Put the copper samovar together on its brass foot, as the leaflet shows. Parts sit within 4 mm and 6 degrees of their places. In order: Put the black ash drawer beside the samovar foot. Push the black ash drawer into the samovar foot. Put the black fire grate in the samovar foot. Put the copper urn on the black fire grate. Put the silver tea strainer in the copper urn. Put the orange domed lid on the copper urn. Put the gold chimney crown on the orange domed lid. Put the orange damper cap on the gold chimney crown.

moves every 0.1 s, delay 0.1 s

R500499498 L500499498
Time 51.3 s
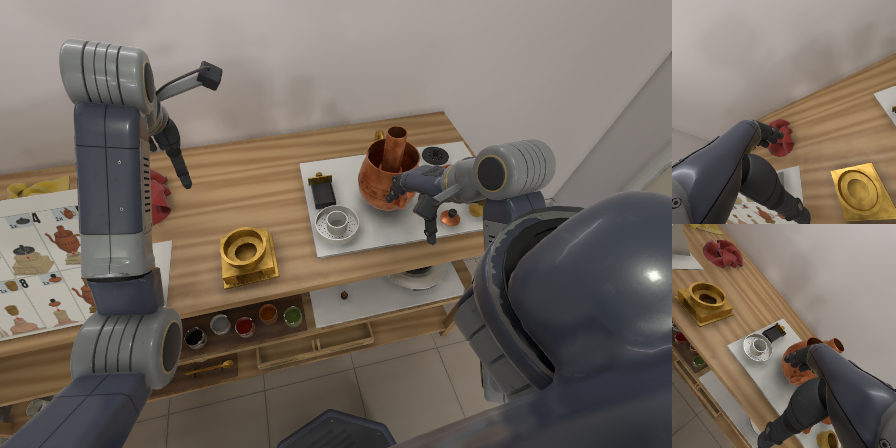C553 R537617346500600500448500585096t515488623i521606624m504606625r487607622l472604602e568625279 L433593358500600500552500415096t515512623i521394624m504394625r487393622l472396602e442595279 E469553

hold
Ri501500500r500489501l500498501
Ri502500500m501500500r500458494l502476507
Rm502500500r502437467l506446496
Rm502500500r503451448l507440468
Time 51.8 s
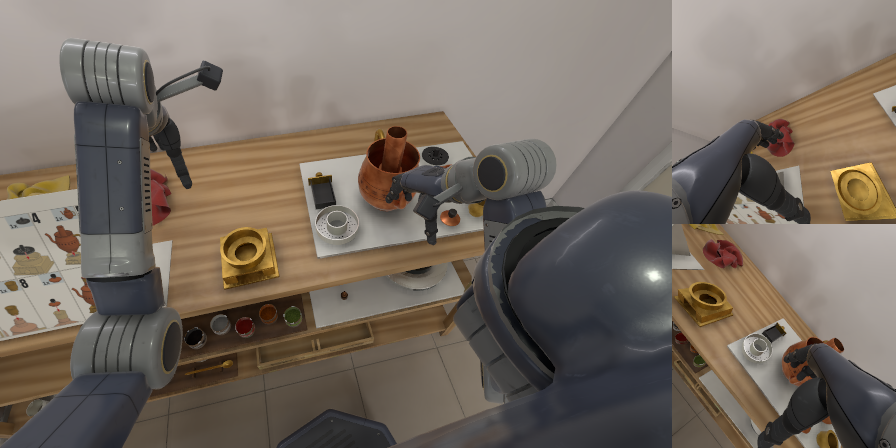C553 R537617346500600500448500585096t515488623i523605624m505606625r488560612l474574609e568624279 L433593358500600500552500415096t515512623i521394624m504394625r487393622l472396602e442595279 E469553

Ri501500500l505464455
Rl501491466
Rl500501485
Rr500501495
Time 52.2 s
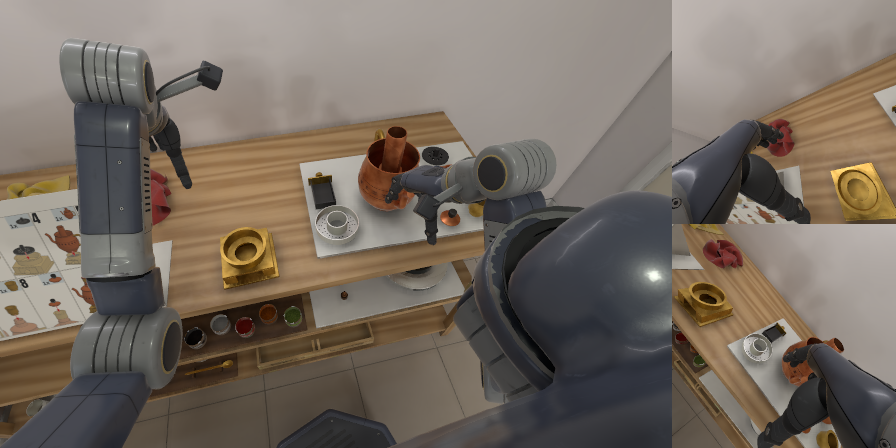C553 R537617346500600500448500585096t515488623i524605624m506606625r490539570l479539562e568624279 L433593358500600500552500415096t515512623i521394624m504394625r487393622l472396602e442595279 E469553

R499495499l500500497 L496499493501501500500
R499487499 L490499486
R499483498 L482498476502503500500
R499482498 L476497466503504501500
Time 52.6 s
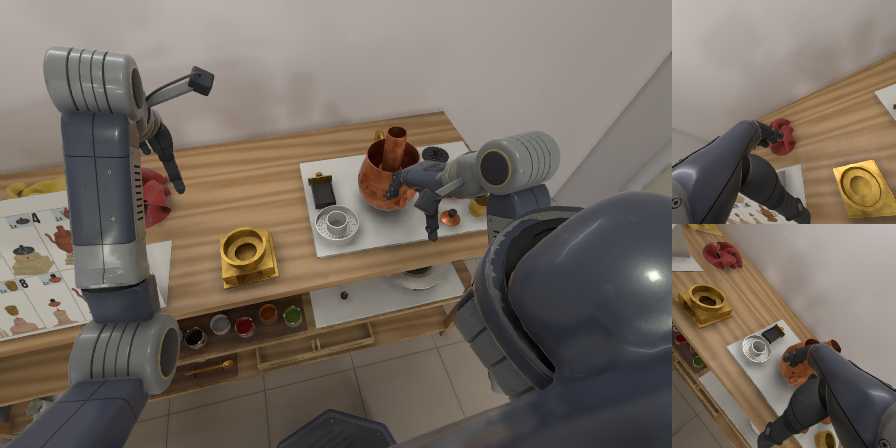C553 R537612346500600500448500585096t515488623i524605624m506606625r490540566l478539559e572622283 L429593353500600502550501413096t515512623i521394624m504394625r487393622l472396602e440599276 E469553

R499487498 L471496459503505501500
R500494498 L470496457503505501500
L469497457503505501500
L469497457503506501500
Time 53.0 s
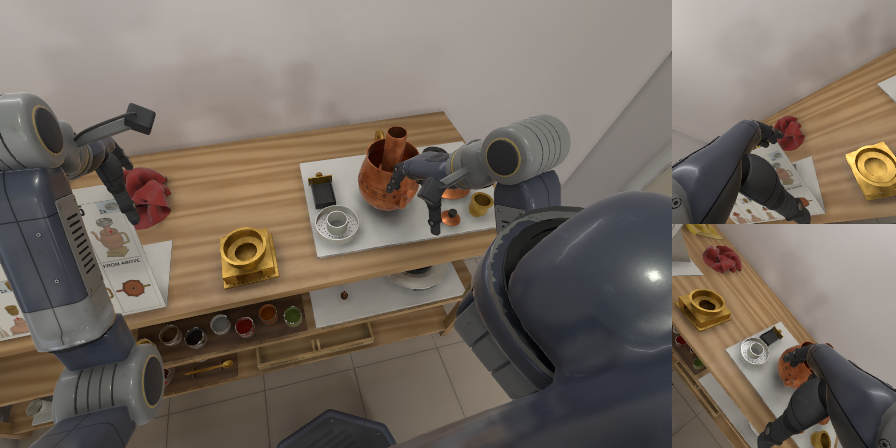C553 R537609346500600500448500585096t515488623i524605624m506606625r490540566l478539559e575620287 L416591336498600507543507410096t515512623i521394624m504394625r487393622l472396602e434607268 E469553

L470497457503506501500
L470497457503505501500
L469496457503505501500
L469496457503505500500
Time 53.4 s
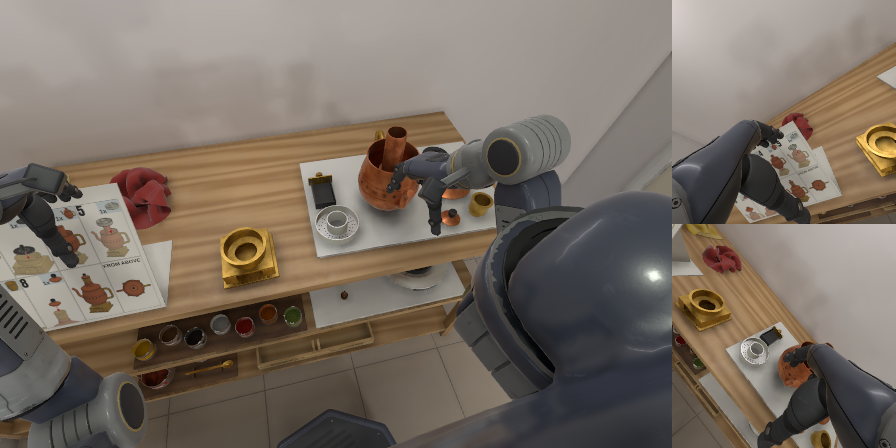C553 R537609346500600500448500585096t515488623i524605624m506606625r490540566l478539559e575620287 L403590317497599513535513407096t515512623i521394624m504394625r487393622l472396602e428612260 E469553

L470497457503505500500
L470497457503505501500
L469497457503505501500e473502475
L469497457503506501500e465502462
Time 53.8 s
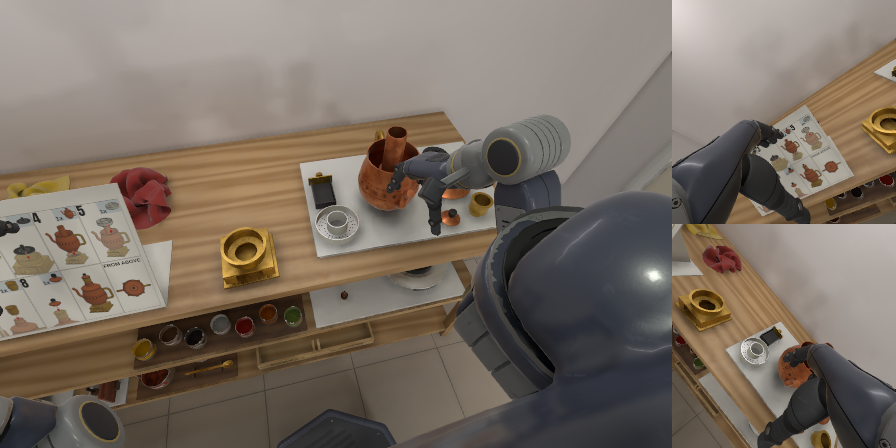C553 R537609346500600500448500585096t515488623i524605624m506606625r490540566l478539559e575620287 L389589299497598518528518406096t515512623i521394624m504394625r487393622l472396602e419613251 E469553

L469497457503506501500e467501458
L470497457503505501500e473499460
L470496457503505501500e477497462
L470496457504505500500e481495463
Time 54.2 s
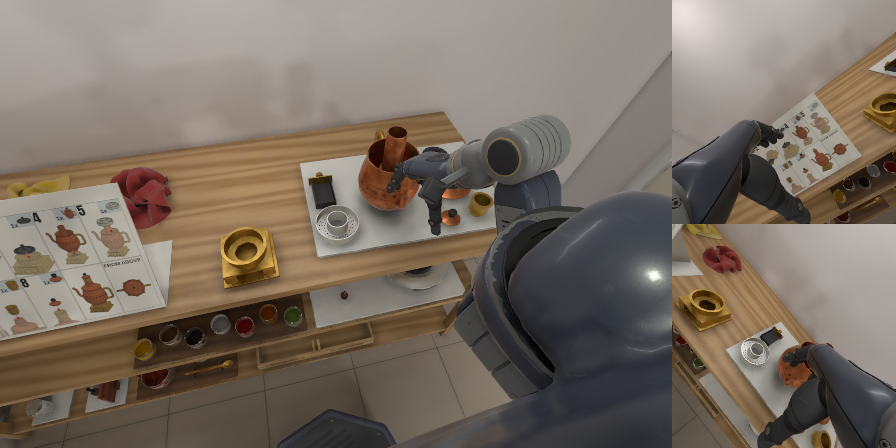C553 R537609346500600500448500585096t515488623i524605624m506606625r490540566l478539559e576620287 L376587281497597523519523405096t515512623i521394624m504394625r487393622l472396602e407613234 E469553

L470497458504505500500e483494464
L470497458503505501500e485493465
L470497457503505501500e486490466
L470497457504505501500e488489466
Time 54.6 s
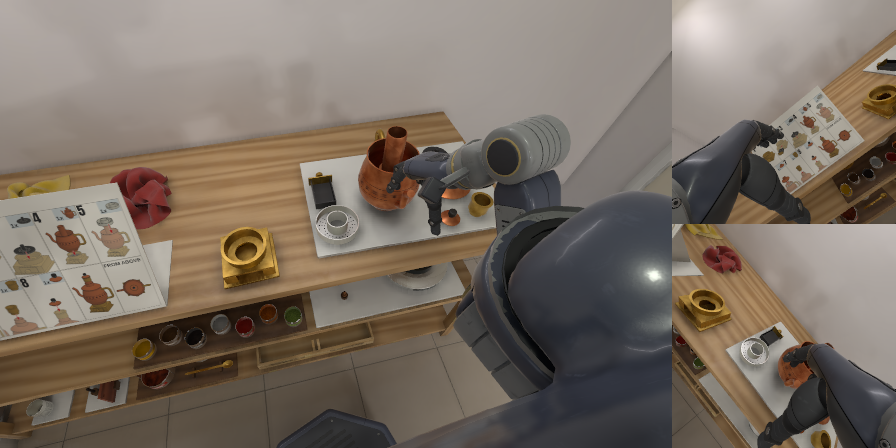C553 R537609346500600500448500585096t515488623i524605624m506606625r490540566l478539559e575620287 L363586263498596528511528405096t515512623i521394624m504394625r487393622l472396602e400610218 E469553

L471497459504505501500e488487467
L473497461503505501500e489485469
L478497467502504501500e491486475
L484498476502503501500e494489482
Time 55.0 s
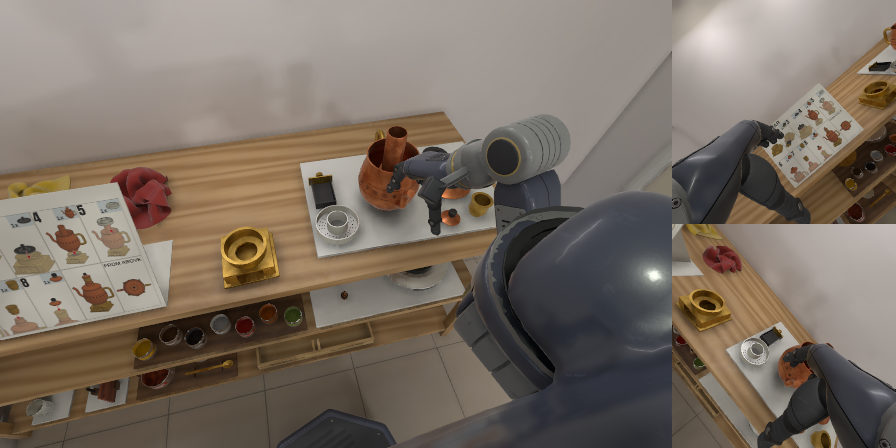C553 R537609346500600500448500585096t515488623i524605624m506606625r490540566l478539559e576620287 L351585247499594533504533406096t515512623i521394624m504394625r487393622l472396602e396604205 E469553

L491498486e497493490
hold
hold
hold
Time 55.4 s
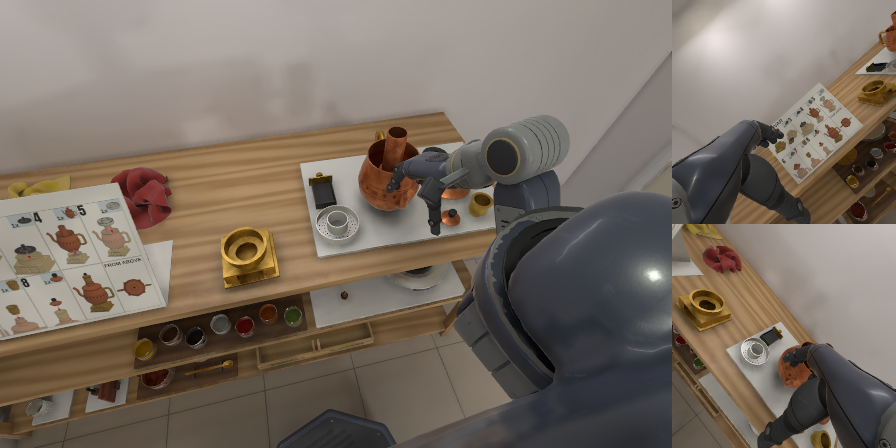C553 R537609347500600500448500585096t515488623i524605624m506606625r490540566l478539559e575620287 L348585243499594534502534406096t515512623i521394624m504394625r487393622l472396602e395602202 E469553

hold
hold
R502499498 L502499499
hold
hold
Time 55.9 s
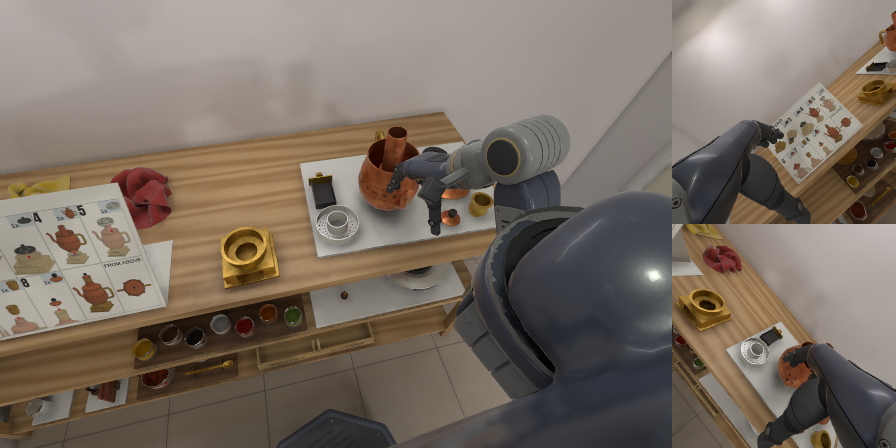C553 R538609346500600500448500585096t515488623i524605624m506606625r490540566l478539559e576620287 L348585243499594534502534406096t515512623i521394624m504394625r487393622l472396602e395603202 E469553

hold
R501500500 B501496504
B505486515
B511472529
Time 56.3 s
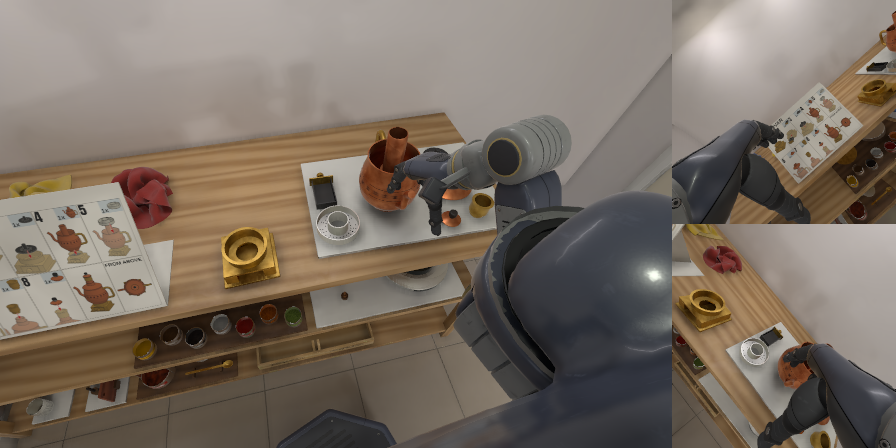C553 R538609347500600500448500585096t515488623i524605624m506606625r490540566l478539559e577620288 L349585244500594535502535406096t515512623i521394624m504394625r487393622l472396602e396603204 E469553

B516460540
B520451549
B522446554
B522446555
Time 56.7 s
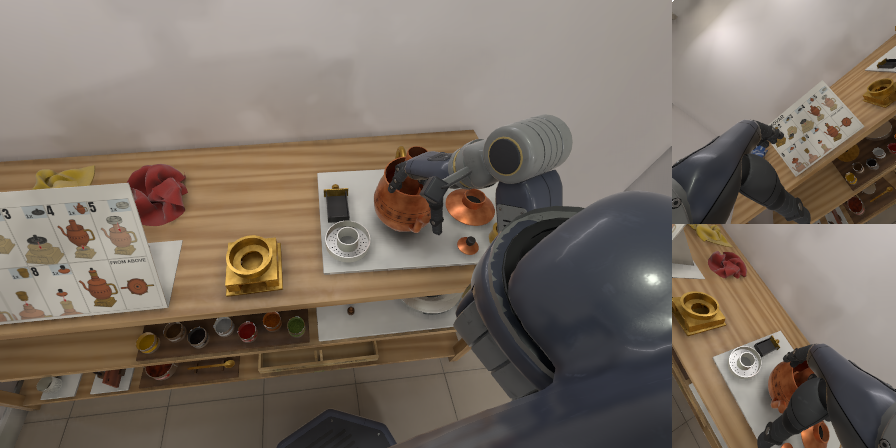C553 R538609347500600500448500586096t515488623i524605624m506606625r490540566l478539559e575620287 L349584244499594534502534406096t515512623i521394624m504394625r487393622l472396602e395603203 E469553

B520450551
L497501496 B517458544
B513469533
B507481520
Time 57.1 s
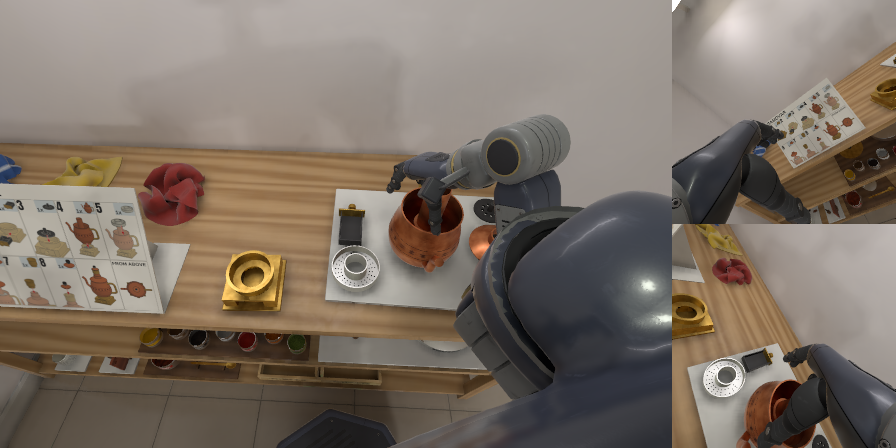C554 R537610346500600499448500585096t515488623i524605624m506606625r490540566l478539559e574620286 L348584243499594534502534406096t515512623i521394624m504394625r487393622l472396602e394602201 E469553

hold
hold
hold
hold
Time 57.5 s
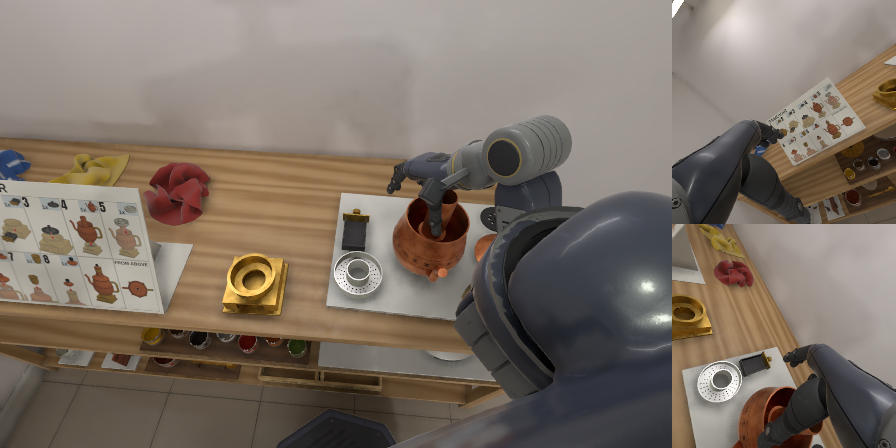C553 R538609346500600500448500585096t515488623i524605624m506606625r490540566l478539559e576620288 L348585243499594534502534406096t515512623i521394624m504394625r487393622l472396602e395603203 E469553

hold
hold
hold
hold
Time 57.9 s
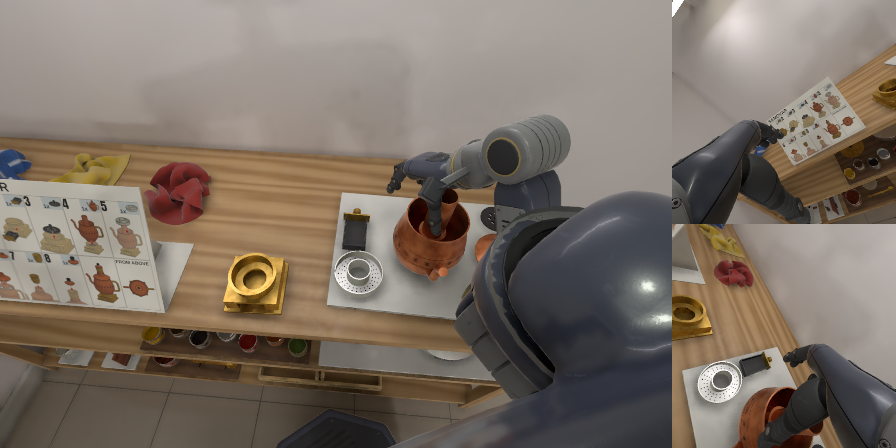C553 R538609346500600500448500585096t515488623i524605624m506606625r490540566l478539559e575620287 L348585243499594534502534406096t515512623i521394624m504394625r487393622l472396602e395602202 E469553

hold
hold
R500499505500504500500t500506501i500490501m500493500
R500498511500508500500t500512501i500486501m500488500
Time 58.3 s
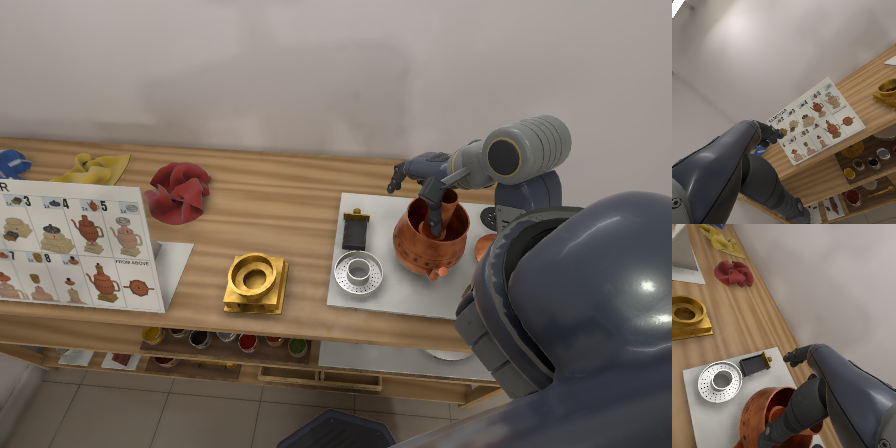C553 R538609347500600500450500587096t515489623i524602625m506604625r490540566l478539559e576620288 L348585243499594534502534406096t515512623i521394624m504394625r487393622l472396602e395603203 E469553

R499498515500512500500t500508501i500494500m500488500
R498500517500516500500t500505500i500496500m500495500
R497504517500518500500t500504500
R496507515501518500500t500514501i500492501m500495500r500500498l501501499
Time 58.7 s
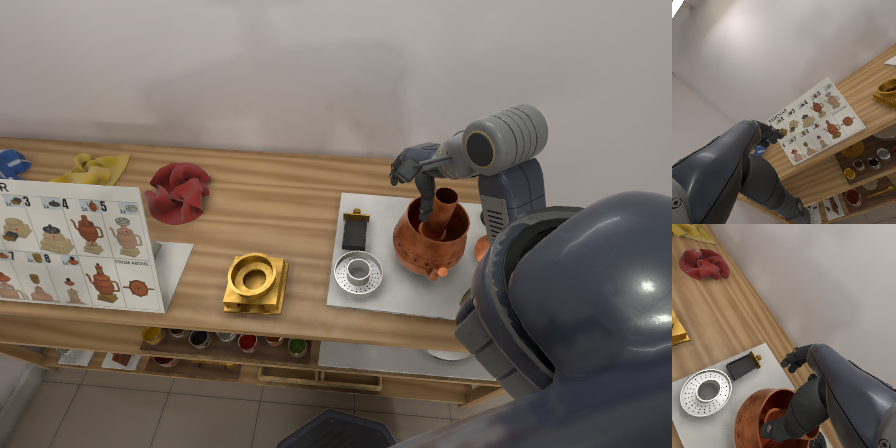C553 R536609354500600499471501596079t515499624i524592625m506594625r490540566l478539559e575618293 L348585243499594534502534406096t515512623i521394624m504394625r487393622l472396602e395603202 E469553

R495509514501518500500t500504501i500498500m500498500r500501500l501500500
R495510513500518500500t500498500i500502500r500500501
R495511511500518500500t500495499r500500501l500500501
R495512510501519500500e493501506
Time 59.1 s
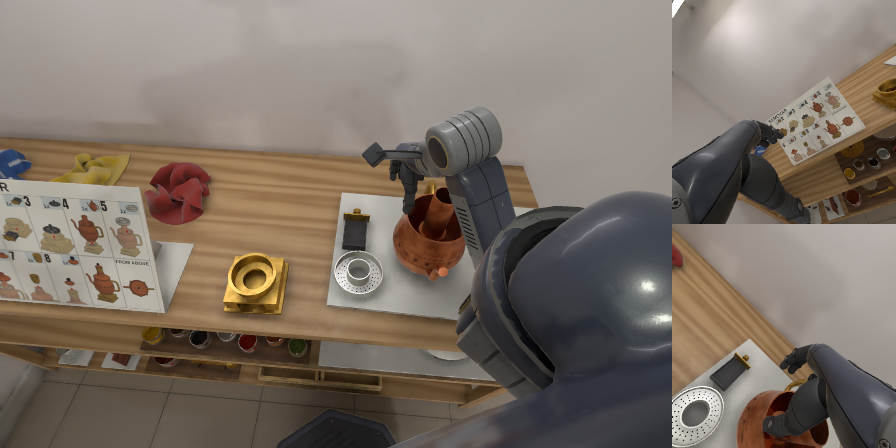C553 R534614360500600499498501600074t515503625i524592626m506592625r490540566l479539559e571619296 L348585243499594534502534406096t515512623i521394624m504394625r487393622l472396602e395603202 E469553

R494512510501519500500
R494512509500518500500
R494513508500518500500
R494513508500519500500
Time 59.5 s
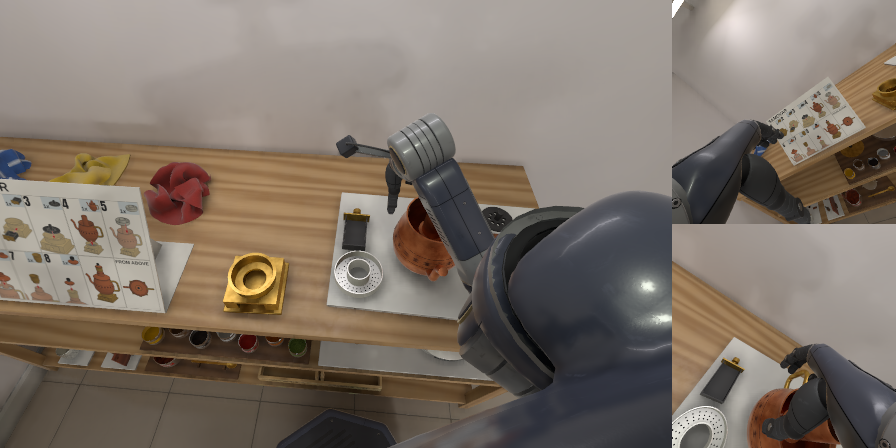C553 R531620365500600500526500596075t515502624i524592626m506592625r490540566l479539560e568620300 L348585243499594534502534406096t515512623i521394624m504394625r487393622l472396602e395602202 E469553

R494512508500518500500
R495512508500518500500
R495513507500519500500
R494513507501519500500
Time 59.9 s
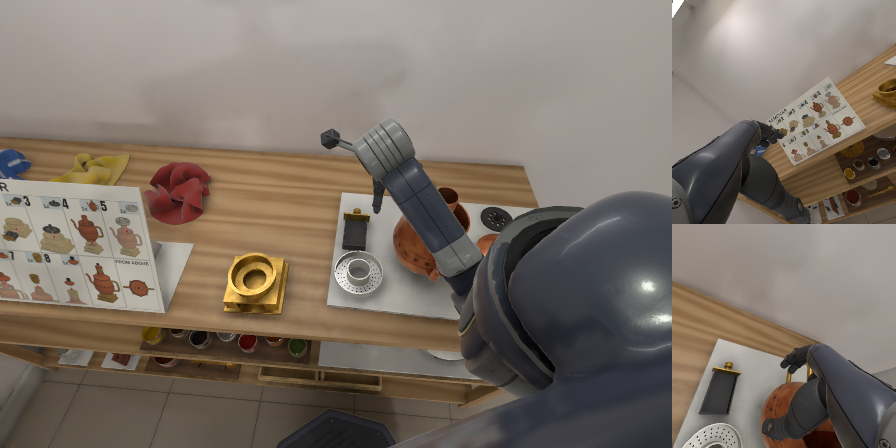C553 R528625368500600499553501585075t515502624i524592626m506592625r490540566l479539560e562619304 L348585243499594534502534406096t515512623i521394624m504394625r487393622l472396602e395602202 E469553

R494513507501518500500e490496513
R494513507500518500500e488496512
R494513508500518500500e472504504
R494514507500518500500e460510496
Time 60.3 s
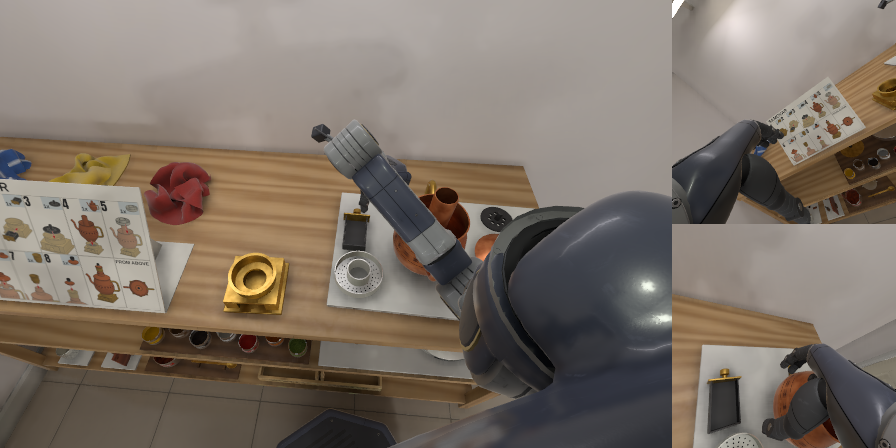C553 R525631372500600500574500567075t515502624i524592626m506592625r490540566l479539560e554619308 L348585243499594534502534406096t515512623i521394624m504394625r487393622l472396602e395603202 E469553

R494516506500518500500e460509494
R494516506500518500500e465504496
R495517506500519500500e469500500
R495517506500519500500e473498503
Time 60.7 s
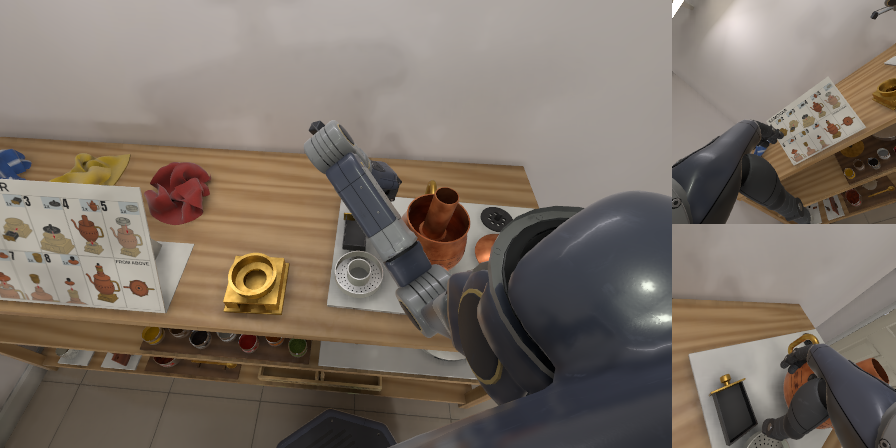C553 R522639375500600500590500543075t515502624i524592626m506592625r490540566l479539560e539622306 L349585243499594534502534406096t515512623i521394624m504394625r487393622l472396602e395603202 E469553

R494517507500518500500e477496505
R494518507501518500500e480493507
R495519506501518500500
R495520506500518500500
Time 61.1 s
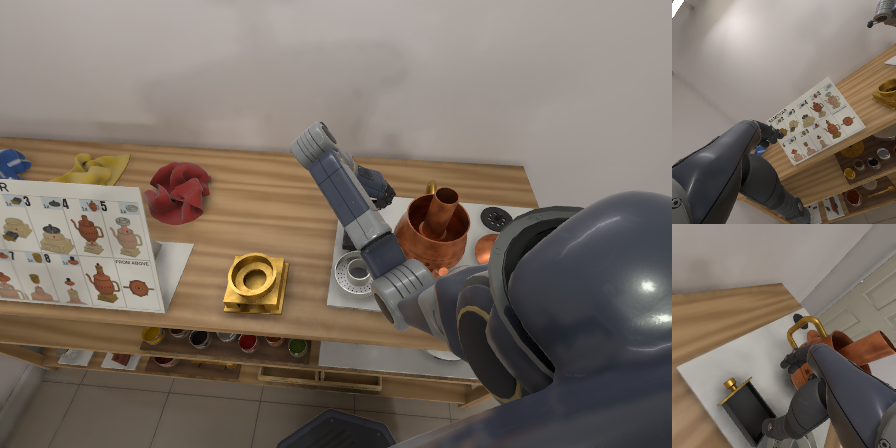C553 R519647378500600500599500517075t515502624i524592626m506592625r490540566l479539560e530619309 L349585243499594534502534406096t515512623i521394624m504394625r487393622l472396602e395603202 E469553

R495523507500518500500
R495526507500517500500
R496525505500513501500
R498521503500508501500
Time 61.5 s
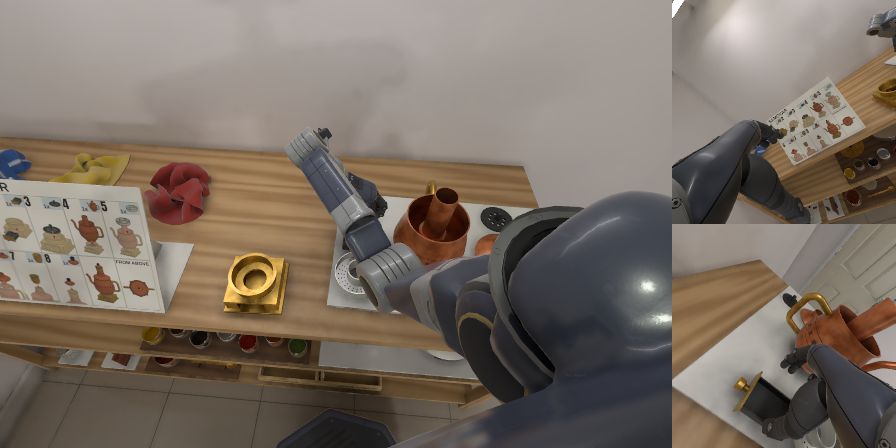C553 R516658381500600500600500492075t515502624i524592626m506592625r490540566l479539560e525615314 L349585243499594534502534406096t515512623i521394624m504394625r487393622l472396602e395603202 E469553

R500512501
R501503500501501500500
hold
hold
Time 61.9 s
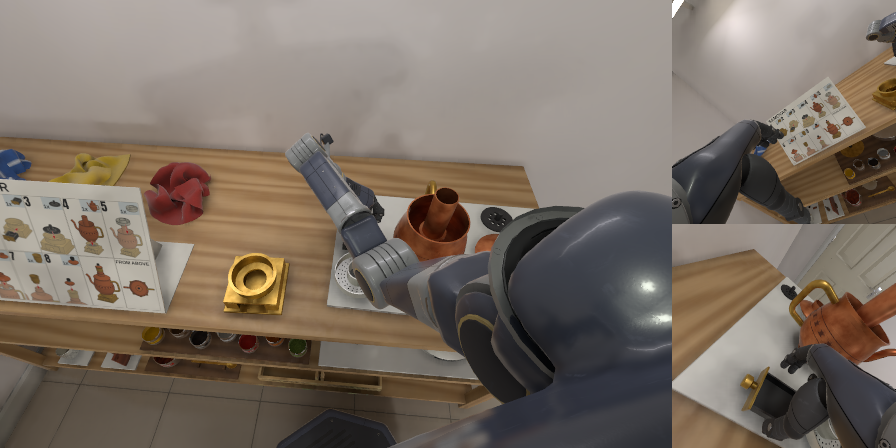C553 R516661381500600500599500489075t515502624i524592626m506592625r490540566l479539560e524614315 L349585243499594534502534406096t515512623i521394624m504394625r487393622l472396602e395603202 E469553

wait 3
R502499501
hold
R501500500
hold
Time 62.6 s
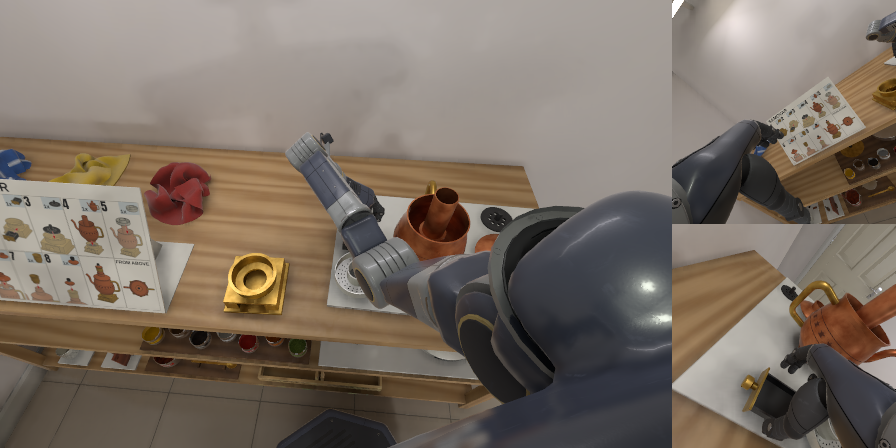C553 R516661382500600500599500489075t515502624i524592626m506592625r490540566l479539560e524614315 L349585243499594534502534406096t515512623i521394624m504394625r487393622l472396602e395603202 E469553

hold
R501505499
R501510498
R501513498
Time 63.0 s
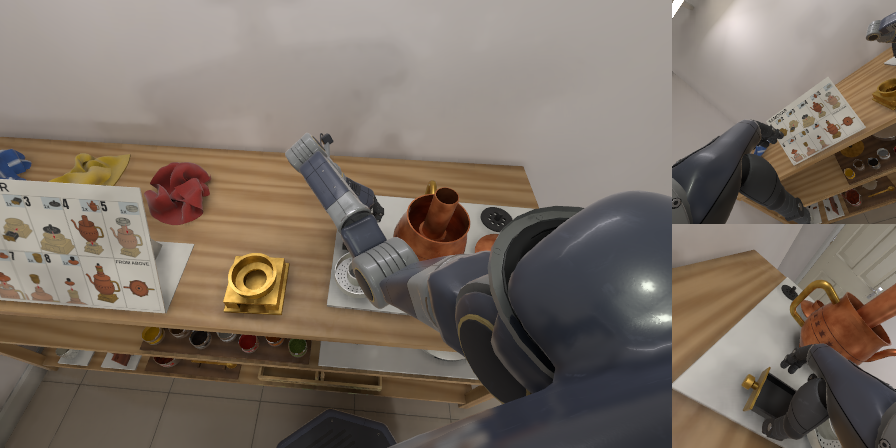C553 R516663382500600500599500489075t515502624i524592626m506592625r490540566l479539560e524614315 L349585243499594534502534406096t515512623i521394624m504394625r487393622l472396602e395603202 E469553

R501514499t500505500i500498500m500496500
R501513499t500506500i500497500m500495500
R501511499t500506500i500497500m500495500
R502507499t500505500i500497500m500495500
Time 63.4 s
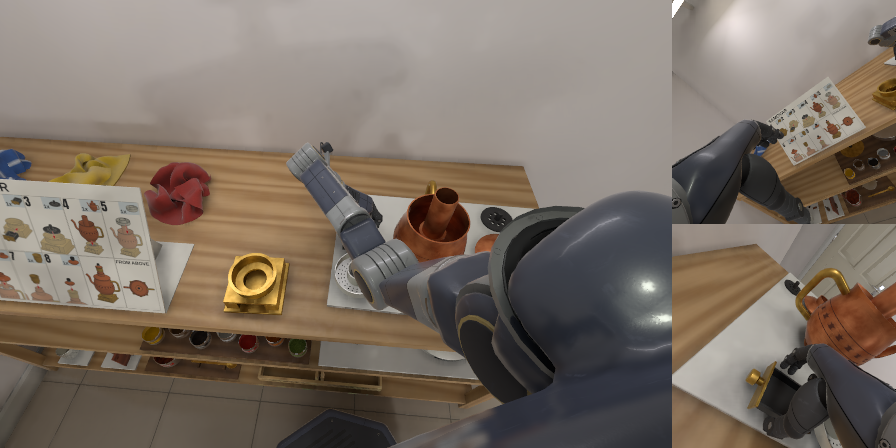C553 R516668381500600500599500489067t515507624i524590626m506588625r490540566l479539560e523614314 L349585243499594534502534406096t515512623i521394624m504394625r487393622l472396602e395603202 E469553

Rt500505500i500497500m500495500
Rt500505500i500497500m500495500
R501499500t500504500i500497500m500499500
Rt500499500i500496500
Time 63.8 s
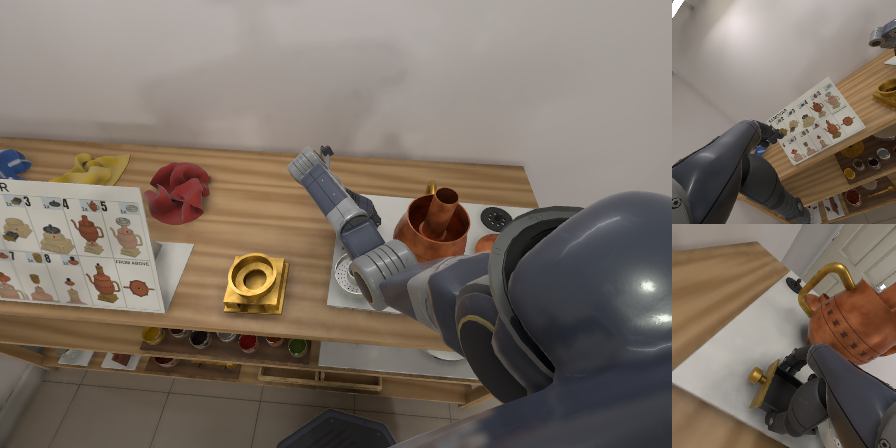C553 R516670381500600500599500489059t515511624i524586626m506584626r490540566l479539560e523614314 L349585243499594534502534406096t515512623i521394624m504394625r487393622l472396602e395603202 E469553

hold
Ri500496500
Ri500496500
Rt500503500i500500499m500499500
Rt500511499i500497499m500496499r500500498l500500498
Rt501517499i499494500m500493499r500500497
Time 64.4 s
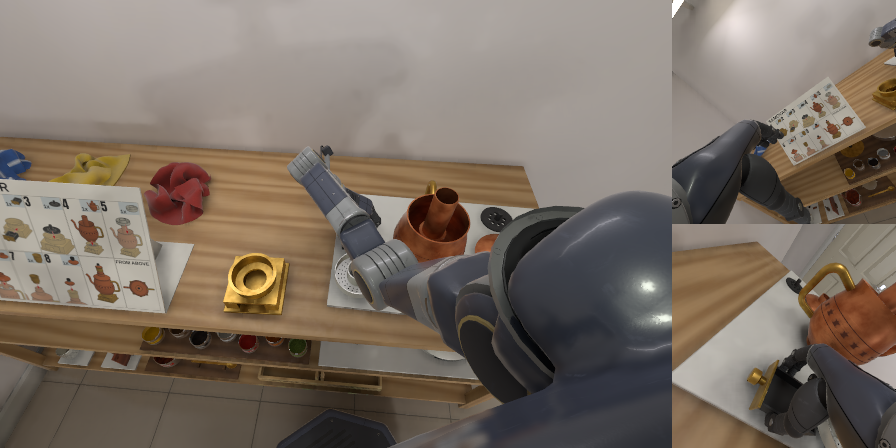C553 R516670381500600500599500489058t515510624i524583625m506583625r490540566l479539560e523614314 L349585243499594534502534406096t515512623i521394624m504394625r487393622l472396602e395603202 E469553

Rt501518498i499492500m500491498r500500497l501500497
Rt501518498i499490499m500490498r500500497
Rr500500497l501501497
Rr500500497
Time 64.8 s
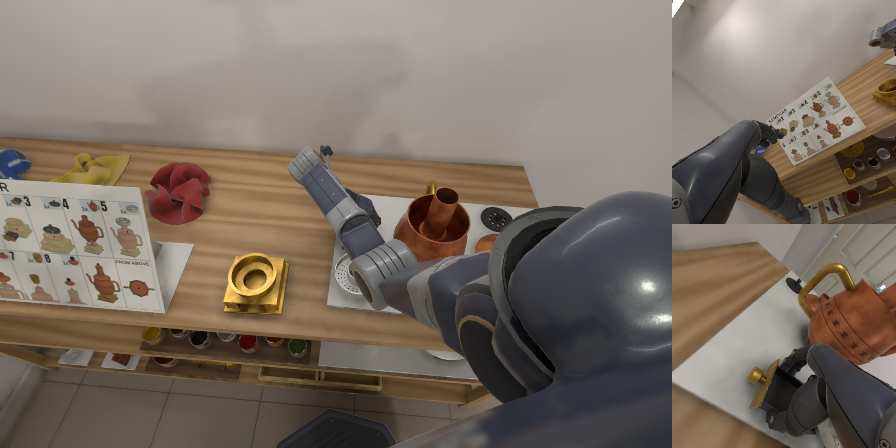C553 R516670381500600500599500489055t515513624i523582625m506582625r490540562l479539556e523614314 L349585243499594534502534406096t515512623i521394624m504394625r487393622l472396602e395603202 E469553

Rr500500497l500500498
R501498499r500500497l500500498
R500491499499498500500
R499484498499496500500r499501498l500501498
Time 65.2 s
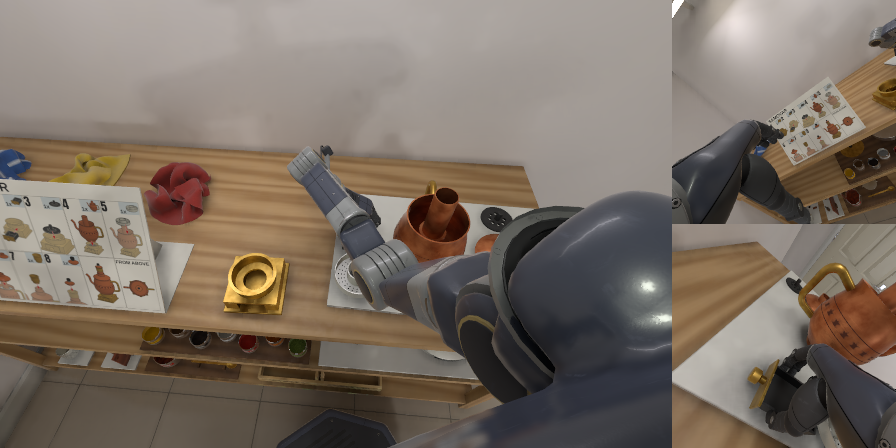C553 R516669381500600500599500489055t515512624i523582625m506582625r491540559l479540553e523614314 L349585243499594534502534406096t515512623i521394624m504394625r487393622l472396602e395603202 E469553

R496479495500491500500
R492477491501486500500
R491480489500483501500r500501499l500501499
R492485489500482500500
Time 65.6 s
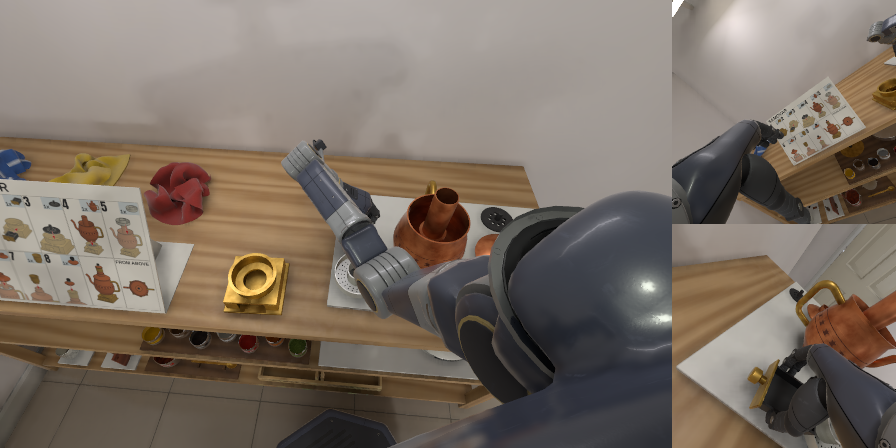C553 R513660379500600500600500505055t515512624i523582625m506582625r490541557l479541552e526618309 L349585243499594534502534406096t515512623i521394624m504394625r487393622l472396602e395603202 E469553

R492489488500482500500
R491491488500482500500r500502499
R491492487500482500500
R491492486500482500500
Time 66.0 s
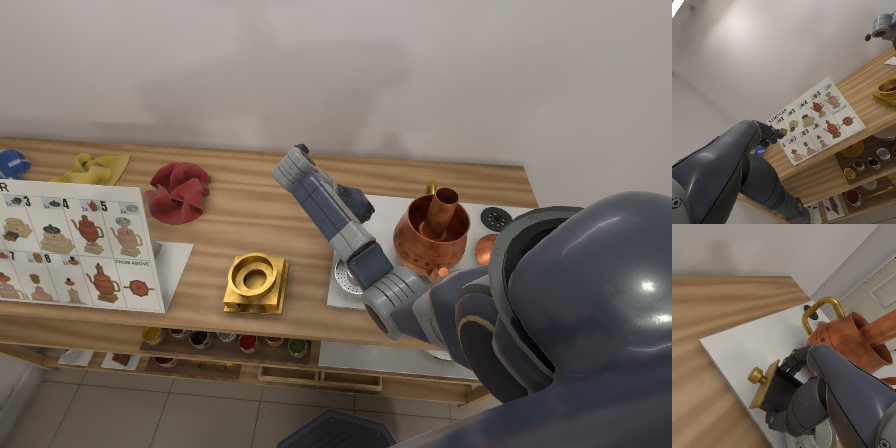C553 R508655374500600500594500533055t515512624i523582625m506582625r490542556l478542551e529622302 L349585243499594534502534406096t515512623i521394624m504394625r487393622l472396602e395603202 E469553

R491493485500481501500
R490494485500481501500
R490494484500482500500
R490494484500482500500
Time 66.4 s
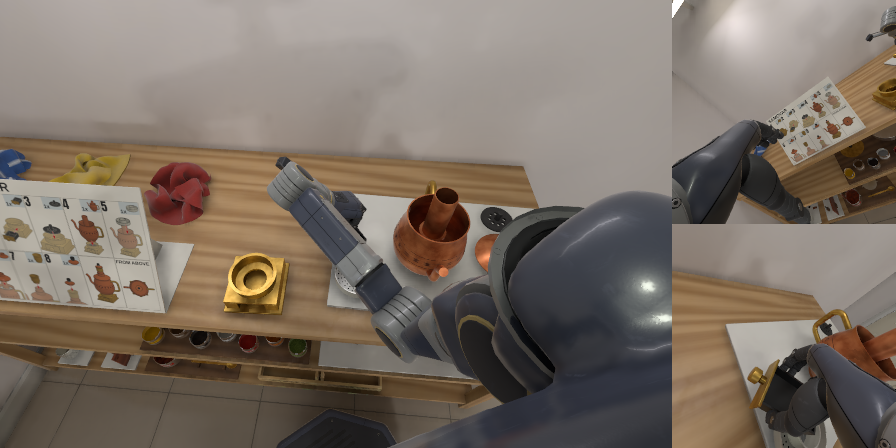C553 R503652367499600500581500558055t515512624i523582625m506582625r490543556l478542551e533626295 L349585243499594534502534406096t515512623i521394624m504394625r487393622l472396602e395603202 E469553

R490495484500482501500
R490496483500482501500
R490496483501482500500
R490496483501482500500
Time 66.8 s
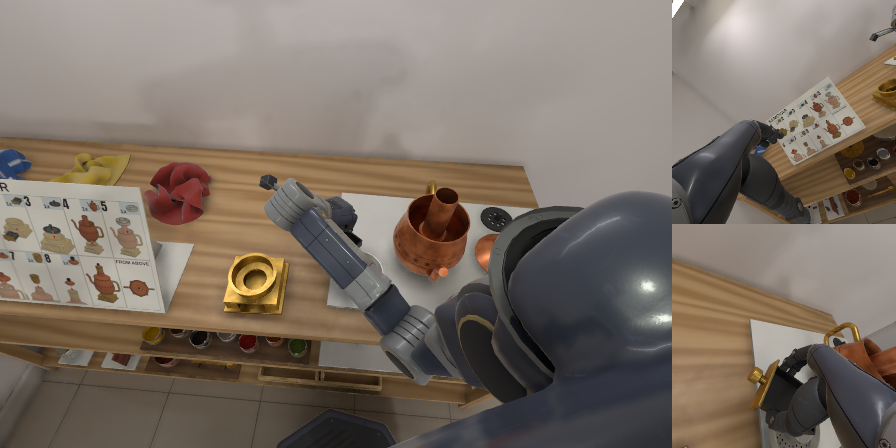C553 R498651360499600500562500578055t515512624i523582625m506582625r490543556l478542551e537628288 L349585243499594534502534406096t515512623i521394624m504394625r487393622l472396602e395603202 E469553

R489496483500482501500
R489496483500481501500
R490496483500481500500
R490496482500482500500
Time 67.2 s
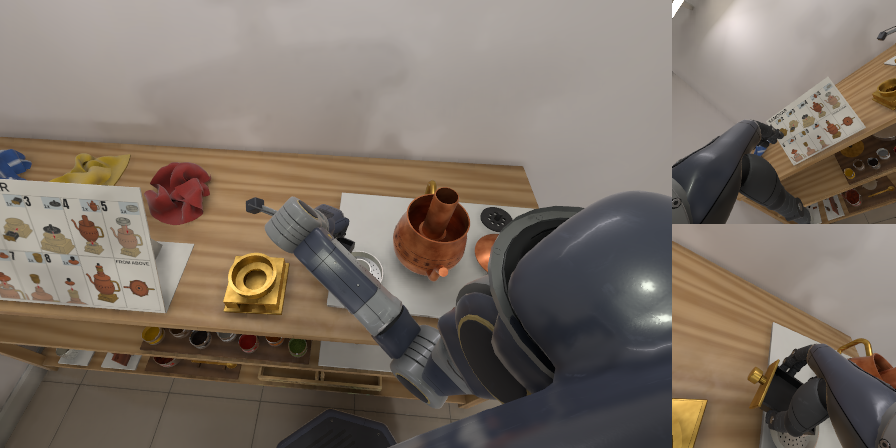C553 R493649353499600501537500593055t515512624i523582625m506582625r490543556l478542551e540630280 L349585243499594534502534406096t515512623i521394624m504394625r487393622l472396602e395603202 E469553

R489497482500482501500
R489497482500482501500
R489497482500482501500
R490497483500481500500
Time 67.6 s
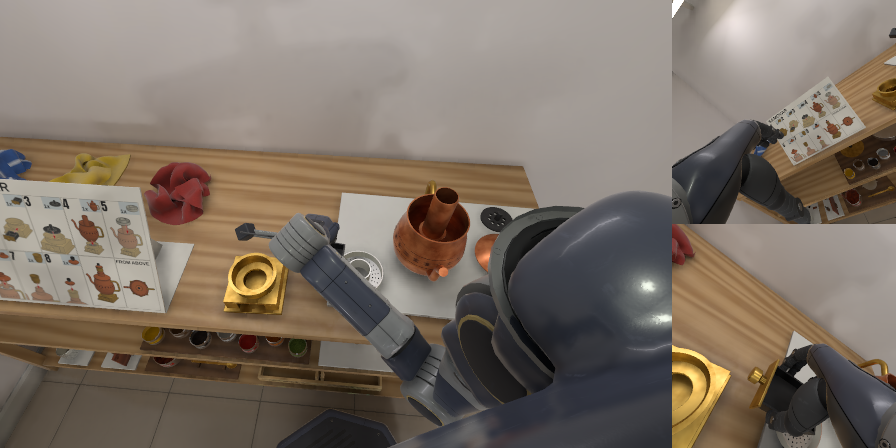C553 R488648345498600500511500599055t515512624i523582625m506582625r490543556l478542551e543630274 L348585243499594534502534406096t515512623i521394624m504394625r487393622l472396602e395603202 E469553

R490497483500481500500
R489497482500482501500
R489497482500482501500
R490498482500482501500
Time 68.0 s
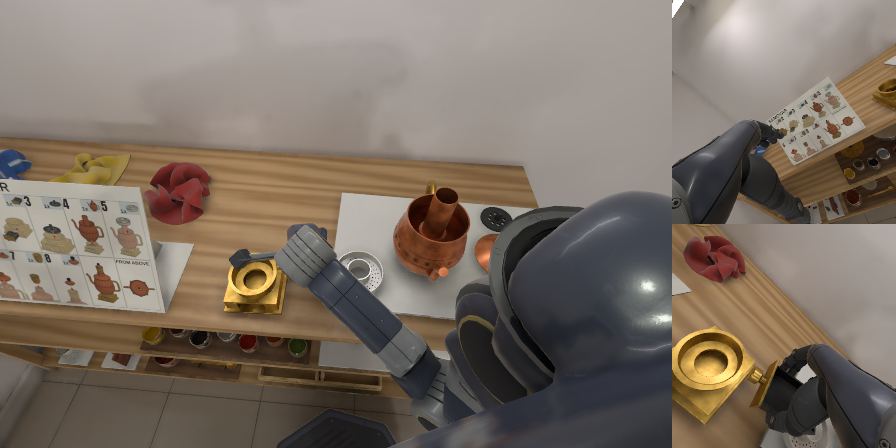C553 R482647337498600500482500598055t515512624i523582625m506582625r490543556l478542551e545630268 L348585243499594534502534406096t515512623i521394624m504394625r487393622l472396602e395603202 E469553

R490498482500482501500
R489498483500482501500
R489498483500481500500
R490499483500481500500
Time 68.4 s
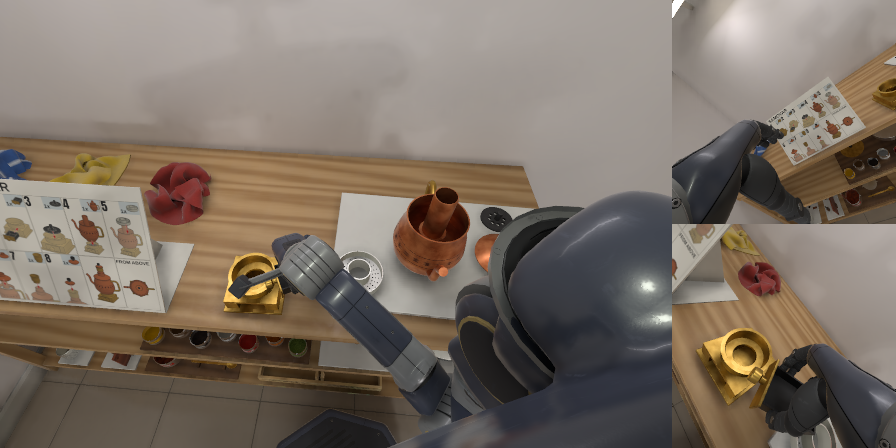C553 R477646330497600499455500590055t515512624i523582625m506582625r490543556l478542551e547630265 L348585243499594534502534406096t515512623i521394624m504394625r487393622l472396602e395603203 E469553

R490499483500482501500
R490499483500482501500
R490500484500482501500
R490501484500482501500
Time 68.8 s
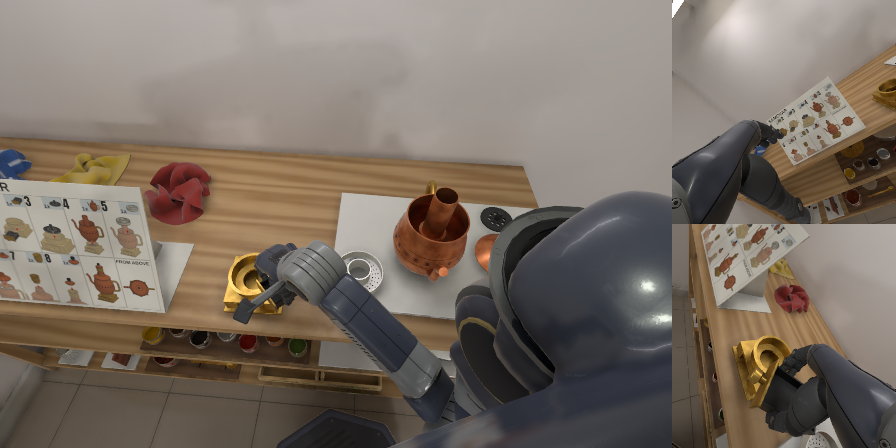C553 R472646322497600499432499573055t515512624i523582625m506582625r490543556l478542551e548629263 L348585243499594534502534406096t515512623i521394624m504394625r487393622l472396602e395603203 E469553

R490501484499482501500
R490501484499481500500
R491502485500481500500
R491504485500482501500
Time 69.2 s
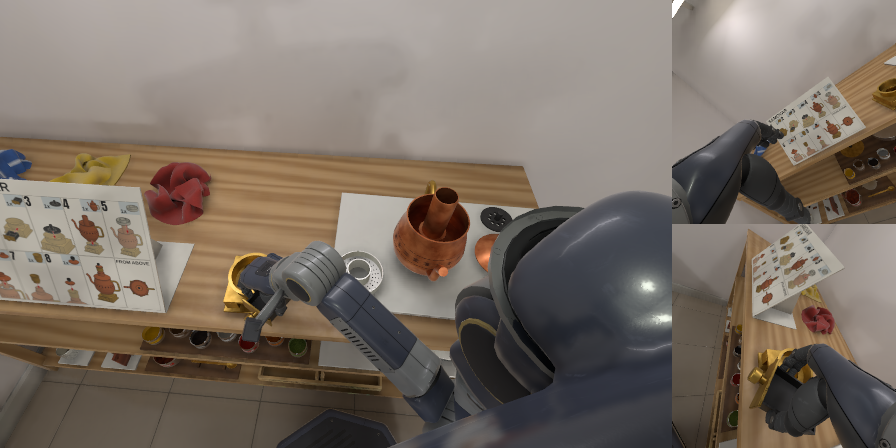C553 R467647315498600497414499551055t515512624i523582625m506582625r490543556l478542551e548630264 L348585243499594534502534406096t515512623i521394624m504394625r487393622l472396602e395603203 E469553

R491506486500482501500
R491507486500482501500
R491509487500482501500
R492511488499482500500
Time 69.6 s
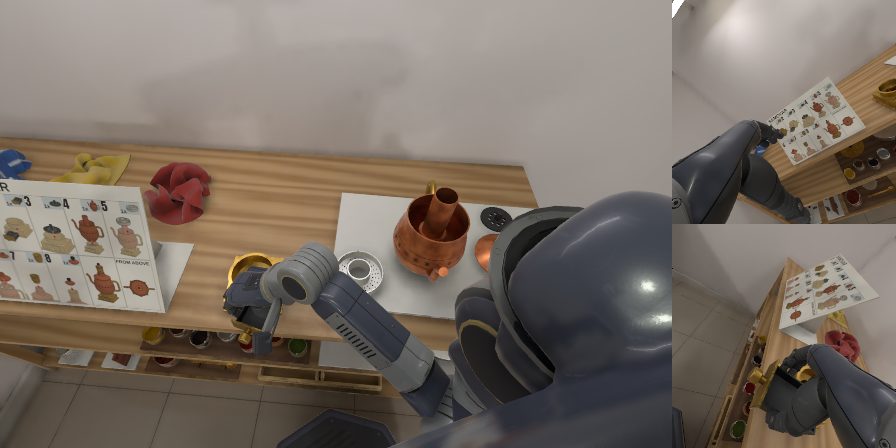C553 R462650309498600497403499526055t515512624i523582625m506582625r490543556l478542551e547630266 L349585243499594534502534406096t515512623i521394624m504394625r487393622l472396602e395603203 E469553

R492514489499482500500
R492518490500482501500
R492523492500482501500
R493527494500483501500
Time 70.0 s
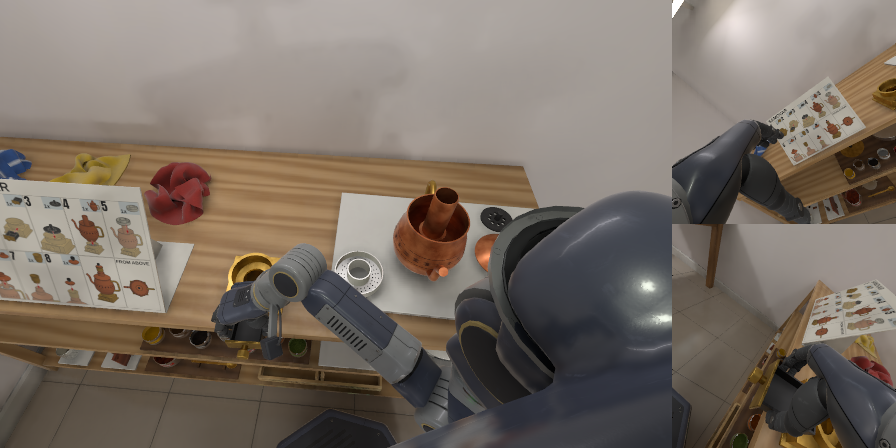C553 R458657304498600496400498498055t515512624i523582625m506582625r490543556l478542551e545630269 L349585243499594534502534406096t515512623i521394624m504394625r487393622l472396602e395603203 E469553

R495526496500488501500
R497521498500493500500
R500511499500496500500
hold
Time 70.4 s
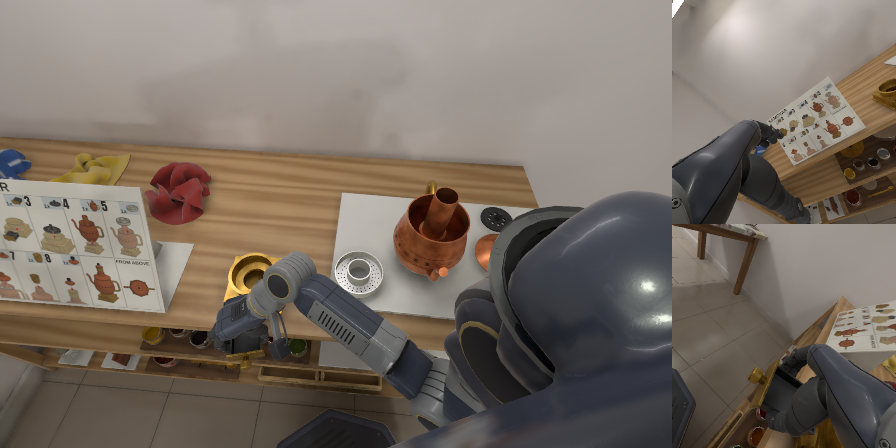C553 R456668303499600495402499481055t515512624i523582625m506582625r490543556l478542551e544630271 L349585243499594534502534406096t515512623i521394624m504394625r487393622l472396602e395603202 E469553

R501499500
R501499499
hold
hold
R502502505
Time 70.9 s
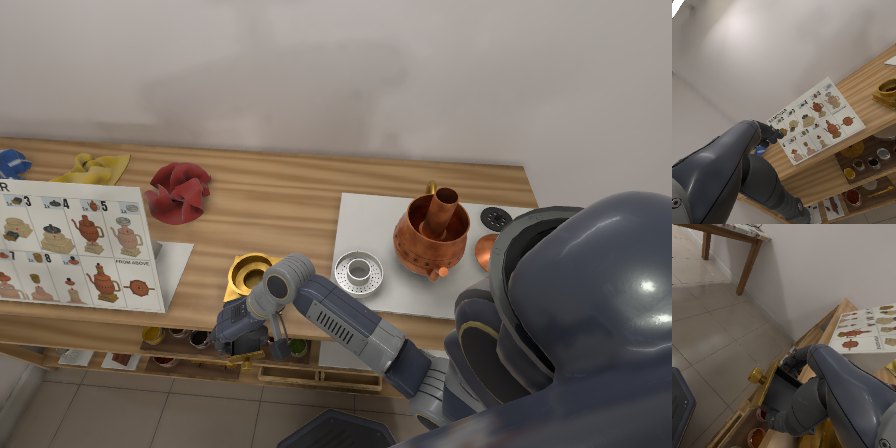C553 R456668303499600496402498481055t515512624i523582625m506582625r490543556l478542551e544630271 L349585243499594534502534406096t515512623i521394624m504394625r487393622l472396602e395603203 E469553

R503505509501500500500
R503503510
R503501508500501500500
R503500504500504500500
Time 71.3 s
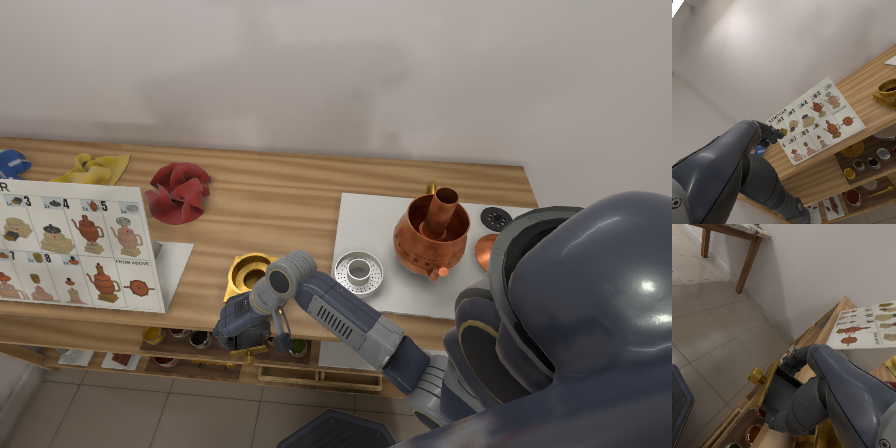C553 R456670307499600496402498482055t515512624i523582625m506582625r490543556l478542551e543630272 L349585243499594534502534406096t515512623i521394624m504394625r487393622l472396602e395603202 E469553

R503499501500508500500
R502499500500510500500
R501499500501509500500
R500500503501507499500
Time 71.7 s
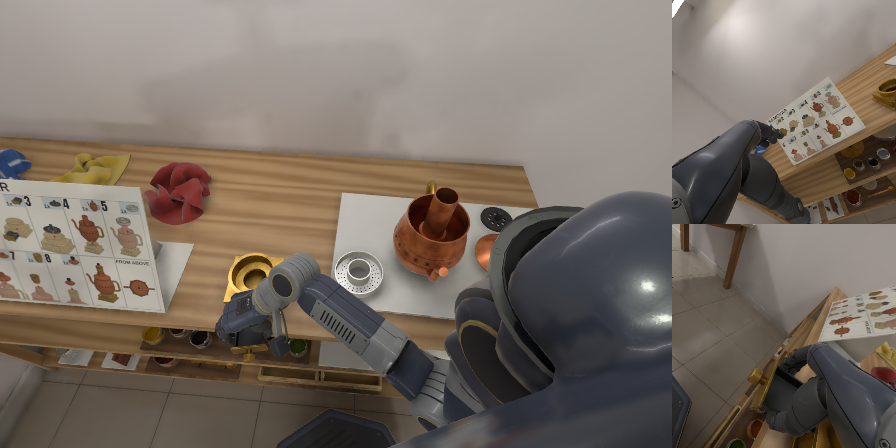C553 R457670307499600497400499494055t514513624i524582625m506582625r490543556l478542551e545630270 L349585243499594534502534406096t515512623i521394624m504394625r487393622l472396602e395603203 E469553

R499500507502504499500
R498501510503504500500
R497501510503504500500
R497501508503504500500
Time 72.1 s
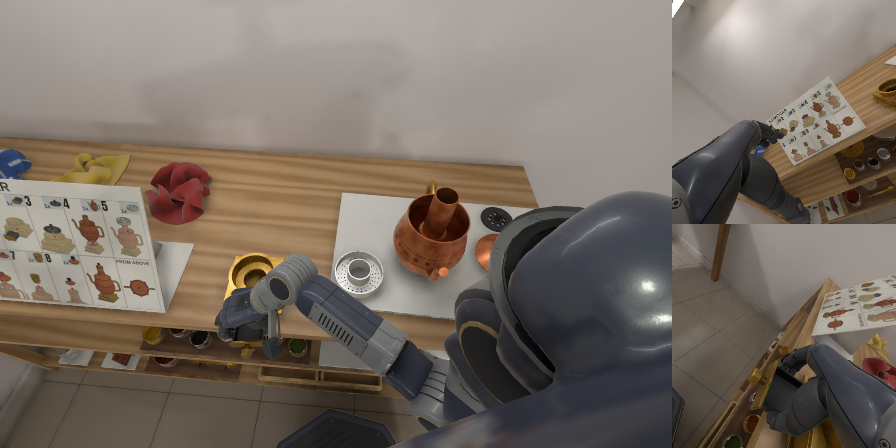C553 R455670311500600500400500500055t514513624i524582625m506582625r490543556l478542551e544630271 L349585243499594534502534406096t515512623i521394624m504394625r487393622l472396602e395603203 E469553

R497501506503505500500
R499502503506503500500
R500502500509501500500
R501501499506500500500
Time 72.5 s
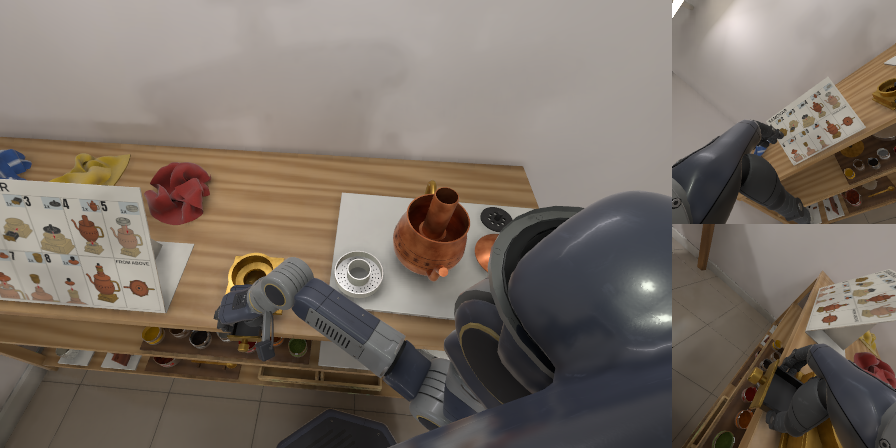C553 R454671313500600509400500505055t515512624i523582625m506582625r490543556l478542551e545630270 L349585243499594534502534406096t515512623i521394624m504394625r487393622l472396602e395603202 E469553

hold
hold
hold
Rt501509499i500496500m500495499
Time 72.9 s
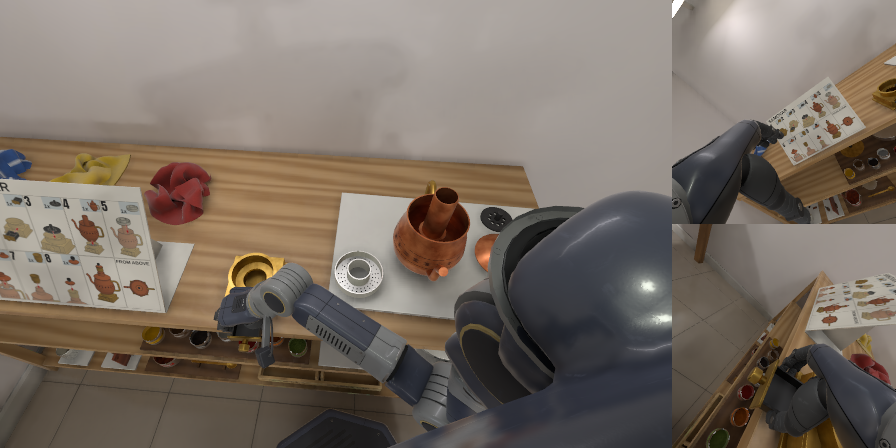C553 R454672313500599510400500505055t515512624i523582625m506582625r490543556l478542551e545630270 L349585243499594534502534406096t515512623i521394624m504394625r487393622l472396602e395603203 E469553

R501500499t499500500i500499500m500499500
Rt500499500i500501500m500502500
Rt500498500i500503500m500503500
Rt500497500i500504500m500504500
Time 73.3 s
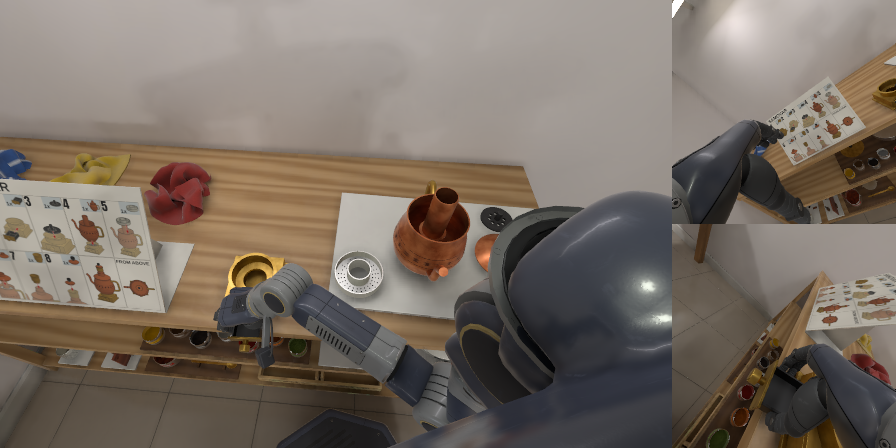C553 R454672313500599510400500505059t515510624i524584625m506584625r490543556l478542551e545630270 L349585243499594534502534406096t515512623i521394624m504394625r487393622l472396602e395603203 E469553

Rt500493500i500506500m500506500r500499502l500499501
Rt500495500m500504500r500497503l501497503
Rr500498506l500498505
Rr500499504l500499503
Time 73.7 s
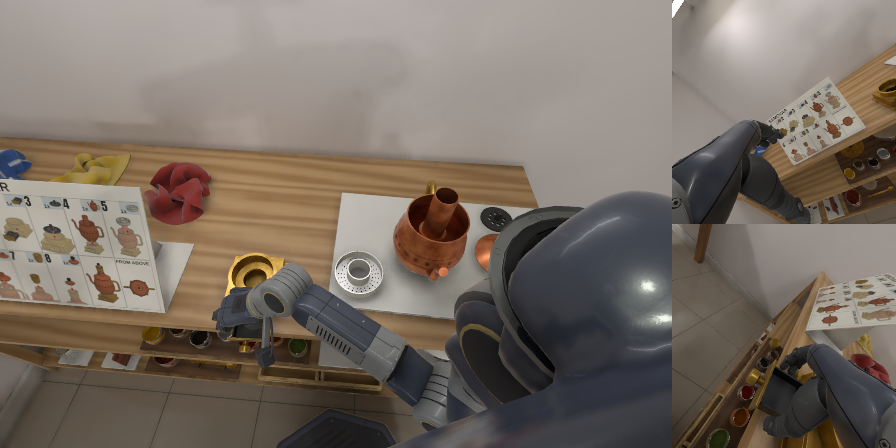C553 R454672313500599510400500505070t515504624i524589625m506589625r490540559l479539554e545630270 L349585243499594534502534406096t515512623i521394624m504394625r487393622l472396602e395603203 E469553

Rl500500502
Rr500500502l501500502
hold
Rr500500502
Rr500500502l500500502
Rr500500502
R502495500500502501500r500500502l500500502
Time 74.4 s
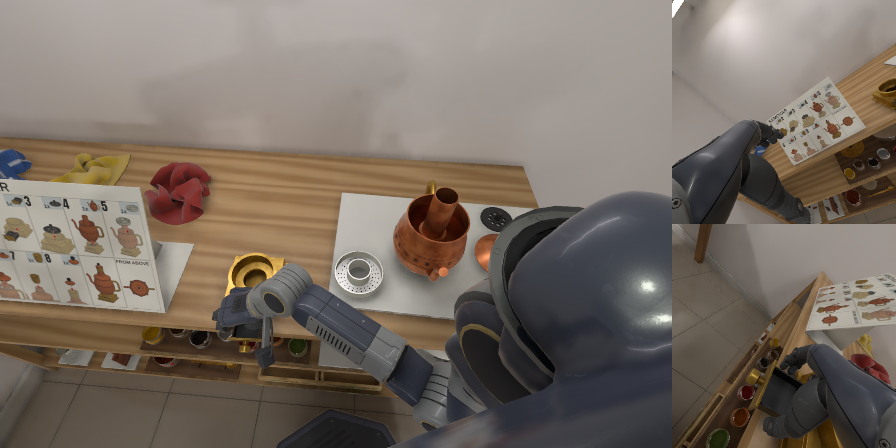C553 R454672313500599510400500505070t515504624i524589625m506589625r490540564l479539558e545630270 L349585243499594534502534406096t515512623i521394624m504394625r487393622l472396602e395603203 E469553

R502489500500505501500
R501484499500509502500t500508500i500491500m500492500
R501482496500513503500t500512500i500487500m500488500
R502486492501516503500t500512500i500488500m500488500
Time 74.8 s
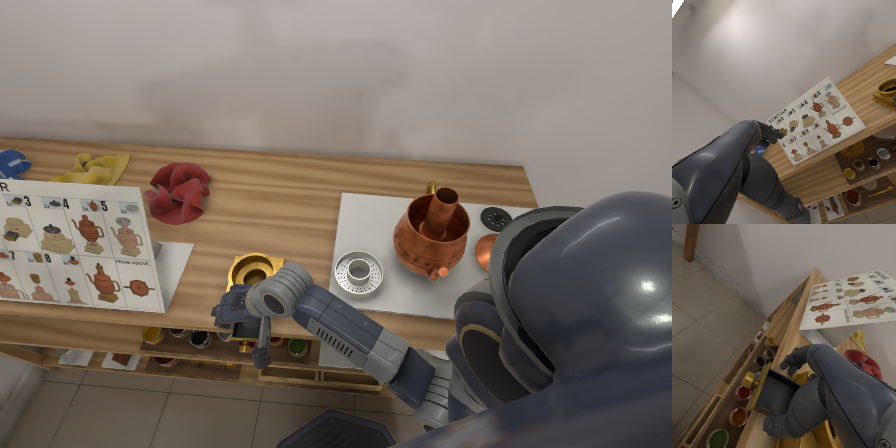C553 R454667313499599510401497515061t515508624i524584625m506585625r490540566l479539560e547630268 L349585243499594534502534406096t515512623i521394624m504394625r487393622l472396602e395603203 E469553

R501494489501518503500t500510500i500488500m500488500
R501498488501518503500t500510500i500488500m500488500
R501499488502518503500t500509500i500488500m500488500
R501499488502518503500t500510500i500495500m500495500e505499491
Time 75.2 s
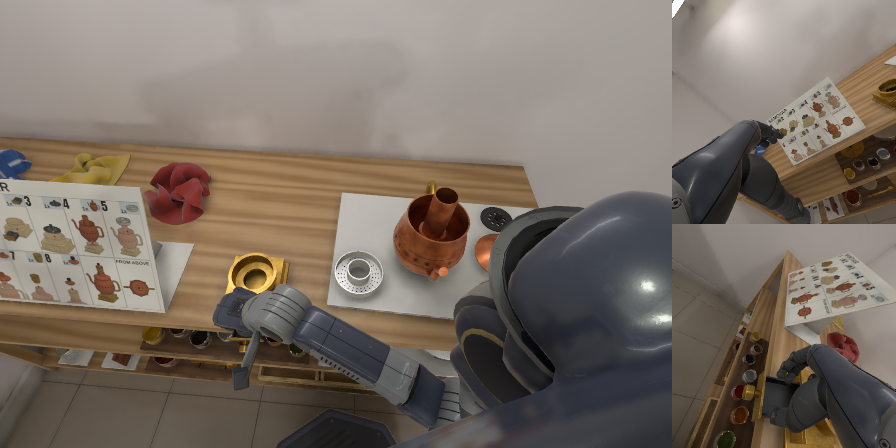C553 R454664309497599512409493540031t515522625i524568625m506568625r490540566l479539560e551629263 L349585243499594534502534406096t515512623i521394624m504394625r487393622l472396602e395603203 E469553

R500499488501518504500t500499500i500499500
R500499488501518504500t501504499i500496499m500497499r500500499l500500499
R501500487502517503500t500503500i500498500m500497500r499500500l501500500
R501499488502518503500t500505499m500498499
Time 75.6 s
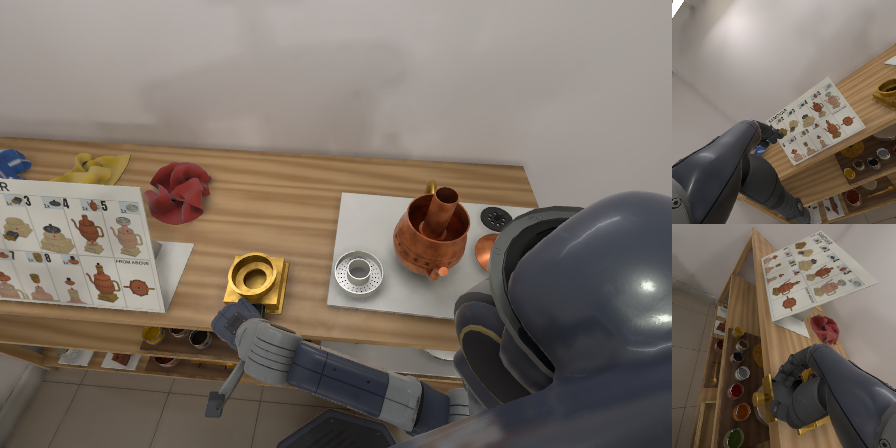C553 R453663303496599515423487563021t515527624i524562625m506563625r490540565l478539559e552629262 L349585243499594534502534406096t515512623i521394624m504394625r487393622l472396602e395602203 E469553

R500499488501518503500t501511498i499496499m500496499r500500498l500500498
R500499488501518504500t500501500i500499500m500499500r501500500l499500500
R501499488501518504500t500505499i500497499m500497500r500500499l500500499
R501499488501518503500t499496501i500502501m500502501r500500502l501500501
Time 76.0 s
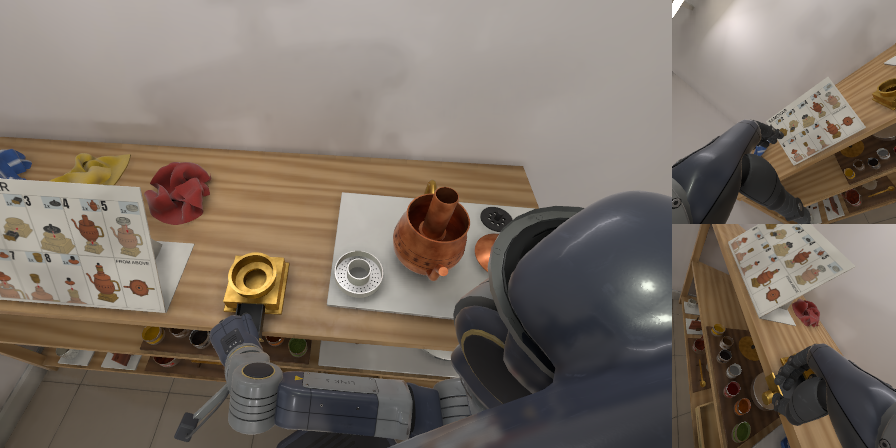C553 R453663298495598519444482581011t516534623i523560625m506560624r490540565l478539559e548630269 L349585243499594534502534406096t515512623i521394624m504394625r487393622l472396602e395602203 E469553

R501499487501518503500r500500501
R501500488502518503500
R500500488501518503500
R500504490501517503500
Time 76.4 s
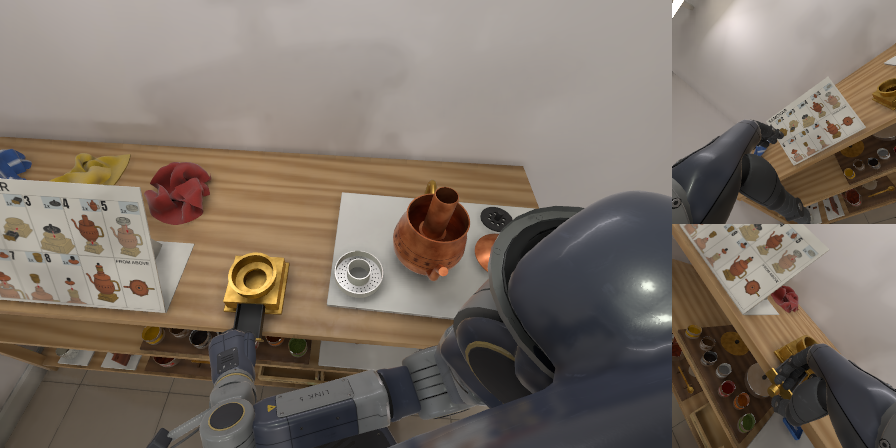C553 R453663293496597523469477592016t515531624i523562626m506562625r490540566l479539559e536629283 L349585243499594534502534406096t515512623i521394624m504394625r487393622l472396602e395603203 E469553

R500511494502516502500
R501518497502515501500
R501521498501515501500
R501519502501513501500
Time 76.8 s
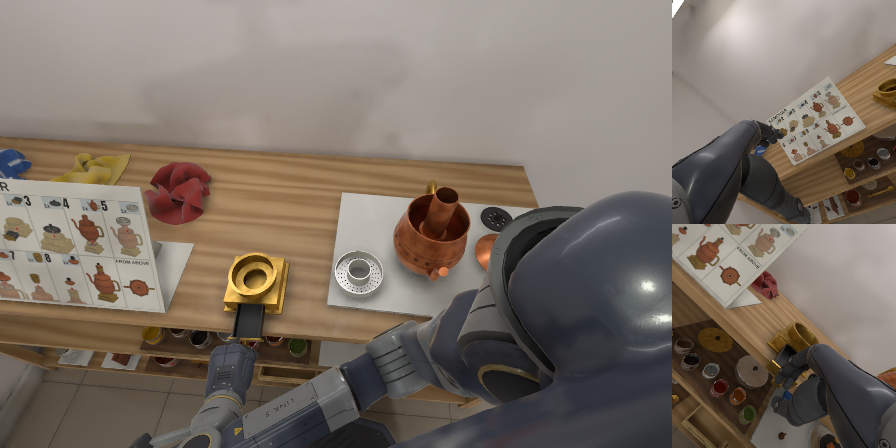C553 R453669291499596526493474596016t515531624i523562626m506562625r490540566l479539559e525627286 L349585243499594534502534406096t515512623i521394624m504394625r487393622l472396602e395603203 E469553

R501513507501509501500
R502507511501505500500
R502501515
R502496517
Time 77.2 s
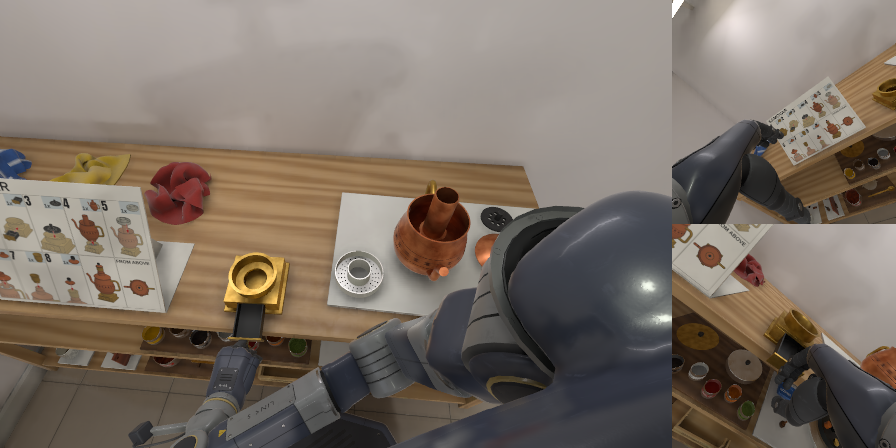C553 R453674295501596528504472596015t515531624i523561626m506560624r490540566l479539559e523626286 L349585243499594534502534406096t515512623i521394624m504394625r487393622l472396602e396603203 E469553

R503495518i501503500
R503496520i501505501m500506503
R503496520i501506501m501508503
R502497518502500500500i501507502m501509503
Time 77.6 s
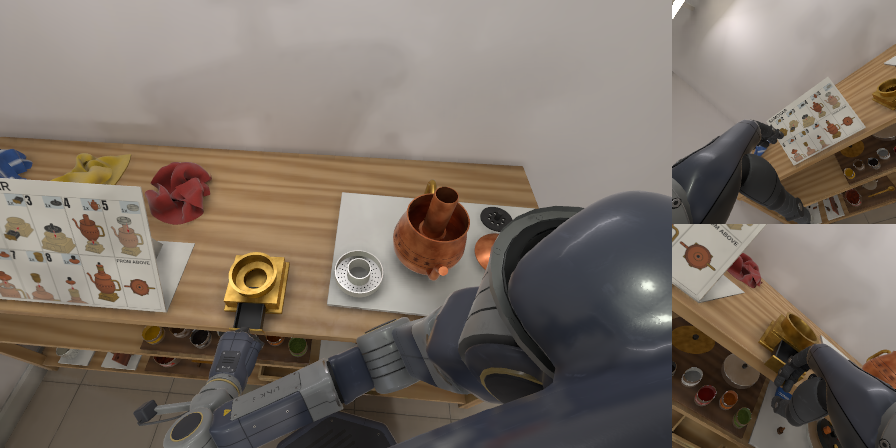C553 R453672302501596528504472596013t515531624i523559624m506558624r490540566l479539559e526627288 L349585243499594534502534406096t515512623i521394624m504394625r487393622l472396602e395603203 E469553

R502499514506500500500i501505501
R502500511509500500500i500501500
R501500509509499500500i500499500m500502501
R501500509506499500500
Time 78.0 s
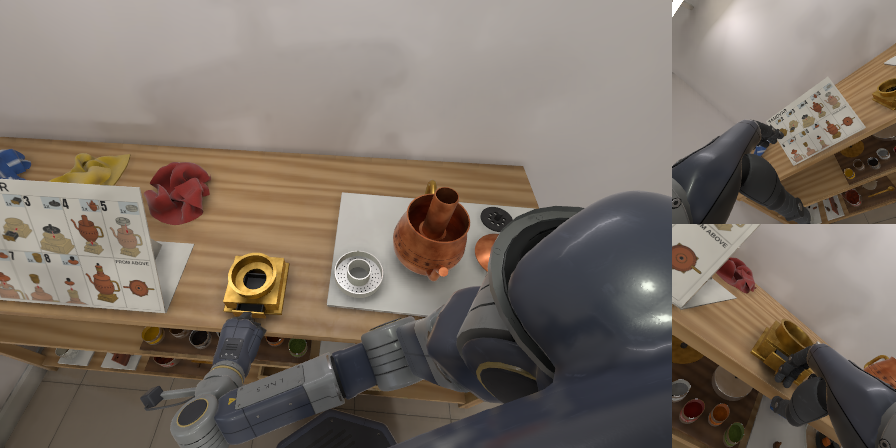C553 R454671308502593537504463593019t515531624i524564626m507565626r490540566l479539559e526627288 L349585243499594534502534406096t515512623i521394624m504394625r487393622l472396602e395603203 E469553

R501500509503500500500i500498500m500501501
R501500507m500499500
hold
hold
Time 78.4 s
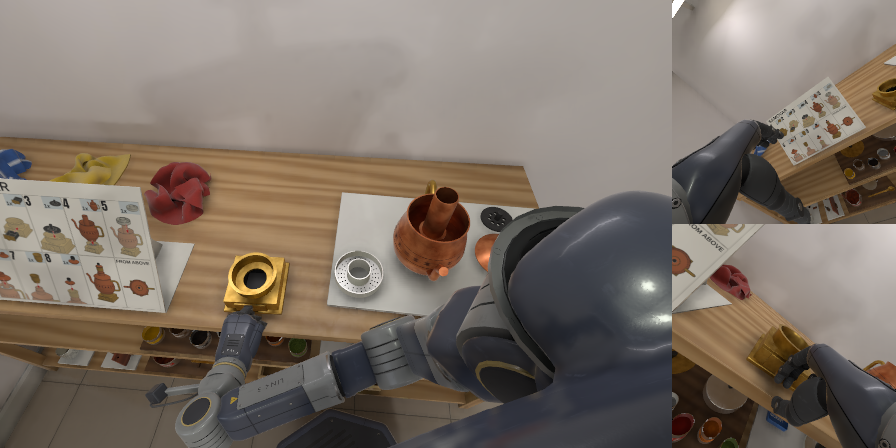C553 R454671311502591541504459591017t515531624i524562626m506563626r490540566l479539559e527627288 L349585243499594534502534406096t515512623i521394624m504394625r487393622l472396602e395603203 E469553

hold
R501494494m500501500
R501486489t500496500i500505500m500506500
R505476493t500492500i500508500m500508500e502499503
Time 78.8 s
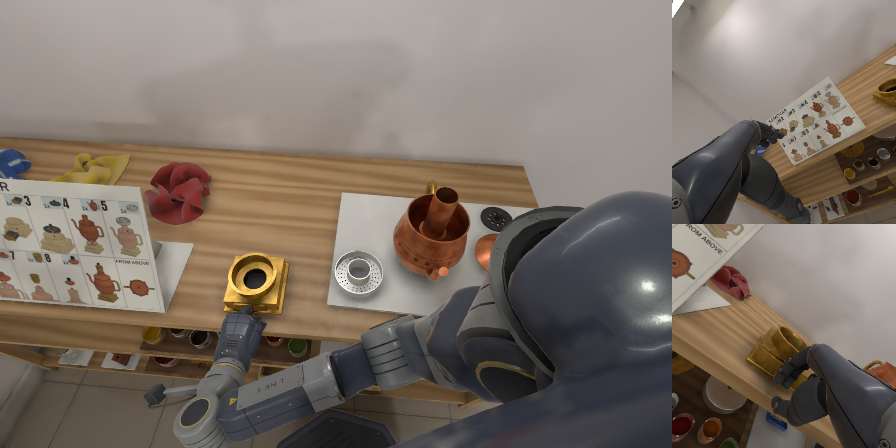C553 R454668309502591541504459591019t515530624i524563626m506565626r490540566l479539559e526627288 L349585243499594534502534406096t515512623i521394624m504394625r487393622l472396602e395603203 E469553

R510469503m500506500
R520468515498499500500
R530469523497499500500
R536472528498498500500
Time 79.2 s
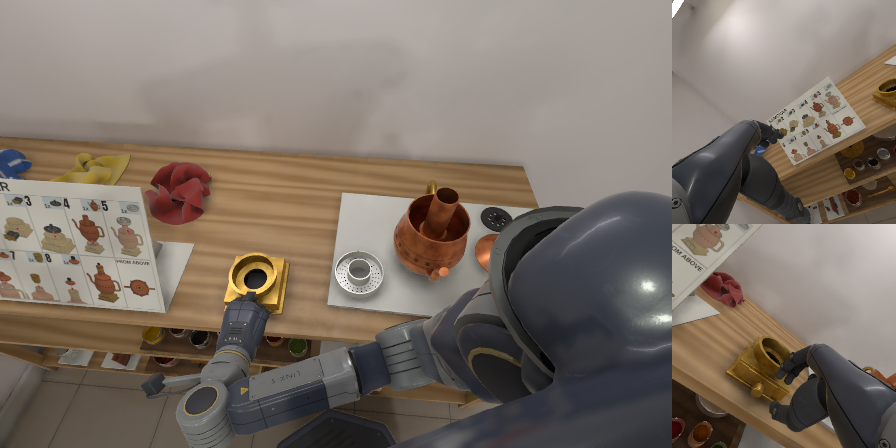C553 R461655314501592538503462592032t515523624i524570626m506571626r490540566l479539559e537629285 L349585243499594534502534406096t515512623i521394624m504394625r487393622l472396602e396603203 E469553

R538476531498498500500
R539479533498499500500
R540481534498499500500
R541483534498498500500
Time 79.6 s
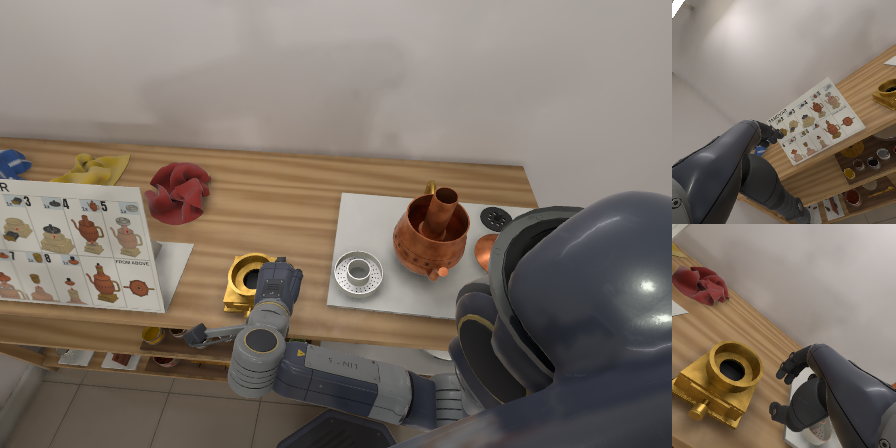C553 R477645329500594534501466594033t515523624i524570626m506571626r490540566l479539559e549629262 L348585243499594534502534406096t515512623i521394624m504394625r487393622l472396602e395603203 E469553

R542484534498498500500
R542484534498498500500
R541483534498498501500
R541483533498498501500
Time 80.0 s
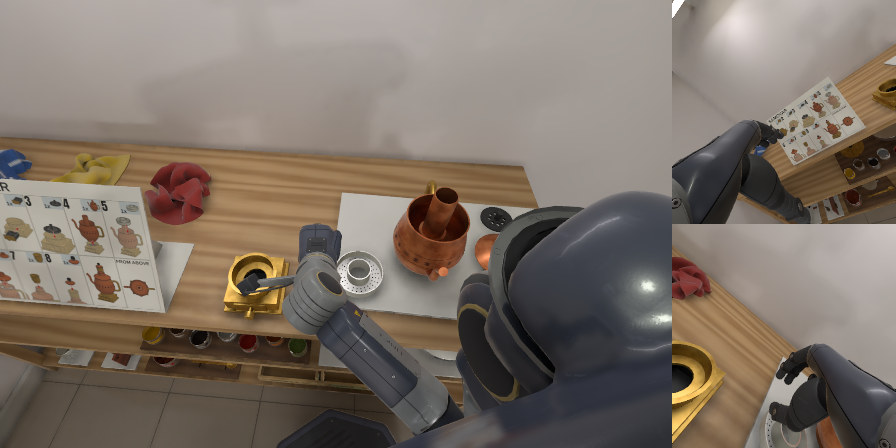C553 R495638343499595530498470595033t515523624i524570626m506571626r490540566l479539559e549627252 L348585243499594534502534406096t515512623i521394624m504394625r487393622l472396602e395603203 E469553

R541484533498499500500
R541484533497499499500
R541483533497498500500
R541483532497498500500
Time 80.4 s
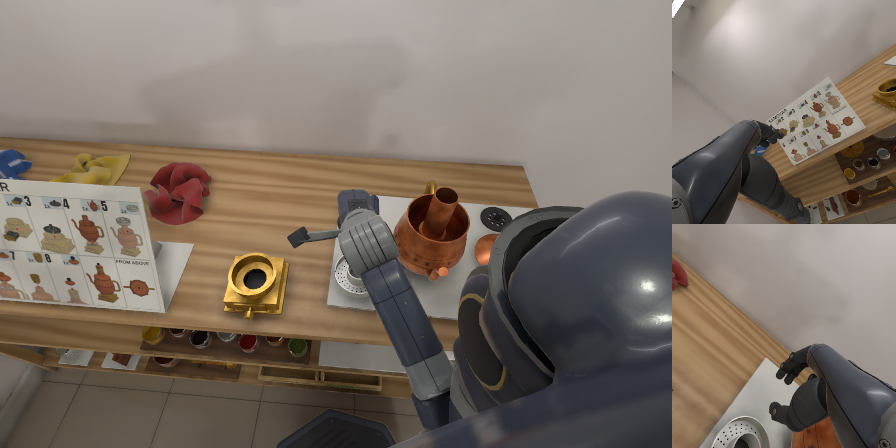C553 R512631358498597526495474597033t515523624i524570626m506571626r490540566l479539559e544629260 L348585243499594534502534406096t515512623i521394624m504394625r487393622l472396602e395603203 E469553

R542484531497498500500
R543485530497498500500
R543485530497498500500
R544486529497498499500
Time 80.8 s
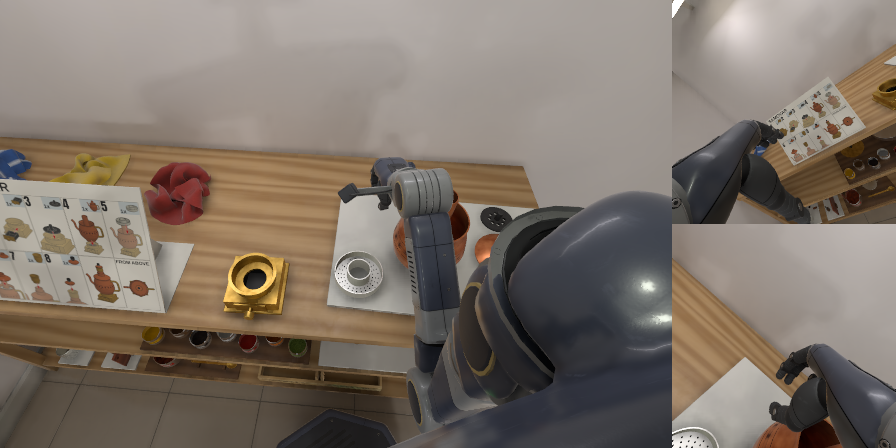C553 R531625372498598521492479597033t515523624i524570626m506571626r490540566l479539559e543630277 L348585243499594534502534406096t515512623i521394624m504394625r487393622l472396602e395603202 E469553

R546489527497498499500
R548493524497498500500
R550497521497498500500
R552503516497498500500e518492523
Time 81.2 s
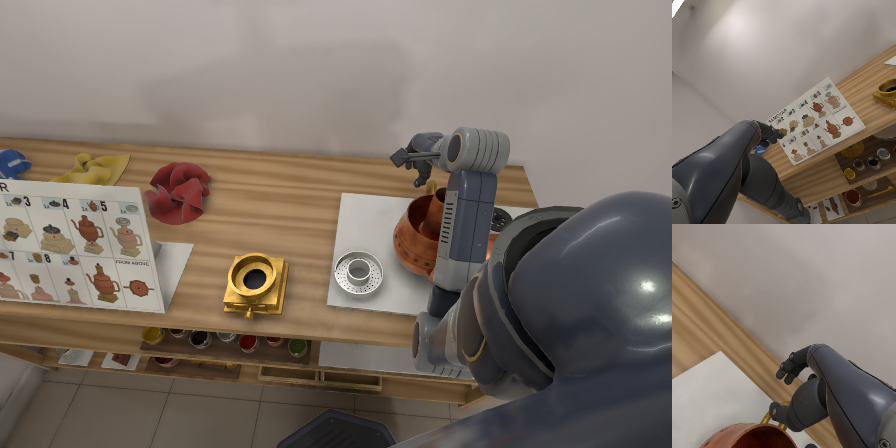C553 R551621382498599516489484598033t515523624i524570626m506571626r490540566l479539559e547627294 L348585243499594534502534406096t515512623i521394624m504394625r487393622l472396602e395603202 E469553

R552508512497499500500
R552513508497499499500
R550518506497498499500
R549522504498498499500
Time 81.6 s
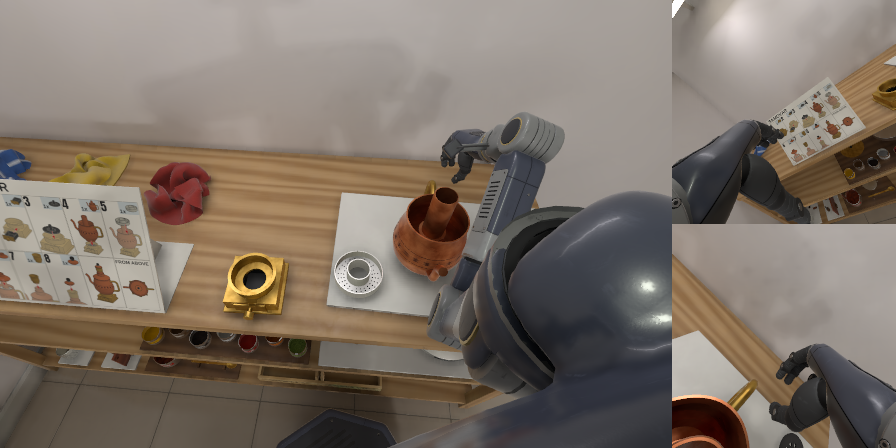C553 R573627387498599510486490598033t515523624i524570626m506571626r490540566l479539559e554623300 L348585243499594534502534406096t515512623i521394624m504394625r487393622l472396602e395602202 E469553

R548524503498499499500
R547526502498499499500
R546528502498499499500
R545530502498499500500
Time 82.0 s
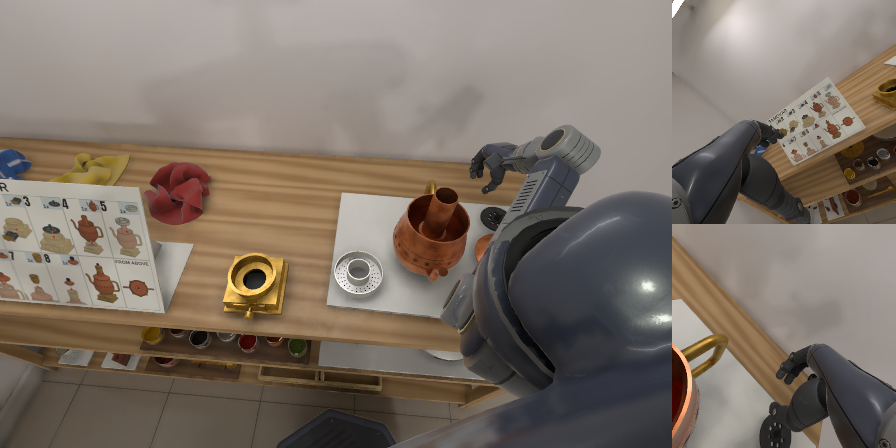C553 R594639388499600507484493598033t515523624i524570626m506571626r490540566l479539559e561620303 L348585243499594534502534406096t515512623i521394624m504394625r487393622l472396602e395602202 E469553

R542531501498499500500
R537534501498499499500
R532535501
R522529500
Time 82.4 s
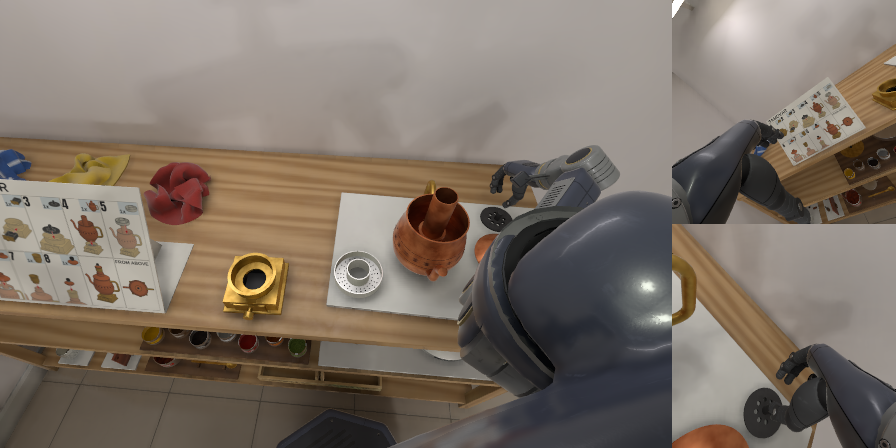C553 R610654389498600503482496598033t515523624i524570626m506571626r490540566l479539559e568616306 L348584243499594534502534406096t515512623i521394624m504394625r487393622l472396602e395602202 E469553

R513521499500500499500
R506511500
hold
hold
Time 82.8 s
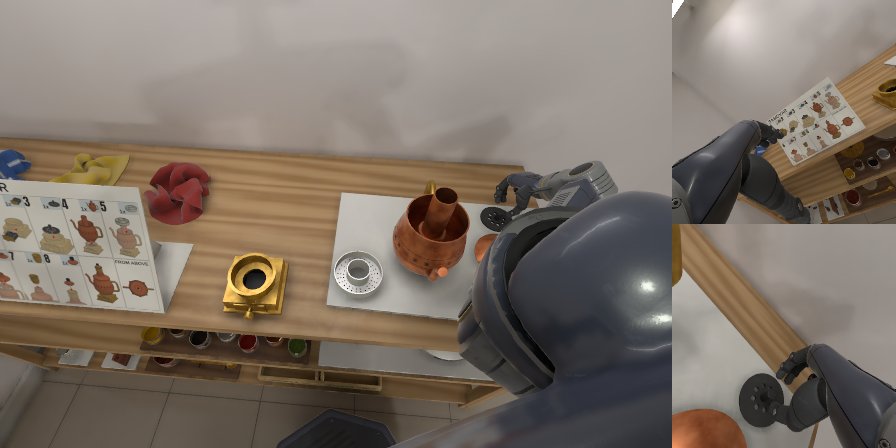C553 R614660389499600503482497598033t515523624i524570626m506571626r490540566l479539559e570614307 L348584243499594534502534406096t515512623i521394624m504394625r487393622l472396602e395602202 E469553

hold
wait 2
R500500498
R499500498
hold
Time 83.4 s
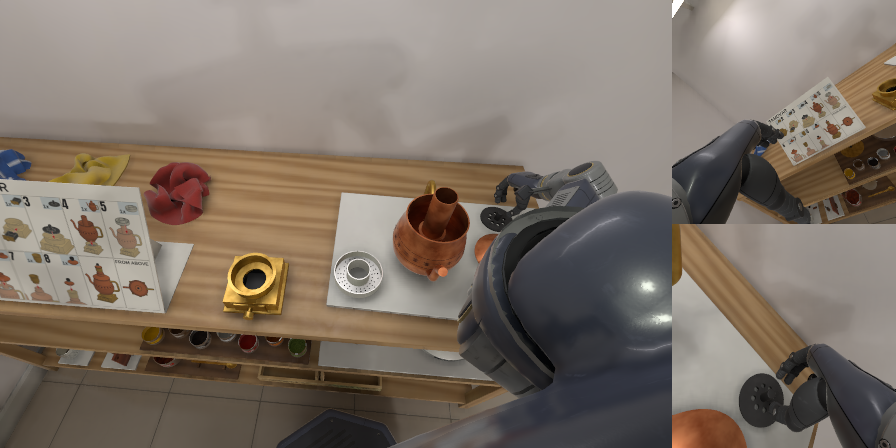C553 R614660389499600503482497598033t515523624i524570626m506571626r490540566l479539559e570615307 L348584243499594534502534406096t515512623i521394624m504394625r487393622l472396602e395602202 E469553

hold
hold
R501507499
R501514498500499500500t500504501i500495500m500495500
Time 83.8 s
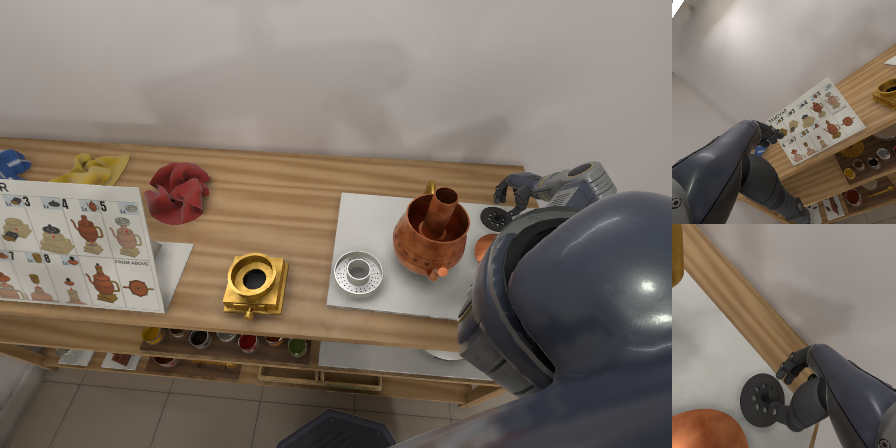C553 R614661389499600503482497598033t515523624i524570626m506571626r490540566l479539559e570615307 L348585243499594534502534406096t515512623i521394624m504394625r487393622l472396602e395602202 E469553

R500517498t500505501i500494500m500494500
R501515499t500505500i500494500m500494500
R500509499t500507500i500494500m500494500
Ri500494500m500494500
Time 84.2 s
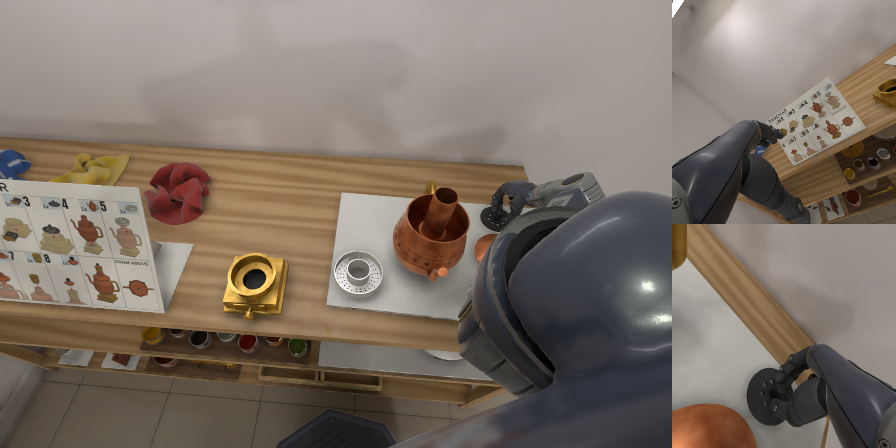C553 R614667388499600503481497598019t515529625i524563626m506563626r490540566l479539559e570615307 L348584243499594534502534406096t515512623i521394624m504394625r487393622l472396602e395602202 E469553

Rt500506500i499494500m500494500
Rt500506499i499493499m500494499
Ri500493499m500494499
Rt501506498i500498499m500498499
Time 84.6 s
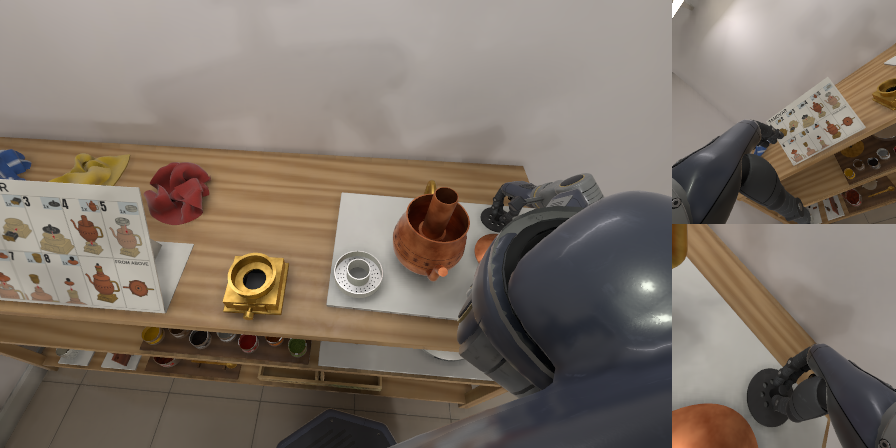C553 R613667388499600503481497598009t515533625i524557626m506558626r490540566l479539559e570615306 L348585243499594534502534406096t515512623i521394624m504394625r487393622l472396602e395602202 E469553

Rt501510497i499497499m500497498r500500498l500500498
Rt502513496i498497498m500496497r500500497
Ri499495498r500500497l501500497
Rt501511497i499494498m499494498r500500497
R501499500r500500497l501501497
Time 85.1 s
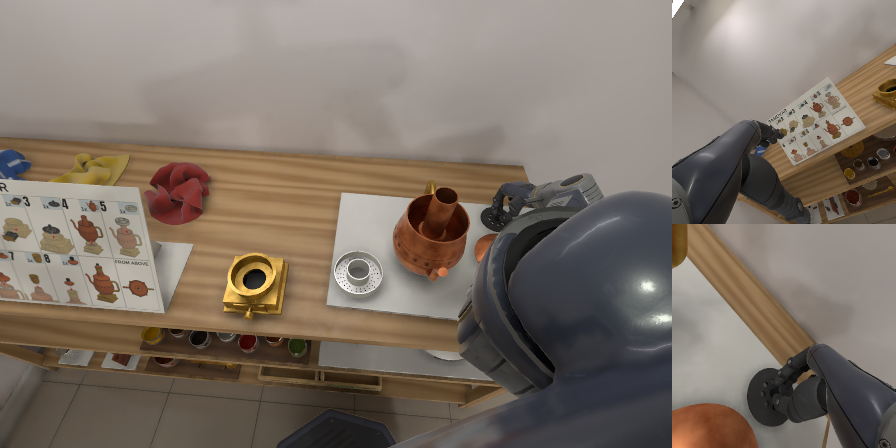C553 R613667388499600503481497598008t515535624i524557626m507558625r490540563l479539557e569615306 L348584243499594534502534406096t515512623i521394624m504394625r487393622l472396602e395602202 E469553

hold
Rr500500497l500500498
R500498499l500500498
R499491499r500501497l500500498
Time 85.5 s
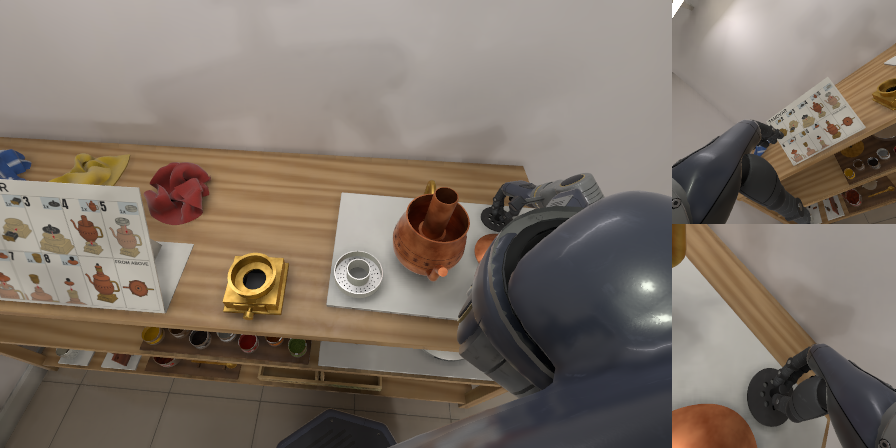C553 R614667388499600503481497598008t515535625i524557626m506557626r491540559l479540554e570615307 L348584243499594534502534406096t515512623i521394624m504394625r487393622l472396602e395602202 E469553

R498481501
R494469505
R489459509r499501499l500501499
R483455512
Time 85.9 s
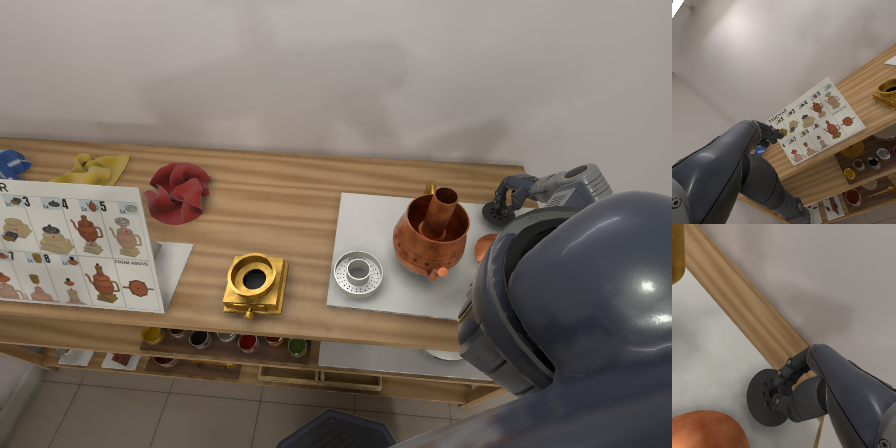C553 R612657390499600503481497598007t515535625i524557626m506558626r491541557l479540552e569615308 L348584243499594534502534406096t515512623i521394624m504394625r487393622l472396602e395602202 E469553

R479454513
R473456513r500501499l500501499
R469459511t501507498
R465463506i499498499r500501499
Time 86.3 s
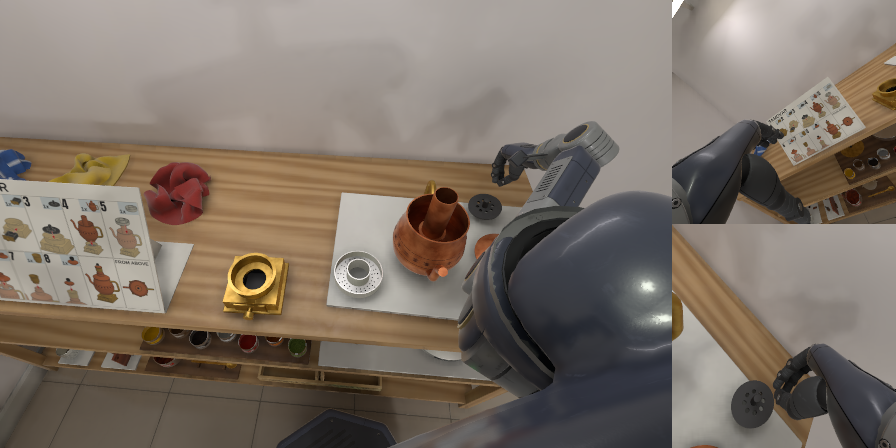C553 R601638396500600503481497598000t516543622i523553624m506553624r490542556l478541551e566613312 L348584243499594534502534406096t515512623i521394624m504394625r487393622l472396602e395602202 E469553

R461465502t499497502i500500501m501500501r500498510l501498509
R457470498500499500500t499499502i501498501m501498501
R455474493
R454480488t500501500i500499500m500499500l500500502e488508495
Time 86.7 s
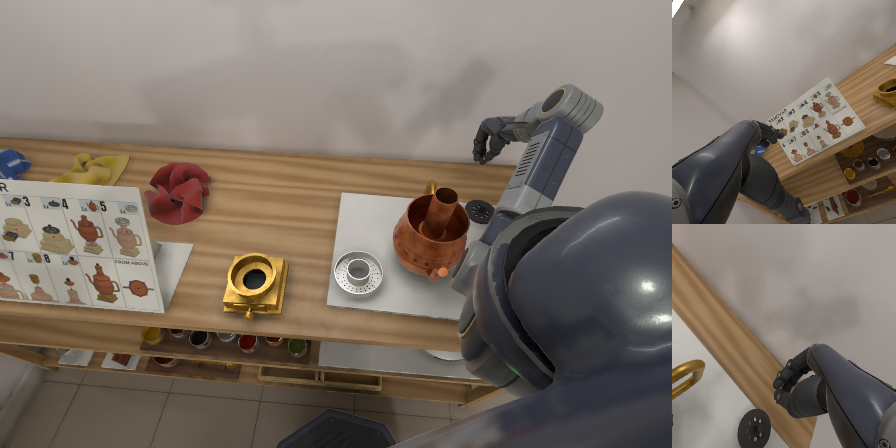C553 R583623397500600504481496598000t515541624i524552625m507552625r490540565l479539559e561615313 L348585243499594534502534406096t515512623i521394624m504394625r487393622l472396602e395602202 E469553

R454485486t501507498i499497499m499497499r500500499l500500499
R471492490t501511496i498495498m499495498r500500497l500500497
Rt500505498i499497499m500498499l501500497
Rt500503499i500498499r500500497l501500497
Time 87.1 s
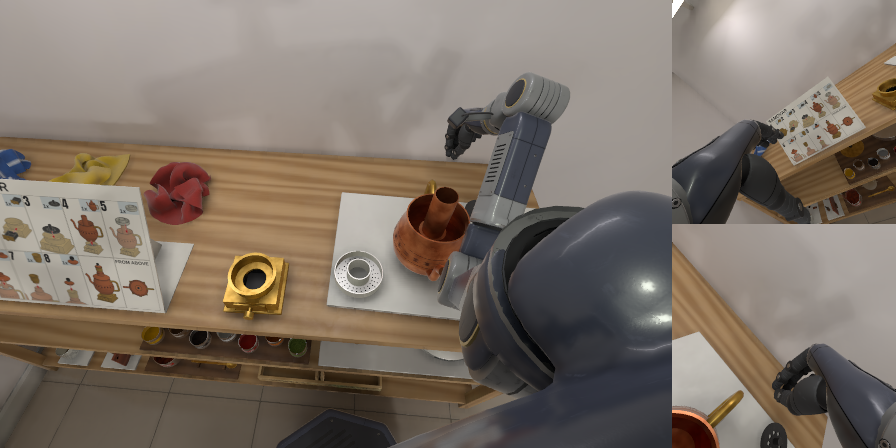C553 R568618392500600504481496598000t515543624i524551625m506551625r490540564l479539557e557617311 L348585243499594534502534406096t515512623i521394624m504394625r487393622l472396602e395602202 E469553

R502500500500500500500
R506496502t500500499i500501500m500501500
R513491505t500491501i500509501m500510501r500500502l500500502
R526495510t500483501i500516501m500516501l500500504
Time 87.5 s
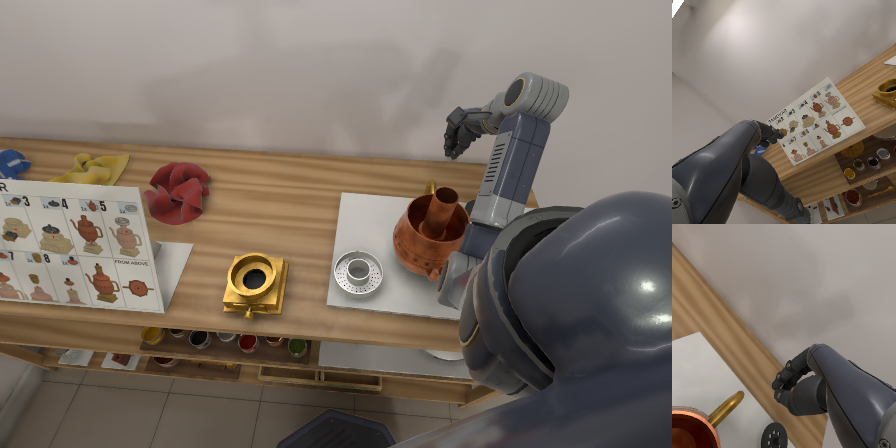C553 R569617393500600504481497598000t515542624i524552625m506552625r490540562l479539555e559615313 L348584243499594534502534406096t515512623i521394624m504394625r487393622l472396602e395602202 E469553

R537506515t500483501i500516500m500516500r500500502
R542518514r500500502
R542528510500501501500r500500502
R539535505i500502500
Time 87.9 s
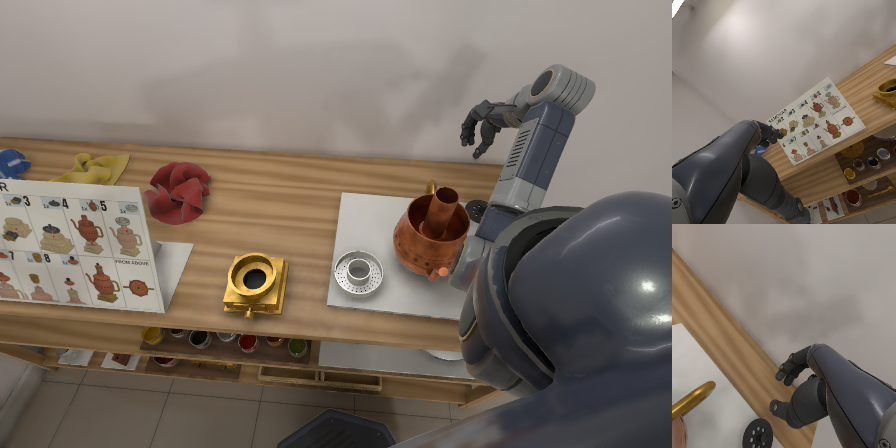C553 R585621399500600503481497598030t515524625i524569625m507570625r490540565l479539559e564611315 L348584243499594534502534406096t515512623i521394624m504394625r487393622l472396602e395602202 E469553

R534540500
R528543495
R523546492
R518547490
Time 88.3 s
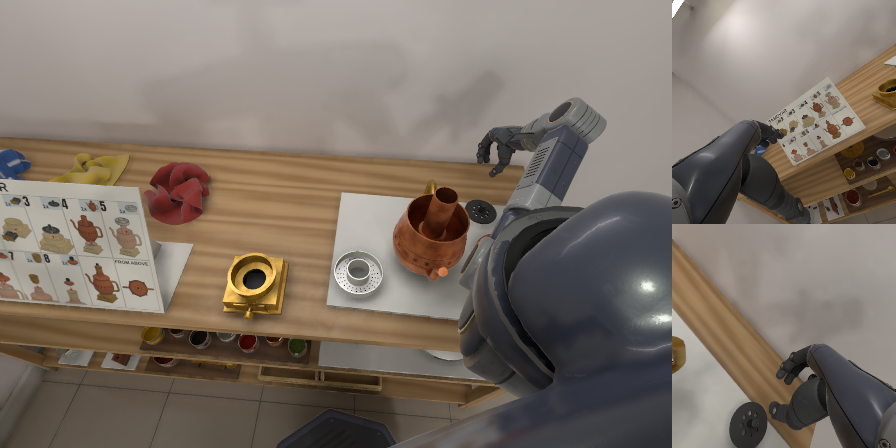C553 R599639399499600503481497598032t515524625i524570625m507570625r490540566l479539559e567613312 L348584243499594534502534406096t515512623i521394624m504394625r487393622l472396602e395602202 E469553

R514546489
R510538491
R506527494
R503515496
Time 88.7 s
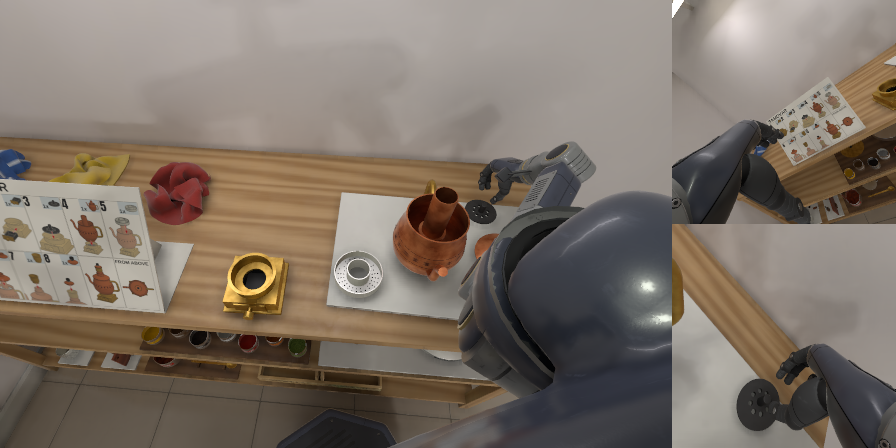C553 R604657395499600503481497598032t515523625i524570625m507570625r490540566l479539559e566615308 L348584243499594534502534406096t515512623i521394624m504394625r487393622l472396602e395602202 E469553

R501505498
hold
hold
R500506499
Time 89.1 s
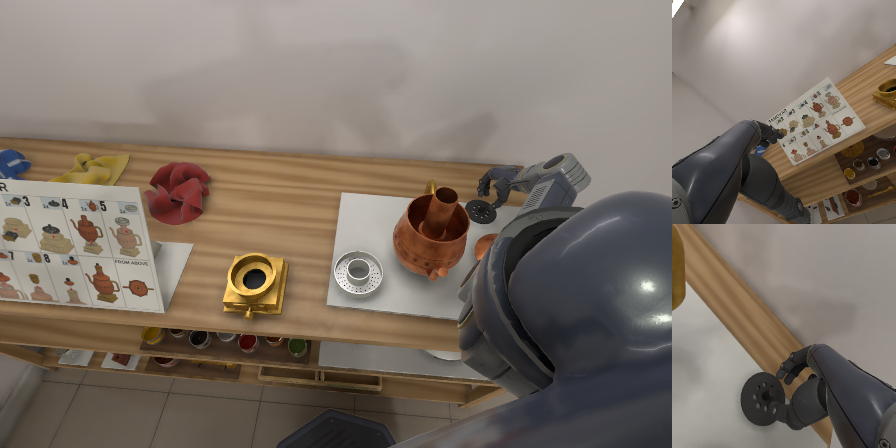C553 R604660395499600503481497598032t515523625i524570625m507570625r490540566l479539559e566616308 L348584243499594534502534406096t515512623i521394624m504394625r487393622l472396602e395602202 E469553

R499514500501501500500t500506500i500495500m500496500
R499516500t500507500m500495500
R500514499t500507500i500494500m500495500
R501508499t500506500i500494500m500495500
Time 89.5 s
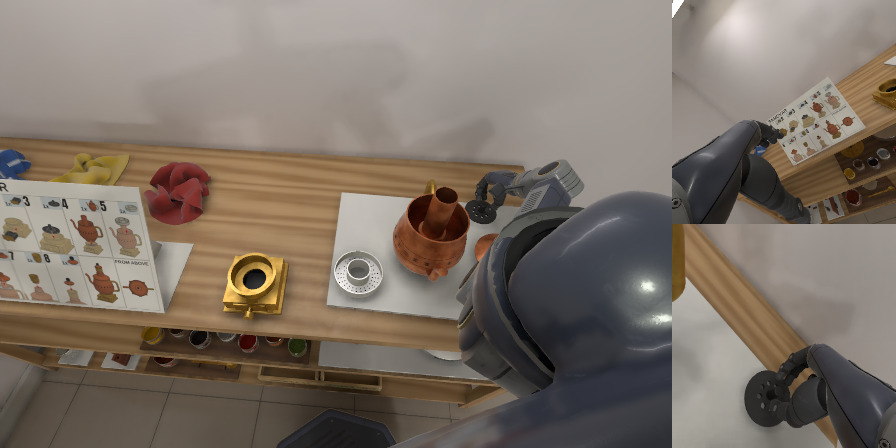C553 R604666395499600504482496598022t515529625i524566625m506566625r490540566l479539559e565616307 L348584243499594534502534406096t515512623i521394624m504394625r487393622l472396602e395602202 E469553

Rt500505500i500494500m500495500
Rt500506500i500494500m500495500
Rt500506500i500494500m500495500
Rt500501500i500499500m500495500
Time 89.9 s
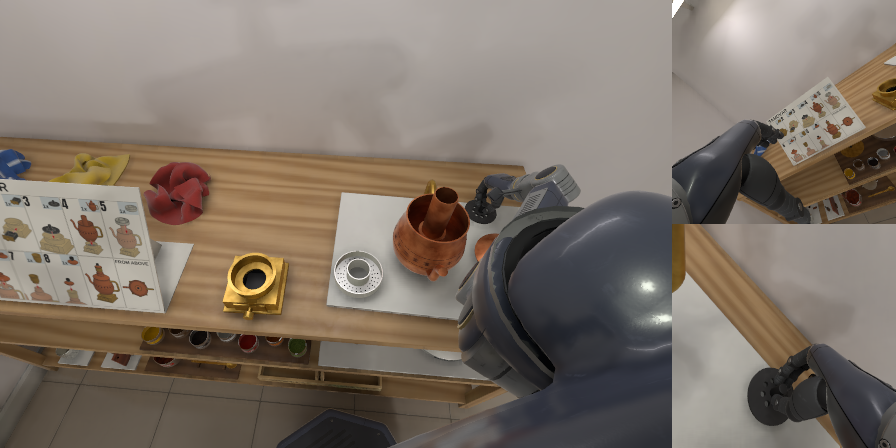C553 R604667395499600504482496598011t515535625i524559626m507561626r490540566l479539559e565616308 L348584243499594534502534406096t515512623i521394624m504394625r487393622l472396602e395602202 E469553

Rt500505498i499497499m500498499
Rt501510496i499496498m500497498r500500498l500500499
Rr500500497l500500497
Rr500500497
Rr500500497l501500497
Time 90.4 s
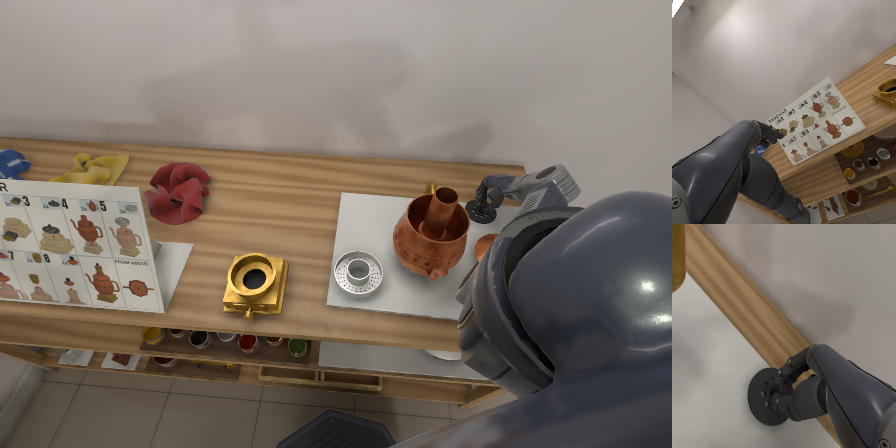C553 R604667395499600504482496598009t515536624i524558625m507560625r490540563l479540557e565616307 L348584243499594534502534406096t515512623i521394624m504394625r487393622l472396602e395602202 E469553

Rm499496498r500500497
Ri499495499r500500497l500500498
Rr500501497l500500498
Rl500500498e496499505
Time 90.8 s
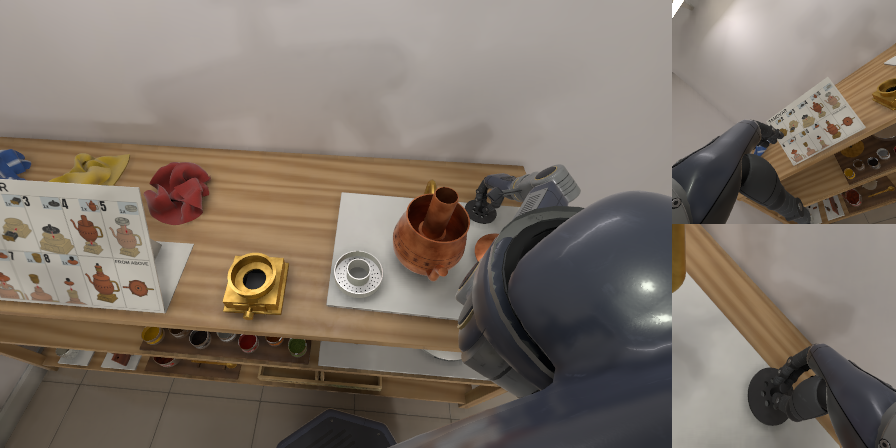C553 R604667395499600504482496598008t515536624i525558626m506559625r490540560l479540555e565616307 L348584243499594534502534406096t515512623i521394624m504394625r487393622l472396602e395602202 E469553

Rl500501498e490498510
Rr499501498e487497513
Rt501509497i498495498l500501499e487496513
Rr500501499l500501499e488495513
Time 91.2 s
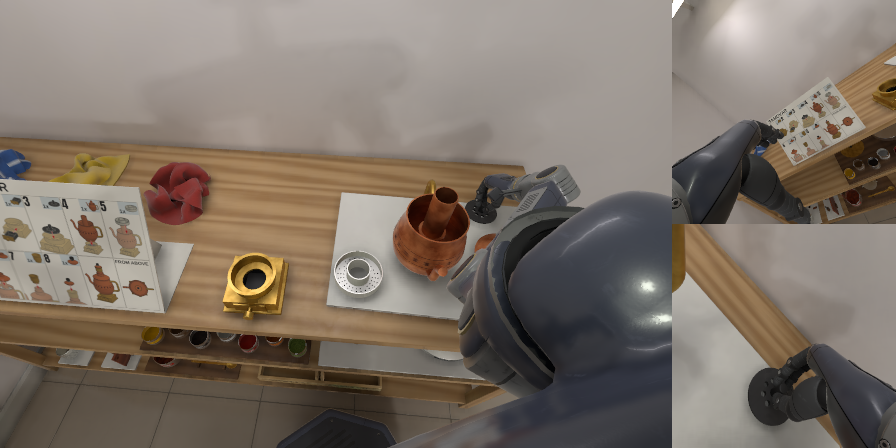C553 R604667395499600504482496598008t515536624i524558626m506559625r490541557l479541552e560615312 L348584243499594534502534406096t515512623i521394624m504394625r487393622l472396602e395602202 E469553

Rt501510497r500501499l500501499e488494514
Re488493515
Rm500496498r500501499e489492515
Re490491515
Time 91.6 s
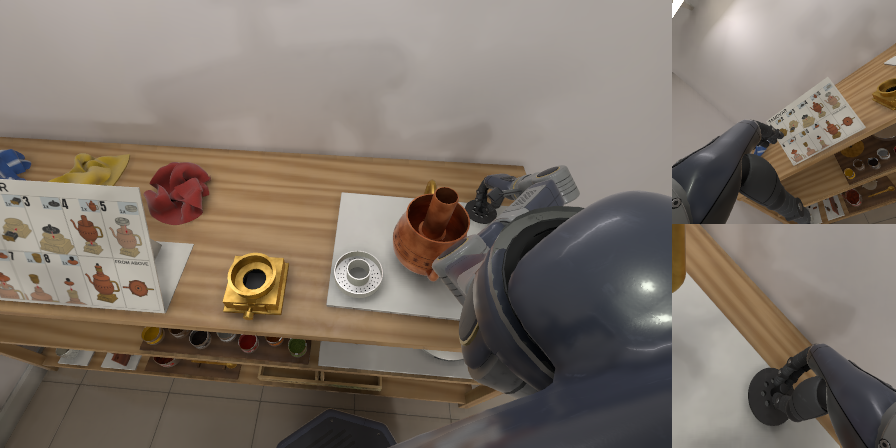C553 R604667395499600504482496598008t515536624i524558626m506559625r490542556l478542551e555612318 L348584243499594534502534406096t515512623i521394624m504394625r487393622l472396602e395602202 E469553

Re490489515
Re491488515
Re492487515
Re493487515
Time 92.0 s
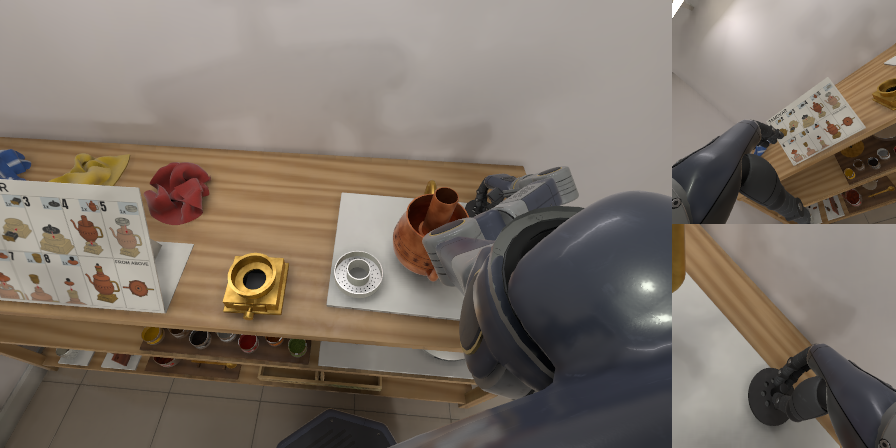C553 R604667395499600504482496598008t515536624i524558626m506559625r490543556l478542551e551607324 L348585243499594534502534406096t515512623i521394624m504394625r487393622l472396602e395602202 E469553

Re494486515
Re494483516
Re496482515
Re498482514
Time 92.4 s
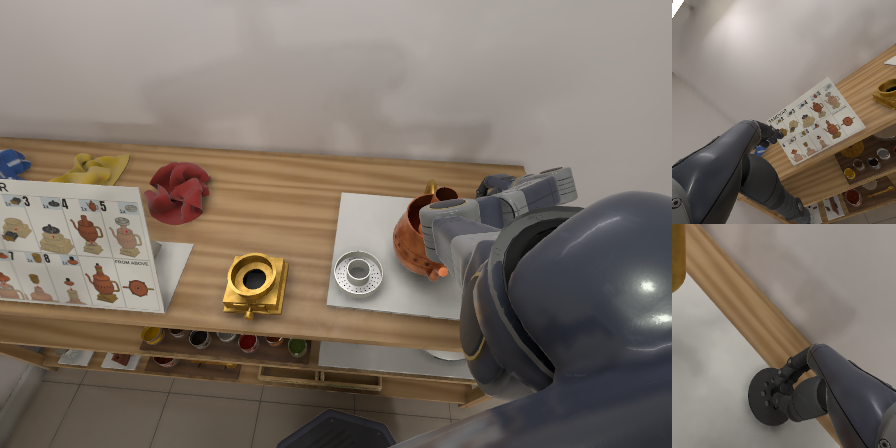C553 R604667395499600504482496598008t515536624i524558626m506559625r490543556l478542551e549600331 L348584243499594534502534406096t515512623i521394624m504394625r487393622l472396602e395602202 E469553

Re499484512
hold
R500499499
hold
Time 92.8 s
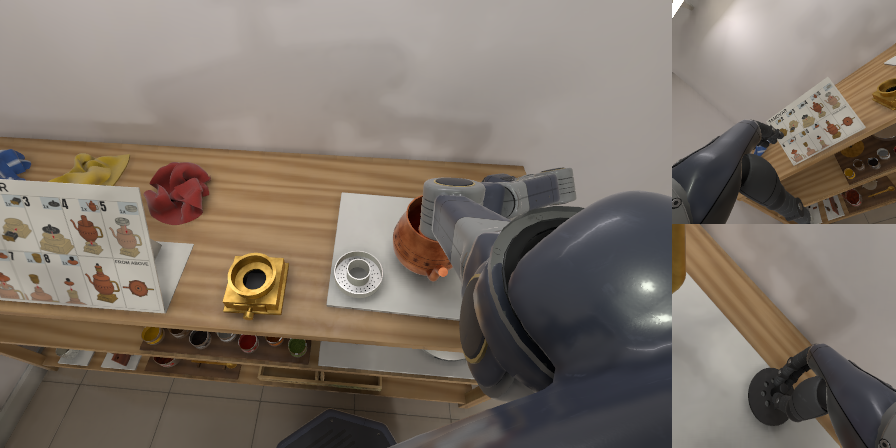C553 R604667395499600504482496598008t515536624i524558626m506559625r490543556l478542551e548596334 L348584243499594534502534406096t515512623i521394624m504394625r487393622l472396602e395602202 E469553

hold
hold
R501490499
R500479499
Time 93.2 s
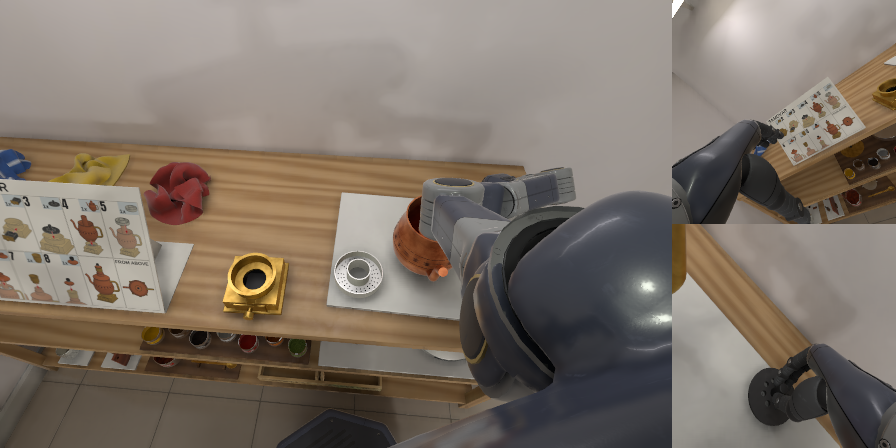C553 R604666395499600504482496598008t515536624i524558626m506559625r490543556l478542551e548596334 L348584243499594534502534406096t515512623i521394624m504394625r487393622l472396602e395602202 E469553

R498467499t500510497i499494498e490489508
R495458498e486485510
R489451497
R483450495
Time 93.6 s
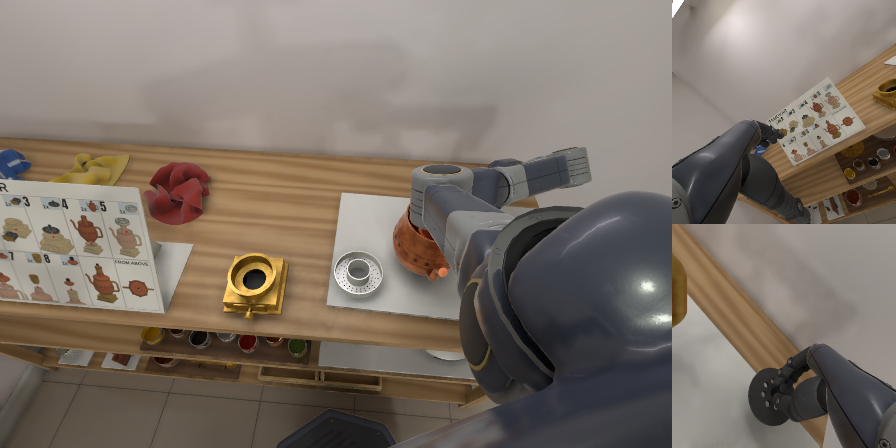C553 R602649394500600504482496598008t514536624i524558625m506560625r490543556l478542551e541591337 L348584243499594534502534406096t515512623i521394624m504394625r487393622l472396602e395602202 E469553

R477452493
R472455492e470486504
R468458492e468486502
R465461491e467488499
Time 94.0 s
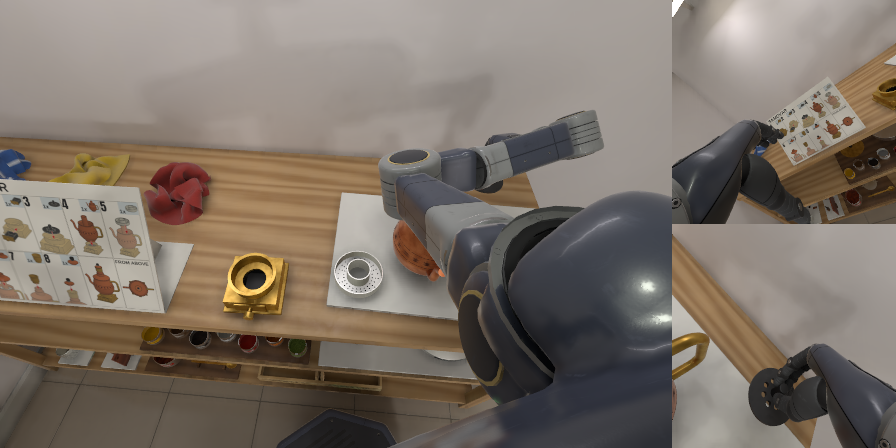C553 R590629391500600505482496598008t514536624i524558625m506560625r490543556l478542551e528586339 L348585243499594534502534406096t515512623i521394624m504394625r487393622l472396602e395602202 E469553

R461466490e465491495
R457471490e462493490
R454479491e461497485
R455485491e463499482
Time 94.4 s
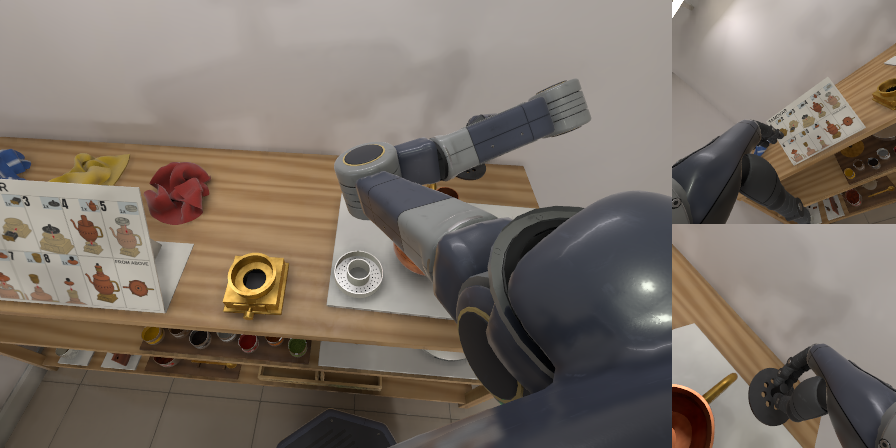C553 R571616388500600504483496598008t514536624i524558625m506560625r490543556l478542551e511583334 L348584243499594534502534406096t515512623i521394624m504394625r487393622l472396602e395602202 E469553

R464490493e471500484
R476494495e482499489
R489497497
hold
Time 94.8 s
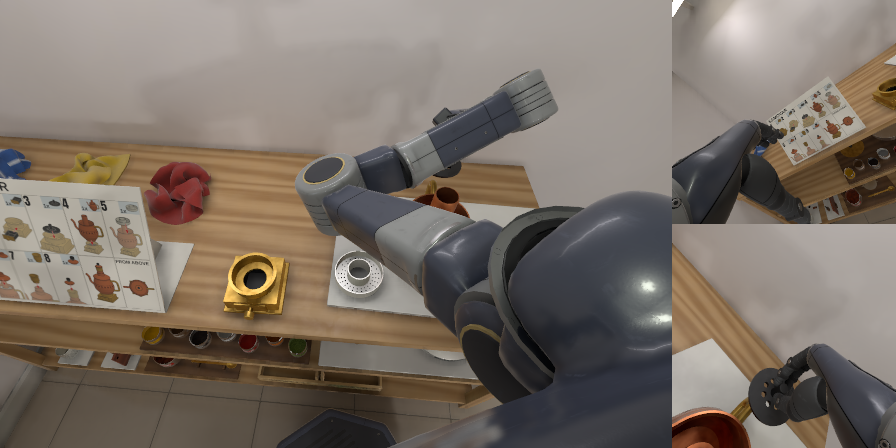C553 R560613385500600504482496598008t514536624i524558625m506560625r490543556l478542551e502583329 L349585243499594534502534406096t515512623i521394624m504394625r487393622l472396602e395602202 E469553

R502500500
hold
hold
hold
hold
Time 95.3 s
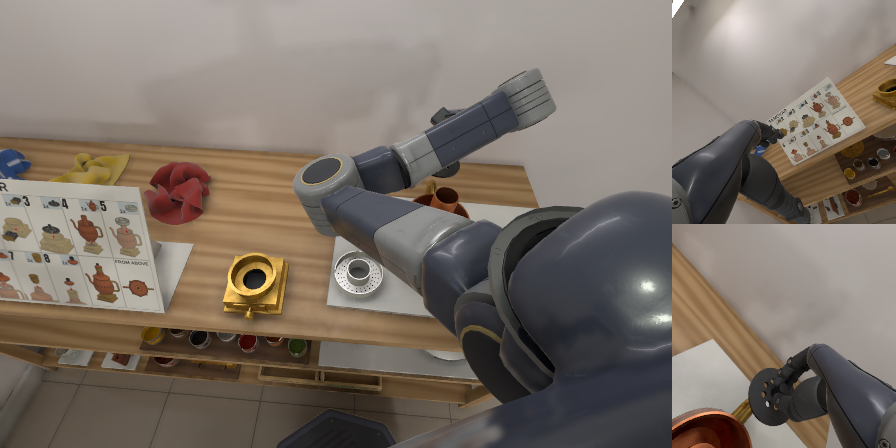C553 R560613385500600504482496598008t514536624i524558625m506560625r490543556l478542551e502583329 L349584243499594534502534406096t515512623i521394624m504394625r487393622l472396602e395602202 E469553

R501498500
R502495502e502502501
R502492503500502500500e503504500
R501489504500503500500e504505500
R499486506500503501500e505506500
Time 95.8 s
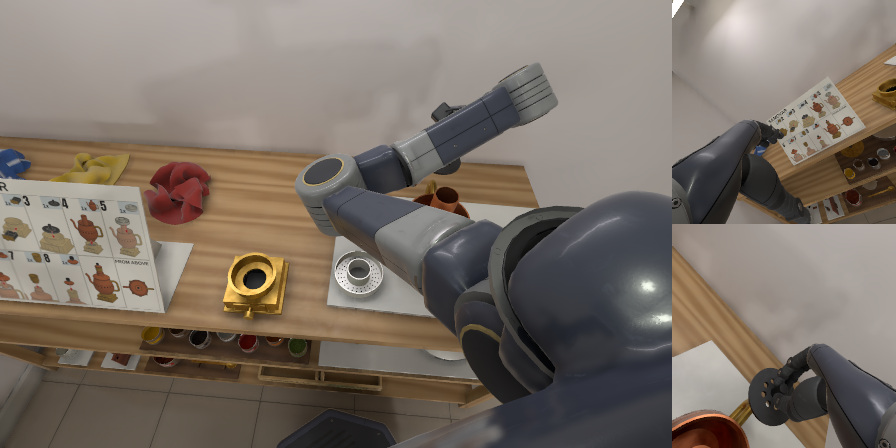C553 R560611387500600504484496599008t514536624i524558625m506560625r490543556l478542551e503584329 L348584243499594534502534406096t515512623i521394624m504394625r487393622l472396602e395602202 E469553

R497484507500503501500e506507500
R495482509500504500500e506507500
R492480510500504500500t502510497m500495498e506508500
R488478510500504500500e507509499
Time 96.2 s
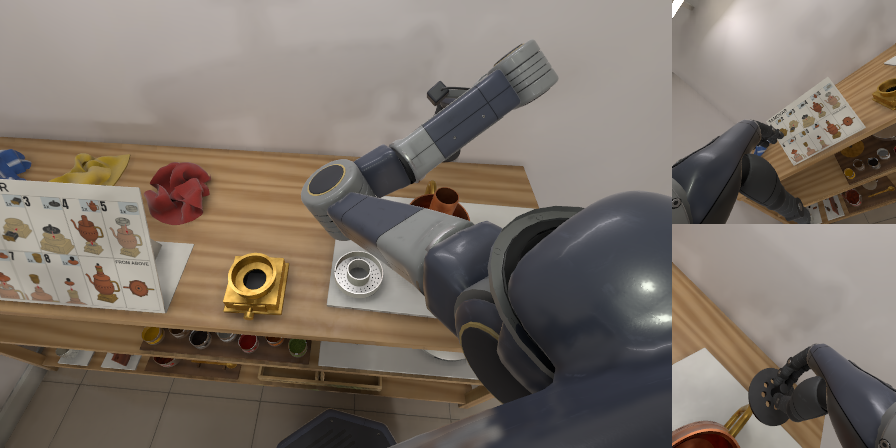C553 R557603390500600504489496599008t514536624i524558625m506560625r490543556l478542551e506587329 L348584243499594534502534406096t515512623i521394624m504394625r487393622l472396602e395602202 E469553

R483477510500504500500e507510498
R476478510500503501500e507511498
R470479509501503501500e507512497
R463482507e506513495
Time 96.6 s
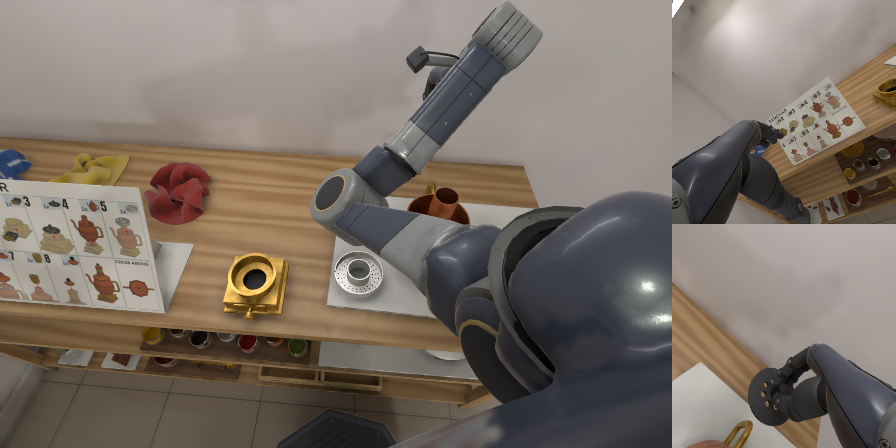C553 R548594395500600504495496600008t515536624i524558625m506559625r490543556l478542551e509592328 L348585243499594534502534406096t515512623i521394624m504394625r487393622l472396602e395602202 E469553

R457486505500501500500e506514494
R450491502e506515493
R445497498e507518490
R441503493501498501500e507519488
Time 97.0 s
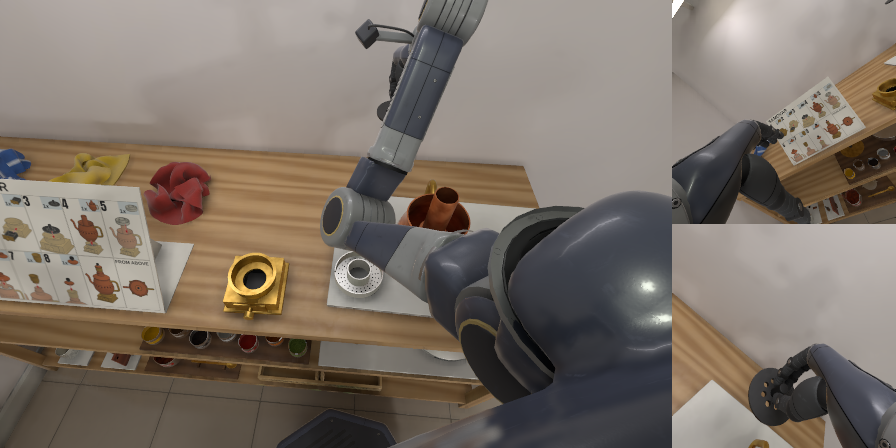C553 R527589397500600504496496600008t515536624i524558625m506559625r490543556l478542551e512598325 L349584243499594534502534406096t515512623i521394624m504394625r487393622l472396602e395602202 E469553

R439510488501497501500e508520487
R439516482500497501500e509520486
R441522476500497501500e510520485
R443527472500496501500e511520484
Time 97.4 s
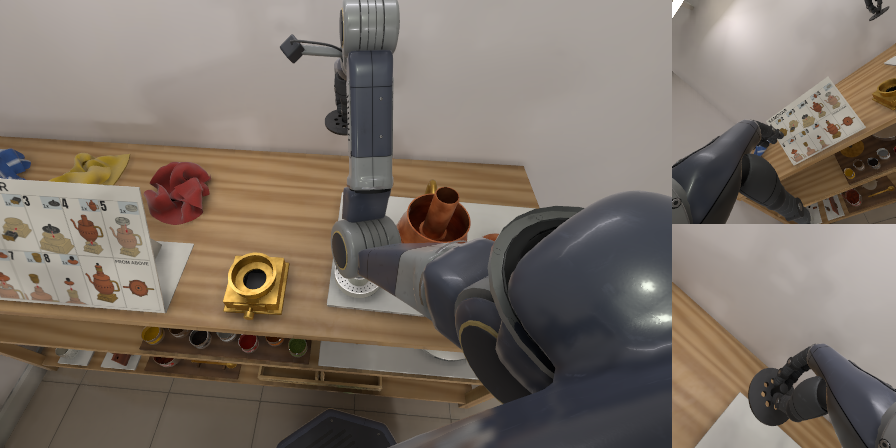C553 R500594391500600505492495600008t515536624i524558625m506559625r490543556l478542551e516608319 L349584243499594534502534406096t515512623i521394624m504394625r487393622l472396602e395602202 E469553

R447530468500496501500i498493497e512518484
R453531465500496501500e513516484
R458532463500496501500e513515485
R464533461499496501500e512514486
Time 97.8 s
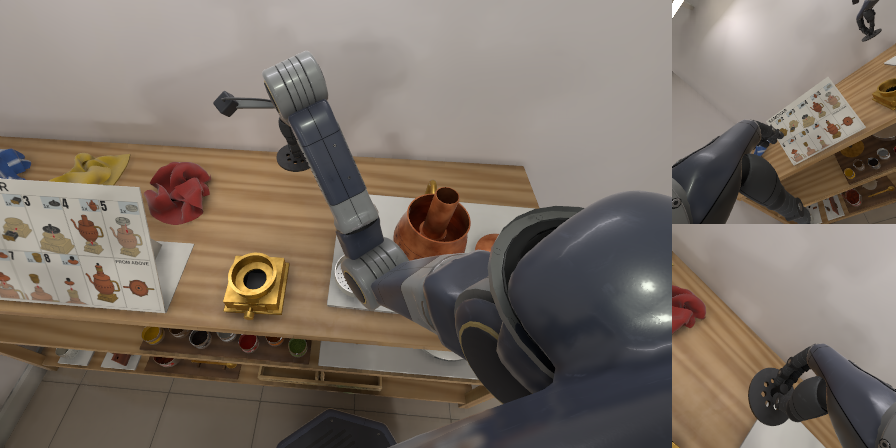C553 R477608377500600505486495599008t515536624i523558625m506559625r490543556l478542551e522615311 L349585243499594534502534406096t515512623i521394624m504394625r487393622l472396602e395602202 E469553

R469532461499497501500e511512486
R473530462500497501500e510510487
R478528463500497501500e510509488
R483526464500498500500e509507490
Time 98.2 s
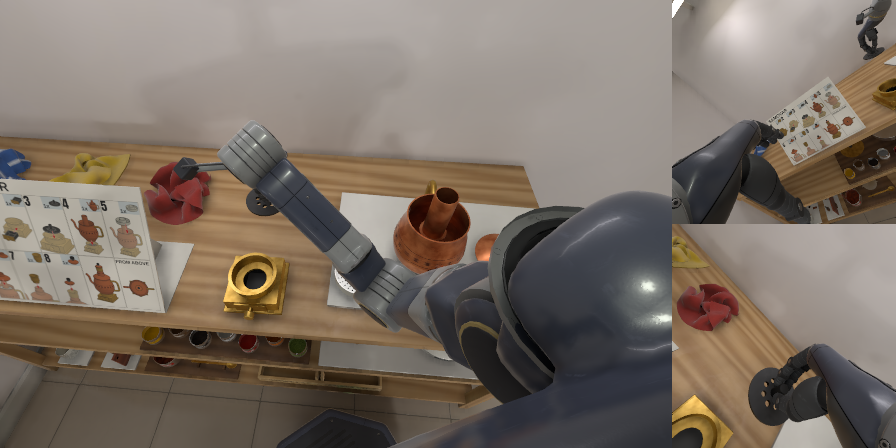C553 R463622360499600505482495598008t515536624i523558625m506559625r490543556l478542551e527620305 L349584243499594534502534406096t515512623i521394624m504394625r487393622l472396602e395602202 E469553

R486523467500498500500e507506492
R489520470e506505493
R492517474499499501500e505504494
R495514479e504502495
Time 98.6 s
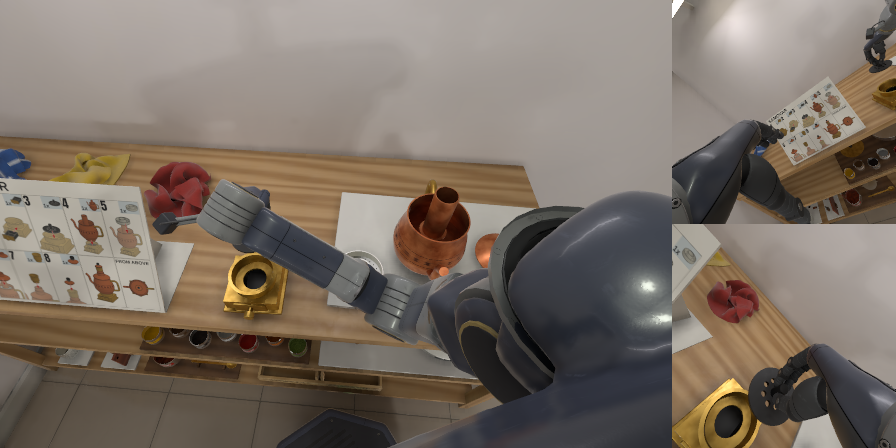C553 R457632346499600505479495598008t515536624i523558625m506559625r490543556l478542551e530623302 L349584243499594534502534406096t515512623i521394624m504394625r487393622l472396602e395602202 E469553

R497511483500499500500e503502496
R498507488500499500500e501501498
R499504492
hold
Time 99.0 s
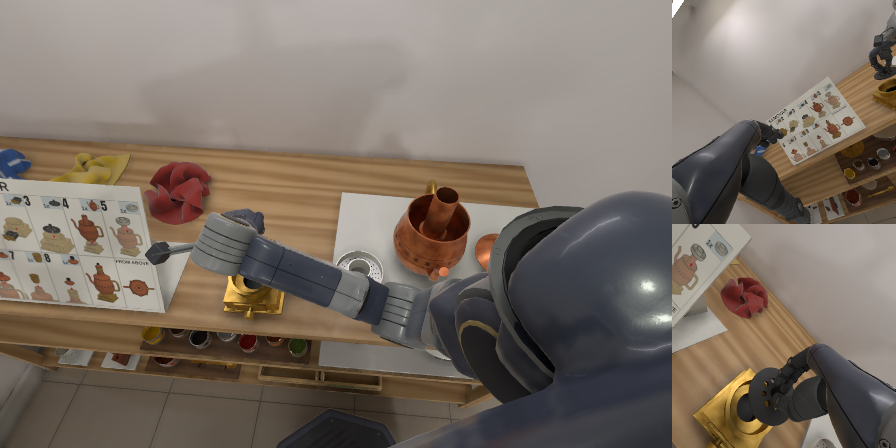C553 R455637339498600504478495597008t515536624i523558625m506559625r490543556l478542551e531624300 L349584243499594534502534406096t515512623i521394624m504394625r487393622l472396602e395602202 E469553

hold
R502499500
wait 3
R502499500
hold
R502499500
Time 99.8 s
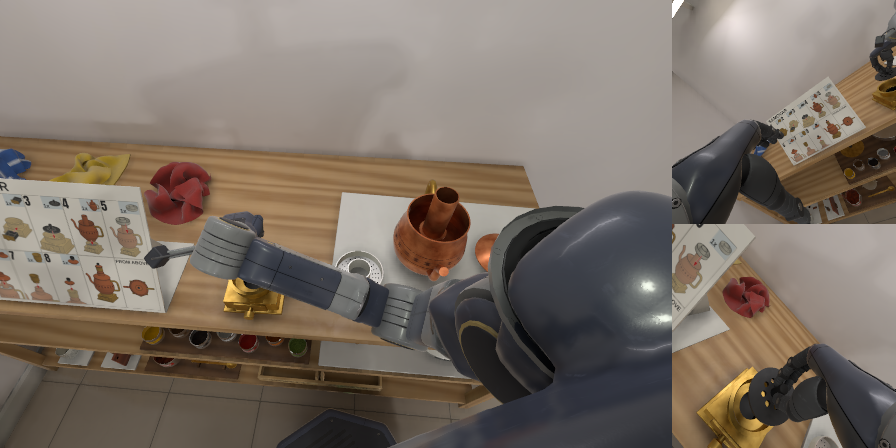C553 R455637339498600504478495597008t515536624i523558625m506559625r490543556l478542551e531624300 L349584243499594534502534406096t515512623i521394624m504394625r487393622l472396602e395602202 E469553

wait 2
R502505499
R502511499
R502514500500500499500
R502515500
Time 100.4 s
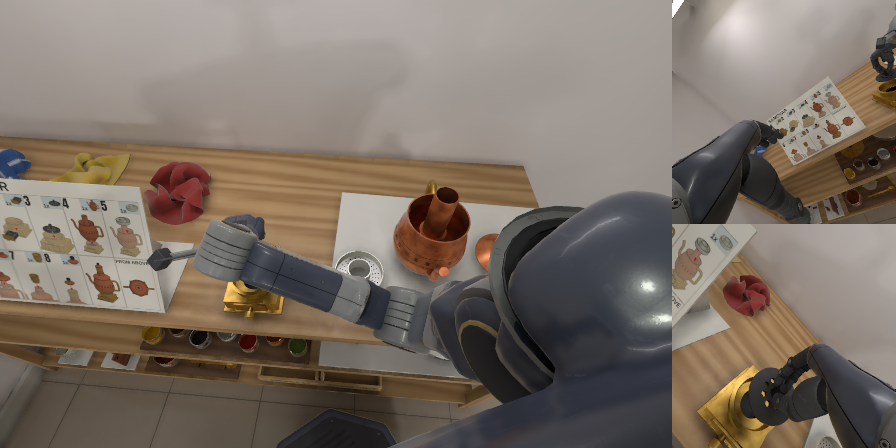C553 R455640339498600504478496598008t515536624i523558625m506559625r490543556l478542551e532625298 L349584243499594534502534406096t515512623i521394624m504394625r487393622l472396602e395602202 E469553

R501514499500501500500t501509497i499494498
R501514499500501500500
R502514499
R502514500
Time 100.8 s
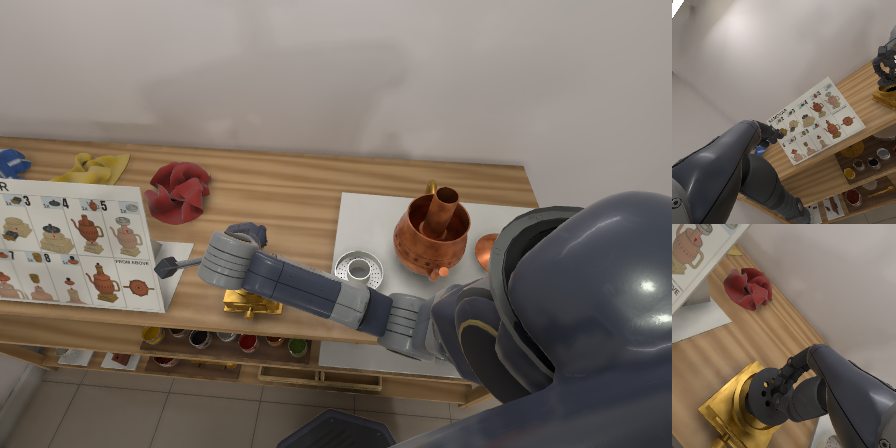C553 R455647339500600504479496598008t515536624i524558625m506559625r490543556l478542551e534626296 L349584243499594534502534406096t515512623i521394624m504394625r487393622l472396602e395602202 E469553

R501513500500501500500
R502512500
R501510500500500500500
R501509499
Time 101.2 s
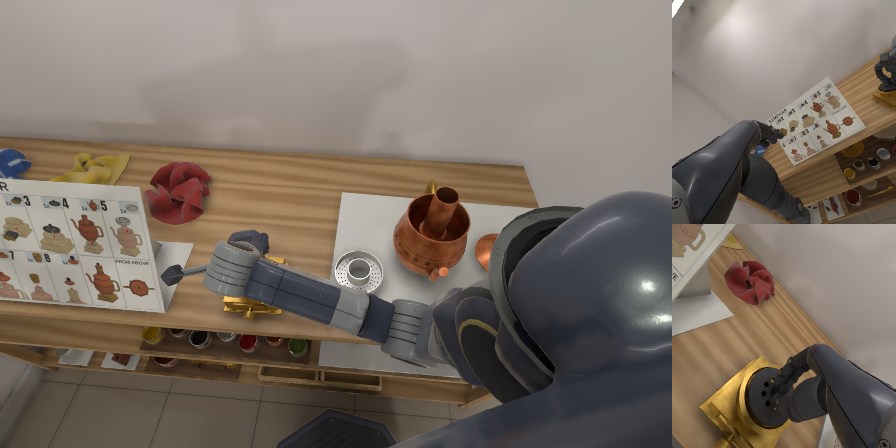C553 R455653339500600504480496598008t515536624i524558625m506559625r490543556l478542551e535627294 L349584243499594534502534406096t515512623i521394624m504394625r487393622l472396602e395602202 E469553

R501510499
R502510500
R502509500
R502508500
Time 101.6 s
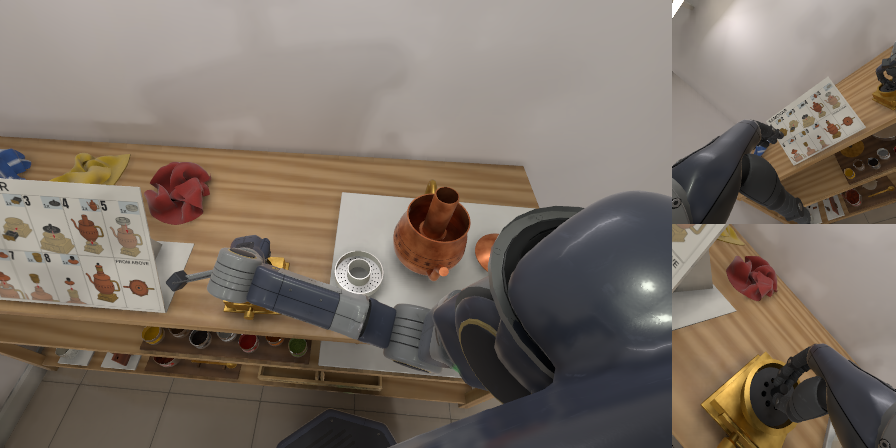C553 R455657339500600504480496598008t515536624i524558625m506559625r490543556l478542551e536627292 L349584243499594534502534406096t515512623i521394624m504394625r487393622l472396602e395602202 E469553

R501505500
hold
hold
hold
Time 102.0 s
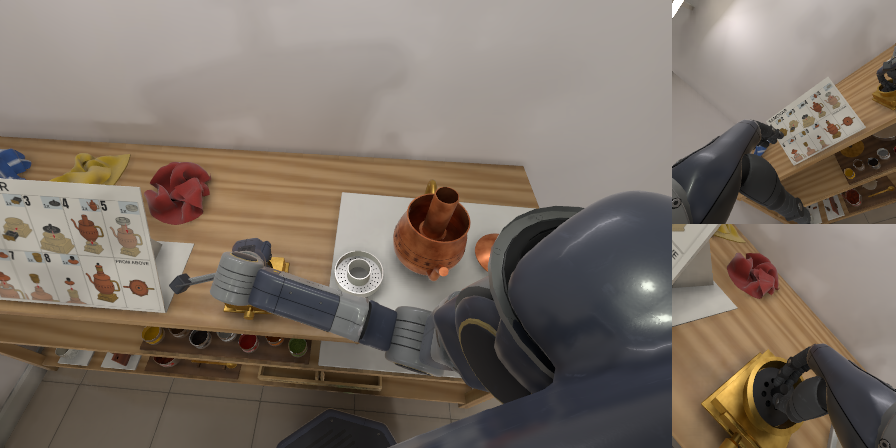C553 R455659339500600504480496598009t514535625i524558625m506559625r490543556l478542551e536627292 L349584243499594534502534406096t515512623i521394624m504394625r487393622l472396602e395602202 E469553

R502500499t500505499i500497499m500498499
Rt500501500i500500501m500499500
Rt500498500i500502500m500502500
Rt500497500i499503500m500503500
Rt500496500i500504500m500504500
Rt500495500i500506500m500505500r500499502l500499501
R501499500m500503500r500497503l500500503
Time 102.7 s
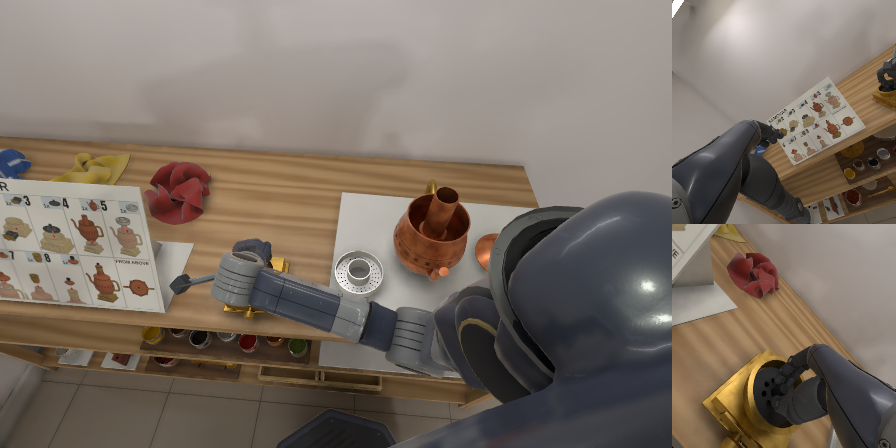C553 R455659339500600504480496598018t514531625i524563626m506564625r490542556l478541551e536627292 L349584243499594534502534406096t515512623i521394624m504394625r487393622l472396602e395602202 E469553

Rt501497500r500498506l500499503
Rr500499504l501497504
Rr500500503l501498504
Rr500500502l501499503
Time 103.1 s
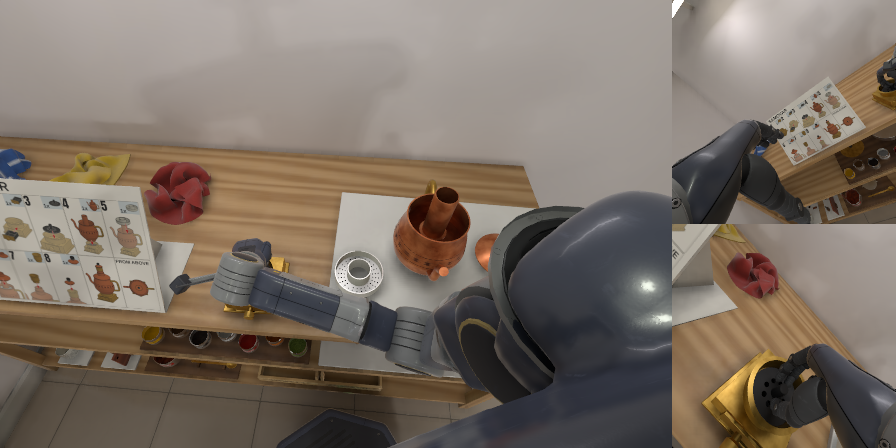C553 R455659339500600504480496598023t515528624i524566625m506565625r490540562l479539556e536627292 L349584243499594534502534406096t515512623i521394624m504394625r487393622l472396602e395602202 E469553

Rr500500502
Rr500500502l500500502
Rr500500502
Rr500500502
R501496500
R501488500
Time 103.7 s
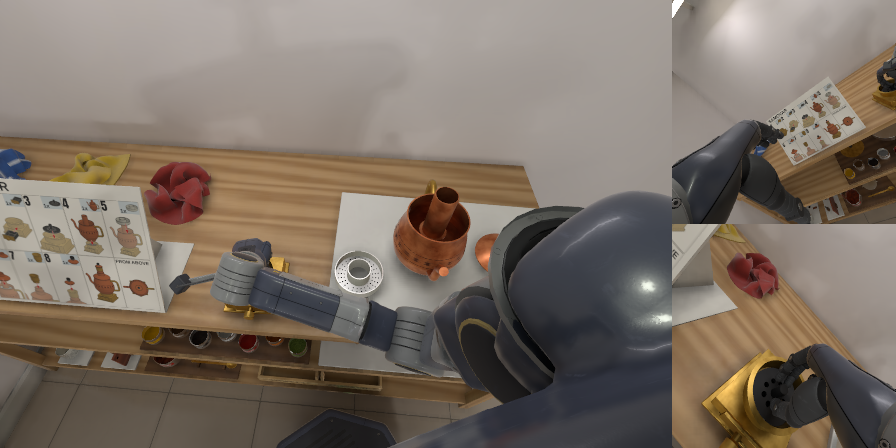C553 R455659339500600504480496598023t515528624i524566625m506565625r490540566l479539559e536627292 L349584243499594534502534406096t515512623i521394624m504394625r487393622l472396602e395602202 E469553

R501478499
R502469499
R502462500e490492519
R501457500
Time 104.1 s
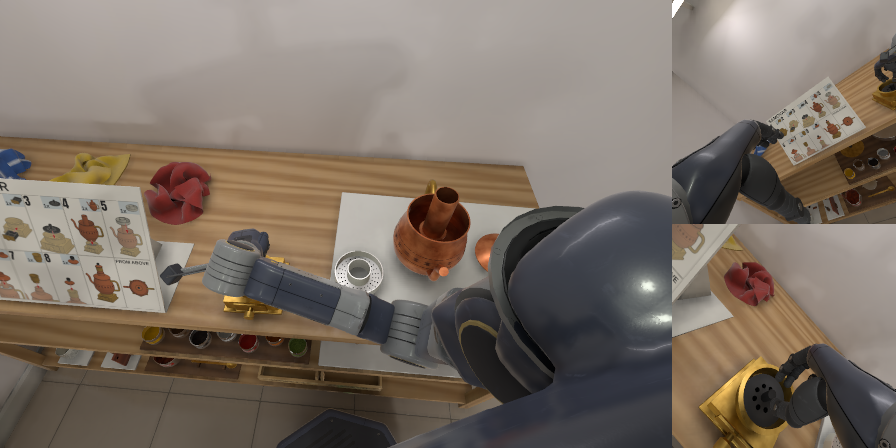C553 R455646339500600504480496598023t515528624i524566625m506565625r490540566l479539559e533625297 L349584243499594534502534406096t515512623i521394624m504394625r487393622l472396602e395602202 E469553

R501457500
R501460499
R501467499
R501476500
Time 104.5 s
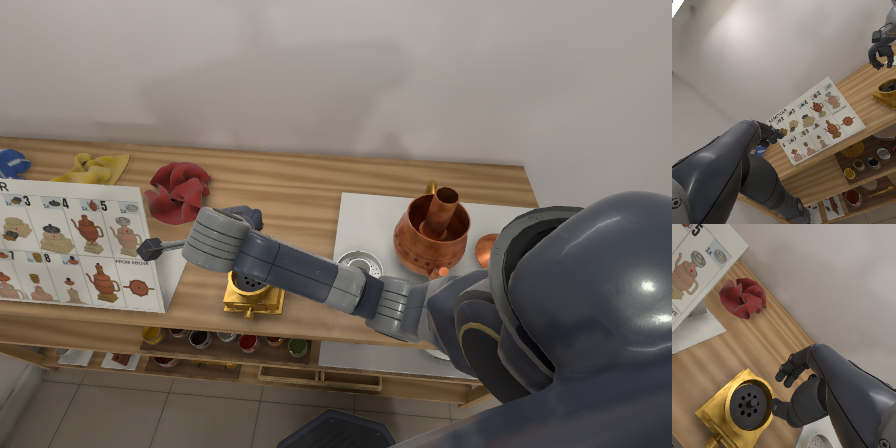C553 R455629339500600504480496598023t515528624i524566625m506565625r490540566l479539559e527621304 L349585243499594534502534406096t515512623i521394624m504394625r487393622l472396602e395602202 E469553

R502486500
hold
hold
hold
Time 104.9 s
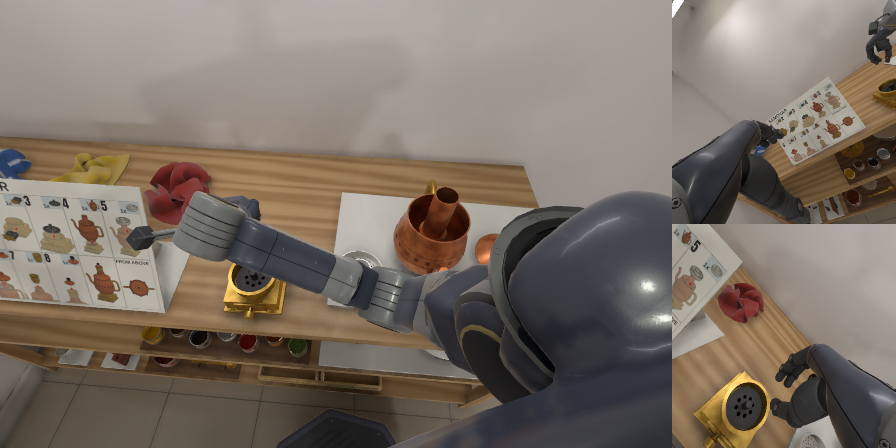C553 R455626339500600504480496598023t515528624i524566625m506565625r490540566l479539559e525620306 L349584243499594534502534406096t515512623i521394624m504394625r487393622l472396602e395602202 E469553

B500500497
B498500488
R501499500 B497501475
B495502462
B494502451
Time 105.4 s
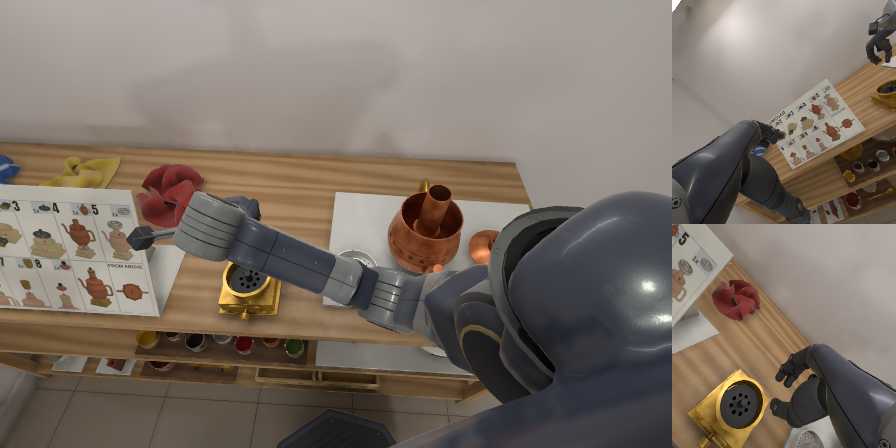C553 R455626339500600504480496598023t515528624i524566625m506565625r490540566l479539559e527620305 L349584243499594534502534406096t515512623i521394624m504394625r487393622l472396602e395602204 E469553

B492502441
B491503434
B491504429
B491504426
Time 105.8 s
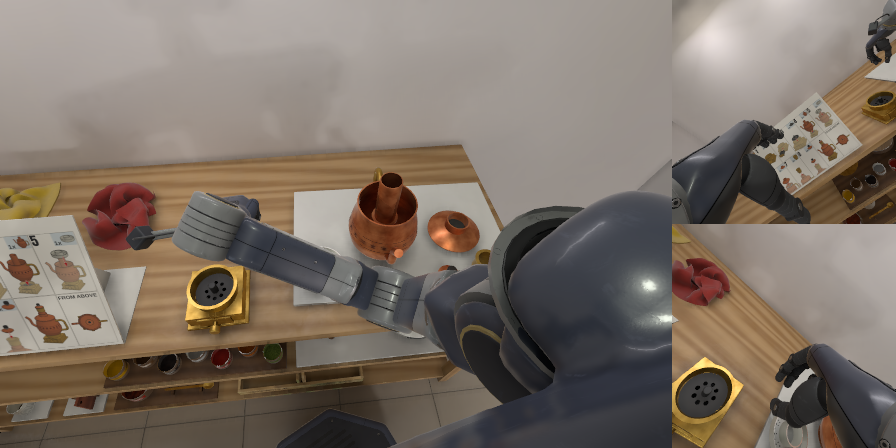C553 R455626339500600504480496598023t515528624i524566625m506565625r490540566l479539559e528620305 L349584243499594534502534406096t515512623i521394624m504394625r487393622l472396602e395602205 E469553

B491503426
B491503428
B491503433
B492503440
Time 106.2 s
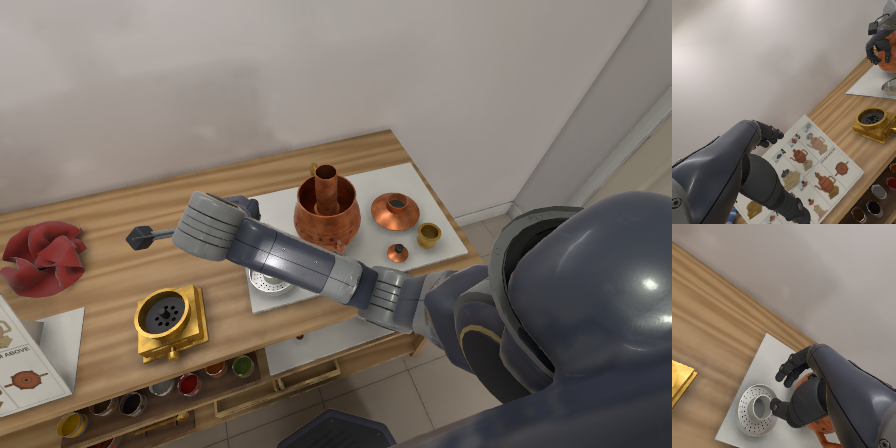C553 R455626339500600504480496598023t515528624i524566625m506565625r490540566l479539559e527620305 L349585243499594534502534406096t515512623i521394624m504394625r487393622l472396602e395602204 E469553

B494502449
B495501459
B496501472
B498501485
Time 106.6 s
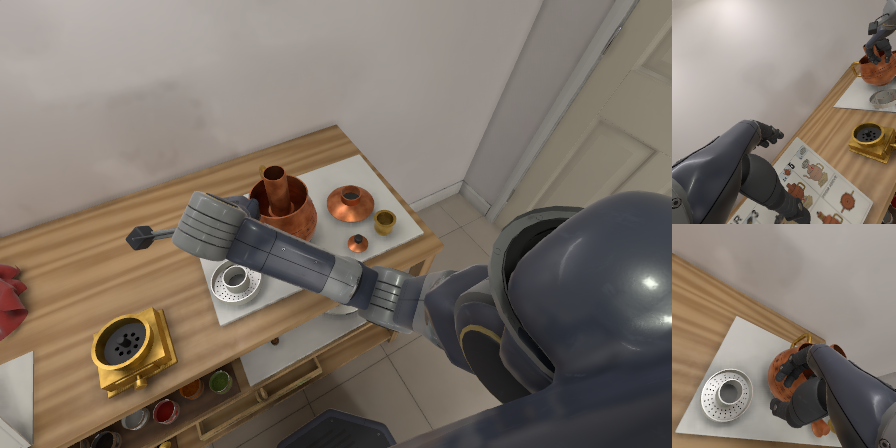C553 R455626339500600504480496598023t515528624i524566625m506565625r490540566l479539559e526620306 L349585243499594534502534406096t515512623i521394624m504394625r487393622l472396602e395602203 E469553

hold
hold
hold
hold
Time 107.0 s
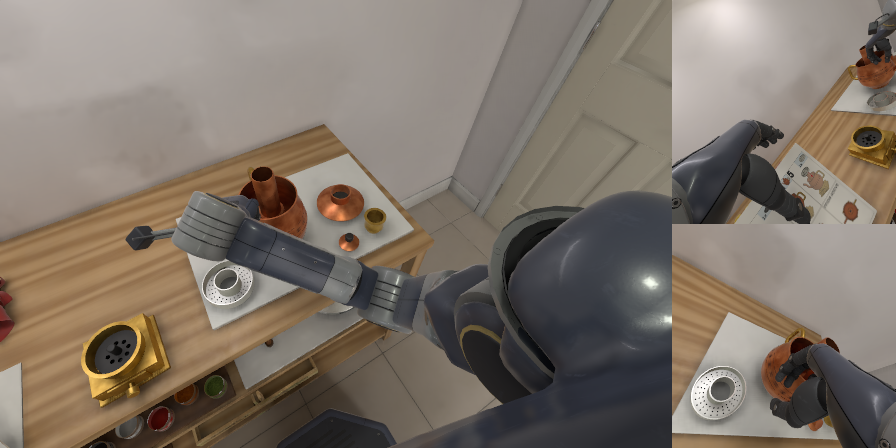C553 R455626339500600504480496598023t515528624i524566625m506565625r490540566l479539559e525620306 L349585243499594534502534406096t515512623i521394624m504394625r487393622l472396602e395602202 E469553

hold
E508499
E532495
E565490
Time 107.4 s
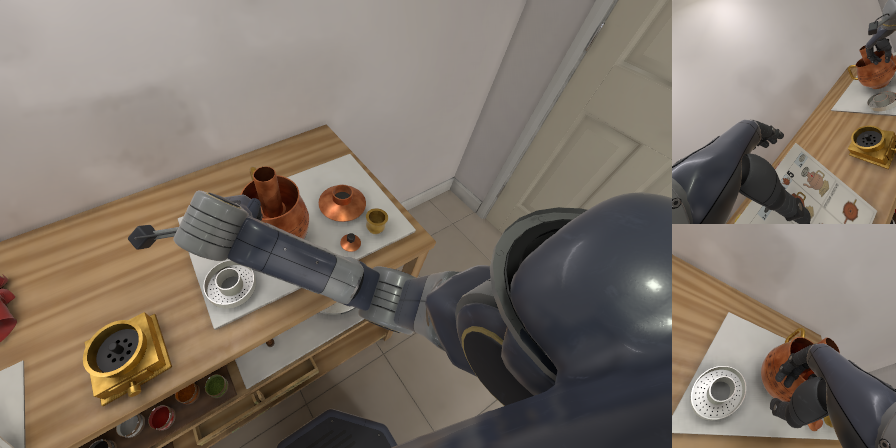C553 R459626340500600504484496599023t515528624i524566625m506565625r490540566l479539559e528620305 L349585249501594534499534406096t515512623i521394624m504394625r487393622l472396602e394603207 E471553

E593486
E605484
E596486
E569490
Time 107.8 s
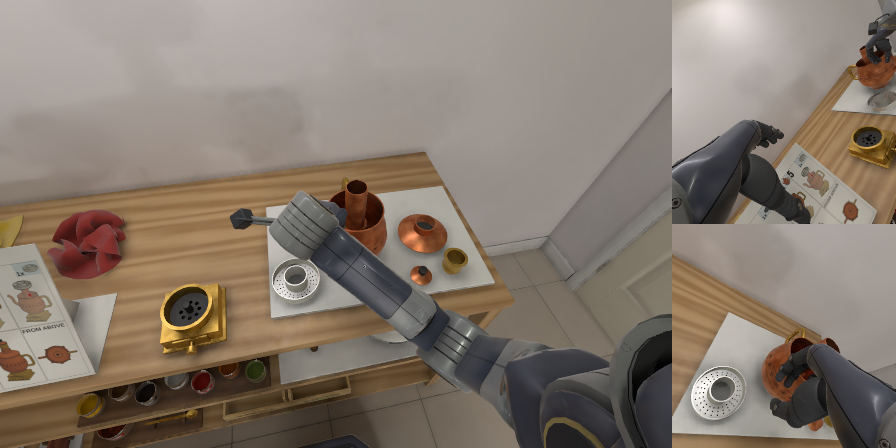C549 R506627348502600503525496597023t515528624i524566625m506565625r490540566l479539559e554621288 L368586308514594531461534414096t515512623i521394624m504394625r487393622l472396602e392604251 E495549

hold
hold
hold
hold
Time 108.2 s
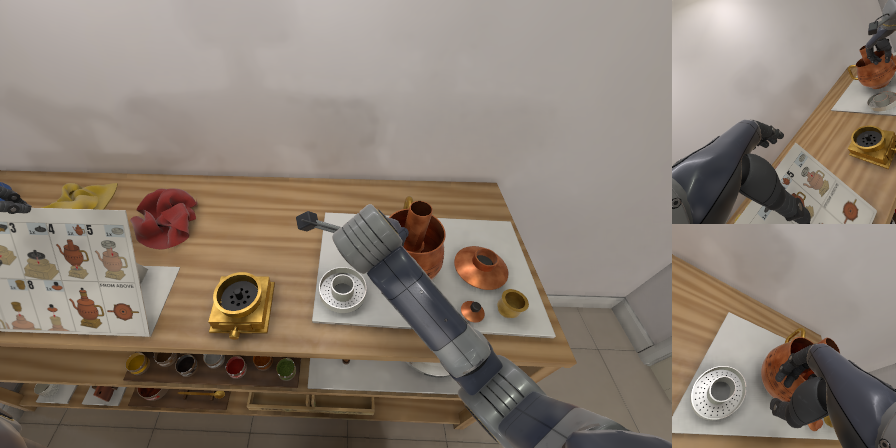C548 R521627346502600503537496593023t515528624i524566625m506565625r490540566l479539559e561621280 L379586325518594529450534420096t515512623i521394624m504394625r487393622l472396602e396604265 E502548

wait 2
R501498499t500499500i500501500m500501500
R503491501500497500500t500491500i500509500m500510500
R505484504500492500500t500483500i500517500m500518500
R508480505501488500500t500482500i500518500m500518500
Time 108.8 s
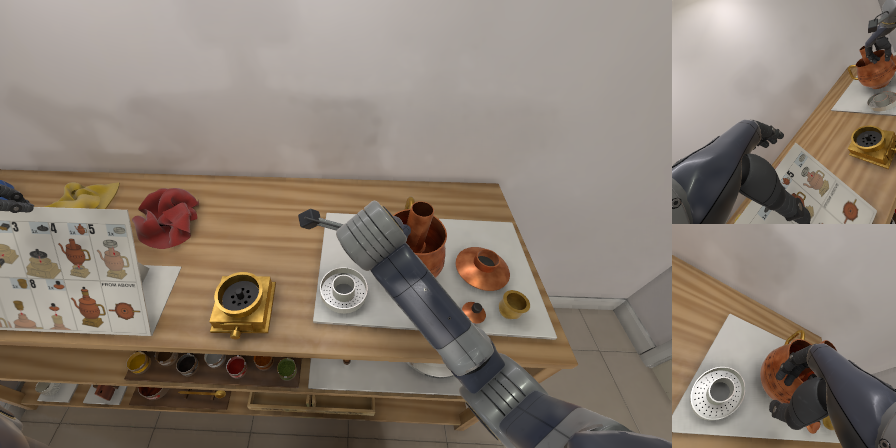C548 R521623347502600503532496595041t515519625i524575626m506575625r490540566l479539559e562620282 L379586325518594529450534420096t515512623i521394624m504394625r487393622l472396602e396604265 E502548

R509480506501485500500
R508483506501483500500
R508486506500481500500
R509488506500481500500
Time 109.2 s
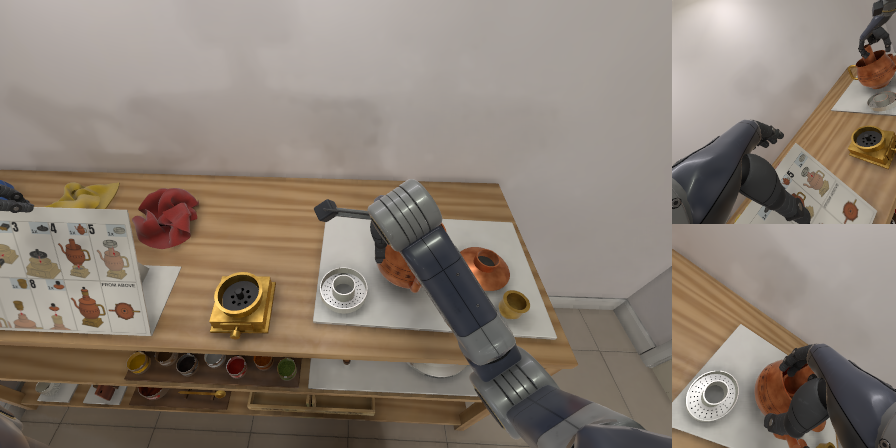C548 R525616350501600504507496600064t515508625i524586625m506586625r490540566l479539559e566618283 L379586325518594529450534420096t515512623i521394624m504394625r487393622l472396602e396604265 E502548

R509489506501482501500
R509490506501482501500
R510490506501482501500
R510491507501482500500
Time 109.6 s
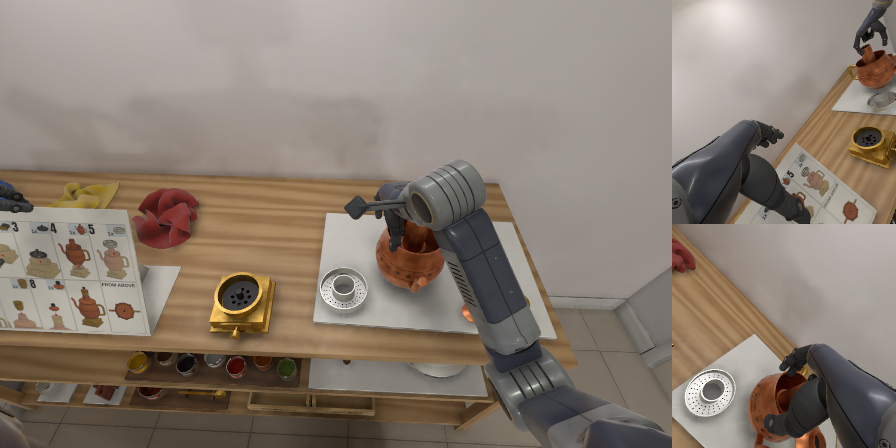C548 R528612353499600505479495598064t515507625i524586625m506586625r490540566l479539559e571617284 L379586325518594529450534420096t515512623i521394624m504394625r487393622l472396602e396604265 E502548

R510492507501482500500
R511492507500482501500
R512493507500482501500
R512494507501482501500e514491506
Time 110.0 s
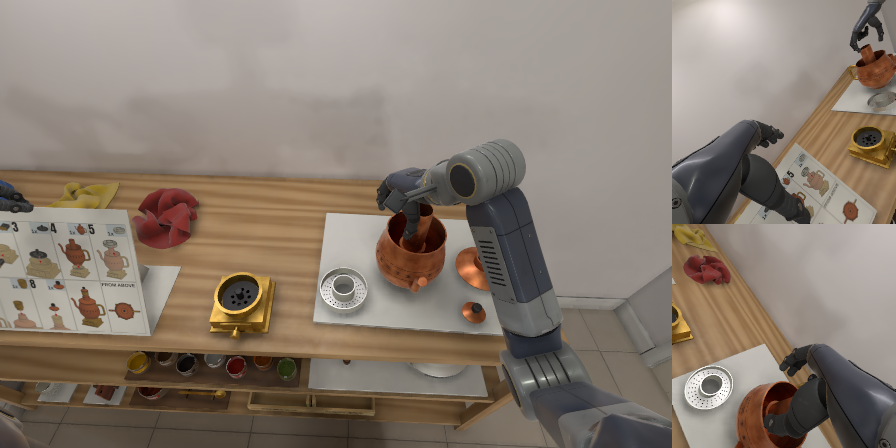C548 R532609357497600505453494588064t515507625i524586625m506586625r490540566l479539559e575614286 L379586325518594529450534420096t515512623i521394624m504394625r487393622l472396602e395604265 E502548

R511495507501482501500e513490507
R512495507500482500500
R512496507500482500500
R511497507501482501500
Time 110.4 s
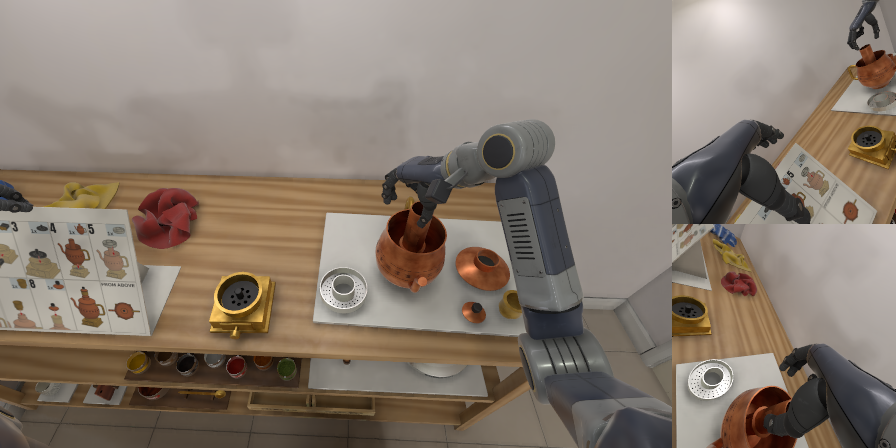C548 R537606361496600505430494572064t515507625i524586625m506586625r490540566l479539559e580609290 L379586325518594529450534420096t515512623i521394624m504394625r487393622l472396602e395604265 E502548

R511498507501482501500
R511498506500482501500
R511499506500481501500
R510500506501481500500
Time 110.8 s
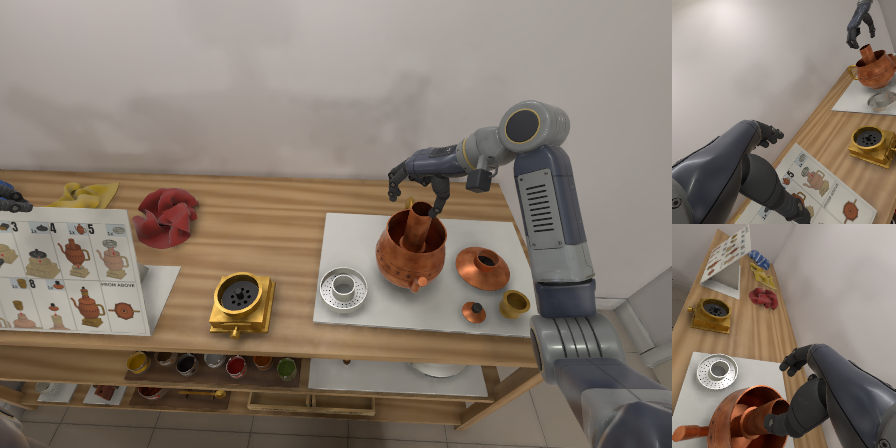C548 R541606364493600504413492549064t515507625i524586625m506586625r490540566l479539559e583604294 L379586325518594529450534420096t515512623i521394624m504394625r487393622l472396602e395604265 E502548

R510501506501482500500
R510503506500483501500
R511505507500484501500
R510506505500487500500
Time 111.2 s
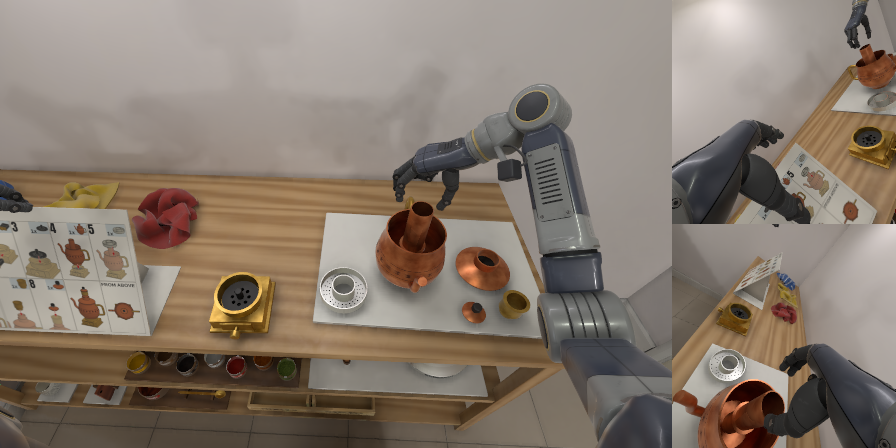C548 R545607367491600502403491525064t515507625i524586625m506586625r490540566l479539559e584597298 L379586325518594529450534420096t515512623i521394624m504394625r487393622l472396602e395604265 E502548

R508506503500491500500
R504504501
R502501500
hold
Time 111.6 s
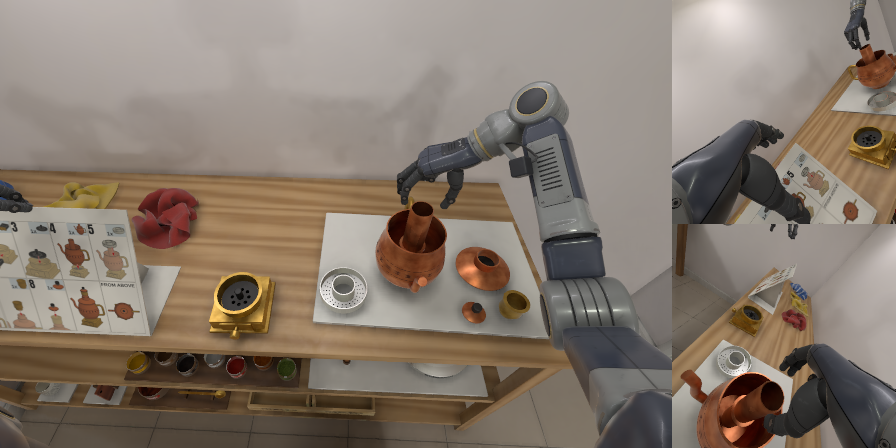C548 R547609369491600501402491517064t515507625i524586625m506586625r490540566l479539559e584595300 L379586325518594529450534420096t515512623i521394624m504394625r487393622l472396602e395604265 E502548

hold
R501507499
R501515499501500500500
R501519498
R501519498t500505500i500496500m500496500
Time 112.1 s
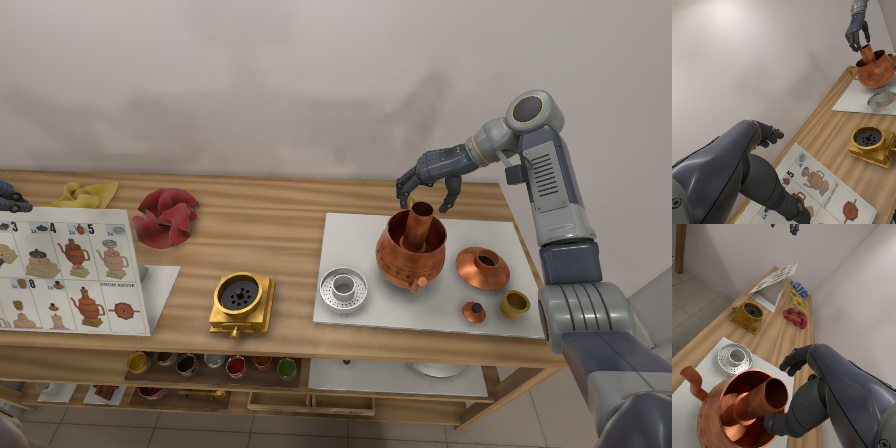C548 R547615369491600502402491517064t515507625i524586625m506586625r490540566l479539559e584598298 L379586325518594529450534420096t515512623i521394624m504394625r487393622l472396602e395604265 E502548

R501518499i500495500m500495500
R501516499t500505500i500495500m500495500
R501509499t500504500i500495500m500495500
Rt500504500i500495500m500495500
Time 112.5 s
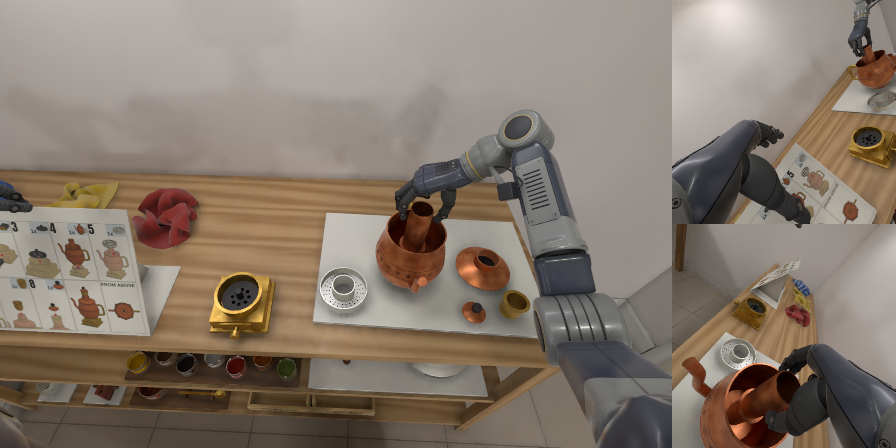C548 R547621369491600502402491517052t515513625i524580625m506580625r490540566l479539559e583601296 L379586325518594529450534420096t515512623i521394624m504394625r487393622l472396602e395604265 E502548

Rt500504500i500495500m500495500
Rt500504500i500495500m500496500
Rt500504500i500495500m500496500
Rt500501500i500499500m501500500
Rt501517497i499492498m500493498r500500499l500500499
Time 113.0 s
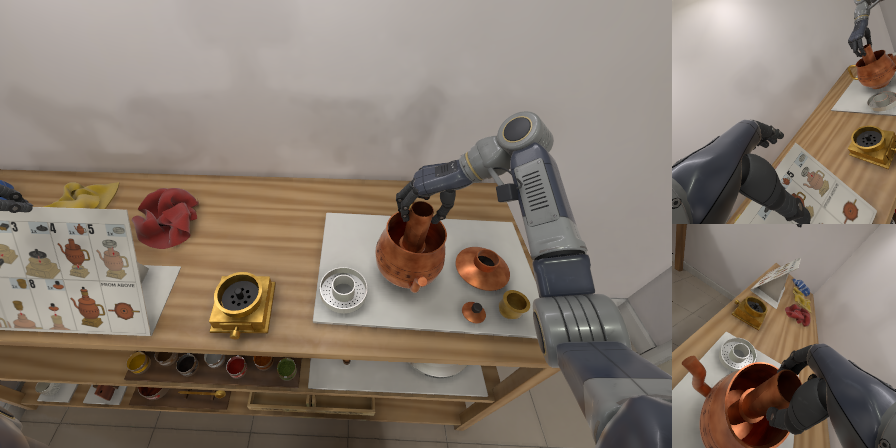C548 R547621369491600502402491517045t515516625i524575626m506576625r490540566l479539559e583601296 L379586325518594529450534420096t515512623i521394624m504394625r487393622l472396602e395604265 E502548

Rt503534490i498484496m500485495r500500497l501500497
Rt504544483i498478494m499479492
Rr500500497l501501497
Rt504543483i497476493m500478492r500500497
Rr500500497l500500498
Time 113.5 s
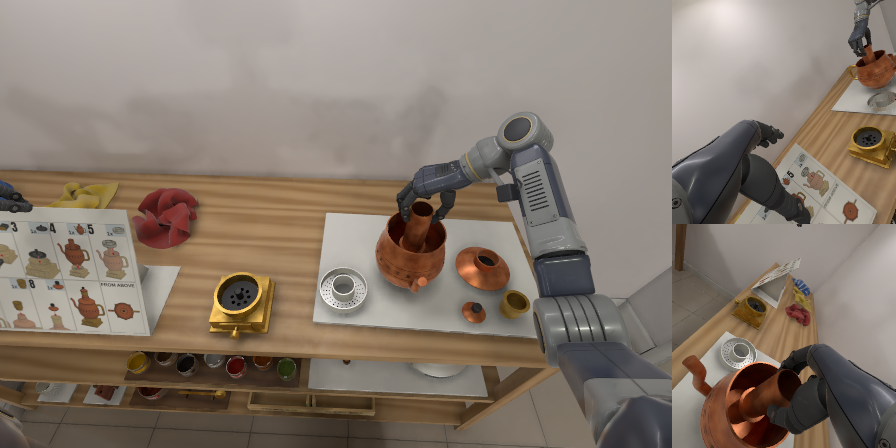C548 R547622369492600502402491517040t516519624i524574625m505574625r490540562l479539556e583601296 L379586325518594529450534420096t515512623i521394624m504394625r487393622l472396602e395604265 E502548

Rr500500497l500500498
hold
Rm499478492r500501498l500501498
hold
R500499498
Rr499501498l500501499
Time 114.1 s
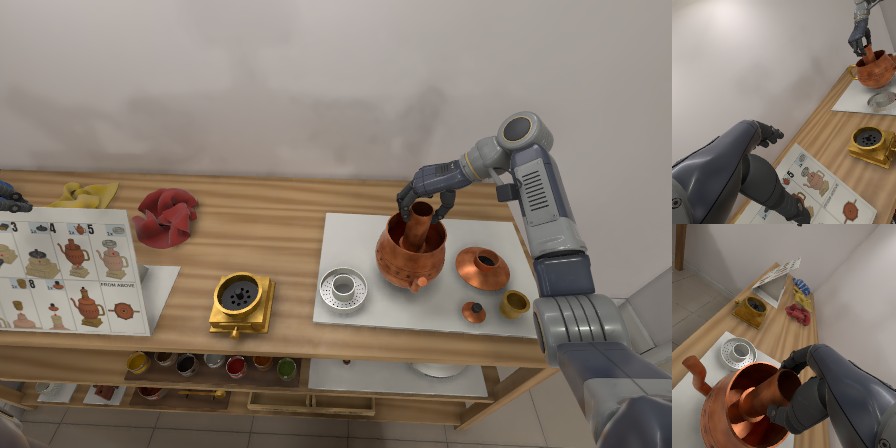C548 R547621369492600502402492517040t516519624i524574625m505574625r490541557l478541552e583601296 L379586325518594529450534420096t515512623i521394624m504394625r487393622l472396602e395604265 E502548

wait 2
R500498498r500502499l500501499
R499496498
R499494498
R498492498500501500500
R495488497500503500500
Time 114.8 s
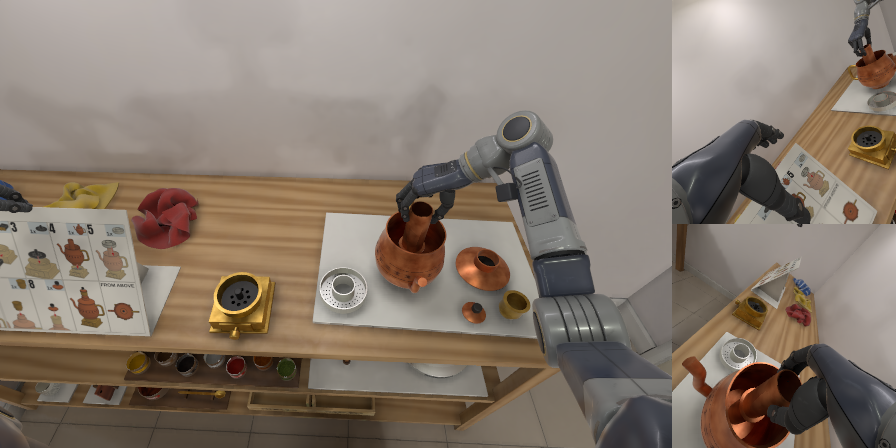C549 R546621368492600501402492517040t515519624i524574625m505574625r490543556l478542551e582601296 L379586324518594529450534420096t515512623i521394624m504394625r487393622l472396602e395604264 E502548

R493484496501504501500
R490481496501505501500
R486476495501507500500
R481475494500509500500
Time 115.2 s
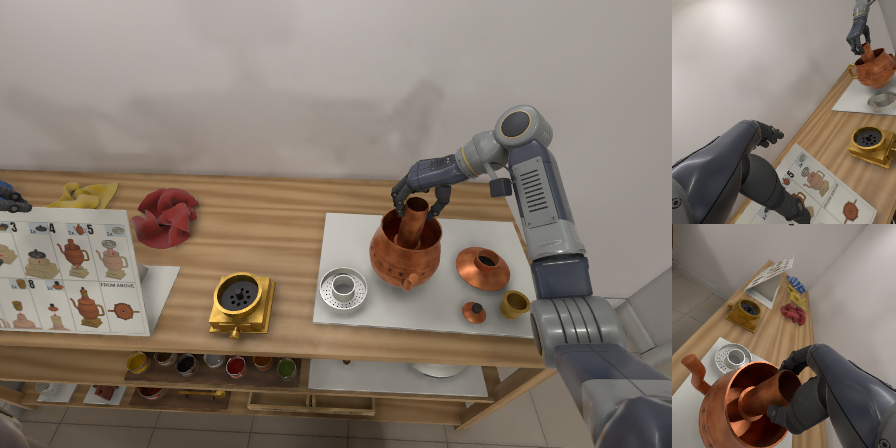C549 R541615367492600503404492525040t515519624i524574625m505574625r490543556l478542551e581601296 L379586324518594529450534420096t515512623i521394624m504394625r487393622l472396602e395604264 E502548

R476477493500511501500e496501500
R471478491500513501500
R467478490500515500500
R463480489500516500500
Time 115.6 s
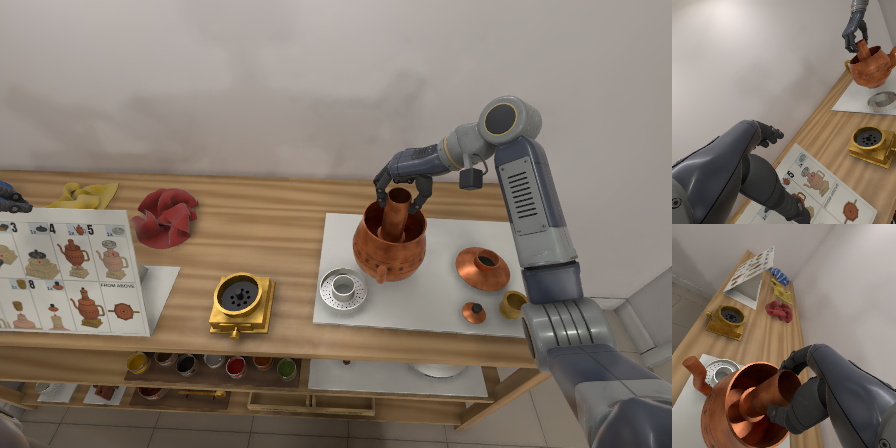C549 R529607364493600503410492543040t515519624i524574625m505574625r490543556l478542551e578603296 L379586324518594529450534420096t515512623i521394624m504394625r487393622l472396602e395604264 E502548

R461481489501517500500
R459482488501518500500
R457484488500518501500
R456487488500519501500
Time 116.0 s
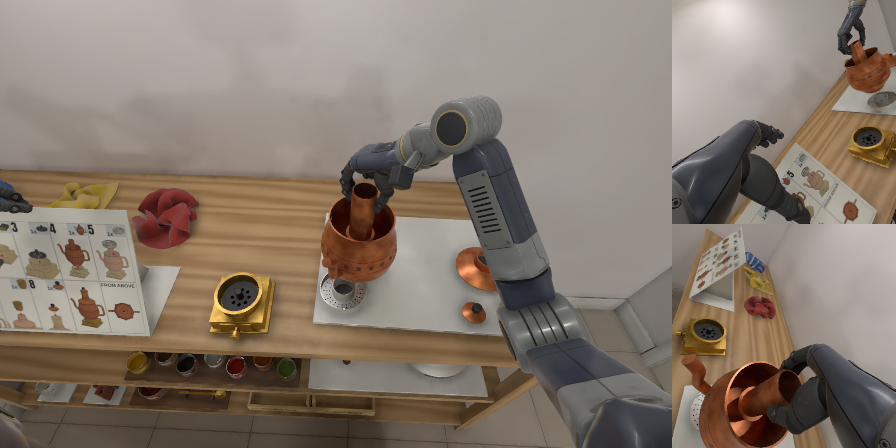C549 R511601360494600506425492565040t515519624i524574625m505574625r490543556l478542551e571604298 L379586324518594529450534420096t515512623i521394624m504394625r487393622l472396602e395604264 E502548

R455488487500519500500
R455488487500519500500
R455489487501518501500
R455491487501518501500
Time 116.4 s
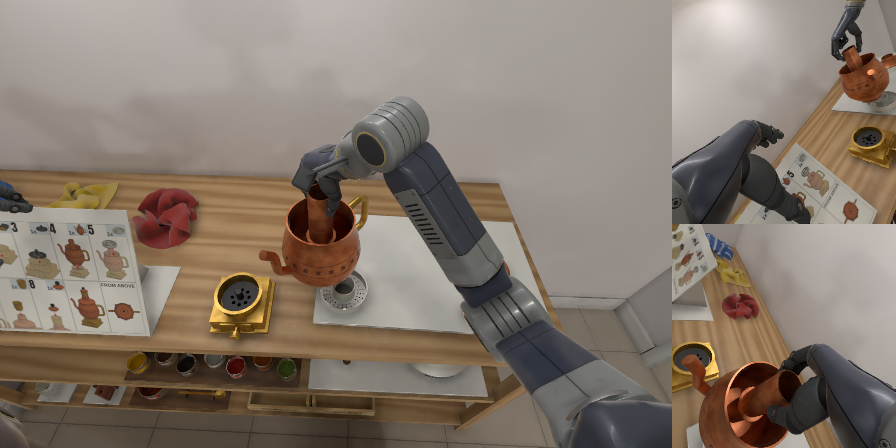C549 R490598355496600507446492584040t516519624i524574625m505574625r490543556l478542551e558601302 L379586324518594529450534420096t515512623i521394624m504394625r487393622l472396602e396604264 E502548

R456492488500519500500
R457493488500519500500t503544482e462482508
R459495488501518500500e461482504
R461496489501518500500e460483500
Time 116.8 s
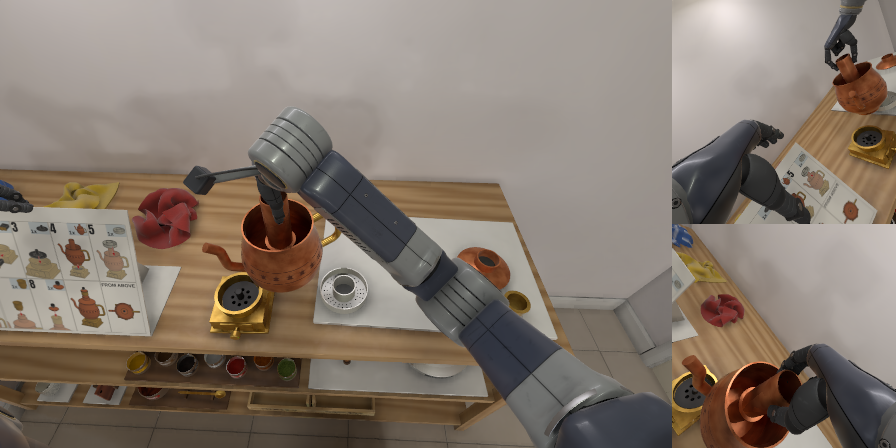C549 R471597351498600508471492595040t515519624i524574625m505574625r490543556l478542551e541595305 L379586324518594529450534420096t515512623i521394624m504394625r487393622l472396602e396604264 E502548

R463498489500517501500e460483497
R467499490500515501500e464484495
R471500491501514500500e467485493
R476501492501512500500e471486492
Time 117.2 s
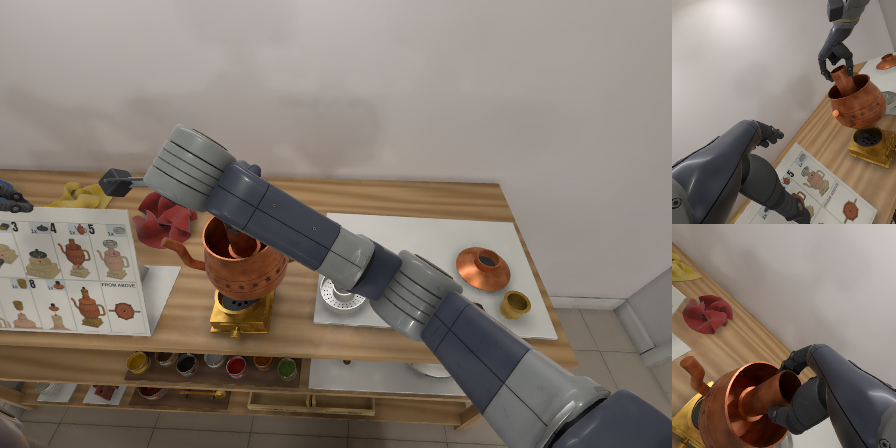C548 R456598347500600508495492600040t514519624i524574625m505574625r490543556l478542551e525588303 L379586324518594529450534420096t515512623i521394624m504394625r487393622l472396602e396604265 E502548

R481501493500510500500e476487492
R486501494500508500500e481489493
R490500495501506500500
R493500496501504500500
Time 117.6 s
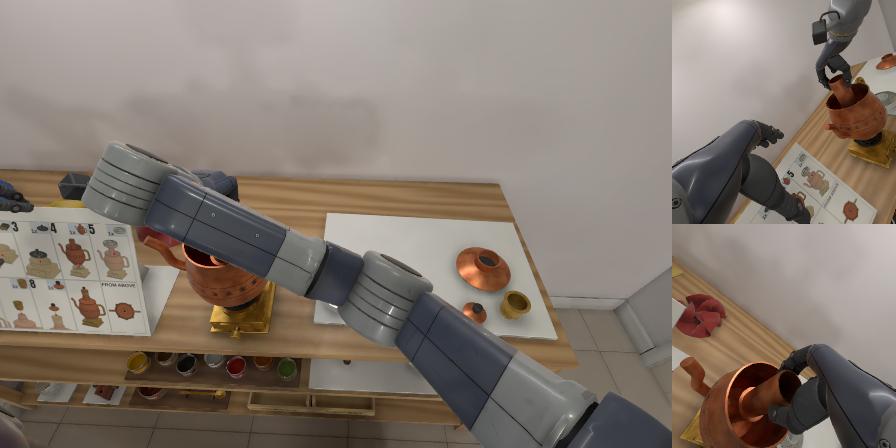C548 R448601345501600508508492599040t514519624i524574625m505574625r490543556l478542551e517584299 L380586324518594529450534420096t515512623i521394624m504394625r487393622l472396602e396604265 E502548

R496498497
R499497497500501500500
R500496497
hold
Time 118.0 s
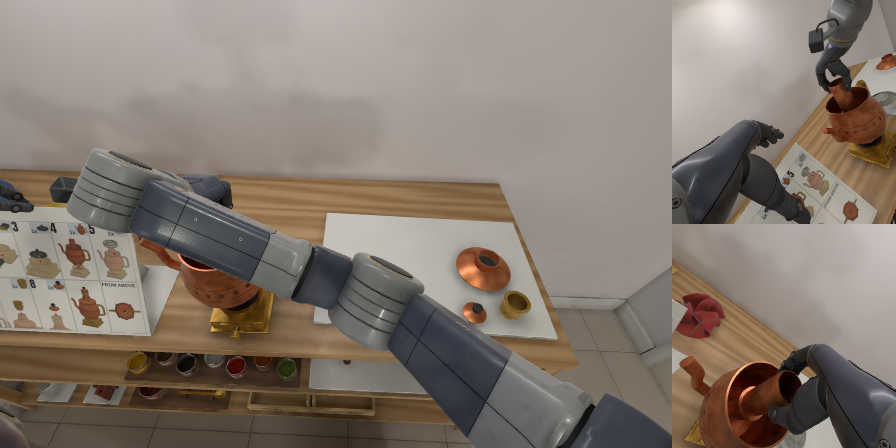C548 R447602345501600508510492599040t514519624i524574625m505574625r490543556l478542551e515584298 L380586324518594529450534420096t515512623i521394624m504394625r487393622l472396602e396604265 E502548

R501496498t506544482i497476493
hold
hold
hold
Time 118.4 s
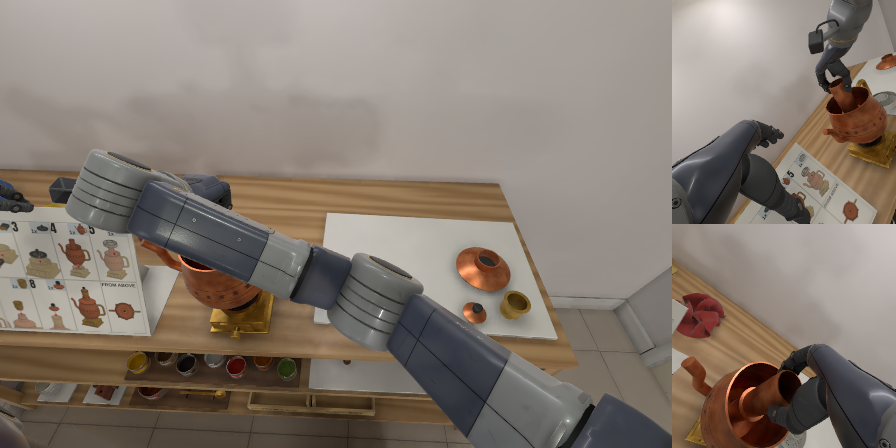C548 R447602345501600508510492599040t515519624i524574625m505574625r490543556l478542551e515584298 L379586324518594529450534420096t515512623i521394624m504394625r487393622l472396602e396604265 E502548

hold
R502495498
R503495498
hold
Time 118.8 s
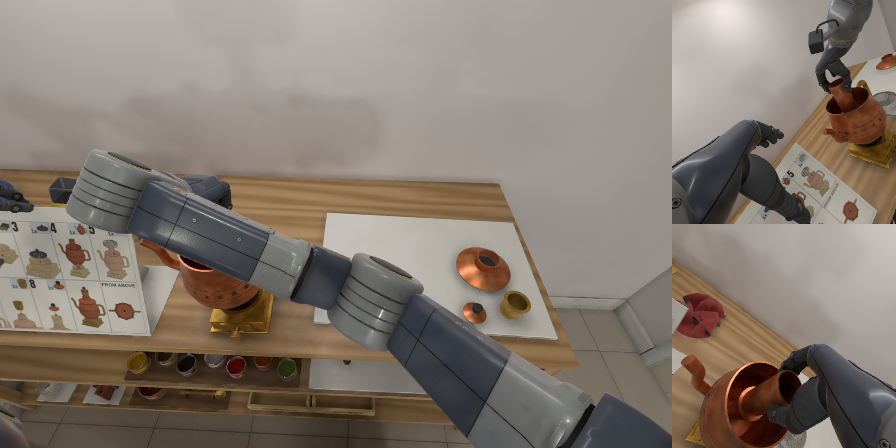C548 R447602345501600508510492599040t515519624i524574625m505574625r490543556l478542551e515584298 L379586324518594529450534420096t515512623i521394624m504394625r487393622l472396602e396604265 E502548

R502495498
hold
hold
R502499498501501500500
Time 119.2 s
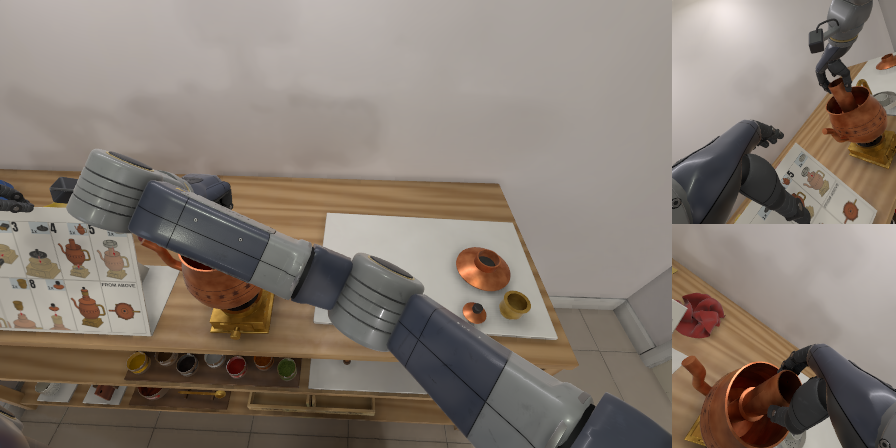C548 R447602345501600508510492599040t515519624i524574625m505574625r490543556l478542551e515584298 L379586324518594529450534420096t515512623i521394624m504394625r487393622l472396602e396604265 E502548

R502503498
R502506498500501500500
R502505498
R502506498
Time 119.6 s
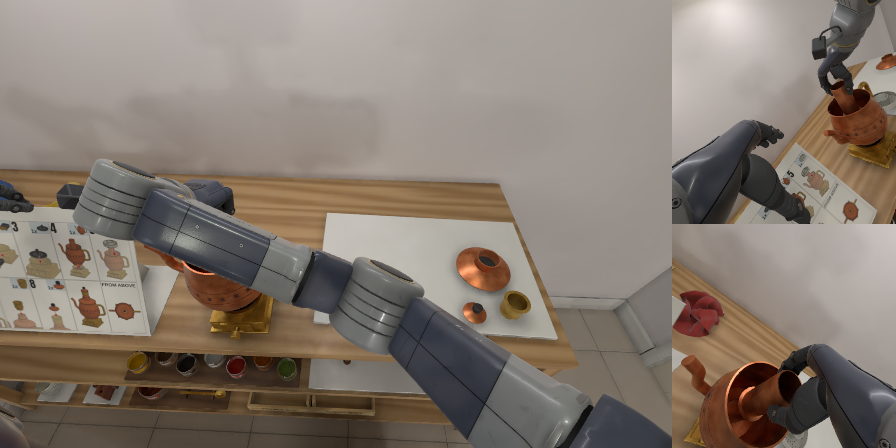C548 R447606345502600508511492599040t515519624i524574625m505574625r490543556l478542551e515586298 L379586324518594529450534420096t515512623i521394624m504394625r487393622l472396602e396604265 E502548

R502506498
R502506498
R502504498
R502503498
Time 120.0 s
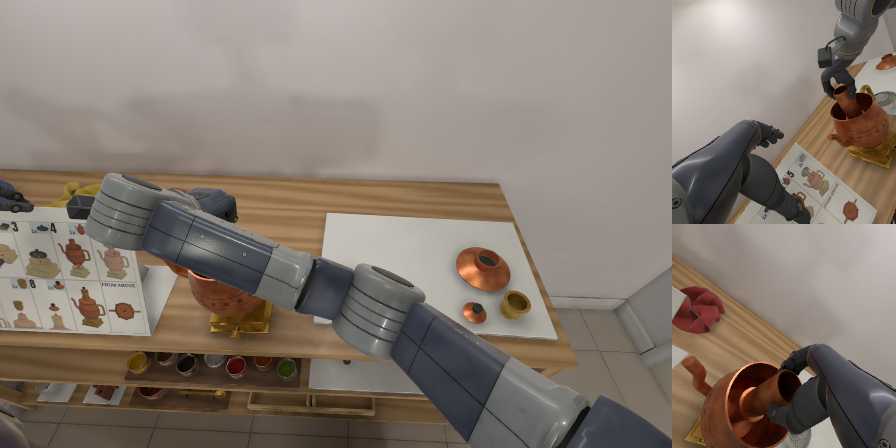C548 R447610345502600508511492599040t515519624i524574625m505574625r490543556l478542551e516588297 L379586324518594529450534420096t515512623i521394624m504394625r487393622l472396602e396604265 E502548

R502500498
R501499498
hold
R502497498
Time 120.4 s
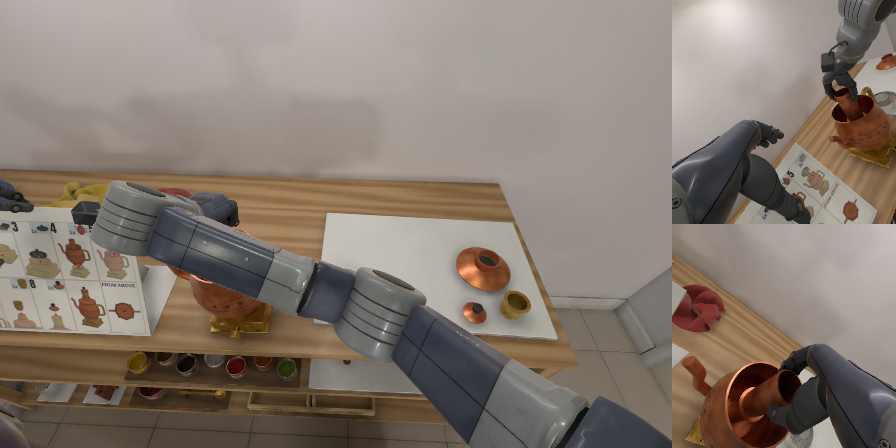C548 R447612345501600508511492599040t515519624i524574625m505574625r490543556l478542551e517589297 L379586324518594529450534420096t515512623i521394624m504394625r487393622l472396602e396604265 E502548

R502497498
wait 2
R502500498t502524494i499488497m500488496
Rt500499500i500499500m500499500
R502500498500501500500t500499500i500501500m500501500
Rt500498500i499502500m500502500
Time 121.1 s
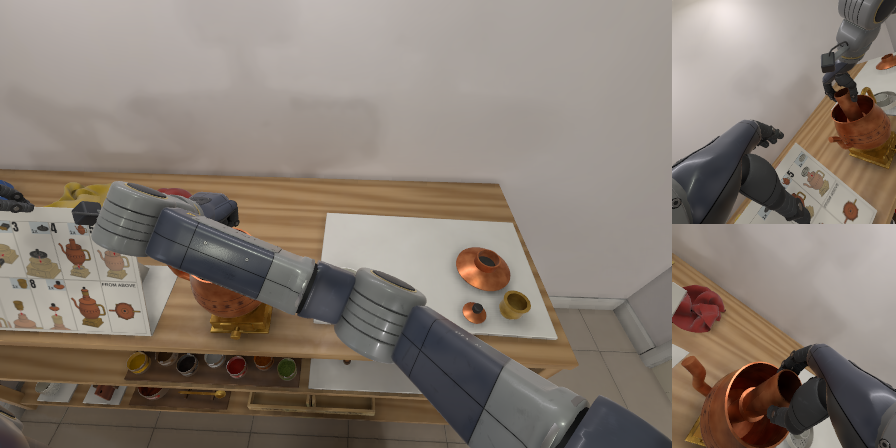C548 R447612345501600509512491599044t515517625i524576625m505575625r490543556l478542551e516589297 L379586325518594529450534420096t515512623i521394624m504394625r487393622l472396602e396604265 E502548

Rt500497500i499503500m500503500
Rt500492500i499507500m500507500r500499502l500499501
Rt500492500i500510500m500509500r500497503l501497503
Rt500496500i500507500m501505500r500498506l500499504
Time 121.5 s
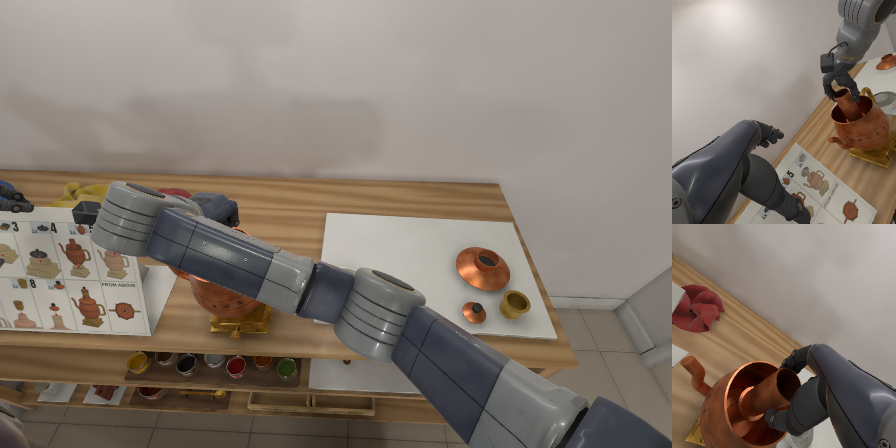C548 R447612345501600508512491599058t515510625i523584626m505583625r490541558l478541552e516589297 L379586325518594529450534420096t515512623i521394624m504394625r487393622l472396602e396604265 E502548

Ri501500500m501501500r500499504l500499503
Rt500501500i500497500l501499505
Rr500500502
Rl501500504
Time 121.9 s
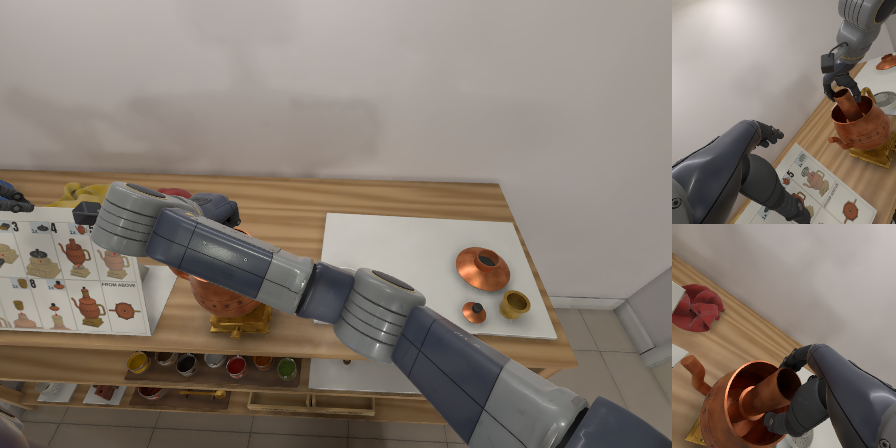C548 R447612345501600508512492599059t515510625i524584626m506584625r490540562l479539558e516589297 L379586325518594529450534420096t515512623i521394624m504394625r487393622l472396602e396604265 E502548

Rr500500502l500500502
Rr500500502
Rr500500502
Rr500500502
hold
hold
R501499499
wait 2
R501489499
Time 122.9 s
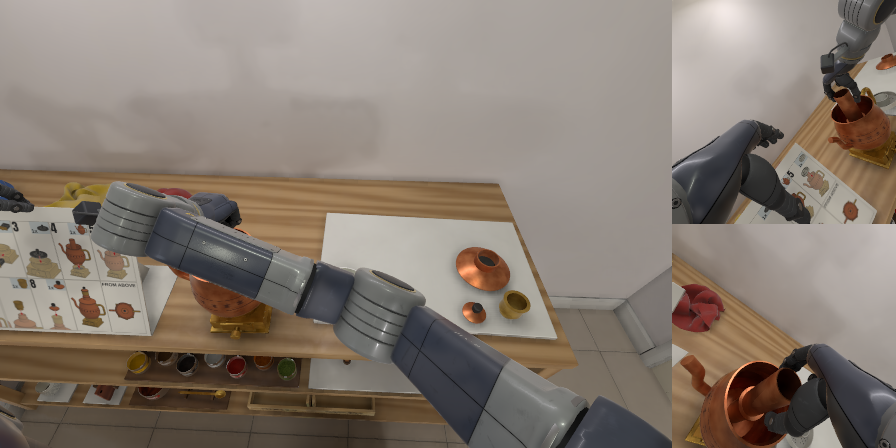C548 R447612345501600508512492599059t515510625i524584626m506584625r490540566l479539560e516589297 L379586325518594529450534420096t515512623i521394624m504394625r487393622l472396602e396604265 E502548

R502479499t500495500i500504500m500504500
R506474498500499502500t500494500i500506500m500506500
R513476498500498503500
R528491499500496507500
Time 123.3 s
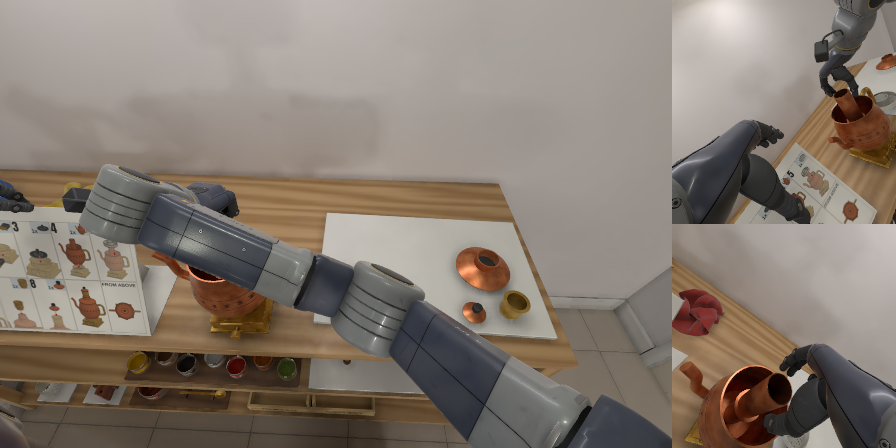C548 R449604345500600508511492599068t515505625i524588626m506588625r490540566l479539560e518587299 L379586325518594529450534420096t515512623i521394624m504394625r487393622l472396602e396604265 E502548

R542510498500495510500e548536505
R549525498500495511500e556545497
R548531499500495510500e555546486
R545534499500495509500e551543476
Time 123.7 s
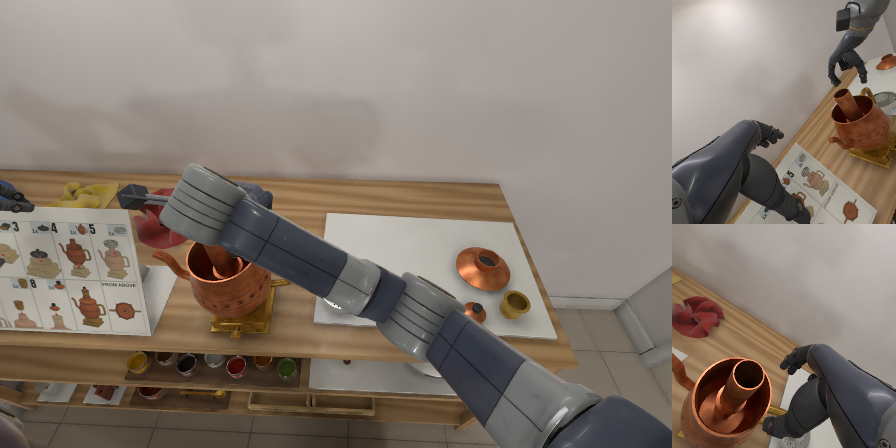C548 R465609345485598508505493600071t515504625i524590626m506590625r490540566l479539560e540605297 L379586325518594529450534420096t515512623i521394624m504394625r487393622l472396602e396604265 E502548

R542535500499495509500
R541536502499495508500
R540537504500496508500
R539538507500496508500
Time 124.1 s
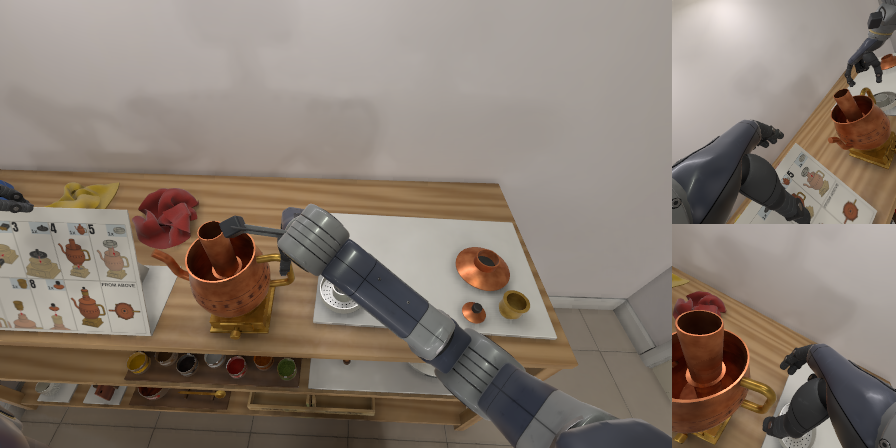C548 R483625346471596506498493600071t515504625i524590626m506590625r490540566l479539560e558621281 L379586325518594529450534420096t515512623i521394624m504394625r487393622l472396602e396604265 E502548

R538539509499496508500
R536540510499497507500
R534541511499497507500
R530543510499497506500
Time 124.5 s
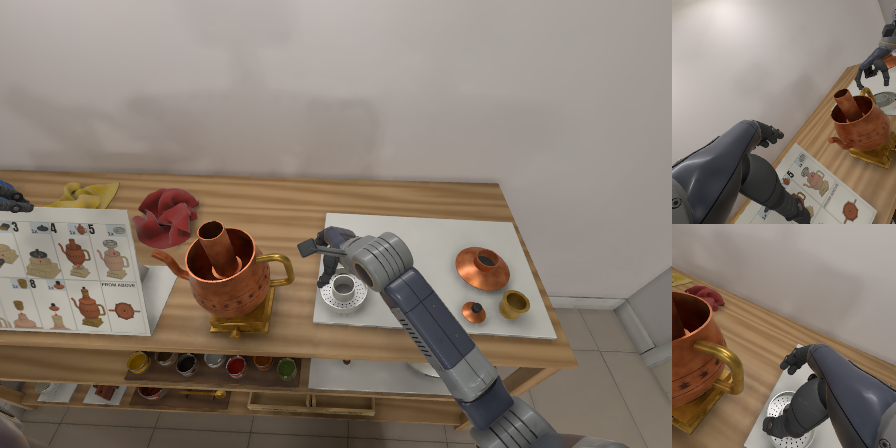C548 R498642350460592503493494600071t515504625i524590626m506590625r490540566l479539560e564628263 L379586325518594529450534420096t515512623i521394624m504394625r487393622l472396602e395604265 E502548

R526541508500498505500
R519533505500499503500
R511523503500499501500
R505512501
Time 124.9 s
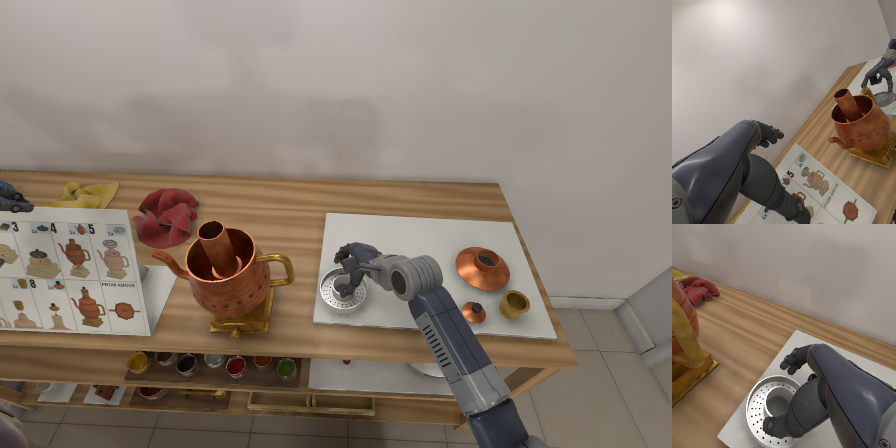C548 R507658354454589500491495599071t515504625i524590626m506590625r490540566l479539560e565630257 L379586325518594529450534420096t515512623i521394624m504394625r487393622l472396602e395604265 E502548

hold
hold
hold
R501506499
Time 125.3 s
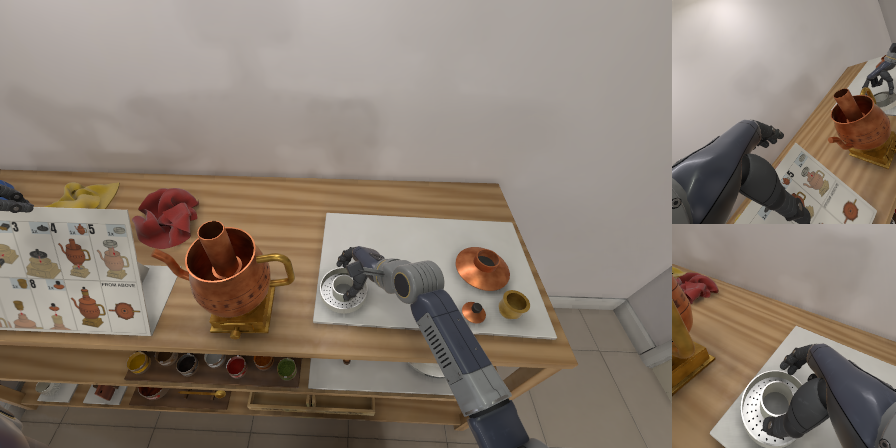C548 R508660354454589500490495599071t515504625i524590626m506590625r490540566l479539560e565630257 L379586325518594529450534420096t515512623i521394624m504394625r487393622l472396602e396604265 E502548

R500513499t500503500i500497500m500496500
R500515498t500504500i500496500m500495500
R500513498500500501500t500504500i500496500m500495500
R501507499t500504500i500496500m500495500
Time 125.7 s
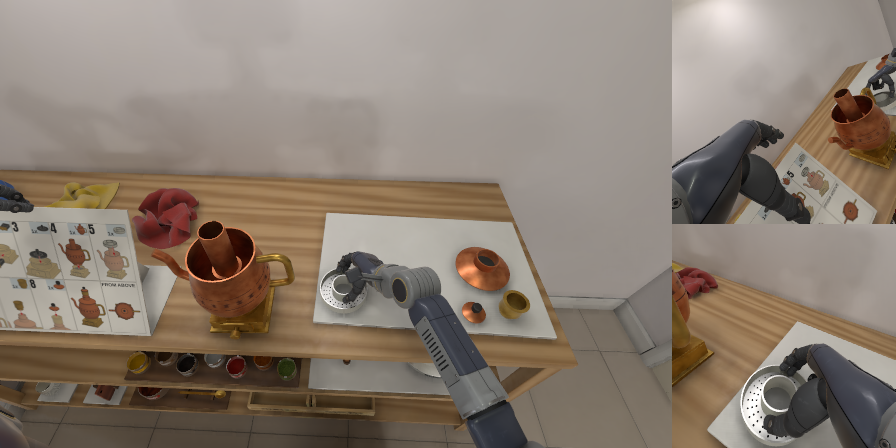C548 R508666354454589500490495599063t515507625i524586626m506585625r490540566l479539560e564630256 L379586325518594529450534420096t515512623i521394624m504394625r487393622l472396602e396604265 E502548

Rt500504500i500496500m500495500
Rt500504500i500495500m500495500
Rt500504500i500495500m500495500
Rt500504500i500495500m500495500
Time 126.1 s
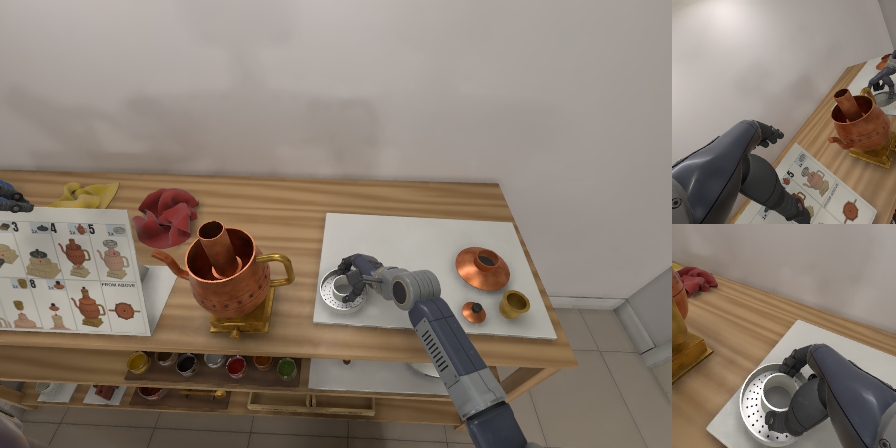C548 R508667354454589500490495599054t515511625i523580626m506580626r490540566l479539560e564630256 L379586325518594529450534420096t515512623i521394624m504394625r487393622l472396602e396604265 E502548

Rt500499500i500495500m500500499
Rt500502500i500499500m500498500
Rt500509499i500498499m500496499r500500498l500500499
Rt500515498i500496499m500493498r500500497l501500497
Rt501516498i499494499m500493498r500500497
Rt501515498i499492499m500491498r500500497l501501497
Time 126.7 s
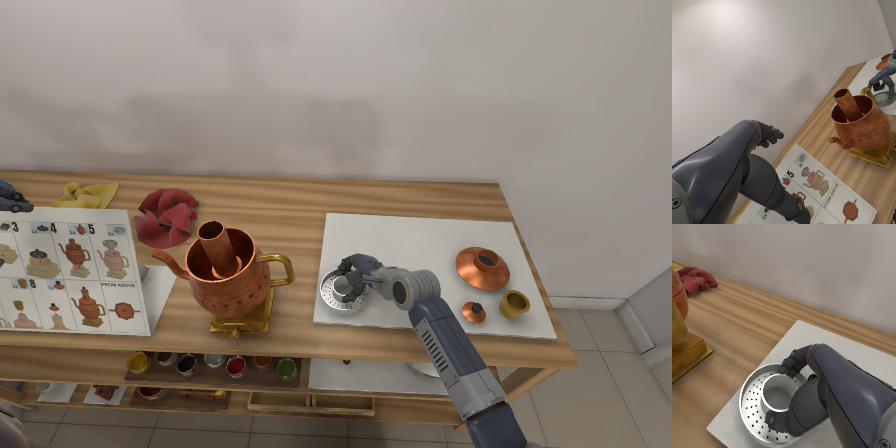C548 R508667354454589500490495599051t515513624i524578625m506578625r490540564l479539558e564630256 L379586325518594529450534420096t515512623i521394624m504394625r487393622l472396602e396604265 E502548

Rr500500497
Rr500500497l500500498
Rr500500497l500500498
R501498499
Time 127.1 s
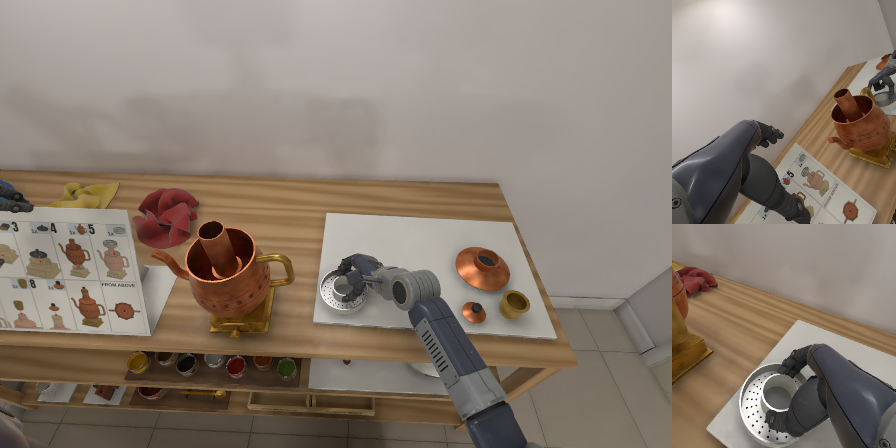C548 R508667354454589500490495599050t515513624i524578625m506578625r490540560l479540554e564630256 L379586325518594529450534420096t515512623i521394624m504394625r487393622l472396602e396604265 E502548

R501491499r500501497l500501498
R501482499
R500471498e505498507
R499460497r499501499l500501499
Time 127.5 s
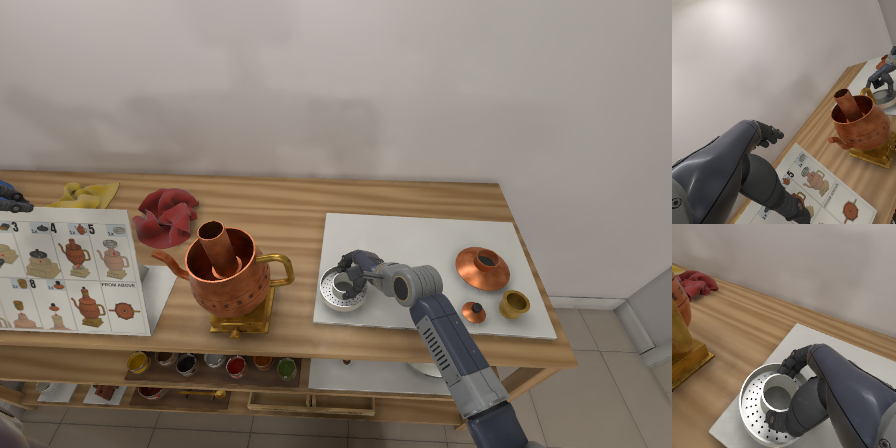C548 R507659354454589500490495599050t515513624i524578625m506578625r490541557l479541552e565630257 L379586325518594529450534420096t515512623i521394624m504394625r487393622l472396602e396604265 E502548

R499453497
R497451497500499500500
R496450497t501516498r500501499l500501499
R494449496499499500500
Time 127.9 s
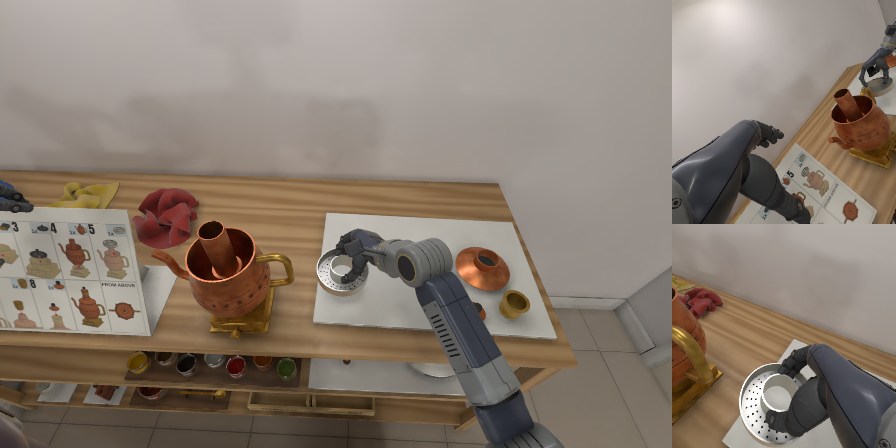C548 R506638353454589500490494599050t515513624i524578625m506578625r490542556l478542551e567628264 L379586325518594529450534420096t515512623i521394624m504394625r487393622l472396602e396604265 E502548

R492450496499498500500
R489451496500498500500
R484453496e502481537
R478455496500499500500
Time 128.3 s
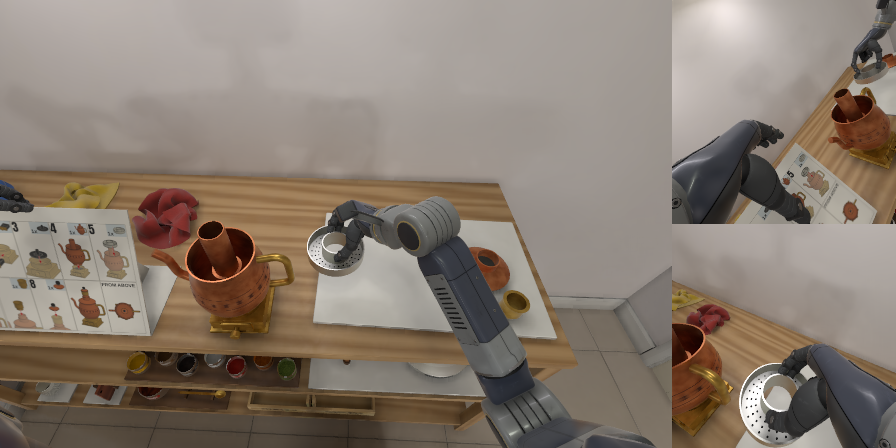C548 R501617352454589499488495599050t515513624i524578625m506578625r490542556l478542551e568621278 L379586325518594529450534420096t515512623i521394624m504394625r487393622l472396602e395604265 E502548

R472459496500498500500
R467463496
R463467495500499500500
R461470495500498500500
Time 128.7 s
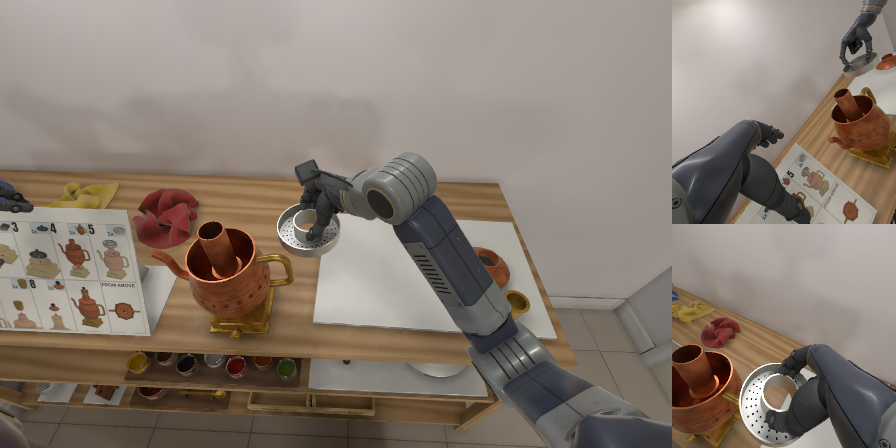C548 R486601350455589498486495599050t515513624i524578625m506578625r490542556l478542551e562611294 L379586325518594529450534420096t515512623i521394624m504394625r487393622l472396602e396604265 E502548

R459473496
R457476495500498501500
R455481494e471476517
R454486494501499500500e471477513
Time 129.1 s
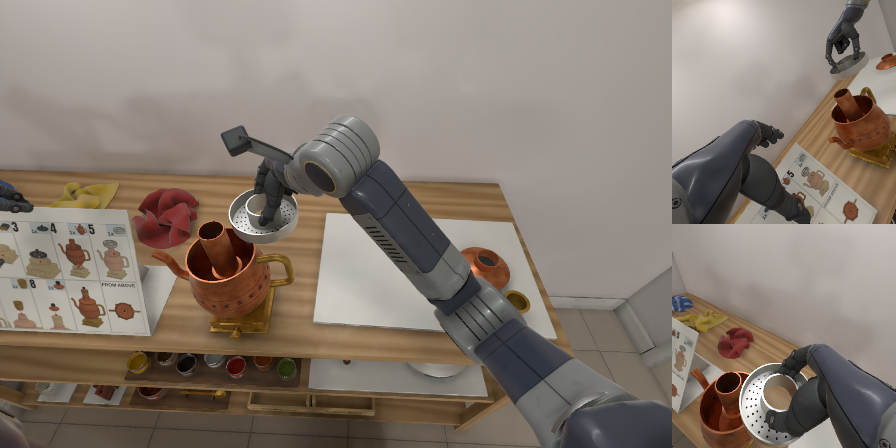C548 R467591348454589496484496599050t515513624i524578625m506578625r490542556l478542551e549600303 L379586325518594529450534420096t515512623i521394624m504394625r487393622l472396602e396604265 E502548

R456495494501498500500
R460502494
R470508495500499501500
R482509496
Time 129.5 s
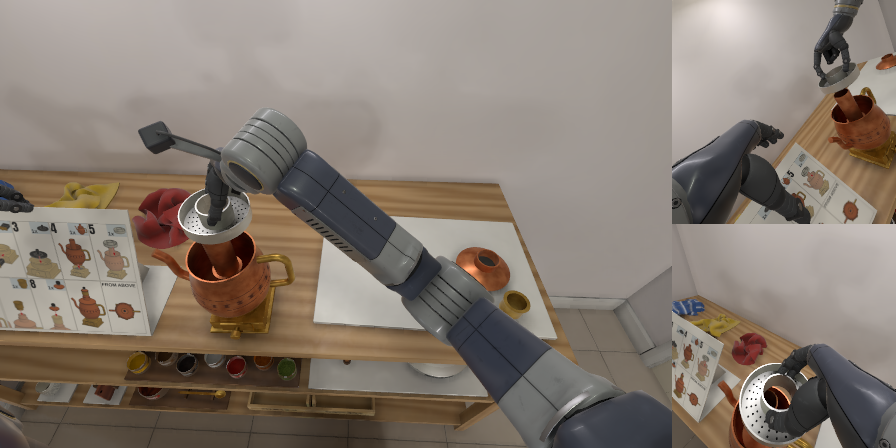C548 R449591346455589496481495598050t515513624i524578625m506578625r490542556l478542551e538594305 L379586325518594529450534420096t515512623i521394624m504394625r487393622l472396602e396604265 E502548

R493507498
hold
hold
hold
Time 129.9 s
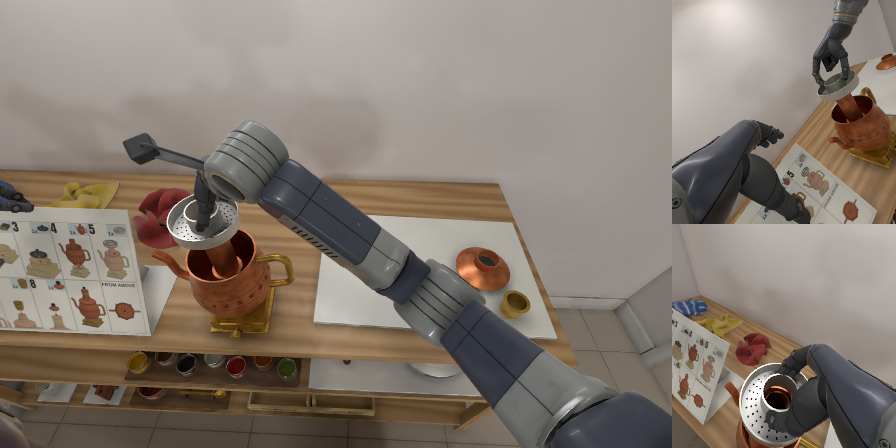C548 R447593346454589496481495598050t515513624i524578625m506578625r490542556l478542551e537595304 L379586325518594529450534420096t515512623i521394624m504394625r487393622l472396602e396604265 E502548

R502504499501500499500
R502509499501499498500
R501511499
R501511499
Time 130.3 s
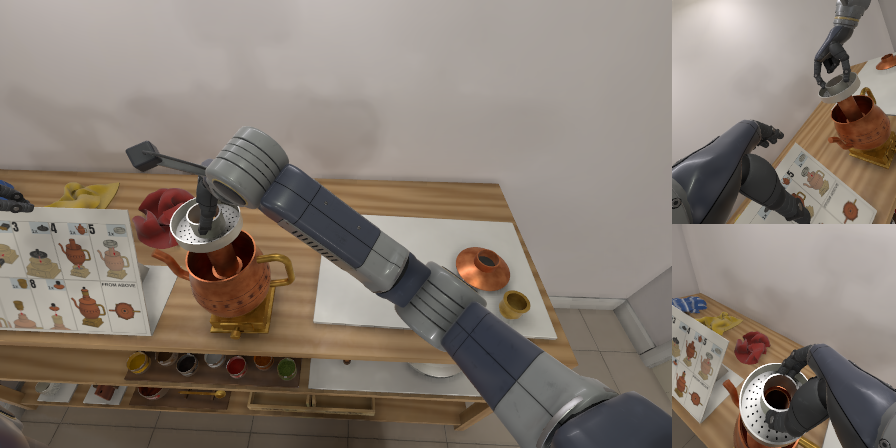C548 R447597346456590496480495598050t515513624i524578625m506578625r490542556l478542551e538597303 L379586325518594529450534420096t515512623i521394624m504394625r487393622l472396602e396604265 E502548

R502513499
R502515499
R501520498
R501524498
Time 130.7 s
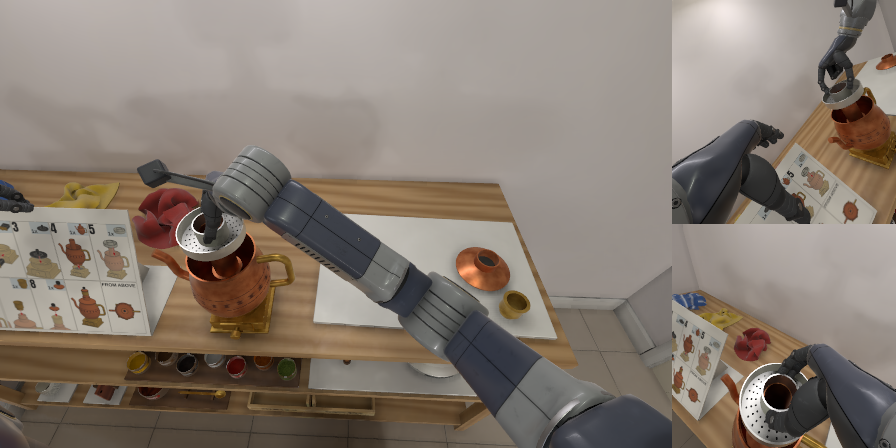C548 R447604346456590496480495598050t515513624i524578625m506578625r490542556l478542551e539601301 L379586325518594529450534420096t515512623i521394624m504394625r487393622l472396602e396604265 E502548

R501525499e506509494
R501525499e506508495
R502525499
R502525498
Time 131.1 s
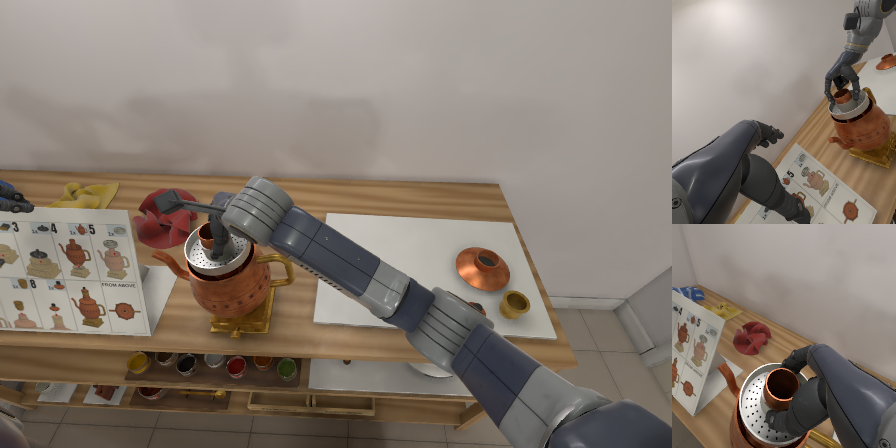C548 R447616347456590496480495598050t515513624i524578625m506578625r490542556l478542551e542605297 L379586325518594529450534420096t515512623i521394624m504394625r487393622l472396602e396604265 E502548

R501523499
R501521499
R501516498
R501510499
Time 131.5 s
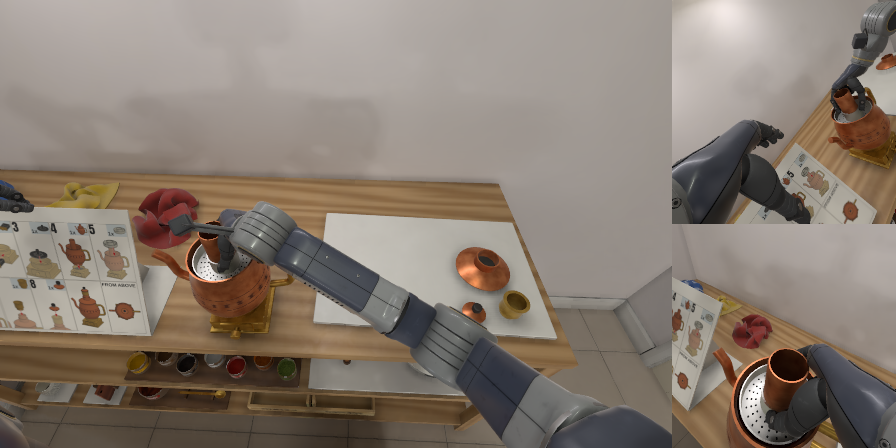C548 R447625346456590496480495598050t515513624i524578625m506578625r490542556l478542551e544609294 L379586325518594529450534420096t515512623i521394624m504394625r487393622l472396602e396604265 E502548

R501504499
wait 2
Rt501508500i500496500m500496499
Rt500499500i500499500m500499500
Rt500499500i500502500m500502500
Rt500498500i500503500m500503500
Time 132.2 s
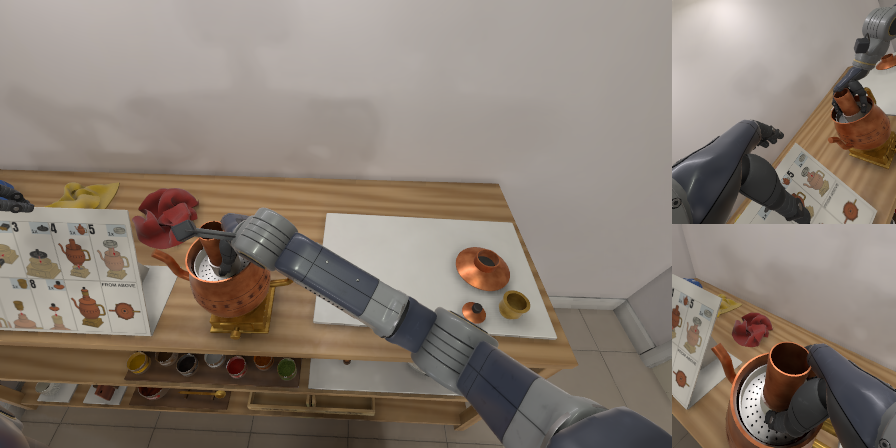C548 R447626346456590496480495598053t516510624i524579625m506578625r490542556l478542551e544610294 L379586325518594529450534420096t515512623i521394624m504394625r487393622l472396602e396604265 E502548

Rt500497500i500504500m500504500
Ri500503500m500503500
Rt500499500i500503500m500503500r500499502l500499501
Rt500501500r500498506l501498505
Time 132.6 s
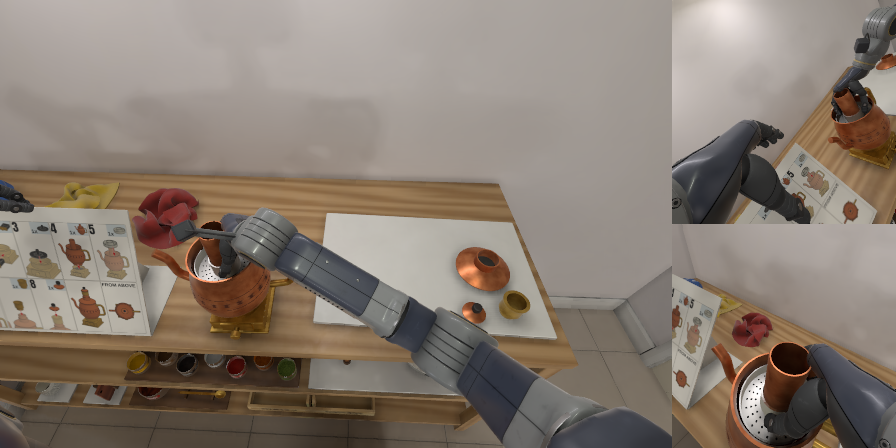C548 R447626346456590496480495598060t515508624i524583625m506583625r490542556l478542551e544610294 L379586325518594529450534420096t515512623i521394624m504394625r487393622l472396602e396604265 E502548

Rr500499505l500499503
Rm500501500l501498505
R501500499500500499500r500500502l500500503
Rr500500502l500500502
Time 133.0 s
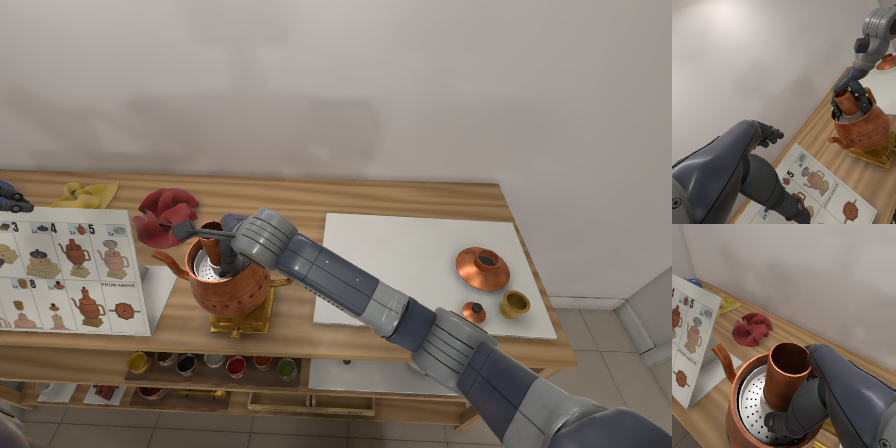C548 R447626347456590496480495598060t516509624i524584625m506584625r490541562l478540557e544610294 L379586325518594529450534420096t515512623i521394624m504394625r487393622l472396602e396604265 E502548

Rr500500502l500500502
R501494499r500500502
R501484499r500500502
R501475499r500500502
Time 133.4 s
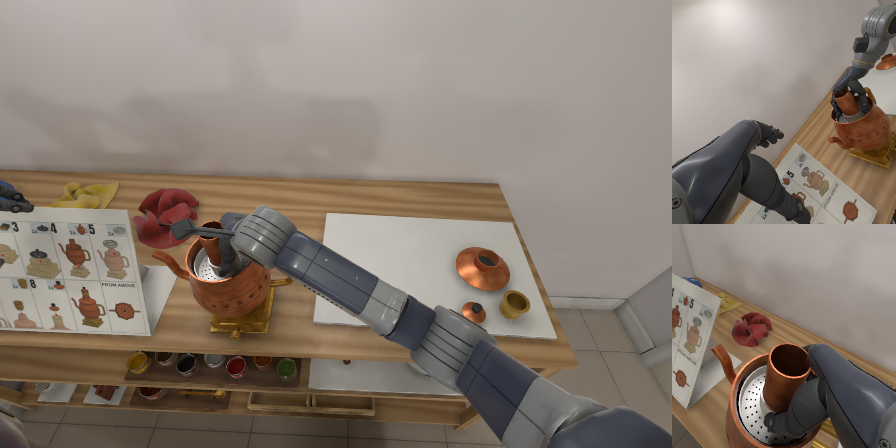C548 R447623347457590496480495598060t516509624i524584625m506584625r490541564l478540559e543608295 L379586325518594529450534420096t515512623i521394624m504394625r487393622l472396602e396604265 E502548

R501471498l501499501
R501469498
R501468499e495485512
R502468500t499494500i500507500m500507500e495483512
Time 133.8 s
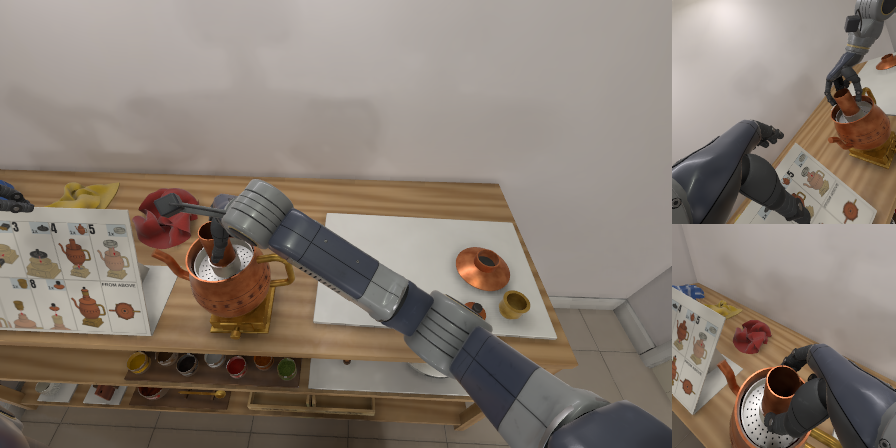C548 R447610346457590496480495598060t516509624i524584625m506584625r490541566l479539560e541603299 L379586325518594529450534420096t515512623i521394624m504394625r487393622l472396602e396604265 E502548

R503469499e495484511
R513473500500500499500t500495500m500505500
R529480503501499497500
R543489506501499496500
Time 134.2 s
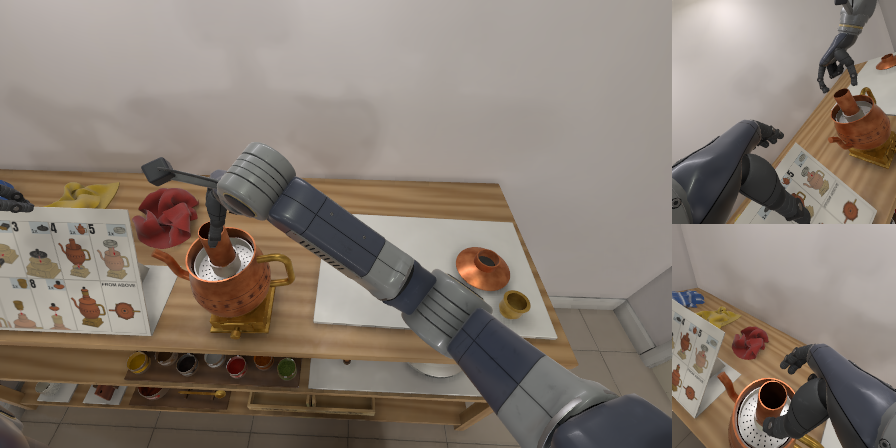C548 R453599347459591496480495598073t515503624i524590625m506591625r490541566l479539560e543599303 L379586325518594529450534420096t515512623i521394624m504394625r487393622l472396602e396604265 E502548

R550501507501499496500
R552509507501498496500
R551513507501498495500e533513491
R550514507501499495500e532513489
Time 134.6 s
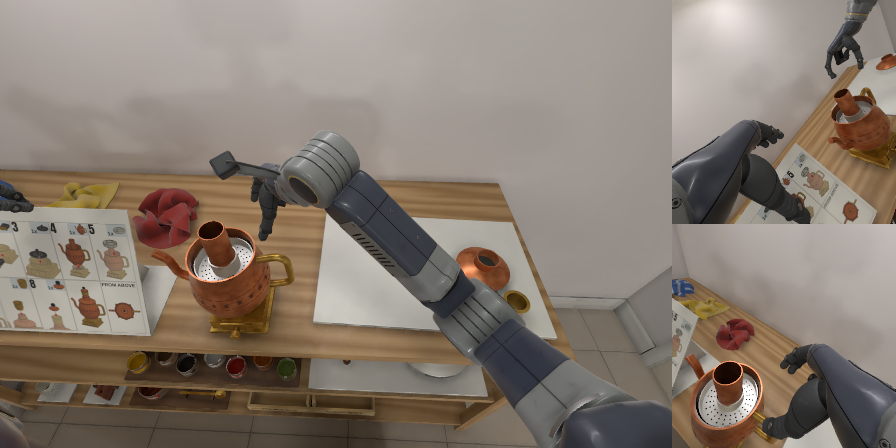C548 R475602351465594497478495597073t515503624i524591625m506591625r490541566l479539560e556604300 L379586325518594529450534420096t515512623i521394624m504394625r487393622l472396602e396604265 E502548

R550516506501499496500e530514486
R550516506501499496500
R550516507501498496500
R550517507501498496500
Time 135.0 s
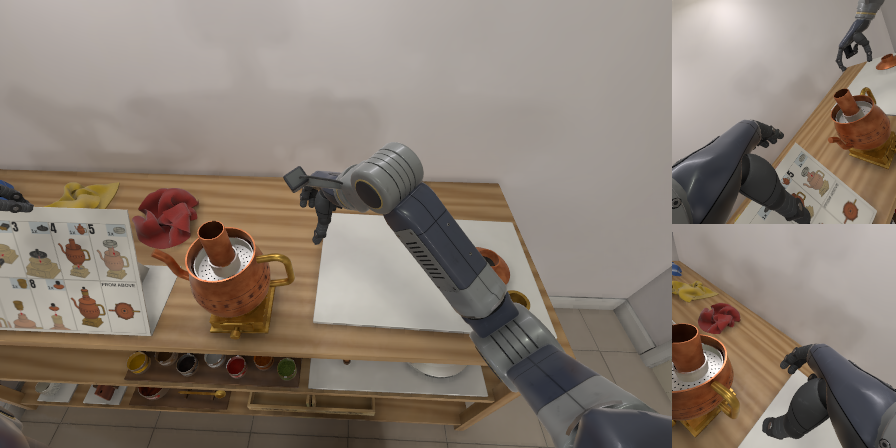C548 R497609355470596498475494597073t515503624i524591625m506591625r490541566l479539560e568611293 L379586325518594529450534420096t515512623i521394624m504394625r487393622l472396602e396604265 E502548

R550517507501499496500
R550517507501499496500
R550517507501499496500e519508481
R549517507502499496500e518506481
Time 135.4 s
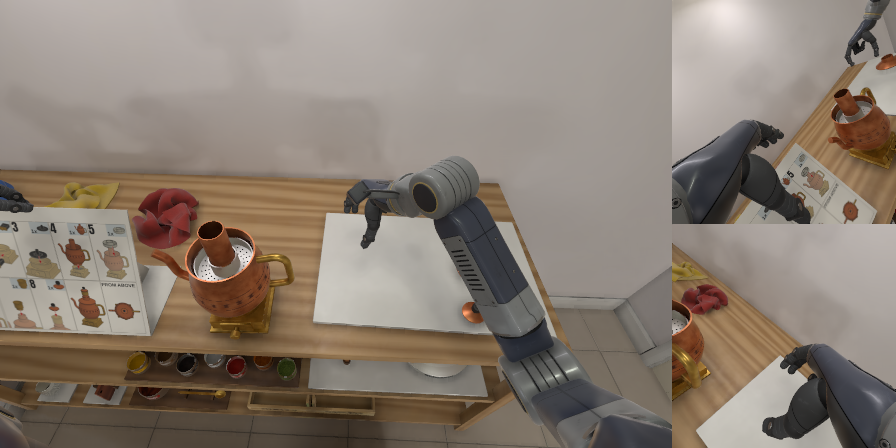C548 R519617358476597499473494596073t515503624i524591625m506591625r490541566l479539560e577616283 L379586325518594529450534420096t515512623i521394624m504394625r487393622l472396602e395604265 E502548

R550517507502499496500
R550517506501499496500
R550518506501499496500
R550518507501499496500
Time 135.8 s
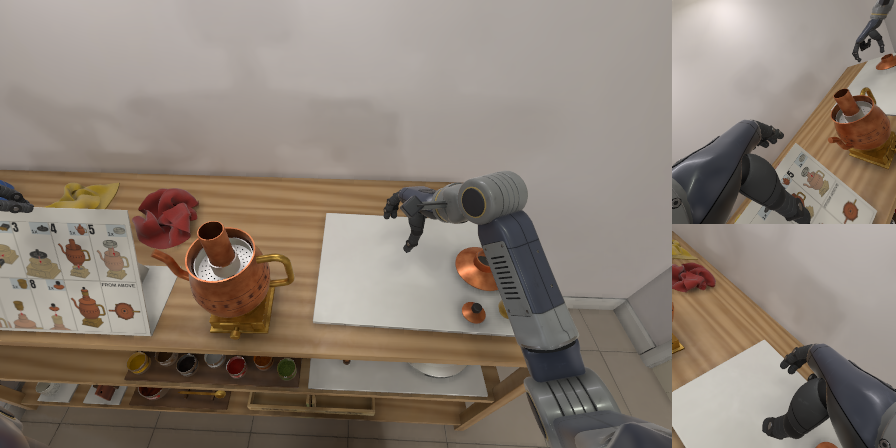C548 R540625362482598501471494596073t515503624i524591625m506591625r490541566l479539560e582618275 L379586325518594529450534420096t515512623i521394624m504394625r487393622l472396602e395604265 E502548

R549518507501499496500
R549518507502499496500
R550518507502499497500
R550518506501499496500e512497494
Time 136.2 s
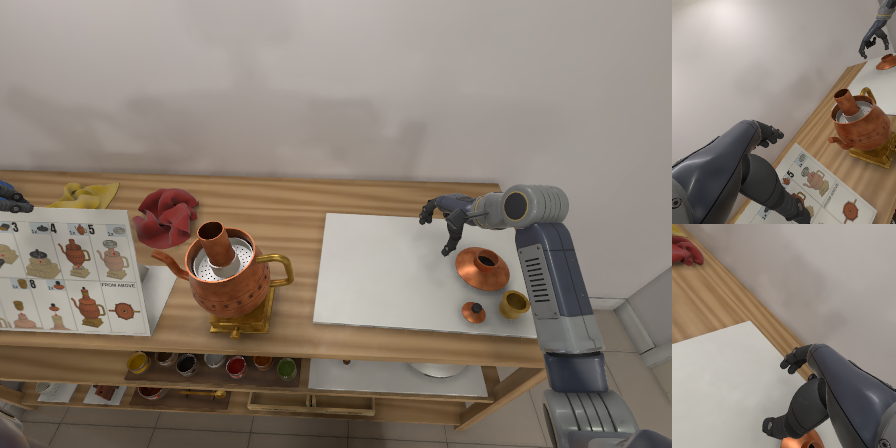C548 R562634365487599503469493595073t515503624i524591625m506591625r490541566l479539560e586619271 L379586325518594529450534420096t515512623i521394624m504394625r487393622l472396602e395604265 E502548

R549519507502499496500e513495496
R548520507502499496500
R547522506502499496500
R544525506502499496500
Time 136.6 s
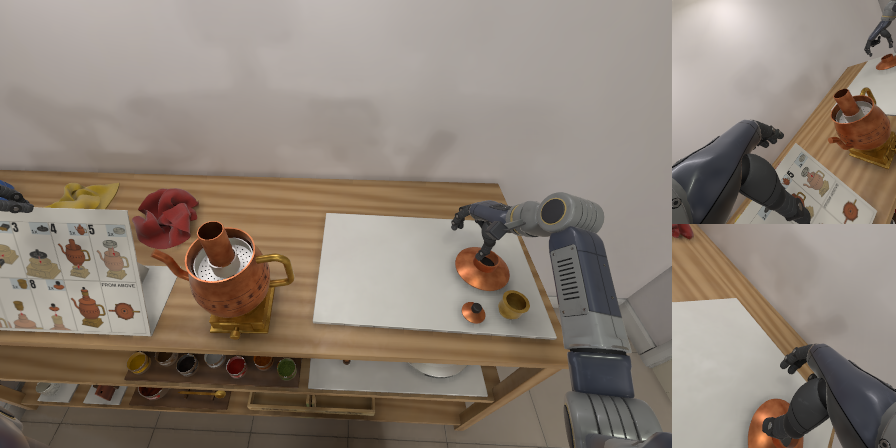C548 R583643369493600505467493594073t515503624i524591625m506591625r490541566l479539560e590617270 L379586325518594529450534420096t515512623i521394624m504394625r487393622l472396602e395604265 E502548

R540528505502500496500
R532527504501500497500
R521522502501500498500
R511514501
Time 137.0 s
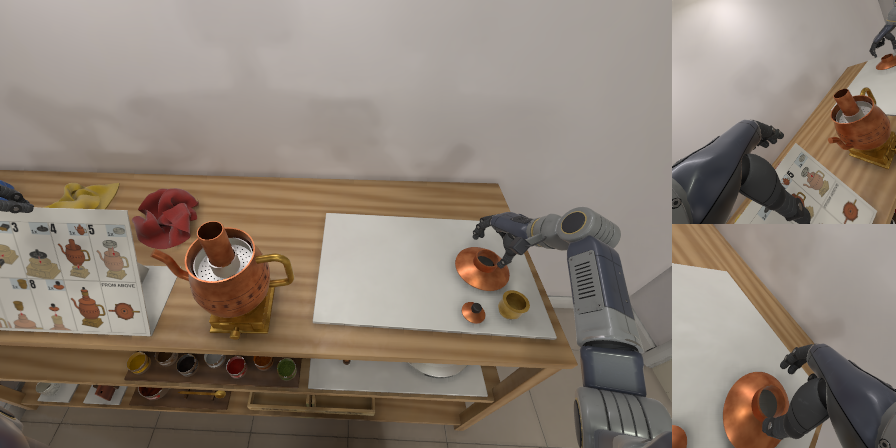C548 R597654371497600506466493594073t515503624i524591625m506591625r490541566l479539560e592616270 L379586325518594529450534420096t515512623i521394624m504394625r487393622l472396602e395604265 E502548

R504506499
hold
hold
hold
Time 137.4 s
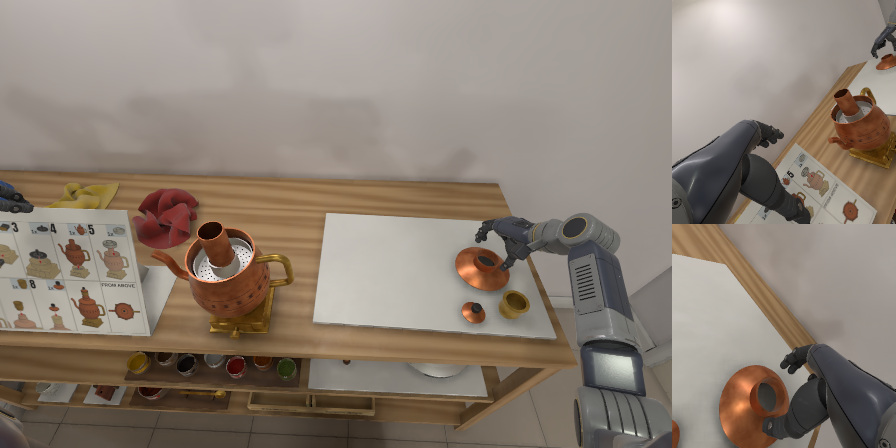C548 R598656371497600507466493594073t515503624i524591625m506591625r490541566l479539560e592616270 L379586325518594529450534420096t515512623i521394624m504394625r487393622l472396602e395604265 E502548

R500500499
R499500500
hold
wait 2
R500507498500499499500
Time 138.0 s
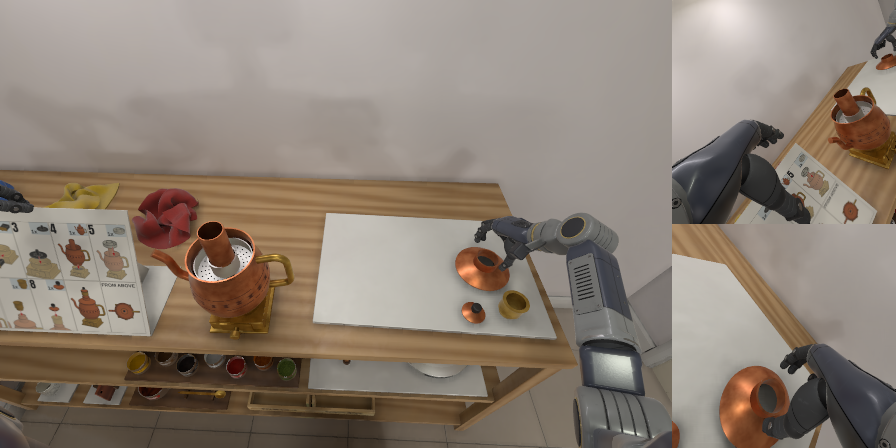C548 R598656371497600507466493594073t515503624i524591625m506591625r490541566l479539560e592616270 L379586325518594529450534420096t515512623i521394624m504394625r487393622l472396602e395604265 E502548

R500515498t500504500i500495500m500496500
R500519499500499500500t500505500i500494500m500495500
R501516499t500505500i500494500m500495500
R501510499t500504500i500495500m500495500
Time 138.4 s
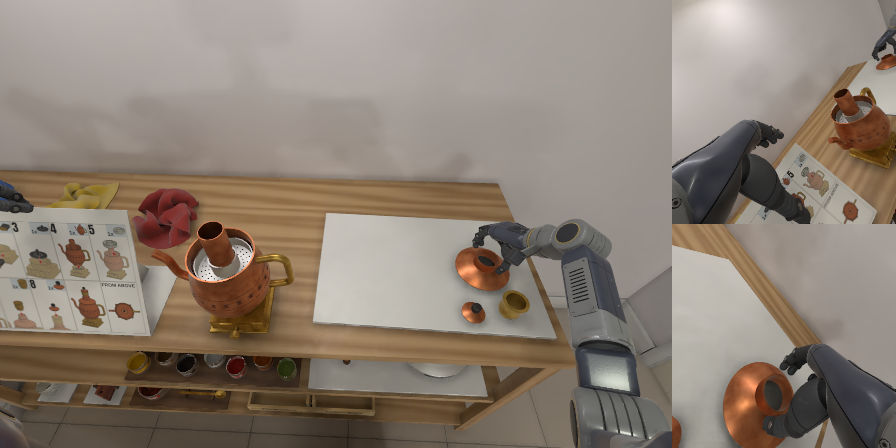C548 R598663371498600506465493593065t515507624i524586625m506587625r490541566l479539560e591617270 L379586325518594529450534420096t515512623i521394624m504394625r487393622l472396602e395604265 E502548

Rt500504500i500495500m500495500
Rt500504500i500495500m500495500
Rt500504500i500495500m500495500
Rt500504500i499500500m500495500
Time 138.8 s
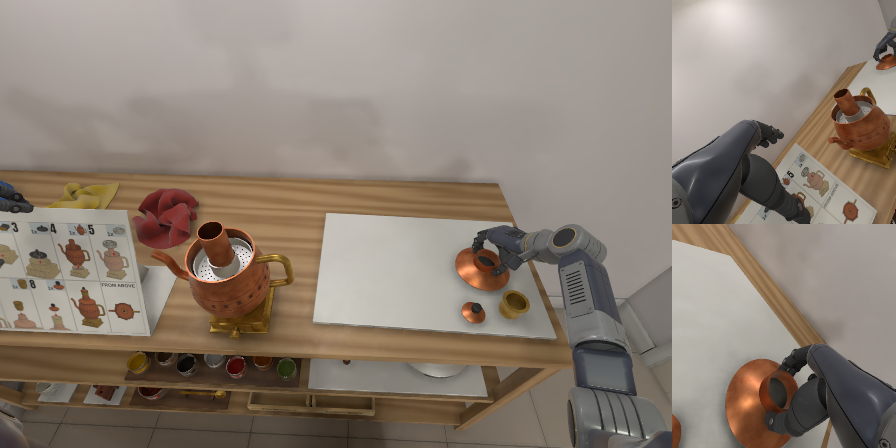C548 R598664371498600506465493593055t515511624i524580625m506581625r490541566l479539560e590617270 L379586325518594529450534420096t515512623i521394624m504394625r487393622l472396602e395604265 E502548

Rt499500500i499500500m500499500
Rt500508499i500496499m500497499r500500499l500500499
Rt501517498i500491499m500493498r500500497l500500497
Rt502523497i499489499m500490498l501500497
Ri499489499r500500497
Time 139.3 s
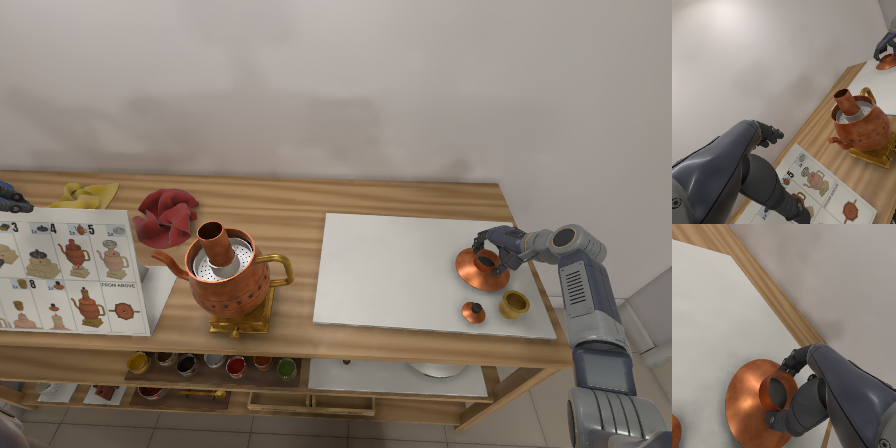C548 R598664371498600506465493593051t515513624i524579625m506579625r490541563l479539557e590617270 L379586325518594529450534420096t515512623i521394624m504394625r487393622l472396602e395604265 E502548

Rt502523497i499487499m500489498r500500497l501501497
Rt502522496
Rr500500497l500500498
Rl500500498
R500498499r500501497l500500498
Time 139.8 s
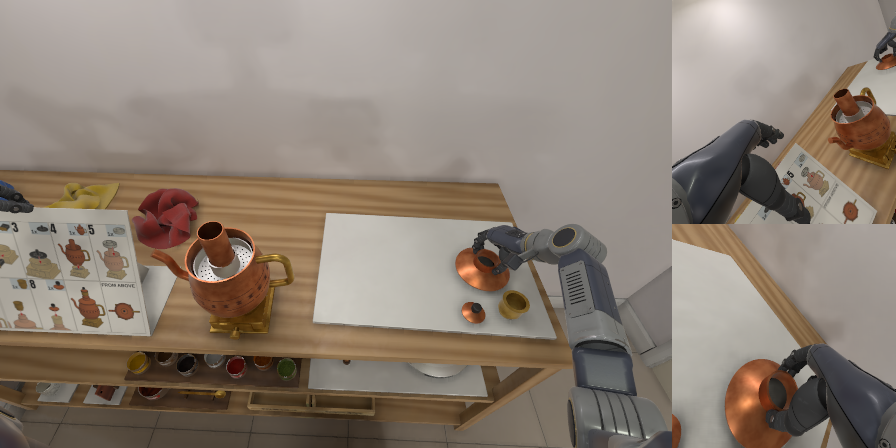C548 R598664371498600506465493593051t515513624i524578626m507578625r490541560l479539554e590617270 L379586325518594529450534420096t515512623i521394624m504394625r487393622l472396602e395604265 E502548

R498491498
R495482498
R487473496r499501499l500501499
R477466495e501502496
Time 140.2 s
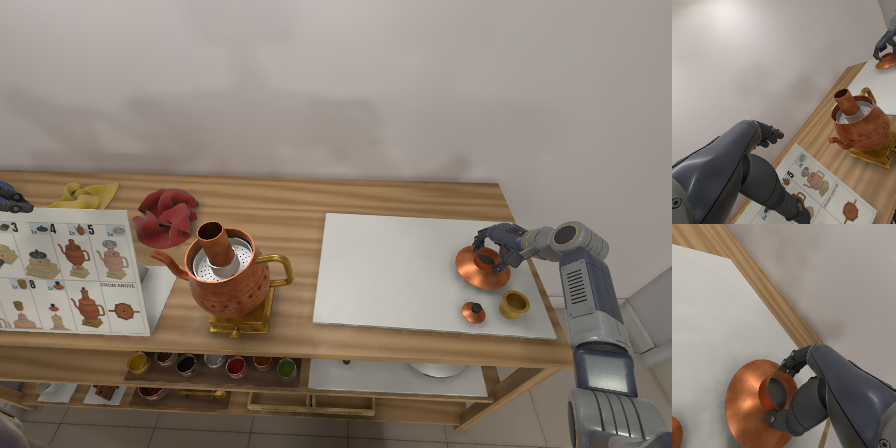C548 R597661371498600507465493593051t515513624i524578626m507578625r490541557l479540552e590617270 L379586325518594529450534420096t515512623i521394624m504394625r487393622l472396602e395604265 E502548

R467464494e499503496
R462466493r500501499l500501499e495503499
R458470492e493503501
R456473492e493503502
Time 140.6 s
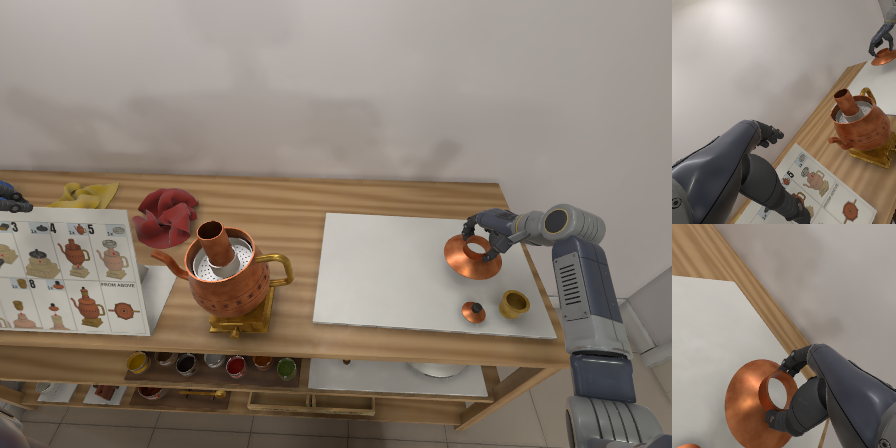C548 R581644368498600507465493593051t515513624i524578626m507578625r490542556l478541551e588619268 L379586325518594529450534420096t515512623i521394624m504394625r487393622l472396602e395604265 E502548

R455473492e493501505
R456474492e493500508
R455475491e494498510
R455475491e494497513
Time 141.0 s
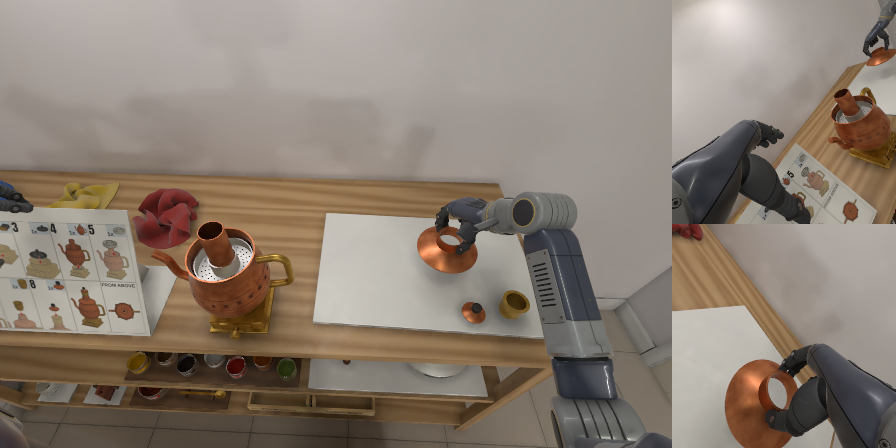C548 R561633365498600507465493593051t515513624i524578626m507578625r490543556l478541551e585619271 L379586325518594529450534420096t515512623i521394624m504394625r487393622l472396602e395604265 E502548

R455474492e494495517
R455475492e493493520
R455475492e492491522
R455476491e491489524
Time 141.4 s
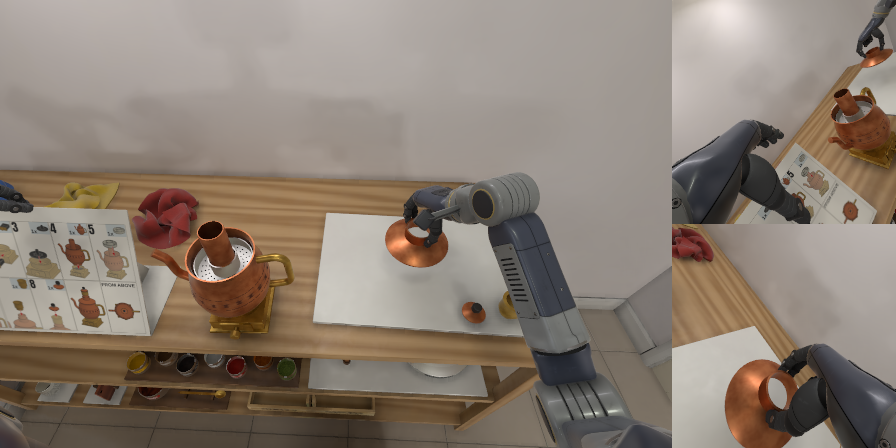C548 R541623362498600507465493593051t515513624i524578626m507578625r490543556l478541551e582616279 L379586325518594529450534420096t515512623i521394624m504394625r487393622l472396602e395604265 E502548

R456476491
R456475491
R455475491
R455476491
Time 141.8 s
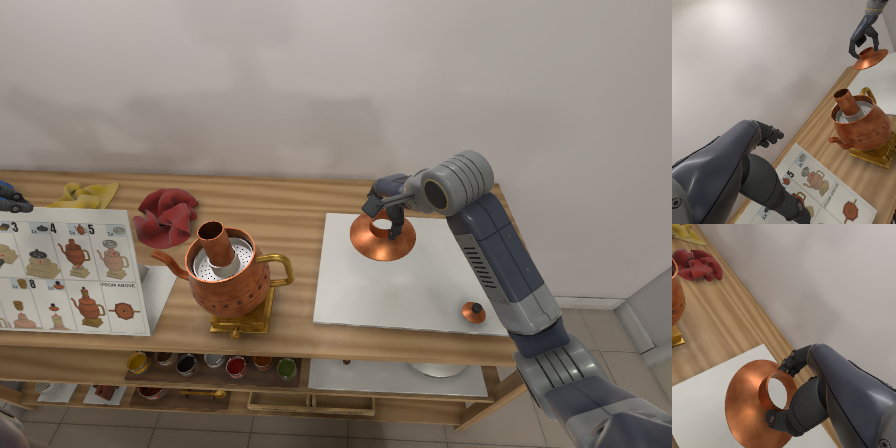C548 R521612358498600507465493593051t515513624i524578626m507578625r490543556l478541551e576610291 L379586325518594529450534420096t515512623i521394624m504394625r487393622l472396602e395604265 E502548

R455476491
R455475491
R455476491
R455476491e470475522
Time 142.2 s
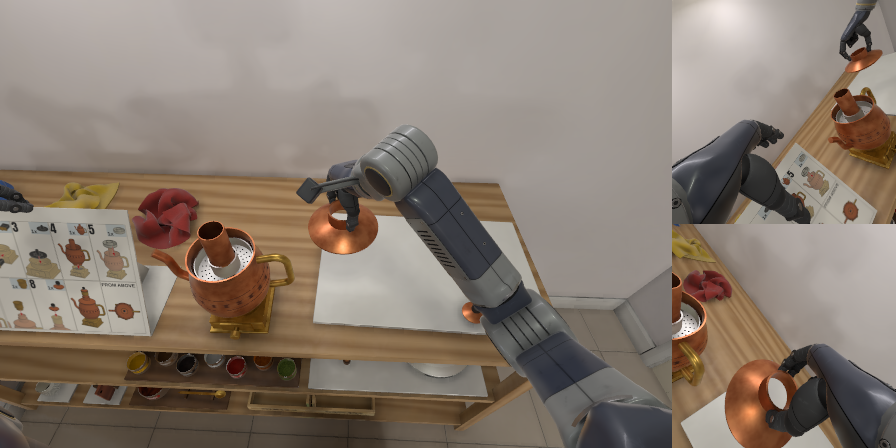C548 R501602355498600507465493593051t515513624i524578626m507578625r490543556l478541551e563601302 L379586325518594529450534420096t515512623i521394624m504394625r487393622l472396602e396604265 E502548

R455476491e468474519
R455477491e465475516
R454479491e463476512
R454480490e461475508
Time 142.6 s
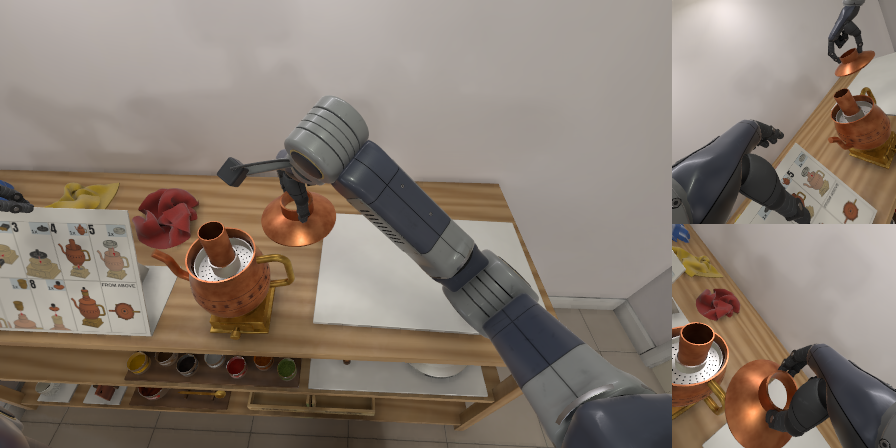C548 R480592352498600506465493593051t515513624i524578626m507578625r490543556l478541551e548590309 L379586325518594529450534420096t515512623i521394624m504394625r487393622l472396602e396604265 E502548

R453483490e461476503
R452488490501500501500e461479499
R453497491e464484495
R458504491e468488493
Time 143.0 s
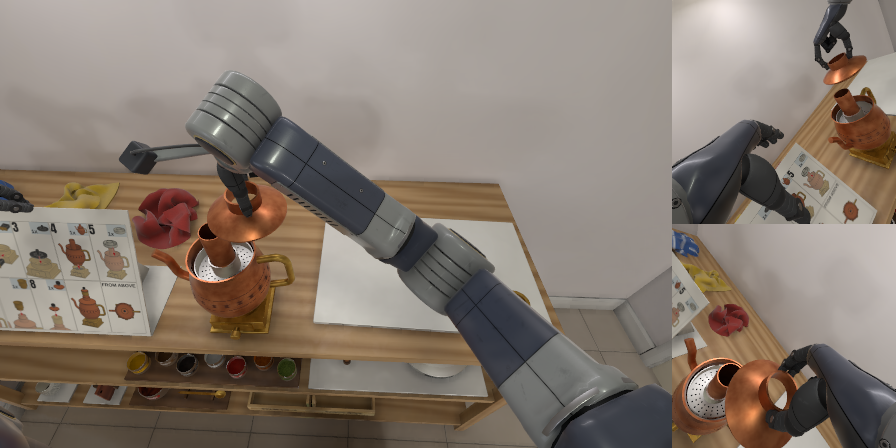C548 R459587348498600507465493593051t515513624i524578626m507578625r490543556l478541551e532581309 L379586325518594529450534420096t515512623i521394624m504394625r487393622l472396602e396604265 E502548

R469509493
R482511496
R494507498
R500502498
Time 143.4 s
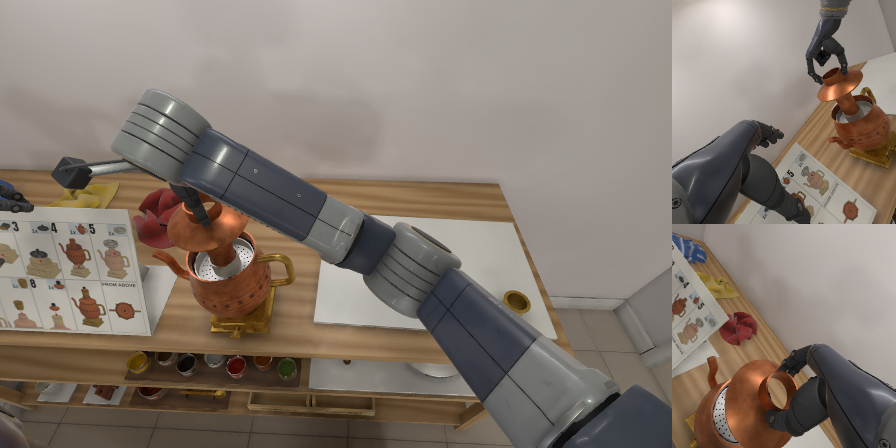C548 R447591346498600507465493593051t515513624i524578626m507578625r490543556l478541551e526580307 L379586325518594529450534420096t515512623i521394624m504394625r487393622l472396602e396604265 E502548

hold
hold
hold
hold
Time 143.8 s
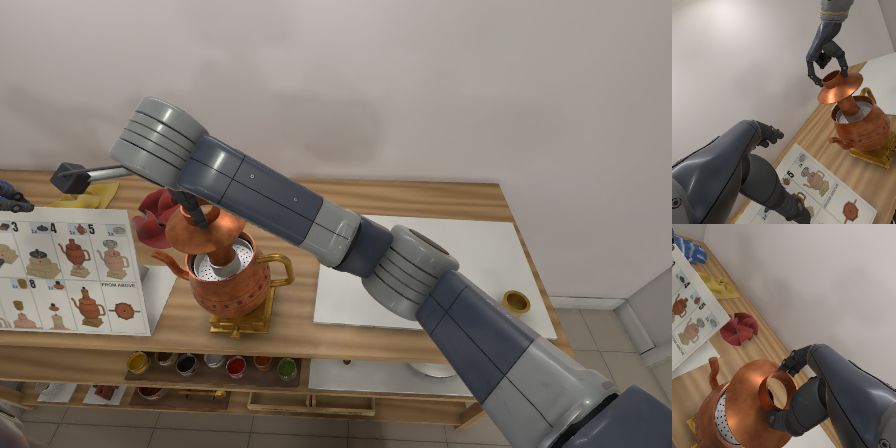C548 R446591346498600507465493593051t515513624i524578626m507578625r490543556l478541551e525580306 L379586325518594529450534420096t515512623i521394624m504394625r487393622l472396602e396604265 E502548

hold
hold
R503499498
hold
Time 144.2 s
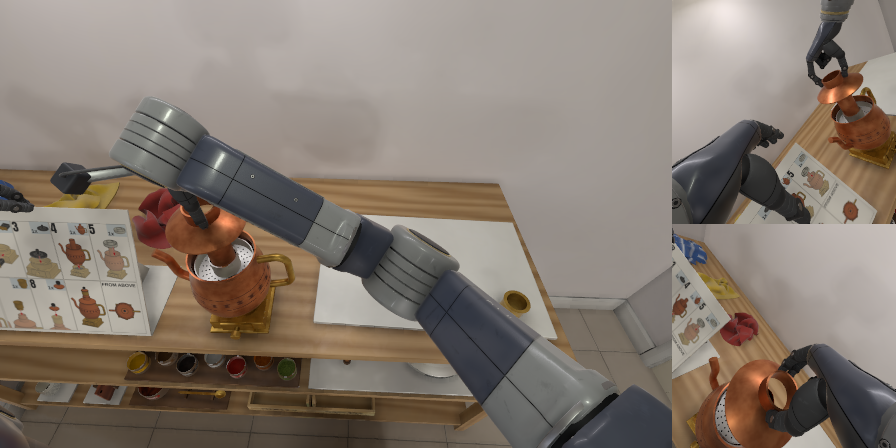C548 R447591346498600507465493593051t515513624i524578626m507578625r490543556l478541551e526580306 L379586325518594529450534420096t515512623i521394624m504394625r487393622l472396602e396604265 E502548

hold
R501498499
R501502499
R501507499499501501500
R502511500
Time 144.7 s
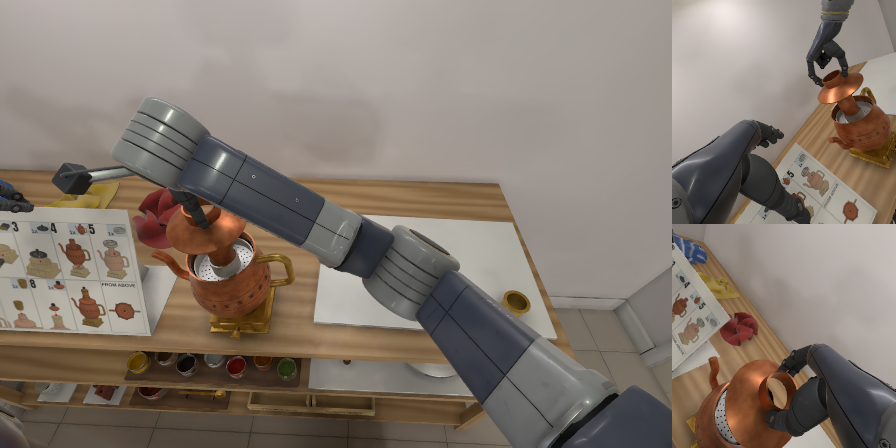C548 R447592346498600507465493593051t515513624i524578626m507578625r490543556l478541551e526582306 L379586325518594529450534420096t515512623i521394624m504394625r487393622l472396602e396604265 E502548

R502511500
R502511499500500501500
R502512498
R501515498
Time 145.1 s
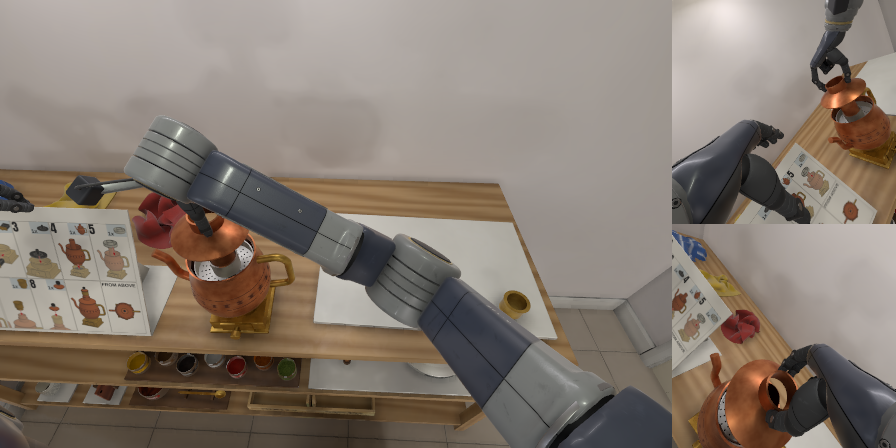C548 R447598346496600506466493594051t515513624i524578626m507578625r490543556l478541551e527585305 L379586325518594529450534420096t515512623i521394624m504394625r487393622l472396602e396604265 E502548

R501521499
R501524499
R502523499t503523496m499489497
R502519499
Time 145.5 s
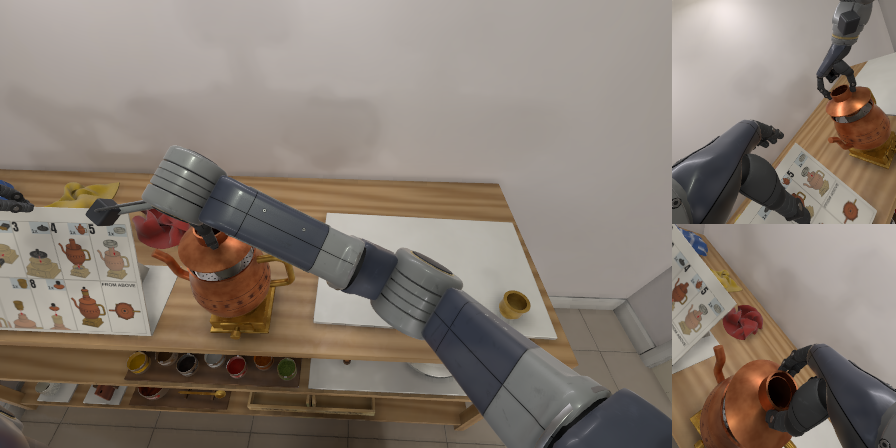C548 R447608346496600506466493594051t515513624i524578626m507578625r490543556l478541551e529591303 L379586325518594529450534420096t515512623i521394624m504394625r487393622l472396602e396604265 E502548

R501514499
R501508498
hold
hold
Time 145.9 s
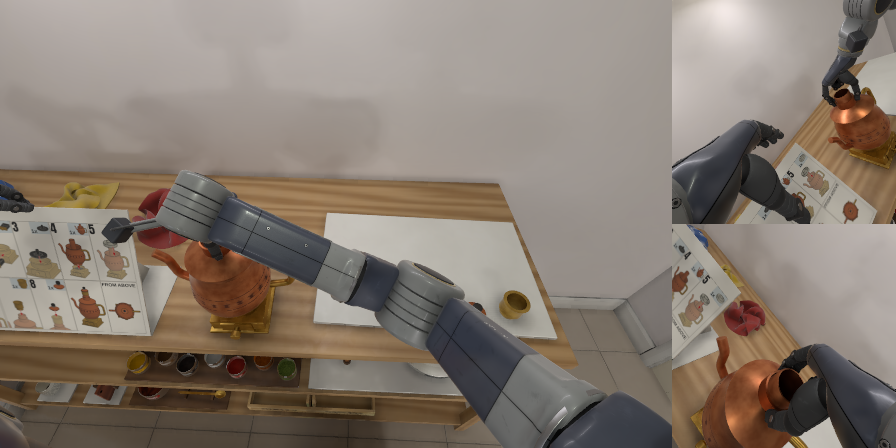C548 R447613346496600506466493594050t517513625i524578626m506578625r490543556l478541551e530593302 L379586325518594529450534420096t515512623i521394624m504394625r487393622l472396602e396604265 E502548

Rt500517498i499491499m500493499
Rt500506500i500497500m500497500
Rt500499500i500501500m500501500
Rt500498500i500502500m500502500
Rt500497500i500503500m500503500
Rt500496500i500504500m500504500
R501500499t499496500i500506500m500506500r500500503l500500503
Rr500499504l500499503
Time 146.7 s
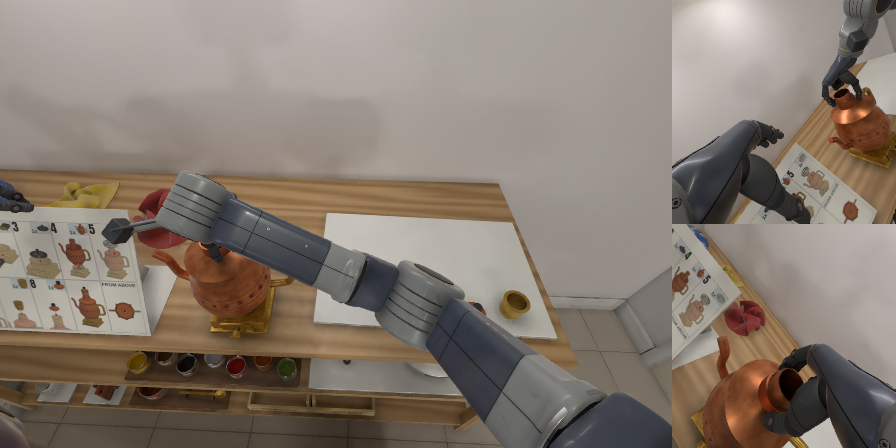C548 R447613346496600506466493594062t516507625i524584626m506584625r490543557l478541551e530593303 L379586325518594529450534420096t515512623i521394624m504394625r487393622l472396602e396604265 E502548

Rt499499500r500498507l501498505
Rl500499503
Rr500501503l500500502
Rr500500502l500500502
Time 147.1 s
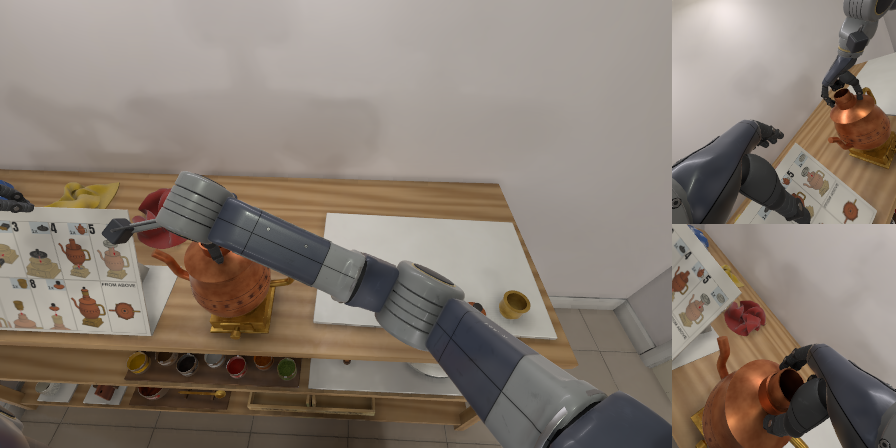C548 R447614346496600506466493594066t516506625i524587626m506586625r490541563l478540556e530593302 L379586325518594529450534420096t515512623i521394624m504394625r487393622l472396602e396604265 E502548

Rr500500502
hold
Rr500499501l501500501
R502498498r500499501l501500501
R502490498
R501481499t499498500i500503500m500504500l500500501e497487506
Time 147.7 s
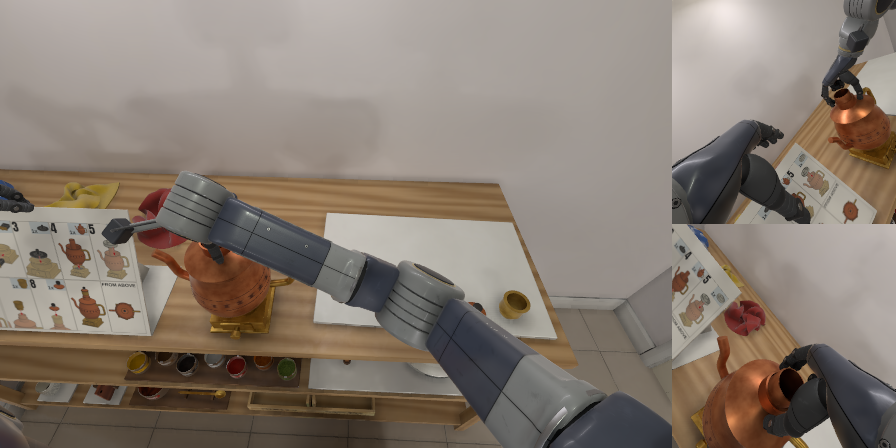C548 R447612346496600506466493594066t516506625i524587626m506586625r490540566l479540559e530593303 L379586325518594529450534420096t515512623i521394624m504394625r487393622l472396602e396604265 E502548

R501473499
R505471499
R518476498t500499500
R534483498
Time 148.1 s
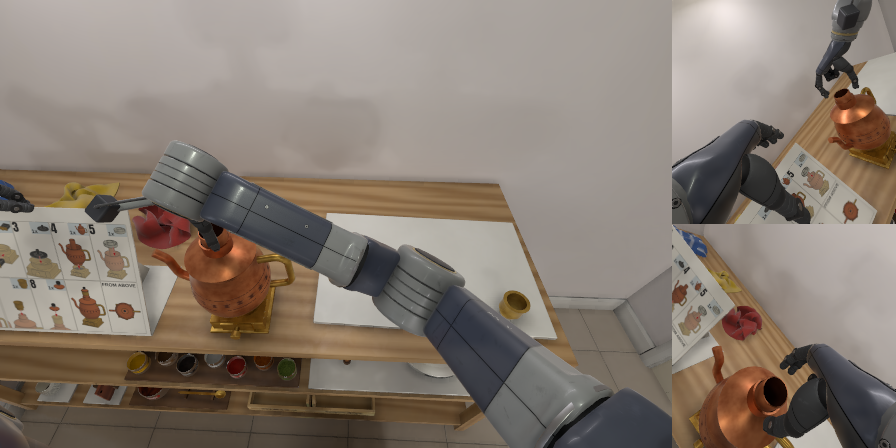C548 R450601346496600506466493594071t515504625i524590626m506590625r490540566l478540559e531588306 L379586325518594529450534420096t515512623i521394624m504394625r487393622l472396602e396604265 E502548

R546494498
R551503498
R552510497e540522496
R551513497500500499500e540522492
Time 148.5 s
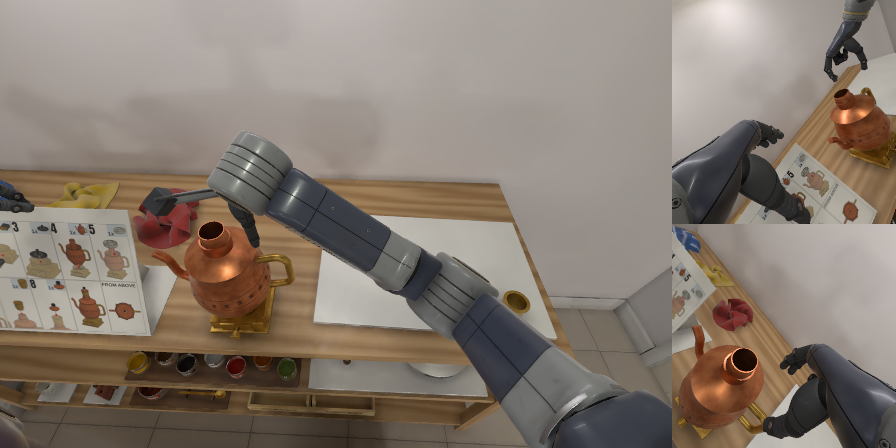C548 R470601345496600506466493594071t515504625i524590626m506590625r490540566l478540559e546596305 L379586325518594529450534420096t515512623i521394624m504394625r487393622l472396602e396604265 E502548

R551515497e539523487
R550515497e538523483
R550515497e536523479
R550516497e534522476
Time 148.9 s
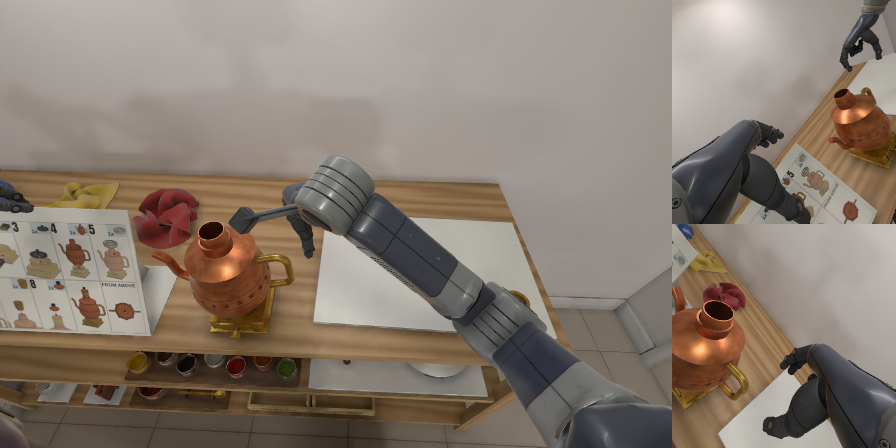C548 R492608345496600506466493594071t515504625i524590626m506590625r490540566l478540559e563607298 L379586325518594529450534420096t515512623i521394624m504394625r487393622l472396602e396604265 E502548

R550516498
R550516498
R550516497
R549516497501500499500
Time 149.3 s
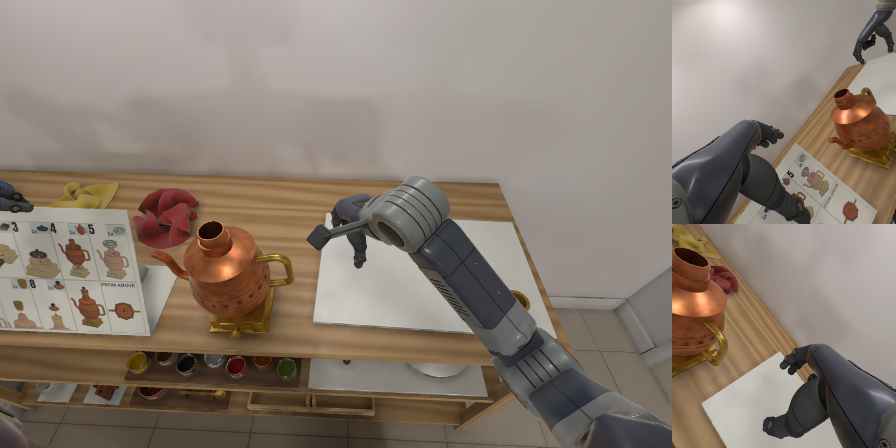C548 R514615344496600506466493594071t515504625i524590626m506590625r490540566l478540559e575616283 L379586325518594529450534420096t515512623i521394624m504394625r487393622l472396602e395604265 E502548

R549516497
R550517497e513514463
R550517498
R550516498
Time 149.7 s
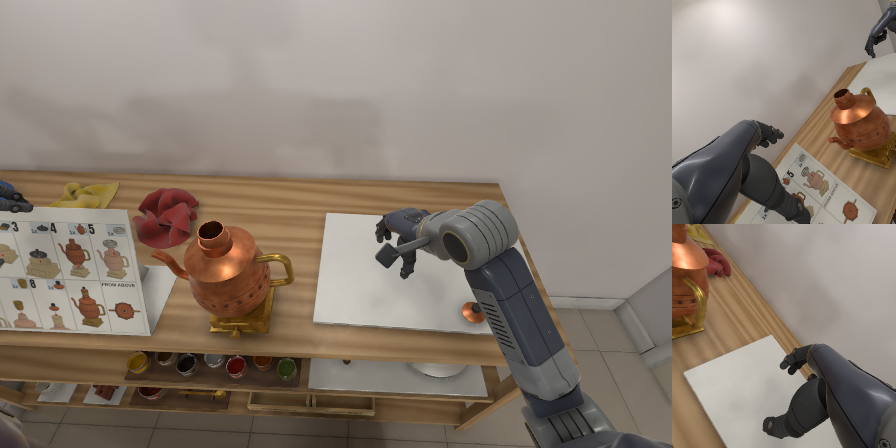C548 R535623344497600507466492594071t515504625i524590626m506590625r490540566l478540559e580623266 L379586325518594529450534420096t515512623i521394624m504394625r487393622l472396602e395604265 E502548

R549516497
R549517497
R550517497
R549516497
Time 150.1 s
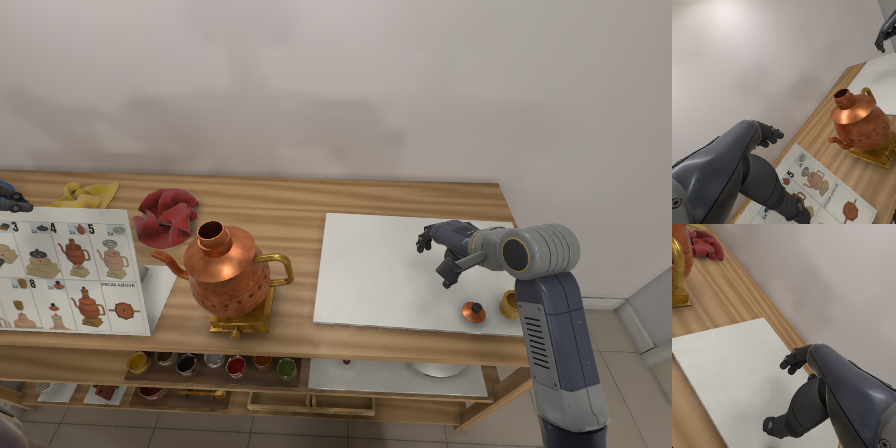C548 R557630343497600507466492594071t515504625i524590626m506590625r490540566l478540559e579627254 L379586325518594529450534420096t515512623i521394624m504394625r487393622l472396602e395604265 E502548

R549517498
R549518498
R549518497e506498491
R549519497e509497493
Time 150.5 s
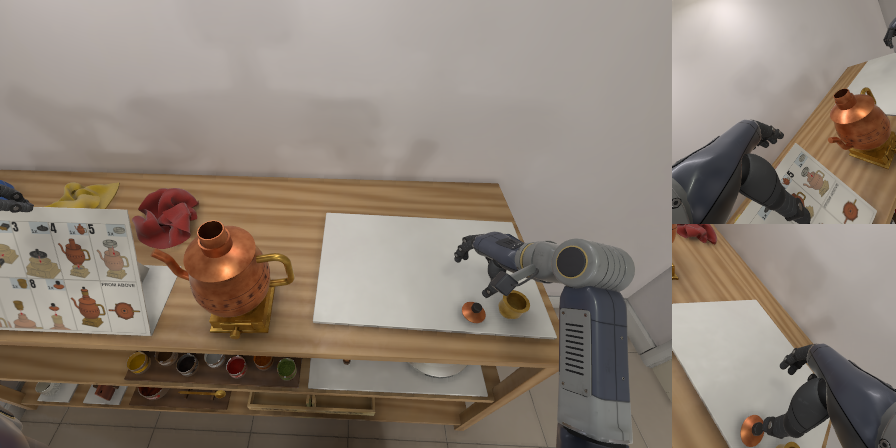C548 R578638342497600507466492594071t515504625i524590626m506590625r490540566l478540559e579627250 L379586325518594529450534420096t515512623i521394624m504394625r487393622l472396602e395604265 E502548

R548521497501500500500e509497496
R546522498
R542525498
R536528498
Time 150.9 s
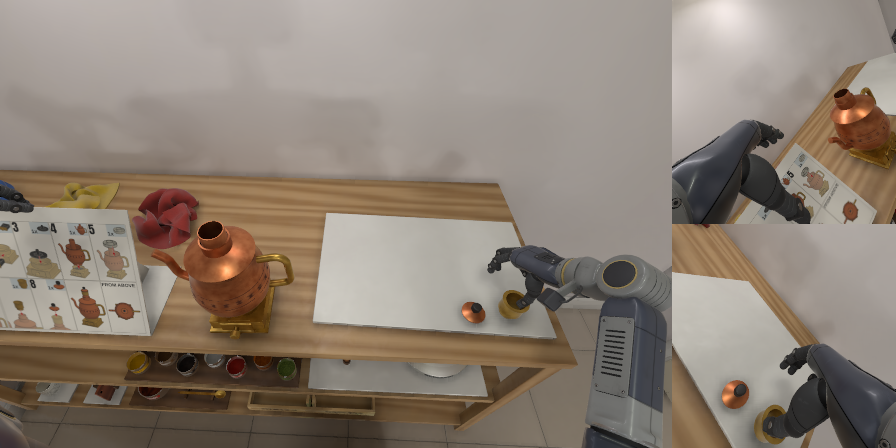C548 R598648342497600508466491594071t515504625i524590626m506590625r490540566l478540559e583626248 L379586325518594529450534420096t515512623i521394624m504394625r487393622l472396602e395604265 E502548

R525524498
R515518498
R508509498500500499500
hold
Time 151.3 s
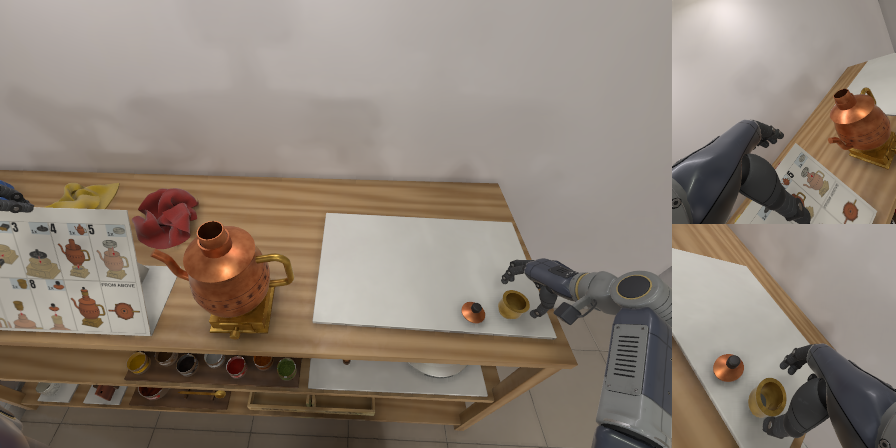C548 R605657341497600508465492593071t515504625i524590626m506590625r490540566l478540559e584626248 L379586325518594529450534420096t515512623i521394624m504394625r487393622l472396602e395604265 E502548

hold
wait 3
R500500500
R499500500
hold
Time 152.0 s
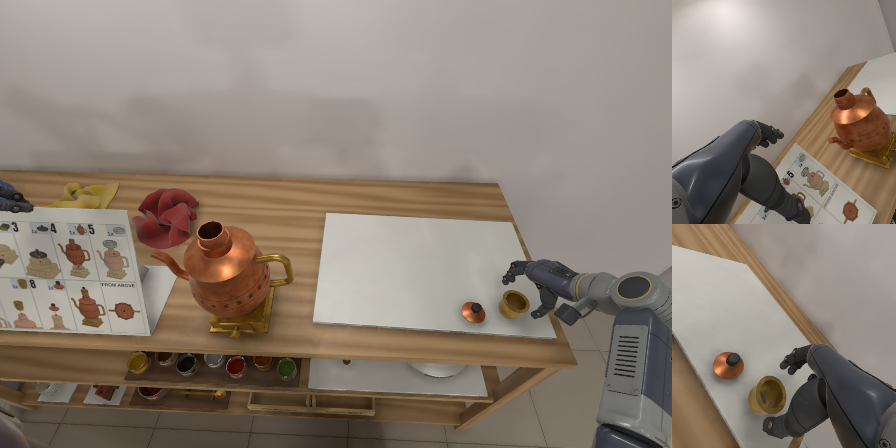C548 R605657341497600508466492594071t515504625i524590626m506590625r490540566l478540559e584626248 L379586325518594529450534420096t515512623i521394624m504394625r487393622l472396602e395604265 E502548

hold
hold
R500506499
R500512499
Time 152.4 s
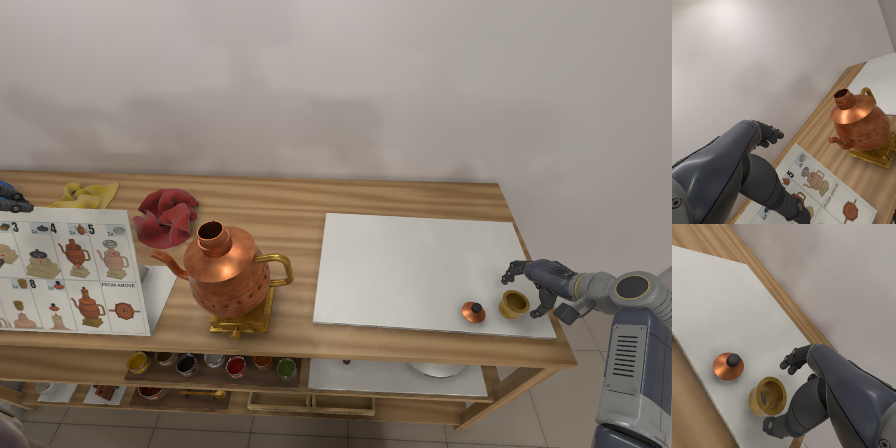C548 R605658342497600508466492594071t515504625i524590626m506590625r490540566l478540559e584626248 L379586325518594529450534420096t515512623i521394624m504394625r487393622l472396602e395604265 E502548

R500515499
R500515499t500503500i500498500m500496500
R500514499i500497500m500495500
R500512499501500500500t500503500m500495500
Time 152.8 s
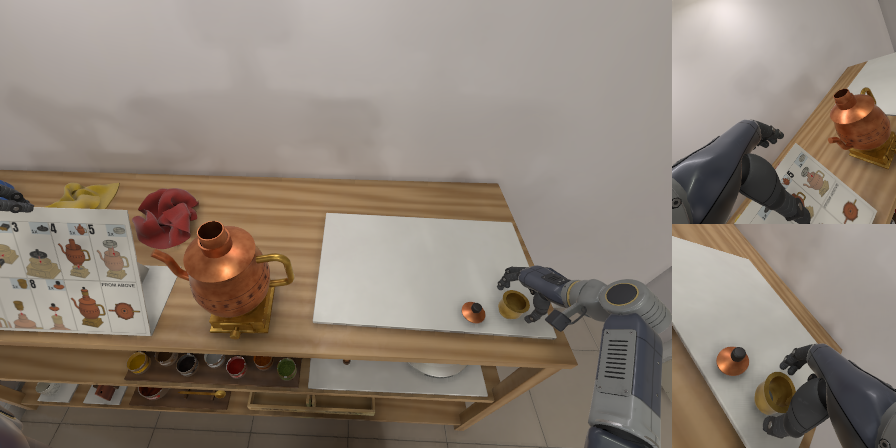C548 R605664341497600508465492593067t515506625i524588626m506587625r490540566l478540559e582626248 L379586325518594529450534420096t515512623i521394624m504394625r487393622l472396602e395604265 E502548

R500507499t500503500i500497500m500495500
Rt500503500i500497500m500495500
R501500498t500503500i500497500m500495500
Rt500503500i500497500m500495500
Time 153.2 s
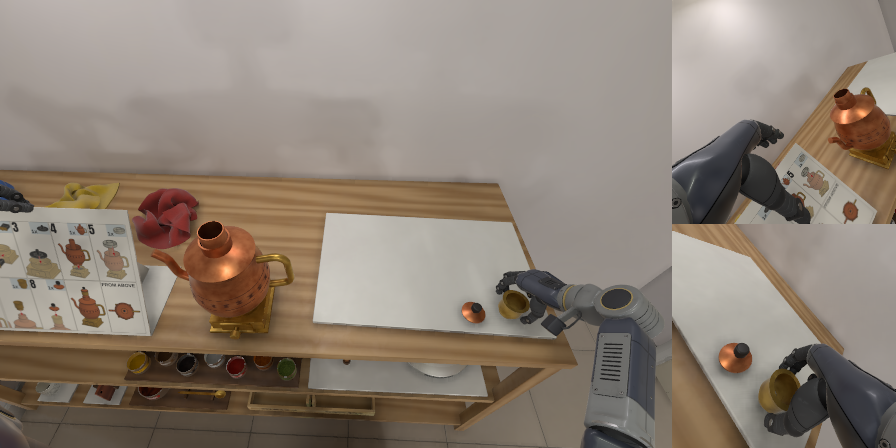C548 R605666341497600508466491593059t515509625i524584626m506581626r490540566l478540559e581627248 L379586325518594529450534420096t515512623i521394624m504394625r487393622l472396602e395604265 E502548

Rt500504500i500496500m500495500
Ri500496500m500495500
Rt500504500i500496500m501501500
Rt500504500i500495500
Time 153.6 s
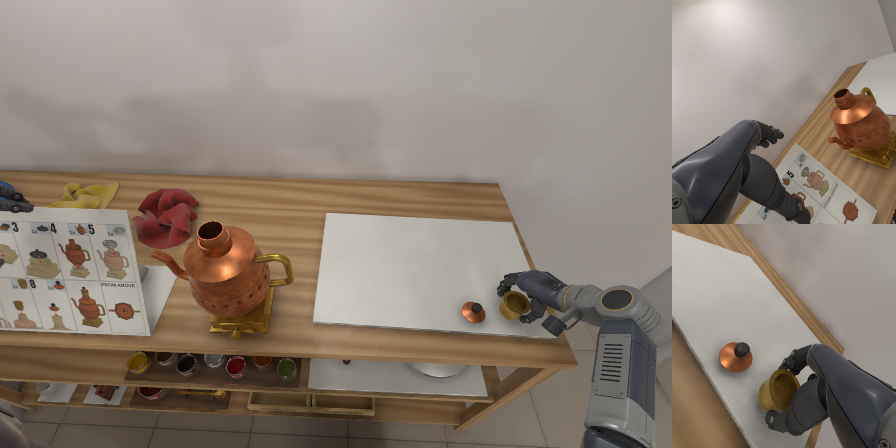C548 R605666341497600508466491593051t515512625i524580626m506577626r490540566l478540559e581627248 L379586325518594529450534420096t515512623i521394624m504394625r487393622l472396602e395604265 E502548

Rt500499500i500494500
Ri500494500
Rt500507499i499497499m500496499r500500499
Rt501516498i499496499m499493498r500500497l500500498
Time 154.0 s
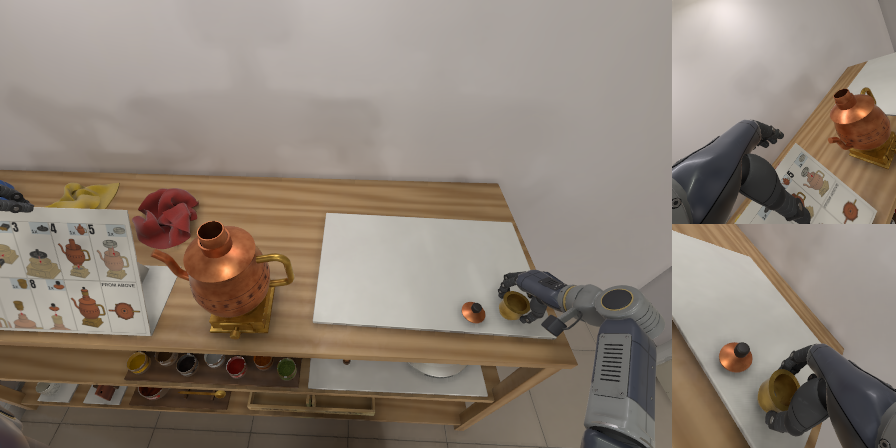C548 R605666341497600508466491593050t515512625i524575626m507578625r490540566l478540559e581627248 L379586325518594529450534420096t515512623i521394624m504394625r487393622l472396602e395604265 E502548

Rt502521497i499494499m499491498l501500497
Rt501518497i499492498r500500497
Rt501518497i499490498m500491498r500500497l501501498
Rr500500497l500500498
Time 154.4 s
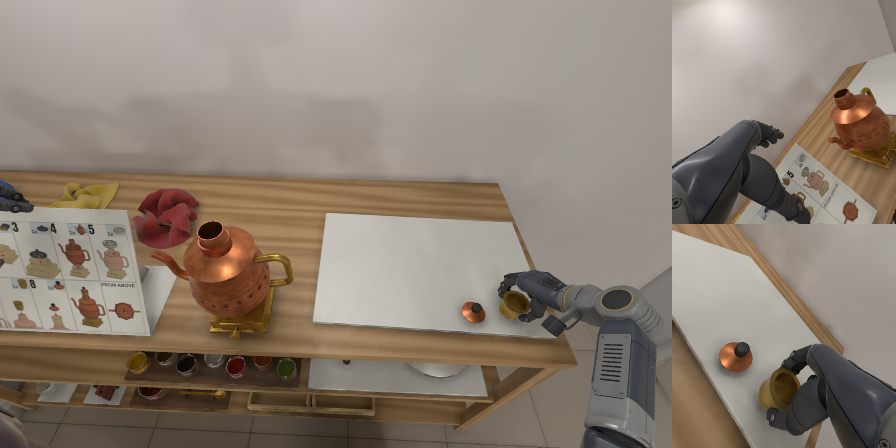C548 R605666341497600508466491593046t515515624i524576625m506576625r490540562l479540556e581627248 L379586325518594529450534420096t515512623i521394624m504394625r487393622l472396602e395604265 E502548

Rr500500497l500500498
hold
R500498500r500501497l500501498
R498491500
R496481499
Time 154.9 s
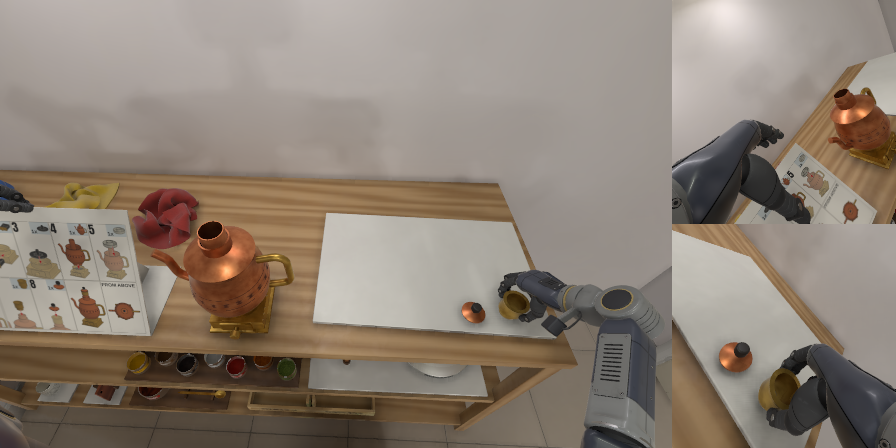C548 R605666341497600508466491593046t515515624i524576625m506576625r490540558l479541553e581627248 L379586325518594529450534420096t515512623i521394624m504394625r487393622l472396602e395604265 E502548

R488471500r500501499l500501498
R479464501
R468463501e500500501
R461465501r499501499
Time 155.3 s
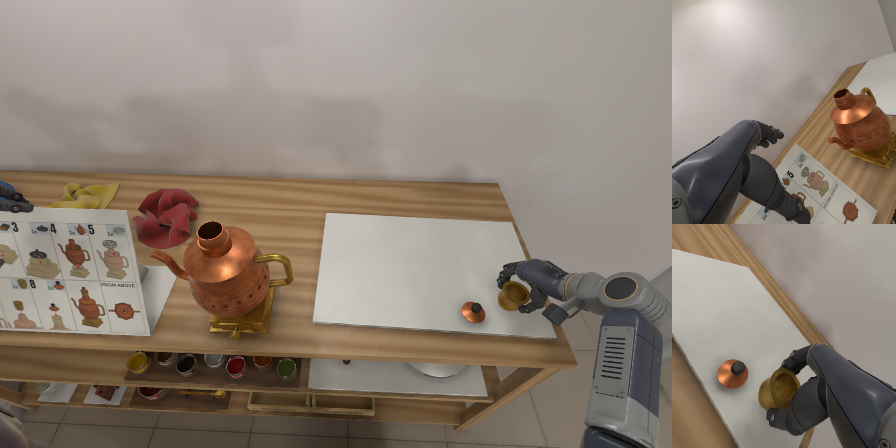C548 R598653342497600509466491594046t515515624i524576625m506576625r490541557l478542551e581627248 L379586325518594529450534420096t515512623i521394624m504394625r487393622l472396602e395604265 E502548

R457469500
R455473500
R454475501
R453476501
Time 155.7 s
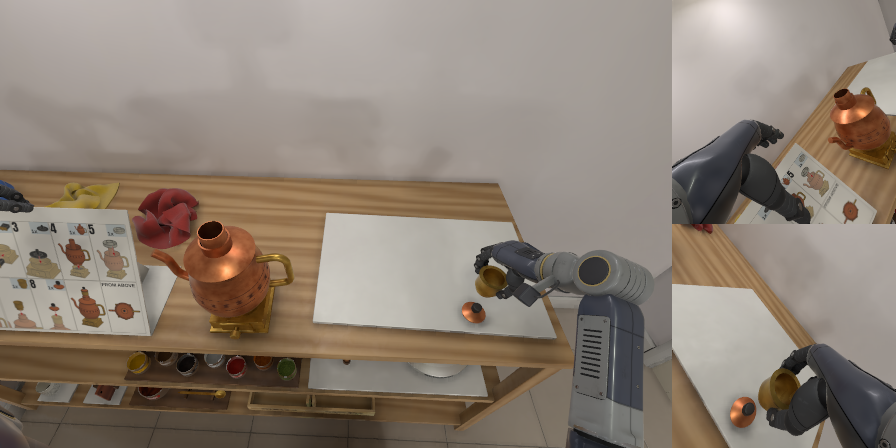C548 R579640343497600508466491594046t515515624i524576625m506576625r490542556l478542551e578628249 L379586325518594529450534420096t515512623i521394624m504394625r487393622l472396602e395604265 E502548

R452477500
R452477501
R452478501500499500500e509494519
R453478500e510492524
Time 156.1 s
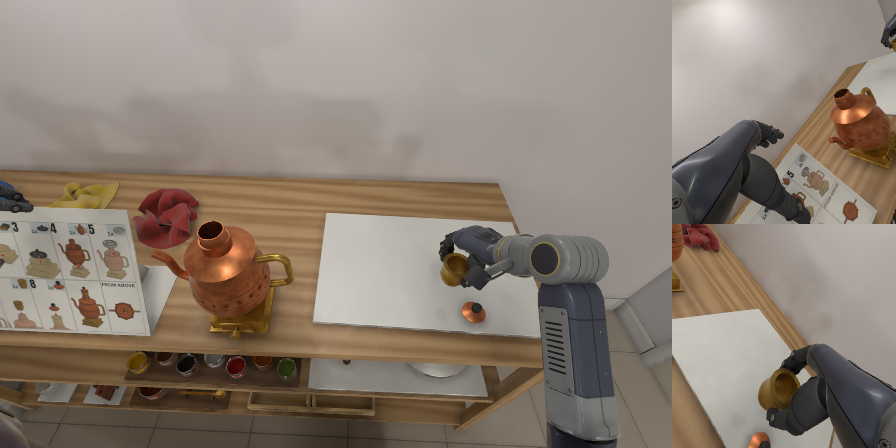C548 R557630343497600508465491593046t515515624i524576625m506576625r490542556l478542551e580626256 L379586325518594529450534420096t515512623i521394624m504394625r487393622l472396602e395604265 E502548

R453478500e507490529
R452478500e503488534
R452478500e500486538
R452479500e496484541
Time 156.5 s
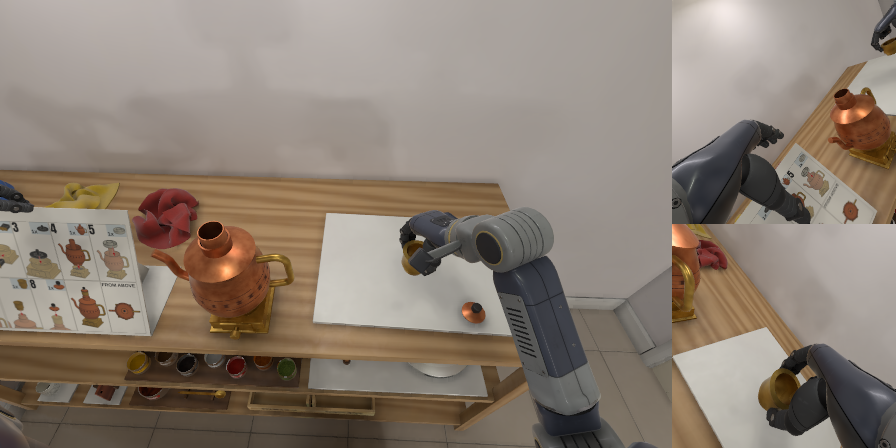C548 R536620344498600508465492593046t515515624i524576625m506576625r490542556l478542551e581621270 L379586325518594529450534420096t515512623i521394624m504394625r487393622l472396602e395604265 E502548

R452479501
R452478500
R452478500
R453478500
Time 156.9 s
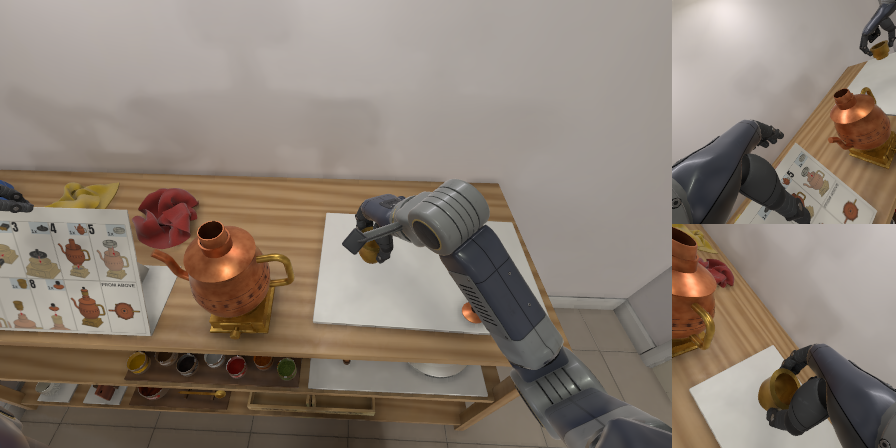C548 R514611344498600508465492593046t515515624i524576625m506576625r490542556l478542551e574612289 L379586325518594529450534420096t515512623i521394624m504394625r487393622l472396602e395604265 E502548

R453478500t500518497m500491498r500501499
R452478500e468473531
R452479500e466472527
R453480500
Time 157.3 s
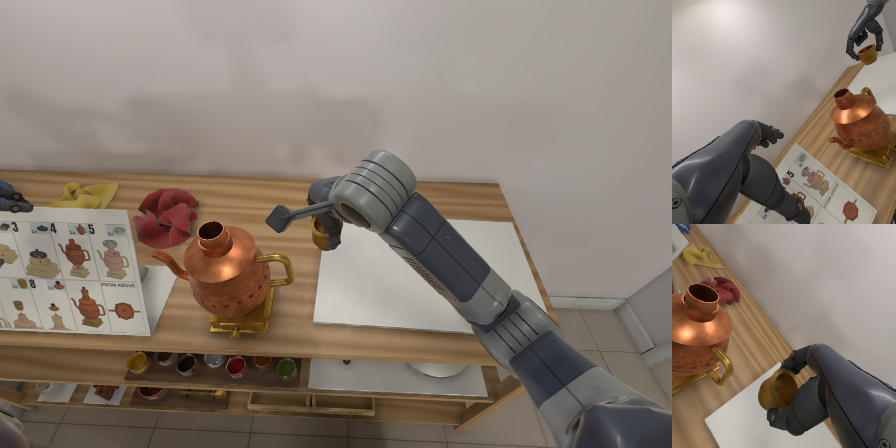C548 R493602345498600508465492593046t514515624i524576625m506576625r490543556l478542551e560601302 L379586325518594529450534420096t515512623i521394624m504394625r487393622l472396602e396604265 E502548

R452479500
R452480500
R451481500
R451484500
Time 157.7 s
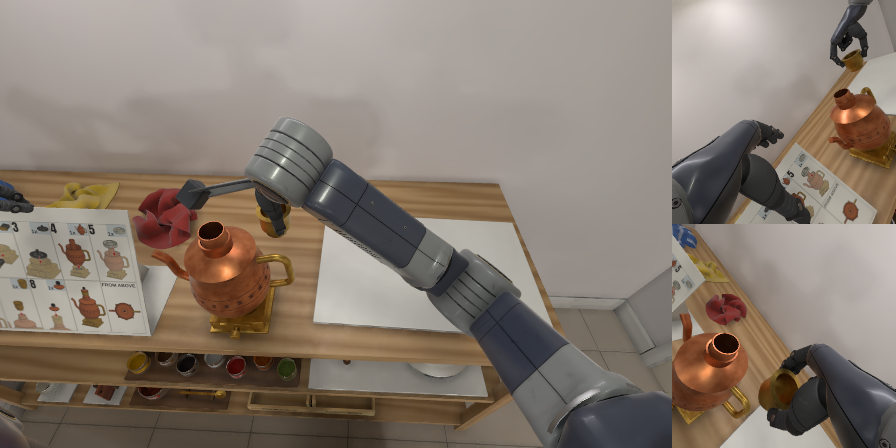C548 R471594346498600508465492593046t514515624i524576625m506576625r490543556l478542551e542589308 L379586325518594529450534420096t515512623i521394624m504394625r487393622l472396602e396604265 E502548

R452490500e462475501
R456496500
R467503500
R479508499
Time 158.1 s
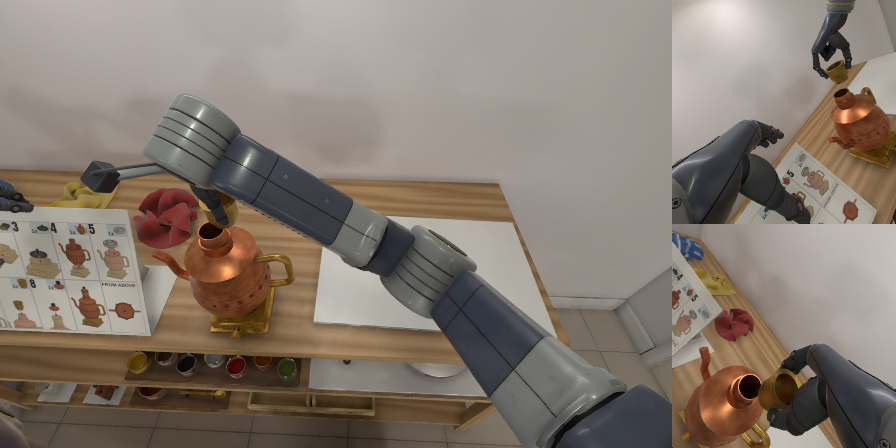C548 R450590346498600508465492593046t514515624i524576625m506576625r490543556l478542551e527581307 L379586325518594529450534420096t515512623i521394624m504394625r487393622l472396602e396604265 E502548

R492507499
hold
R502500499
hold
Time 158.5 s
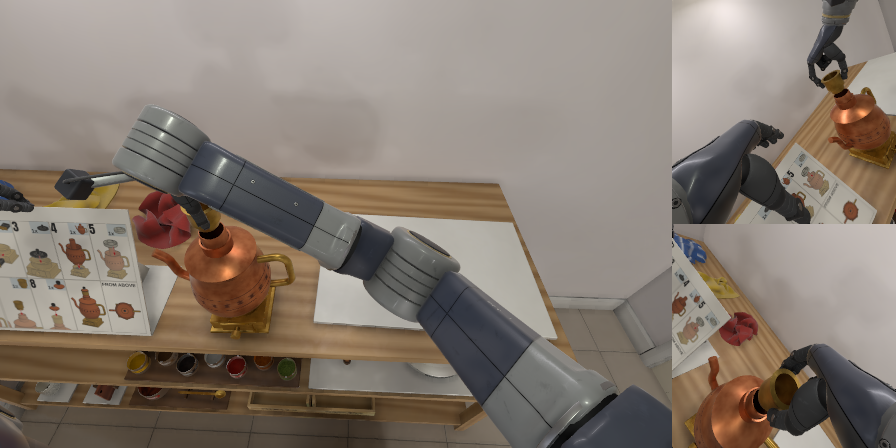C548 R446593346498600508465491593046t514515624i524576625m506576625r490543556l478542551e526581306 L379586325518594529450534420096t515512623i521394624m504394625r487393622l472396602e396604265 E502548

hold
hold
hold
R502498499
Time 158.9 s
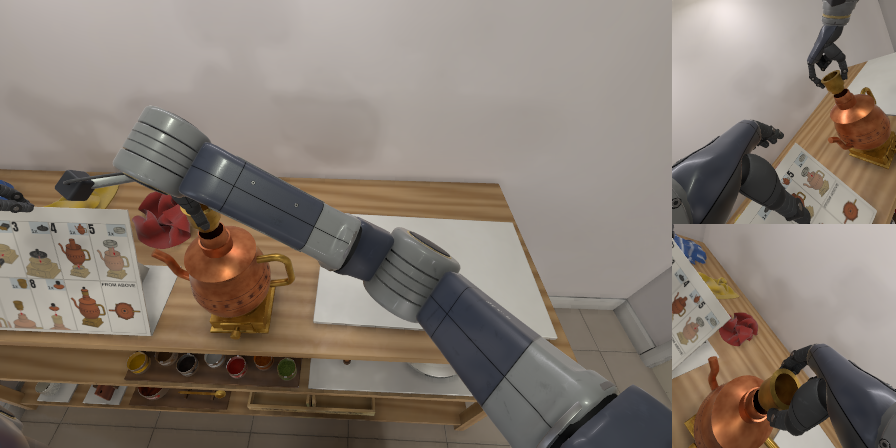C548 R446593346498600508465491593046t514515624i524576625m506576625r490543556l478542551e526581306 L379586325518594529450534420096t515512623i521394624m504394625r487393622l472396602e396604265 E502548

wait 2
R502499498
hold
R502501498500500499500
R502506498500501498500
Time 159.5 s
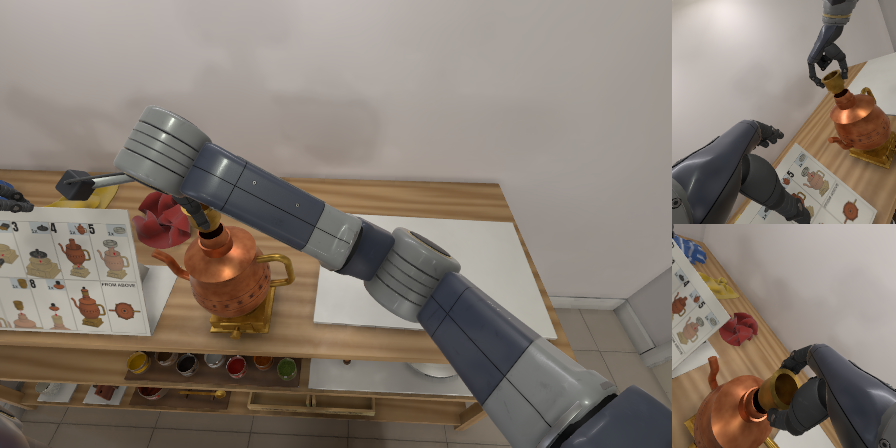C548 R446593346498600508465491593046t514515624i524576625m506576625r490543556l478542551e526581306 L379586325518594529450534420096t515512623i521394624m504394625r487393622l472396602e396604265 E502548

R501509498500501498500
R501508498
R501507498
R502508498t502518497
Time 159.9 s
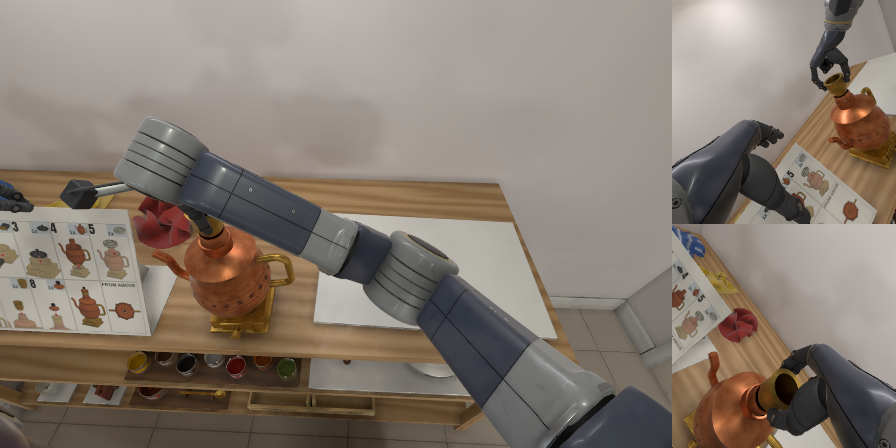C548 R447597346500600508466492594046t514515624i524576625m506576625r490543556l478542551e526583306 L379586325518594529450534420096t515512623i521394624m504394625r487393622l472396602e396604265 E502548

R502508498
R502507499
R501505499
hold
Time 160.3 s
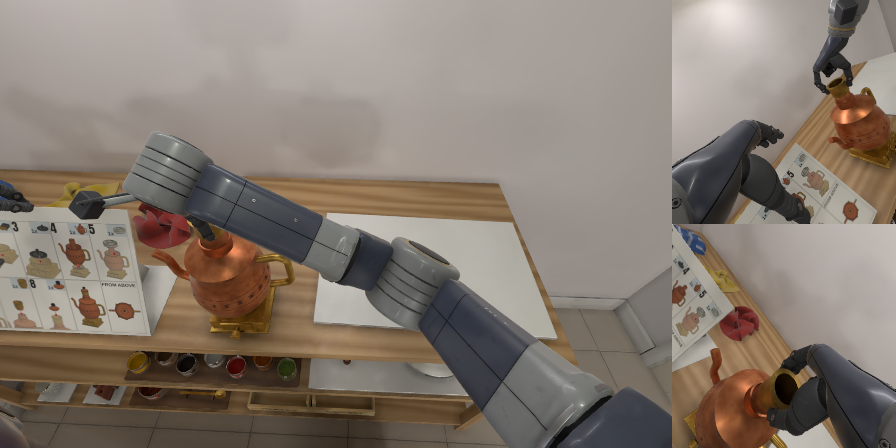C548 R447600346500600508465492594046t515515624i524576625m506576625r490543556l478542551e527585305 L379586325518594529450534420096t515512623i521394624m504394625r487393622l472396602e396604265 E502548

hold
R501500498t501514498i499493499m500493498
Rt500505500i500498500m500498500
Rt500499500i500501500m500501500
Rt500498500i500502500m500502500
Rt500497500i500503500m500503500
Rt500496500i500504500m500504500
Rt500494500i500507500m500507500r500498504l500498504
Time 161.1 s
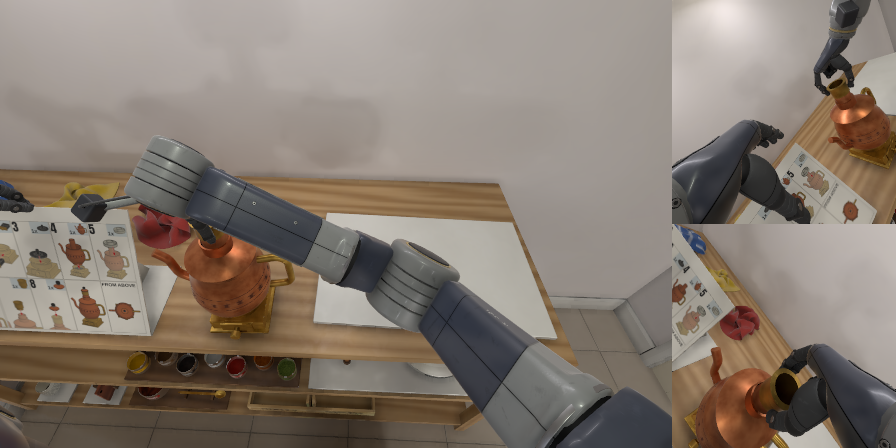C548 R447601346500600508465492594053t515512625i524579625m506580625r490543556l478542551e527585305 L379586325518594529450534420096t515512623i521394624m504394625r487393622l472396602e396604265 E502548

Ri500506500r500499504l500499503
Rr500498507l501498505
Rl501500503
Rr500500504l500500503
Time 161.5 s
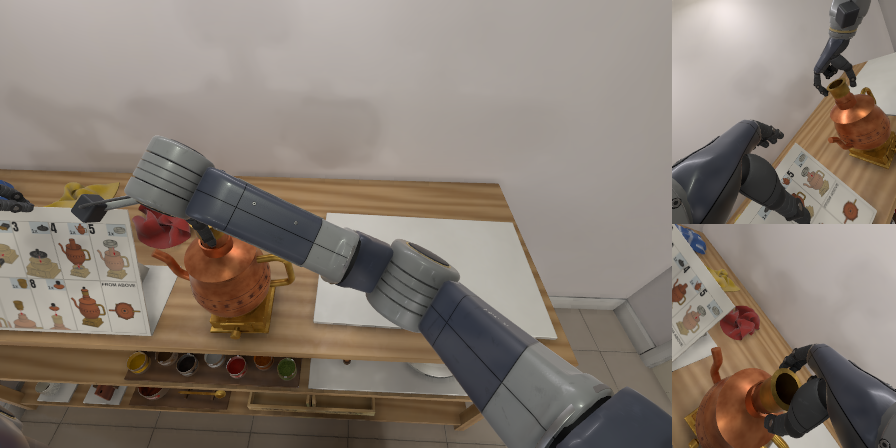C548 R447601346500600508465492594064t515507625i524586625m506586625r490540562l478540556e527585305 L379586325518594529450534420096t515512623i521394624m504394625r487393622l472396602e396604265 E502548

Rr500500502l500500502
Rr500500502
Rl500500501
Rr500500501l501500501
R502498499t500501500
R501490499
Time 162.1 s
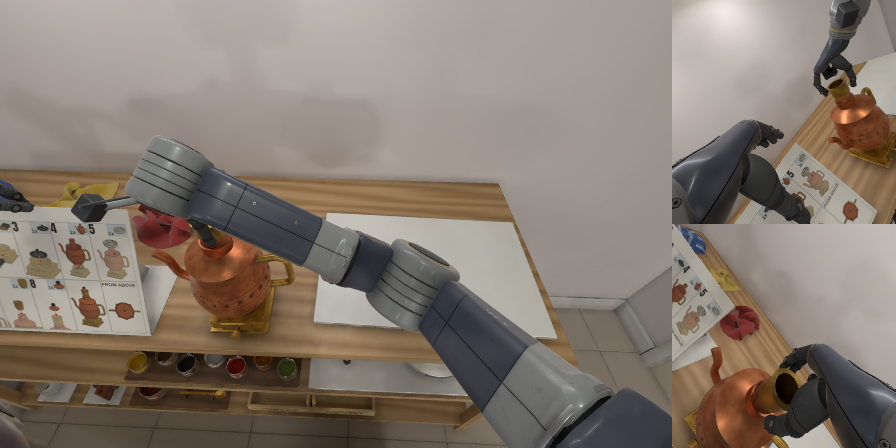C548 R447601346500600508465492594064t515507624i524586625m506586625r490540566l479540559e527585305 L379586325518594529450534420096t515512623i521394624m504394625r487393622l472396602e396604265 E502548

R502481499t500504500i500496500m500496500l500499501
R510477498500499499500t500512500i500488500m500488500
R520478497i500488500e511492508
R535489497500498500500t500502500i500499500m500499500
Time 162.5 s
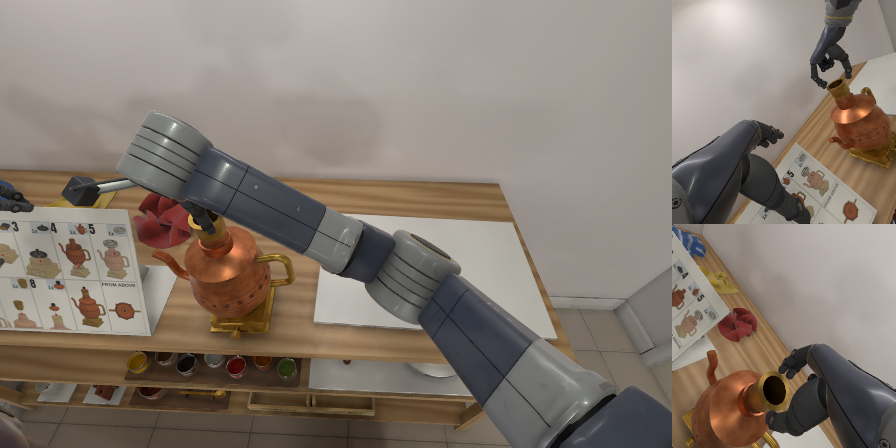C548 R451592346501600508465493593045t515516625i524576625m506576625r490540566l479539560e529582307 L379586325518594529450534420096t515512623i521394624m504394625r487393622l472396602e396604265 E502548

R547501497500497500500t501507499i500497499m500497499r500500499l500501499
R551511497499497500500t500499500i500499500m500499500r500500501l500501500
R550517497499497500500t500505500i500495500m500496500r500500499l500500499
R549520497499497500500t500501500i500499500m500499500r500500501l501500501
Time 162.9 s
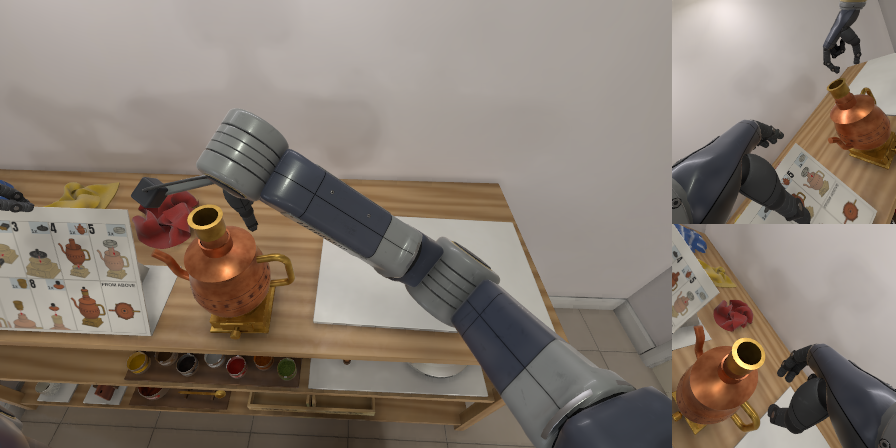C548 R471596345500600508460492592040t515519624i524574625m506574625r490540566l478539559e545592307 L379586325518594529450534420096t515512623i521394624m504394625r487393622l472396602e396604265 E502548

R548521496499497500500t500506499i500498500m500498500r500500499l501500500e543525488
R548521496499498500500t500499500i500501500m500500501r500500501e541524484
R548521497499498500500t500499500
R548521497499497499500
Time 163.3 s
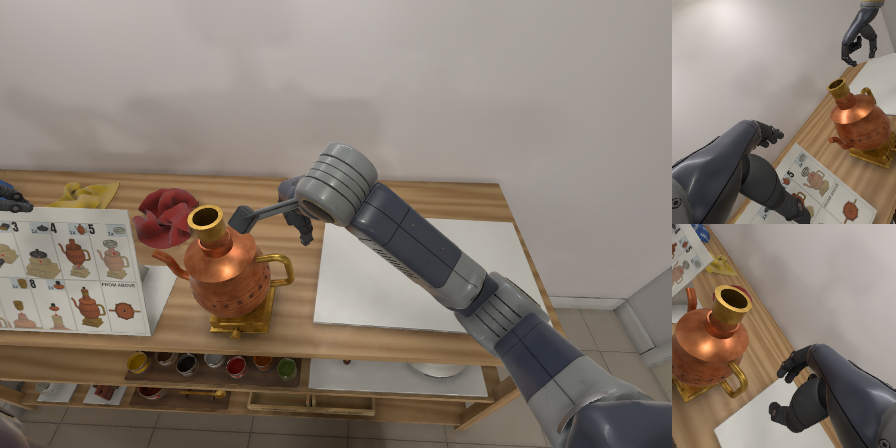C548 R492605344499600507457493590037t515521624i524573625m506573626r490540566l479539559e563604300 L379586325518594529450534420096t515512623i521394624m504394625r487393622l472396602e396604265 E502548

R548522497499497499500m500500499
R547522497
R547522497500498500500
R548522497500497500500e523519461
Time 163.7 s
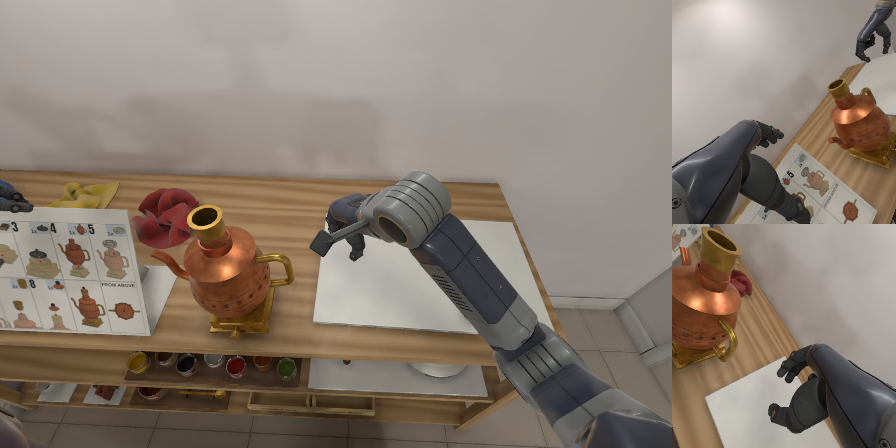C548 R512615343499600506454494588038t515521624i524574625m506573625r490540566l479539559e576615284 L379586325518594529450534420096t515512623i521394624m504394625r487393622l472396602e395604265 E502548

R548522497499497500500
R547522497499498500500
R547522497499498500500
R547522496499498499500
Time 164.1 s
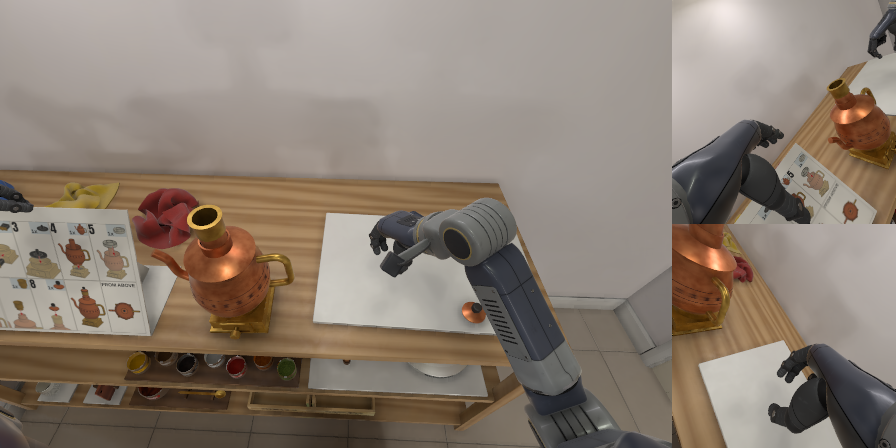C548 R533625342498600505450495587038t515521624i524574625m506573625r490540566l479539559e581623267 L379586325518594529450534420096t515512623i521394624m504394625r487393622l472396602e395604265 E502548

R548522497500498499500
R548523497500497500500
R547524497499497500500
R546524497e501503483
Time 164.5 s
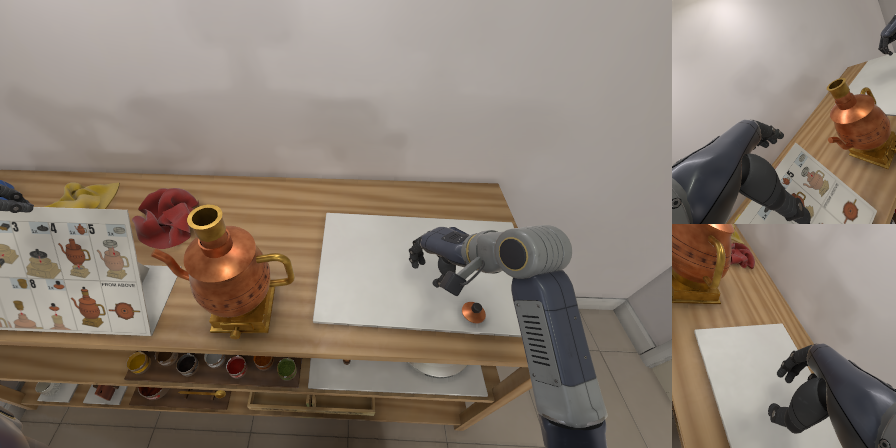C548 R553635341498600505447495585038t515521624i524574625m506573625r490540566l479539559e579627254 L379586325518594529450534420096t515512623i521394624m504394625r487393622l472396602e395604265 E502548

R546525497500498499500
R546526497500497500500
R544527497499497500500
R539530497
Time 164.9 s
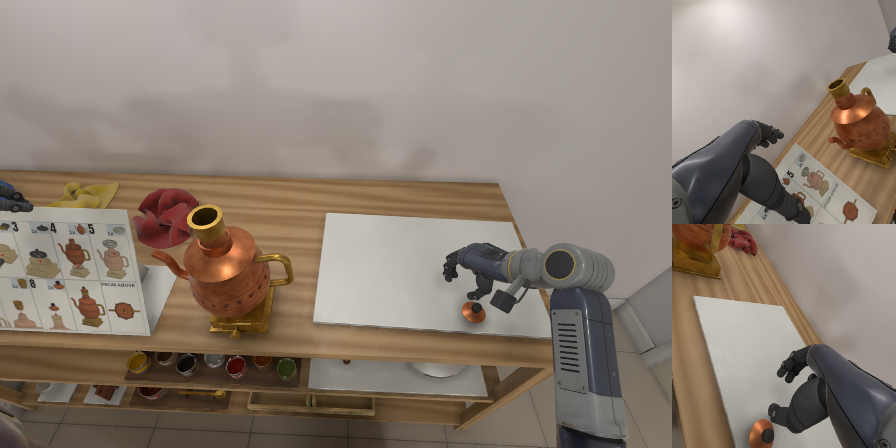C548 R573647340498600504444496583038t515521624i524574625m506573625r490540566l479539559e580627249 L379586325518594529450534420096t515512623i521394624m504394625r487393622l472396602e395604265 E502548

R533531498500498499500
R523527498
R515519498
R507510499500500500500
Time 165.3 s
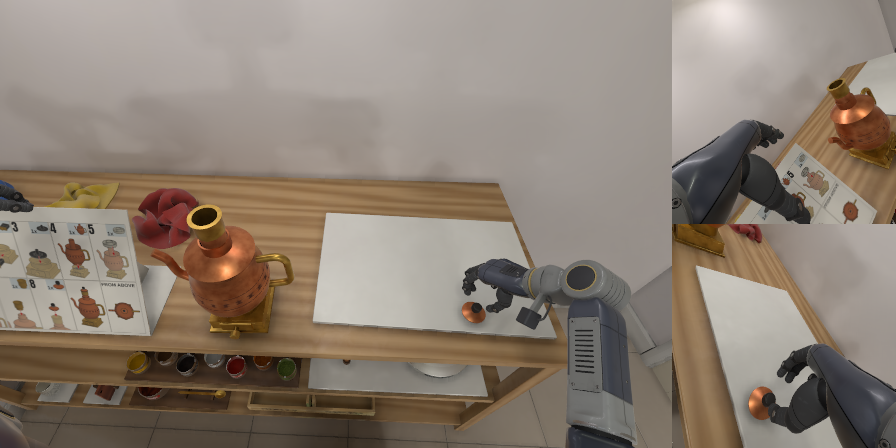C548 R583659340499600504442496582038t515521624i524574625m506573625r490540566l479539559e580627248 L379586325518594529450534420096t515512623i521394624m504394625r487393622l472396602e395604265 E502548

R502503499
hold
hold
R499506499
R499513499t500503500i500496500m500497500
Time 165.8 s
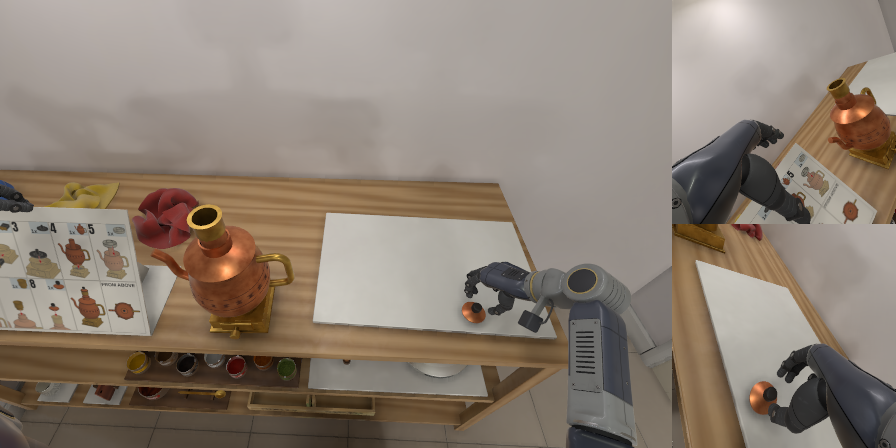C548 R584660340499600504442496582038t515521624i524574625m506573625r490540566l479539559e580627248 L379586325518594529450534420096t515512623i521394624m504394625r487393622l472396602e395604265 E502548

R499516499t500504500m500496500
R500514499t500504500i500496500m500496500
R500508499t500504500i500496500m500496500
Rt500503500i500496500m500496500
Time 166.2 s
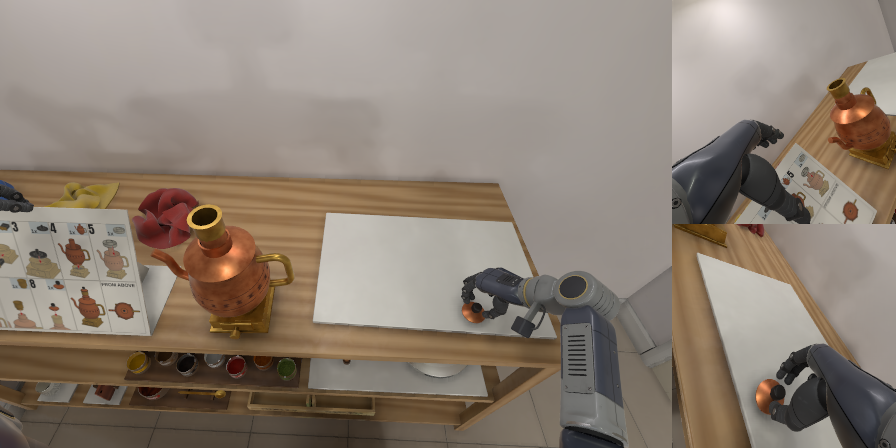C548 R583666340499600503442496582030t515525624i524569625m506569625r490540566l479539559e578628247 L379586325518594529450534420096t515512623i521394624m504394625r487393622l472396602e395604265 E502548

R501500499t500503500i500496500m500496500
Rt500503500i500496500m500496500
Rt500504500i500496500m500496500
Rt500504500i500496500m500496500
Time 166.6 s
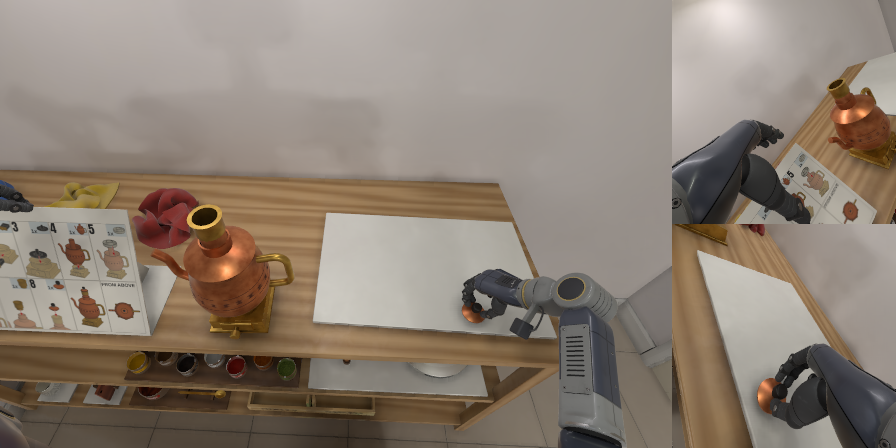C548 R583666340499600503442496582021t515528624i524564625m506564625r490540566l479539559e578628247 L379586325518594529450534420096t515512623i521394624m504394625r487393622l472396602e395604265 E502548

Rt500504500i500495500m500496500
Rt500499500i500495500m500501500
Rt500502500i500499500m500499500
Rt500507498i499499499m500497499r500500499
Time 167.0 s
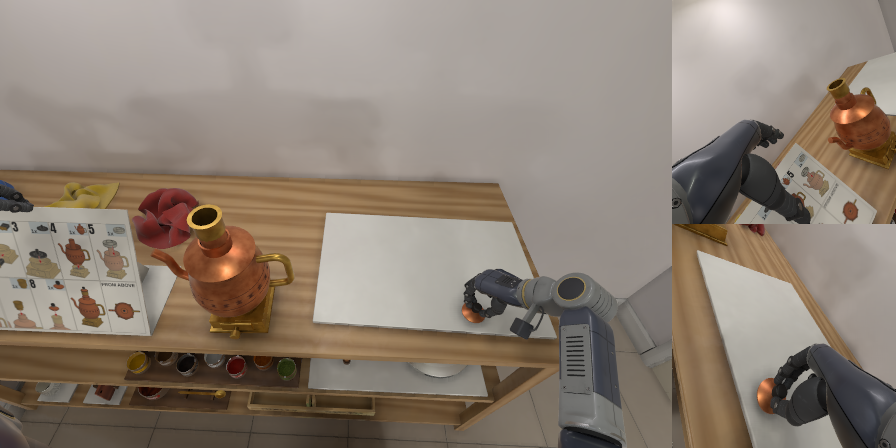C548 R583666340499600503442496582017t515529625i524560626m506562625r490540566l479539559e578628247 L379586325518594529450534420096t515512623i521394624m504394625r487393622l472396602e395604265 E502548

Rt501510498i499498499m500496499r500500497l500500497
Rt500507498m500497499
Rt500507498r500500497
Ri499496499r500500497l501500498
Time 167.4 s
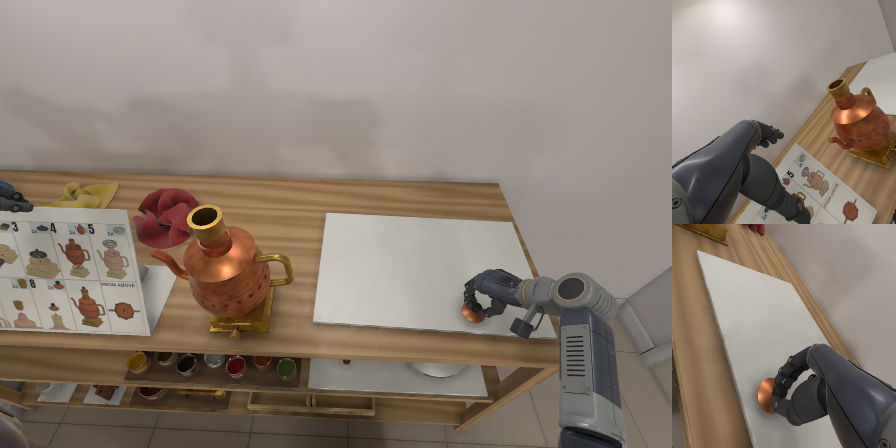C548 R583666340499600503442496582015t515531624i524561625m506562625r490540564l479539557e578628247 L379586325518594529450534420096t515512623i521394624m504394625r487393622l472396602e395604265 E502548

Rm500496498r500500497l501501498
Rt501508498r500500497l501501498
R500498499r500500497l500500498
R499491499l500500498
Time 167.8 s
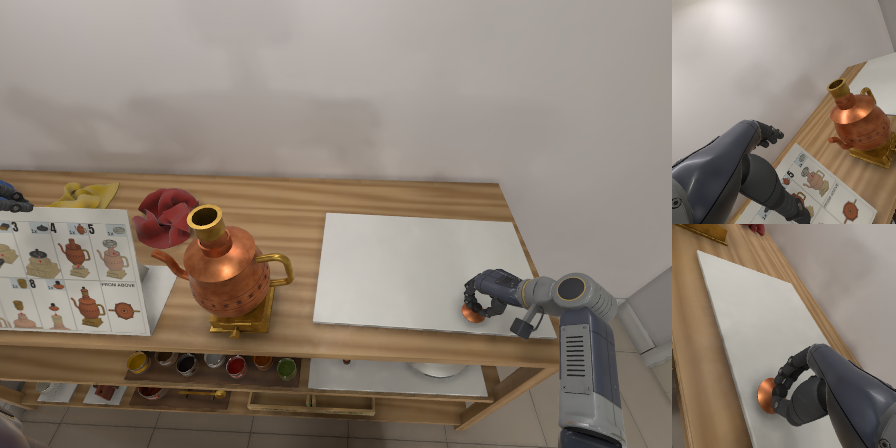C548 R583666340499600503442496582015t515531624i523560625m507561625r490540560l479540554e578628247 L379586325518594529450534420096t515512623i521394624m504394625r487393622l472396602e395604265 E502548

R496482499r500501497l500500498
R488473500t500509498l500501498
R478466500499500501500e507497504
R469463500r500501499l500501499
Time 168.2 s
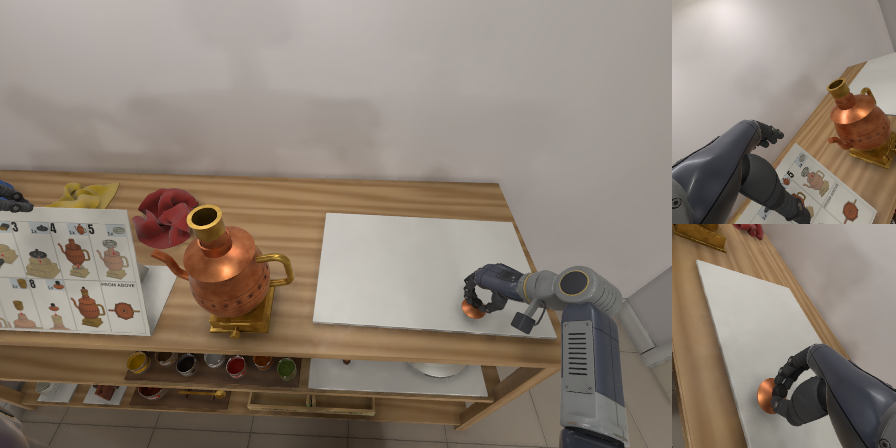C548 R579657340499600503442496582015t515531624i523560626m507562625r490541557l479541551e579627248 L379586325518594529450534420096t515512623i521394624m504394625r487393622l472396602e395604265 E502548

R464465501t501510497i499495498m499495498
R460468501r499502499
R458469501
R458470501m500495498
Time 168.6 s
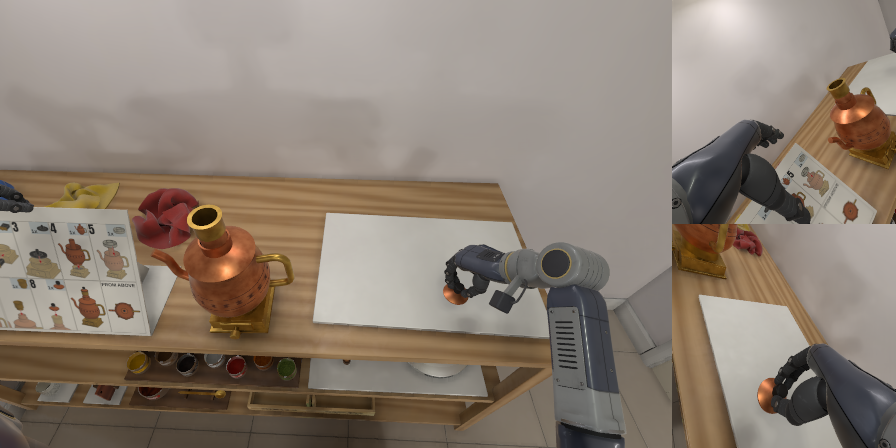C548 R563642341498600502442497582014t515532624i523560625m506562625r490542556l478542551e580627252 L379586325518594529450534420096t515512623i521394624m504394625r487393622l472396602e395604265 E502548

R458471501
R457471500
R457471501e509488529
R457472501e507486534
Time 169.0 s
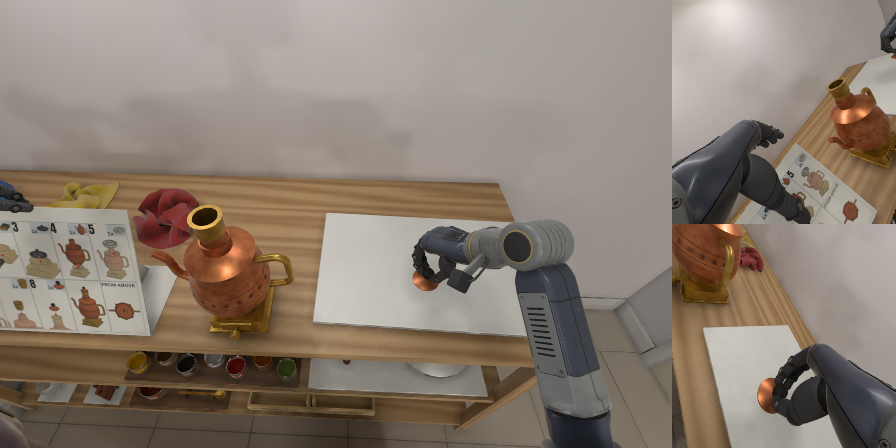C548 R543630341498600502442497582014t515532624i523560625m506562625r490543556l478542551e583623263 L379586325518594529450534420096t515512623i521394624m504394625r487393622l472396602e395604265 E502548

R457472501e502485537
R457472501e497483540
R456472501e493480541
R456473500
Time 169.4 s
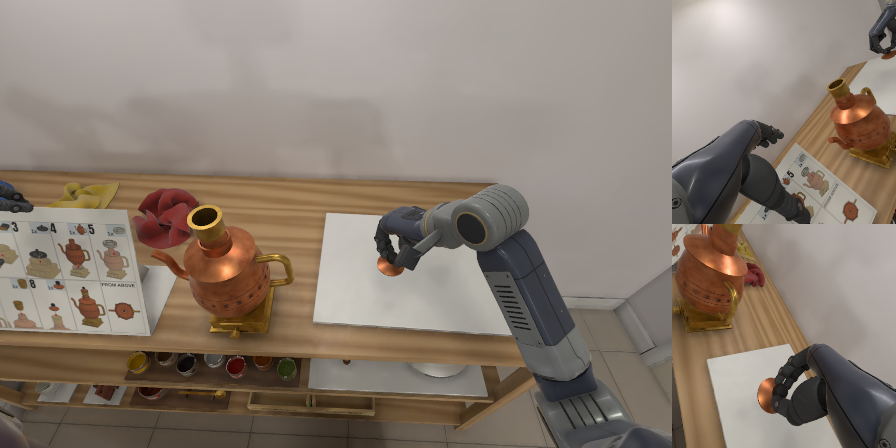C548 R524617342498600502442497582014t515532624i523560625m506562625r490543556l478542551e583615281 L379586325518594529450534420096t515512623i521394624m504394625r487393622l472396602e395604265 E502548

R457473501
R457472501
R457472500
R457472500
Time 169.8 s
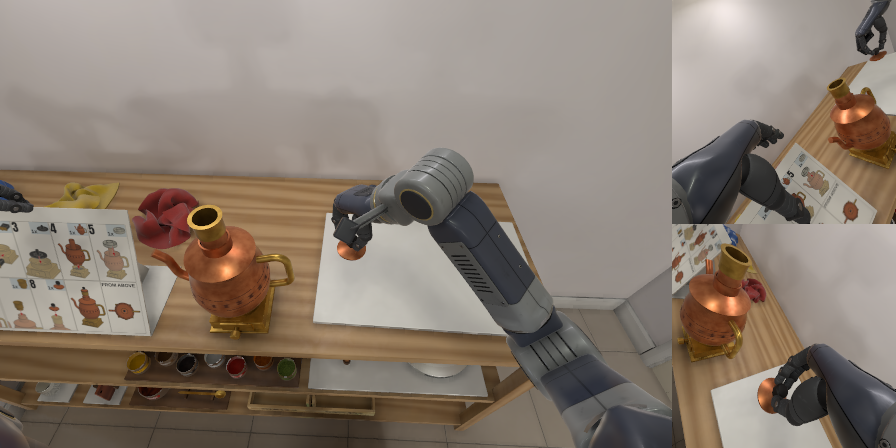C548 R504606343498600502442497582014t515532624i523560625m506562625r490543556l478542551e573604297 L379586325518594529450534420096t515512623i521394624m504394625r487393622l472396602e396604265 E502548

R457473501
R457473501e467470525
R456473500e466469521
R456474500e464470517
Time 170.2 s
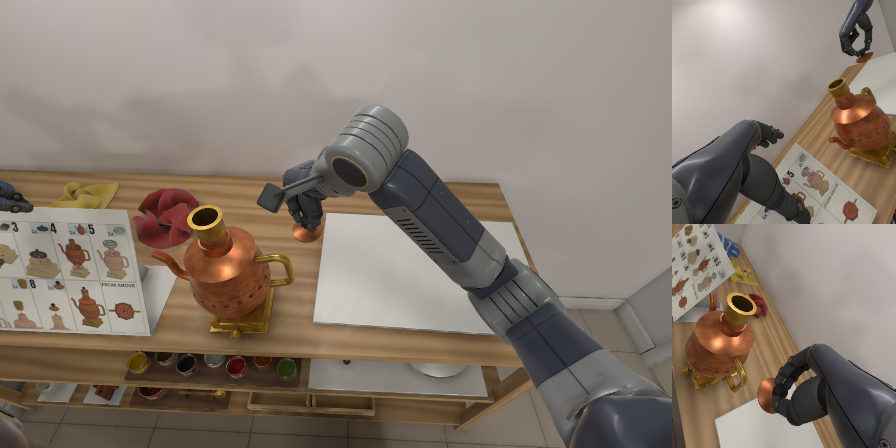C548 R485594344498600502442497582014t515532624i523560625m506562625r490543556l478542551e558591309 L379586325518594529450534420096t515512623i521394624m504394625r487393622l472396602e396604265 E502548

R456475501
R455476501
R454478500
R455486500
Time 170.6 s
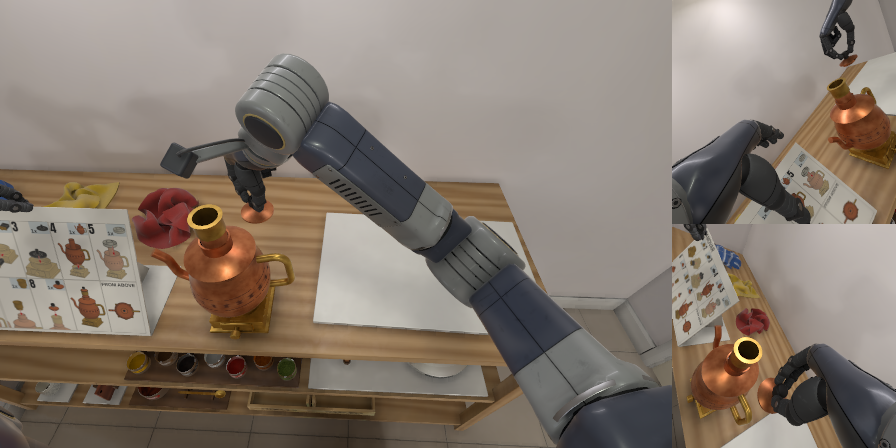C548 R464583345498600502442497582014t515532624i523560625m506562625r490543556l478542551e540578312 L379586325518594529450534420096t515512623i521394624m504394625r487393622l472396602e396604265 E502548

R457494501
R468503500
R481508500
R492507500t500510497
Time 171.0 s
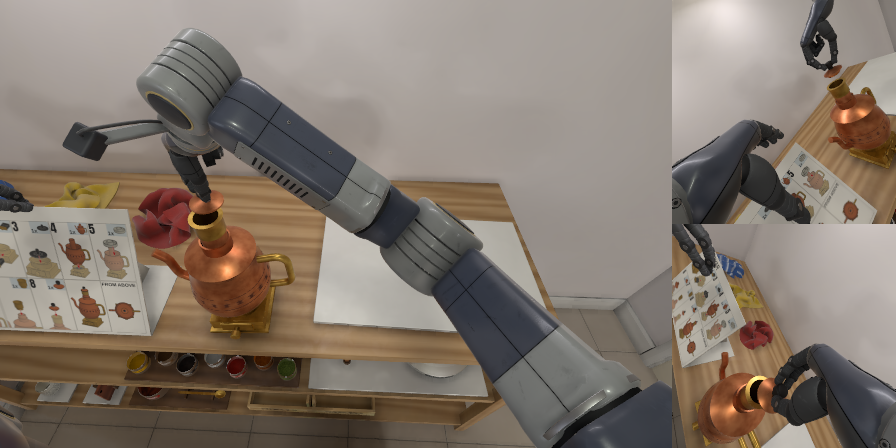C548 R448582345498600502442497582014t515532624i523560625m506562625r490543556l478542551e529573310 L379586325518594529450534420096t515512623i521394624m504394625r487393622l472396602e396604265 E502548

hold
hold
hold
R502504498
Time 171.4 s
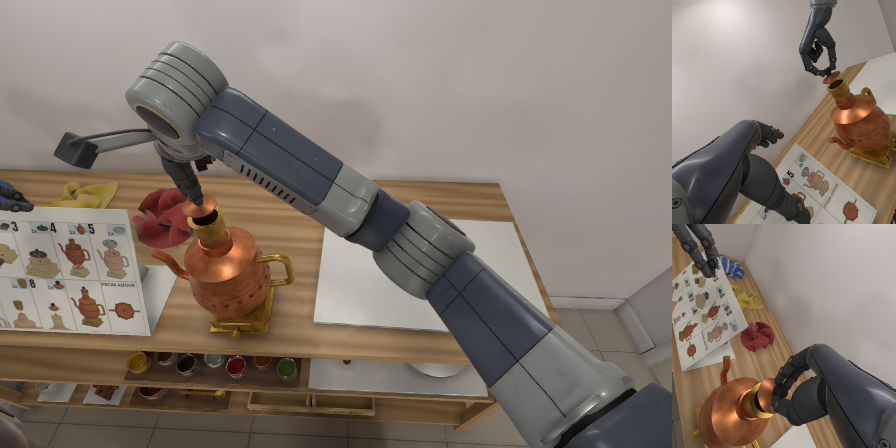C548 R446583346498600502442497582014t515532624i523560625m506562625r490543556l478542551e529574310 L379586325518594529450534420096t515512623i521394624m504394625r487393622l472396602e396604265 E502548

R502509498501500500500
R502510499e505503501
R502508499e503501501
R502507499500500500500
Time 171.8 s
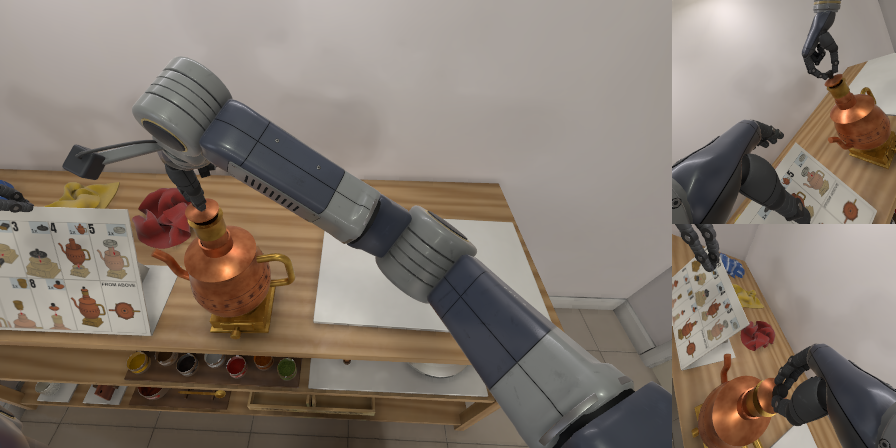C548 R447587346498600503442496582014t515532624i523560625m506562625r490543556l478542551e531576310 L379586325518594529450534420096t515512623i521394624m504394625r487393622l472396602e396604265 E502548

R502508498
hold
hold
R501500499
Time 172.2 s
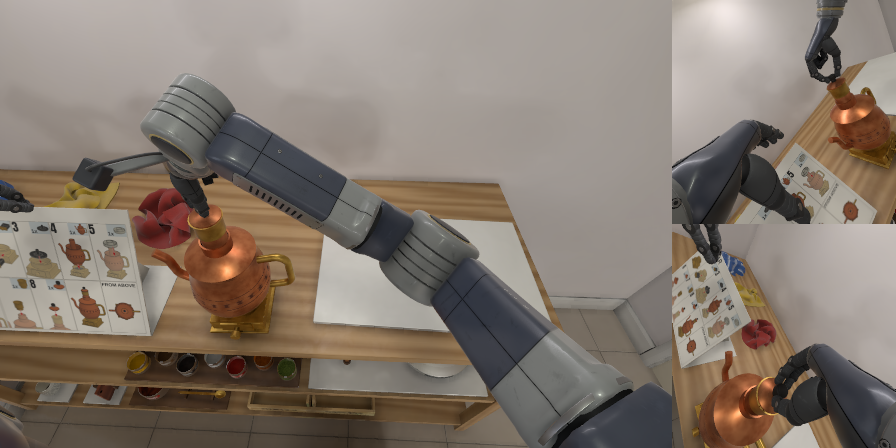C548 R447590346498600503442496582014t515532624i523560625m506562625r490543556l478542551e531577310 L379586325518594529450534420096t515512623i521394624m504394625r487393622l472396602e396604265 E502548

hold
Rt500507498i500497499m500496499
Rt500502500i500499500m500499500
Rt500499500i500501500m500501500
Rt500498500i500502500m500502500
Rt500497500i500504500m500503500
Rt500496500i500505500m500504500
Rt500495500i500506500m500505500r500498504l500500503
Rr500499504l500499503
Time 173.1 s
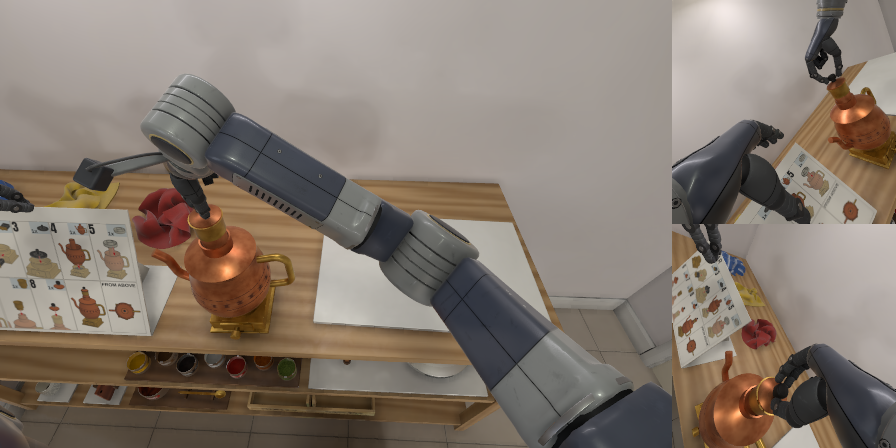C548 R447590346498600503442497582024t515527624i524565625m506566625r490543556l478542551e531577310 L379586325518594529450534420096t515512623i521394624m504394625r487393622l472396602e396604265 E502548

Rr500500505l501498506
Ri500501500r500499505l500499503
Rr500500503l500500503
Rr500500502l500500502
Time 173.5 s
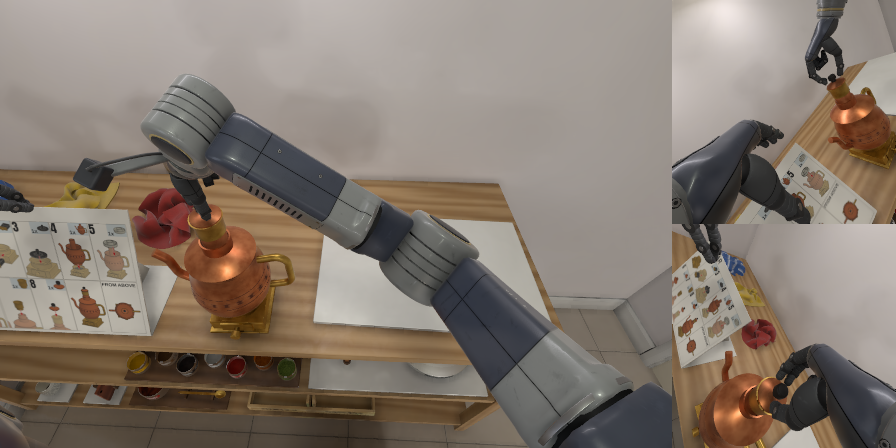C548 R447590346498600503442496582030t515524624i524569625m506569625r490541563l478540556e531577310 L379586325518594529450534420096t515512623i521394624m504394625r487393622l472396602e396604265 E502548

Rr500500502
Rr500499503
Rr500500501l501500501
R501497498r500500501
R501489498
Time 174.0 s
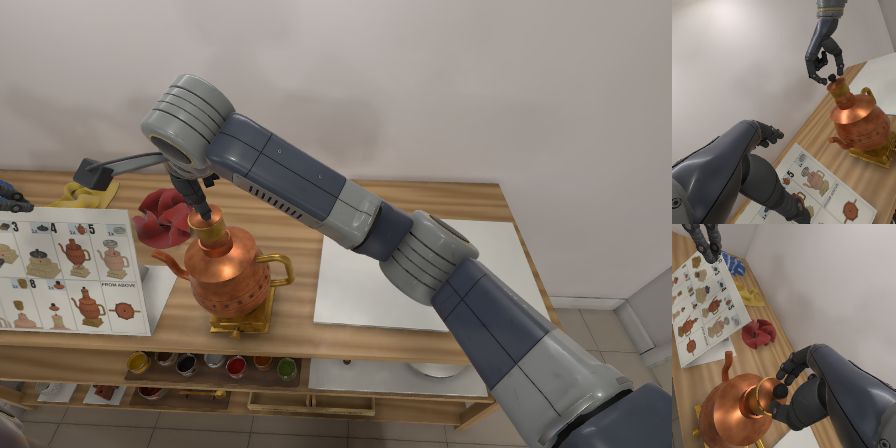C548 R447590345498600503442496582030t515524624i524569625m506569625r490541566l479540559e531577310 L379586325518594529450534420096t515512623i521394624m504394625r487393622l472396602e396604265 E502548

R503480498t500496500i500504500m500505500l500499501
R513473493t500487500i500513500m500513500
R526472487t500486500i500514500m500514500
R539481481i500510500
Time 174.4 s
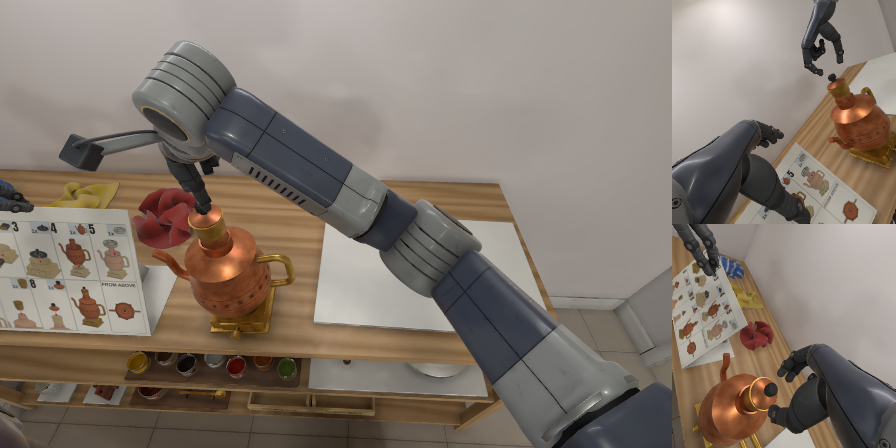C548 R452580343498600503442496582052t514514624i524580625m506580625r490541566l478539560e533574311 L379586325518594529450534420096t515512623i521394624m504394625r487393622l472396602e396604265 E502548

R547492477
R549497476
R546499477e529512502
R536500482e524507501
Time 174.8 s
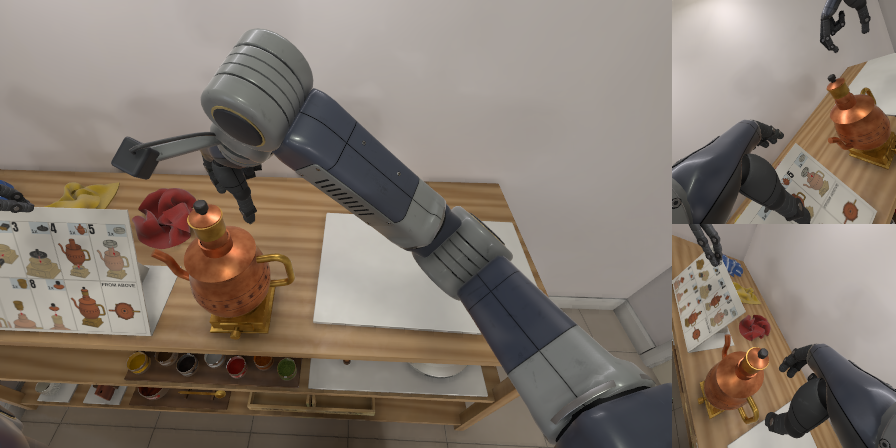C548 R471577334497600504442495582060t514510624i524584625m506584625r490541566l478539560e545580313 L379586325518594529450534420096t515512623i521394624m504394625r487393622l472396602e396604265 E502548

R525500487e519502501
R513500492e511499501
hold
hold
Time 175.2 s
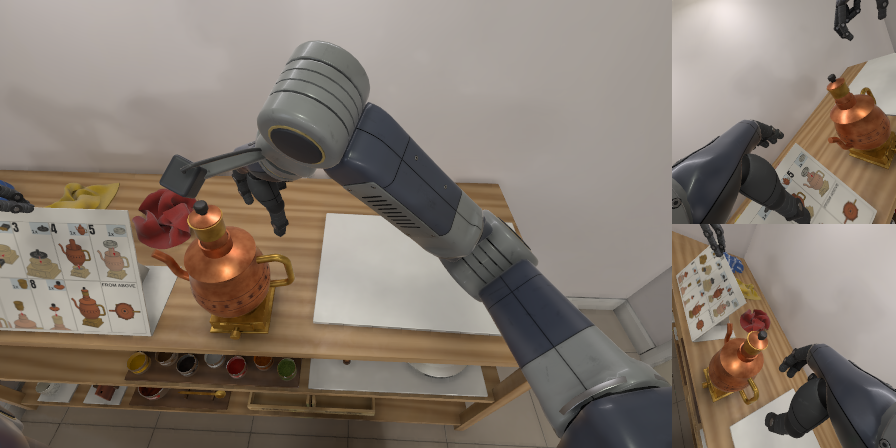C548 R478578330498600503442496582060t514510624i524584625m506584625r490541566l478539560e551581313 L379586325518594529450534420096t515512623i521394624m504394625r487393622l472396602e396604265 E502548

hold
hold
hold
hold
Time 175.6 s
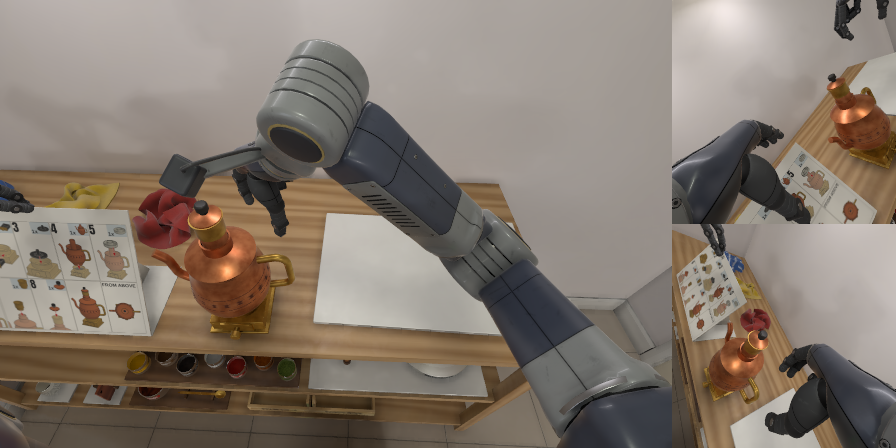C548 R478578330498600503442496582060t514510624i524584625m506584625r490541566l478539560e551581313 L379586325518594529450534420096t515512623i521394624m504394625r487393622l472396602e396604265 E502548

hold
hold
hold
hold
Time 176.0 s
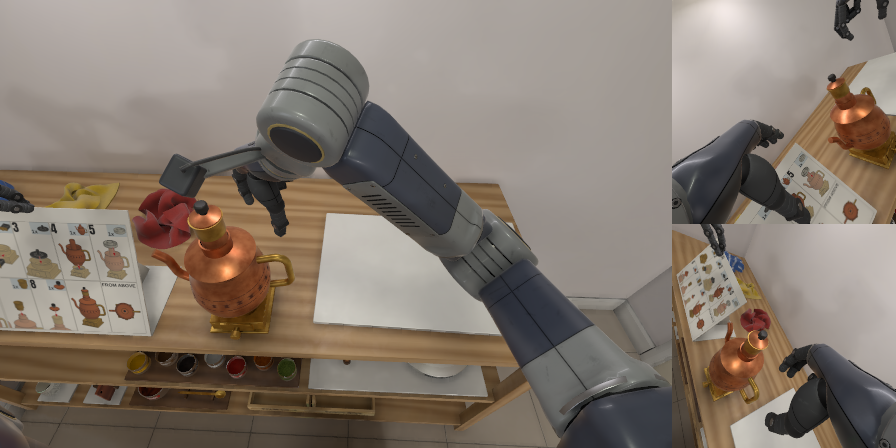C548 R478578330498600503442496582060t514510624i524584625m506584625r490541566l478539560e551581313 L379586325518594529450534420096t515512623i521394624m504394625r487393622l472396602e396604265 E502548

hold
hold
hold
hold
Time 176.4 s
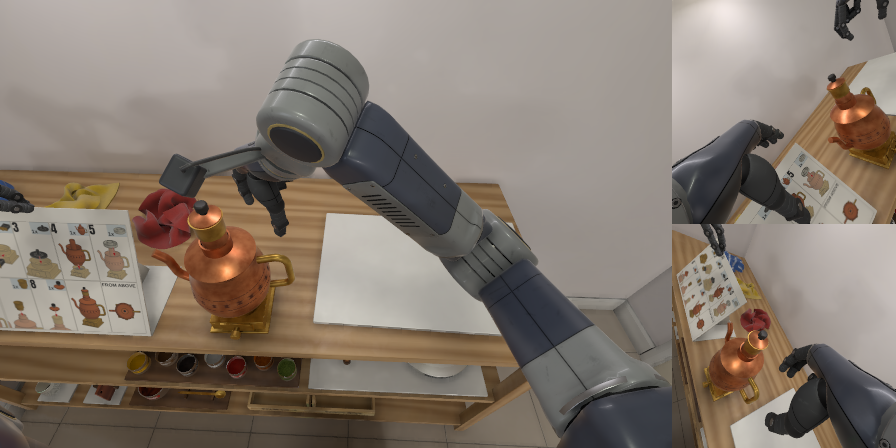C548 R478578330498600503442497582060t514510624i524584625m506584625r490541566l478539560e551581313 L379586325518594529450534420096t515512623i521394624m504394625r487393622l472396602e396604265 E502548

done
